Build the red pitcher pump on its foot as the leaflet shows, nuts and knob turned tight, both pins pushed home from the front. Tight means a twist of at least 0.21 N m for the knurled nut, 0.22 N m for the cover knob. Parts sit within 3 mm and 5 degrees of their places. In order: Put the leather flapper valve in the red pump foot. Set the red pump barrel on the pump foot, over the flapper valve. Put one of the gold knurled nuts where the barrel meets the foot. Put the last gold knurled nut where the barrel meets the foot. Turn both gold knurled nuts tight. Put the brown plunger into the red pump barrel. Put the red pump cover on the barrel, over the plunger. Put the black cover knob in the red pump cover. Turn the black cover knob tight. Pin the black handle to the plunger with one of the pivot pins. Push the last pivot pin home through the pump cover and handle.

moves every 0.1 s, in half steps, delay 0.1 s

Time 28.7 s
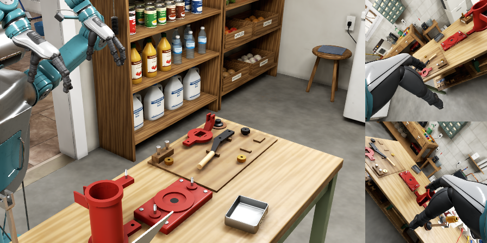C527 R416611523500600500592500460095t515488623i521606624m504606625e363593473 L438623603500600500408500540096t515512623i521394624m504394625e420622668

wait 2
R500502500 L500502500
Re499496498 Le497496503
Re499490496 Le494494507
R500500500e496488495 L500500500e493490509
Re496488495 Le491490510
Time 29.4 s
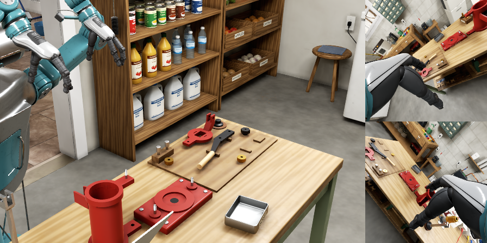C527 R416611523500600500592500460095t515488623i521606624m504606625e363591472 L438623603500600500408500540096t515512623i521394624m504394625e419621669

Re496486495 Le491490510
Re495482493 Le490488512
Re495480493 L500502500e486484514
R500502500e493478494 Le484482515
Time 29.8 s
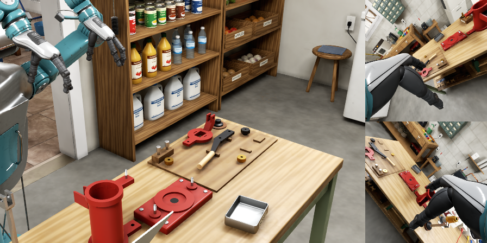C527 R416611523500600500592500460095t515488623i521606624m504606625e362587471 L438623602500600500408500540096t515512623i521394624m504394625e416618672

Re493478494 Le484482515
R502502499e493476494 Le482480515
Re493474494 Le482478515
Re493472494 Le482476515
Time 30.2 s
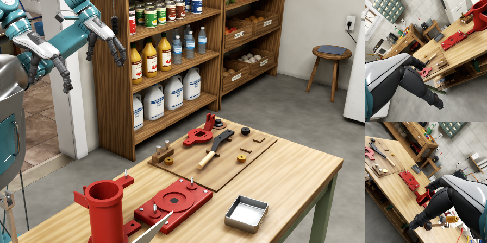C527 R416612523500600500592500460095t515488623i521606624m504606625e360582470 L438623602500600500408500540096t515512623i521394624m504394625e413613675

Re492470495 Le480474516
Re492472496 Le480474516
Re495474498 Le483476513
Re495474498 Le483474513
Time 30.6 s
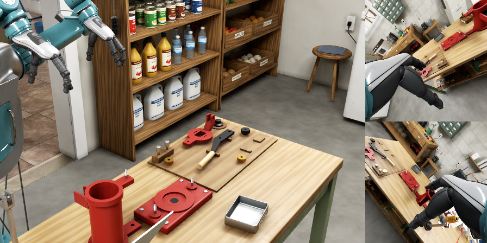C527 R416612523500600500592500460095t515488623i521606624m504606625e359576469 L438623602500600500408500540096t515512623i521394624m504394625e409608678

Re495474498 Le483472513
Re495474498 L498500501e483472513
Re495472498 Le485472510
R500500500e496472500 Le485470510
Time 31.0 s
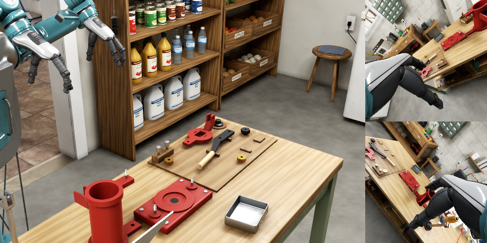C527 R416612523500600500592500460095t515488623i521606624m504606625e358570469 L438623602500600500408500540096t515512623i521394624m504394625e406602680

Re496472500 Le485470510
Re496472500 Le485470510
Re496472500 L500500500e486468509
Re498472501 Le486468507
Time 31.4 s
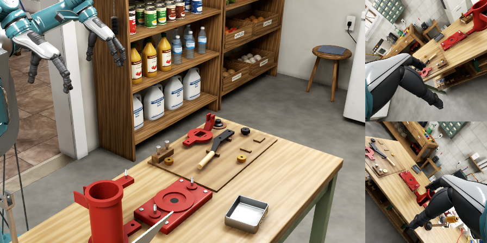C527 R416612523500600500592500460095t515488623i521606624m504606625e357564469 L438623602500600500408500540096t515512623i521394624m504394625e403595682

Re498472501 Le486466507
Re498474501 Le488468507
R500498500e498480501 L500498500e491474505
Re498484501 Le493480503
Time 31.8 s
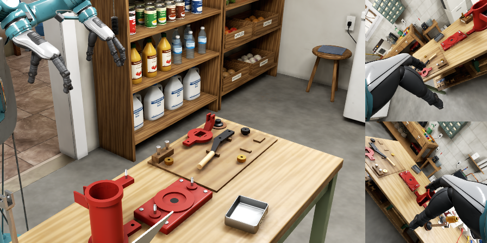C527 R416612523500600500592500460095t515488623i521606624m504606625e357559469 L438623602500600500408500540096t515512623i521394624m504394625e400589683

Re498486501 Le494482502
R498498501e500488500 Le494484502
Re500490500 L498498501
hold
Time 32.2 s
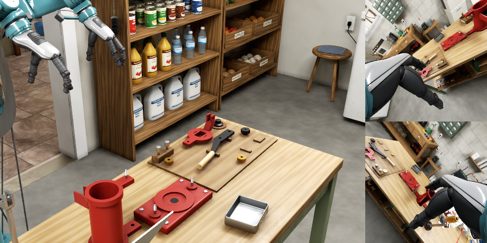C527 R416611523500600500592500460095t515488623i521606624m504606625e357557469 L438623602500600500408500540096t515512623i521394624m504394625e400585684

L500498500
hold
hold
hold
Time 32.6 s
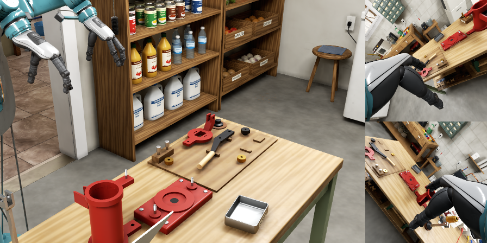C527 R416612523500600500592500460095t515488623i521606624m504606625e357557469 L438623602500600500408500540096t515512623i521394624m504394625e400585684

hold
hold
L500500500 B502502498
B508508493
B518517487
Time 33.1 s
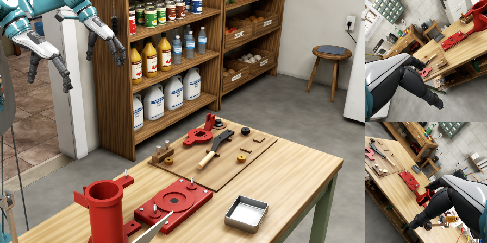C527 R416611523500600500591500459095t515488623i521606624m504606625e357557469 L440623602501600500409501541096t515512623i521394624m504394625e402585684

B527527480
B535534474
B540539469
B544542466
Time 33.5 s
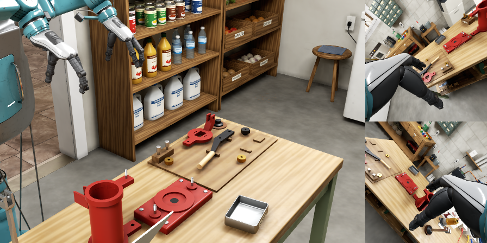C527 R431611522500600500588500453095t515488623i521606624m504606625e368557473 L460623600500600500412500548096t515512623i521394624m504394625e429585684

B545543465
B545542466
B542539469
B537535472
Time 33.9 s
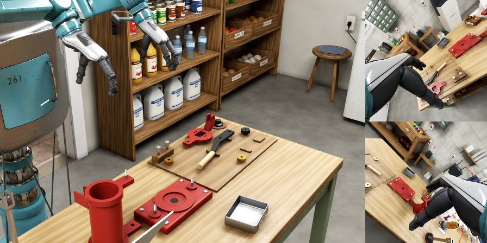C527 R451611519500600500583500444095t515488623i521606624m504606625e383557477 L488623593500600500417500556096t515512623i521394624m504394625e465585680

B530529476
B522522482
B513513490
hold
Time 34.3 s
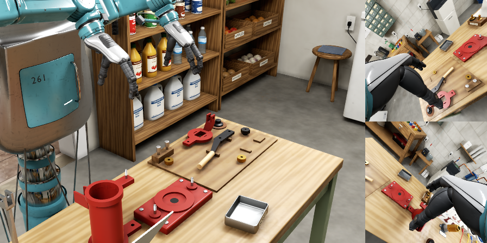C527 R462612517499600500580501439095t515488623i521606624m504606625e391557478 L503623588500600500421500561096t515512623i521394624m504394625e484585676

hold
R488514474500498500500 L508508516500504500500t500499500i500501500m500501500 B500500500
R483532449500494500500 L526520535500510500500t500494501i500506501m500507500
R478550425500492500500 L543532552500516500500t500489501i500511501m500512500
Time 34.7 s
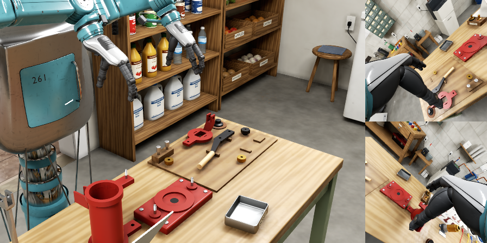C527 R460615511500600500581500441095t515488623i521606624m504606625e387559475 L505625592500600500423500564096t515510624i521397625m504396625e481588680

R471556411500490500500 L549536563500520500500t500485501i500514501m500512500
R465558402500490500500 L549538569500522500500t500487500i500512500m500512500
R467560401500490500500 L554542570500522500500t500488500i500511500m500512500
R470562402500488500500 L556542571500522500500t500488500i500511500m500512500
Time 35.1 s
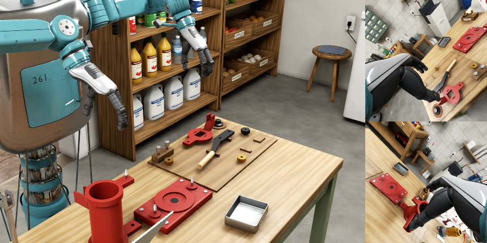C527 R453627492500600500585500447095t515488623i521606624m504606625e372570463 L516633605500600500434500575067t515494624i521413625m504411625e471596689

R469560405499490498500e421544472 L554542570500522500500t500487500i500512500m500512500e467522521
R471552417499492498500 L551544568501522497500t500488500i500511500m500512500e479518512
R478540436500494500500 L551546568501524497500t500490500i500507500m500511500e491512504
R489522464500496500500 L551550566502528499500t500498500i500506500m500505500
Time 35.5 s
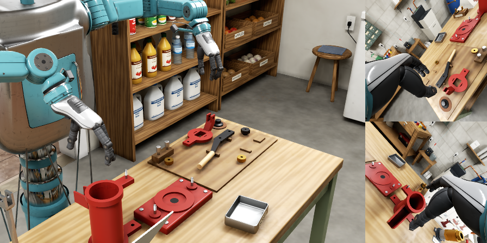C527 R447638475500600501588500453095t515488623i521606624m504606625e358579459 L527643620500600500447500585039t515480624i521426626m504426625e466599693

L549554563500530500500t500498500m500503500
R500500500 L544564556499534498500
L537572548501538497500t500491498i500506499m500504499
L524576529502542499500t500499500i500501500m500501500
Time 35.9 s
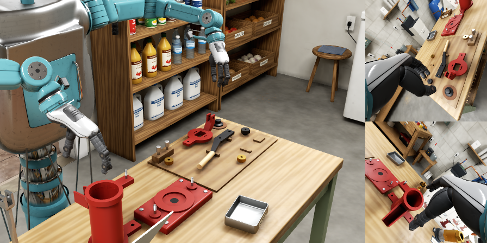C527 R447639473501600500588500453095t515488623i521606624m504606625e357579459 L536656632500600499468501595032t515477624i521430625m504430625e470598690

L509578514502544499500t499500500i500499500
L497580497501544497500t500503500
L491580486499544498500t500501500
L487570483499538498500e541506455
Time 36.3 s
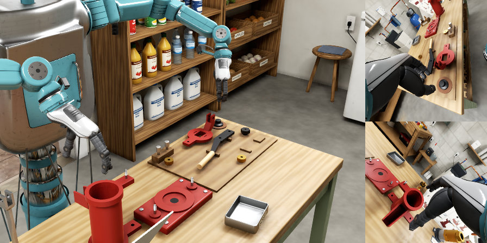C527 R447639473501600500588500453095t515488623i521606624m504606625e357579459 L536673632500600500500500600032t515477624i521430625m504430625e481595681

L491556486500530500500e531518463
L493532492500518500500
hold
L499500498
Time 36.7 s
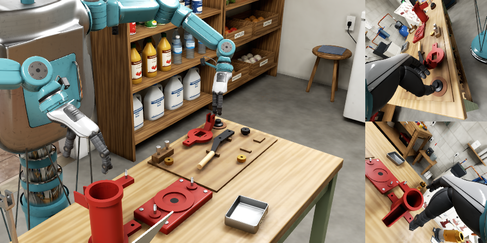C527 R447639473501600500588500453095t515488623i521606624m504606625e357579459 L535680630500600500514500599032t515477624i521429625m504430625e485597676

hold
L500502500
L504514499
L506530500
L504538500
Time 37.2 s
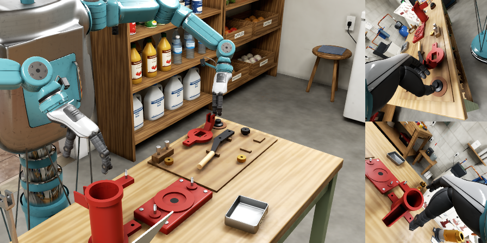C527 R447639473501600500588500453095t515488623i521606624m504606625e357579459 L535682630500600499514500599032t515477624i521429625m504430625e486598674

L502536499502500499500
L500534500
L500532500e505520490
L500520500e502516495
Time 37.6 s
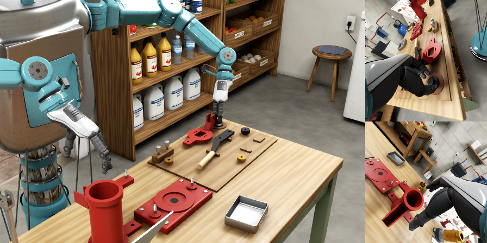C527 R447639473501600500588500453095t515488623i521606624m504606625e357579459 L536690630500600500514500599032t515477624i521429625m504430625e488602671

L500508500e500510500
hold
hold
Lt500498500i500503500m500503500
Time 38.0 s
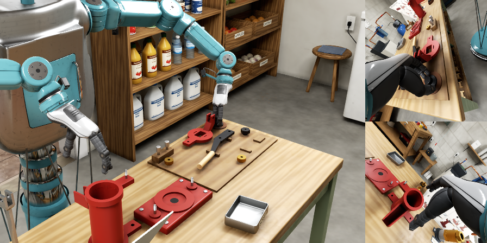C527 R447639473501600500588500453095t515488623i521606624m504606625e357579459 L536692630500600500514500599032t515477624i521429625m504430625e488603671

Lt500492500i500505500m500505500
Lt500491500i500505500m500505500
Lt500496500i500505500m500499500
Lt500501500i500505500m500499500
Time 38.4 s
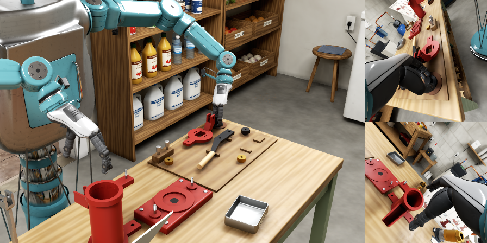C527 R447639473501600500588500453095t515488623i521606624m504606625e357579459 L536692630500600500514500599023t515471624i521435625m504433626e488603671

Lt500495499i500504499m500504499
Lt502481494i499511496m500509497
Lt502478493i499512495m500509497
Lt503475492i499514495m500509497
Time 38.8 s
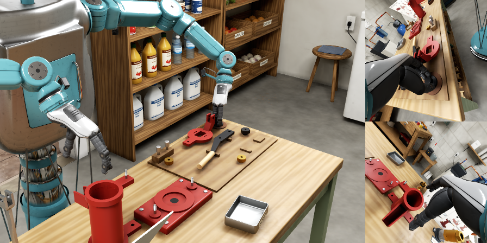C527 R447639473501600500588500453095t515488623i521606624m504606625e357579459 L536691630500600500514500599022t515472624i521436625m504434625e488603671

Lt503474491i500515495
L500496500t503475491
L503476497t502476492i499514495
L508456486t502479492i499512496m501508497
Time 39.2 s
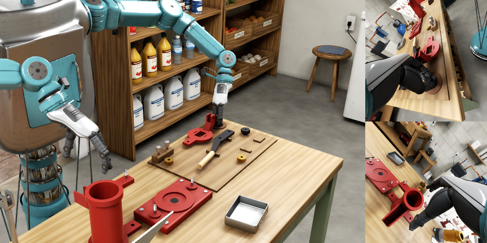C527 R447639473501600500588500453095t515488623i521606624m504606625e357579459 L536690630500600500514500599013t515467624i522439625m504438624e487602672

L527452453500498500500t502482494i499512496m501504499
L543460420500496500500t502483494i499511496
L552468399500496500500t502482494i499512496m500504499
L555470396500496500500t502480493i499513496m500505499e544498417
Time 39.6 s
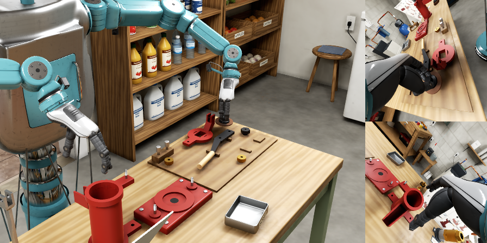C527 R447639473501600500588500453095t515488623i521606624m504606625e357579459 L544681615500600500512500599013t515467624i521439625m504439624e492602665

L545472393500496500500e539498415
L535474389499494498500t502482494e531506422
L518482384500494500500t502484495i499511496m500504499
L507486382500494500500t502486496i499509497m500503499
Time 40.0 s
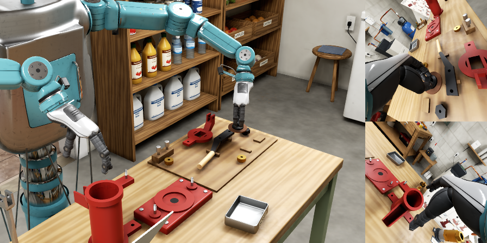C527 R447639473501600500588500453095t515488623i521606624m504606625e357579459 L551676592499600501508499600013t515467624i522439625m504439625e499602647

L497488379499494498500t502488496i499508497m500502499
L489492380499494498500t501489497i499507498m500501500
L482494383499494498500t501490497i499506498
L475494383500494500500t501491497e504492430
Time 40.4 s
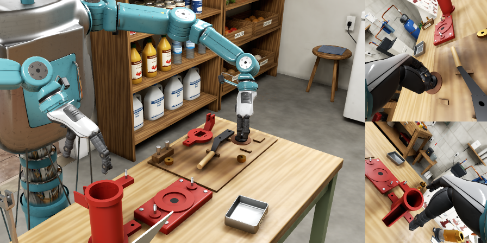C527 R447639473501600500588500453095t515488623i521606624m504606625e357579459 L549674567500600501504499600014t515467624i522438625m504438625e501603633

L470496385500494500500t501492498e500490427
L467496384497494499500e499496423
L464498387497494499500m500501500e493500424
L460500389500494500500e486502418
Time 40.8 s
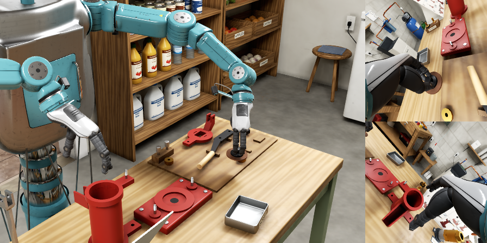C527 R447639473501600500588500453095t515488623i521606624m504606625e357579459 L542674542500600500500500600014t515468624i521438625m504438625e500602616

L456502388500494500500e479502416
L450502390499494498500t501493498
L444504395499494498500i499505499
L436506402500494500500
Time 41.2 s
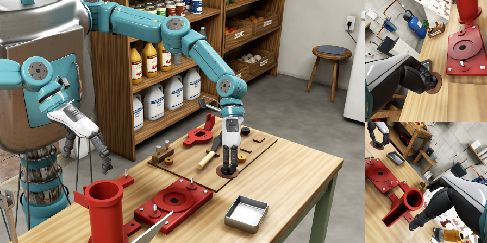C527 R447639473501600500588500453095t515488623i521606624m504606625e357579459 L532674520500600500495500600015t515468624i521438625m504438625e495602599

L420512417500492500500e476488447
L406516437499492498500t501494498i500506498
L396520468499494498500i500505498m500500499e498462490
L391522494500494500500e502458499
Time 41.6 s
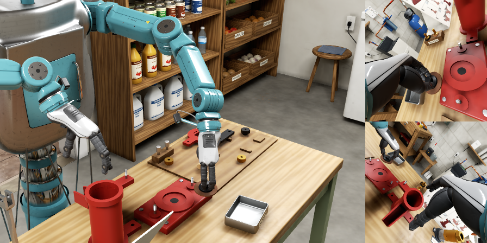C527 R447639473501600500588500453095t515488623i521606624m504606625e357579459 L513678506501600501490499600015t515468624i521438625m504438625e492598591

L402520507t501493498e498456494
L423514505499496503500t501490497i499508498m500502500e490460485
L456508504t502486496i499510497m500503500e493480488
L484502502t502485495i499511496e498494494
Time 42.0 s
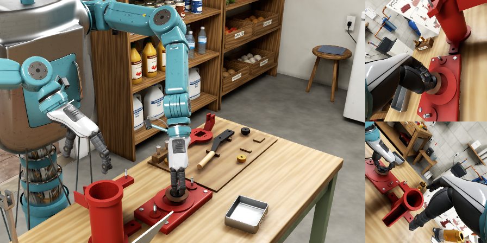C527 R447639473501600500588500453095t515488623i521606624m504606625e357579459 L497681507501600500488500599014t515467624i521438625m504438625e491590589

Lm501503499
Lt501487496i500509497
L501500502t501489497i500508498
L501506504494500496500m500502499e509514514
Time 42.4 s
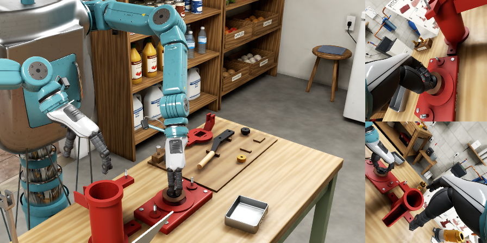C527 R447639473501600500588500453095t515488623i521606624m504606625e357579459 L496681507500600500488500599014t515467624i521438625m504438625e491590589

L500512506489500493500e516526526
L500514504490500495500t501490497
L501512502t501491498i499507498
L499512498497500499500t501492498i499506498m500501500
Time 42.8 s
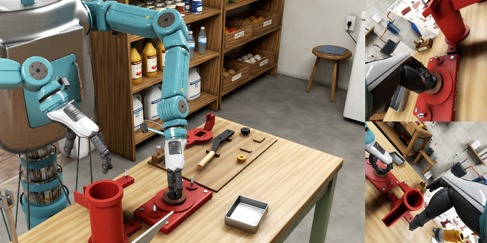C527 R447639473501600500588500453095t515488623i521606624m504606625e357579459 L497684508503600494488506599014t515467624i521438626m504438625e493595593

L500514500e504526509
L500512500t501493498e504526509
L501510502i500505498e502520506
L500506500t501494499m500501500
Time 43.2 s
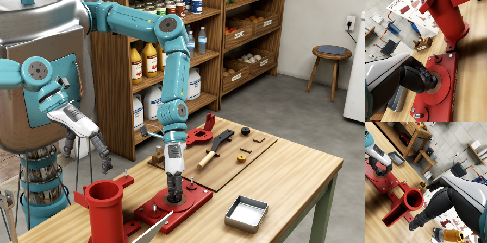C527 R447639473501600500588500453095t515488623i521606624m504606625e357579459 L497687508503600494488506599014t515467624i521438625m504438626e494600594

hold
Lt501494498
hold
R504502499500502500500 Lt500496499i500504499
R518510496500514500500 Lt500498500i500501500m500501500
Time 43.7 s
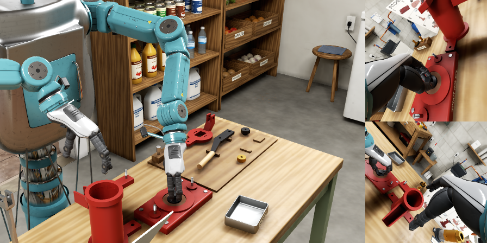C527 R447639473501600500588500453095t515488623i521606624m504606625e357579459 L497687508504600494488507599015t515468624i522438625m504438626e494600595

R533520490500526500500 Lt500500501i500499500m500499500
R542524486500534500500 Lt500501500i500499500m500498500
R540524487500532500500 Lt500502500i500498500m500497500
R525514493500520500500 Lt500503500i500497500m500497500
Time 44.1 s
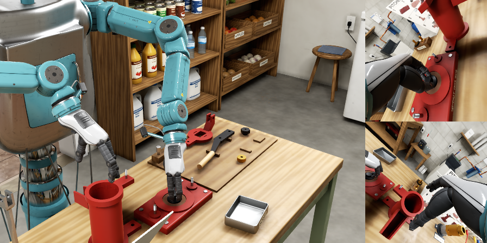C527 R455643471500600501576500435095t515488623i521606624m504606625e368580460 L497687508504600494488506599018t515469625i522436625m504436626e494600595

L500496500t500507500i500494500m500494500
R499500498 L498472501t500511500i500492500m500491500
L500442504t500509500i499495500m500494500
L503424518t500504500e518456538
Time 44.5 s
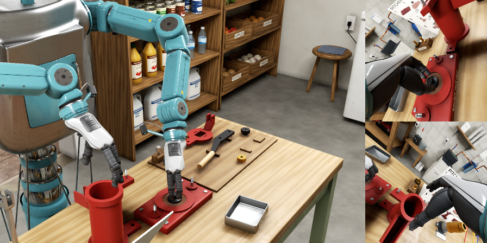C527 R456644470501600501574500433095t515488623i521606624m504606625e370581460 L497681508504600494488507599035t515478625i522429625m504428626e495596596

L509418535t500500499e522452554
L524424564503498501500t500499500m500501500
L536430589503496503500
L541434604504494505500
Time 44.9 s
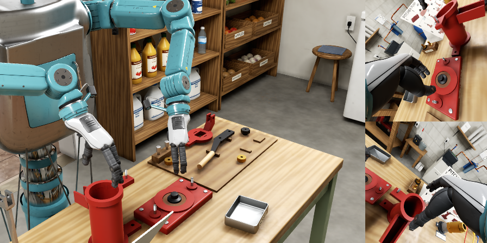C527 R456644470501600501574500433095t515488623i521606624m504606625e370581460 L501665521503600495486506599035t515478625i521429625m504428626e500585611

L542434606503494503500e511468614
L542436606505496502500e502478614
L544436605505496502500e493480614
Re500498500 L544436605504496505500e485484608
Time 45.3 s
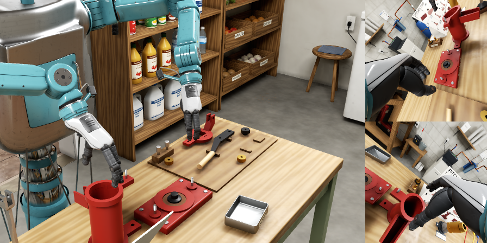C527 R456644470500600501574500433095t515488623i521606624m504606625e370581460 L510651543502600497482503598035t515478625i521429625m504429626e500579636

L542436602504496505500
L536444591503496503500
L530454574503496501500
L518474542503498501500
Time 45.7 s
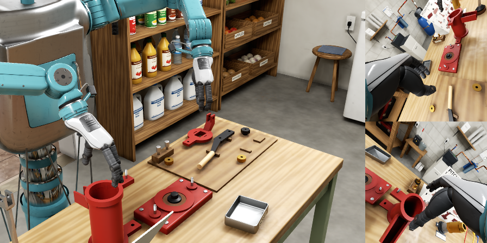C527 R456644470501600500574500433095t515488623i521606624m504606625e370580460 L518639562500600498479502598035t515478625i521429625m504429626e496579655

R500500500
hold
hold
R503520501498500501500 L500500500
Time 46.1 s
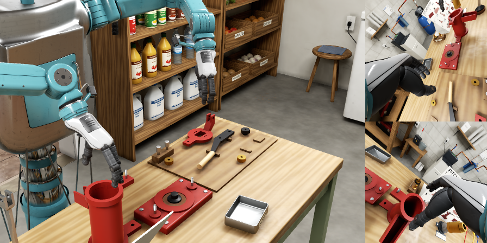C527 R456644470501600500574500433095t515488623i521606624m504606625e370580460 L518638564500600499479501598035t515478625i521429625m504429626e495579656

R504538500
R503546501
R503542501500502500500
R501542502
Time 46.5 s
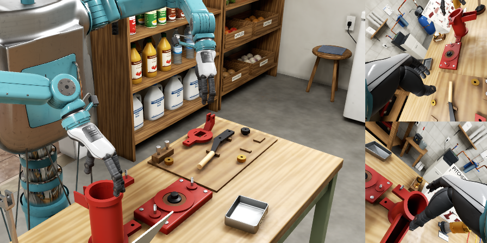C527 R456652470500600500574500433095t515488623i521606624m504606625e372584460 L518638564500600500479500598035t515478625i521429625m504429626e495579656

R500542500
R499538498
R499534498
R500522500
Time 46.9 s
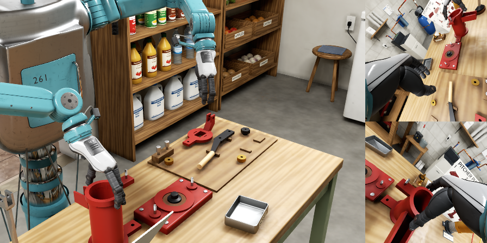C527 R456660470500600500574500432095t515488623i521606624m504606625e373589460 L518638564500600499479500598035t515478625i521429625m504429626e495579656

hold
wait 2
Rt500505501i500495501m500495500
hold
Ri500495501m500495500
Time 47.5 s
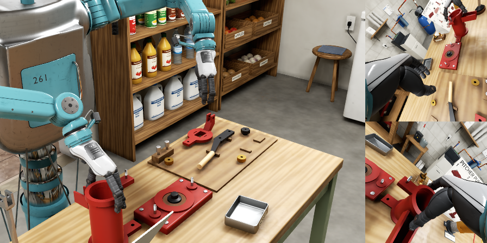C527 R456661470500600500574500432095t515490624i521603625m504604625e374589460 L518638564500600499479500598035t515478625i521429625m504429626e495579656

Ri500499500m500495500
Rm500495500
Rm500495500
Rm500495500
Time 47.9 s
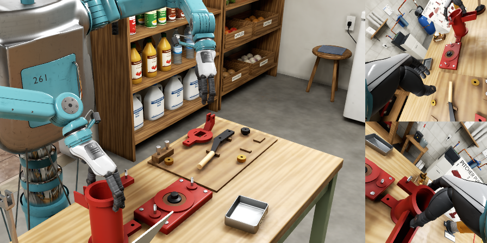C527 R456661470500600500574500432092t515492624i521601625m504598625e374589460 L518638564500600499479500598035t515478625i521429625m504429626e495579656

Rm500495500
Rm500495500
Rt500509502i500495501m500498500
Rt500525503i500485503m500494500
Rt501539500i499476502m500489499
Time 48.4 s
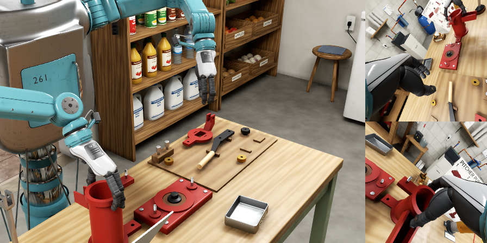C527 R456661470500600500574500432087t515494624i521599625m504594625e374589460 L518638564500600499479500598035t515478625i521429625m504429626e495579656

Rt501541499i499474502m500486499
Rt501539498i499474501m500484499
R500498500
R500496500
R500492500
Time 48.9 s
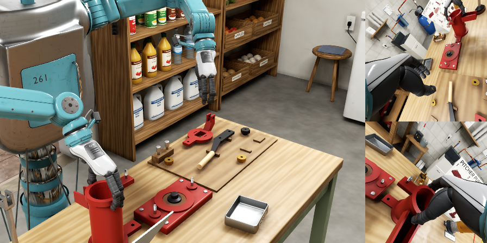C527 R456661470500600500574500432080t516499625i521595626m504592626e374589460 L519638564500600500479500598035t515478625i521429625m504429626e495579656

R500488500
R500484500
R500482500
R502474499
R503462501
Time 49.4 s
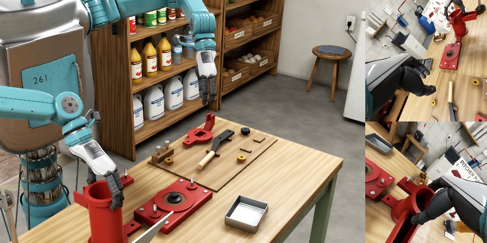C527 R456661470499600500574501432080t516499625i521595626m504592626e373589460 L519638563500600500479500598035t515478625i521429625m504429626e495579656

R507452506t501540498m501487499
R515434516500498500500
R530428529e528464513
R545428541500498500500e544462520
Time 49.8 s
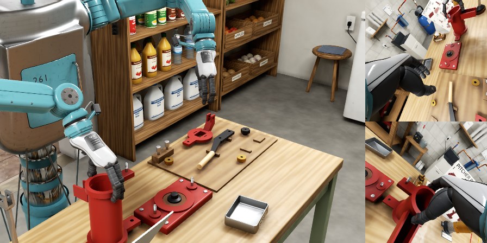C527 R458652472500600500574500433080t515499625i522595626m504593626e375584461 L519638563500600500479500598035t515478625i521429625m504429626e495579656

R551436549500496500500e555466526
R555436554e559466531
R560440557e562474534
R563448560500496500500e563482538
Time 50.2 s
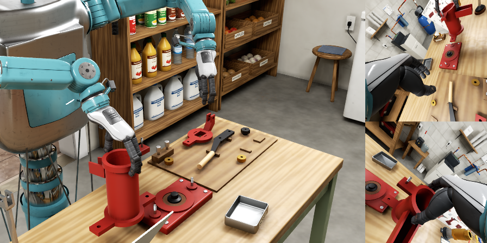C527 R469641482500600500575500434080t516499625i522595626m504593626e388578467 L519638563500600500479500598035t515478625i521429625m504429626e495579656

R566462561e566482546
R567476565499496498500e571490552
R565492565499496498500e566504552
R561508560502496499500e562514551
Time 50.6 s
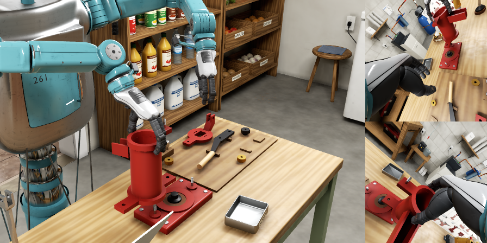C527 R484637495500600499577500436080t516499625i522595626m504593626e402578477 L519638564500600500479500598035t515478625i521429625m504429626e495579656

R554512552e552514549
R544510543500498500500e545514545
R534504534499498498500e532512535
R524498523499498498500e522504526
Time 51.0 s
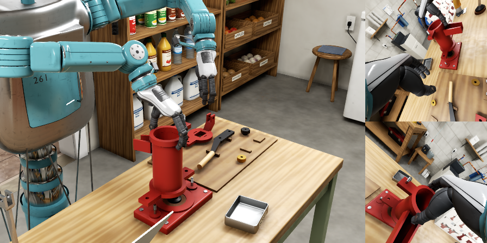C527 R495641505499600500578500438080t516499625i522595626m504593626e412582487 L519639564500600500479500598035t515478625i521429625m504429626e495579656

R512494515e512502515
Re504500505
Re501492502
hold
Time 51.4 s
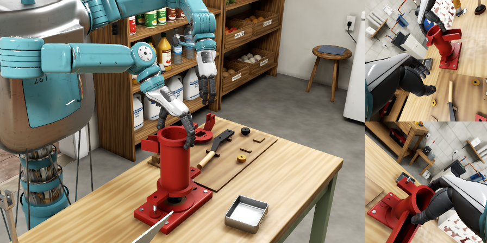C527 R497643508500600499579500438080t516499625i522595626m504593626e413582489 L519638564500600500479500598035t515478625i521429625m504429626e495579656

hold
hold
hold
hold
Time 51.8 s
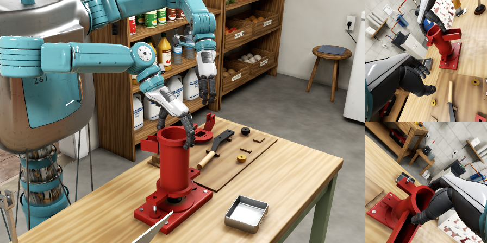C527 R497643508500600499579499438080t516499625i522595626m504593626e413582489 L519638564500600500479500598035t515478625i521429625m504429626e495579656

R498486501
hold
hold
hold
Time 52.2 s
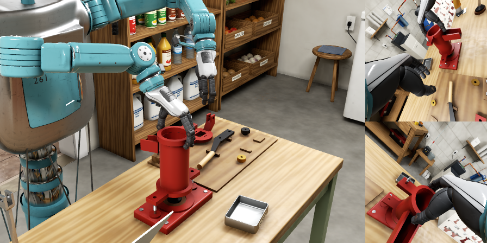C527 R497643508500600499579499438080t516499625i522595626m504593626e413582489 L519639564500600500479500598035t515478625i521429625m504429626e495579656

R499488503
R498492505
R498496507
R499498509501502502500
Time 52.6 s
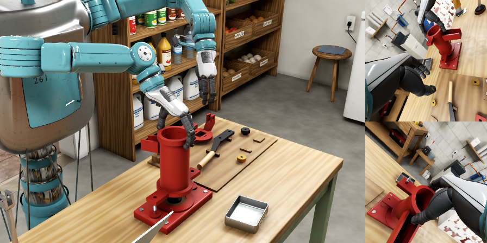C527 R497643508500600499579499438080t516499625i522595626m504593626e414582489 L519639564500600500479500598035t515478625i521429625m504429626e495579656

R498496507
R498494505
R497492503
hold
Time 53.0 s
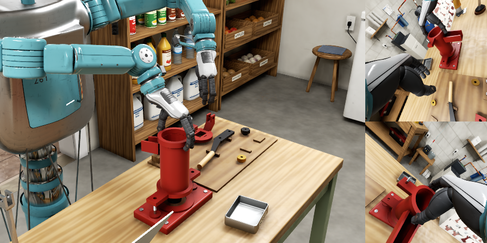C527 R497645509499600499578500438080t516499625i522595626m504593626e414583490 L519639564500600500479500598035t515478625i521429625m504429626e495579656

hold
hold
R500490500
R500496500
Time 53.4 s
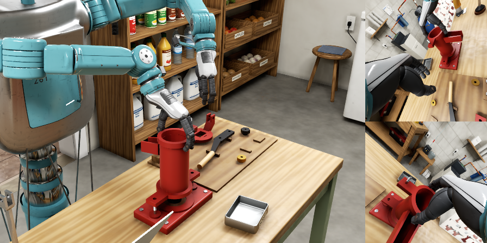C527 R497645509499600499578500438080t516499625i522595626m504593626e414583490 L519639564500600500479500598035t515478625i521429625m504429626e495579656

R500500500500502500500
R500500500
R498498501
R498498501
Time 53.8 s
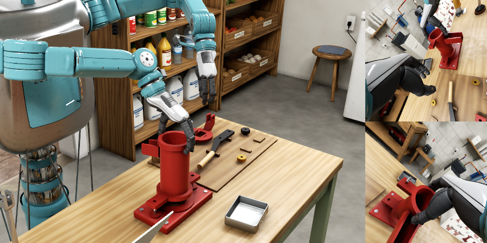C527 R498648509499600499578500437080t516499625i522595626m504593626e415585490 L519639564500600500479500598035t515478625i521429625m504429626e495579656

R498496501
hold
hold
hold
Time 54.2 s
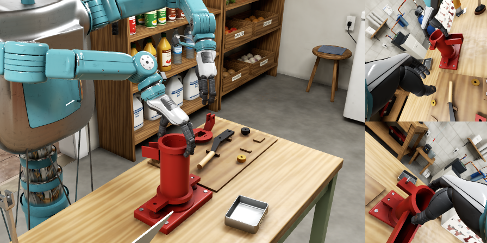C527 R498649509499600499578500437080t516499625i522595626m504593626e415585490 L519639564500600500479500598035t515478625i521429625m504429626e495579656

R498492501
R496500501
R496506501
R496508501502500499500
R497504497504500499500
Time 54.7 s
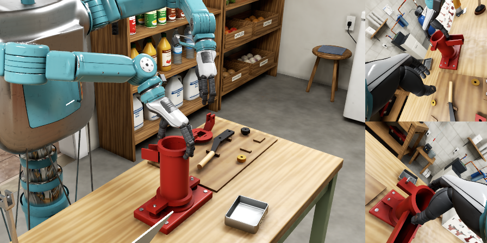C527 R497652509500600499578500437080t516499625i522595626m504593626e415587490 L519639564500600500479500598035t515478625i521429625m504429626e495579656

R495502493506500498500
hold
R497494499
R498494501
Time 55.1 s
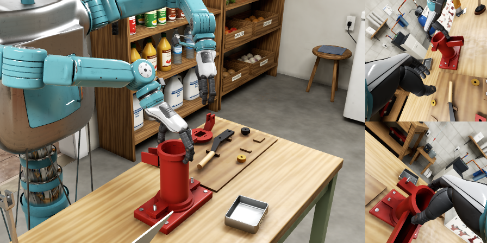C527 R497653508501600502578501437080t516499625i522595626m504593626e414588488 L519638564500600500479500598035t515478625i521429625m504429626e495579656

hold
R496504501t500534499i499480501m500488499
Rt500529500i499484501m500489499
R496504501t500517502i500495502m501495500
Rt500501501i501500501m501505500
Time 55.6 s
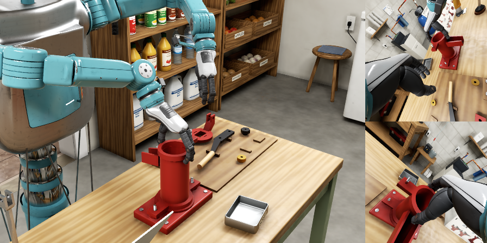C527 R497654508501600502578501437080t515499625i522596626m504593626e414588489 L519638564500600499479500598035t515478625i521429625m504429626e495579656

Rt500493500i501505500m502510500
Rt500490498m502511499
Ri500502499m501509499
Rt500494498i500502499
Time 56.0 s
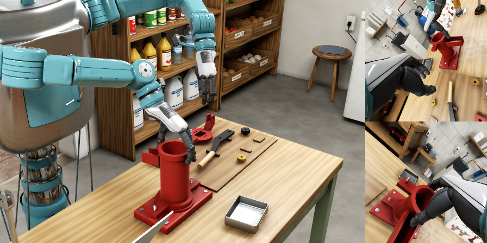C527 R497654508501600502578501437095t516491624i524605625m506604625e414588489 L518638564500600500479500598035t515478625i521429625m504429626e495579656

Rt500498499
hold
hold
hold
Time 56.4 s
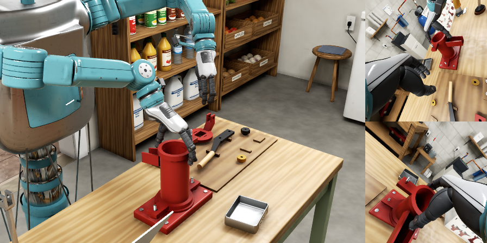C527 R497654508501600502578500437095t516488623i524606624m506607625e414588489 L519638564500600499479500598035t515478625i521429625m504429626e495579656

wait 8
R496476501 L483526500499514498500i500499500m500499500
R496446501 L465554498500532494500t500504500i500496500m500496500
R497426499 L451576499498544490500e506526498
R493424494500496500500 L444586498498550490500e508530488
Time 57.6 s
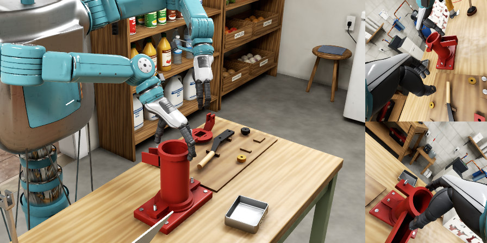C527 R497646508501600502578501437095t516488623i523603625m506607625e413583488 L514646563503600499494501600038t515480625i521427625m504427626e496583656

R463444471500484500500i500503499 L439594497496554491500e510536486
R432468449500472500500 L439594497496554491500
R408490432500462500500 L439592497498554488500
R399500429498458501500 L439590497498554488500
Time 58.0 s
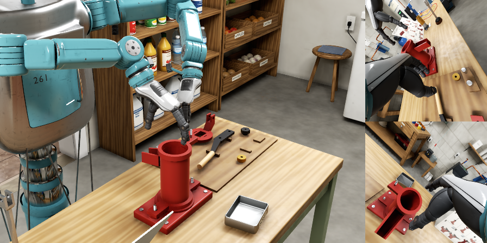C527 R487636501501600502586500448095t516488623i523604625m506607625e399578474 L502665563509599495532502595042t515482625i521425625m504425626e498591652

R395508426498456501500 L448582498496548491500
R395508426498456501500 L459566498497540493500
R395508426501456502500e365508452 L475538501499522496500
R399506429501458502500e370512467 L490514502499508498500
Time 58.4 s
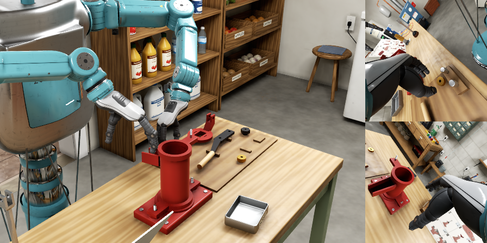C527 R465637486501600501598499478095t516488623i523605625m506607625e371580460 L492681562513599490560501580042t515482625i521425625m504425626e499599647

R410504438498464501500e390514481
R430506449498470501500
R461502470500482500500
hold
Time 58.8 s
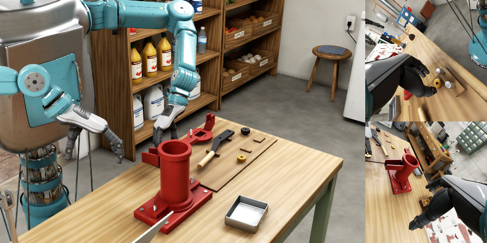C527 R448638474501600500600499502095t516488623i523605625m506607625e352583458 L491682562513599489562500579042t515482625i521425625m504425626e499599647

hold
hold
hold
hold
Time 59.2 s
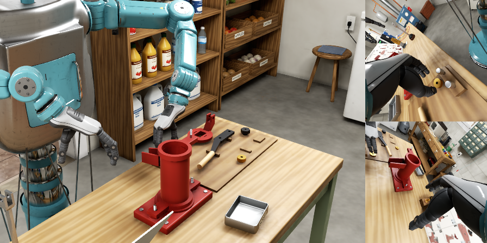C527 R448638473501600501600499503095t516488623i523605625m506607625e352583458 L491682562513599489561500579042t515482625i521425625m504425626e499599647

R502500499
R501502497
hold
hold
hold
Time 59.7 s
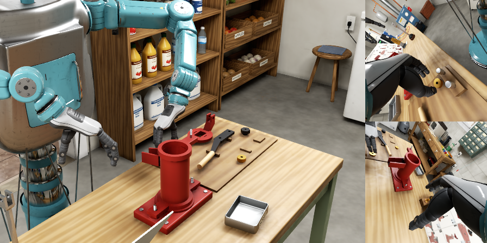C527 R448638473501600501600499503095t516488623i523605625m506607625e352584458 L491682562513599489561500579042t515482625i521425625m504425626e499599647

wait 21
L501524497
L501548497e503520480
L500556500
L500546500
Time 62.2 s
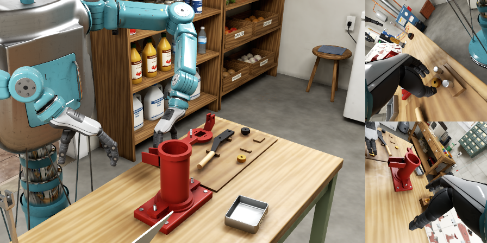C527 R448638473501600501600499503095t516488623i523605625m506607625e352584458 L491688562513599489561500579042t515482625i521425625m504425626e500603644

L498528501
L500510500
hold
hold
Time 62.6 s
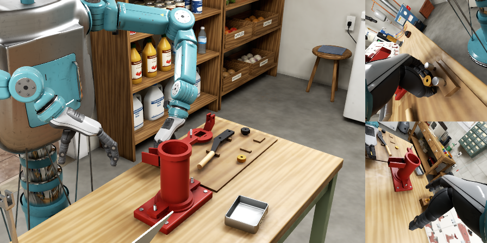C527 R448638473501600501600499503095t516488623i523605625m506607625e352584458 L491693562513599489561500579042t515482625i521425625m504425626e499605643

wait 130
Lt500497500i500501500m500501500
Lt500493500i500506500m500507500
Li500511500m500511500
Lt500494500i500505500m500506500
Lt500495500i500506500m500505500
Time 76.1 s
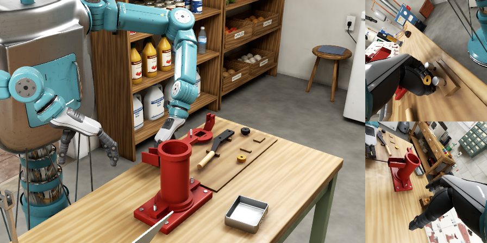C527 R448638473501600501600499503095t516488623i523605625m506607625e352584458 L491693562513599489561500579027t515475625i521433626m504433626e499605643

Lt500499500i500501500m500501500
Lt501492498i500507499m501504499
Lt501484496i500511497m501506498
Lt502482494i500512496m501507497
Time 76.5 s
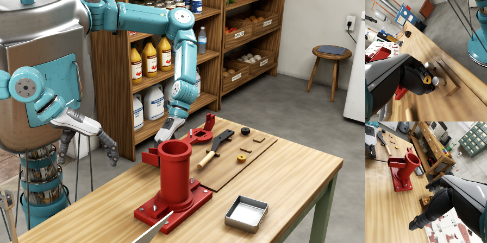C527 R448638473501600501600499503095t516488623i523605625m506607625e352584458 L491693562513599489561500579022t515472624i521436625m504435626e499605643

Lt501488497i500508498m500505498
Lt501491498i499506499
L500486500t500492498i499505499
L498462501t500493498m500504499
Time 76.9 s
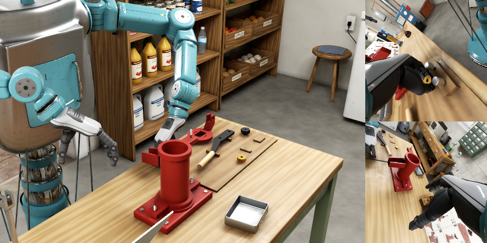C527 R448638473501600501600499503095t516488623i523605625m506607625e352584458 L491692562513599489561500579022t515472624i521436626m504435625e499604644

L482442498501492497500t500494499i500504499
L458434496502482499500t500494499i500503499m500503500
R500500500 L438436495501474502500m500503499e498466518
L430440494501470502500e493502526
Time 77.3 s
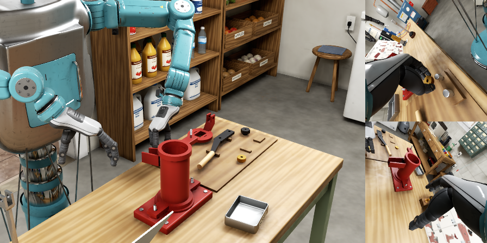C527 R448638473501600501600499503095t516488623i523605625m506607625e352584458 L484679562515599491553499585022t515473625i521436626m504436626e500596647

L429444493500468500500t500495499
L431446477500462500500i500502499m500502499
L433450457500454500500
L444458436500448500500
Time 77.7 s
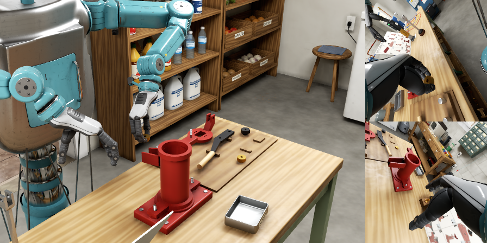C527 R448638473501600501600499503095t516488623i523605625m506607625e353584458 L469668558517598496528499596023t515473625i521436625m504436626e500600644

L455468421498446501500t501493498i499503499m500503499
L467480408498446501500t501492498i499504499
L478490401498446501500t501491498i500505499m500504499e486524356
L486496394500446500500t500491498i500506499
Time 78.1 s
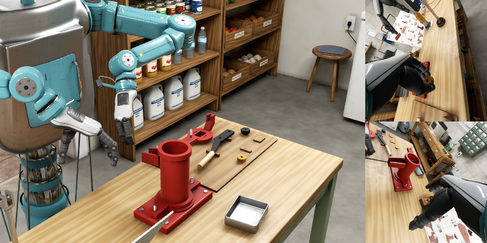C527 R448638473501600501600499503095t516488623i523605625m506607625e353584458 L462663539517599502489500599022t516473624i521436625m504436626e500607617

L495500389499448498500t500490498
L505508387499450498500t500491498
L518516389499450498500t500492498
L535526395500456500500t500494499i500504499e444514414
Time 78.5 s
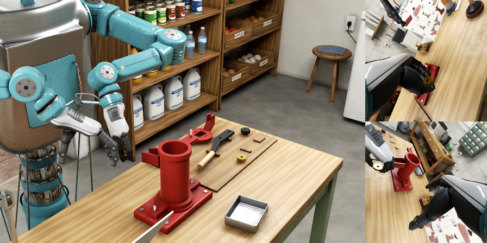C527 R448638473501600501600499503095t516488623i523605625m506607625e353584458 L462665516515598509453499589022t516473624i521436625m503436626e489611591

L553534403498466501500t500495499i500503499m501503499e451510433
L571544416497476499500e458512452
L582550429499482498500t500495499
L578544441499488498500t500496499i499502499
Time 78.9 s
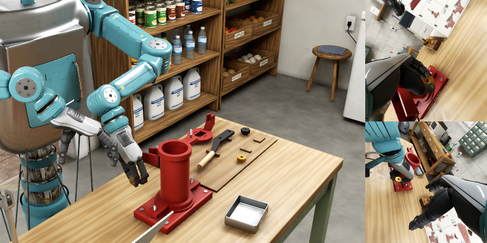C527 R448638473501600501600499503095t516488623i523605625m506607625e353584458 L475673497513598512436499577022t515473625i521436625m504436626e479614579

L566536454497492499500
L543522473497496499500t500494499
L522510490t500493499i500503500
L508504499t500491498i500505499
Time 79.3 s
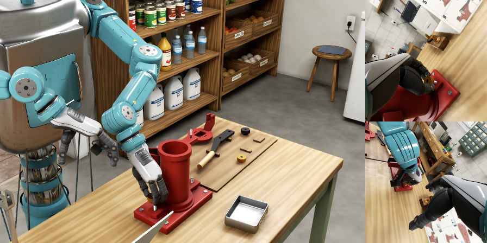C527 R448638473501600501600499503095t516488623i523605625m506607625e353584458 L484678491512599512433500574023t515473625i521436625m504436626e474616575

hold
Lt500494499i500504499
Lt500495499i500503499
hold
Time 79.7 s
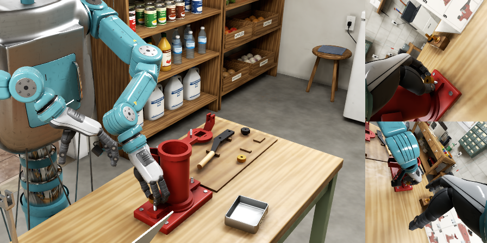C527 R448638473501600501600499503095t516488623i523605625m506607625e352584458 L484678491513599511433500574022t515473625i521436625m504436626e474616575

Lt500496499i500502500
hold
hold
Lm500502499
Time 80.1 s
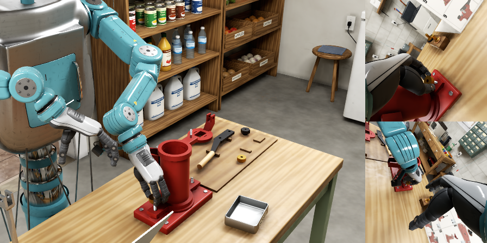C527 R448638473501600501600499503095t516488623i523605625m506607625e352584458 L484678491513599511433500575023t515474625i521436626m504436626e475616575

Lt500497499i500501499
hold
hold
Lt500493499i499503499m500503499
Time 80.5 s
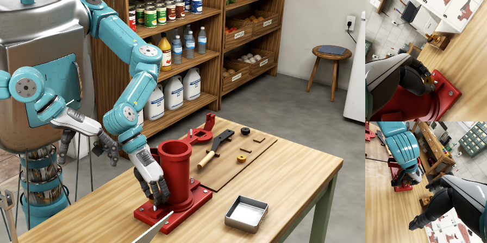C527 R448638473501600501600499503095t516488623i523605625m506607625e352584458 L484678491513599511433500575023t515474624i522436625m504436626e475616575

Lt501489498i499505499m500504499
Lt501487497i499507498m500505498
hold
Lt500491498i500506499
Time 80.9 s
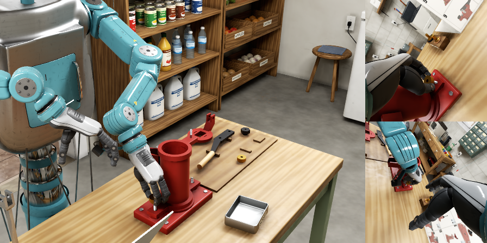C527 R448638473501600501600499503095t516488623i523605625m506607625e352584458 L484678491513599511433500574021t516472624i521436625m504436626e475616575

Lt500492498i500505499m500504498
hold
Lt500493499i500504499m500504499
Lt500494499i500503499m500503499
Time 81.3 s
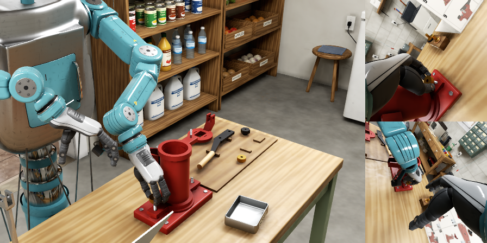C527 R448638473501600501600499503095t516488623i523605625m506607625e352584458 L484678491513599511433500574022t515473624i521436625m504436625e475616575

hold
Lt500495499i500502499
Lt500496499
Lm501502499
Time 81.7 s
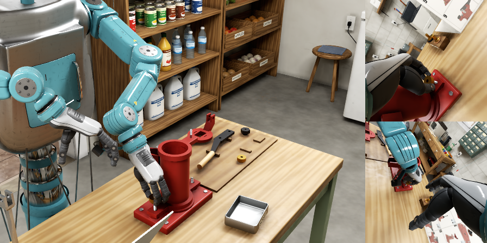C527 R448638473501600501600499503095t516488623i523605625m506607625e352584458 L484678491513599511433500575022t515473625i521436625m503436625e475616575

hold
Lt500493498m501503499
Lt500491498i499504499
Lt500491498m500504499
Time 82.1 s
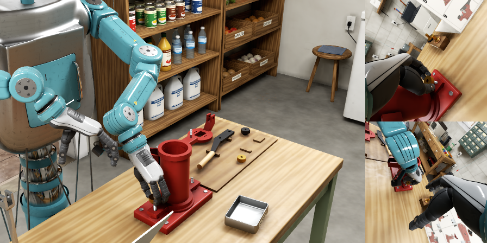C527 R448638473501600501600499503095t516488623i523605625m506607625e352584458 L484678491513599511433500575022t515473624i521436625m504436625e475616575

Lt500490498i499505499
hold
Lt500491498
Lt500493498i500505499
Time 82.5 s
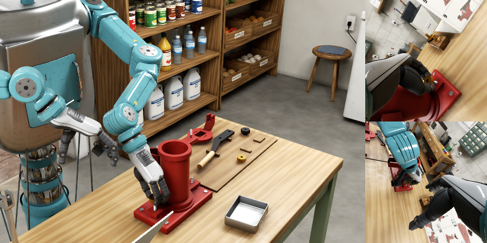C527 R448638473501600501600499503095t516488623i523605625m506607625e352584458 L484678491513599511433500575022t515472624i521436625m504435626e475616575

Li500504499
Lt500494499
Lt500494499i500503499
hold
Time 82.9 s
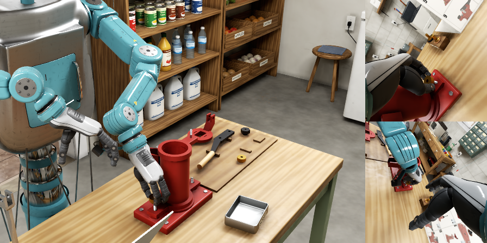C527 R448638473501600501600499503095t516488623i523605625m506607625e352584458 L484678491513599511433500575022t515473625i521437625m504436626e475616575

Lt500494499m500503499
hold
Li500502500
Lt500495499
hold
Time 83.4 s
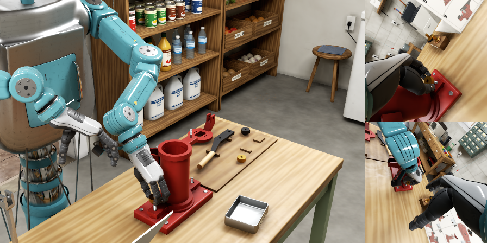C527 R448638473501600501600499503095t516488623i523605625m506607625e352584458 L484678491513599511433500575022t515473625i521436625m504436626e475616575

Lt500496499
Lt500497499i500501499m500502499
hold
hold
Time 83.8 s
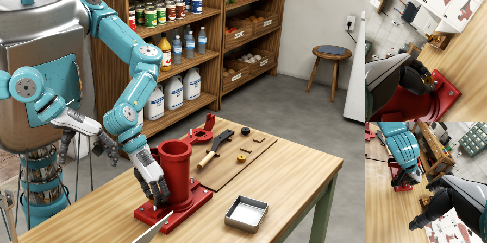C527 R448638473501600501600499503095t516488623i523605625m506607625e352584458 L484678491513599511433500575023t515474625i521436625m504436626e475616575

Lt500493499i500502500m500503499
Lt500489498i499505499m500504499
Lt500487497i499507498m500505498
Lt500490497i499506498
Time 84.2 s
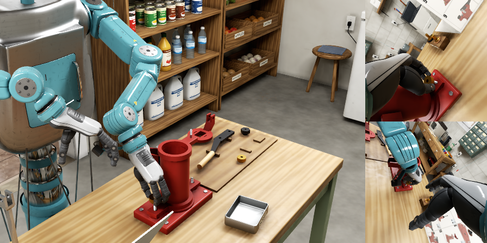C527 R448638473501600501600499503095t516488623i523605625m506607625e352584458 L484678491513599511433500575022t515472624i521436625m504436626e475616575

Lt500492498i500505499
Lt500493498i500504499
Lt500493499m501504499
hold
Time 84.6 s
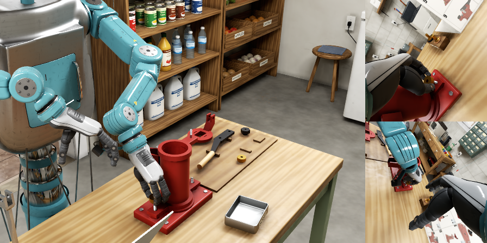C527 R448638473501600501600499503095t516488623i523605625m506607625e352584458 L484678491513599511433500575022t515473624i521437625m503436625e475616575

Li500503499
Lt500494499
Lt500495499i500502500m500503499
hold
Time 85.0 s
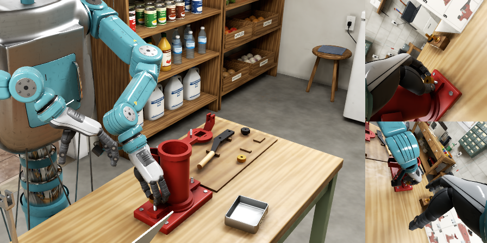C527 R448638473501600501600499503095t516488623i523605625m506607625e352584458 L484678491513599511433500575022t515473625i521437625m504436626e475616575

Lt500496499i500501500
Lt500497499
hold
Lm500502499
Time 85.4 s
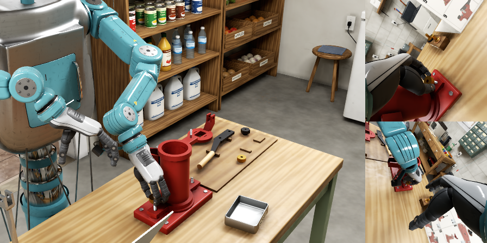C527 R448638473501600501600499503095t516488623i523605625m506607625e352584458 L484678491513599511433500575023t515474625i522436626m504436626e475616575

hold
Lt500494499i499502499m500503499
Lt500493499
Li500503499
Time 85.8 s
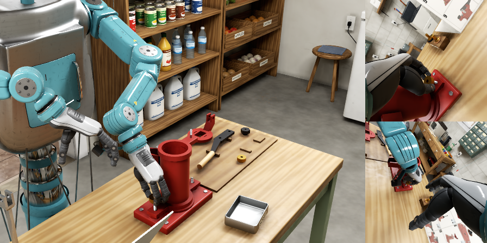C527 R448638473501600501600499503095t516488623i523605625m506607625e352584458 L484678491513599511433500575022t515473624i521436625m504436626e475616575

Lt500493499
hold
Lt500494499
Lt500495499i499502500
Lt500496499
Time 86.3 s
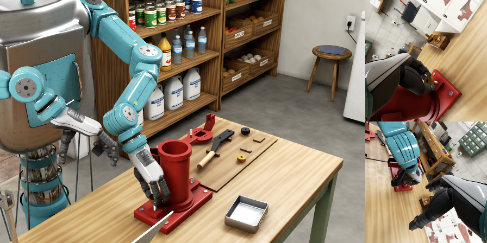C527 R448638473501600501600499503095t516488623i523605625m506607625e352584458 L484678491513599511433500575022t515473625i522436625m504436626e475616575

Lt500497499
Li500501499
Lt500497499m501502499
hold
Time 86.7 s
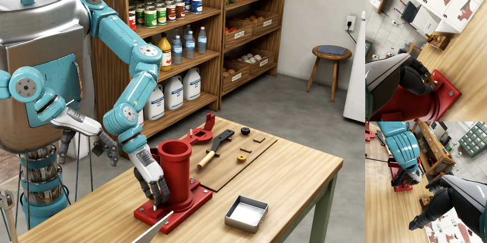C527 R448638473501600501600499503095t516488623i523605625m506607625e352584458 L484678491513599511433500575023t515474625i521436625m504436626e475616575

Lt500494499i500502500m500503499
Lt500490498i500505499m500504499
Lt500487497i500506498m500505498
Lt500490497i500506498
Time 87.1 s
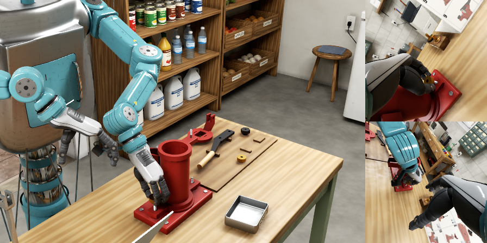C527 R448638473501600501600499503095t516488623i523605625m506607625e352584458 L484678491513599511433500575022t515473624i521437625m504436626e475616575

Lt500492498i499504499
hold
hold
hold
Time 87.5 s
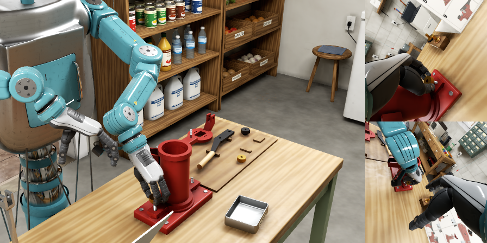C527 R448638473501600501600499503095t516488623i523605625m506607625e352584458 L484678491513599511433500575022t515473624i521437625m504436625e475616575

Li500504499
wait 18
Lt500493499m500504499
hold
hold
Li500503500
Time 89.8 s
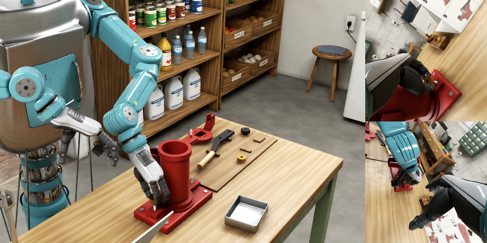C527 R448638473501600501600499503095t516488623i523605625m506607625e352584458 L484678491513599511433500575022t515473625i521437625m504436626e475616575

Lt500494499i500502500
Lt500496499i500501500m501503499
hold
L500502500t500497499
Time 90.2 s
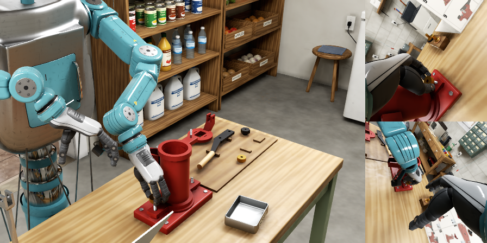C527 R448638473501600501600499503095t516488623i523605625m506607625e352584458 L484678491513599511433500575022t515473625i521436626m504436626e475616575

L502508499498500501500m500502499
L502514499497500503500t500497500i500501500
L502514499
L500510500t500496499m500503499
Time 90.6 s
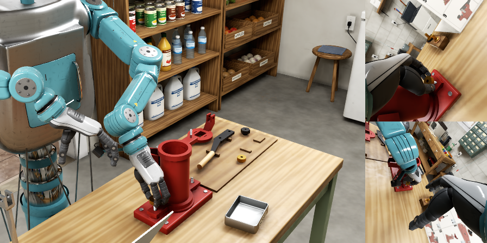C527 R448638473501600501600499503095t516488623i523605625m506607625e352584458 L484680491512599510433500574023t515474625i521436626m504436626e474617575

L500510500
L500516500m500502499
L500518500
L500514500t500495499i500502499
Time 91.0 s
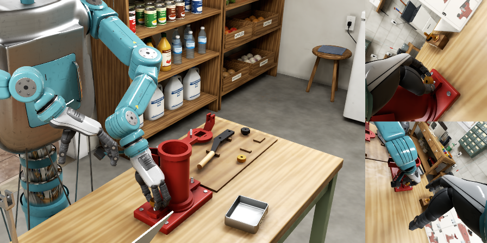C527 R448638473501600501600499503095t516488623i523605625m506607625e352584458 L484683491511599510433500575023t515474624i521436626m504436626e473619575

Lt500494499m500503499
Lt500493499i499503499
Lt500492498i499504499m500504499
Lt500491498i499505499
Lt500493499
Li500504499
Lt499494499
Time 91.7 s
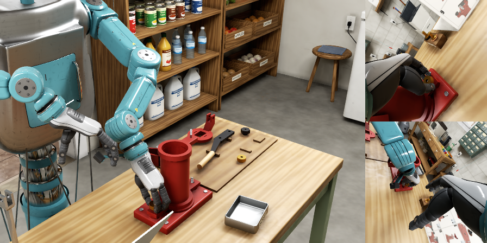C527 R448638473501600501600499503095t516488623i523605625m506607625e352584458 L484684490511599510433500575022t516473625i521436625m504436625e473619575

Lt499495499i500503499m500503499
Lt499496499i500502499
Lt499497499
hold
Lt499496499
Lt499493498i500503499
Lt499491498i500505499m500504499
Lt499490498
Lt499490498i499506499
Lt499491498
Lt499492499i499504499m501504499
Lt499494499i500503499
Lt499495499
Lt499496499i500502499m500503499
Lt499497499
Li500501499
hold
Lt499494499i500503499
Lt499492498i499504499
Lt499490498i499506499m500504499
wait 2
Lt499492498i500505499
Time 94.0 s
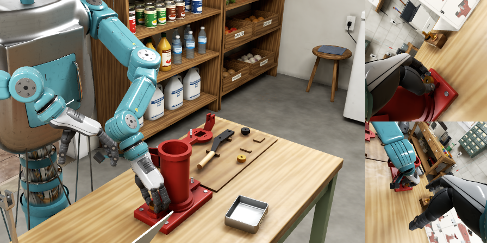C527 R448638473501600501600499503095t516488623i523605625m506607625e352584458 L484683490511599510433500575022t515473625i521436626m504436626e473619575

Lt499493499i500504499
Lt499495499i500503499
Lt499496499i500502499m500503499
Lt499496499
Lt499497499i500501500
Lt499496499i500502500
Lt499494499
Li500503499
hold
Lt499495499
Lt499496499i499502500
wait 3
Lt499497499i500502499
Li500501499
Lm501502499
Lt499494499i500502499
Lt499492498i500504499m500503499
Lt500488498i500507499m500505499
Lt500487497i500507498
Lm500506498
Lt499490497i499505498m500505498
Lt499493498i499504499m500504498
Lt499494499i499503500
Lm500503499
Lt499493499i500504499
Li500503499
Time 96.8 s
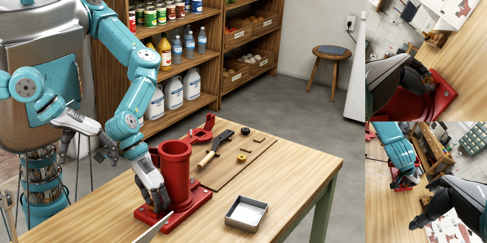C527 R448638473501600501600499503095t516488623i523605625m506607625e352584458 L484684490511599510433500575022t515473625i521436625m504436625e473619575

Lt499495499i500502499
Lt498496499
Lt499497499i500501499m501503499
hold
Lt499496499
Lt499492498i499504499
Lt499489498i499506499m500505499
Lt499488497i499507498
Lm500505498
Lt499490498i500505499m500505498
Lt499492498i500504499m500504498
hold
Lt499493498m500504499
Lt499494499i500503499
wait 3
Lm500503499
Lt498494499
Lt498495499i500502500
hold
hold
Lt498496499
Lt499497499i499501499
Lm500502499
Li500501500
Lt499494499i500503500m500503499
Lt499491498i500505499m500504499
Lt499490498
Lt499492499
Lt499493499i500503499
Lt499494499
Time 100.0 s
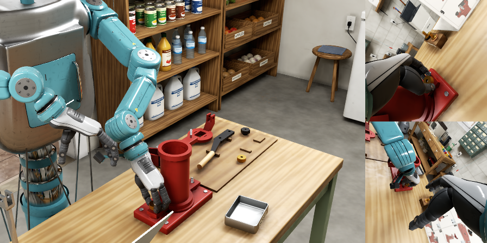C527 R448638473501600501600499503095t516488623i523605625m506607625e352584458 L484684490511599510433500574023t516474625i521436626m504436626e473619575

Lt499496499i500502500m501503499
Li499501500
Lt499497499
Lt499497499m500502499
Lt499498499
Lt499497499
Lt499495499i500502499m500503499
Lt499492498i500504499
Lt499490498i500505499m500504499
Lt499489498i500506499m500505499
hold
Lt499492498i500505498
Li500504499m500504499
Lt499495499i499502499m500503499
Lt499496499
Li500501500
Lt499497499
Lt499496499
hold
Lt499495499i499502499
hold
hold
Lt499493499i500503499
Lt499492498i500504499
Lm500504498
hold
Lt499494499
Lt499492498
Lt499491498i500505499
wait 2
Lt499492499i499504499
hold
Lt498493499
Lt498494498i500503499m501503499
Lt498496499i500502500
Lt499496499
hold
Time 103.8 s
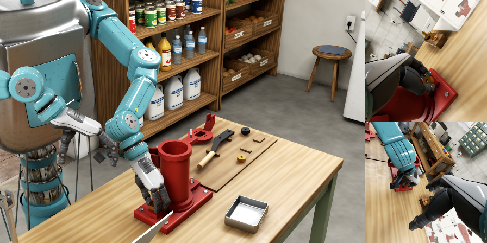C527 R448638473501600501600499503095t516488623i523605625m506607625e352584458 L484684490511599510433500574021t516473624i521437625m504436625e473619575

Li500502499
Lt499496499
Lt499497499m500502499
Lt499496499
Lt499493498i500503499m500503499
Lt499490498i499505499m500504499
Lt499489498i499506499m500505499
Lt499489497i499506498
hold
Lt499492498i500504498
Lt499494499i500503500m500504499
Lt499493499
Li500504499
hold
Lt499495499i500503499m500503499
Lt499496499i499502500
Lt499497499i499501500
hold
Lm500502499
hold
hold
Lt499494499i500503499m500503499
Lt499493499
hold
Li500503499
Lt499494499
Lt499495499
Lt499496499i500502500
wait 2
Lt499496499
Lt499497499
Li500501499
hold
Lt499495499i499502499
Lt499492498i499504499m500504499
Lt500489498i499506499
Lm501505498
hold
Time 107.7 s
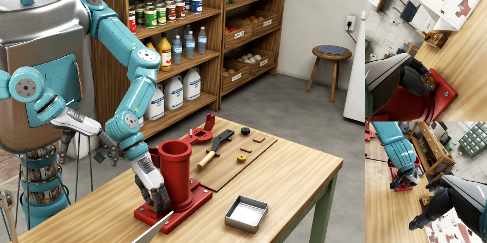C527 R448638473501600501600499503095t516488623i523605625m506607625e352584458 L484684490511599510433500575021t516473624i521437625m504436626e473619575

Lt499491498
Lt499494499i500504499m500504499
Lt499495499i500503499m500503499
Lt499496499i500502499
Lt499497499
Li500501499m500502499
Lt500499500i500501500m500501500
Lt500500501i500500501m500499500
Lt500501500i500499500m500499500
Lt500502500i500498500m500498500
Lt500502500i500497500m500497500
Lt500505500i500494500m500494500
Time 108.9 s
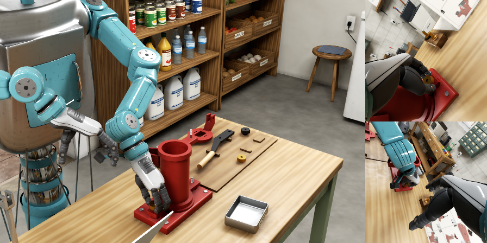C527 R448638473501600501600499503095t516488623i523605625m506607625e353584458 L484684491512599510433500574027t516476625i521434626m504434626e473619575

Lt500507500i500490500m500491500
Li500492500
Lt499503500
hold
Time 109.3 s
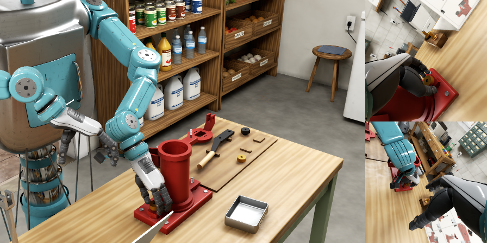C527 R448638473501600501600499503095t516488623i523605625m506607625e352584458 L484684491511599510433500574043t515482625i522425626m504425626e473619575

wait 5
L500498500
L497474497
L498446494e514468497
L523432483498504501500
L557432470497508503500
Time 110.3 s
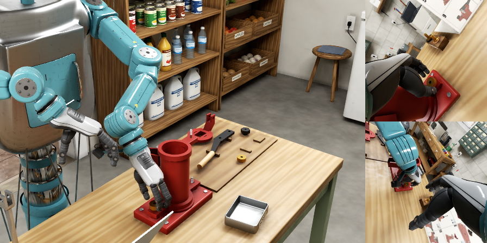C527 R448638473501600501600499503095t516488623i523605625m506607625e352584458 L484676490512599510434501575043t515482625i522425626m504425626e475614575

L585436459494512507500
L595444458494512507500
L586458472494512507500
L567472492493510505500
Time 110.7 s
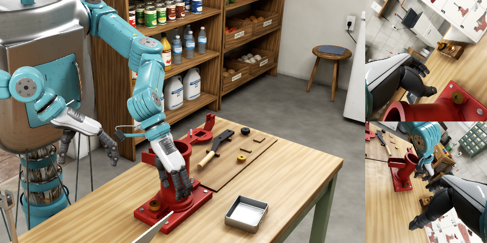C527 R448638473501600501600499503095t516488623i523605625m506607625e352584458 L501664482508600506440500580043t515482625i522425626m504425626e472607570

L559480504495508504500
L557480504495506504500
L565482520494508507500
L583486550491510510500
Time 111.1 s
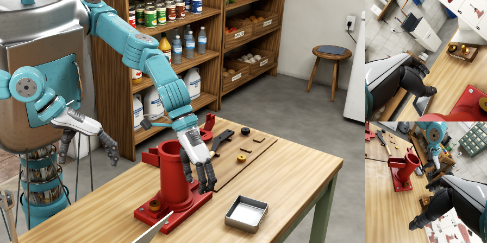C527 R448638473501600501600499503095t516488623i523605625m506607625e352584458 L514659482504600501445501583043t515482625i522425626m504425626e471604568

L598492579490512512500
L593498595490512514500
L582504604490510514500
L572508607490508512500e562520596
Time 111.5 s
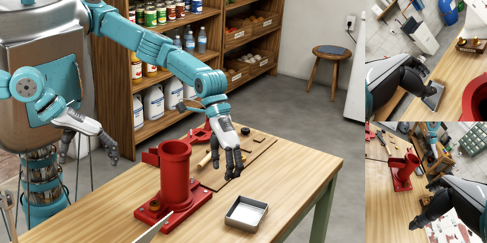C527 R448638473501600501600499503095t516488623i523605625m506607625e352584458 L532657498495600494451502587043t515482625i522425626m504425626e486607585

L567512611490506512500e551518590
L564516615492506514500
L558522615492504514500
L552526615490502514500
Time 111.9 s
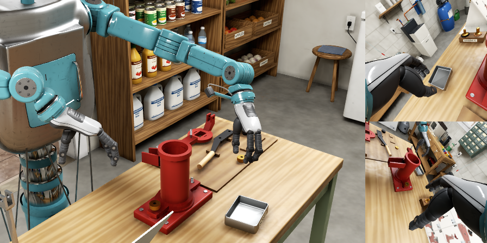C527 R448638473501600501600499503095t516488623i523605625m506607625e352584458 L546660522485598488455504589043t515482625i522425626m504425626e495611602

L542532619490498512500
L532542618492494512500
L516554616492488512500
L497564610493482511500e494550620
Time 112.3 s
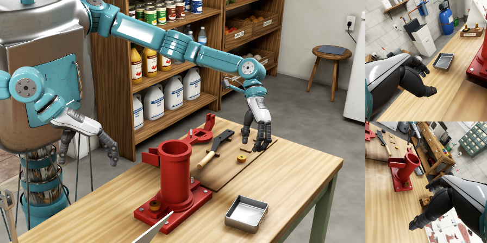C527 R448638473501600501600499503095t516488623i523605625m506607625e352584458 L554668546477595481452506588043t515482625i522425626m504425626e497618619

L486566599495480508500e485544619
L482558584494482507500
L487540556496488506500
L493520526499494503500
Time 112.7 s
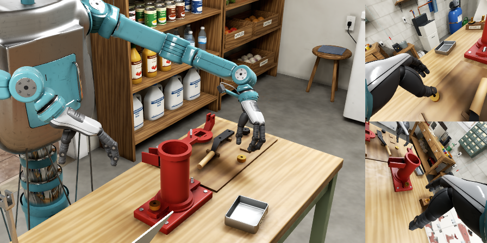C527 R448638473501600501600499503095t516488623i523605625m506607625e352584458 L552680565475593473441507580043t515482625i522425626m504425626e494626640

hold
hold
hold
hold
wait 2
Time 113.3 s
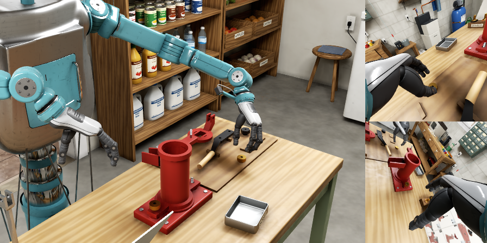C527 R448638473501600501600499503095t516488623i523605625m506607625e352584458 L551682567474593473440507579043t515482625i522425626m504425626e493626641

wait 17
L500524500498500501500
L500548500
L497556499
L499546498
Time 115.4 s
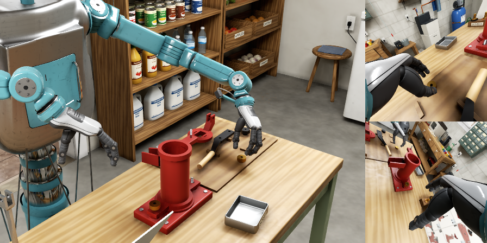C527 R448638473501600501600499503095t516488623i523605625m506607625e352584458 L551688567474592472440507579043t515482625i522425626m504425626e492630637

L500528500
hold
hold
hold
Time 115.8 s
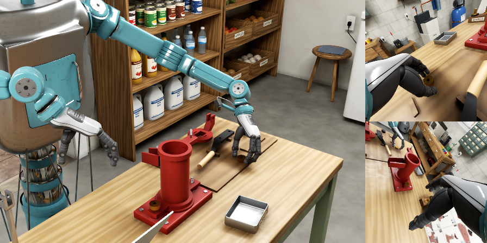C527 R448638473501600501600499503095t516488623i523605625m506607625e352584458 L551693567474592472440507579042t515482625i522425626m504425626e492631635

Lt500500499
hold
hold
hold
Lt499500500
hold
hold
hold
hold
hold
hold
Lt500500501
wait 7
Lt500500499
Lt500494500i500506500m500506500
Li500511500m500511500
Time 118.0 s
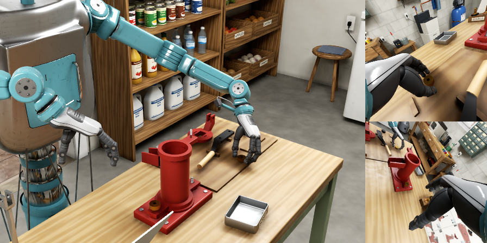C527 R448638473501600501600499503095t516488623i523605625m506607625e352584458 L551693567474592472440507579040t515481625i522426626m504425626e492631635

Lt500490500i500506500m500501500
Lt500495500i500506500m500500499
Li500502499m500502498
Lt500494498i499506498m500507498
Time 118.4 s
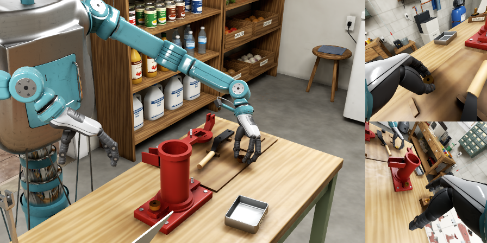C527 R448638473501600501600499503095t516488623i523605625m506607625e352584458 L551693567474592472440507579029t515473625i522434626m504426626e492631635

Lt500493498m500508499
Lt500492498i499506499m500509499
Lt501492498i500507499m500508498
Lt502492498m500508498
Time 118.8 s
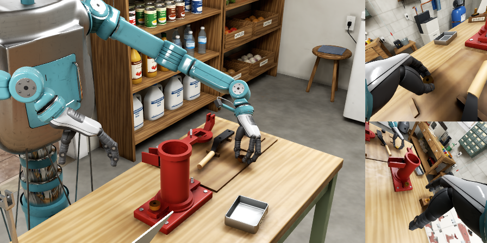C527 R448638473501600501600499503095t516488623i523605625m506607625e352584458 L551692566474592472440508579025t514471624i521435625m504428626e492631634

Lt502491498i500509498
Lt502490497i499509497m500509497
Lt502489497i499510497
Lt502488497i499510497
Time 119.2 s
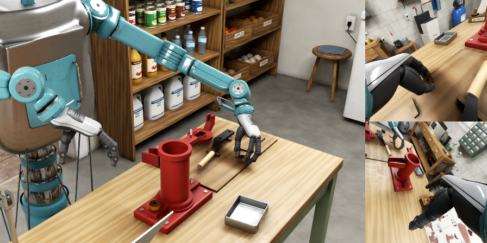C527 R448638473501600501600499503095t516488623i523605625m506607625e352584458 L551693566474592471440508579024t515471624i521435625m504428626e492631634

Li499511497m501510497
Lt503487496i499512496
Lt503486496
Lt503485496i500513496m500511497
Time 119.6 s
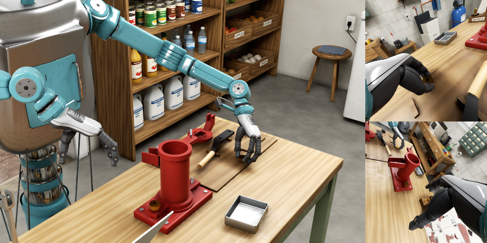C527 R448638473501600501600499503095t516488623i523605625m506607625e352584458 L552693566475592471440508579023t514470624i521435625m504428626e492631634

Lt503484495i500514495
Li500514496m500506499
Lt502488497i499510497m500502500
Lt502489498
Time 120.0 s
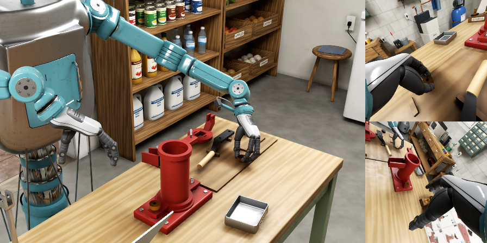C527 R448638473501600501600499503095t516488623i523605625m506607625e352584458 L551693567474592472440507579021t515471624i522436625m504434625e492631635

R508506504500502500500t500511502i500494501m500494501 L500490500t502490497
R521520509504506499500t500517502i500489501m500489501 L499466498t502491498i500508498m500501500
R538538516507512497500t500517501i500489500m500488500 L485450482500502500500t502492498i500507498
R551552522509518495500t500512500m500489500 L456454450m500501500
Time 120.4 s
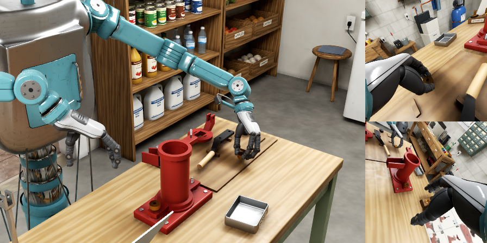C527 R452642475502600503600498499077t516502625i523593626m506597626e357585458 L550687566474593472440507580022t515472624i521436625m504434625e492629638

R561560526511522494500t499504500i501493499m500489500 L430470426500504500500
R566562527512524491500t499503500i501500500m500498500 L418480413501506502500t502491498e500496500
R566564527512524491500t500512499i500495500m500497499 L415484410499506503500t502489497i499509498m500502499e503496486
R564564529512522491500t500502500i500498500m500498500 L414484408498506501500
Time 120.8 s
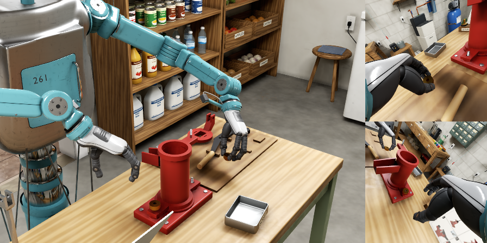C527 R466655481508599511598494482064t515510624i524590626m506590625e370592459 L534682549473593474443507582022t516472624i521436625m504434625e492628639

R564564529512522491500t500501500i500496500m500495500 L412484409t501490498
R566562527512522491500i500496500m500495500 L415484410498504501500
R559558525512522491500t501511499i500495500m500496499 L420484417498506501500t501492498i500508498m500501500
R548546520509518495500t500499500i500499500m500499500 L434488431i500507498
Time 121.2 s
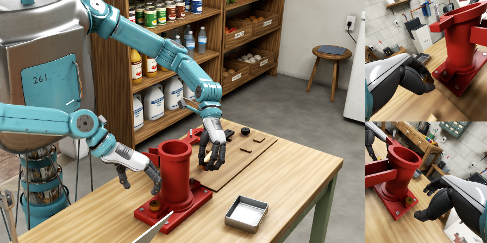C527 R479668487515597518594492466056t515513624i524584625m506584625e382604464 L516679530472592474446507584022t515472624i521436626m504434625e492630631

R533532513505512496500i500499500m501499500 L454492451500502500500t501493498
R517514506 L478496476i499506498
L493498494t501494499
R500500500 Lt501492498i499506498
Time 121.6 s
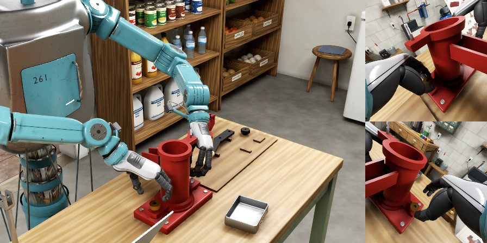C527 R484672489517597519592491461057t515511624i524583625m507583625e386608467 L510678524472592474447507584022t515472624i521436625m504434625e492631627

Lt502491498i500507498
Lt502490498
Li500508498
L500506500503500497500
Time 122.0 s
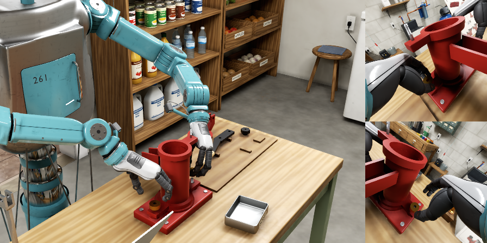C527 R484673489518597519592491461057t515510624i524583625m507583625e386608467 L510678524472592474447507584022t515472624i522436625m504434625e491631627

L499512498506500493500t501492498
L499512496506500493500
L499510498t501493498i499506498
L500510500
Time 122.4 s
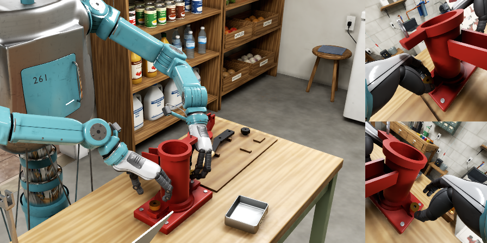C527 R484673489518597519592491461057t515510624i524583625m507583625e386608466 L510680523475594477447506584022t515472624i521437625m504434625e491632625

L498512501
L498514501t502491498i500507498
L500514500t502489498i500508498
Lt502488498i500509498
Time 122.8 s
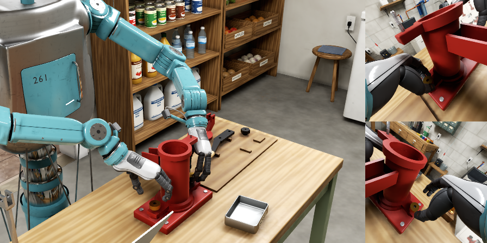C527 R484673489518597519592491461057t515510624i524583625m507583625e386608466 L510683524475594477447506585022t515472624i522436625m504434625e491633625

L500502500
Lt501491498i499508498
Lt501493498i499507498
R500502500 Lt501495499i499505499m500501500
R503518503 Lt500498500i500502500m501500500
R507536506 Lt500500501i501500500m500499500
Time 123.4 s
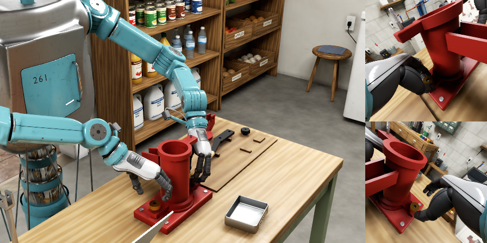C527 R484674489518597519592491461057t515510624i524583625m507583625e386609467 L510683524475594477447506585023t515473625i521436626m504434626e491633625

R508548510 Lt500501500i500499500
R508546510 Lt500501500i500498500m500498500
R505530507 L500502500t500502499i500497500m500497500
Lt500505500i500494500m500494500
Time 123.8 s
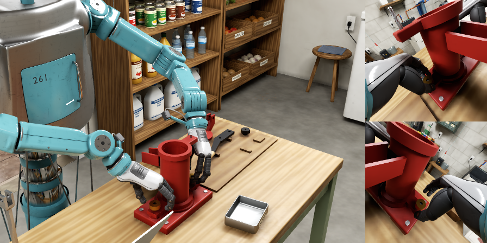C527 R485682491518597519592491461057t515510624i524583625m507583625e389614470 L510683524475594477447506585026t515474625i522434626m504432626e490633625

L506500500493502509500t500509500i500489500m500490500
R502500499 L512498498483504517500t500514500i499485500m500486500
R513500495 L517498489486502514500i499488500
R522500492 L518498480494500507500i499493499
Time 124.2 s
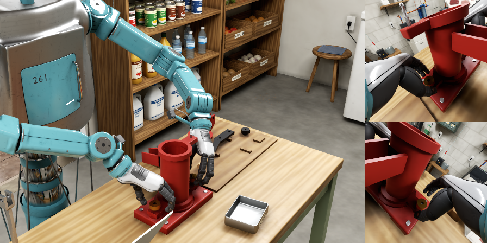C527 R486683490518597519592491461057t515510624i524583625m507583625e389614470 L511683523467590471448508585053t515486625i521419626m504418626e490634625

R527500498 L521498482
R526500507 L526500488
R529500508t501503500 L528500489
R529500504t502506500 L527500486
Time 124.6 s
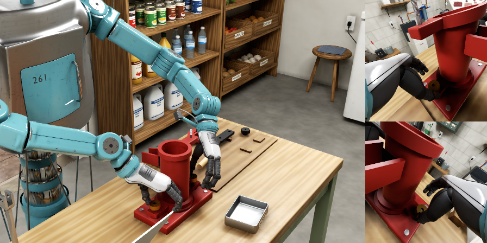C527 R491683491517597519592491461065t514503624i524583625m507583625e394614473 L516683520466589471448508585065t516496624i521417625m504416626e490633619

R529500493t502510500 L518500480t499492500
R526500484t500511500 L507500474t499490500
R517500472t497512500 L498500471t502488500e499492475
R504500464t495510500 L488502468t504488500
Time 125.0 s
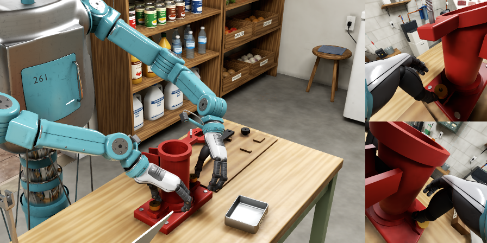C527 R497683490518597519592491461057t521511624i524583625m507583625e399613476 L519683517466590471448508585062t509494624i521417625m504416626e490632614

R489502466t493506500 L476502471t508489500
R478504474500500500500t492501500 L466500477t511491500
R471504485t492497500 L460500491t515496501
R470502494t493493500 L463500510t515504502
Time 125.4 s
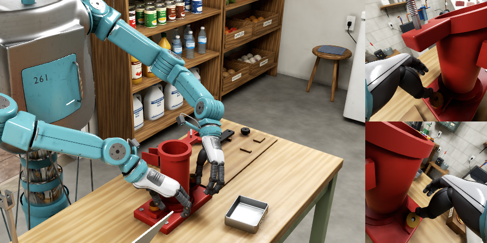C527 R494682484518597519592491461047t515521624i524583625m507583625e395613473 L514682512466589470448509585046t514477623i521417625m504416626e489632613

R473502508t496491500 L478506527t509509501
R478502517t499489501 L495506532t504510501
R488502524t502489501 L506502528t499510501
R497502527t504490501e500500500 L514502525t496510501
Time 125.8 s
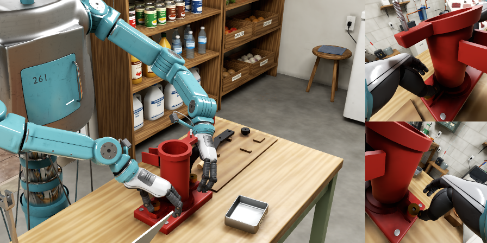C527 R489683486518597519592491461055t508513624i524583625m507583625e392613471 L512683517466589470448508585053t526485624i521417625m504416626e490633619

R506502528t507492500e511500507 L522502518t495509500
R516500526t509496500 L528502511t493506500
R522500519t510500500 L528500500t492502500
R527500509t509505501 L524500491t491497500
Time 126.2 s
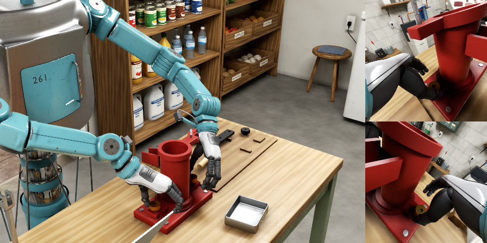C527 R492683491517597519592491461066t513501624i524583625m507583625e395613473 L516683519466589471447508585067t523499624i521417625m504416626e490632619

R528500496t506508501 L519500482t490493500
R527500486t503510500 L510500475t491489500
R516500475t500511500 L501500470t494486500
R505500468t497510500 L490500467t499486500
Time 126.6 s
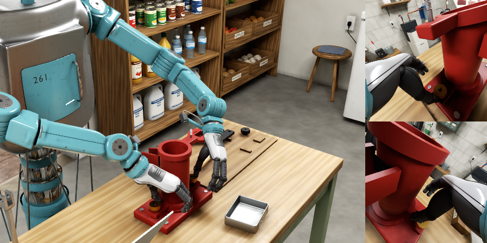C527 R497683490518596520592491461060t522508624i524583625m507583625e399613476 L519683516466590471448508585066t507497623i521417625m504416626e490632614

R490500467t494507500 L479500472t505486500
R478502474t492503500 L469500480t509490501
R472504483t490499500 L462502491t512492501
R469504492t490494500 L461502504t513500502
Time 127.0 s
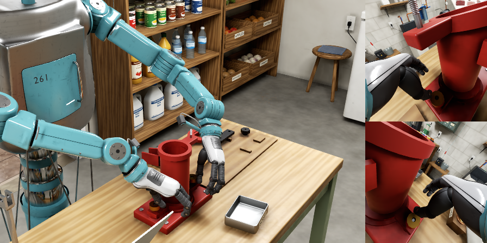C527 R494682485518596519591491461046t520521624i524583625m507583625e396612473 L515683513467590470448509585044t505476622i521417625m504416626e489632613

R477504500t491490500 L472502511t513509502
Rt495487501 Lt511515502
R498502505t498487501 L498506507t507516501
Rt501489500 Lt503515501
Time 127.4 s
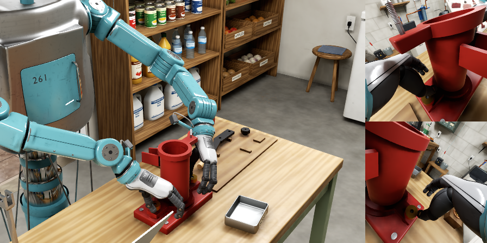C527 R491683484518597519592491461055t509513624i524583625m507583625e394612472 L511683514466589470448508585052t522483624i521417625m504416626e489633615

Rt503491500 L499502503t499512500
Rt505493500 Lt497508500
Rt506495500 Lt495504500
Rt506497500 Lt495500500
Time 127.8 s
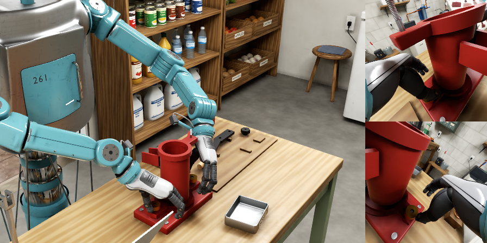C527 R491683484518597519592491461061t510507624i524583625m507583625e394612472 L511683514467589470448508585064t521495624i521417625m504416626e489633616

R498500505t507498500 L500500504t494498500
R492500514t507499500 L502500516t494497500
R489500521t507500501 L505502526t494497500e507494525
R493500526t507501501 L512502527t493497500
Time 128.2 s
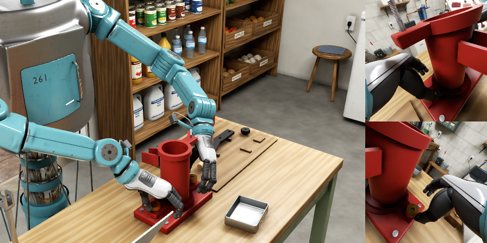C527 R490683485518597519592491461061t512506624i524583625m507583625e392613471 L511683516466589470447508585061t519493625i521417625m504416626e490633618

R500500528t508502501 L519500523
R510500526t508504500 L525500514t493497500
R518500521t507506500 L528500507t493495499
R526500514t504507500 L528500494t494493499
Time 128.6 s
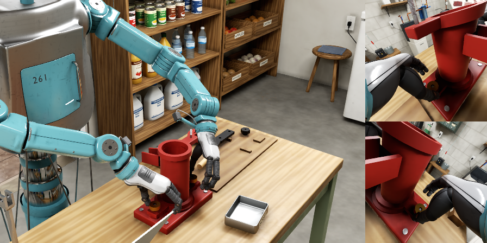C527 R491683490517597519592491461063t518504624i524583625m507583625e394614473 L515683520466590471447508585063t513495624i521417625m504416626e490632620

R527498505t502508500 L522500485t497492499
R526500490t499509500 L513498478t500492500
R521500482t497507500 L505498473t502493500
R511500472t495505500 L498498471t505493501
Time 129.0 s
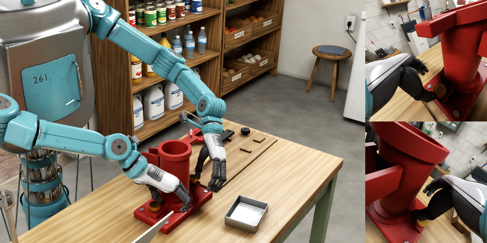C527 R496683490518597519592491461057t522511624i524583625m507583625e398613476 L518684517466590471448508585059t508491623i521417625m504416626e490631615

R499500468t494504500 L487498471t507494501
R485502471t492501500 L476500475t509495501
R475504479t491498500 L466502483t511498501
R471504490t492495500 L461502500t512503501
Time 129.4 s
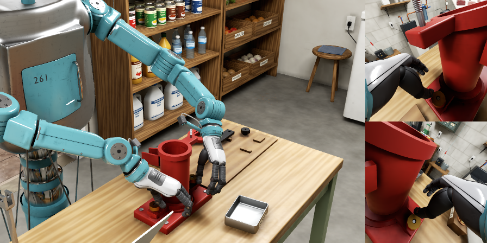C527 R495683485518596519592491461048t518519624i524583625m507583625e397612474 L516683512467590470448509585047t510479623i521417625m504416626e489631612

R470504500t493492500 L468504516t511509501
R474504512t496489500 L483504528t507512501
R480504520t499488500 L499504530t502513500
R488504526t502488500 L509504529t497512500
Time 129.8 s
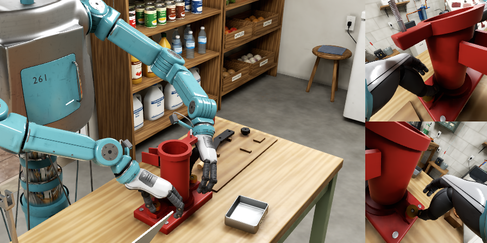C527 R490683485518597519592491461053t508514624i524583625m507583625e392613471 L511683516467590470448508585054t524485624i521417625m504416626e490633618

R498502529t505490500 L517502523t495510500
R508500527t507494501 L523502515t494507500
R517500523t508498501 L526502507t492503500
R523500517t508502501 L526500496t491499500
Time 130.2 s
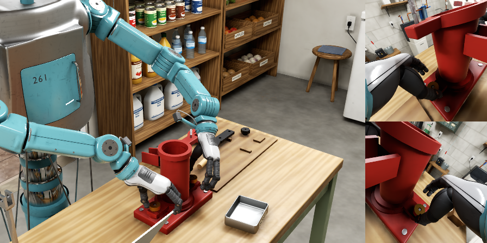C527 R491683490517597519592491461067t511501624i524583625m507583625e394614473 L515684519466589471447508585066t522498624i521417625m504416626e490632620

R526500507t508506501 L523500487t490495500
R528500494t505509501 L516500479t491491500
R523500483t503512501 L505500474t495489500
R513500472t499513500 L497500469t499487500
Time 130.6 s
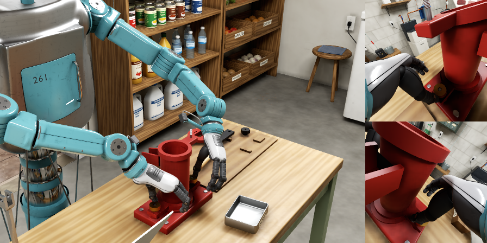C527 R496683490517597519592491461064t522503625i524583625m507583625e398614476 L518684517466590471448508585066t508498623i521417625m504416626e490632615

R501500468t496512500 L489500470t503487501
R486502469t494508499 L475500473t507488501
R476504477t492503500 L465502481t512489501
R472504487t490498500 L460504491t516488502e503504518
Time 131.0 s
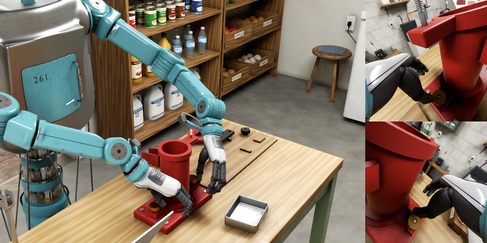C527 R495683485518596519592491461048t521520624i524583625m507583625e397613474 L517683514467590472448508585059t498490622i521417625m504416626e490631613

R471504496t490494500 L461506504t522491502
R471506507t491489500 L466506513t524496503
R472504517t494485501 L473504519t525506503
R475502531t498484501 L482504530t523518504
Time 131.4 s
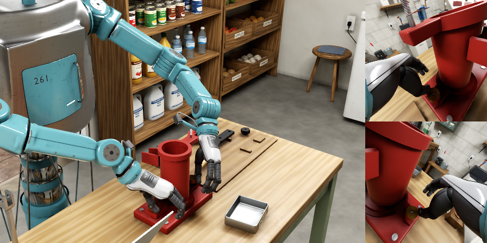C527 R490683485518597519592491461050t509518623i524583625m507583625e392613471 L513683515467590470449509585035t514467621i521417625m504416626e491632617

R482500532t502486501 L494510536t516524503
R494500524t505490500 L505506526t505524501
Rt505500500 Lt499519500
Rt504504500 Lt490506500
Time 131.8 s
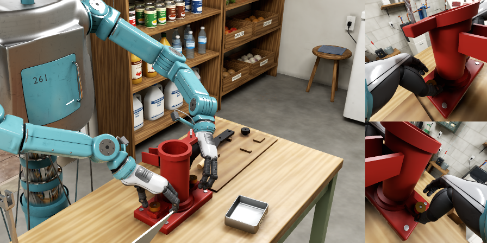C527 R488683490518597519592491461063t512505624i524583625m507583625e391615471 L512684521467589470448508585061t529492624i521417625m504416626e491632622

R497500499t503505500 Lt487498500
R500500500 L502500499t488495500
R507502497t501502500 L504500494
R512502498 L509500490
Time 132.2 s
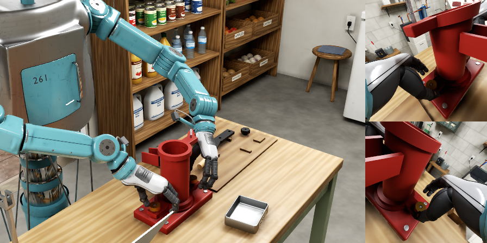C527 R489684489518597519592491461059t515508624i524583625m507583625e391615471 L513684520467589470448508585060t516491624i521417625m504416626e491632622

R515502505 L515500494
R519502510t500505500 L521502499t499496500
R524502512 L526502496
R526500514t502509501e525496516 L530500495t497492501
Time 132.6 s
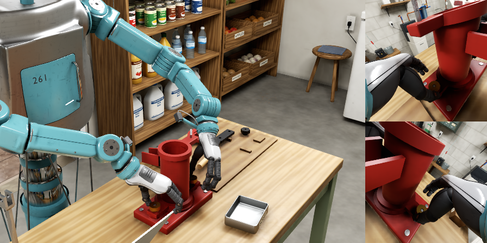C527 R491684491517597519592491461064t514504624i524583625m507583625e394615473 L516684520466589471448508585065t516496624i521417625m504416626e491632619

R526500518t501511501 L532500501t498490501
R510500522t500511500 L522500513t499489501
R471500519t500506500 L489500532t500496500
R441498501t500499500 L453498535t501501500
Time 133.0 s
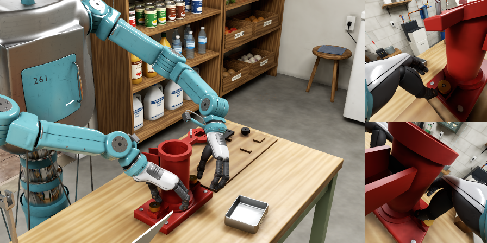C527 R492684495517597519592491461053t516515624i524583625m507583625e396615474 L519684522466589470448508585055t514486625i521417625m504416626e491632621

R440500459t500496500 L427500504t501503499
R465502430 L428500463
R504502432 L460502440t500502500
R531500458 L499500447e497494446
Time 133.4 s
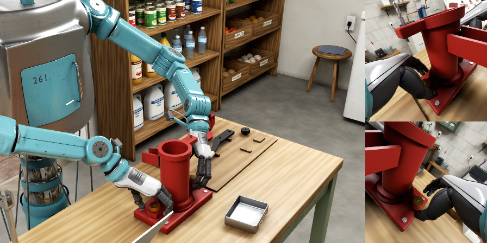C527 R485684484518596519592491461056t515511624i524583625m507583625e388613469 L507684518467590470448509585058t515489624i521417625m504416626e490634622

R533498498t500499500 L523500481
R520498525 L531500510
R506500532 L526500524
R502500533 L524500525
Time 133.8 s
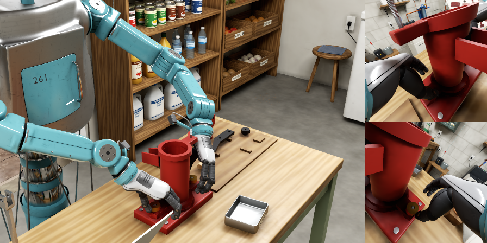C527 R489684486517597519592491461057t511510624i524583625m507583625e392613471 L511684517466589470448508585059t519491625i521417625m504416626e490632619

R509502531 L527500522
R519502527t506501500 L532502516t493499499
R525500521t508504501 L535502508t489497499
R529500519t508508501 L539500502
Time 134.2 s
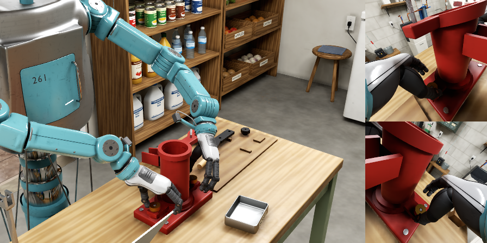C527 R491684491517597519592491461065t514503624i524583625m507583625e395614473 L514684519466589470447508585065t524497624i521417625m504416626e490632619

R527500522t506511501 L543498507t487491499
R512502526t503511500 L532498518t486486499
R473502519t499503500 L495498532t491487499
R446498510t497498500 L462500540t501498501
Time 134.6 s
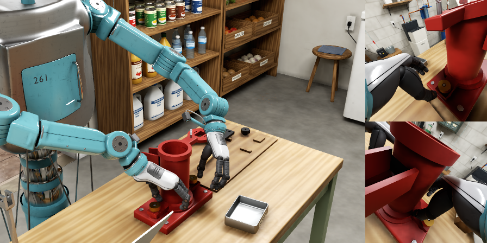C527 R493684495517597519592491461054t519513624i524583625m507583625e396615474 L519684523466589470447508585056t510487623i521417625m504416626e491632621

R458498503t496497500 L467498527t505502501
L488500509
Lt503502500
R500500500
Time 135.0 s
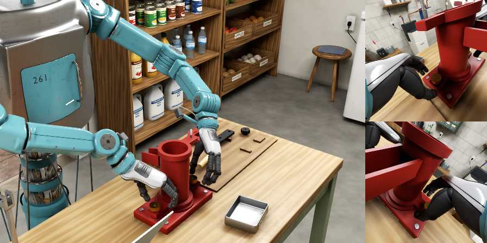C527 R487684496518597519592491461057t515511625i524583625m507583625e391615472 L515684526467590470448508585057t514489624i521417625m504416626e491632627

hold
R499500498500496500500t500504500i500496500m500496500 L497500499502494499500t501496500i500504500m500504500
R497504493501484502500t500505500i500495500m500495500 L491502499504478499500t500494500i500505500m500505500
R493504488503472501500i500495500 L484502497506462498500i500505500m500505500
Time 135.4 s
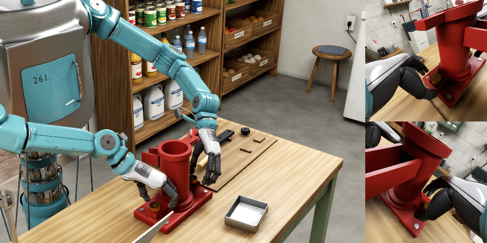C527 R487684495516597520594492466051t515513625i524580625m507580625e391614471 L515684526469590470442507581052t515487624i521420625m504419626e491632628

R491500486504466500500t500504500i500495500m500495500 L479500495505456496500t500495500i500505500m500505499
R490500485504466500500t500504500i500495500m500495500 L480498493505454496500t500496500i500505500m500505500
R494500485503472501500t500504500i500495500m500495500e511472500 L485498495503458497500i500505500m500505500
R499500492503476501500t500504500i500495500m500495500e498510501 L490500495503464497500t500497500i500505500m500505500
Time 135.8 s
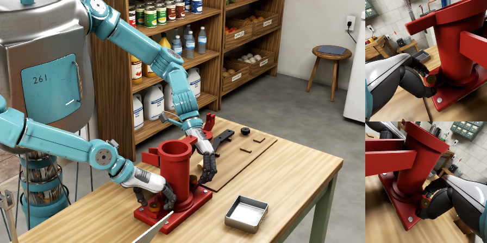C527 R485684492511596525599492488041t515518625i524574626m507574625e393606470 L511684525482592465420507559041t515482624i521426625m504425625e487638629

R497500497503478501500t500504500i500495500m500495500e475562501 L490500495503470497500t500497500i500505500m500505500e486520486
R493500492500484500500t500504500i500495500m500495500e471566502 L492500496501480497500t500496500i500504500m500505500
R494502489500494500500t500505500i500495500m500495500e482534503 L496500500502490499500t500496500i500504500m500505500
Rt500505500i500495500m500495500e496508501 Lt500496500i500504500m500505500
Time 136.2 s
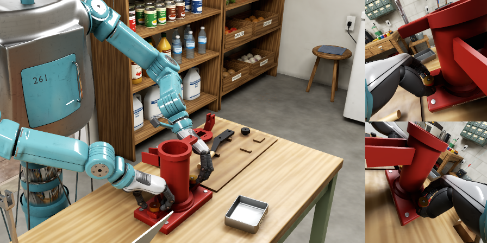C527 R484684491508596527600493498031t515522625i524569626m507569625e389616471 L510684524488592464412507546032t515478624i521431625m504431625e485640627

Rt500505500i500499500m500498500 L500502500500500500500t500496500i500502500m500505500
Rt500505500m500501500 L500500500t500496500i500499500m500505500
R498500501t500505500 Lt500496500m500502500
Rt500505500 Lt500496500m500500499
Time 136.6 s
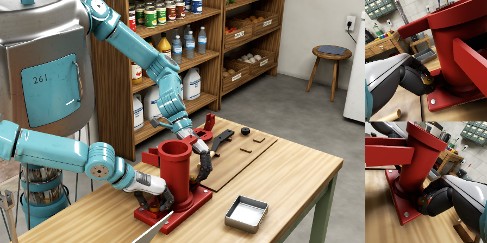C527 R484684491507596528600493498025t516528625i524568626m507568625e389616471 L510684524489592464412507546026t515474624i521431625m504434626e485641627

Rt500508498i499494499m499494499 L500502500t500499500i500502500m500502499
Rt501518494i499488497m499489496 Lt501486496i500511497m500507497
Rt502525490i498485495m499486494 Lt502474490i500519494m500512496
L500502500500510500500t503467486i499522492m500514495
Rt502526490i498486496m500486495 L502502499500524500500t502475491i499516495m500511496
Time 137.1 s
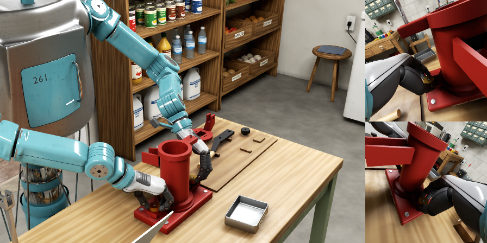C527 R484684491507596528600493498020t515530624i524565625m506566625e389616471 L510684524488592464413507549021t516471624i521434625m504436625e485640627

R499500498500510500500t503527490i498486496 L502502499500534500500t501477492i499514496m501510497
R499500498500524500500i498485496m499485495 L502500499501536502500t500473490i499517495m501510497
R498500501500532500500t503528489m499485494 L502500499501536502500t499469487i499519493
R498500501500534500500t504529488i497485495 L501500497500536500500t499467486i500521492m501510496
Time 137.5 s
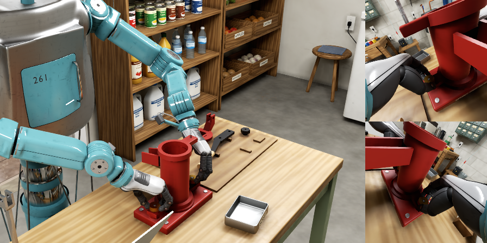C527 R484684491511596526599493485020t514530624i525564625m506566625e388614469 L510684524479593469427507568020t518471624i520434625m504438624e489635628

R497500499500536500500t506533486i496484494m499483493 L499500496500536500500i500521492
R497500499500538500500t507534485i496483494m499482492 L499500496500536500500
R499500498500538500500t508533486 L498500494498536501500m500508497
R499500498500536500500t506526490i497486495m500486494 L498500494500536500500
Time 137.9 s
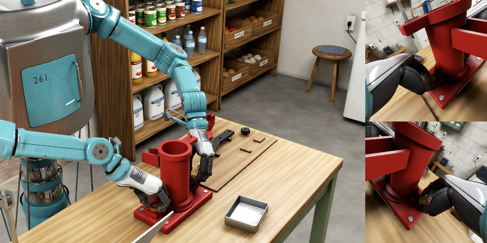C527 R484684492517596522591493460019t513531624i524565626m506566625e386619470 L511684525472593474447507584018t519470624i520434625m504440624e492630626

R499500498499536498500t506525491i497487496m500487495 L496500495501536502500t497469486
R499500498499536498500 L496500495501536502500
R497500499500536500500t506529489i497485495m500485494 L494500496500528500500
R499500498500536500500t507532486i497483494m500484493 Lt495469486i501522492m501506498
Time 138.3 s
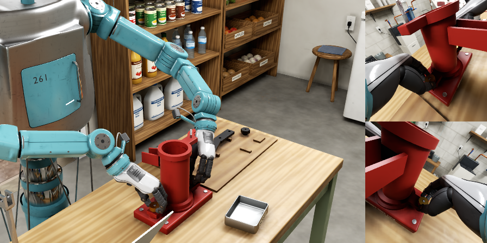C527 R484684492522596517578493438020t514530624i524565626m506566625e387624473 L511684525467593481466507594018t520470624i519433625m504441624e492629621

R499498496499526498500t507534485i497482493m500482492 L492500496500506500500
hold
Rt508534485
Lt493469486m501505498
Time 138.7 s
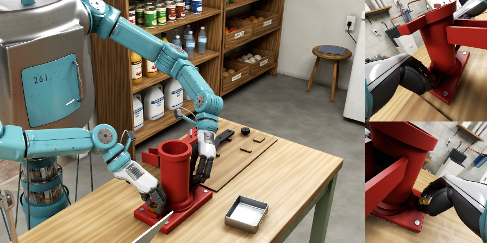C527 R484684492525596514571492430019t513530624i525564625m507566625e388625474 L511684524467593481467507594018t520470624i521433625m504440624e492629621

Rt508531487i497484494m499484493
Rt504515496i498493498m499493498
Rt500499500i500501500m500500501
Rm500501500
Rt500499500i500502500m501502500
Rt500499499m500503499 Lt493469486
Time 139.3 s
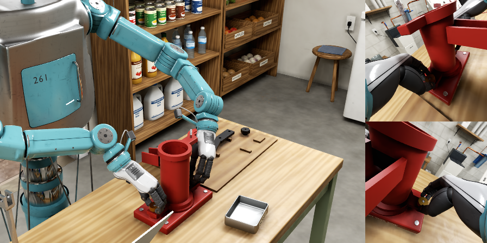C527 R484684491525596514571492430024t513527625i525566626m506567626e388625474 L511684524467593482468507594018t518470624i522433625m504440624e492629621

Rt500498500i500504500m500504500
Rt501492500i499508500m500508500
Rt501491500i499506500m500505500
Rt501495500
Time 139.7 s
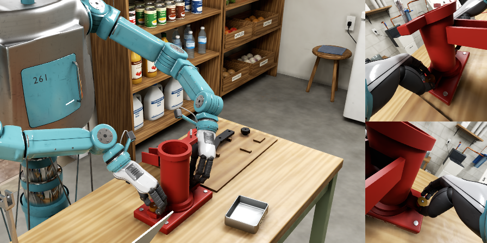C527 R484684491525596514570492430035t514522624i525572626m507573625e388625474 L511684524467593482468507594018t517470624i522433625m504439624e492629621

Rt501499500
hold
hold
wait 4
R500502500501480502500
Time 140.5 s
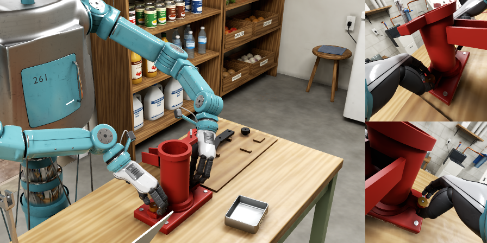C527 R484684491525596514571492430039t515519624i524574626m507574625e388625474 L511684524467593482468507594018t516470624i522433625m504439624e492629621

R502502499501452502500
R500502496501434502500
R500500496502430499500
R501498497502438499500 Lt495469486m500505499
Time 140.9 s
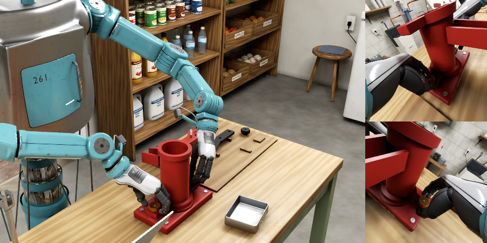C527 R484685491515596523593494464039t515519624i524574626m507574625e386618470 L511684524467593482468507594018t516470624i522433625m504439624e492629621

R503498497500450500500
R503498497500458500500
R501498497500466500500e503516507
R500498500501480497500
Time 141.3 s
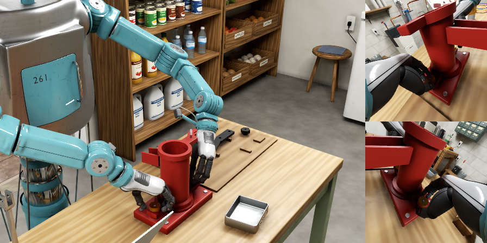C527 R484684491508596527600493495039t515519624i524574626m507574625e390614470 L511684524467593482468507594018t515470624i522433625m504439624e492629621

hold
R500500500500498500500
hold
hold
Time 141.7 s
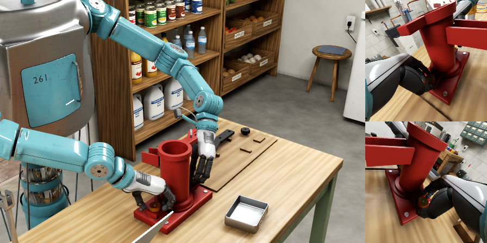C527 R484684491507596527600493498039t515519624i524574626m507574625e389616471 L511684524467593482468507594018t515470624i522433625m504439624e492629621

Rt500505500i500494500m500496500
Rt500506500m500495500
Ri500494500m500495500
Rt500505500i500493500m500495500
Rt500504500i500494500m500495500
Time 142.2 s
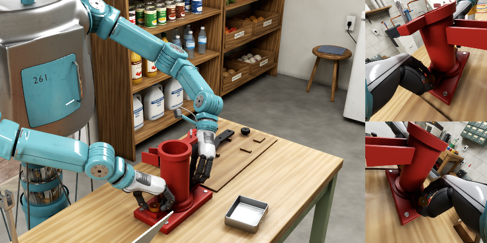C527 R484684491507596527600493498028t515525624i524568626m507569625e389616471 L511684524467593482468507594018t515470624i522433625m504439624e492629621

Rt500504500i500499499m500495500
Rt500500499i499497499m500499500
Rt501511497i498491498m500495498
Rt502522493i498485496m499490496
Rt503528490i498482494m499486494
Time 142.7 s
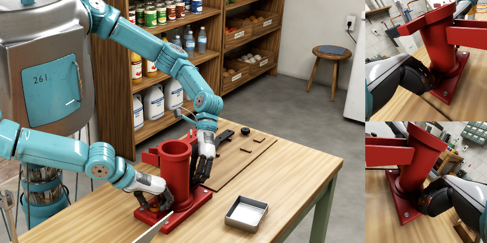C527 R484684491507596527600493498021t515528624i524565626m507566625e389616471 L511684524467593482468507594018t515470624i522433625m504439624e492629621

R497500499500506500500t503529489i497482494
R497500499500518500500i497482494m500486494
R497500499500530500500i496482494
R497500499500534500500t505531487i496480493m499484493
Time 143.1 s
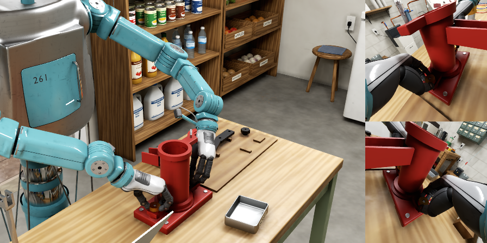C527 R484684491510596526599493487019t513530624i525564626m507565625e389614470 L511684524467593482468507594018t515470624i522433625m504439624e492629621

R497500499500536500500t507533486
R497500497500536500500i496480492m499483492
R499500496500536500500t510532486
R499500498500538500500
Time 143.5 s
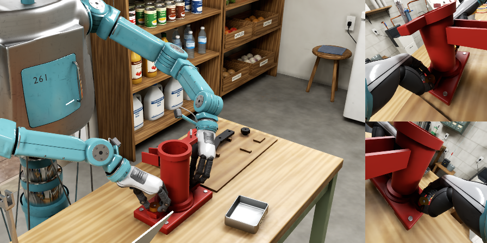C527 R484684492516596523593493463018t509531623i526563626m507566625e387617470 L511684524467593482468507594018t515470624i522433625m504439624e492629621

R499500498501538497500
R499500496501538497500t514531487m498482492 Lt497469486i498523491
R499500496500536500500
R499500496500538500500t518531487i494481492m497481491
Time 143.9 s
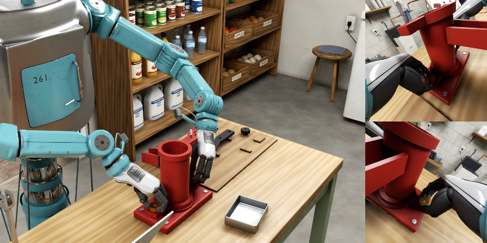C527 R484684492522596518580493441017t506532622i526562625m508567625e387623472 L511684524467593482468507594018t515469624i520433625m504439624e492629621

R499500496499534498500
Rt521531487m498480491
R499500496500508500500t523531486i496480492m500482491
Rt523532486m501485493
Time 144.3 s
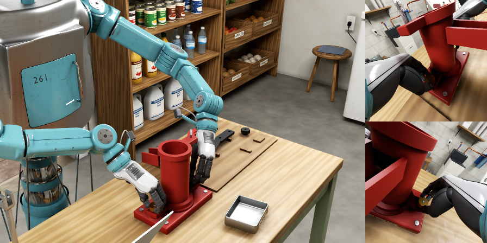C527 R484684491525596515571492430016t505532622i525563626m505564624e388625474 L511684524467593482468507594018t515470624i519433625m504439625e492629621

hold
Rt514520494i496487496m500490496
Rt502503499i499498499m499498499
Rt499499500i499501500m499501500
Rt500499500i499501500m499501500
Rt501499500i499502500m500502500
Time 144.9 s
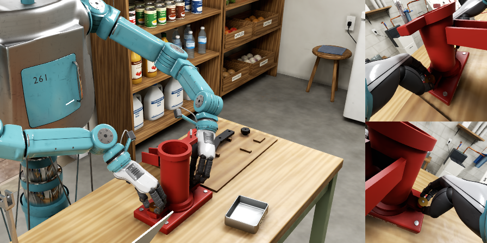C527 R484684491524596515571493430020t504530622i525565626m505565625e388625474 L511684524467593482468507594018t515470624i519433625m504439625e492629621

Rt501498500i500502500m500503500
Rt504492500i500508499m500508500
Rt508489501i499510499m501508500
Rt509491502i499506500m501505501
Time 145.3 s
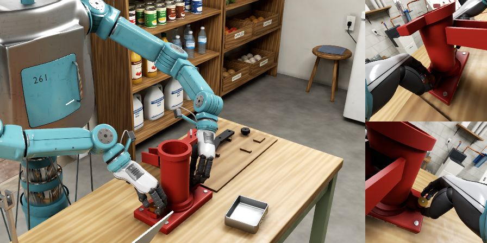C527 R484684491525596514570493429033t508523623i525572625m505572625e388625474 L511684524467593482468507594018t515470624i519433625m504439625e492629621

Rt506496502i499502500
Rt503500501
hold
Rt501501500
hold
Re503490497 Lt496469486m501504499
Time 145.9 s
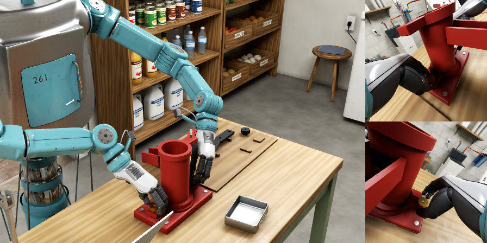C527 R484684491525596515570493429039t514520624i524574625m506574626e388625474 L511684524467593482468507594018t515470624i519433625m504439625e492629621

Re512468491
R500500500e520452490
Re524446491
Re526444495
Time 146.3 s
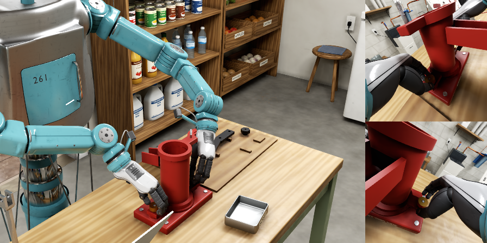C527 R484684491525596514571492429039t515520624i524574625m506574626e392616472 L511684524467593482468507594018t514469624i519433625m504439625e492629621

Re525444499
Re527444505
Re529446508
R500500500501494502500e527448509
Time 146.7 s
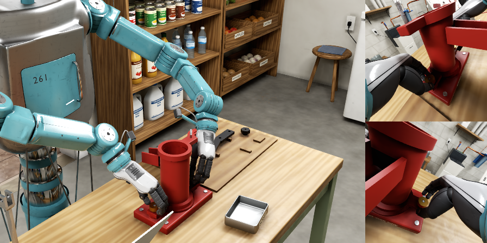C527 R484684491525596514570492429039t515520624i524574625m506574626e397605473 L511684524467593482468507594018t514469624i519433625m504439625e492629621

R501500497501470502500e508458499
R502500495501446502500
R502502495501434502500
R501502497500430500500
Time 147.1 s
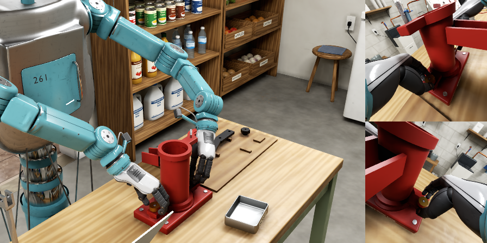C527 R484684491519596520586493450039t515520624i524574625m506574626e398598472 L511684524467593482468507594019t514470624i519433625m504439625e492629621

R504500499502428499500
R504498499502434499500e543470535
R504494500500458500500
hold
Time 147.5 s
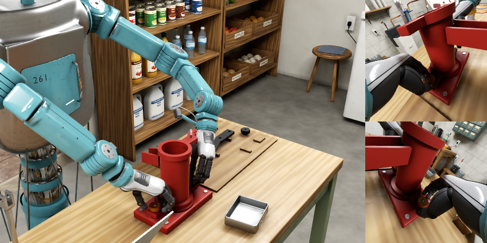C527 R485684491508596527600493496039t515520624i524574625m506574626e405592478 L511684524467593482468507594019t514469624i519433625m504439625e492629621

R498500501
hold
Rt501503500i500497500m500497500
Rt501505500i500495500m500494500
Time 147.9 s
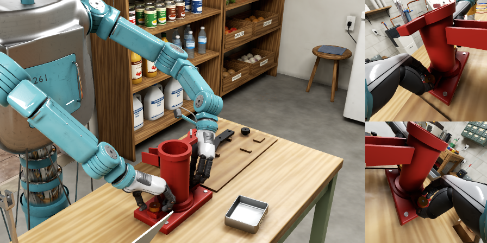C527 R484684491507596527600494499039t515520624i524574625m506573626e405592478 L511684524467593482468507594019t514469624i519433625m504439625e492629621

Rt500505500i500495500
Rt500505500i500495500m500494500
Rt500504500i500495500m500494500
Rt500504500i500495500m500494500
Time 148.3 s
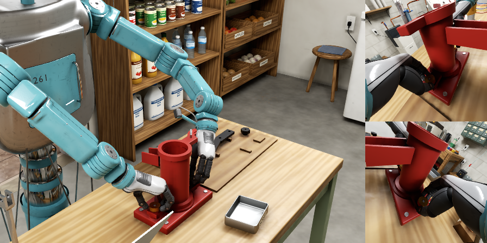C527 R484684491507596527600494498027t515525624i524568625m506567626e405592478 L511684524467593482468507594019t514469624i519433625m504439625e492629621

Rt500505500i500499500m500500499
Rt500505499i499496499m500496498
Rt502519494i498490497m500489495
Rt503529489i498483495m499483493
R500500500502502499500t502524492i498486496m500486495
R500500500502514499500t502523492
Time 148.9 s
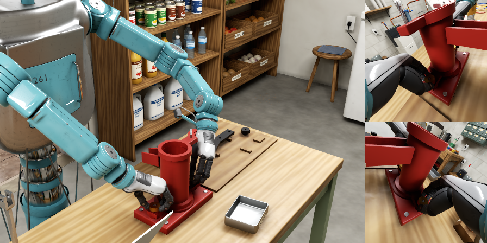C527 R484684491507596527600494498020t515529624i524566625m506564625e405592478 L511684524467593482468507594019t514469624i519433625m504439625e492629621

R498500501500528500500
R498500501500534500500
R498500501500534500500e469526475
R498500501500534500500t507526490i498486495m498485493
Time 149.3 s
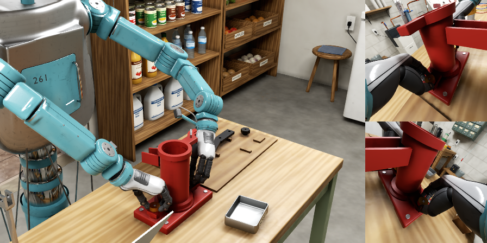C527 R484684491512596526598493479020t512529624i524564625m507565626e400594474 L511684524467593482468507594019t514469624i519433625m504439625e492629621

R497502499500536500500t509530488i498486495m498483492 Li501524491m501503500
R497502499499536498500t511532486i497484494m498480490e473544485
R499500498499536498500
R499500496500536500500t514531487i497484494
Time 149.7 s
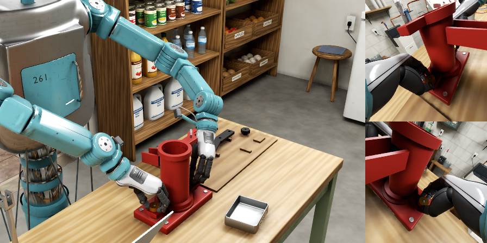C527 R484684492518596522590493456018t508531623i524564625m506565626e395602471 L511684525467593482468507594019t514470624i522433625m504439625e492629621

R499500496500538500500
R499500496499538498500t517531487i497484494
R497500499499536498500
R500500500502522499500t518531486i495483493m500484492
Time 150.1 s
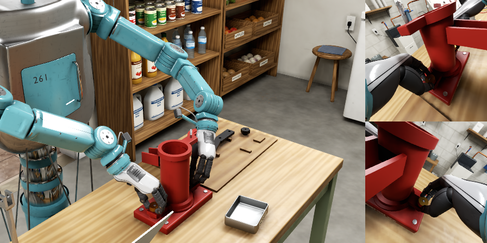C527 R484684491523596516576493435015t507532623i526564625m505562625e396606472 L511684525467593482467507594019t514470624i522433625m504439625e492629621

R500500500502510499500
Rt520530487i495481493
hold
Rt514523492i496485495m501488495
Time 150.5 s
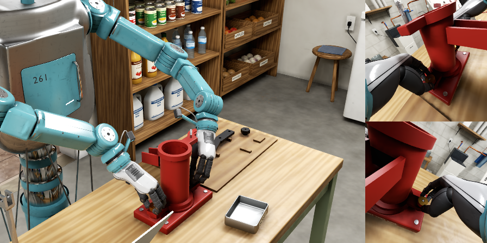C527 R484684491524596515571493430015t507533622i526565626m505562625e396606472 L511684525467593482467507594019t514470624i522433625m504439625e492629621

Rt506508498i498495498m501496498
Rt500499500i499501500m500501500 Lt498469486
Rt500499500i499502500m499501500
Rt501498500i499502500m499502500
R501500502i500502500m500502500
Rt503494500i500505500m500506500
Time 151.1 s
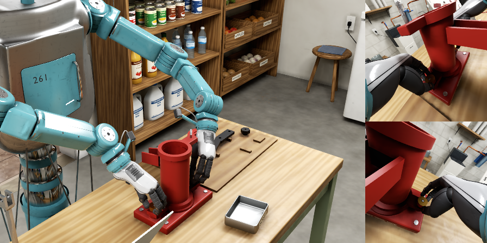C527 R484684491524596515571493430020t505530622i526567626m504564625e396606472 L511684525467593482467507594019t515470624i522433625m504439625e492629621

Rt507487501i499510499m501511500
Rt510485502i499508500
Rt507491502i499504500m502507501
Rt503498501i499501500
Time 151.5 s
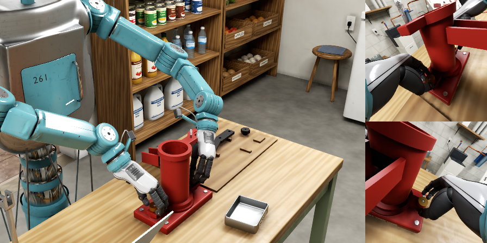C527 R484684491524596515571493430043t513517624i525576625m505574625e396606472 L511684525467593482467507594019t515470624i522433625m505439625e492629621

Rm501501500
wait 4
R499498498
R496482495
R492464495 Lt499469485i498524490m500502500
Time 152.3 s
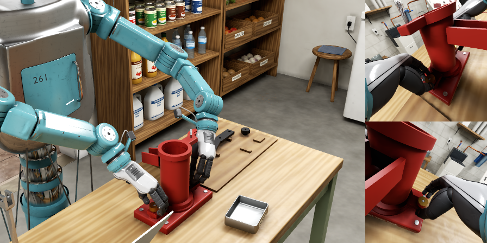C527 R484684491524596515571493430044t515517624i524576625m506576625e396605472 L511684525467593482467507594019t515470624i522433625m505439625e492629621

R489454493
R488458492
R493474494
hold
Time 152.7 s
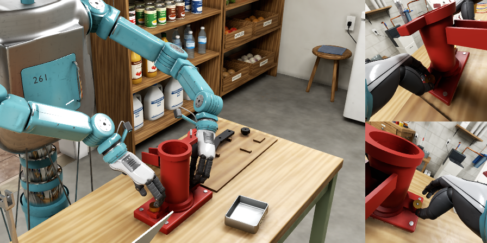C527 R482675490524596515571493429044t515517624i524577625m506576625e393600469 L511684524467593482468507594019t514470623i520433625m504439625e492629621

hold
R500500500
Lt499476491i500518494
Lt499491497i500506498m500501500
Lt500501500i500499500m500499500
Lt500501500i500499500m500498500
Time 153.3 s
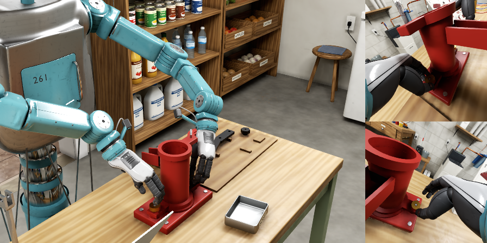C527 R482675490524596515571493430044t515517624i524577625m506576625e393600469 L511684524468593482468508594021t515471623i520432625m504439625e492629621

Lt500501500i500498500m500497500
Lt499501500i500498500m500497501
Lt500505500i500494500m500492501
Lt500512500i501490500m501485500
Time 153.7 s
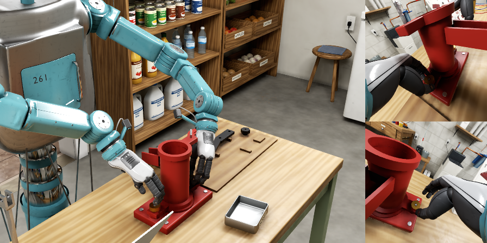C527 R482675490524596515571493430044t515517624i524577625m506576625e393600469 L510684524467593482469507595027t514474624i520429625m504434625e492629621

Lt500510501i501493501m501484500
Lt500506501i501497501m500492500
Li501501500m500499500
Lm500503500
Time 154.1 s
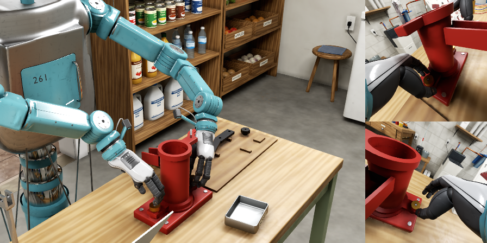C527 R482675490524596515571493430044t515517624i524577625m506576625e393600469 L510684524467593482469507595045t515483625i521424625m504422625e492629621

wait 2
L503496501
L508476505
L517452511e516472515
L524436529500508496500
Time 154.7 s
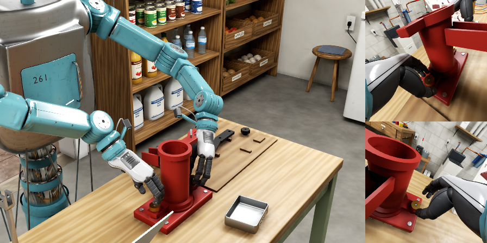C527 R482675490524596515571493430044t515517624i524577625m506576625e393600469 L511681525467593482469507595045t515483625i521424625m504424625e494627622

L524432553503518490500
L525430572503526484500
L522428581504530482500
L511424581505536479500
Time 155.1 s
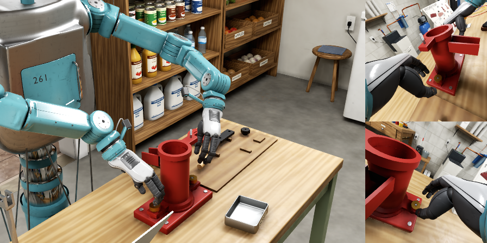C527 R482675490524596515571493430044t515517624i524577625m506576625e393600469 L517667537473596487483508598045t515483625i521424625m504424625e497619633

L500416573506540476500
L480412550505542474500
L462412529505542474500e510452520
L456420514506538476500
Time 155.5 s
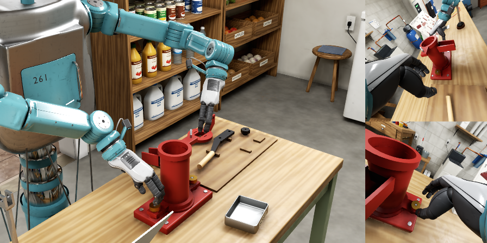C527 R482675490524596515571493430044t515517624i524577625m506576625e393600469 L516649550489599496512505599045t515483625i521424625m504424625e499610641

L460436507506532481500
R500500500 L475464501502518489500
L491488499
hold
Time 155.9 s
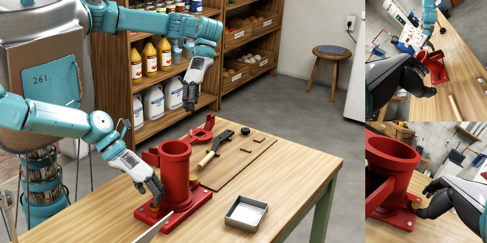C527 R481675490524596515571493430044t515517624i524577625m506576625e393600469 L509638552501600500530500595045t515483625i521424625m504424625e500605641

hold
R479474489499510503500t500503500i500498500m500498500
R455448476500524506500t500504500i500499500m500499500
R436424466501534508500t501511498i499495499m500495499
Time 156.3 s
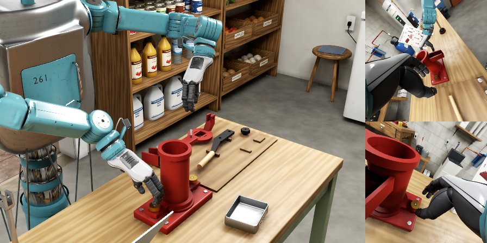C527 R479671488524596514567494426042t515518624i524576625m506575625e390596467 L509638552500600500530500595045t515483625i521424625m504424625e500605641

R425414460502540510500t500501500i500499500m501500500
R417410456502544510500t501507499i499496500m500496500e450436480 L500500500
R415412455502546510500t500496501i500500501m500501501
R410418453500548513500
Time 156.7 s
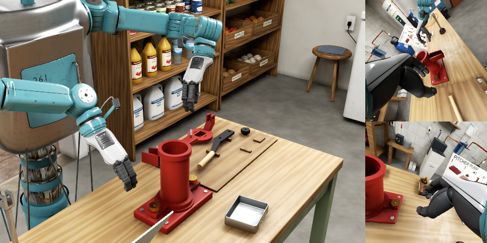C527 R463654480521597508543498410032t516525624i523573625m506572625e380584463 L509638552500600500530500595045t515483625i521424625m504424625e500605641

R407426452501550515500m500501500
R403434447503552514500
R398444444503554514500
R393462444501558515500
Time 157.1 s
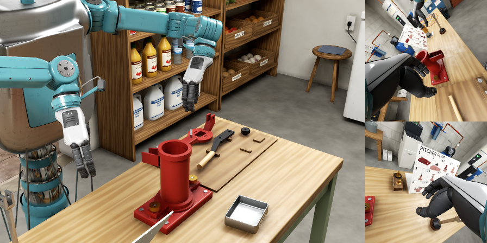C527 R443639469515599503508502400037t515521624i524573626m506573625e367577460 L509638552500600500530500595045t515483625i521424625m504424625e500605641

R393482444501558515500e444490493
R393502442501558515500e444500493
R393514442501558515500e447508494
R404516449501552515500e454500498
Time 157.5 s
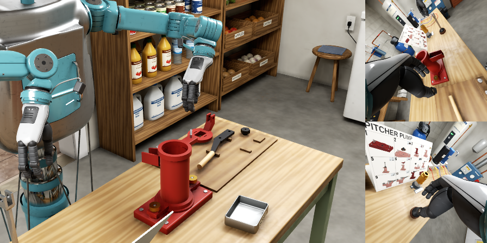C527 R420636457506600500467502406037t515521624i524573626m506573625e355577459 L509638552500600500530500595045t515483625i521424625m504424625e500605641

R423514459500542513500e466498500
R455508476500524506500e481500501
R484504491
R497500499501502502500
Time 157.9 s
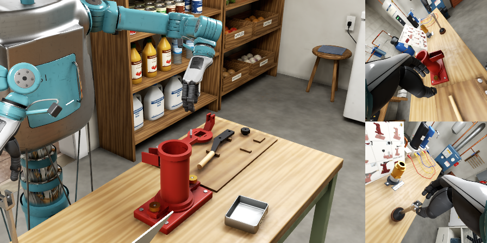C527 R406639450501600500445501416037t515521624i524573626m506573625e350577459 L509638552500600500530500595045t515483625i521424625m504424625e500605641

hold
hold
R503522501
R503540503498498501500
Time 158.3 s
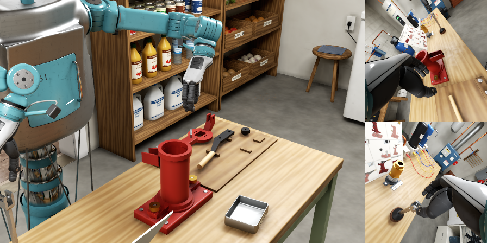C527 R406639450500600500445500417037t515521624i524573626m506573625e351577459 L509638552500600500530500595045t515483625i521424625m504424625e500605641

R501548504
R501544502499500498500
R500542500
R500538500
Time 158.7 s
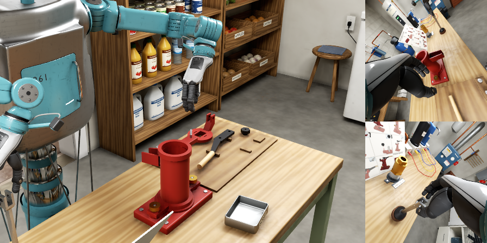C527 R407649451500600500445500417037t515521624i524573626m506573625e353581458 L509638552500600500530500595045t515483625i521424625m504424625e500605641

R500524500
hold
hold
hold
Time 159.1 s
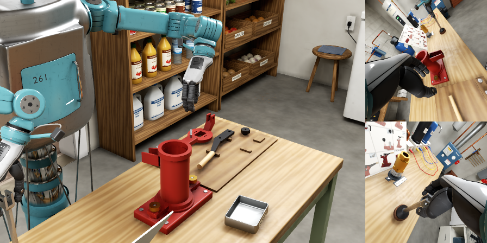C527 R407653451500600500445500417037t515521624i524573626m506573625e353583458 L509638552500600500530500595045t515483625i521424625m504424625e500605641

Rt500506500i500494500m500495500
hold
Ri500494500
Rt500505500i500494500m500495500
Ri500494500
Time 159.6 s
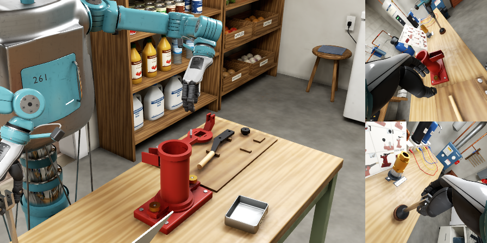C527 R407653451500600500445500417026t516526624i524567626m506568625e353583458 L509638552500600500530500595045t515483625i521424625m504424625e500605641

Rt500504500i500494500m500495500
Rt500499500i500499500m500495500
Rt500501500i500497499m501500500
Rt501513496i499492497m500496498
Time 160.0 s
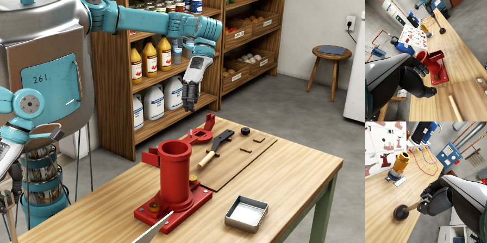C527 R407653450500600500445500417021t515527625i524564626m506564626e353583458 L509638552500600500530500595045t515483625i521424625m504424625e500605641

Rt502525492i498487496m499491496
Rt503532487i497483494m499486494
Rt503530488
Ri497482494
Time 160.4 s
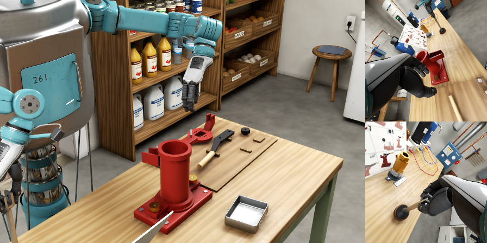C527 R407653450500600500445500417017t515530624i523563626m507563625e353583458 L509638552500600500530500595045t515483625i521424625m504424625e500605641

Rm499486494
R500494500
R500486500
R500470500
R503452501
R512442508500494500500
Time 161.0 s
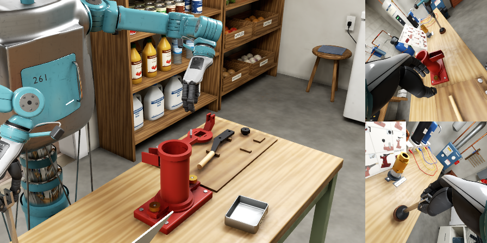C527 R407649450500600500445500417017t515530624i523562626m506563625e352581458 L509638552500600500530500595045t515483625i521424625m504424625e500605641

R528434517500486500500e518466508
R545430528500480500500e527458509
R557426538500474500500e542448516
R563426543500470500500e544444520
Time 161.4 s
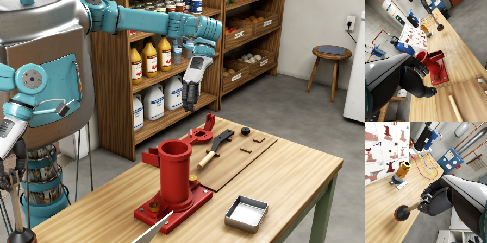C527 R413636455500600500454500411017t515530624i523562626m506563625e358573460 L509638552500600500530500595045t515483625i521424625m504424625e500605641

R567426543500468500500e545444524
R567426543500468500500e543442529
R567426543500468500500e540442532
R567428543500468500500e540452532
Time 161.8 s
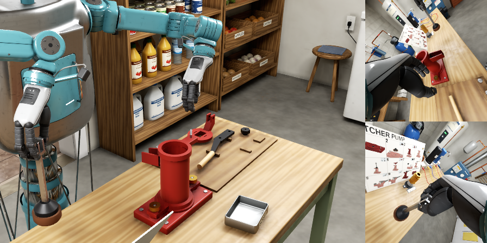C527 R428622464500600499476499403017t515530624i523562626m506563625e367561466 L509638552500600500530500595045t515483625i521424625m504424625e500606641

R570430544500466500500e539460530
R571434546500466500500e542468531
R574438549499464498500e542472531
R578444550501464497500e544478533
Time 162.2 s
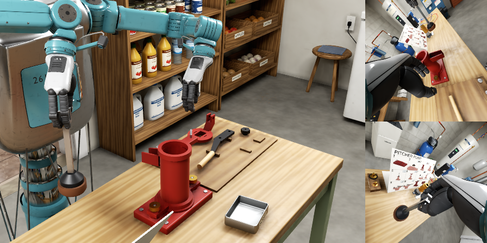C527 R442608473499600499501499400017t515530624i523562626m506563625e376554472 L509639552500600500530500595045t515483625i521424625m504424625e500605641

R581450551502462499500e547482534
R582460553500462500500e549488533
R582466553499460498500e549492533
R582476553499460498500e549498533
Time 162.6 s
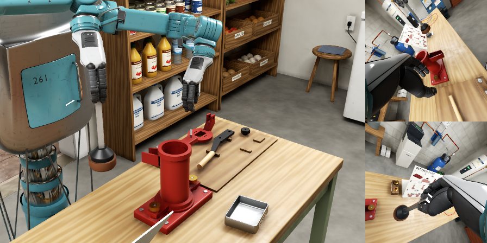C527 R460599484499600500528500404017t515530624i523562626m506563625e387551480 L509638552500600500530500595045t515483625i521424625m504424625e500605641

R582484555499460498500e551506532
R582492555500460500500e554518529
R582496555500460500500
R578500550501462497500
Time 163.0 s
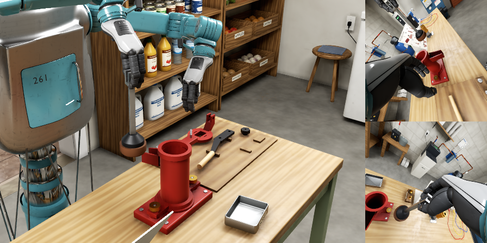C527 R477597495499600499555500416017t515530624i523562626m506563625e398554486 L509638552500600500530500595045t515483625i521424625m504424625e500605641

R573500545501466497500
R562500539499470498500
R551500534499476498500
R540498526499482498500
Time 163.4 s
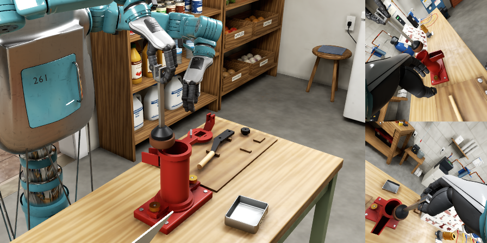C527 R492598504500600499573500432017t515530624i523562626m506563625e407558493 L509638552500600500530500595045t515483625i521424625m504424625e500605641

R528496517500486500500
R517496511500492500500
hold
hold
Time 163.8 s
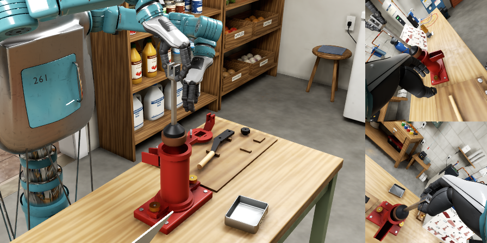C527 R498599508500600500579500438017t515530624i523562626m506563625e410559496 L509638552500600500530500595045t515483625i521424625m504424625e500605641

hold
hold
R498494501
hold
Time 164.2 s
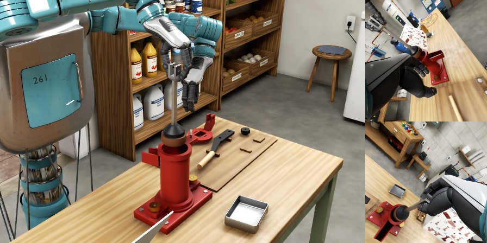C527 R498599508500600500579500438017t515530624i523562626m506563625e410559496 L509638552500600500530500595045t515483625i521424625m504424625e500605641

R497492503
hold
hold
R500496500
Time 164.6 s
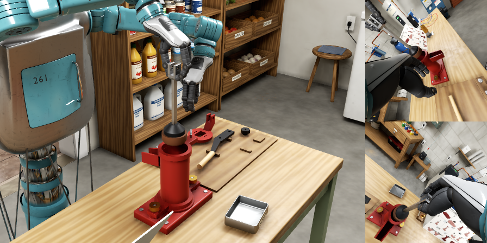C527 R497598508500600500579500438017t515530624i523562626m506563625e410559496 L509638552500600500530500595045t515483625i521424625m504424625e500605641

hold
R500498500
R500504500500502500500
R500510500499504498500
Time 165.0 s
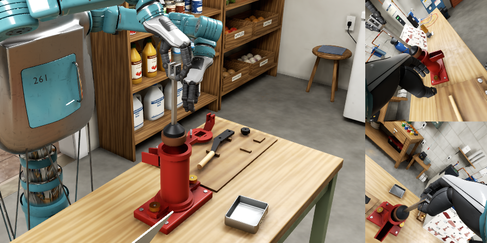C527 R498599508500600500579500438017t515530624i523562626m506563625e410560496 L509638552500600500530500595045t515483625i521424625m504424625e500605641

R500512500499506498500
R498512501
R498512501500502500500
R498512501500502500500t505530488i498483493
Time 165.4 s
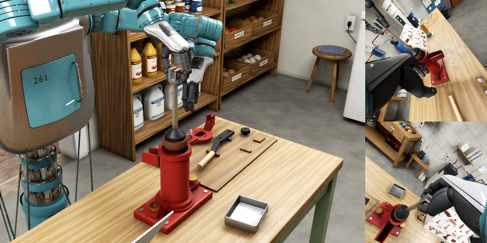C527 R498602508501600499577499436017t515530624i523562626m506563625e410561495 L509638552500600500530500595045t515483625i521424625m504424625e500605641

R500514500
R500514500
R498512501
R498508501
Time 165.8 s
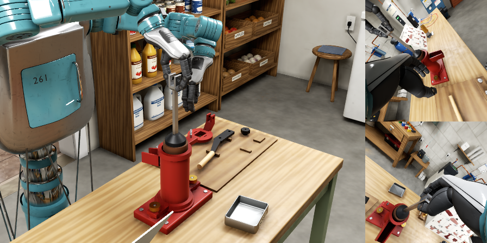C527 R498606508501600499576499435017t516530624i524562626m506563625e411562495 L509638552500600500530500595045t515483625i521424625m504424625e500605641

hold
hold
hold
R499502503
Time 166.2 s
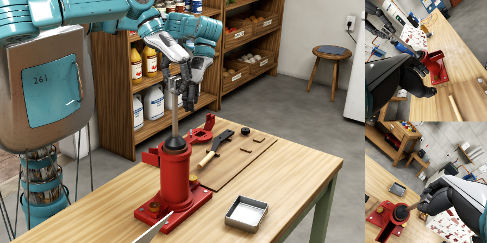C527 R498607508501600499576499435017t516530624i524562626m506563625e411563494 L509638552500600500530500595045t515483625i521424625m504424625e500605641

R499514503
R500526500
R499536498
R499556498
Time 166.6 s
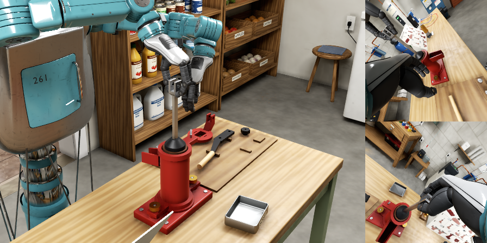C527 R498610508502600499576498435017t516530624i524562626m506563625e411564494 L509638552500600500530500595045t515483625i521424625m504424625e500605641

R500572500
R500578500
R498580501
R497578499
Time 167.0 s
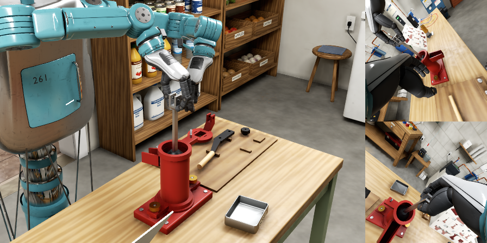C527 R498622508502600499576498435017t516530624i524562626m506562625e412570492 L509638552500600500530500595045t515483625i521424625m504424625e500605641

R499574498
R499566498
R498554501
R498544501
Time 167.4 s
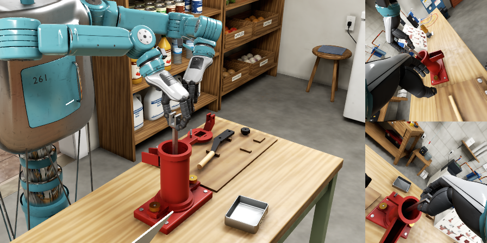C527 R498634508502600499576498435017t516530624i524562626m506562625e413575491 L509638552500600500530500595045t515483625i521424625m504424625e500605641

R498534501
R498530501
R498526501
R497520499
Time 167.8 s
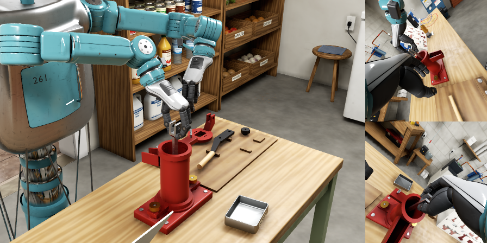C527 R498639508502600499576498435017t516530624i524562626m506562625e414577491 L509638552500600500530500595045t515483625i521424625m504424625e500605641

hold
hold
R500510500
Rt503530488
R498510501
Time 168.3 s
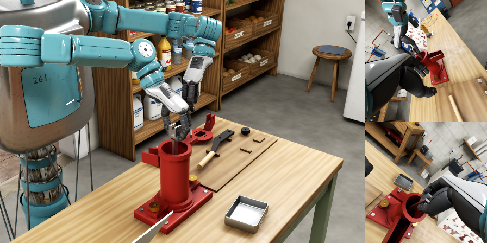C527 R498640508502600499576498435017t516530624i524562626m506562625e414578491 L509638552500600500530500595045t515483625i521424625m504424625e500605641

R498514501t502523492i498488496m499490496 L500502500500504500500t501503500i500497500m500497500
Rt501508498i499496499m500497499 L493510509500522500500t501508500i500491500m500491500
Rt500499500i500501500m500501500 L487520518501540502500t500514500i500486500m500486500
Rt500499500i500501500 L482526522501552502500t500517500i500483500m500483500
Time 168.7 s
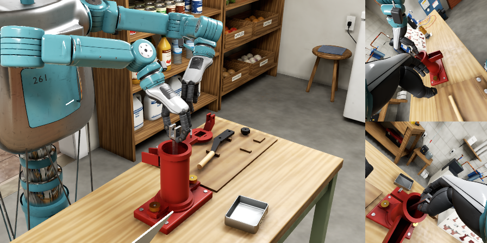C527 R498641508502600499576498435018t516529624i524563626m506563625e414578491 L508640553501600500540500592055t515488625i521418625m504418625e500607640

Rt500499500i500502500m500502500 L481528522500556500500t500518499i500483500m500482500
Rt500498500i500502500m500502500 L481528524500556500500t500516498i500485499m500484500
R498498501t500495500i500506500m500506500 L482528526500556500500m500490500
R498472501t500491500i500510500m500510500 L479528525500556500500t500505499
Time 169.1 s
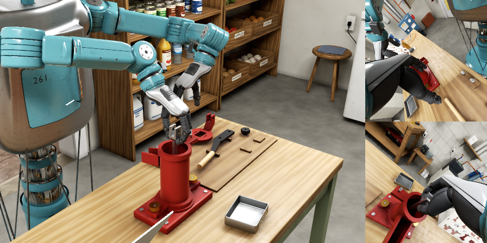C527 R498642508501600499576499435023t515527625i524565626m506565625e414578491 L504646558500600500573500569096t515508624i521396625m504397625e500610637

R497444499t500493500m500508500 L479528525500556500500
R487428494 L479528525502558499500e500504478
R471428485 L482528526502558499500e500502478
R439446467 L481528524502556499500
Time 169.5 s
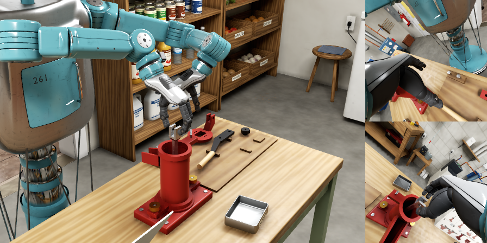C527 R496630507501600499576499435039t515519625i524574626m506574625e410571489 L500652564500600500594500533096t515511623i521395624m504395625e500611633

R407468452 L479530525501556502500
R390480441 L479528525500556500500
R390482441e397476432 L481528524500556500500e501498485
R403484451e405482446 L481528524502556499500e503484486
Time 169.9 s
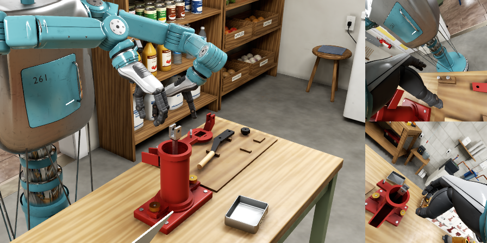C527 R477623497502600499576498435040t515519625i524575626m506574625e391565474 L496658569500600500600500493096t515512623i521395624m504395625e499613629

R421486461e421490461 L481526524502556499500e506478487
R455494476501500502500 L479528525500556500500e507476489
L479528525500556500500e506476487
R500500500 L482528526500556500500e504474488
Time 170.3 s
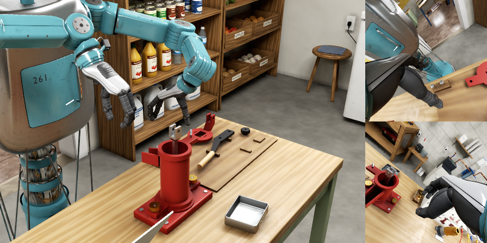C527 R463621490502600500576498435040t515519625i524575626m506574625e381564469 L492664574500600500588500453096t515512623i521395624m504395625e500608627

L482528526500556500500e504476488
L479528525500556500500e503482486
L479528525500556500500e502486489
L483526523500554500500e500492489
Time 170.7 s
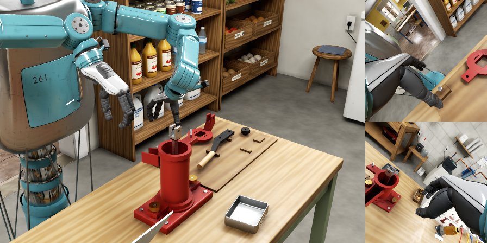C527 R463621490501600500576499435040t515519625i524575626m506574625e381564469 L488670580501600500562500421096t515512623i521395624m504395625e501604625

L484524521500548500500e499500492
L488514513502530499500
L496506506
hold
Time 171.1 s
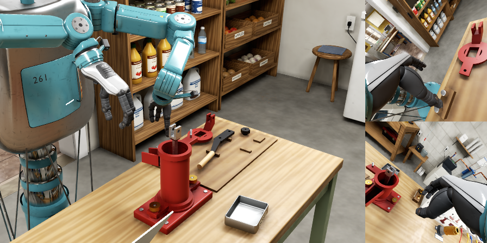C527 R463621490501600500576499435040t515519625i524575626m506574625e381564469 L485674583501600500537500407096t515512623i521395624m504395625e501604623

hold
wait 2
R501502497
hold
hold
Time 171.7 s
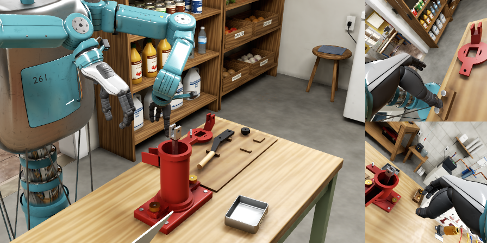C527 R463621490501600500576499435040t515519625i524575626m506574625e381564469 L485674583501600501537500407096t515512623i521395624m504395625e501604623

hold
hold
R500504504504500500500
R497508514513500500500
R494514524522502500500
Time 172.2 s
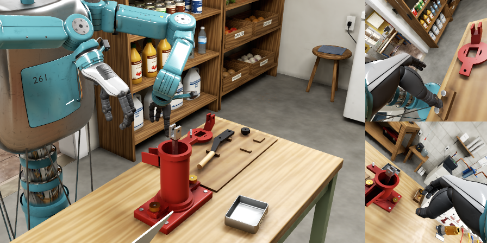C527 R463622491501600504576501435040t515519625i524575626m506574625e380565468 L485674583501600501538500407096t515512623i521395624m504395625e501604623

R492518535529504502500e496508495
R490520547537504503500e496510495
R487520556546506504500e492518490
R485516563555510503500e485526484
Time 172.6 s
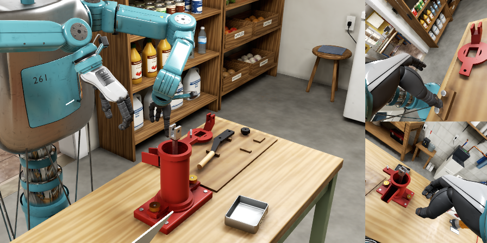C527 R461626502500596529574520435040t515519625i524575626m506574625e379567467 L485674583501600501538500407096t515512623i521395624m504395625e501604623

R486508571563514502500e485530484
R486498578570516506500e480532482
R487486580577520507500e482530485 L500500500
R489470574584526507500e477532483
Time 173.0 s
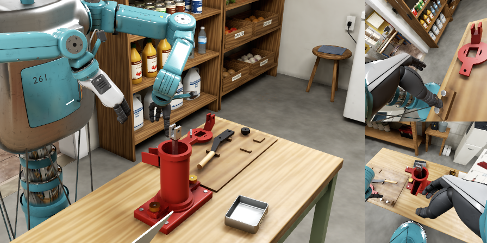C527 R458625519503570571565553445040t515519625i524575626m506574625e376574463 L485674583501600501537500407096t515512623i521395624m504395625e501604623

R496452568589530509500e471540481
R501438553592536512500e473540485
R511428534598540517500e468542484
R519418510601546518500e465542485
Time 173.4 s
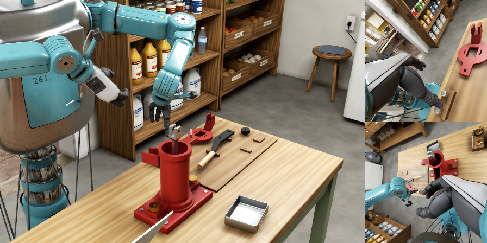C527 R460610532523512597549585478040t515519625i524575626m506574625e370581460 L485673583501600500538500407096t515512623i521395624m504395625e501604623

R523420483603550523500e461540487
R530424455602552528500e460538489
R532438426604556532500e459540492
R532458403603558536500e457542493
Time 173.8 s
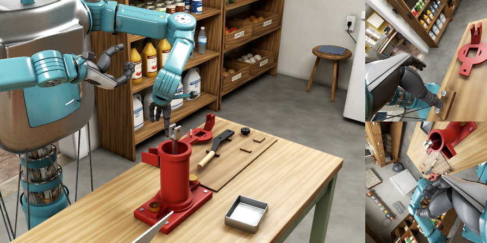C527 R467592522560456567533590530040t515519625i524575626m506574625e362589458 L485673583501600501538500407096t515512623i521395624m504395625e501604623

R527484383605560540500e456538495
R520510371602560543500
R507538365599560546500
R492562366599560546500
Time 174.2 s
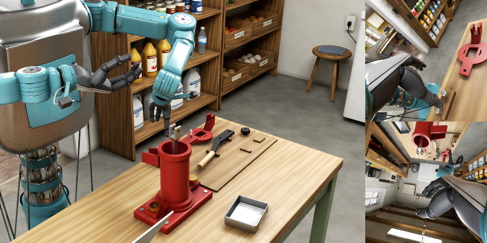C527 R472593493590456496533559574040t515519625i524575626m506574625e352596457 L485673583501600501537500407096t515512623i521395624m504395625e501604623

R478582372597560549500e455524504
R462592382594560550500e457518505
R447598398589560550500e457512505
R433600418588558548500e460508507
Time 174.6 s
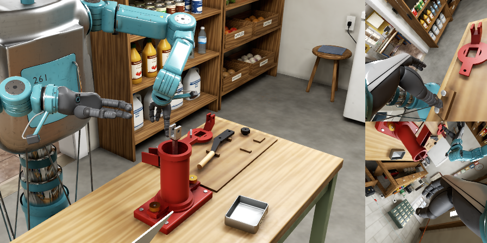C527 R464614466581511443555518582040t515519625i524575626m506574625e343600458 L485674583501600501538500407096t515512623i521395624m504395625e501604623

R424596441585556545500e464504507
R421584459580552543500e466500506
R423568476577550540500e472498506
R427550487573548535500e479498506
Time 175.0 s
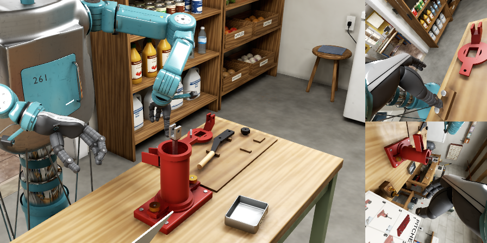C527 R446634456545568442581496559040t515519625i524575626m506574625e335600460 L485674583501600501538500407096t515512623i521395624m504395625e501604623

R435532499567546530500
R443518507561544526500
R452506509555540522500
R459500511549534518500
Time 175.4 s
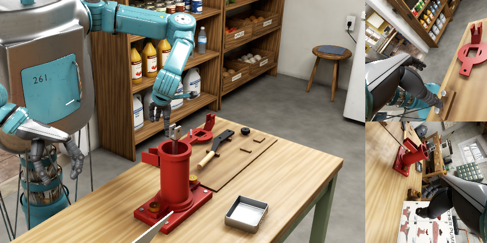C527 R433640458515594471596493527040t515519625i524575626m506574625e331599461 L485674583501600501538500407096t515512623i521395624m504395625e501604623

R466494513542528516500
R473492512535522513500
R479492512525518510500
R486494509518512508500
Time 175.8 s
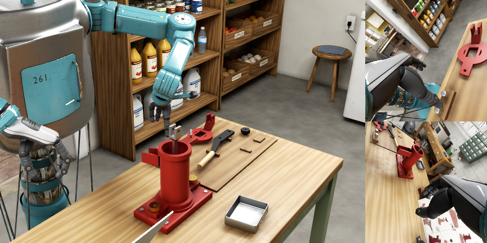C527 R426639462502600495600498508040t515519625i524575626m506574625e330598461 L485674583501600501538500407096t515512623i521395624m504395625e501604623

R491496505510508505500
R496500501505504502500
hold
hold
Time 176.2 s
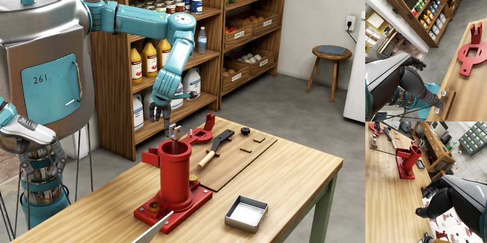C527 R425638463500600500600500505040t515519625i524575626m506574625e329597461 L485674583501600501538500407096t515512623i521395624m504395625e501604623

hold
B502506500
B506518499
B511532498
B515544497
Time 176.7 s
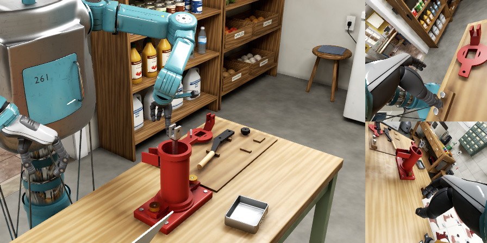C527 R428639465500600500600500504040t515519625i524575626m506574625e335597465 L489673586501600501537500407096t515512623i521395624m504395625e507604627

B518552497
B519555497
B518552497
B515545498
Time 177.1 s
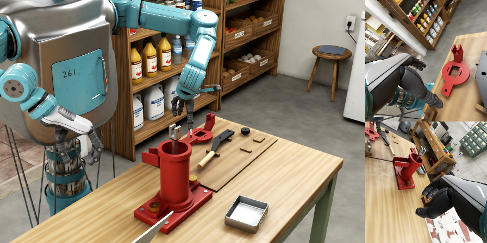C527 R448638478500600500600500504040t515519625i524575626m506574625e354598479 L509674598501600501536500407096t515512623i521395624m504395625e528604639

B511534498
L497498499500500500500 B507521499
hold
hold
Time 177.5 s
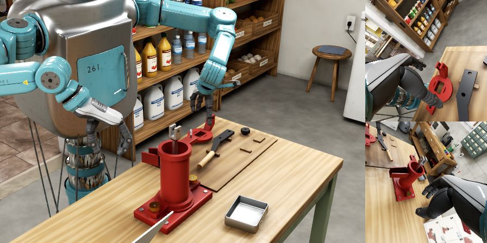C527 R459638486500600500600500503040t515519625i524575626m506574625e363598486 L521674606501600500536500407096t515512623i521395624m504395625e537604645

hold
hold
hold
hold
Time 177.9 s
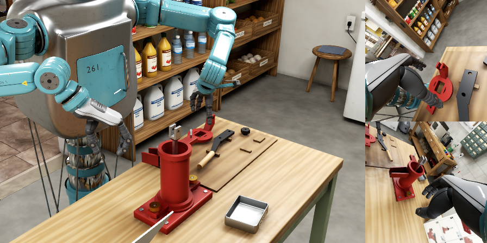C527 R458638485500600500600500503040t515519625i524575626m506574625e363597485 L520674605501600500536500407096t515512623i521395624m504395625e537604645

L497500499
hold
hold
hold
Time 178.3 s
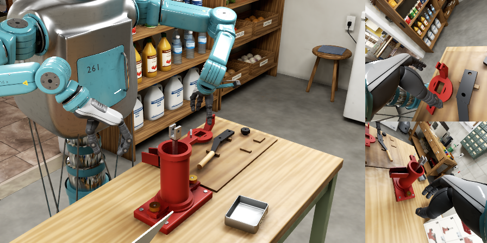C527 R458638485500600500600500503040t515519625i524575626m506574625e363598485 L520674605501600500536500407096t515512623i521395624m504395625e537604645

L495518498
L492536496498498501500
L494546496
L497546499
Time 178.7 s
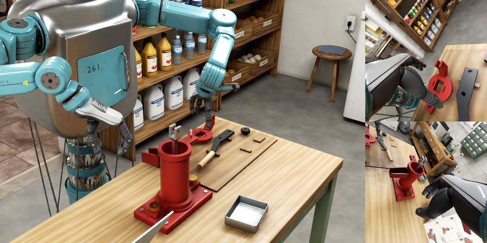C527 R458639485500600500600500503040t515519625i524575626m506574625e363598485 L519678604500600500537500407096t515512623i521395624m504395625e536608644

L500544500
L500544500
L500544500
L500540500
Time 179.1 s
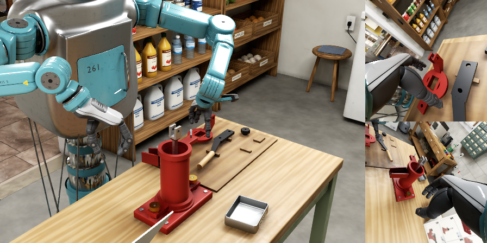C527 R458638485500600500600500503040t515519625i524575626m506574625e363598485 L519688604500600500537500407096t515512623i521395624m504395625e535613642

L500526500
hold
hold
hold
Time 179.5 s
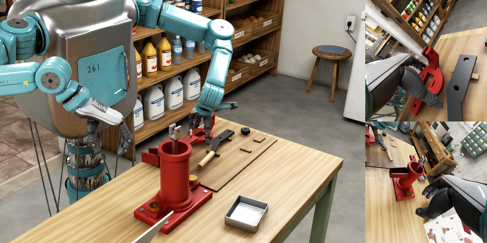C527 R458638485500600500600500503040t515519625i524575626m506574625e363597485 L519693604500600500537500407096t515512623i521395624m504395625e534614642

Lt500490501i500505501m500505500
hold
Lt500491501i500505501
Lt500493500i500505500m500505500
Lt500499501m500505500
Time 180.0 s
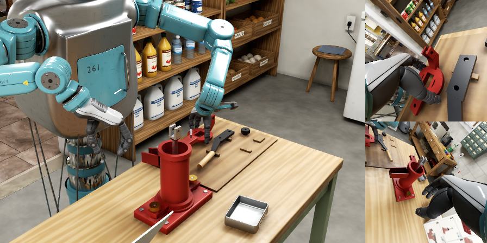C527 R458639485500600500600500503040t515519625i524575626m506574625e363598485 L519692604500600500537499407088t515503624i521400626m504399625e534614642

Li500499500m500505500
Lt500491501i500504501m500501500
Lt501474500i499514502m500505500
Lt501460496i499524501m500511500
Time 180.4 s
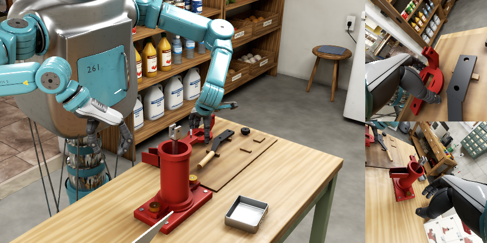C527 R458639485500600500600500503040t515519625i524575626m506574625e363598485 L519692604500600500537499407082t515499625i521403626m504402625e534614642

Lt502458495i499527501m500514500
Lm500515500
hold
L500498500t502460494
L500494500
L500490500
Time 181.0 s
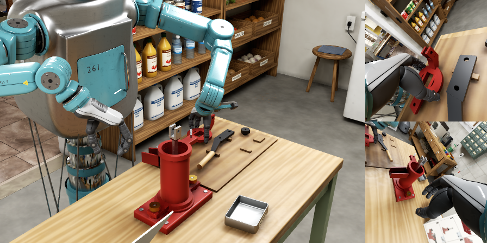C527 R458639485500600500600500503040t515519625i524575626m506574625e363598485 L519692604500600500537499407081t515498625i521403626m503402625e534614642

L500486500
L500486500
L500486500
L499474498
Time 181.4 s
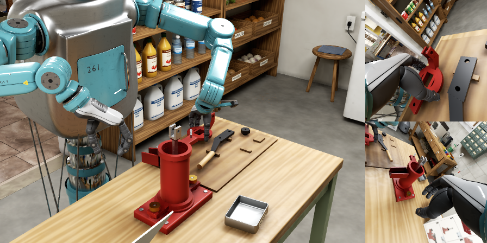C527 R458638485500600500600500503040t515519625i524575626m506574625e363598485 L519690604500600499537499407081t515498625i521403626m503402625e535613642

L499458496e507476502
L494442485501488502500e507470495
L488432462501472502500e504472483
L482426445502458499500e501476474
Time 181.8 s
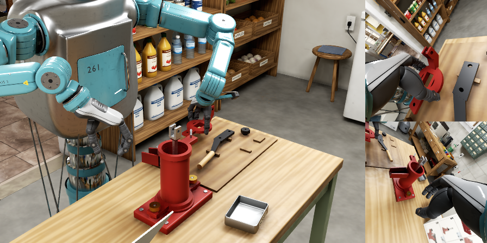C527 R458638485500600500600500503040t515519625i524575626m506574625e363598485 L518679601500600500546500411080t515498625i522403626m503402625e536608641

L479426438502452499500e500476470
L478426436500452500500e500476470
L477426434500452500500e498476473
L479426433500452500500e498472471
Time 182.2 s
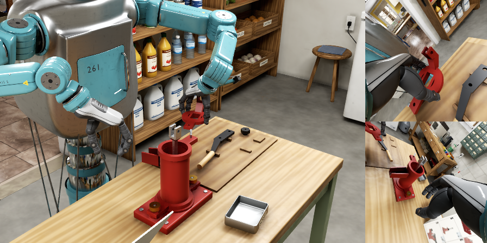C527 R458639485500600500600500503040t515519625i524575626m506574625e363598485 L513664587500600500573500432080t515498625i522403626m503402625e536603635

L479428433500450500500e497472475
L478428436498452501500t501460495i498527501m502515500e497472480
L479430438498452501500e496472478
L479432439500452500500e496470478
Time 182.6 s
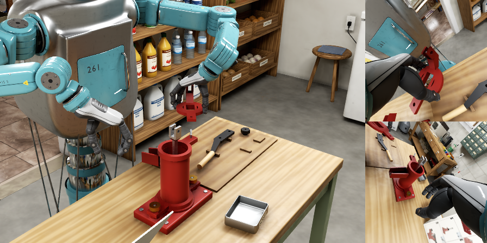C527 R458638485500600500600500503040t515519625i524575626m506574625e363597485 L509649573500600500592500462081t515498625i521403626m504402626e535597630

L481436439500452500500e495472481
L482440441500454500500e494472485
L483444442500454500500e494472485
L483450444500454500500e494474485
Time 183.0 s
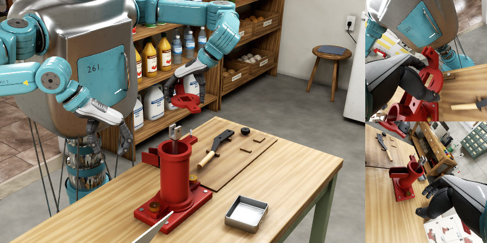C527 R458639485500600500600500503040t515519625i524575626m506574625e363598485 L505637561500600500600500496081t514498625i521403626m504402626e534591626

L486454445498454501500e495472491
L487456447498454501500
L485460448500452500500
L487466447500452500500
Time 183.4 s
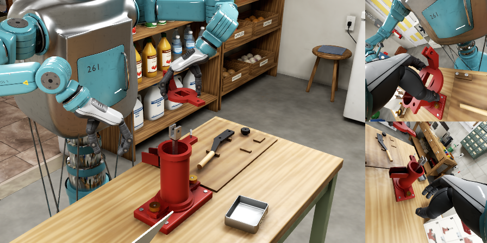C527 R458638485500600500600500503040t515519625i524575626m506574625e363597485 L502628550500600501595499530081t514498625i521403626m504402626e532586623

L489468449498452501500
L491472452498452501500
L491478452500450500500e492468496
L491482454500450500500e490466491
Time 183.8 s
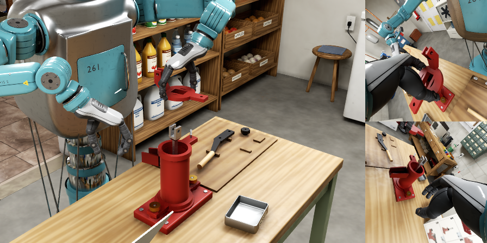C527 R458639485500600500600500503040t515519625i524575626m506574625e363597485 L500623539500600501579500561081t514498625i521403626m504402626e531581621

L493486453500452500500e488466492
L494490455498452501500t503461495
L495496459498450501500
L495500459500450500500
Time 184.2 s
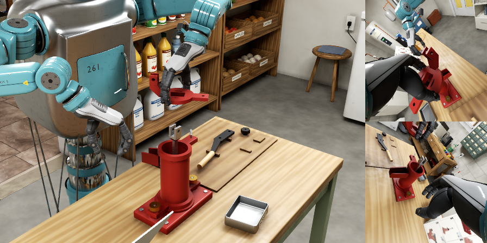C527 R458639485500600500600500503040t515519625i524575626m506574625e363597485 L498622529500600500552500585081t515498625i521403626m504402626e528574618

L498504460500452500500
L498504460497452499500e473458480
L499506462497450499500
L499506462500450500500
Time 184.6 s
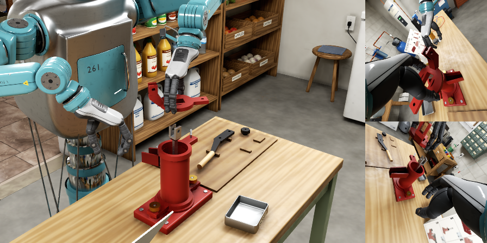C527 R458639485500600500600500503040t515519625i524575626m506574625e363598485 L498623521500600500519500598081t515498625i521403626m504402626e522566613

L498506460500450500500
L498506460500450500500
L496506461498452501500e450474457
L497506465498454501500e454486457
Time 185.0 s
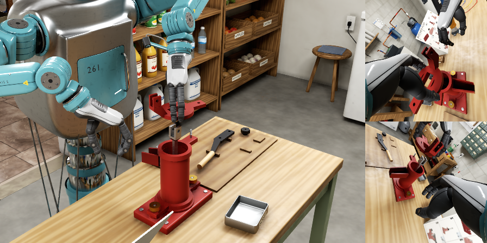C527 R458638485500600500600500503040t515519625i524575626m506574625e363598485 L497625513500600501484499599081t515498625i521403626m504402626e513561605

L498504467497458499500e464502462
L500502477499470498500
L500500489500486500500
hold
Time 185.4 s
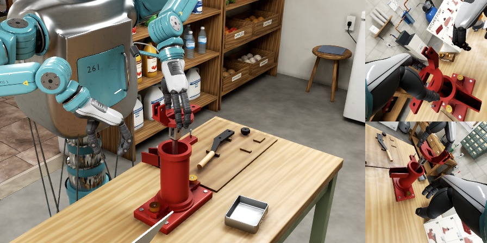C527 R458639485500600500600500503040t515519625i524575626m506574625e363597485 L497627507500600500463500593081t515498625i521403626m504402626e507561599

hold
Lt504460495
L498500501498500501500
L497506503498498501500e505504502
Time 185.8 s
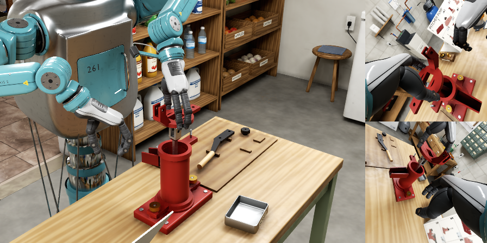C527 R458639485500600500600500503040t515519625i524575626m506574625e363597485 L497627507500600500463500593081t516498625i521403626m504402626e507561599

L496512506498496501500e511514500
L496514506e510516498
L499514503e511516502
L499516503e511518500
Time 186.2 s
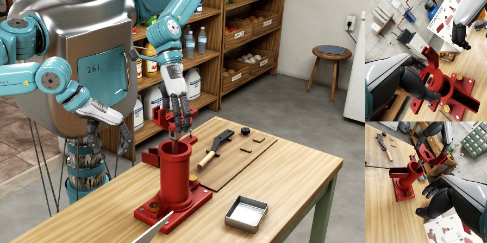C527 R458639485500600500600500503040t515519625i524575626m506574625e363598485 L496630508500600499461501592081t516498625i521403626m504402626e510565599

L500516500e507518495
L498518501t501460494i498528500e507520495
L500512500
hold
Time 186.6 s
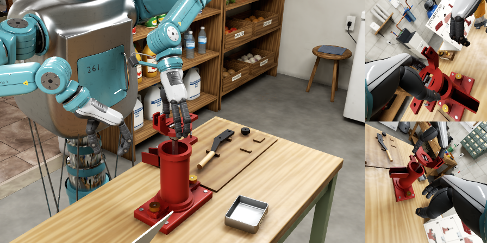C527 R458639485500600500600500503040t515519625i524575626m506574625e363598485 L496634508500600499461500592081t516498625i521403626m504402626e511568599

hold
hold
L499512498e508520499
L499526498e512534493
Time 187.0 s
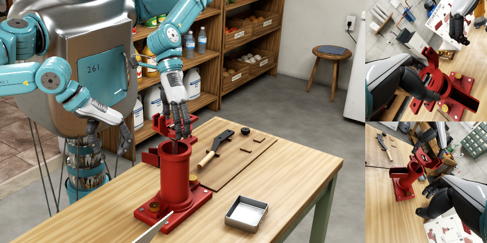C527 R458638485500600500600500503040t515519625i524575626m506574625e363597485 L496635508500600499461501592081t516498625i521403626m504403626e512570598

L499528498e509534495
L499520498500502500500e507528495
L498514501e508524499
L499512503500500500500e506520498
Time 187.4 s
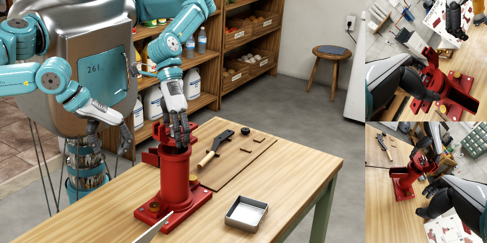C527 R458639485500600500600500503040t515519625i524575626m506574625e363598485 L496641508500600499462501592081t516498625i521403626m504403626e514576598

L501512502e506522498
L499512498e504520499
L498518501e504520499
L498518501e504522499
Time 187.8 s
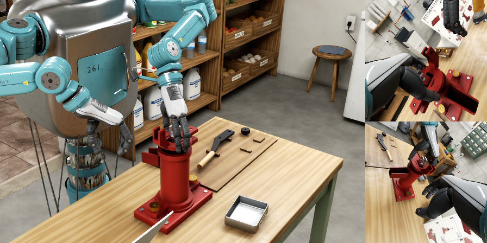C527 R458638485500600500600500503040t515519625i524575626m506574625e363597485 L496644508500600499461500592081t516498624i521403626m504403626e514581598

L500520500e504524499
L500516500e504524499
hold
L498502501
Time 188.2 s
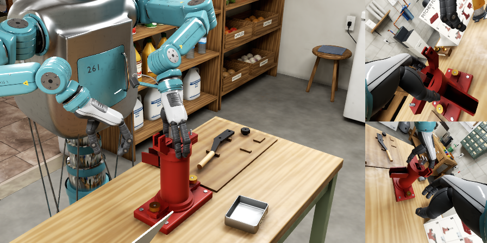C527 R458639485500600500600500503040t515519625i524575626m506574625e363598485 L496648508500600499461500592081t515498624i521403626m504402626e515585597

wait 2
L501504502t500479500i499514502m501507500
Lt500501500i500501500m500501500
Li500499500m500499500
Lt500501500i500499500m500499500
L498502501t500501500i500499500m500498500
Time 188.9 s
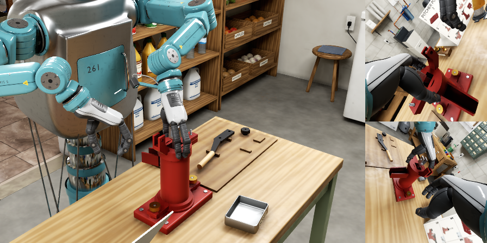C527 R458639485500600500600500503040t515519625i524575626m506574625e363598485 L496648508500600499461501592086t515501624i521400625m504400625e515586598

Lt500502500i500498500m500497500
Lt500510499i500496499m500493500
Lt500511499i500494499m500493500
Li500496499m500496500
hold
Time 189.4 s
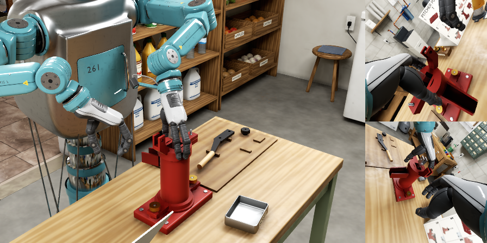C527 R458639485500600500600500503040t515519625i524575626m506574625e363598485 L496648508500600499461500592096t515511623i522395624m504393625e515586597

Lm500501500
hold
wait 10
L500486500
L502462499
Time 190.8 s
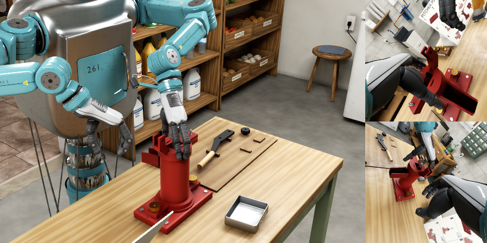C527 R458639485500600500600500503040t515519625i524575626m506574625e363598485 L496647508500600499461500592096t515513623i522394624m504394625e515585598

L502438499
L500428500
L500426500
L500430500e493460503
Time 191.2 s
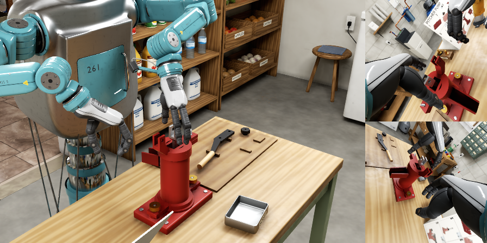C527 R458638485500600500600500503040t515519625i524575626m506574625e363598485 L496633508500600499461501592096t515513623i522394624m504394625e515579599

L500450500
L500476500
hold
L502500499
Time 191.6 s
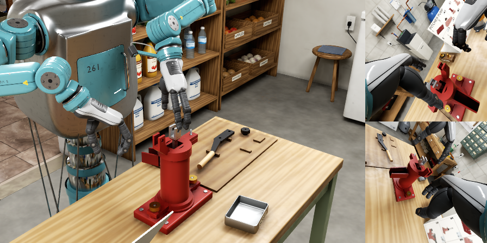C527 R458639485500600500600500503040t515519625i524575626m506574625e363597485 L496626508500600499461500592096t515513623i522394624m504394625e514575599

hold
hold
hold
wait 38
L524502525500502500500t500490502i500509502m500505500
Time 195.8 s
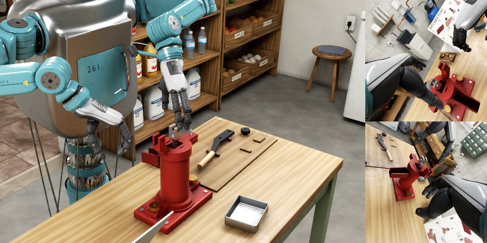C527 R458638485500600500600500503040t515519625i524575626m506574625e363597485 L496626508500600499461500592096t515513623i522394624m504394625e514575599

L551504551t500484502i500515502m500511500
L572506573500504500500t500484501i500515501m500512500
L580508583t500489500i500510500m500512500e560498591
L583512591503504501500t500491500i500509500m500512500
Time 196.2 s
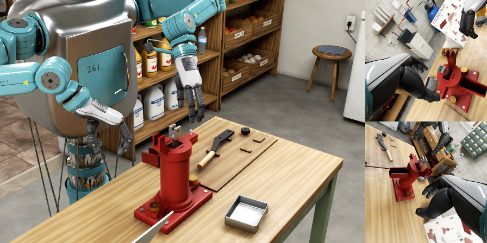C527 R458639485500600500600500503040t515519625i524575626m506574625e363598485 L510628522500600499464501593072t515496625i521411626m504406625e526575614

L583516595503506501500t500488500i500510500m500512500
L581522598500506500500t500495500i500510500m500512500
L578528599500504500500t500497500i500503500m500505500e533518611
L573534599500504500500t500498500i500503500m500505500e523522607
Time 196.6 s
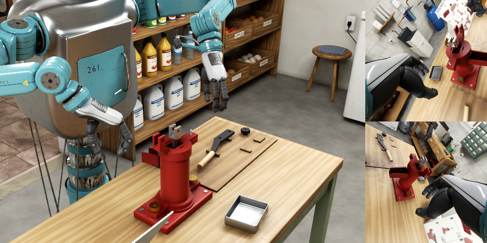C527 R458638485500600500600500503040t515519625i524575626m506574625e363598485 L527632542500600499467501594052t515487625i521421626m504420626e535579637

L570538600502504499500e515526608
L566546601502504499500t500497500e506528602
L561552601501504502500i500503499
L552560600501504502500i500500499
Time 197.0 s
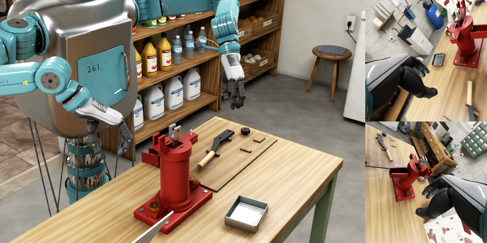C527 R458639485500600500600500503040t515519625i524575626m506574625e363597485 L541641563500600499470501595047t515485625i521423626m504422626e537585659

L548564599502504499500
L541570598502504499500
L536576596500504500500
L531580595500504500500e474524572
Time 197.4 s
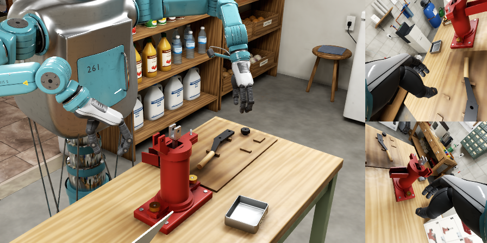C527 R458639485500600500600500503040t515519625i524575626m506574625e363597485 L550656584500600499473501596047t515484625i521423625m504423626e533593677

L530580596e474516561
L530580596502502499500e473520553
L531578593500504500500e473522547
L526570582500504500500e477516536
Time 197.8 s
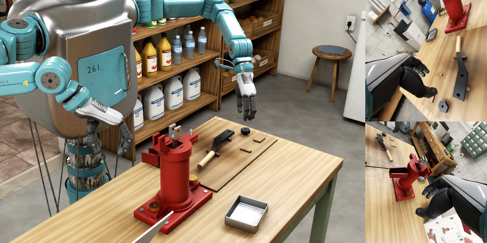C527 R458638485500600500600500503040t515519625i524575626m506574625e363597485 L556673604500600499475501597047t515484625i521423625m504423626e527597689

L521556567
L512532538
hold
hold
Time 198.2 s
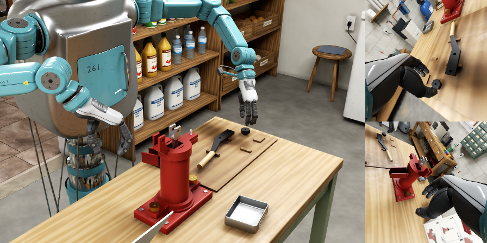C527 R458638485500600500600500503040t515519625i524575626m506574625e363597485 L559681613500600499476501597047t515484625i521423625m504423626e525599692

hold
hold
L499524498502502499500
L499548498
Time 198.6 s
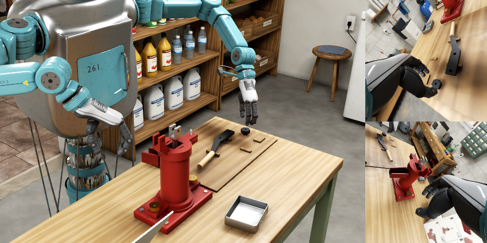C527 R458638485500600500600500503040t515519625i524575626m506574625e363597485 L559682613500600500476500597047t515484625i521423625m504423626e526599692

L499556498
L500548500
L500528500
L500510500
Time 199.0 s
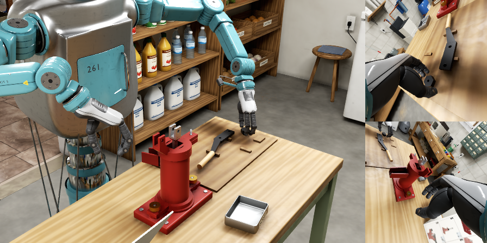C527 R458638485500600500600500503040t515519625i524575626m506574625e363597485 L559692613500600500477500597047t515484625i521423625m504423626e527603688

hold
L500500500
Lt500497500i500502501m500503500
Lt500491500i500508501m500509500
Lt500488500i500512500m500512500
Lt500498500i500503500m500502500
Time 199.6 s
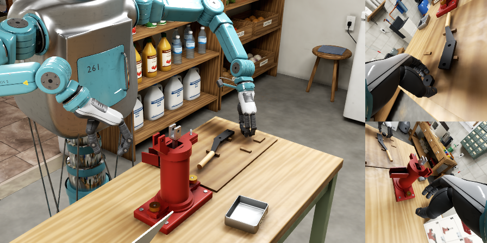C527 R458638485500600500600500503040t515519625i524575626m506574625e363597485 L559692613500600500477500597037t515480625i521427626m504428626e528603688

Lt500489497i499507498m500504498
Lt502477493i499514496m500508497
Lt503466488i499522493m500513496
Lt504466486i499524492m501513496
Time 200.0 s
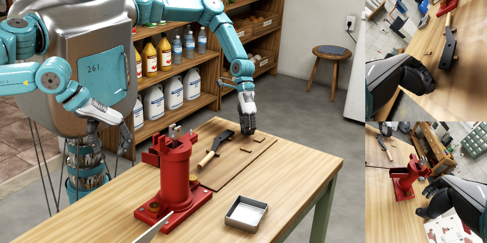C527 R458639485500600500600500503040t515519625i524575626m506574625e363597485 L559692613500600500477500597024t515472624i521433625m504433625e528603688

hold
Lt503469487i499521492m501511496
L500496500t502472489i500519493m500510496
L500474500t502476492i500517495m500509497
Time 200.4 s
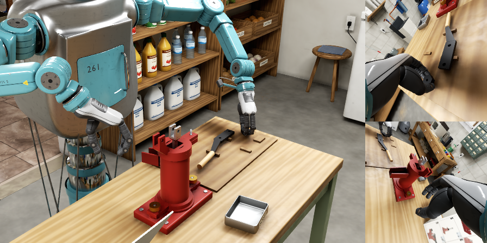C527 R458638485500600500600500503040t515519625i524575626m506574625e363597485 L559692613500600500477500597023t516471624i520433625m505433625e527603688

L497448493t502479493i500515495m500508497
L482428470500498500500t501481494i500513496m500507498
L467418446500496500500t501483495i500512497m500506498
L458414428500494500500t501484495i500510497e511472485
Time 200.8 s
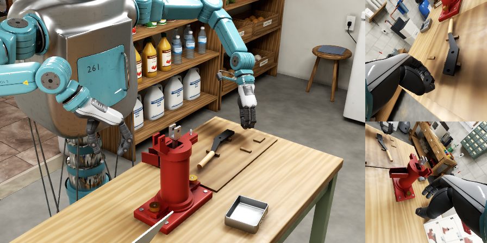C527 R458638485500600500600500503040t515519625i524575626m506574625e363597485 L557680609500600500476500597024t515472624i521433625m504433625e527599690

L453414421500494500500t501485496
L453414419500494500500
L451416420501492502500t501483495i499512497
L451416420501492502500t501481495
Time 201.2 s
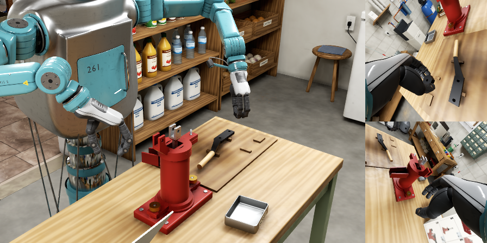C527 R458638485500600500600500503040t515519625i524575626m506574625e363597485 L547662592501600500472500596024t515473624i521434625m504433625e531594683

L451416420500494500500t502481494
L452418418498494501500e523464425
L451422416498492501500e520456418
L448426413500492500500
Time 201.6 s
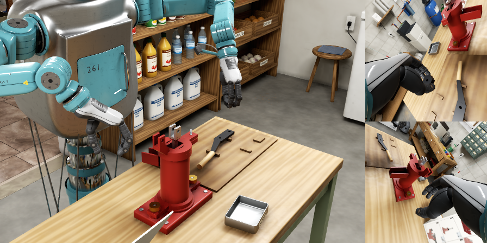C527 R458638485500600500600500503040t515519625i524575626m506574625e363598485 L537645575500600500467500594024t515472624i521433625m504433625e536586668

L447430409500492500500t501483495
L445440403500492500500
L445452399498490501500e492464383
L444472395498488501500e482468379
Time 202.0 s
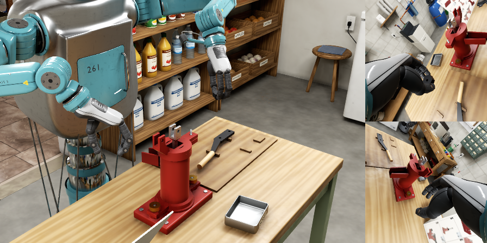C527 R458638485500600500600500503040t515519625i524575626m506574625e363598485 L525631556500600501461500592024t515472624i521433625m504433625e536578645

L445492393500488500500
L445516393500488500500
L448532396498486501500
L456534410497488499500
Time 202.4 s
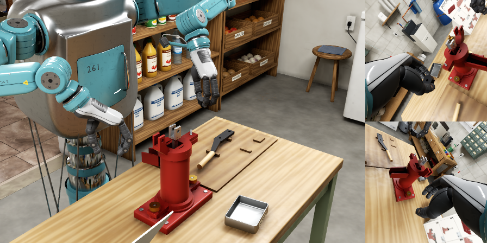C527 R458639485500600500600500503040t515519625i524575626m506574625e363597485 L514631533500600501452499588024t515472624i521433625m504433625e529578619

L466530432499492498500e461512425
L482518462
L495506487498498501500
hold
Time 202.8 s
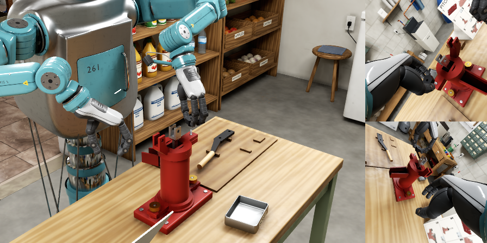C527 R458639485500600500600500503040t515519625i524575626m506574625e363598485 L507636521500600501448499585024t515472624i521433625m504433625e524580609

hold
L499506503497500499500
L499512503497500497500
L501514502
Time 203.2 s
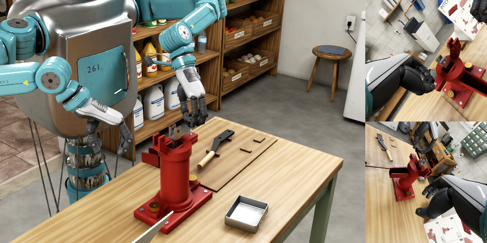C527 R458638485500600500600500503040t515519625i524575626m506574625e363598485 L507637521500600499447501585024t515472624i521433625m504433625e524580610

L502510499
L500508500
L500508500
L500510500
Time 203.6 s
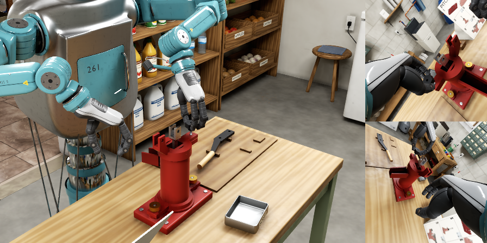C527 R458639485500600500600500503040t515519625i524575626m506574625e363598485 L508639521501600499447502585024t515472624i521433625m504433625e525582609

L500512500
L500512500
L500510500
L500506500
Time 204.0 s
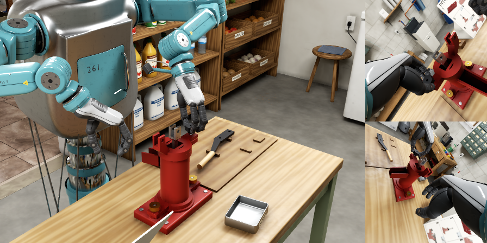C527 R458639485500600500600500503040t515519625i524575626m506574625e363598485 L508642521501600499447502585024t516472624i521433625m504433625e525583609

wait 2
L501504502500500500500t500491498i500506498m500503499
Lt500499500i500500501m500501500
Lt500501500i500499500m500499500
Lt500502500i500499500m500498500
Lt500502500i500498500m500498500
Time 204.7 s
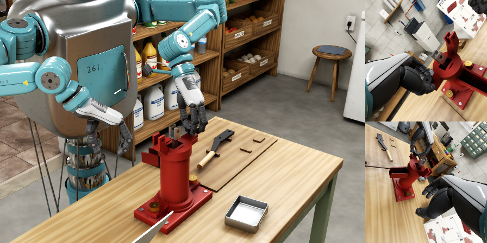C527 R458639485500600500600500503040t515519625i524575626m506574625e363598485 L508642521501600498448502585028t515474624i521431626m504431625e525583609

Lt500503500i500498500m500497500
Lt500508500i500492500m500492500
Lt500513500i500488499m500487500
Lt500513500i500488499
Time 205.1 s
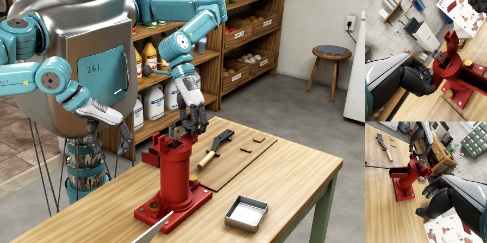C527 R458638485500600500600500503040t515519625i524575626m506574625e363598485 L508642521501600498447502585043t515481624i521424626m504424625e525583609

Lm500493500
Lt500504500i500497500
hold
hold
hold
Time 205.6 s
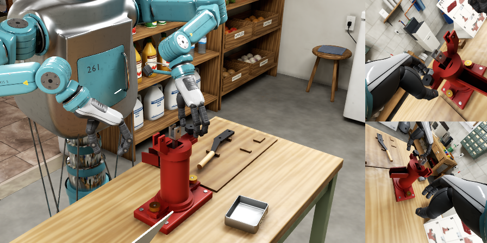C527 R458638485500600500600500503040t515519625i524575626m506574625e363598485 L508642521501600498447502585058t515490624i521417625m504417625e525583609

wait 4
L501500497
L507498495503500501500
L511500489
L515500482
L518500480
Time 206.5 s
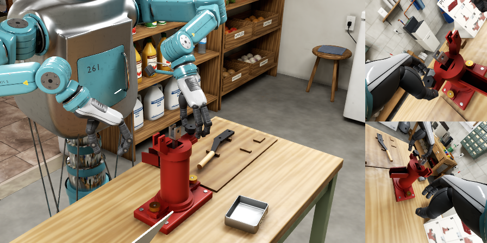C527 R458638485500600500600500503040t515519625i524575626m506574625e363598485 L510642519501600500447501585058t515490624i521417625m504417625e524584608

L526500488500498500500
L529500491
L530500489
L525500482t498493500
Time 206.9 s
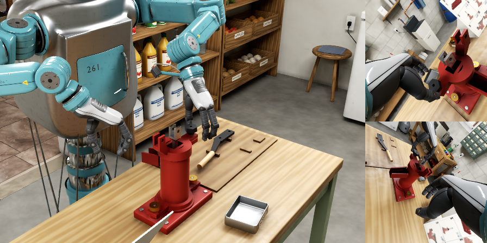C527 R458638485500600500600500503040t515519625i524575626m506574625e363597485 L515642517500600500447500585066t515497624i521417625m504417625e524585607

L516500475t499490500
L504500471t502488500e483498478
L491500469t505489500
L478498474t508491501
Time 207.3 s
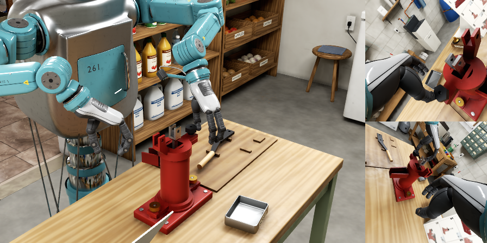C527 R458638485500600500600500503040t515519625i524575626m506574625e363597485 L517642512501600500447500585056t509488624i521417625m504417625e521585604

L466500483t509495501
L464502496t509501501
L467504510t508507501
L476504522t505511501
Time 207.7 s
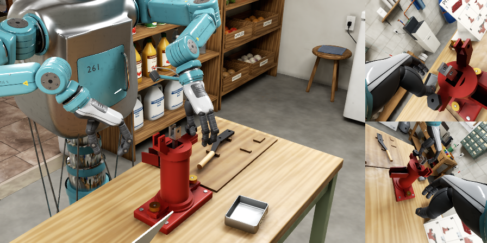C527 R458639485500600500600500503040t515519625i524575626m506574625e363597485 L511642510500600500447501585046t519478624i521417625m504417625e519585602

L489502528t501513501
L500502530t497513500
L511502528t494511500
L519502523t493509499
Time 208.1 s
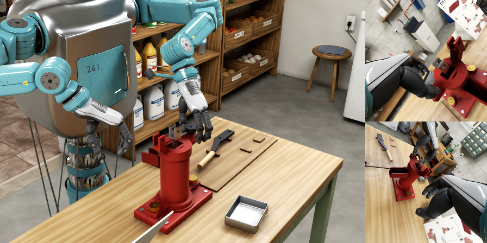C527 R458639485500600500600500503040t515519625i524575626m506574625e363597485 L510642515500600499447501585059t523491624i521417625m504417625e522584605

L526500514t491505499
L529500504t491500500
L528500494t492496500
L524500485t494494500e495498491
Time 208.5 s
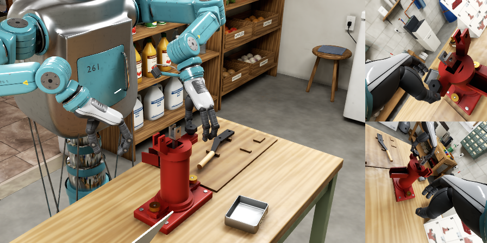C527 R458638485500600500600500503040t515519625i524575626m506574625e363597485 L515642517500600500447500585068t514499624i521417625m504417625e524585607

L516500475t497491500
L504498471t500490500
L491500471t503489501
L480500475t507490501
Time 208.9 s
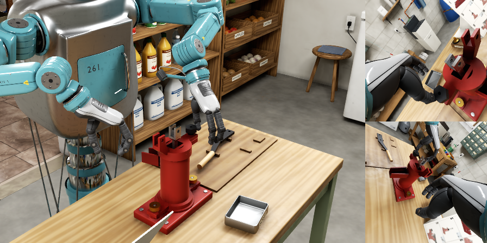C527 R458638485500600500600500503040t515519625i524575626m506574625e363598485 L517642512501600500447500585060t506492623i521417625m504417625e521585604

L468500484t510493501
L463502497t511498501
L465502509t512504501
L474504516t510511502
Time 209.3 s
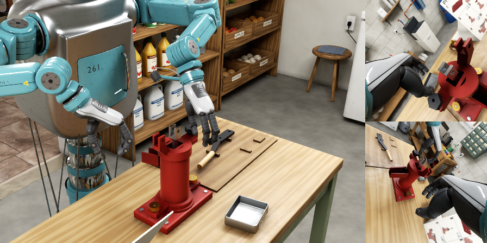C527 R458639485500600500600500503040t515519625i524575626m506574625e363597485 L511642510500600500447501585045t516476623i521417625m504417625e519585602

Lt505515501
Lt500515501
Lt496512500
Lt494510500
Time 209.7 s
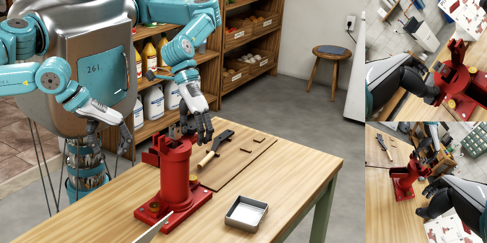C527 R458639485500600500600500503040t515519625i524575626m506574625e363598485 L510642512501600500447501585058t523490625i521417625m504417625e519585602

Lt493507499
Lt493504499
Lt492502499
Lt492500499
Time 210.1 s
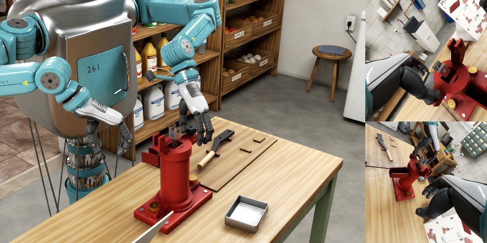C527 R458639485500600500600500503040t515519625i524575626m506574625e363598485 L510643512500600500447501584063t520494624i521417625m504417625e519585602

L502500510t492499500
L501500521t492498500
L506498528t491498500
L514500527
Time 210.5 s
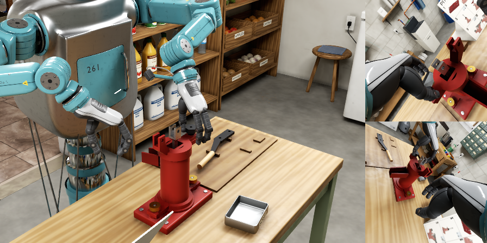C527 R458638485500600500600500503040t515519625i524575626m506574625e363598485 L509642515500600499447501585062t517494624i521417625m504417625e521585604

L524500519t492497499
L529500510t494495499e510494515
L530500500t496493500
L526500490t499492500
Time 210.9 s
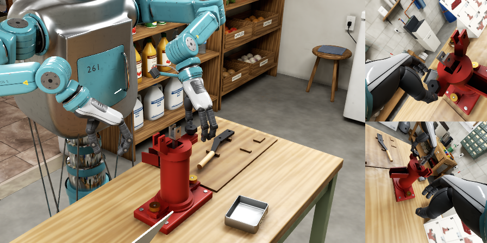C527 R458638485500600500600500503040t515519625i524575626m506574625e363597485 L514642517501600500447501585063t510495624i521417625m504417625e523584607

L521500482t501492500
L512500474t503492500
L500500472t505492501
L488500473t506494501
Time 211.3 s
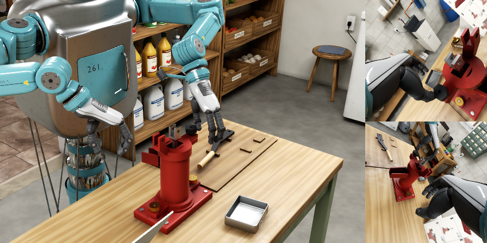C527 R458638485500600500600500503040t515519625i524575626m506574625e363597485 L517643513501600500447500585057t508489624i521417625m504417625e521585605

L475500479t508496501
L468502489t509499501
L467502502t509504501
L469502514t508509501
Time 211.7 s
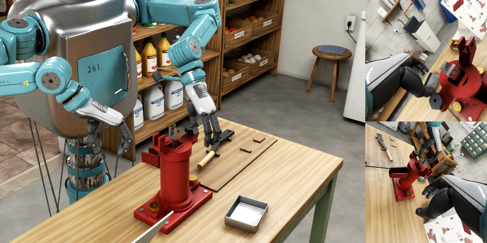C527 R458639485500600500600500503040t515519625i524575626m506574625e363597485 L513642510501600500447501585046t515477624i521417625m504417625e519585602

L477504524t505513501
L490504529t500514500e513490517
L503502531t496513500
L514502527t494510499
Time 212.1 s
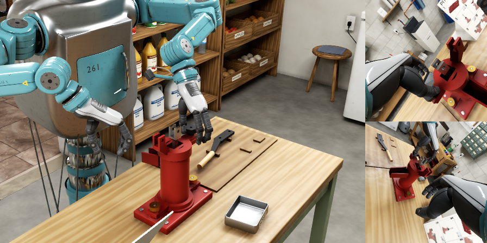C527 R458639485500600500600500503040t515519625i524575626m506574625e363597485 L509643515500600499447501585058t522489625i521417625m504417625e521584604

L522502519t493507499
L528502511t492503499
L528500500t492499500
L526500490t493496500
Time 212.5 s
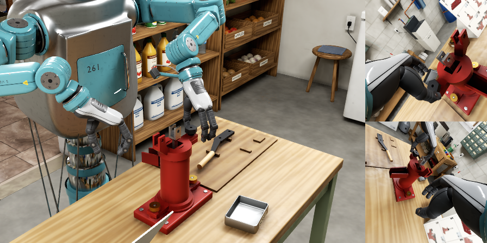C527 R458638485500600500600500503040t515519625i524575626m506574625e363597485 L514643517500600500447500585067t517499624i521417625m504417625e523584607

L521500482t495493500
L514500474t497491500
L500500470t501490500
L487500471t504490501
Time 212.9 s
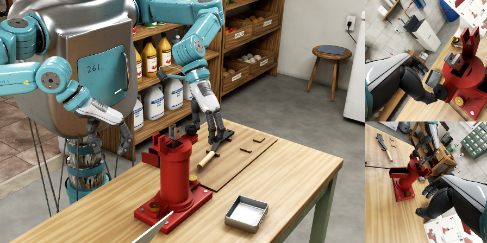C527 R458638485500600500600500503040t515519625i524575626m506574625e363597485 L517643513501600500447500585063t507494623i521417625m504417625e521586604

L477500479t508491501
L467500487t510494501
L464502501t512500501e493492492
L466502513t511506501e501490502
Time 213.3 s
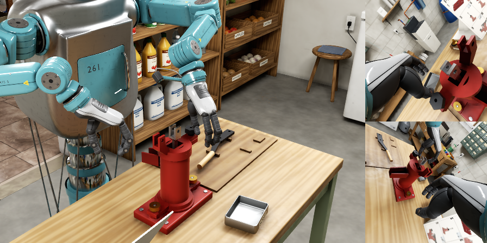C527 R458639485500600500600500503040t515519625i524575626m506574625e363597485 L513642510501600500447501585046t512477623i521417625m504417625e519585602

L477504524t509511502e509492512
L488506530t503514501
L500504534t499514501
L505504537t495512500
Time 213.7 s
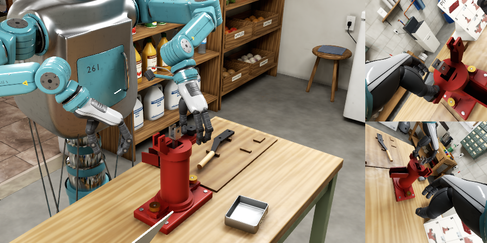C527 R458638485500600500600500503040t515519625i524575626m506574625e363597485 L509643515500600500447501585056t523487625i521417625m504417625e521584604

L508502527t494509500
Lt493505500
Lt495498500
Lt497495500
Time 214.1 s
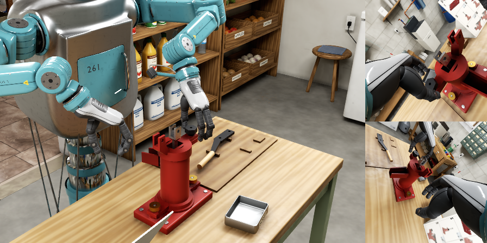C527 R458638485500600500600500503040t515519625i524575626m506574625e363597485 L510643518501600500447501585064t516496625i521417625m504417625e523584607

Lt499494500
hold
L502500495
L505500492
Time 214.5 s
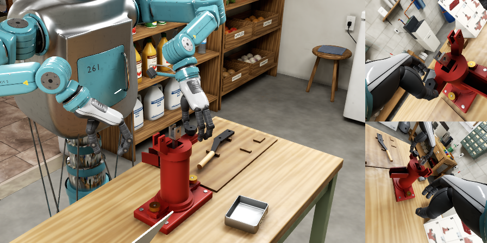C527 R458638485500600500600500503040t515519625i524575626m506574625e363597485 L511643518501600500447501585059t515491625i521417625m504417625e523584607

L512502493
L521502499
L527500498t499495500
L530500495t498493500
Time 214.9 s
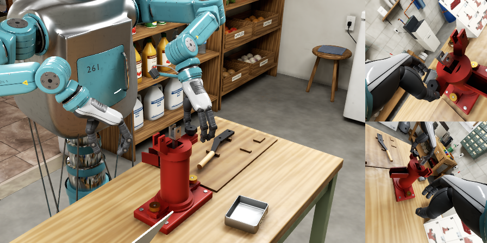C527 R458638485500600500600500503040t515519625i524575626m506574625e363597485 L513643517500600500447500585065t516496624i521417625m504417625e523584607

L532500499t498490500
L531500508500500500500t500489499
L503500525t501491499e513490523
L466502541t501499500e513486523
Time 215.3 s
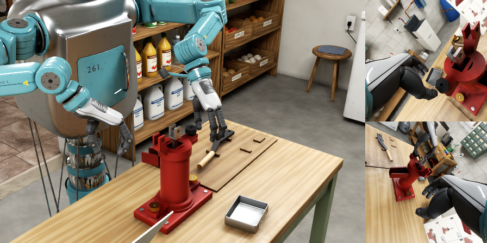C527 R458639485500600500600500503040t515519625i524575626m506574625e363597485 L518643519500600500447500585054t515486624i521417625m504417625e525584610

L436500518t500503501e496490495
L423500476t500504501e472498459
L447500445e459502443
L488500440
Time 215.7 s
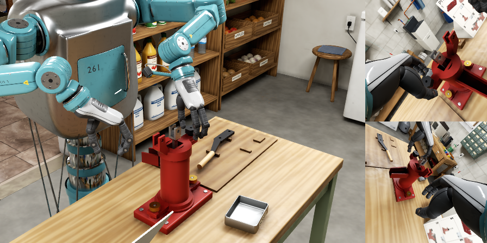C527 R458638485500600500600500503040t515519625i524575626m506574625e363598485 L505643517501600500447500585058t515489625i521417625m504417625e521583604

L518500468
L530500500
L527500520
L520500525
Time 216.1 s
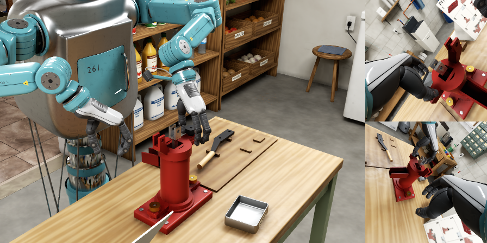C527 R458638485500600500600500503040t515519625i524575626m506574625e363598485 L509643514500600500447500585058t519490625i521417625m504417625e521584604

L526502522
L532502516t493500499
L535502508t490499499
L536500499t488495499
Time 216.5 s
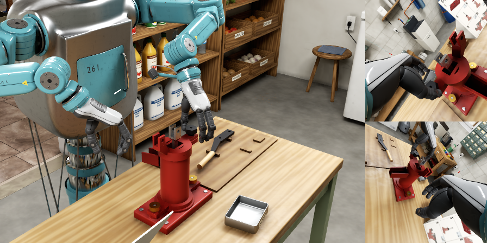C527 R458638485500600500600500503040t515519625i524575626m506574625e363598485 L512643517500600500447500585065t523497624i521417625m504417625e523585607

L542500504t487491500
L545500511t486487500
L523500528t485483499e516490526
L472502540t496492499e514484527
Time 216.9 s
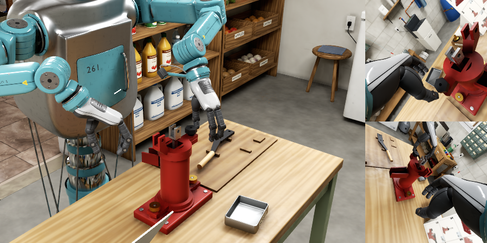C527 R459639485500600500600500503040t515519625i524575626m506574625e363598485 L518643519500600500446500584057t510488624i521417625m504417625e525584610

L462498536t504500500
L480498516t506504501
hold
hold
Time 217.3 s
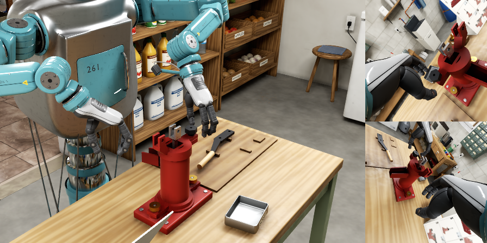C527 R458639485500600500600500503040t515519625i524575626m506574625e363598485 L513643524501600500447501585057t514489624i521417625m504417625e527583613

L495500498500484500500t501498500i500502500m500502500
L490500497500468500500t501495500i500505500m500505500
L490500495500460500500i500505500
L490498495500456500500t500495500i500505500m500505500
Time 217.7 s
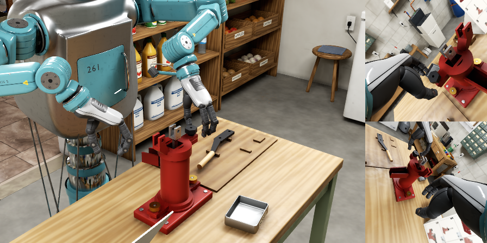C527 R458639485500600500600500503040t515519625i524575626m506574625e363598485 L512643523500600500432500573050t515486624i521421625m504420625e524583608

L490498495500454500500t500496500i500505500m500505500
L490498495500454500500t500496500i500505500m500505500e468496461
L490500495500456500500t500496500i500505500m500505500e466496460
L490498495500456500500t500496500i500505500m500505500
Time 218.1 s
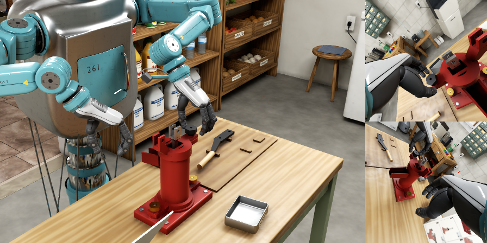C527 R458638485500600500600500503040t515519625i524575626m506574625e363598485 L510643522500600500412500547040t515481624i521426625m504426625e518582601

L490500495500458500500t500496500i500505500m500505500e470520464
L492500495500462500500t500496500i500505500m500505500e474534469
L495500498502478499500t500496500i500505500m500505500e482526479
L497500499502492499500t500496500i500505500m500505500
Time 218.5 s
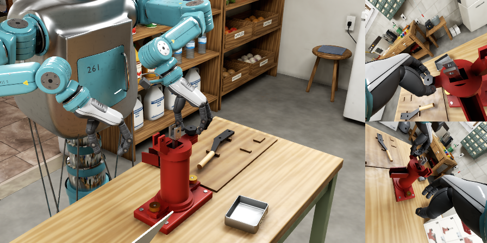C527 R458638485500600500600500503040t515519625i524575626m506574625e363597485 L508643521500600500403500523030t515477624i521431626m504432625e512587595

Lt500496500i500500499m500505500
Lt499500500m500505500
Lt500495499i500505499m500502499
Lt501486497i499512498m500504498
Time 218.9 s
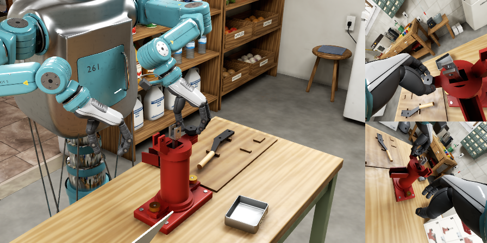C527 R458639485500600500600500503040t515519625i524575626m506574625e363597485 L508643521500600500403500522027t515476625i521431625m504435626e512587594

Lt502477493i499517496m501507496
L500500500500504500500t502475491i499518494m501509496
L499500503500522500500t502475491i499518494m501510496e518514515
L501500502500540500500i499518494e535528532
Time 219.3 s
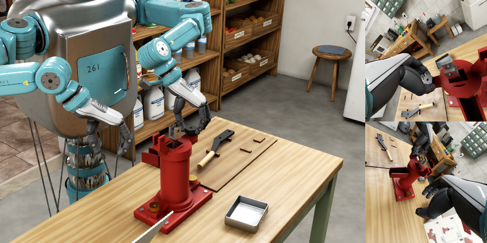C527 R458639485500600500600500503040t515519625i524575626m506574625e363597485 L508643521500600500404500529023t517473624i521434625m504436625e513588595

L500500500498550501500t500476492
L500500500500552500500m500509497
L500500500500552500500
L500500500501552502500
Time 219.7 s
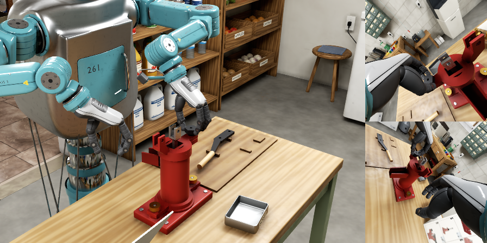C527 R458638485500600500600500503040t515519625i524575626m506574625e363598485 L508643521501600500421500561023t519473624i521434625m503437625e521591603

L500500500501554502500
L500500500500554500500t495476492
L500500500500552500500
L499500498500552500500e518500530
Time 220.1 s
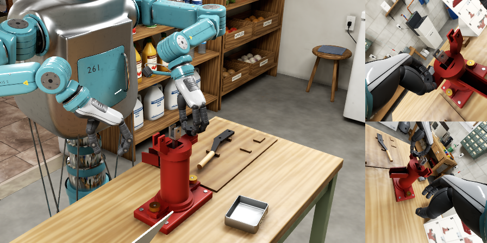C527 R458638485500600500600500503040t515519625i524575626m506574625e363598485 L508643522500600500449500586022t521473624i521434625m503438625e526592610

L499500498498554501500t492476491m502507497
L499500498498554501500
L497500499500554500500t490475491
L493500498501554502500t496477492i500518494m501505498
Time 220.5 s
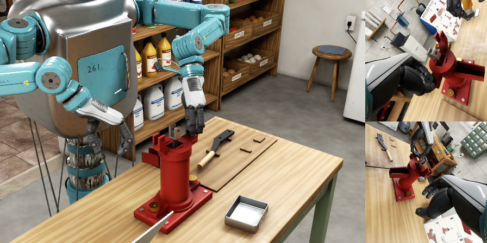C527 R458639485500600500600500503040t515519625i524575626m506574625e363597485 L509643522501600500484500599020t517472624i521434625m504440624e529593615

L493500498501554502500
L491500499501552502500
L489500500500534500500
L489500500500516500500
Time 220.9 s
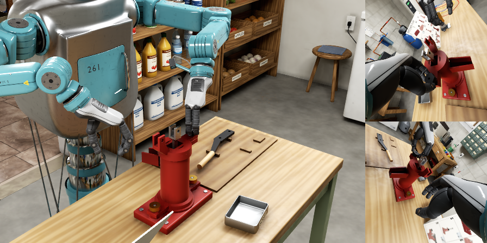C527 R459639485500600500600500503040t515519625i524575626m506574625e363597485 L509643521500600500515500599020t518472624i521433625m504441624e529596616

Lt493477492i500519494m500502499
hold
Lt495482495i500515496m500501499
Lt498494499i500505499
Lt500501500i499500500m501499500
Lt500501500i500499500m501499500
Lt500502500i500498500m501498500
Lt500502500i500498500m500497500
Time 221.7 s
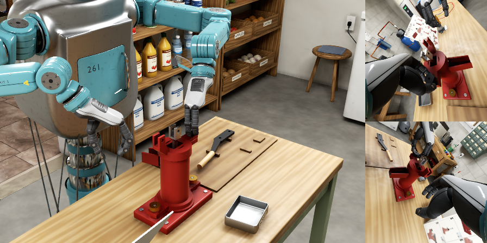C527 R458639485500600500600500503040t515519625i524575626m506574625e363597485 L509643521500600499517501599024t519475624i521431626m504440624e529596616

Lt499505500i500495500m500491501
Lt498508500i500492500m500485501
L492500501t497506500i500495499m501482500
Li500498500m500490500
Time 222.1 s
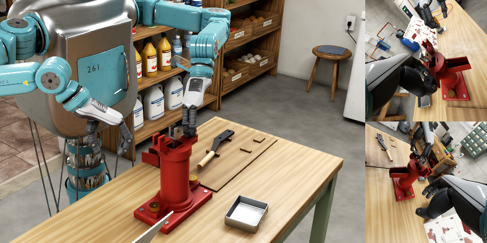C527 R458638485500600500600500503040t515519625i524575626m506574625e363597485 L508643521500600499518501598041t517481624i521424626m504426625e529596615

Lt498501500m500498500
hold
hold
hold
hold
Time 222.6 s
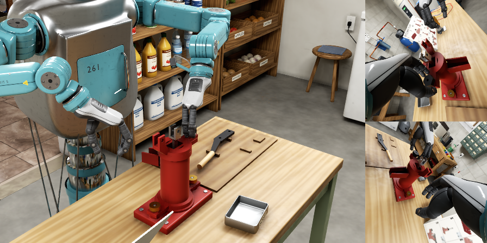C527 R458639485500600500600500503040t515519625i524575626m506574625e363597485 L508643521500600500518500598043t515482624i521424626m504424625e529596615

hold
L500500500500496500500
L500500500500472500500
L500500500500446500500e500474500
L500500500500432500500
L500500500500430500500
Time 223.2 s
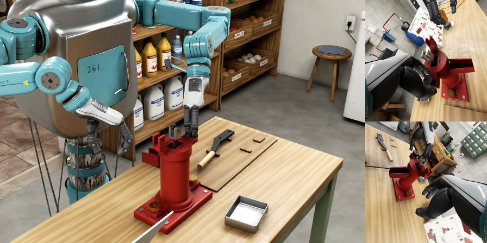C527 R458638485500600500600500503040t515519625i524575626m506574625e363597485 L508643521500600500492500600043t515482624i521424626m504424625e529592615

L500500500500428500500
L498500501500434500500
L499498498500458500500
L500498500500484500500
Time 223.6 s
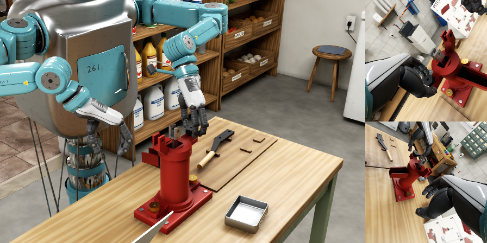C527 R458639485500600500600500503040t515519625i524575626m506574625e363597485 L508643521500600500447500585043t515482624i521424626m504424625e525591609

L500500500
hold
hold
hold
Lt500495500i500506499m500504500
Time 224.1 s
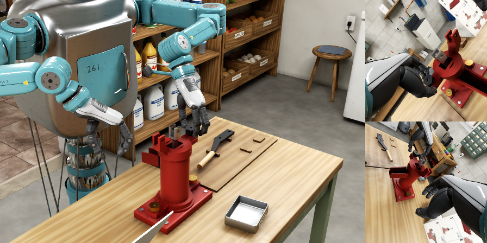C527 R458638485500600500600500503040t515519625i524575626m506574625e363597485 L508643521500600500444500583043t515482624i521424626m504424625e525591609

hold
Lt500495500i500506500m500504500
Lt500496500i500504500m500504500
Lt500496500i500504500m500504500
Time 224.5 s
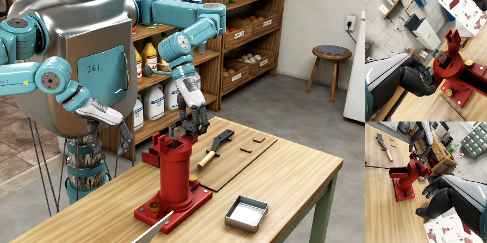C527 R458638485500600500600500503040t515519625i524575626m506574625e363597485 L508643521500600500444500583032t516477624i521431625m504429625e525591609

Li501500500m500504500
Lt499499500m500504500
Lt499501500m500504500
Lm500504500
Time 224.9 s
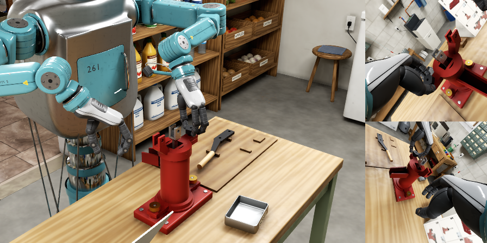C527 R458638485500600500600500503040t515519625i524575626m506574625e363597485 L508643521500600500444500583029t515476624i522431625m504434625e525591609

Lt500499500m500499500
Lt501490498i499506499m500502499
Lt501484496i499510497m500503498
L500500500500510500500t501488497i499507498m500503499
L502500499500532500500t500487497i500508498m500504499
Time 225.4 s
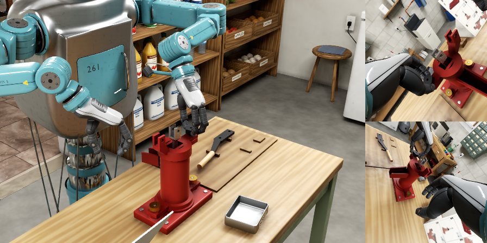C527 R458639485500600500600500503040t515519625i524575626m506574625e363597485 L508643521500600500446500584025t516473624i521433625m504434624e525591609

L502498499500548500500t500485496i500509498m500505499e515498524
L502500499500552500500t499482495i500511497
L502500499500552500500t498479494i499512497m501506498
L500500500500554500500t497477493i499514496
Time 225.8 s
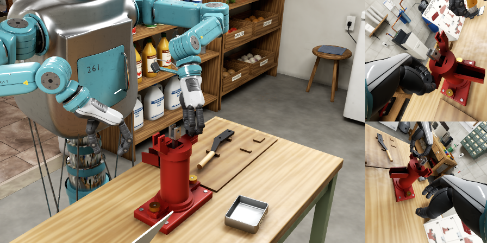C527 R458638485500600500600500503040t515519625i524575626m506574625e363598485 L508643522500600501479500598024t520473624i521433625m503436625e528592614

L499500498498556501500t495476492m501506498
L497500499499554503500t497480493m501504498
L495498498501542502500t497478492i500516495m501504498
L493500498500524500500i500517494
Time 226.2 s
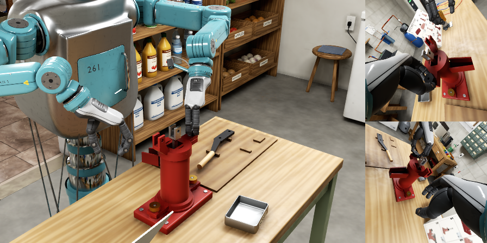C527 R458639485500600500600500503040t515519625i524575626m506574625e363598485 L509643522500600500513500599021t520471624i521432625m504438624e529595616

Lt494479493
Lt493479492m500502499
hold
Lt496489497i500509498m500501500
Lt501500500i500500501m501500500
Lt500501500i500499500m501499500
Lt500501500i500499500m500498500
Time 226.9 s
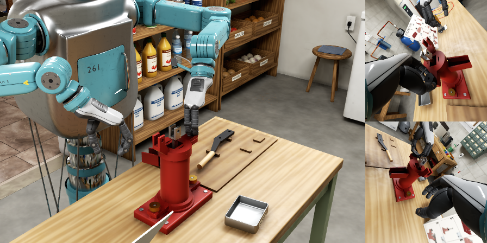C527 R458639485500600500600500503040t515519625i524575626m506574625e363598485 L509643521501600500517500599023t521473624i520431626m504438624e529595616

Lt499502500i500498500m500497500
Lt499502500i500497500m500496500
Lt497509500i500491500m501487501
L494500500t496509500i500493499m501486500
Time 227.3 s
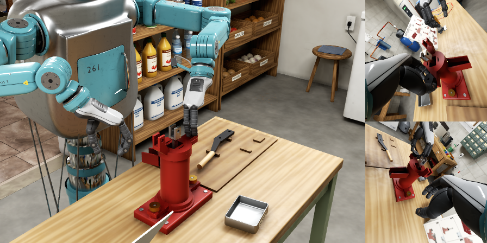C527 R458639485500600500600500503040t515519625i524575626m506574625e363598485 L508643521500600500518500598032t520476624i520427626m504432624e529595615

Lt496507500i501497500m501489501
Lt497503500m500497500
hold
Lm500502500
Lt499500500
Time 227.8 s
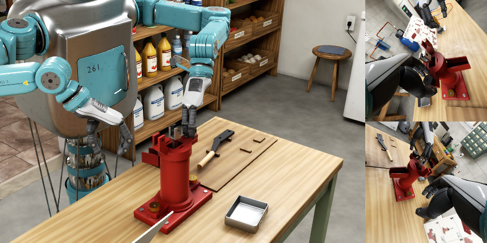C527 R458638485500600500600500503040t515519625i524575626m506574625e363598485 L508643521500600500518500598045t516483624i521424625m504423625e529595615

hold
L500490500
L500472500
L500456500e500472500
L500452500e499468498
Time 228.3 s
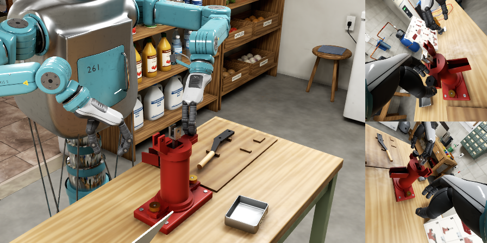C527 R458639485500600500600500503040t515519625i524575626m506574625e363598485 L508638521500600500518500598044t515483624i521424625m504424625e529592615

L500462500
L500482500
hold
hold
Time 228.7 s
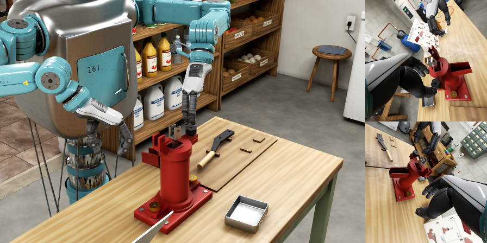C527 R458638485500600500600500503040t515519625i524575626m506574625e363598485 L508633521500600500518500598044t515483624i521424625m504424625e529589615

L502496529500488500500t500497500i500503500m500502500
L505494560500474500500t500495500i500505500m500504500
L501504587500466500500i500505500m500504500
L490524600501464502500t500496500i500505500m500504500
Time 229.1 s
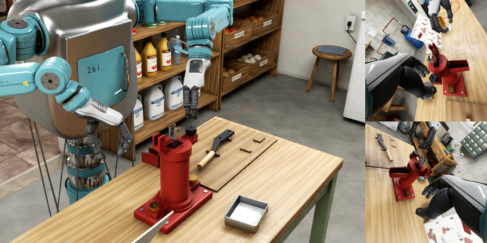C527 R458638485500600500600500503040t515519625i524575626m506574625e363598485 L509633532501600500502500600037t515479624i521428625m504427625e533587625

L479544598501466502500t500497500i500504500m500504500
L472560592503472501500t500497500m500504500
L467572583503476501500i500502500m499500500
L465578577500480500500t500491498i499507498m500502499
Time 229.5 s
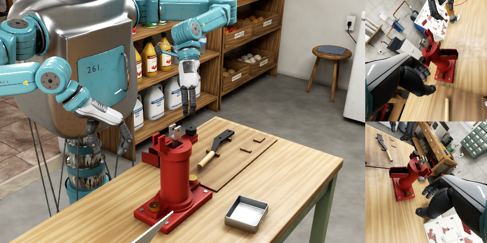C527 R458638485500600500600500503040t515519625i524575626m506574625e363598485 L504644552500600500481500598030t515476624i521432625m504431625e537592639

L461580572500484500500t499500500i500501500m500500501e500546528
L460582569500484500500t500494499i500504499m500503500e498550524
L461582566503484501500t500503501i500496501m500500501
L463582565503486501500
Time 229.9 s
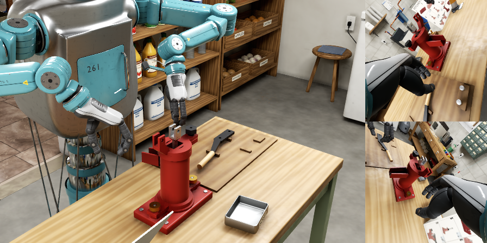C527 R458639485500600500600500503040t515519625i524575626m506574625e363597485 L495662567500600500469500595023t515472623i521435625m504432625e537604645

L468570557500488500500
L474554544500490500500
L484530525
L495512508
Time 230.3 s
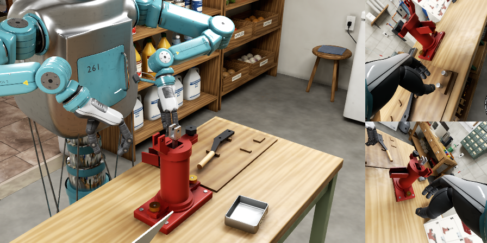C527 R458638485500600500600500503040t515519625i524575626m506574625e363597485 L490673576500600500462500593028t515475624i521432625m504432626e535614648

hold
hold
L499524498
L501548497499500498500e495522498
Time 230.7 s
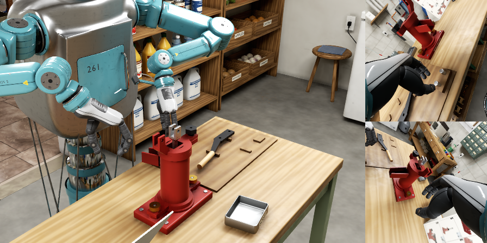C527 R458638485500600500600500503040t515519625i524575626m506574625e363597485 L490675576500600500462500593028t515475624i521432625m504432626e534615648

L500554500
L500546500
L500528500
hold
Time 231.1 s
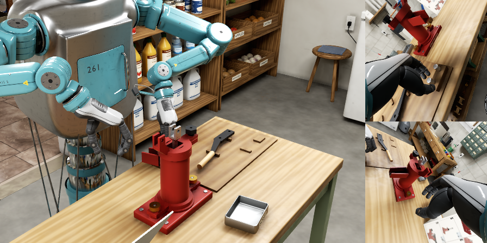C527 R458638485500600500600500503040t515519625i524575626m506574625e363598485 L490684576501600500462500593028t515475624i521432625m504432626e533620648

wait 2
Lt500495500i500505500m500506500
hold
Li500505500m500506500
Lt500496500i500505500m500505500
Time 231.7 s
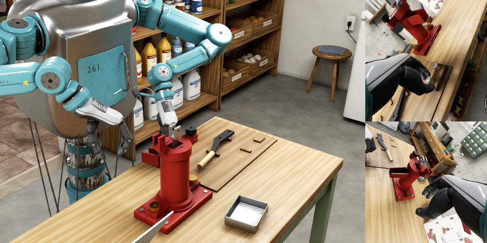C527 R458638485500600500600500503040t515519625i524575626m506574625e363598485 L490684576501600500462500593020t515471624i521436625m504436626e533620648

Lt500497500i500504500
Lt500497500
Lt500496499i500504499m500502499
Lt501491497i500507497m500504498
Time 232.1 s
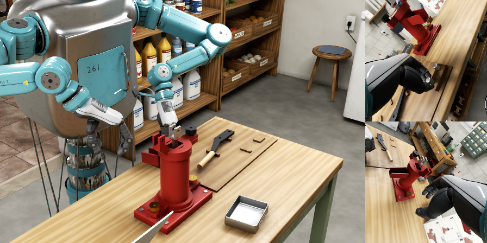C527 R458638485500600500600500503040t515519625i524575626m506574625e363598485 L490684576501600500462500593013t515468624i521440626m504440626e533620648

Lt500495499i500505499m500503499
Li500504499
Lt501496499i500505499
hold
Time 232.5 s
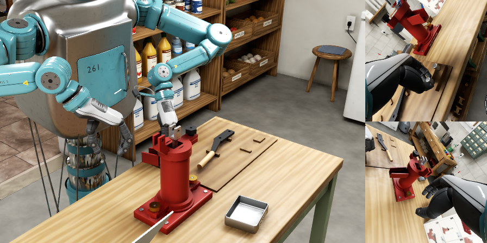C527 R458638485500600500600500503040t515519625i524575626m506574625e363598485 L490684576501600500462500593010t515467624i521441625m504443625e533620648

Lm500501500
Lt501497499i499503499
hold
hold
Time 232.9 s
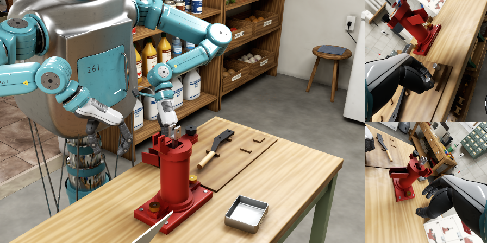C527 R458638485500600500600500503040t515519625i524575626m506574625e363598485 L490684576501600500462500593010t515467624i521441625m504443625e533620648

Lt500497500
hold
hold
Rt500499500i500501500m500501500 L500486500t501498499i500502499m500499500
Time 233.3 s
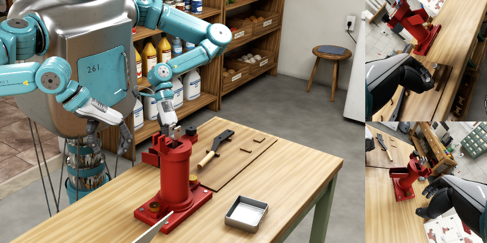C527 R458638485500600500600500503040t515519625i524575626m506574625e363598485 L490684576501600500462500593010t515467625i521441625m504443625e533620648

L500472500
L500466500t501499500i500501500
L500464500
L500464500t501496499i500503499m500501500
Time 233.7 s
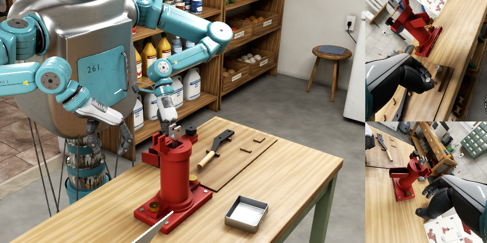C527 R458638485500600500600500503041t515518625i524575626m506575625e363598485 L490679576501600500462500593011t515468624i521441626m504443625e534617648

R502500506 L505466496t500496499e509472495
R507498531500502500500 L522472479500504500500i500503499
R517496562500506500500 L544482458500506500500t500498500
R527496588500510500500 L569498438500508500500i500502500
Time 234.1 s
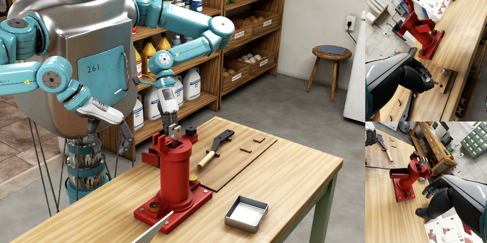C527 R459638490500600500600500502041t515518625i524575626m506575625e365598485 L493673573501600500464500593010t515467624i521441625m504443625e536611648

R535498604500510500500 L584510423500512500500e504474483
R542502612500510500500 L593514418500514500500e504474475
R547508613502510499500 L598506425500518500500t500498499e504468475
R552516611502510499500 L597480451500526500500e507450491
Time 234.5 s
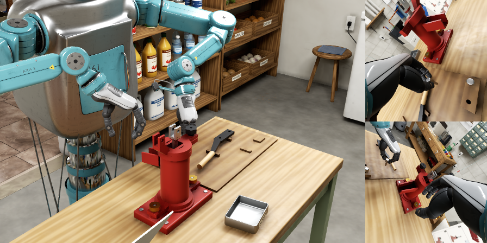C527 R467638511500600500600500495041t515518625i524575626m506575625e380601482 L511674557501600501472499596011t515467625i521441626m504443625e536605643

R558522609500510500500 L594446482498534501500
R563528605500510500500 L575418519498540501500
R565534599502510499500e632530534 L552404549498542501500t500499500
R569542594502508499500e624532545 L532400567500540500500
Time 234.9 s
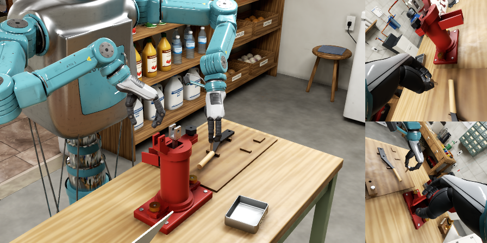C527 R480644534499600500599501488041t515518625i524575626m506575625e408608485 L528662556500600500497500600011t515468624i521441626m504443625e538591651

R574546588499508498500e615534555 L519400574500536500500
R576552583499508498500e603536564 L514404578500536500500
R577556580500506500500 L513404581503534501500
R579558575500506500500 L516404582503530501500
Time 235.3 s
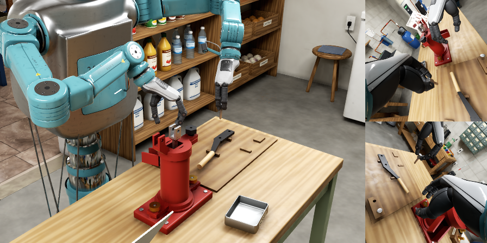C527 R495654552500600500598500482042t515518625i524576626m506575625e431615498 L533641571501600498523501597011t515468625i521441626m504443625e536585667

R580560570501506497500 L518410581503524501500
R581562568501506497500 L520426571503508501500
R582564570e556524588 L520446559503494501500
R582564570500504500500e554518593 L511472536
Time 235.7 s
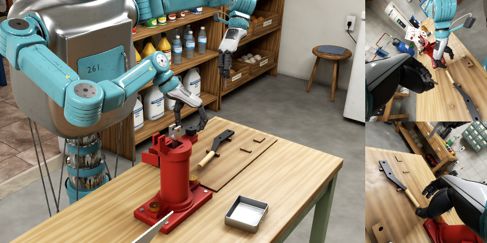C527 R512666567500600500597500477042t515518625i524576626m506575625e445622516 L538623586501600498533501594011t515468625i521441626m504443625e532583679

R580560566499506498500e547518598
R570554557e534518592
R555542544501504497500e522510577
R531524525
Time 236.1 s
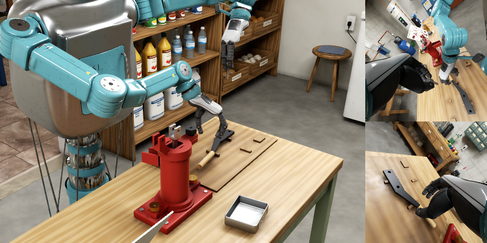C527 R528678580500600499597500474042t515518625i524576626m506575625e453624536 L539621589500600499531501595011t515468625i521441626m504443625e531583680

hold
hold
hold
hold
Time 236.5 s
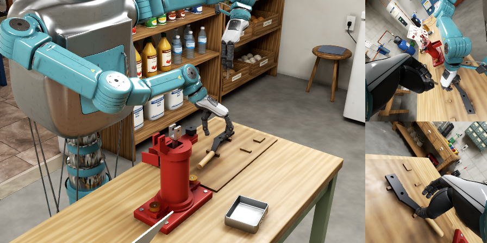C527 R530680582500600500596500473042t515518625i524576626m506575625e454624538 L538621589500600499531501595011t515468625i521441626m504443625e531583680

hold
R500526500
R501548502
R499556503
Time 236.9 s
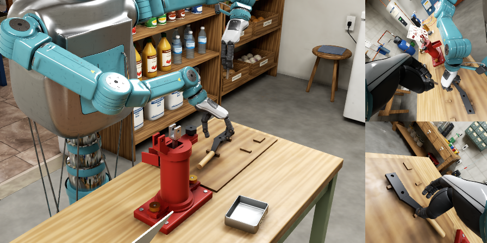C527 R530685582500600500596500473042t515518625i524576626m506575625e453627539 L538621589500600499531501595011t515468625i521441626m504443625e531583680

R500546500e488534519
R499528498e490526514
Re496512506
R500500500500500500500
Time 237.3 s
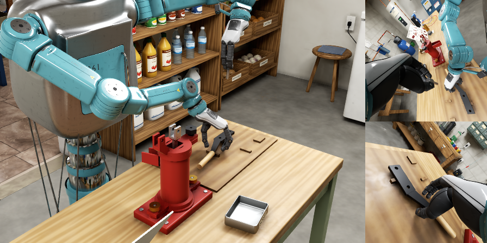C527 R530691582500600500596500473042t515518625i524576626m506575625e451631542 L538621589500600499531501595011t515468625i521441626m504443625e531582680

hold
Rt500503500i500496500m500498500
Rt500506500i500493500m500495500
hold
Rt500505500i500493499m500495500
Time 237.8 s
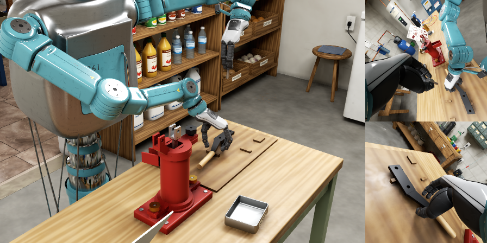C527 R530691582500600500596500473034t515522625i524571626m506572625e451631542 L538621589500600499531501595011t515468625i521441626m504443625e531583680

Rt500504500i500493499m500495500
Rt500504500i500494500m500495500
Rt500505500i500496500m500495500
Rt500505500i500496500m500495500
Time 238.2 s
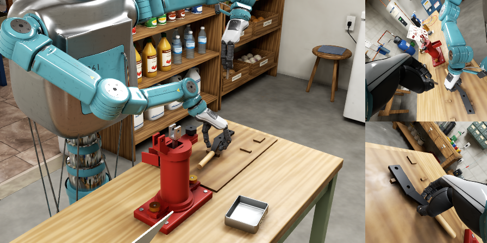C527 R530691582500600500596500473023t516527625i524563625m506566625e451631542 L538621589500600499531501595011t515468625i521441626m504443625e531583680

Rt500505500i500495500m500495500
Rt499505500i500499500m500495500
Rt499500500m500495500
Rt500502499i500498499m501500500
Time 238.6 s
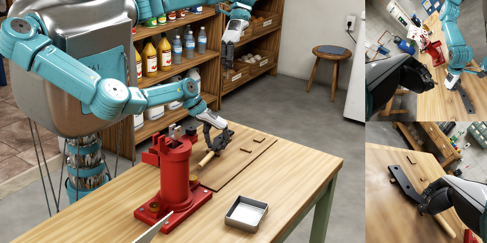C527 R530691582500600500596500473016t515530625i524562626m506561626e451631542 L538621589500600499531501595011t515468625i521441626m504443625e531583680

R500502500t501516495i499490497m500494497
Rt503530489i497484495m499489494
Rt504538482i496480492m499484491
Rm499484492
hold
Rt505536483i497480492
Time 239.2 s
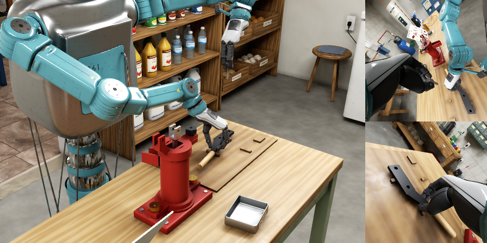C527 R530691582500600500596500473012t515533624i524560626m508560625e451631542 L538621589500600499531501595011t515468625i521441626m504443625e531583680

hold
R500498500
R500484500
R502464499
R504440492499500498500
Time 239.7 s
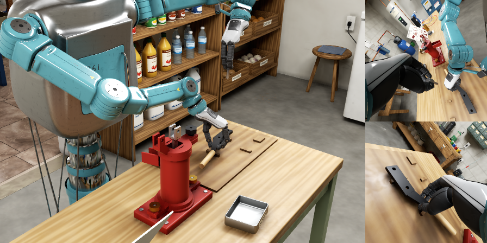C527 R530688582500600500596500473012t515533624i525560626m508560625e451630541 L539621589500600499531501595011t515468625i521441626m504443625e531583680

R504424482497500497500
R507414463493500492500
R511410451491500488500e505460451
R512410442491500488500e504452447
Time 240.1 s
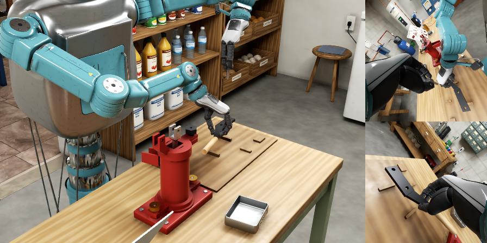C527 R532671575506600496596494473012t515533624i525560626m508560625e452624533 L538621589500600499531501595011t515468625i521441626m504443625e531583680

R512410442491500488500e506436447
R512408442489500487500e501436451
R512408442489500487500t506536483m497483491
R512410442491500486500
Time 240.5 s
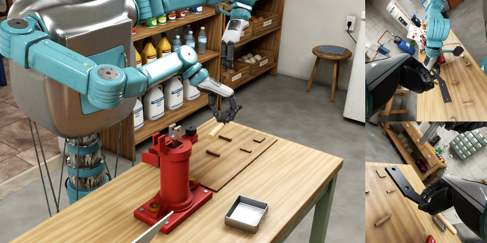C527 R535652563515598489595483474012t515532624i525560626m507560625e452612522 L538621589500600499531501595011t515468625i521441626m504443625e531583680

R512410440491502486500 L500500500
R508412437489502487500
R506414436488500485500t506536482m502485492
R503416433487500483500
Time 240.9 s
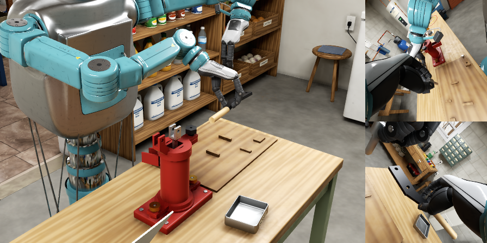C527 R537634549524595481593471475012t516532624i525560626m504559624e449604514 L539621589500600499531501595011t515468625i521441626m504443625e531583680

R499420428487500482500 L497502497499500498500
R493426424484500480500 L480520486493502492500
R487432419483500478500 L459540471484504485500
R481440415483500477500e447484445 L439556457474508476500
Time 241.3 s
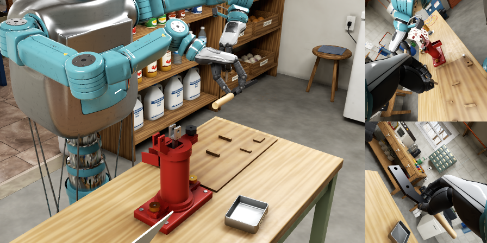C527 R537618533537588471587456479012t517532624i525560626m506559625e442599504 L535625586506600494533504594011t515468625i521441626m504443625e531584681

R476448413482502475500e441488445 L426562446468510471500
R472462419483502477500e441498450 L424556445468508471500
R471472428483500478500e441508456 L427546448471506473500
R471480430483500478500e438512461 L427540448471506474500e516542464
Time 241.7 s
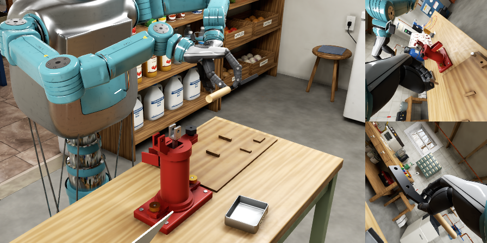C527 R532609515552576461578440486012t517532624i525560626m506559624e429599494 L521637574525593472540516590011t515468625i521441626m504443625e532589679

R467486429483500478500e435516464 L426532446471504474500e516572451
R465492430483500478500e432522468 L428524444471500473500e514592439
R459496426482500475500e425528471 L426508434468496471500
R453498415479502472500e415534474 L418490424465492470500
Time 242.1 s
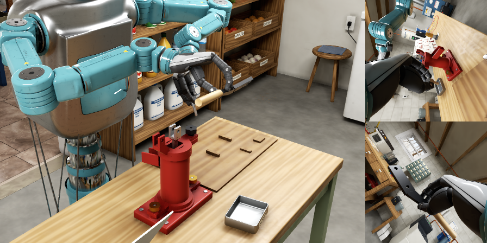C527 R525607500563561452567426494012t517532624i525560626m506559624e415603487 L506642561541579454545526585011t515468625i521441626m504443625e535606665

R445506412476502471500e409540479 L413476417462486467500
R442508413478502470500e410542487 L418468413461482465500
R436510421478500470500e412542494 L431474413461484465500
R432512427475500469500t503536483i495479491e415540502 L444486414461486463500
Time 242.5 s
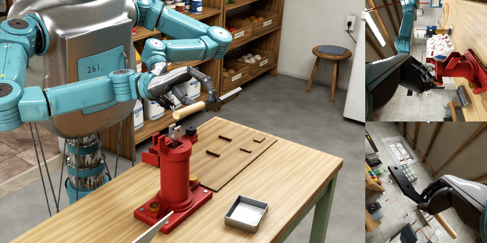C527 R513608481573538443549413507012t517532624i525560626m506559624e396612484 L490636543562553442543539581011t515468625i521441626m504443625e529624634

R425522443476500471500e420538509 L458500417459488460500
R416528463476502471500e423532512 L472512421460490457500
R412534494480500475500e430522511 L483520425463492458500
R414538528484500480500e438516512 L489522430464492462500
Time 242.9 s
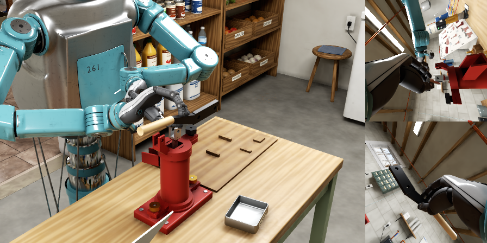C527 R496613473578513439532407521012t516532624i524560626m506559624e379618486 L483636526577516438549548573011t515468625i521441626m504443625e516634618

R421538547488500485500e449512513 L492516450475496473500
R428536553491500488500e458510514 L496506478
R445528546495500491500e470508511 L501502497499500496500
R460520536497502493500e482508509 L501500502
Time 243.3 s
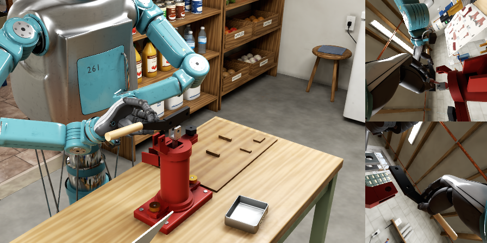C527 R481620483579502439524407527012t516532624i523560626m506559624e369620488 L482637519579500439553550568011t515468625i521441626m504443625e511636613

R475512520498502494500
hold
hold
hold
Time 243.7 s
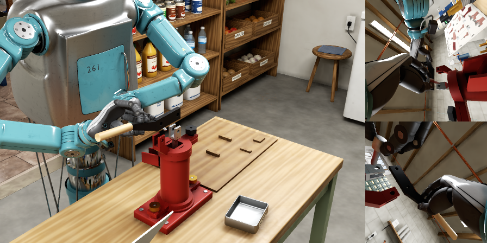C527 R478622485579500438522407528012t516532624i523560626m506559624e368621489 L482637519579500439553550568011t515468625i521441626m504443625e511636613

hold
R500504500498498501500
R498512501497498503500
R496516501497498503500
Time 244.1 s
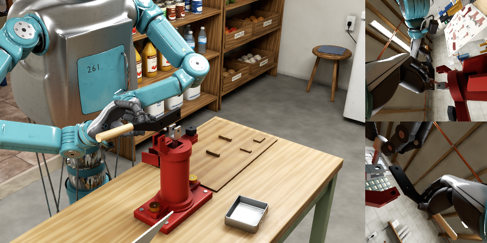C527 R478623485579500439523407529012t516532624i523560626m506559624e368621489 L482637519579500439553550568011t515468625i521441626m504443625e511636613

R497514503496498501500
R498508501498498501500t502536483m499486493
hold
R500498500
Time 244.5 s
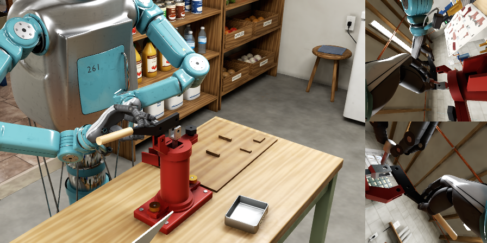C527 R478626485580500440523408531012t515532624i523560626m505559624e367621489 L482637519579500439553550568011t515468625i521441626m504443625e511636613

hold
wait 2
R500502500502500499500
R501506502503500497500
R501506502
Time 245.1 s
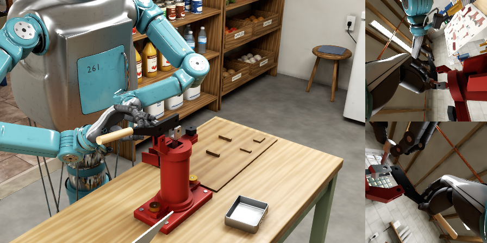C527 R478626485580500440522407530012t515532624i523560626m504559624e368622490 L482637519579500439553550568011t515468625i521441626m504443625e511636613

R500506500
hold
R500502500
hold
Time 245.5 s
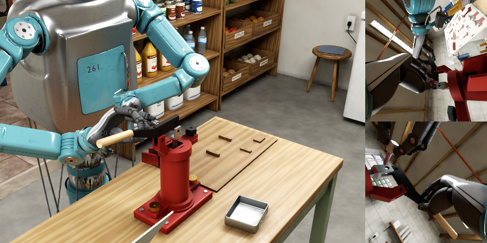C527 R478627485580500440522407529012t515532624i523560626m504559624e368623490 L482637519579500439553550568011t515468625i521441626m504443625e511636613

R498502501
R498502501
R500502500
R502504499
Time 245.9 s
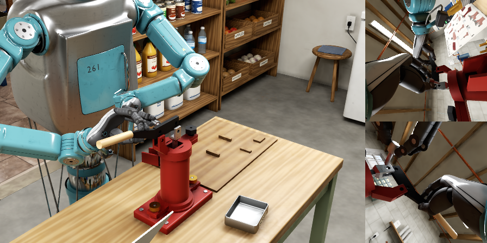C527 R478628485580500440522407529012t515532624i523560626m504559624e368623490 L482637519579500439553550568011t515468625i521441626m504443625e511636613

R500508500
hold
hold
hold
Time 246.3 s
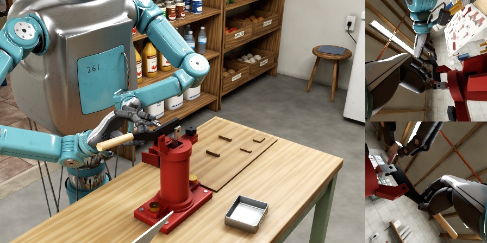C527 R478629485580500440522407529012t515532624i523560626m504559624e368623490 L482637519579500439553550568011t515468625i521441626m504443625e511636613

R500504500
R500510500
R501512502
R501512502
R500512500t502536483m501486493
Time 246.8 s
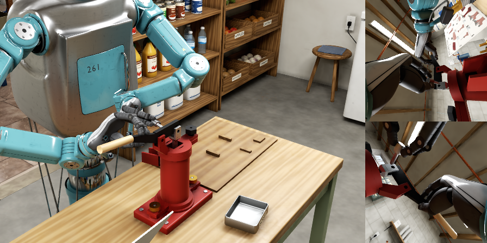C527 R478631486580500440522407529012t515532624i523560626m504559624e369625490 L482637519579500439553550568011t515468625i521441626m504443625e511636613

R500510500
R500506500
hold
hold
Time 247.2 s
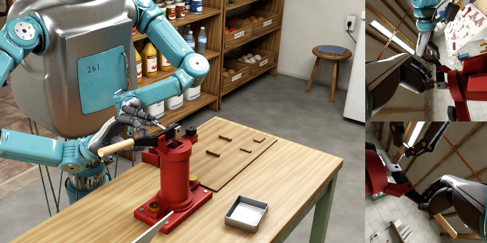C527 R478633485580500440522407529012t515532624i523560626m506559625e369625491 L482637519579500439553550568011t515468625i521441626m504443625e511636613

hold
L504500499493500492500
L507502495488498485500
L508504493487496482500
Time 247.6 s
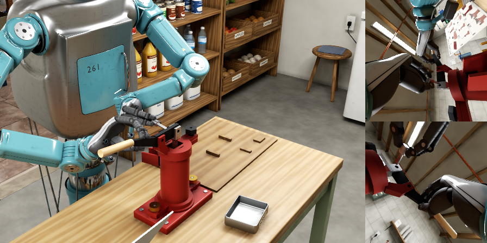C527 R478633486580500440522407529012t515532624i523560626m506559625e369625491 L483637519579493439556550567011t515468625i521441626m504443625e511637613

L508502493487496483500
L505500496490498491500
hold
L501500502
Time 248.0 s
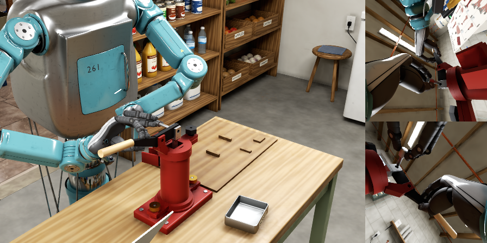C527 R478633486580500440522407529012t515532624i523560626m506559625e369625491 L484637518579483442558550564011t515468625i521441626m504443625e510637612

hold
hold
R498498501500502500500 L504500499
R497498503500504500500 L505500496500498500500
R497498503500506500500 L507500495
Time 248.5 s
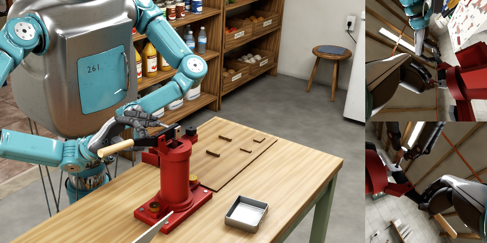C527 R477633486579500439522407529012t515532624i523560626m506559625e369626491 L485637518580483442558550565011t515468625i521441626m504443625e510637612

R499498503498506501500 L506500493
R499498503498504501500 L509500495
L507500495
hold
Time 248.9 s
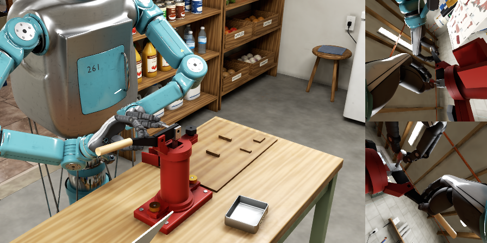C527 R477633486577500437523407529012t515532624i523560626m506559625e370626491 L486637517580483442557550565011t515468625i521441626m504443625e510637612

hold
hold
Lt501494498i500503499m500501500
R501498502 Lt501490497i499505498m500502499
L503500497t501488497i499507498m500503499
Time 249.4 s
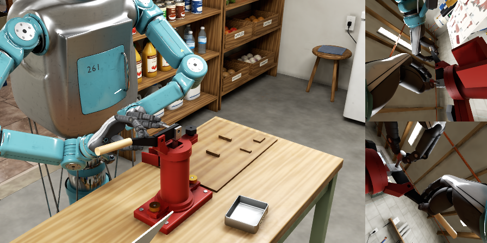C527 R477633486577500437523407528012t515532624i523560626m506559625e370626491 L486637517580483442557550565009t515467624i521442626m504443625e510637612

L508500493t501488496i499508497m500504498
L510500492t502487496i500509497
L510500492t501492498i500506498m500502499
L515500490t501492498i499507498
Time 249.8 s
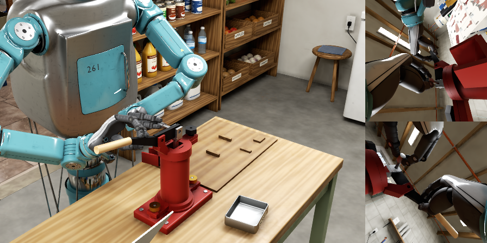C527 R477633486577500437523407528012t515532624i523560626m506559624e370626491 L487637515580483442558550565008t515465624i522442626m504444625e510637612

L518498487t501491497i499508497m500503499
L520498486t502489497
L520500486
L522500485e506488493
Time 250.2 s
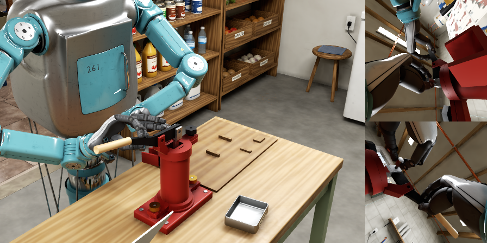C527 R477633486577500437523407528012t515532624i523560626m506559624e370626491 L490637513580483442558550565008t515466624i521442625m504445625e510636611

L520500486
L514500491
hold
Lt501490497i499507498m501502499
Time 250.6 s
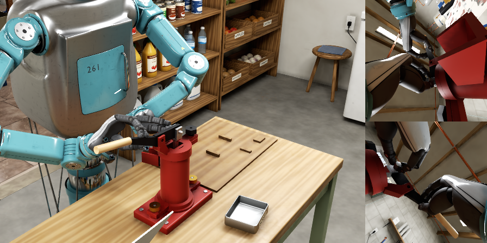C527 R477633486577500437523407528012t515532624i523560626m506559624e370626491 L493637511580483442558550565008t515466624i521442625m504444625e511634610

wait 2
R503500497500496500500 L502500499
R502500495500494500500 L499500503t501491497
R502500495500492500500 L495500504
R502498495500492500500 L495500504
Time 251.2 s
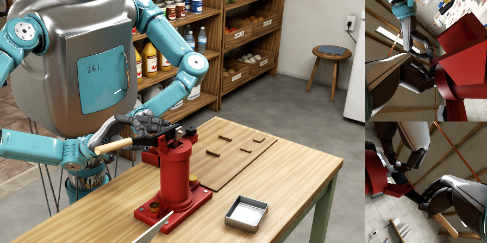C527 R477633486579500439522407529012t515532624i523560626m506559624e369626491 L492637512580483442558550565008t515466624i521441626m504444625e511635611

R501498497500494500500 Lt501494498i500506498m500501499
hold
L498500501
Lt501492498m500502500
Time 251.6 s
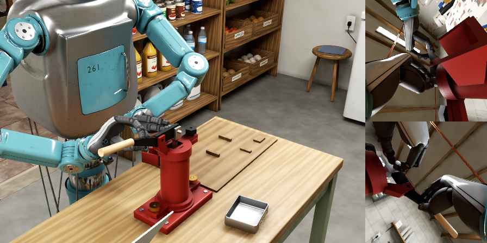C527 R478633485581500442521407529012t515532624i523560626m506559625e369625491 L492637512580483442557550565009t516466624i521442626m504444625e511635611

Rt504536483i497479490m499486494 Lt501491498i499507498
Lt501490497m500502499
R500500500t501519493i497489496m500493497 Lt500495499i500504499m500501499
Rt499500500i497499500m501500500 Lt500500499i501500500m500499500
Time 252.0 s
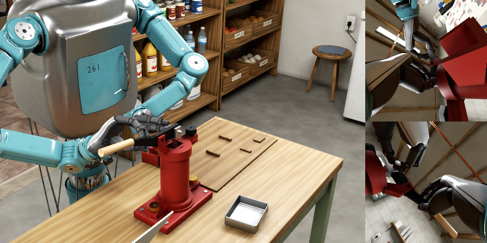C527 R478633485581500441521407529012t516532625i528559625m505559625e369625491 L492637512580483442557550565008t516466624i521442626m504444625e511635611

Rt499500500i496502500m501502500 Lt500501500i500499500
Rt499500500i499502500m500502500 Lt500502500i500498500m500498500
Rt499500499i499503500m500503500 Lt500502500i500497500m500497500
Rt499499499i500503500m500503500 Lt500503500i500497500m500496500
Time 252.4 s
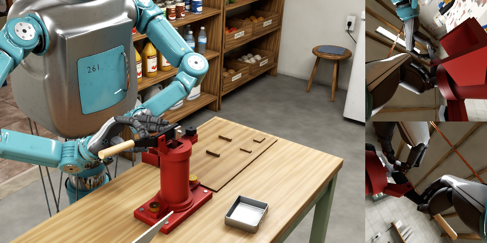C527 R478633485581500442521407529017t515528625i524561626m506561625e369625491 L491637512580483442557550565012t515468624i522440626m504443625e511635611

Rt499494499i500508500m500509500 Lt500507500i500492500m500490500
Rt500488499i500512500m500514500 Lt500505500
Rt500485499i500514499m500515500
Rt500491500i500510500m500509501
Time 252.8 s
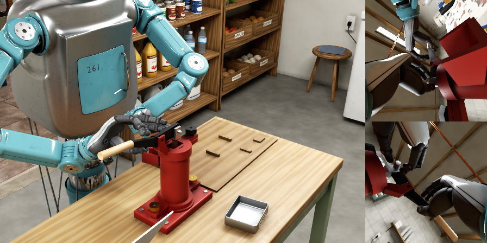C527 R478633485581500442521407530036t515520624i524571626m506572625e369625491 L491637512580483442557550565026t515474624i522433626m504433625e511635611

Rt500497501i500505500
Rm500501500
hold
Rt500501500
hold
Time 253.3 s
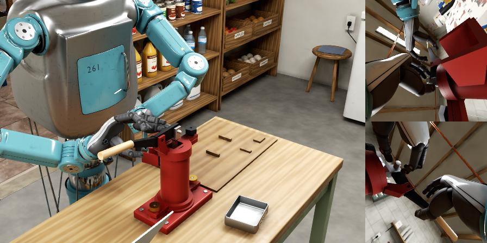C527 R478633485581500442521407530048t515515625i524578625m506578625e369625491 L491637512580483442557550565028t515474624i522432626m504432625e511635611

hold
R488500509 L488502509
R467500525 L469506525
R444500527503498507500 L458514541507502506500
R429500516510496520500 L465520554520504518500e509514529
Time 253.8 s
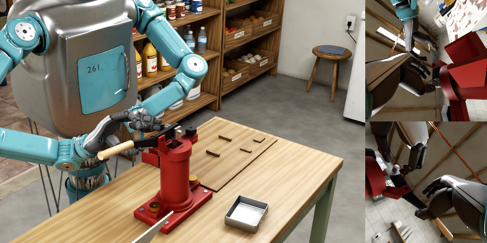C527 R471633489581502442523407529048t515515625i524578625m506578625e364622491 L486639517580485442557550565028t515474624i522432626m504432625e510638613

R427498493517494534500 L479526557530504529500e521506539
R430498473523494545500 L491530557535506536500e527502543
R435498463525492548500 L499530554537506537500e530500546
R438500461525492550500 L501530553538506539500e529494544
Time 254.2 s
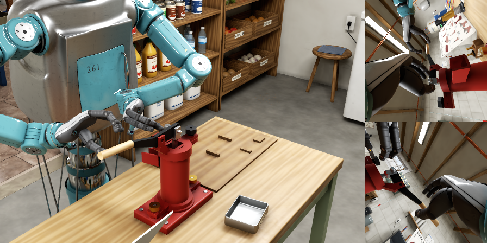C527 R456634485579534449549414517048t515515625i524578625m506578625e346600494 L483646528577519439548545575028t515474624i522432626m504432625e515638621

R444500463527492550500 L503530552538506539500e529488543
R448500468527492550500 L503530552538506539500e530484540
R455502476525492550500 L503530552538508539500e532480539
R460502485526492552500 L504530550538508539500e532474539
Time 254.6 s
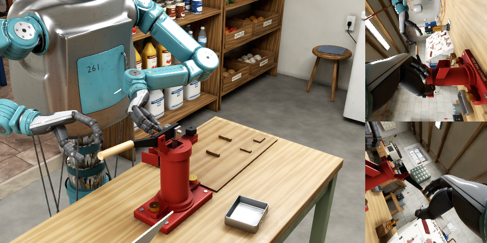C527 R445636479562569463576435506048t515515625i524578625m506578625e336581503 L483654540563556446541535584028t515474624i522432626m504432625e522635630

R467504493526492552500 L506532549538506539500e532468539
R475504501526492552500 L504532550539506541500
R480506510528492551500 L504534550541506540500
R486506514527492550500e539452485 L506534551540508538500
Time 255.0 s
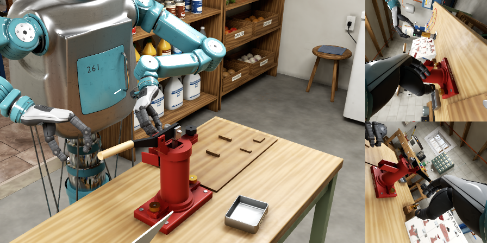C527 R438637480533593482594467501048t515515625i524578625m506578625e338568505 L483662551540584463537522590028t515474624i522432626m504432625e528628639

R488504513525490548500e537476480 L506534549538508539500
R487504511524492547500e540488474 L506536549539506541500
R491504510518494536500e532496477 L505536547540506538500
R498500505509498518500 L504534545537506537500
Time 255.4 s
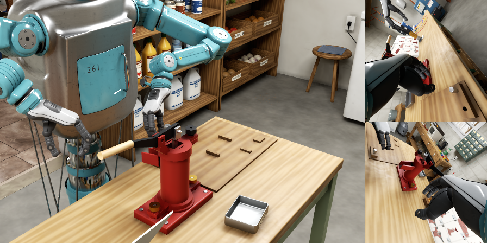C527 R434639484502600499600498503048t515515625i524578625m506578625e346564500 L484670562514598488538506592028t515474624i522432626m504432625e533620647

L502524533528504528500
R498500501 L500512517515502516500
hold
hold
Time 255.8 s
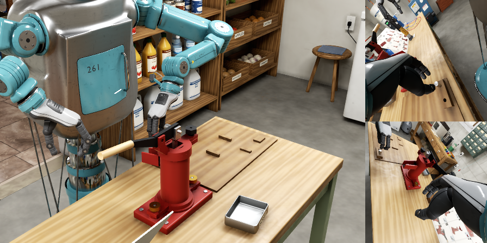C527 R434639484500600501600500503048t515515625i524578625m506578625e346564500 L483673567500600500540500592028t515474624i522432626m504432625e534617649

hold
L500524500
L500548500499498498500
L500556500
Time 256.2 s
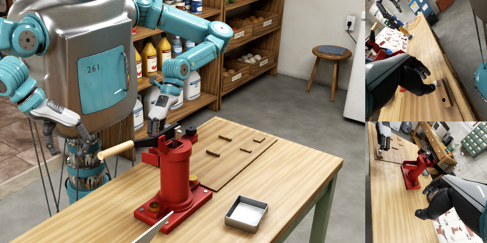C527 R434639484500600500600500503048t515515625i524578625m506578625e346564500 L483678567500600500539500592028t515474624i522432626m504432625e533620649

L500546500
L501528502
hold
hold
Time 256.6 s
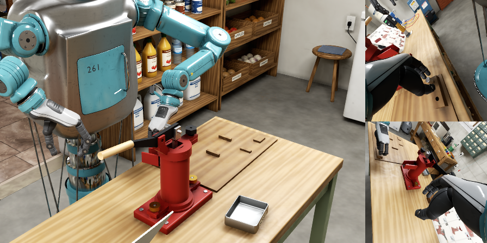C527 R434639484500600500600500503048t515515625i524578625m506578625e346564500 L483685567501600500539500592028t515474624i522432626m504432625e532623649

hold
Lt500496500i499507499m500504500
hold
Lt500496500m500504500
Lt500496500i500504500m500504500
Lm500504500
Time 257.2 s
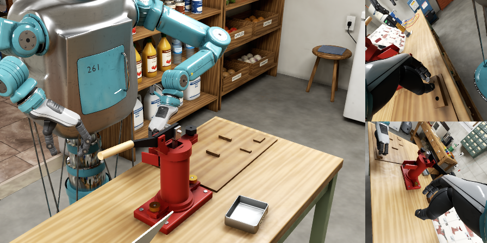C527 R434639484500600500600500503048t515515625i524578625m506578625e346564500 L483685567501600500539500592018t515470624i521438625m504436625e532623649

Lt500497500m500504500
Lt500499500m500501500
Lt501490497i500507498m500503499
Lt501486495i500510496m500504498
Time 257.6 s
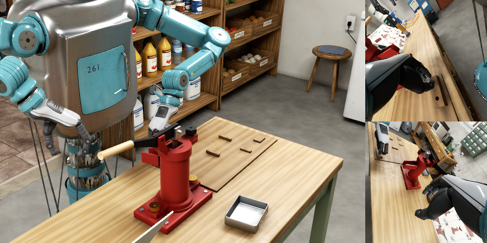C527 R434639484500600500600500503048t515515625i524578625m506578625e346564500 L483684567501600500539500592013t515468624i521440625m504440625e532623649

Lt500493498i500505498m500501499
Li499506498m500501500
Lt502494499
Lt502492498i499508498
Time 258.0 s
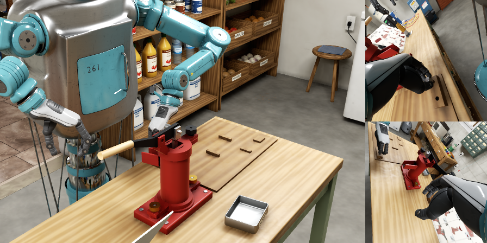C527 R434639484500600500600500503048t515515625i524578625m506578625e346564500 L483685567501600500539500592009t515465623i521441625m504441624e532623649

hold
Lm500502499
Lt502494498i500506498
Lt502495499m500501500
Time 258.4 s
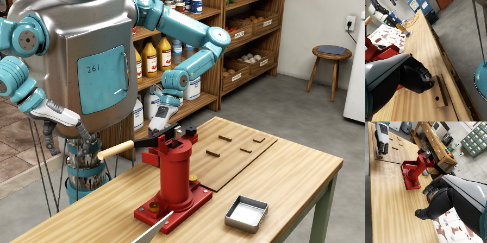C527 R434639484500600500600500503048t515515625i524578625m506578625e346564500 L483685567501600500539500592009t515465624i521441625m504442624e532623649

Lt501496499i500505499
Lt501496499m501500500
Lt501497499i499504499
Li499503499m500499500
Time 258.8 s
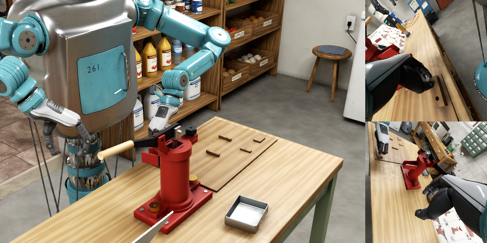C527 R434639484500600500600500503048t515515625i524578625m506578625e346564500 L483684567501600500539500592010t515466624i522441626m505442625e532623649

Lt501498500
hold
L500494500
L500480500
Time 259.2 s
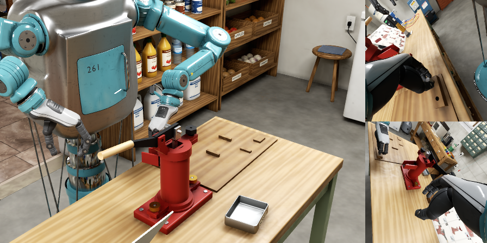C527 R434639484500600500600500503048t515515625i524578625m506578625e346564500 L483684567501600500539500592011t515467624i521441626m504441625e532623649

L499470498
L500468500m500501500
L500466500e509476496
L500466500
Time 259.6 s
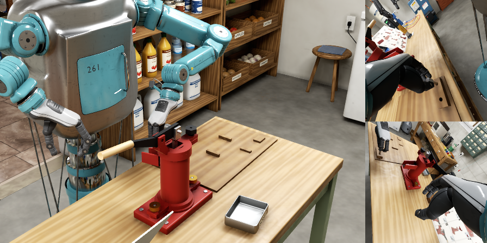C527 R434639484500600500600500503048t515515625i524578625m506578625e346564500 L483677567501600500539500592011t515467624i521441626m504442625e533620649

L500462496497500499500t501498499i500502499
L501452487493498494500t501498500m500499501
L506442470484498485500t500499500
L509434450472496472500t500497499
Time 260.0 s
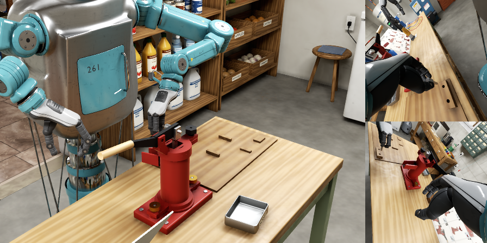C527 R434639484500600500600500503048t515515625i524578625m506578625e346564500 L484668564506600494538503592011t515468625i521441625m504441625e534616647

L512434440466494466500i500502500
L512438440463494465500t501498499
L511446451463492463500
L510454464463492463500
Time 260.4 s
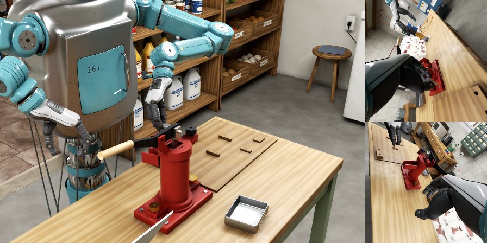C527 R434639484500600500600500503048t515515625i524578625m506578625e346564500 L488654551532590470536517592011t515467624i521441626m504441626e533617639

L507466478463490463500e487526483
L506478493464490462500t500498500
L502486495464490462500m500501499
L494490485462490461500
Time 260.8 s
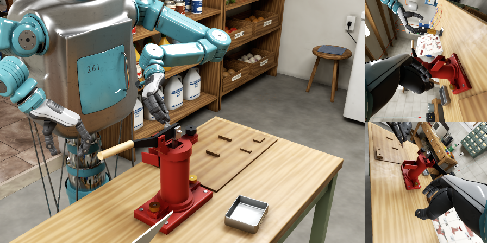C527 R434639484500600500600500503048t515515625i524578625m506578625e346564500 L490648548556568452537531588011t516467624i521442626m504441625e530624637

L482488464463490463500e462552456
L470486438465492464500e455542431
R500500500 L463482418465496464500e449532416
L455480404468498465500m500499500e443522410
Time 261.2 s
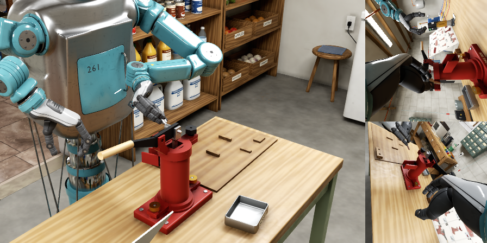C527 R434639484500600500600500503048t515515625i524578625m506578625e346564500 L485644536573537442542543580011t516468625i521442626m504442625e520634625

L453480398471498468500e436514409
L452480394472498472500e431504413
L457482403476500475500t500499499e433508429
L465484419479500478500e436520456
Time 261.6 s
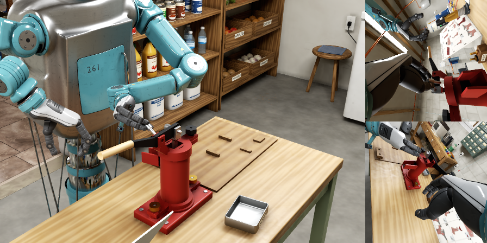C527 R434639484500600500600500503048t515515625i524578625m506578625e346564500 L475639514579509439550549571011t516468624i521442626m504441625e506636607

L478492446486500486500t500499500e451522478
L491496476t500496499i500502499m500501500e478512493
L500500494499502498500t501492498i500504498m500502499
Lt500495499i500501499m500502500
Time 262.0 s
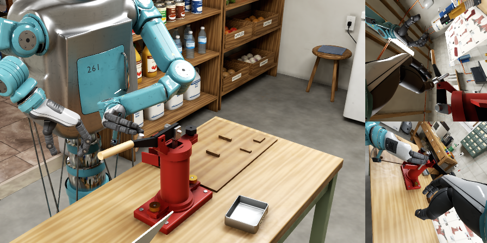C527 R434639484500600500600500503048t515515625i524578625m506578625e346564500 L472637507579500439553550568007t516464623i521444625m504441625e500639604

Lt499501501i500497501m500499501
hold
Li500497501
hold
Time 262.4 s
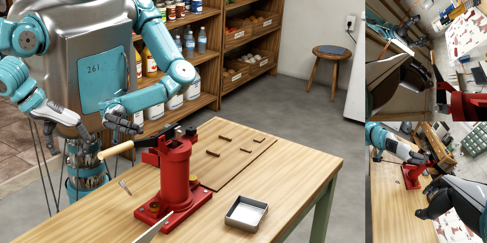C527 R434639484500600500600500503048t515515625i524578625m506578625e346564500 L472637507579499439553550568009t515465624i521441625m504441626e500639604

Lt500501500
hold
hold
hold
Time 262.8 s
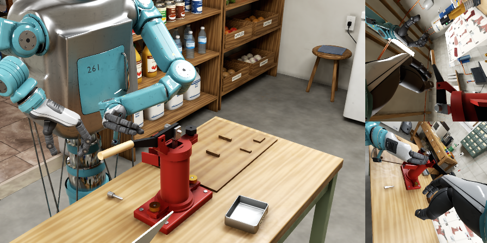C527 R434639484500600500600500503048t515515625i524578625m506578625e346564500 L472637507579500438553550568010t515466624i521441625m504441626e500639604

L491512505516504513500t500504500i500496500m500496500e496518517
L481524511531508527500t500509500i500490500m500490500e489538532
L477530517541512534500t500509500e487538533
L476532515541512536500e496518517
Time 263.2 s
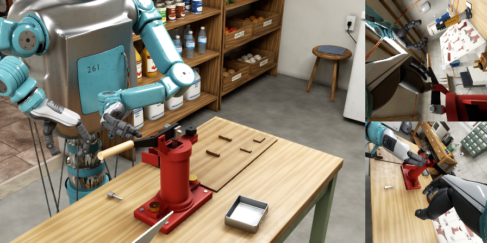C527 R434639484500600500600500503048t515515625i524578625m506578625e346564500 L469642509574523437550545575025t515473624i521433625m504433626e498645609

L475536514541512536500e508494499
L475540514543512535500e514484493
L478542515543512535500e514480491
L477544513544512537500e522470485
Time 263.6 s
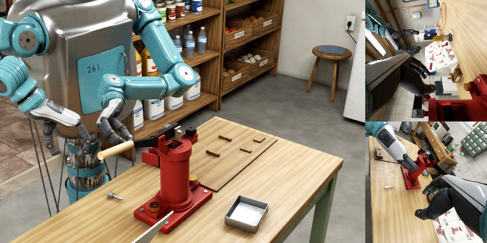C527 R434639484500600500600500503048t515515625i524578625m506578625e346564500 L463652513558559444547533582030t515475624i521431626m504431626e500642608

L477548513544512537500e527460481
L477554513544512537500e522464485
L476560511544512537500e520466486
L478566510544512537500e514472486
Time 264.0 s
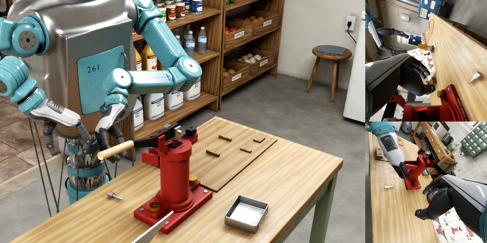C527 R434639484500600500600500503048t515515625i524578625m506578625e346564500 L458664516535586463547518586030t515475624i521431626m504431626e505635605

L478570510544512537500
L478570510544512537500
L480570510541512534500
L482562509535512530500
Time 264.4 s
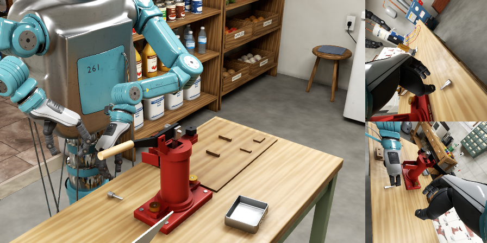C527 R434639484500600500600500503048t515515625i524578625m506578625e346564500 L452680519509599490552504585030t515475624i521431626m504431626e504633602

L488538507522506519500
hold
hold
L500500500
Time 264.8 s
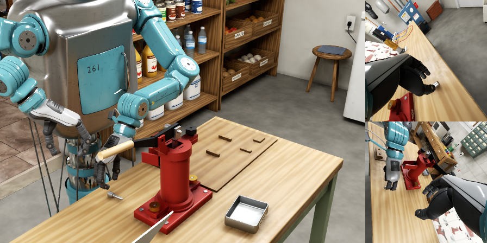C527 R434639484500600500600500503048t515515625i524578625m506578625e346564500 L450684520500600500554500584030t515475624i521431626m504431626e502634601

L500504500
L500520500500502500500
L498536501500504500500
L497542499
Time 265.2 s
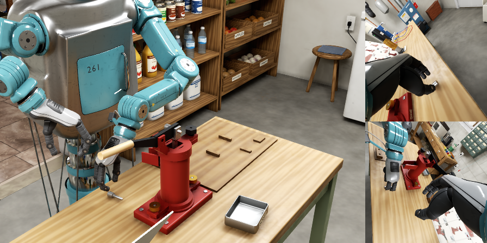C527 R434639484500600500600500503048t515515625i524578625m506578625e346564500 L450688520500600500555500583030t515475624i521431626m504431626e501635601

L499538498500502500500
L500532500
L500526500
L500514500
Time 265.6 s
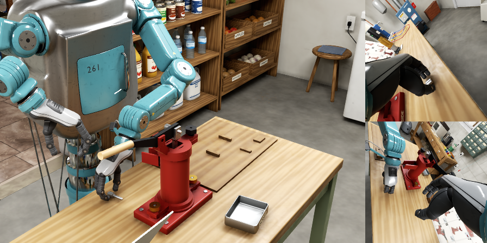C527 R434639484500600500600500503048t515515625i524578625m506578625e346564500 L450695520500600500556500583030t515475624i521431626m504431626e498638602

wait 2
Lt500495500i500505500m500505500
hold
Lt500494500i500505500m500506500
Lt500495500i500506500m500506500
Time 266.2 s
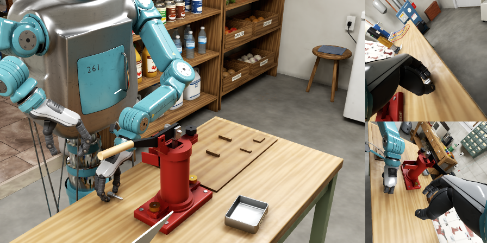C527 R434639484500600500600500503048t515515625i524578625m506578625e346564500 L450695520500600500556500583023t515473625i521435626m504435625e498638602

L500502500t500495500m500504500
Lt500496500i500501500m500501500
Lt501486496i499509497m500505498
Lt502475491i499515494m500508496
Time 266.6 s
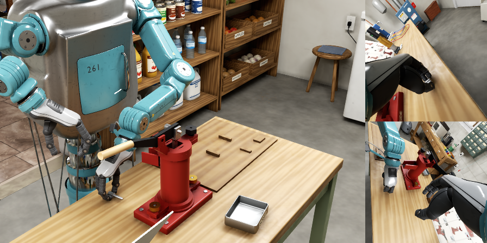C527 R434639484500600500600500503048t515515625i524578625m506578625e346564500 L450695520500600500556500583016t515470625i521439626m504439625e498638602

Lt502479492i499514495m500508497
Lt501489497i500508498m500504499
Lt500497500i500503500m501502500
hold
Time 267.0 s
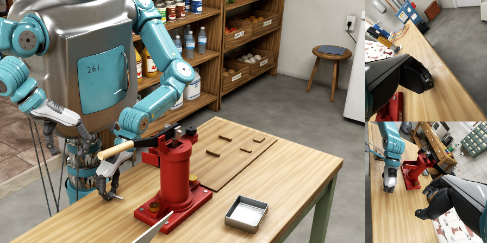C527 R434639484500600500600500503048t515515625i524578625m506578625e346564500 L450696520500600500556500583010t515466624i521441625m503441625e498638602

Lt500497499i500502499m501501499
Lt500497499
Lt500498499i500501499
L501496502t500499500m500501500
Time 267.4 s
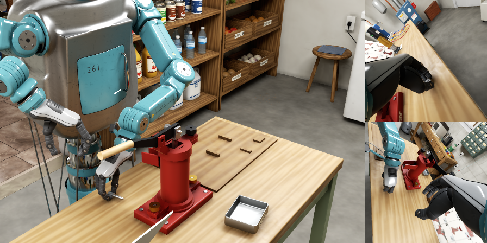C527 R434639484500600500600500503048t515515625i524578625m506578625e346564500 L450695520500600500556500583012t515467624i521441625m505441625e498638602

L500488500t500498500i500502500
L500482500t500497499
L500480500t501496499i500503500m500502500
L502482499
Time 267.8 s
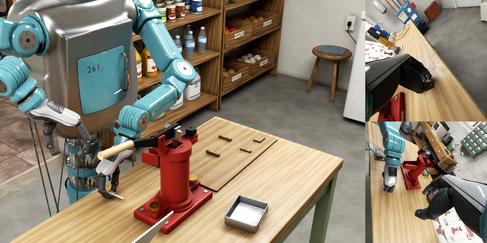C527 R434639484500600500600500503048t515515625i524578625m506578625e346564500 L450693520500600500556500583012t515467624i521441626m505441625e499637602

L501484497i500501499m500500499
L500490500t500501501i500497500m500498500
hold
hold
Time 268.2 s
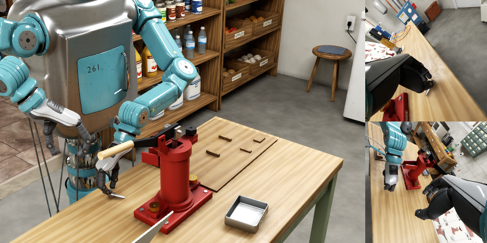C527 R434639484500600500600500503048t515515625i524578625m506578625e346564500 L450690520500600500556500583009t516465624i521442625m505441625e500636601

hold
Lt500501500
Lt500505501i500493502m500503498
Lt499519502i498478503m500513485
Lt500534501i497465501m501518467
Lt500539498i495463497m502511459
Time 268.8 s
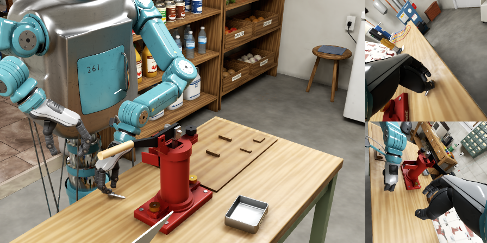C527 R434639484500600500600500503048t515515625i524578625m506578625e346564500 L450690520500600500556500583024t515477626i521426628m504449616e500636601

Lt500530496i495475495m501502466
Lm500499481
Lt500506498
hold
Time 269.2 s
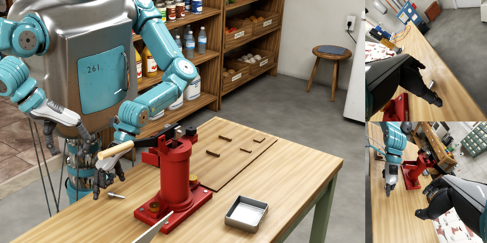C527 R434639484500600500600500503048t515515625i524578625m506578625e346564500 L450690520500600500556500583069t515511623i515398625m506456576e500636601

L502500499500498500500t500498501i500502501
L504500499500490500500t500492501i500507500
L504502499500482500500t500487501i500511500
L504502499500476500500t500488501i500510496
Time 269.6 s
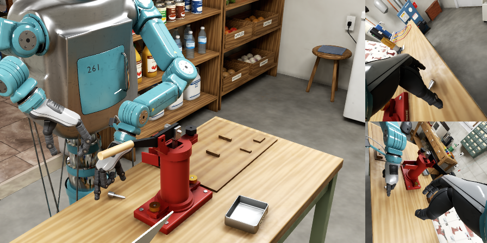C527 R434639484500600500600500503048t515515625i524578625m506578625e346564500 L451690520500600500552500585063t515509624i515404626m506457574e500637602

L506502498500474500500t500491500i500510490
L506502498500476500500t501496497i501512482e498506505
L506502498500476500500t500493493i501511486
L506502498500476500500t500490485i501510492
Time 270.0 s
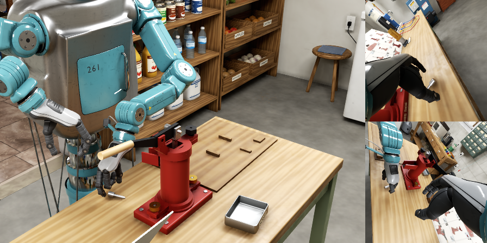C527 R434639484500600500600500503048t515515625i524578625m506578625e346564500 L452691519500600500536500593042t515496624i516421612m506457574e499639603

L506502500500478500500t500489484i501509498
L502500499500486500500t501489488i501505500
L502500499t501490495i500504500
Li500501500
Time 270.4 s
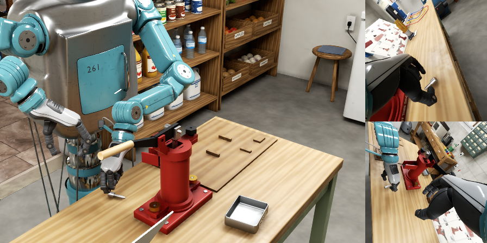C527 R434639484500600500600500503048t515515625i524578625m506578625e346564500 L453691519500600500524500597024t516482607i517430608m506457574e498641604

Lt500498499i501506498m500500499
Lt500502500i500501500m500499500
Lt500499499
Lt500497499i500502500
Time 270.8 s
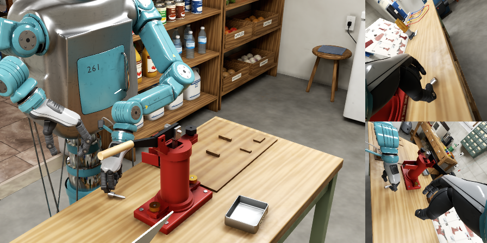C527 R434639484500600500600500503048t515515625i524578625m506578625e346564500 L453691519500600500524500597019t516479607i517433607m506457574e498641604

Lt501491497i502508496m501500497
Lt501499500i500499500m501500500
Lt500500501m500500501
hold
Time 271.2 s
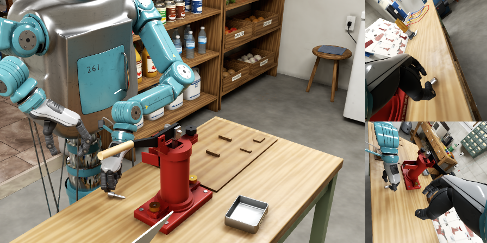C527 R434639484500600500600500503048t515515625i524578625m506578625e346564500 L453691519500600500524500597013t517474605i518435606m507456573e498641604

hold
hold
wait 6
L498518501
L498534501499502498500
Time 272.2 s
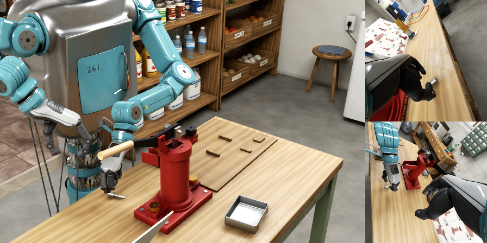C527 R434639484500600500600500503048t515515625i524578625m506578625e346564500 L453691519500600500524500597016t517475606i517431608m506456574e497641604

L498538501
L500532500500502500500
L500524500500502500500
L500518500
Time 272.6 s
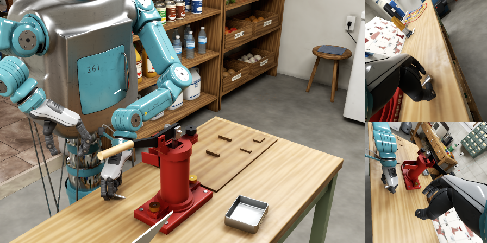C527 R434639484500600500600500503048t515515625i524578625m506578625e346564500 L453699519500600500525500597016t517475606i517431608m506456574e495643605

L500510500
hold
L500502500
hold
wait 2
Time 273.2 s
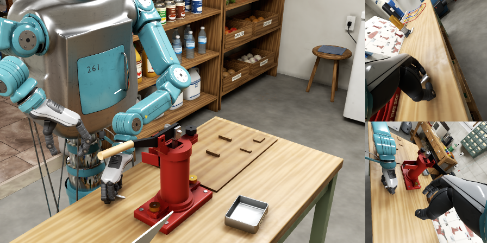C527 R434639484500600500600500503048t515515625i524578625m506578625e346564500 L452700519500600500525500597016t517475606i517432607m506456574e495643605

L500504500
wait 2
Lt501497500i500502501
Lt501495500i500504501
hold
Li500505500
Lt500498500i500505500
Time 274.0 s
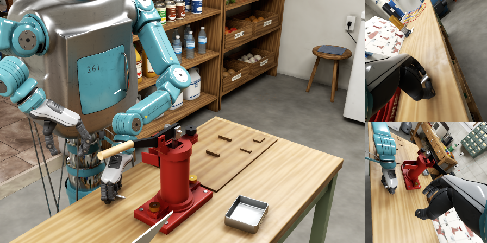C527 R434639484500600500600500503048t515515625i524578625m506578625e346564500 L452700519500600500525500597010t518471606i517435607m506456574e495643605

hold
Lt500498500i500504501
Lt500497500i500504501
Li500504500
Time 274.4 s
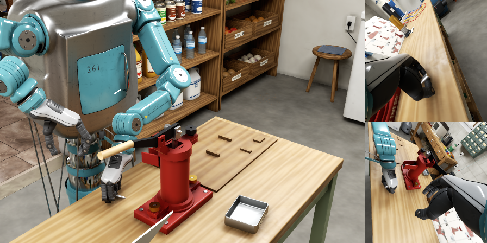C527 R434639484500600500600500503048t515515625i524578625m506578625e346564500 L452700519500600500525500597006t517469606i518439608m506456574e495643605

Lt500501500i500501500
Lt500499498i500502498m500500498
Lt501498498i501503498m500500497
Lt501496499m500500497
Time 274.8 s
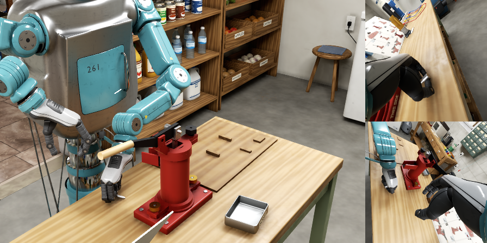C527 R434639484500600500600500503048t515515625i524578625m506578625e346564500 L452700519500600500525500597005t517468606i518440607m506456573e495643605

Li500503500m500500497
Lt500498499m500500497
Lm500500497
Lm500500497
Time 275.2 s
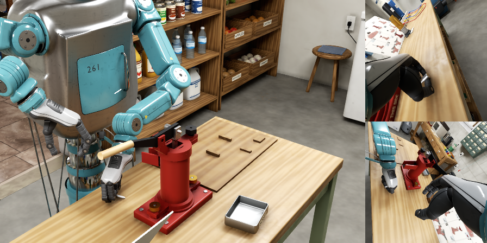C527 R434639484500600500600500503048t515515625i524578625m506578625e346564500 L452700519500600500525500597004t518467606i518441607m506456569e495643605

L501502502
L501496502t500498499m500500497
L503488501
L502482499
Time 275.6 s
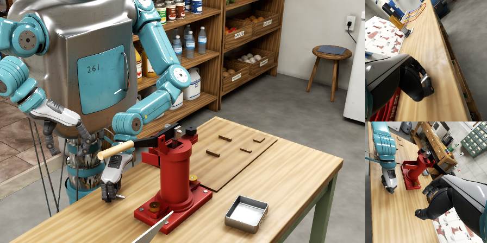C527 R434639484500600500600500503048t515515625i524578625m506578625e346564500 L452700519500600500525500597004t518467606i518440608m506456566e495643605

L499480498
L499480498
L500480500
L500488500
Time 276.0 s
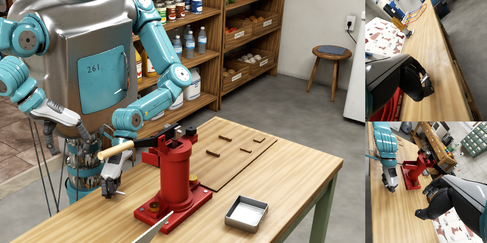C527 R434639484500600500600500503048t515515625i524578625m506578625e346564500 L453696519500600500525500597004t518467606i518440608m506456565e496642605

L500496500
hold
hold
L502492499500502500500
L504482499499504498500
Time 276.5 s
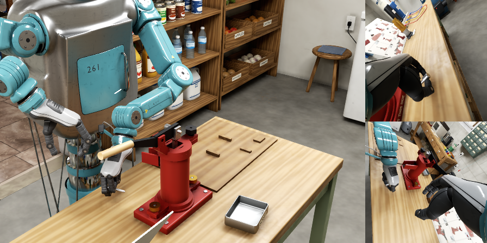C527 R434639484500600500600500503048t515515625i524578625m506578625e346564500 L453695519500600500525500597004t518467606i518440608m506456565e497642604

L505468496497506497500i501504498m500499499e517480494
L507458495497510497500
L509446495497512497500e527464488
L511438494497514497500e533448481
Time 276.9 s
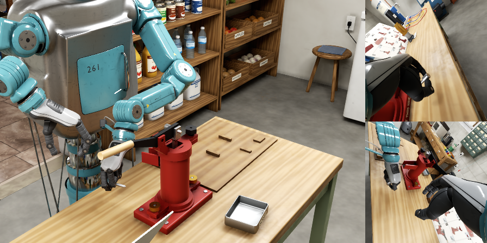C527 R434639484500600500600500503048t515515625i524578625m506578625e346564500 L454687518502600498531501595004t518467606i518440608m506455564e501636603

L512432493498516494500e533444481
L512428491498516494500e527450486
L514428491496516495500e525450486
L515432490496516495500e527436488
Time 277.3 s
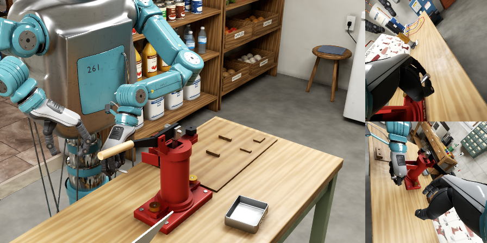C527 R434639484500600500600500503048t515515625i524578625m506578625e346564500 L456673516505600495541502591004t518467606i518440608m506455564e507625599

L519436489496516495500e524440489
L521440488497514497500e518448491
L525446486497514497500e519444495
L528448483497514497500e514444493
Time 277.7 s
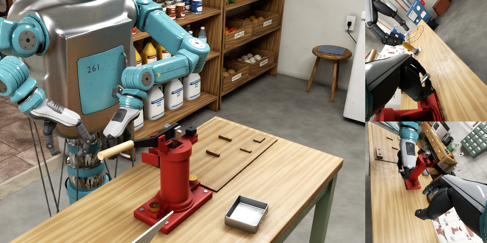C527 R434639484500600500600500503048t515515625i524578625m506578625e346564500 L461660514508599491551503586004t518467606i518440608m506455564e512613597

L530450482499512496500e509456495
L530454482499512496500e507458495
L530456482497512497500e507454495
L532458482496510495500e506460498
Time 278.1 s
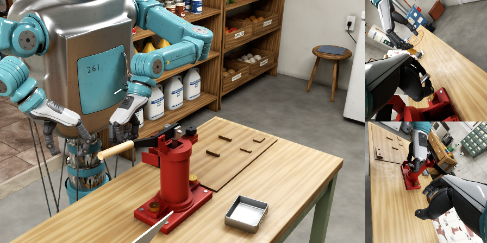C527 R434639484500600500600500503048t515515625i524578625m506578625e346564500 L467649510510599489559503580004t518467606i518440608m506455564e514603596

L530464482497508497500
L526470484499508498500e495478493
L524478485499506498500e496476495
L522484483e496480495
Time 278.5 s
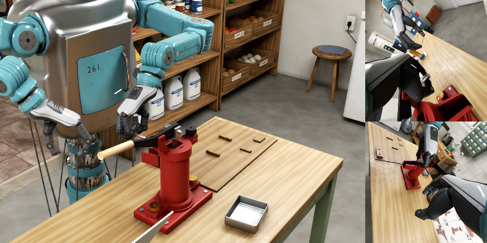C527 R434639484500600500600500504048t515515625i524578625m506578625e346564500 L473642507511598487565503576004t518467606i518440608m506455564e513598595

L518492485e496490495
L517494487
hold
L504498499
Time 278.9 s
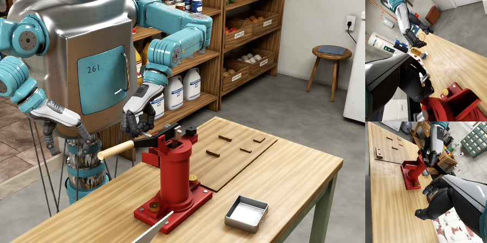C527 R434639484500600500600500503048t515515625i524578625m506578625e346564500 L477640504511598486565503576004t518467606i518440608m506455564e512596594

hold
hold
R515524499502488493500
R527550498505478485500
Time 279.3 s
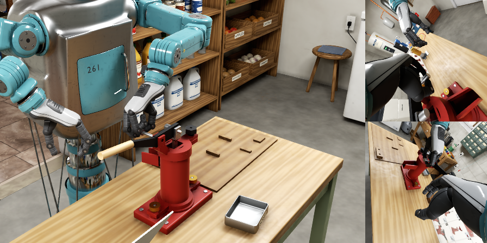C527 R435640484502600501600498507048t515515625i524578625m506578625e346567499 L477640504511598486565503576004t518467606i518440608m506455564e512596594

R537568495506472481500
R540572493504470477500
R542578493505468474500e516706492
R547588493507464474500
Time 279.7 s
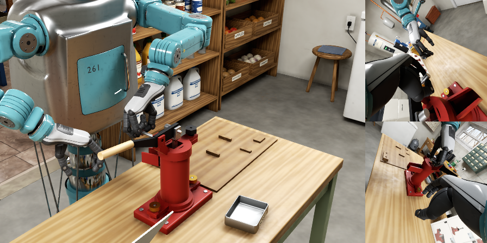C527 R443655483517598507594482527048t515515625i524578625m506578625e347602493 L477640504511598486565503576004t518467606i518440608m506455564e512596594

R551586498507462474500
R543574501507468478500
R530548501503478486500
R513522501500490494500
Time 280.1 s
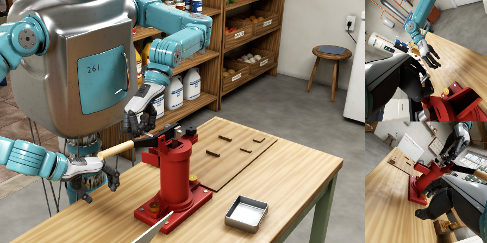C527 R453670483529594517582466547048t515515625i524578625m506578625e360628496 L477640504511598486565503576004t518467606i518440608m506455564e512596594

R503506501499498498500
hold
hold
L503500497501498502500
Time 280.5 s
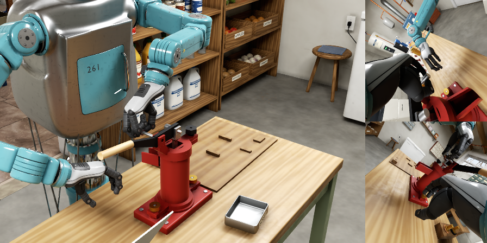C527 R453671483530594517581466548048t515515625i524578625m506578625e360629496 L477640504511598486565503576004t518467606i518440608m506455564e512596594

L506500493501494504500
L508500493
L510500492
L508500493
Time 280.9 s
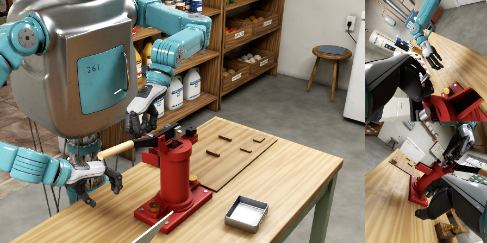C527 R453671483530594517581466547048t515515625i524578625m506578625e360629496 L478640502510599487563504578004t518467606i518440608m506455564e512597594

L508500493
L509500495
L512500493
L514500491t499499500i501504498
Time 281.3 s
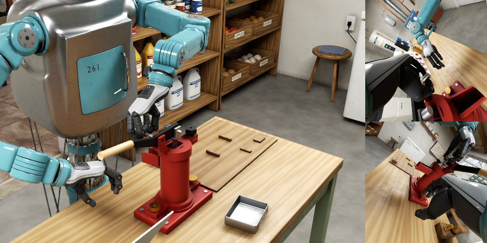C527 R453671483530594517581466547048t515515625i524578625m506578625e360629496 L480640501510599487563504578004t519467606i519441608m506455564e511597593

L515500490
L515500490
L514500491
L511500494
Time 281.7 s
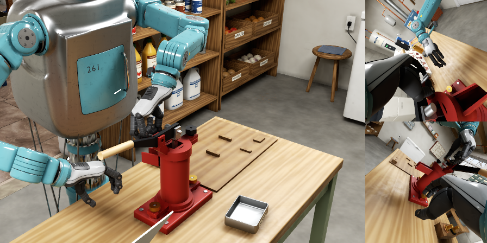C527 R453671483530594517581466547048t515515625i524578625m506578625e360629496 L482640499510599487563504578005t519468607i519441607m506455564e510597592

hold
hold
R502500499 L500500500i500503499
L498500501t500499500i500501500
L498500501t500501500i500499500
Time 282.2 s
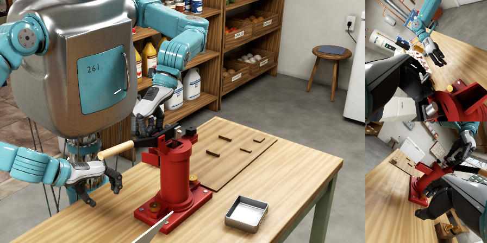C527 R453671483530594517581466547048t515515625i524578625m506578625e360629496 L482640499510599487563504578005t518468607i519441607m506455564e510597592

Lt500502500i500499500
Lt500502500i500498500
L498500501t500503500i500497500
L492500507t500506501i500494500m500500502
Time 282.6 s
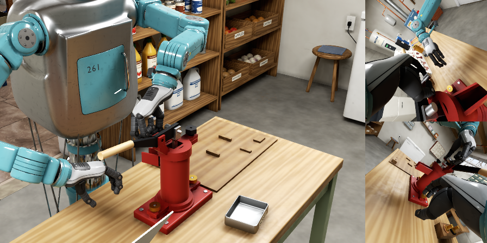C527 R453671483530594517581466547048t515515625i524578625m506578625e360629496 L482640499510599487563504578009t518470607i519439608m506455564e510597592

L485500512t499506500i499492500m500501505
L483500513t499504499m500501507
L482500513i499496500m500501507
L478498517t499500499i499499500
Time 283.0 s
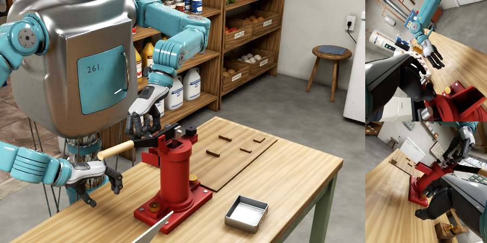C527 R453671483530594517581466547048t515515625i524578625m506578625e360629496 L478640502510599487563504578017t518476607i518431608m506457571e511597594

L475496520m500500503
L474494521
L475492520e509486507
L483494513
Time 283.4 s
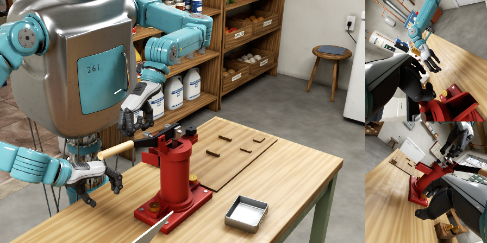C527 R453671483530594517581466547048t515515625i524578625m506578625e360629496 L473639506510599487563504578017t517476606i517431608m506457574e514595595

hold
hold
hold
Lt500500501i500499502m500500501
Lt501505509i499491511m499499512
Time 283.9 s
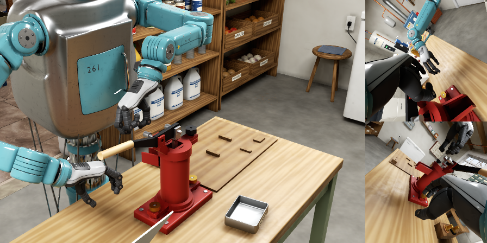C527 R453671483530594517581466547048t515515625i524578625m506578625e360629496 L472639507510599487563504578017t517476606i517431608m506457574e514595595

Lt501518517i501478517m498486535
Lt501528516i503471514m498463547
Lt499530508i504477506m499443537
Lt499519501i504489500m500456517
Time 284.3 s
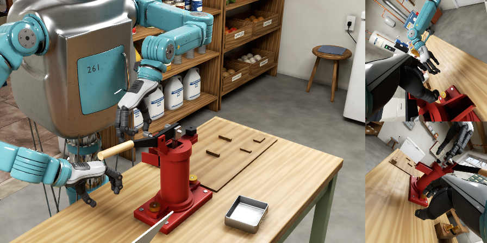C527 R453671483530594517581466547048t515515625i524578625m506578625e360629496 L472639507510599487563504578075t518502625i519400626m504424623e514595595

Lt498509499i502494499m500474502
Lt498504499m500487500
Lm500492500
hold
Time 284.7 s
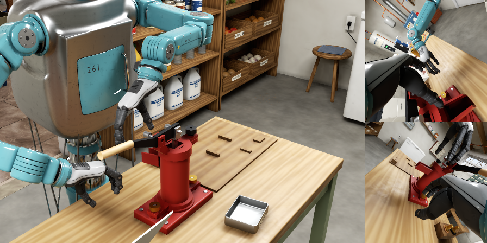C527 R453671483530594517581466547048t515515625i524578625m506578625e360629496 L472639507510599487563504578096t516512623i521394624m504395626e514595595

hold
L501500502488496492500t500495501i500509501m500505499
L500498504477494483500t500489501i500515501m500511499
L496496508471492479500t500487501i500514501m500512500
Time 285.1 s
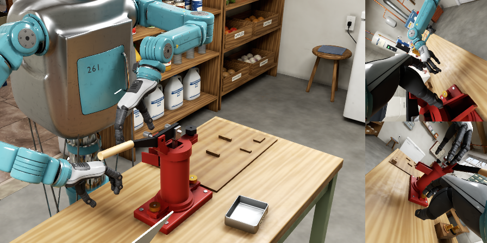C527 R453671483530594517581466547048t515515625i524578625m506578625e360629496 L472639507516597479561507579091t515507624i521403625m504399625e516594597

L496498508468490478500t500487500i500512500m500513500
L496500506466490478500t500488500i500512500m500513501
L495500504466490478500t500487500i500511500m500512500
L498500505466490477500t500487500i500512500m500512500
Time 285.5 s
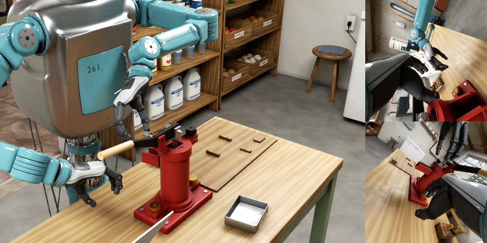C527 R453671483530594517581466547048t515515625i524578625m506578625e360629496 L472638507533585460557516580060t515492624i521419625m504415625e518595600

L497500503466490477500t500488500i500512500m500512500
L497500503466488477500t500490500i500507500m500512500
L497502503467488476500t500491500i500506500m500505500
L497502503467490476500t500498500m500505500e488540496
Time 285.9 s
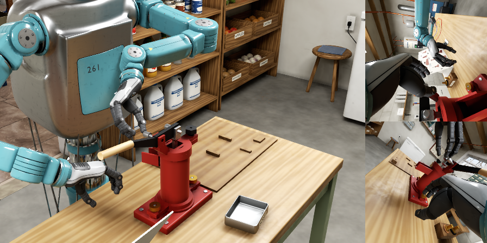C527 R453671483530594517581466547048t515515625i524578625m506578625e360629496 L472637508550567444554526580035t515478624i521429626m504429625e518605601

L497504503466490477500t500497500m500503500
L497504503465490475500i500503500m500502500
L496506501465490475500t500491498i500506498m500503499
L498504501466488477500t500499500i500501500m500501500e474558499
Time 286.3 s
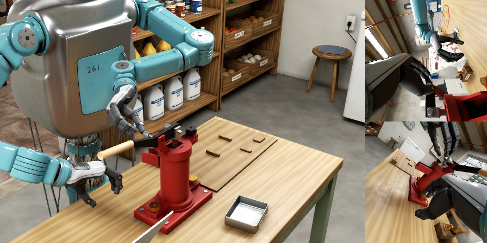C527 R453671483530594517581466547048t515515625i524578625m506578625e360629496 L472638508563542435554537576027t515475624i521434625m504431625e514614600

L498504501466488477500i500498500e471574509
L498506501466490477500t500503501e465582515
L498506501466490477500e464578518
L498506501468490478500e463566516
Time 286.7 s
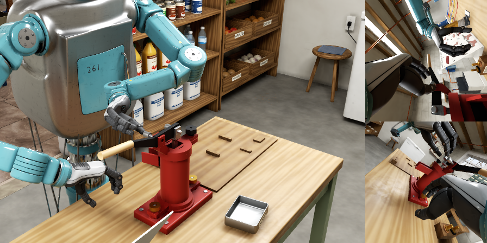C527 R453671483530594517581466547048t515515625i524578625m506578625e360629496 L472638508573514433555546570028t515475624i521432625m504432625e507630602

L498504501473490480500e466550513
L498502501482494487500
hold
hold
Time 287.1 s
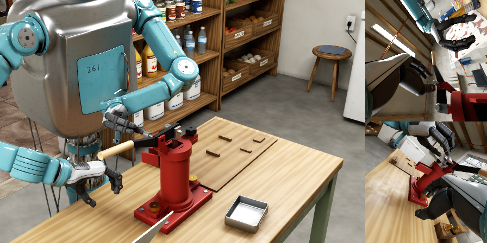C527 R453671483530594517581466547048t515515625i524578625m506578625e360629496 L472638508577498436556550566028t515475624i521432625m504432625e502637604

hold
L509500490e498510507
L519498482e495516510
L523500481e495514510
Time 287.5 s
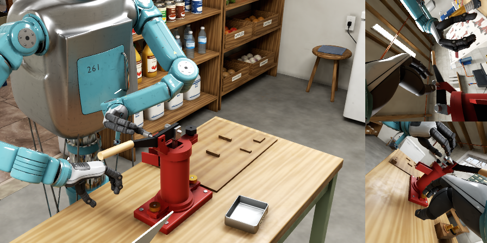C527 R453671483530594517581466547048t515515625i524578625m506578625e360629496 L474638507577498436556550566028t515475624i521432625m504432625e502638605

L521500482e496508506
L522498483e497506503
L520500484e499506503
L512500491
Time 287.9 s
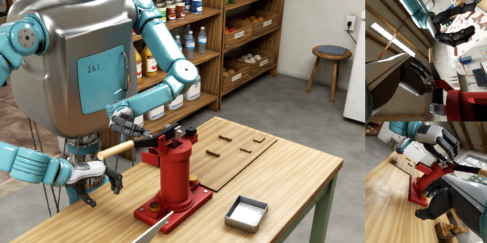C527 R453671483530594517581466547048t515515625i524578625m506578625e360629496 L478637503577498436556550566028t515475624i521432625m504432625e501640606

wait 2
L500500500
Lt500496500i500502500m500503500
Lt500494500i500505500m500505500
Lm500505500
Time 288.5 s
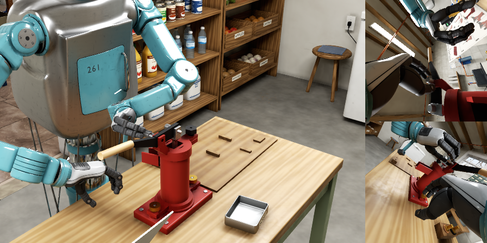C527 R453671483530594517581466547048t515515625i524578625m506578625e360629496 L479637503577498436556550566025t515473625i521433625m504433625e501640606

Lt500495500i500505500m500505500
Lt500496500i500505500m500504500
Lt500493498i500505499m500502499
Lt500498500i500502500m500502500
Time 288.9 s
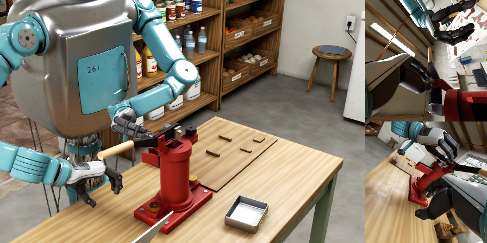C527 R453671483530594517581466547048t515515625i524578625m506578625e360629496 L479637503577498436556550566013t515467625i521439625m504439625e501640606

Lt500495498i500503499m500502499
Lt501491497i500506498m500503499
Lt501488496i500508497m500503498
Lt501490497m500502499
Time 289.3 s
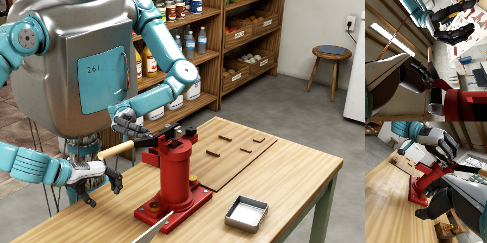C527 R453671483530594517581466547048t515515625i524578625m506578625e360629496 L479637502577498436556550566009t515465624i521440625m504441624e501640606

hold
Lt501490497m500502500
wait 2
Lt501491498i499507498
Lt501492498i499506498
Lt501493498m500501499
Lt501495499i499505499
Lt501496499i500504499m500500499
Lm500500501
Lt500497499i500503499
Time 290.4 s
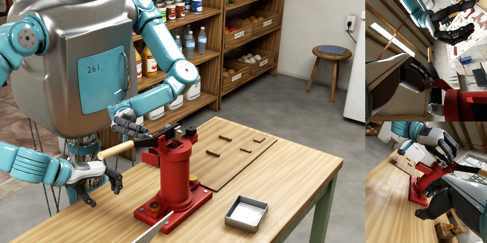C527 R453671483530594517581466547048t515515625i524578625m506578625e360629496 L479637503577498436556550566010t515466624i521440625m504442625e501640606

hold
Li499504499m500501500
Lt501491497i499507497m500502498
Lt502485495i499511496m500504498
Lt502485495m500504498
L502500499t502483494i500512496m500504498
L507500495t502482493i500513495
L512500493m501505498e500504506
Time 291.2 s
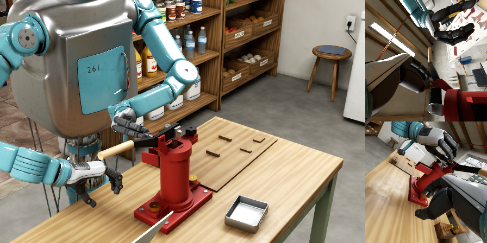C527 R453671483530594517581466547048t515515625i524578625m506578625e360629496 L479638502577498436556550566007t515464624i521441625m504443624e501640606

L517498489500502500500t502483494e499508509
L521500488e501506508
L521500488500502500500e506500504
L519500489500502500500e507496502
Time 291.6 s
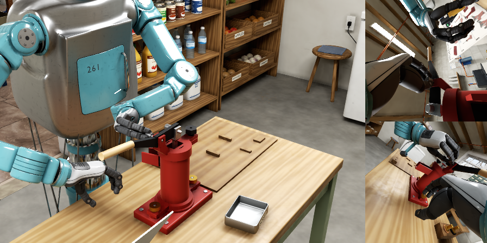C527 R453671483530594517581466547048t515515625i524578625m506578625e360629496 L481637501576498435557550565007t515464623i522442625m505442624e501641607

L515500490502502499500
L509500495
L506500498500500500500
hold
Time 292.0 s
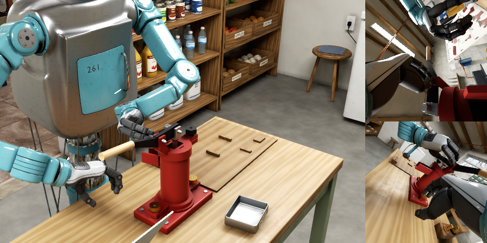C527 R453671483530594517581466547048t515515625i524578625m506578625e360629496 L483637500575499434558549565007t515464623i522442625m505443624e502640607

Lt502484495i498512496
hold
L504500499
L502500499
L499500503t503486495i499510496m500505498
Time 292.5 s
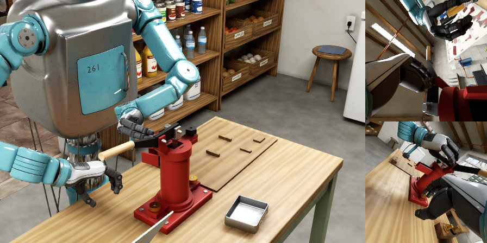C527 R453671483530594517581466547048t515515625i524578625m506578625e360629496 L483637500575499434558550565007t515464624i522441625m505442624e502641608

L497500503t502488496
Li499509497m500504498
Lt502489496
hold
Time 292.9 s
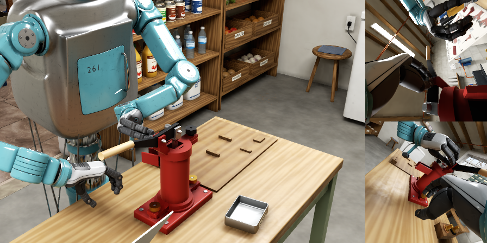C527 R453671483530594517581466547048t515515625i524578625m506578625e360629496 L483637500575499434558550565007t516464624i522441625m504443624e502641608

Lt502490497
Lt501492498i499507498m500503499
Lt500497499i500502499m500501499
Lt500500499i500499500m500499500
Lt500501500i500498500m500498500
Lt500501500i500498500m500498500
Lt500502500i500498500m500497500
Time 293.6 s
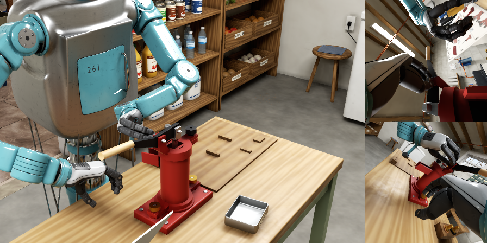C527 R453671483530594517581466547048t515515625i524578625m506578625e360629496 L482637500575499434558550565011t516466624i522439626m504441625e502641608

Lt500506500i500495500m500494500
Lt500509500i500493500m500491501
hold
hold
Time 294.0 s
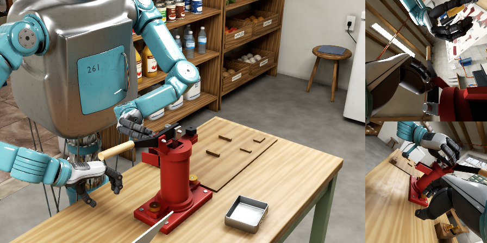C527 R453671483530594517581466547048t515515625i524578625m506578625e360629496 L482637500575499434558550565024t516473624i522433625m504434625e502641608

hold
Li499499500m500499500
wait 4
L497500503
L479500518
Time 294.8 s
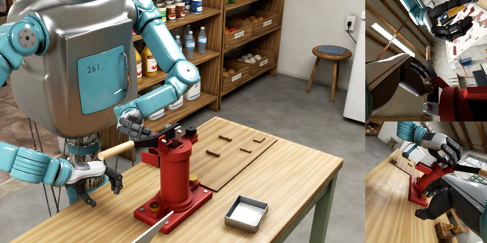C527 R453671483530594517581466547048t515515625i524578625m506578625e360629496 L482637500575499434558550565030t515476624i521431625m504431625e502641608

L458498537
L447486548
L444472549e492512507
L449462545e494506500
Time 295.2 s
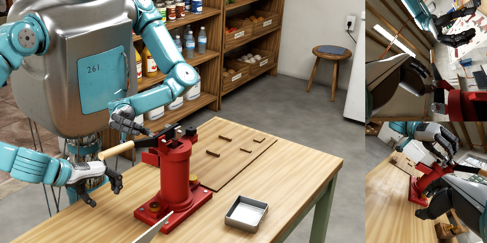C527 R453671483530594517581466547048t515515625i524578625m506578625e360629496 L474636508575499434558550565030t515476624i521431625m504431625e500644610

L458460537e493504498
L476472522
hold
hold
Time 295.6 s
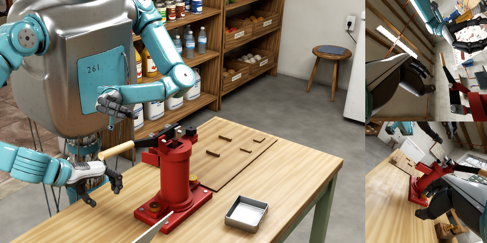C527 R453671483530594517581466547048t515515625i524578625m506578625e360629496 L466629515575499434558549565030t515476624i521431625m504431625e499645610

hold
hold
hold
hold
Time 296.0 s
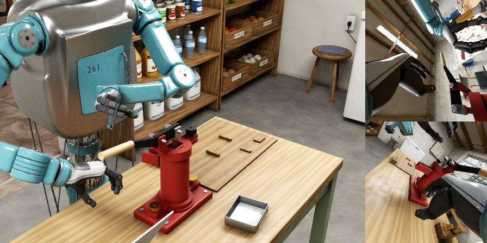C527 R453671483530594517581466547048t515515625i524578625m506578625e360629496 L466629514575499434558550565030t515476624i521431625m504431625e499645610

hold
hold
hold
hold
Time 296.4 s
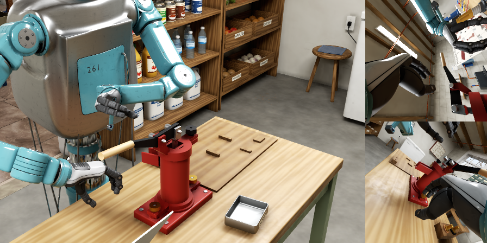C527 R453671483530594517581466547048t515515625i524578625m506578625e360629496 L466629514575499434558550565030t515476624i521431625m504431625e499645610

done
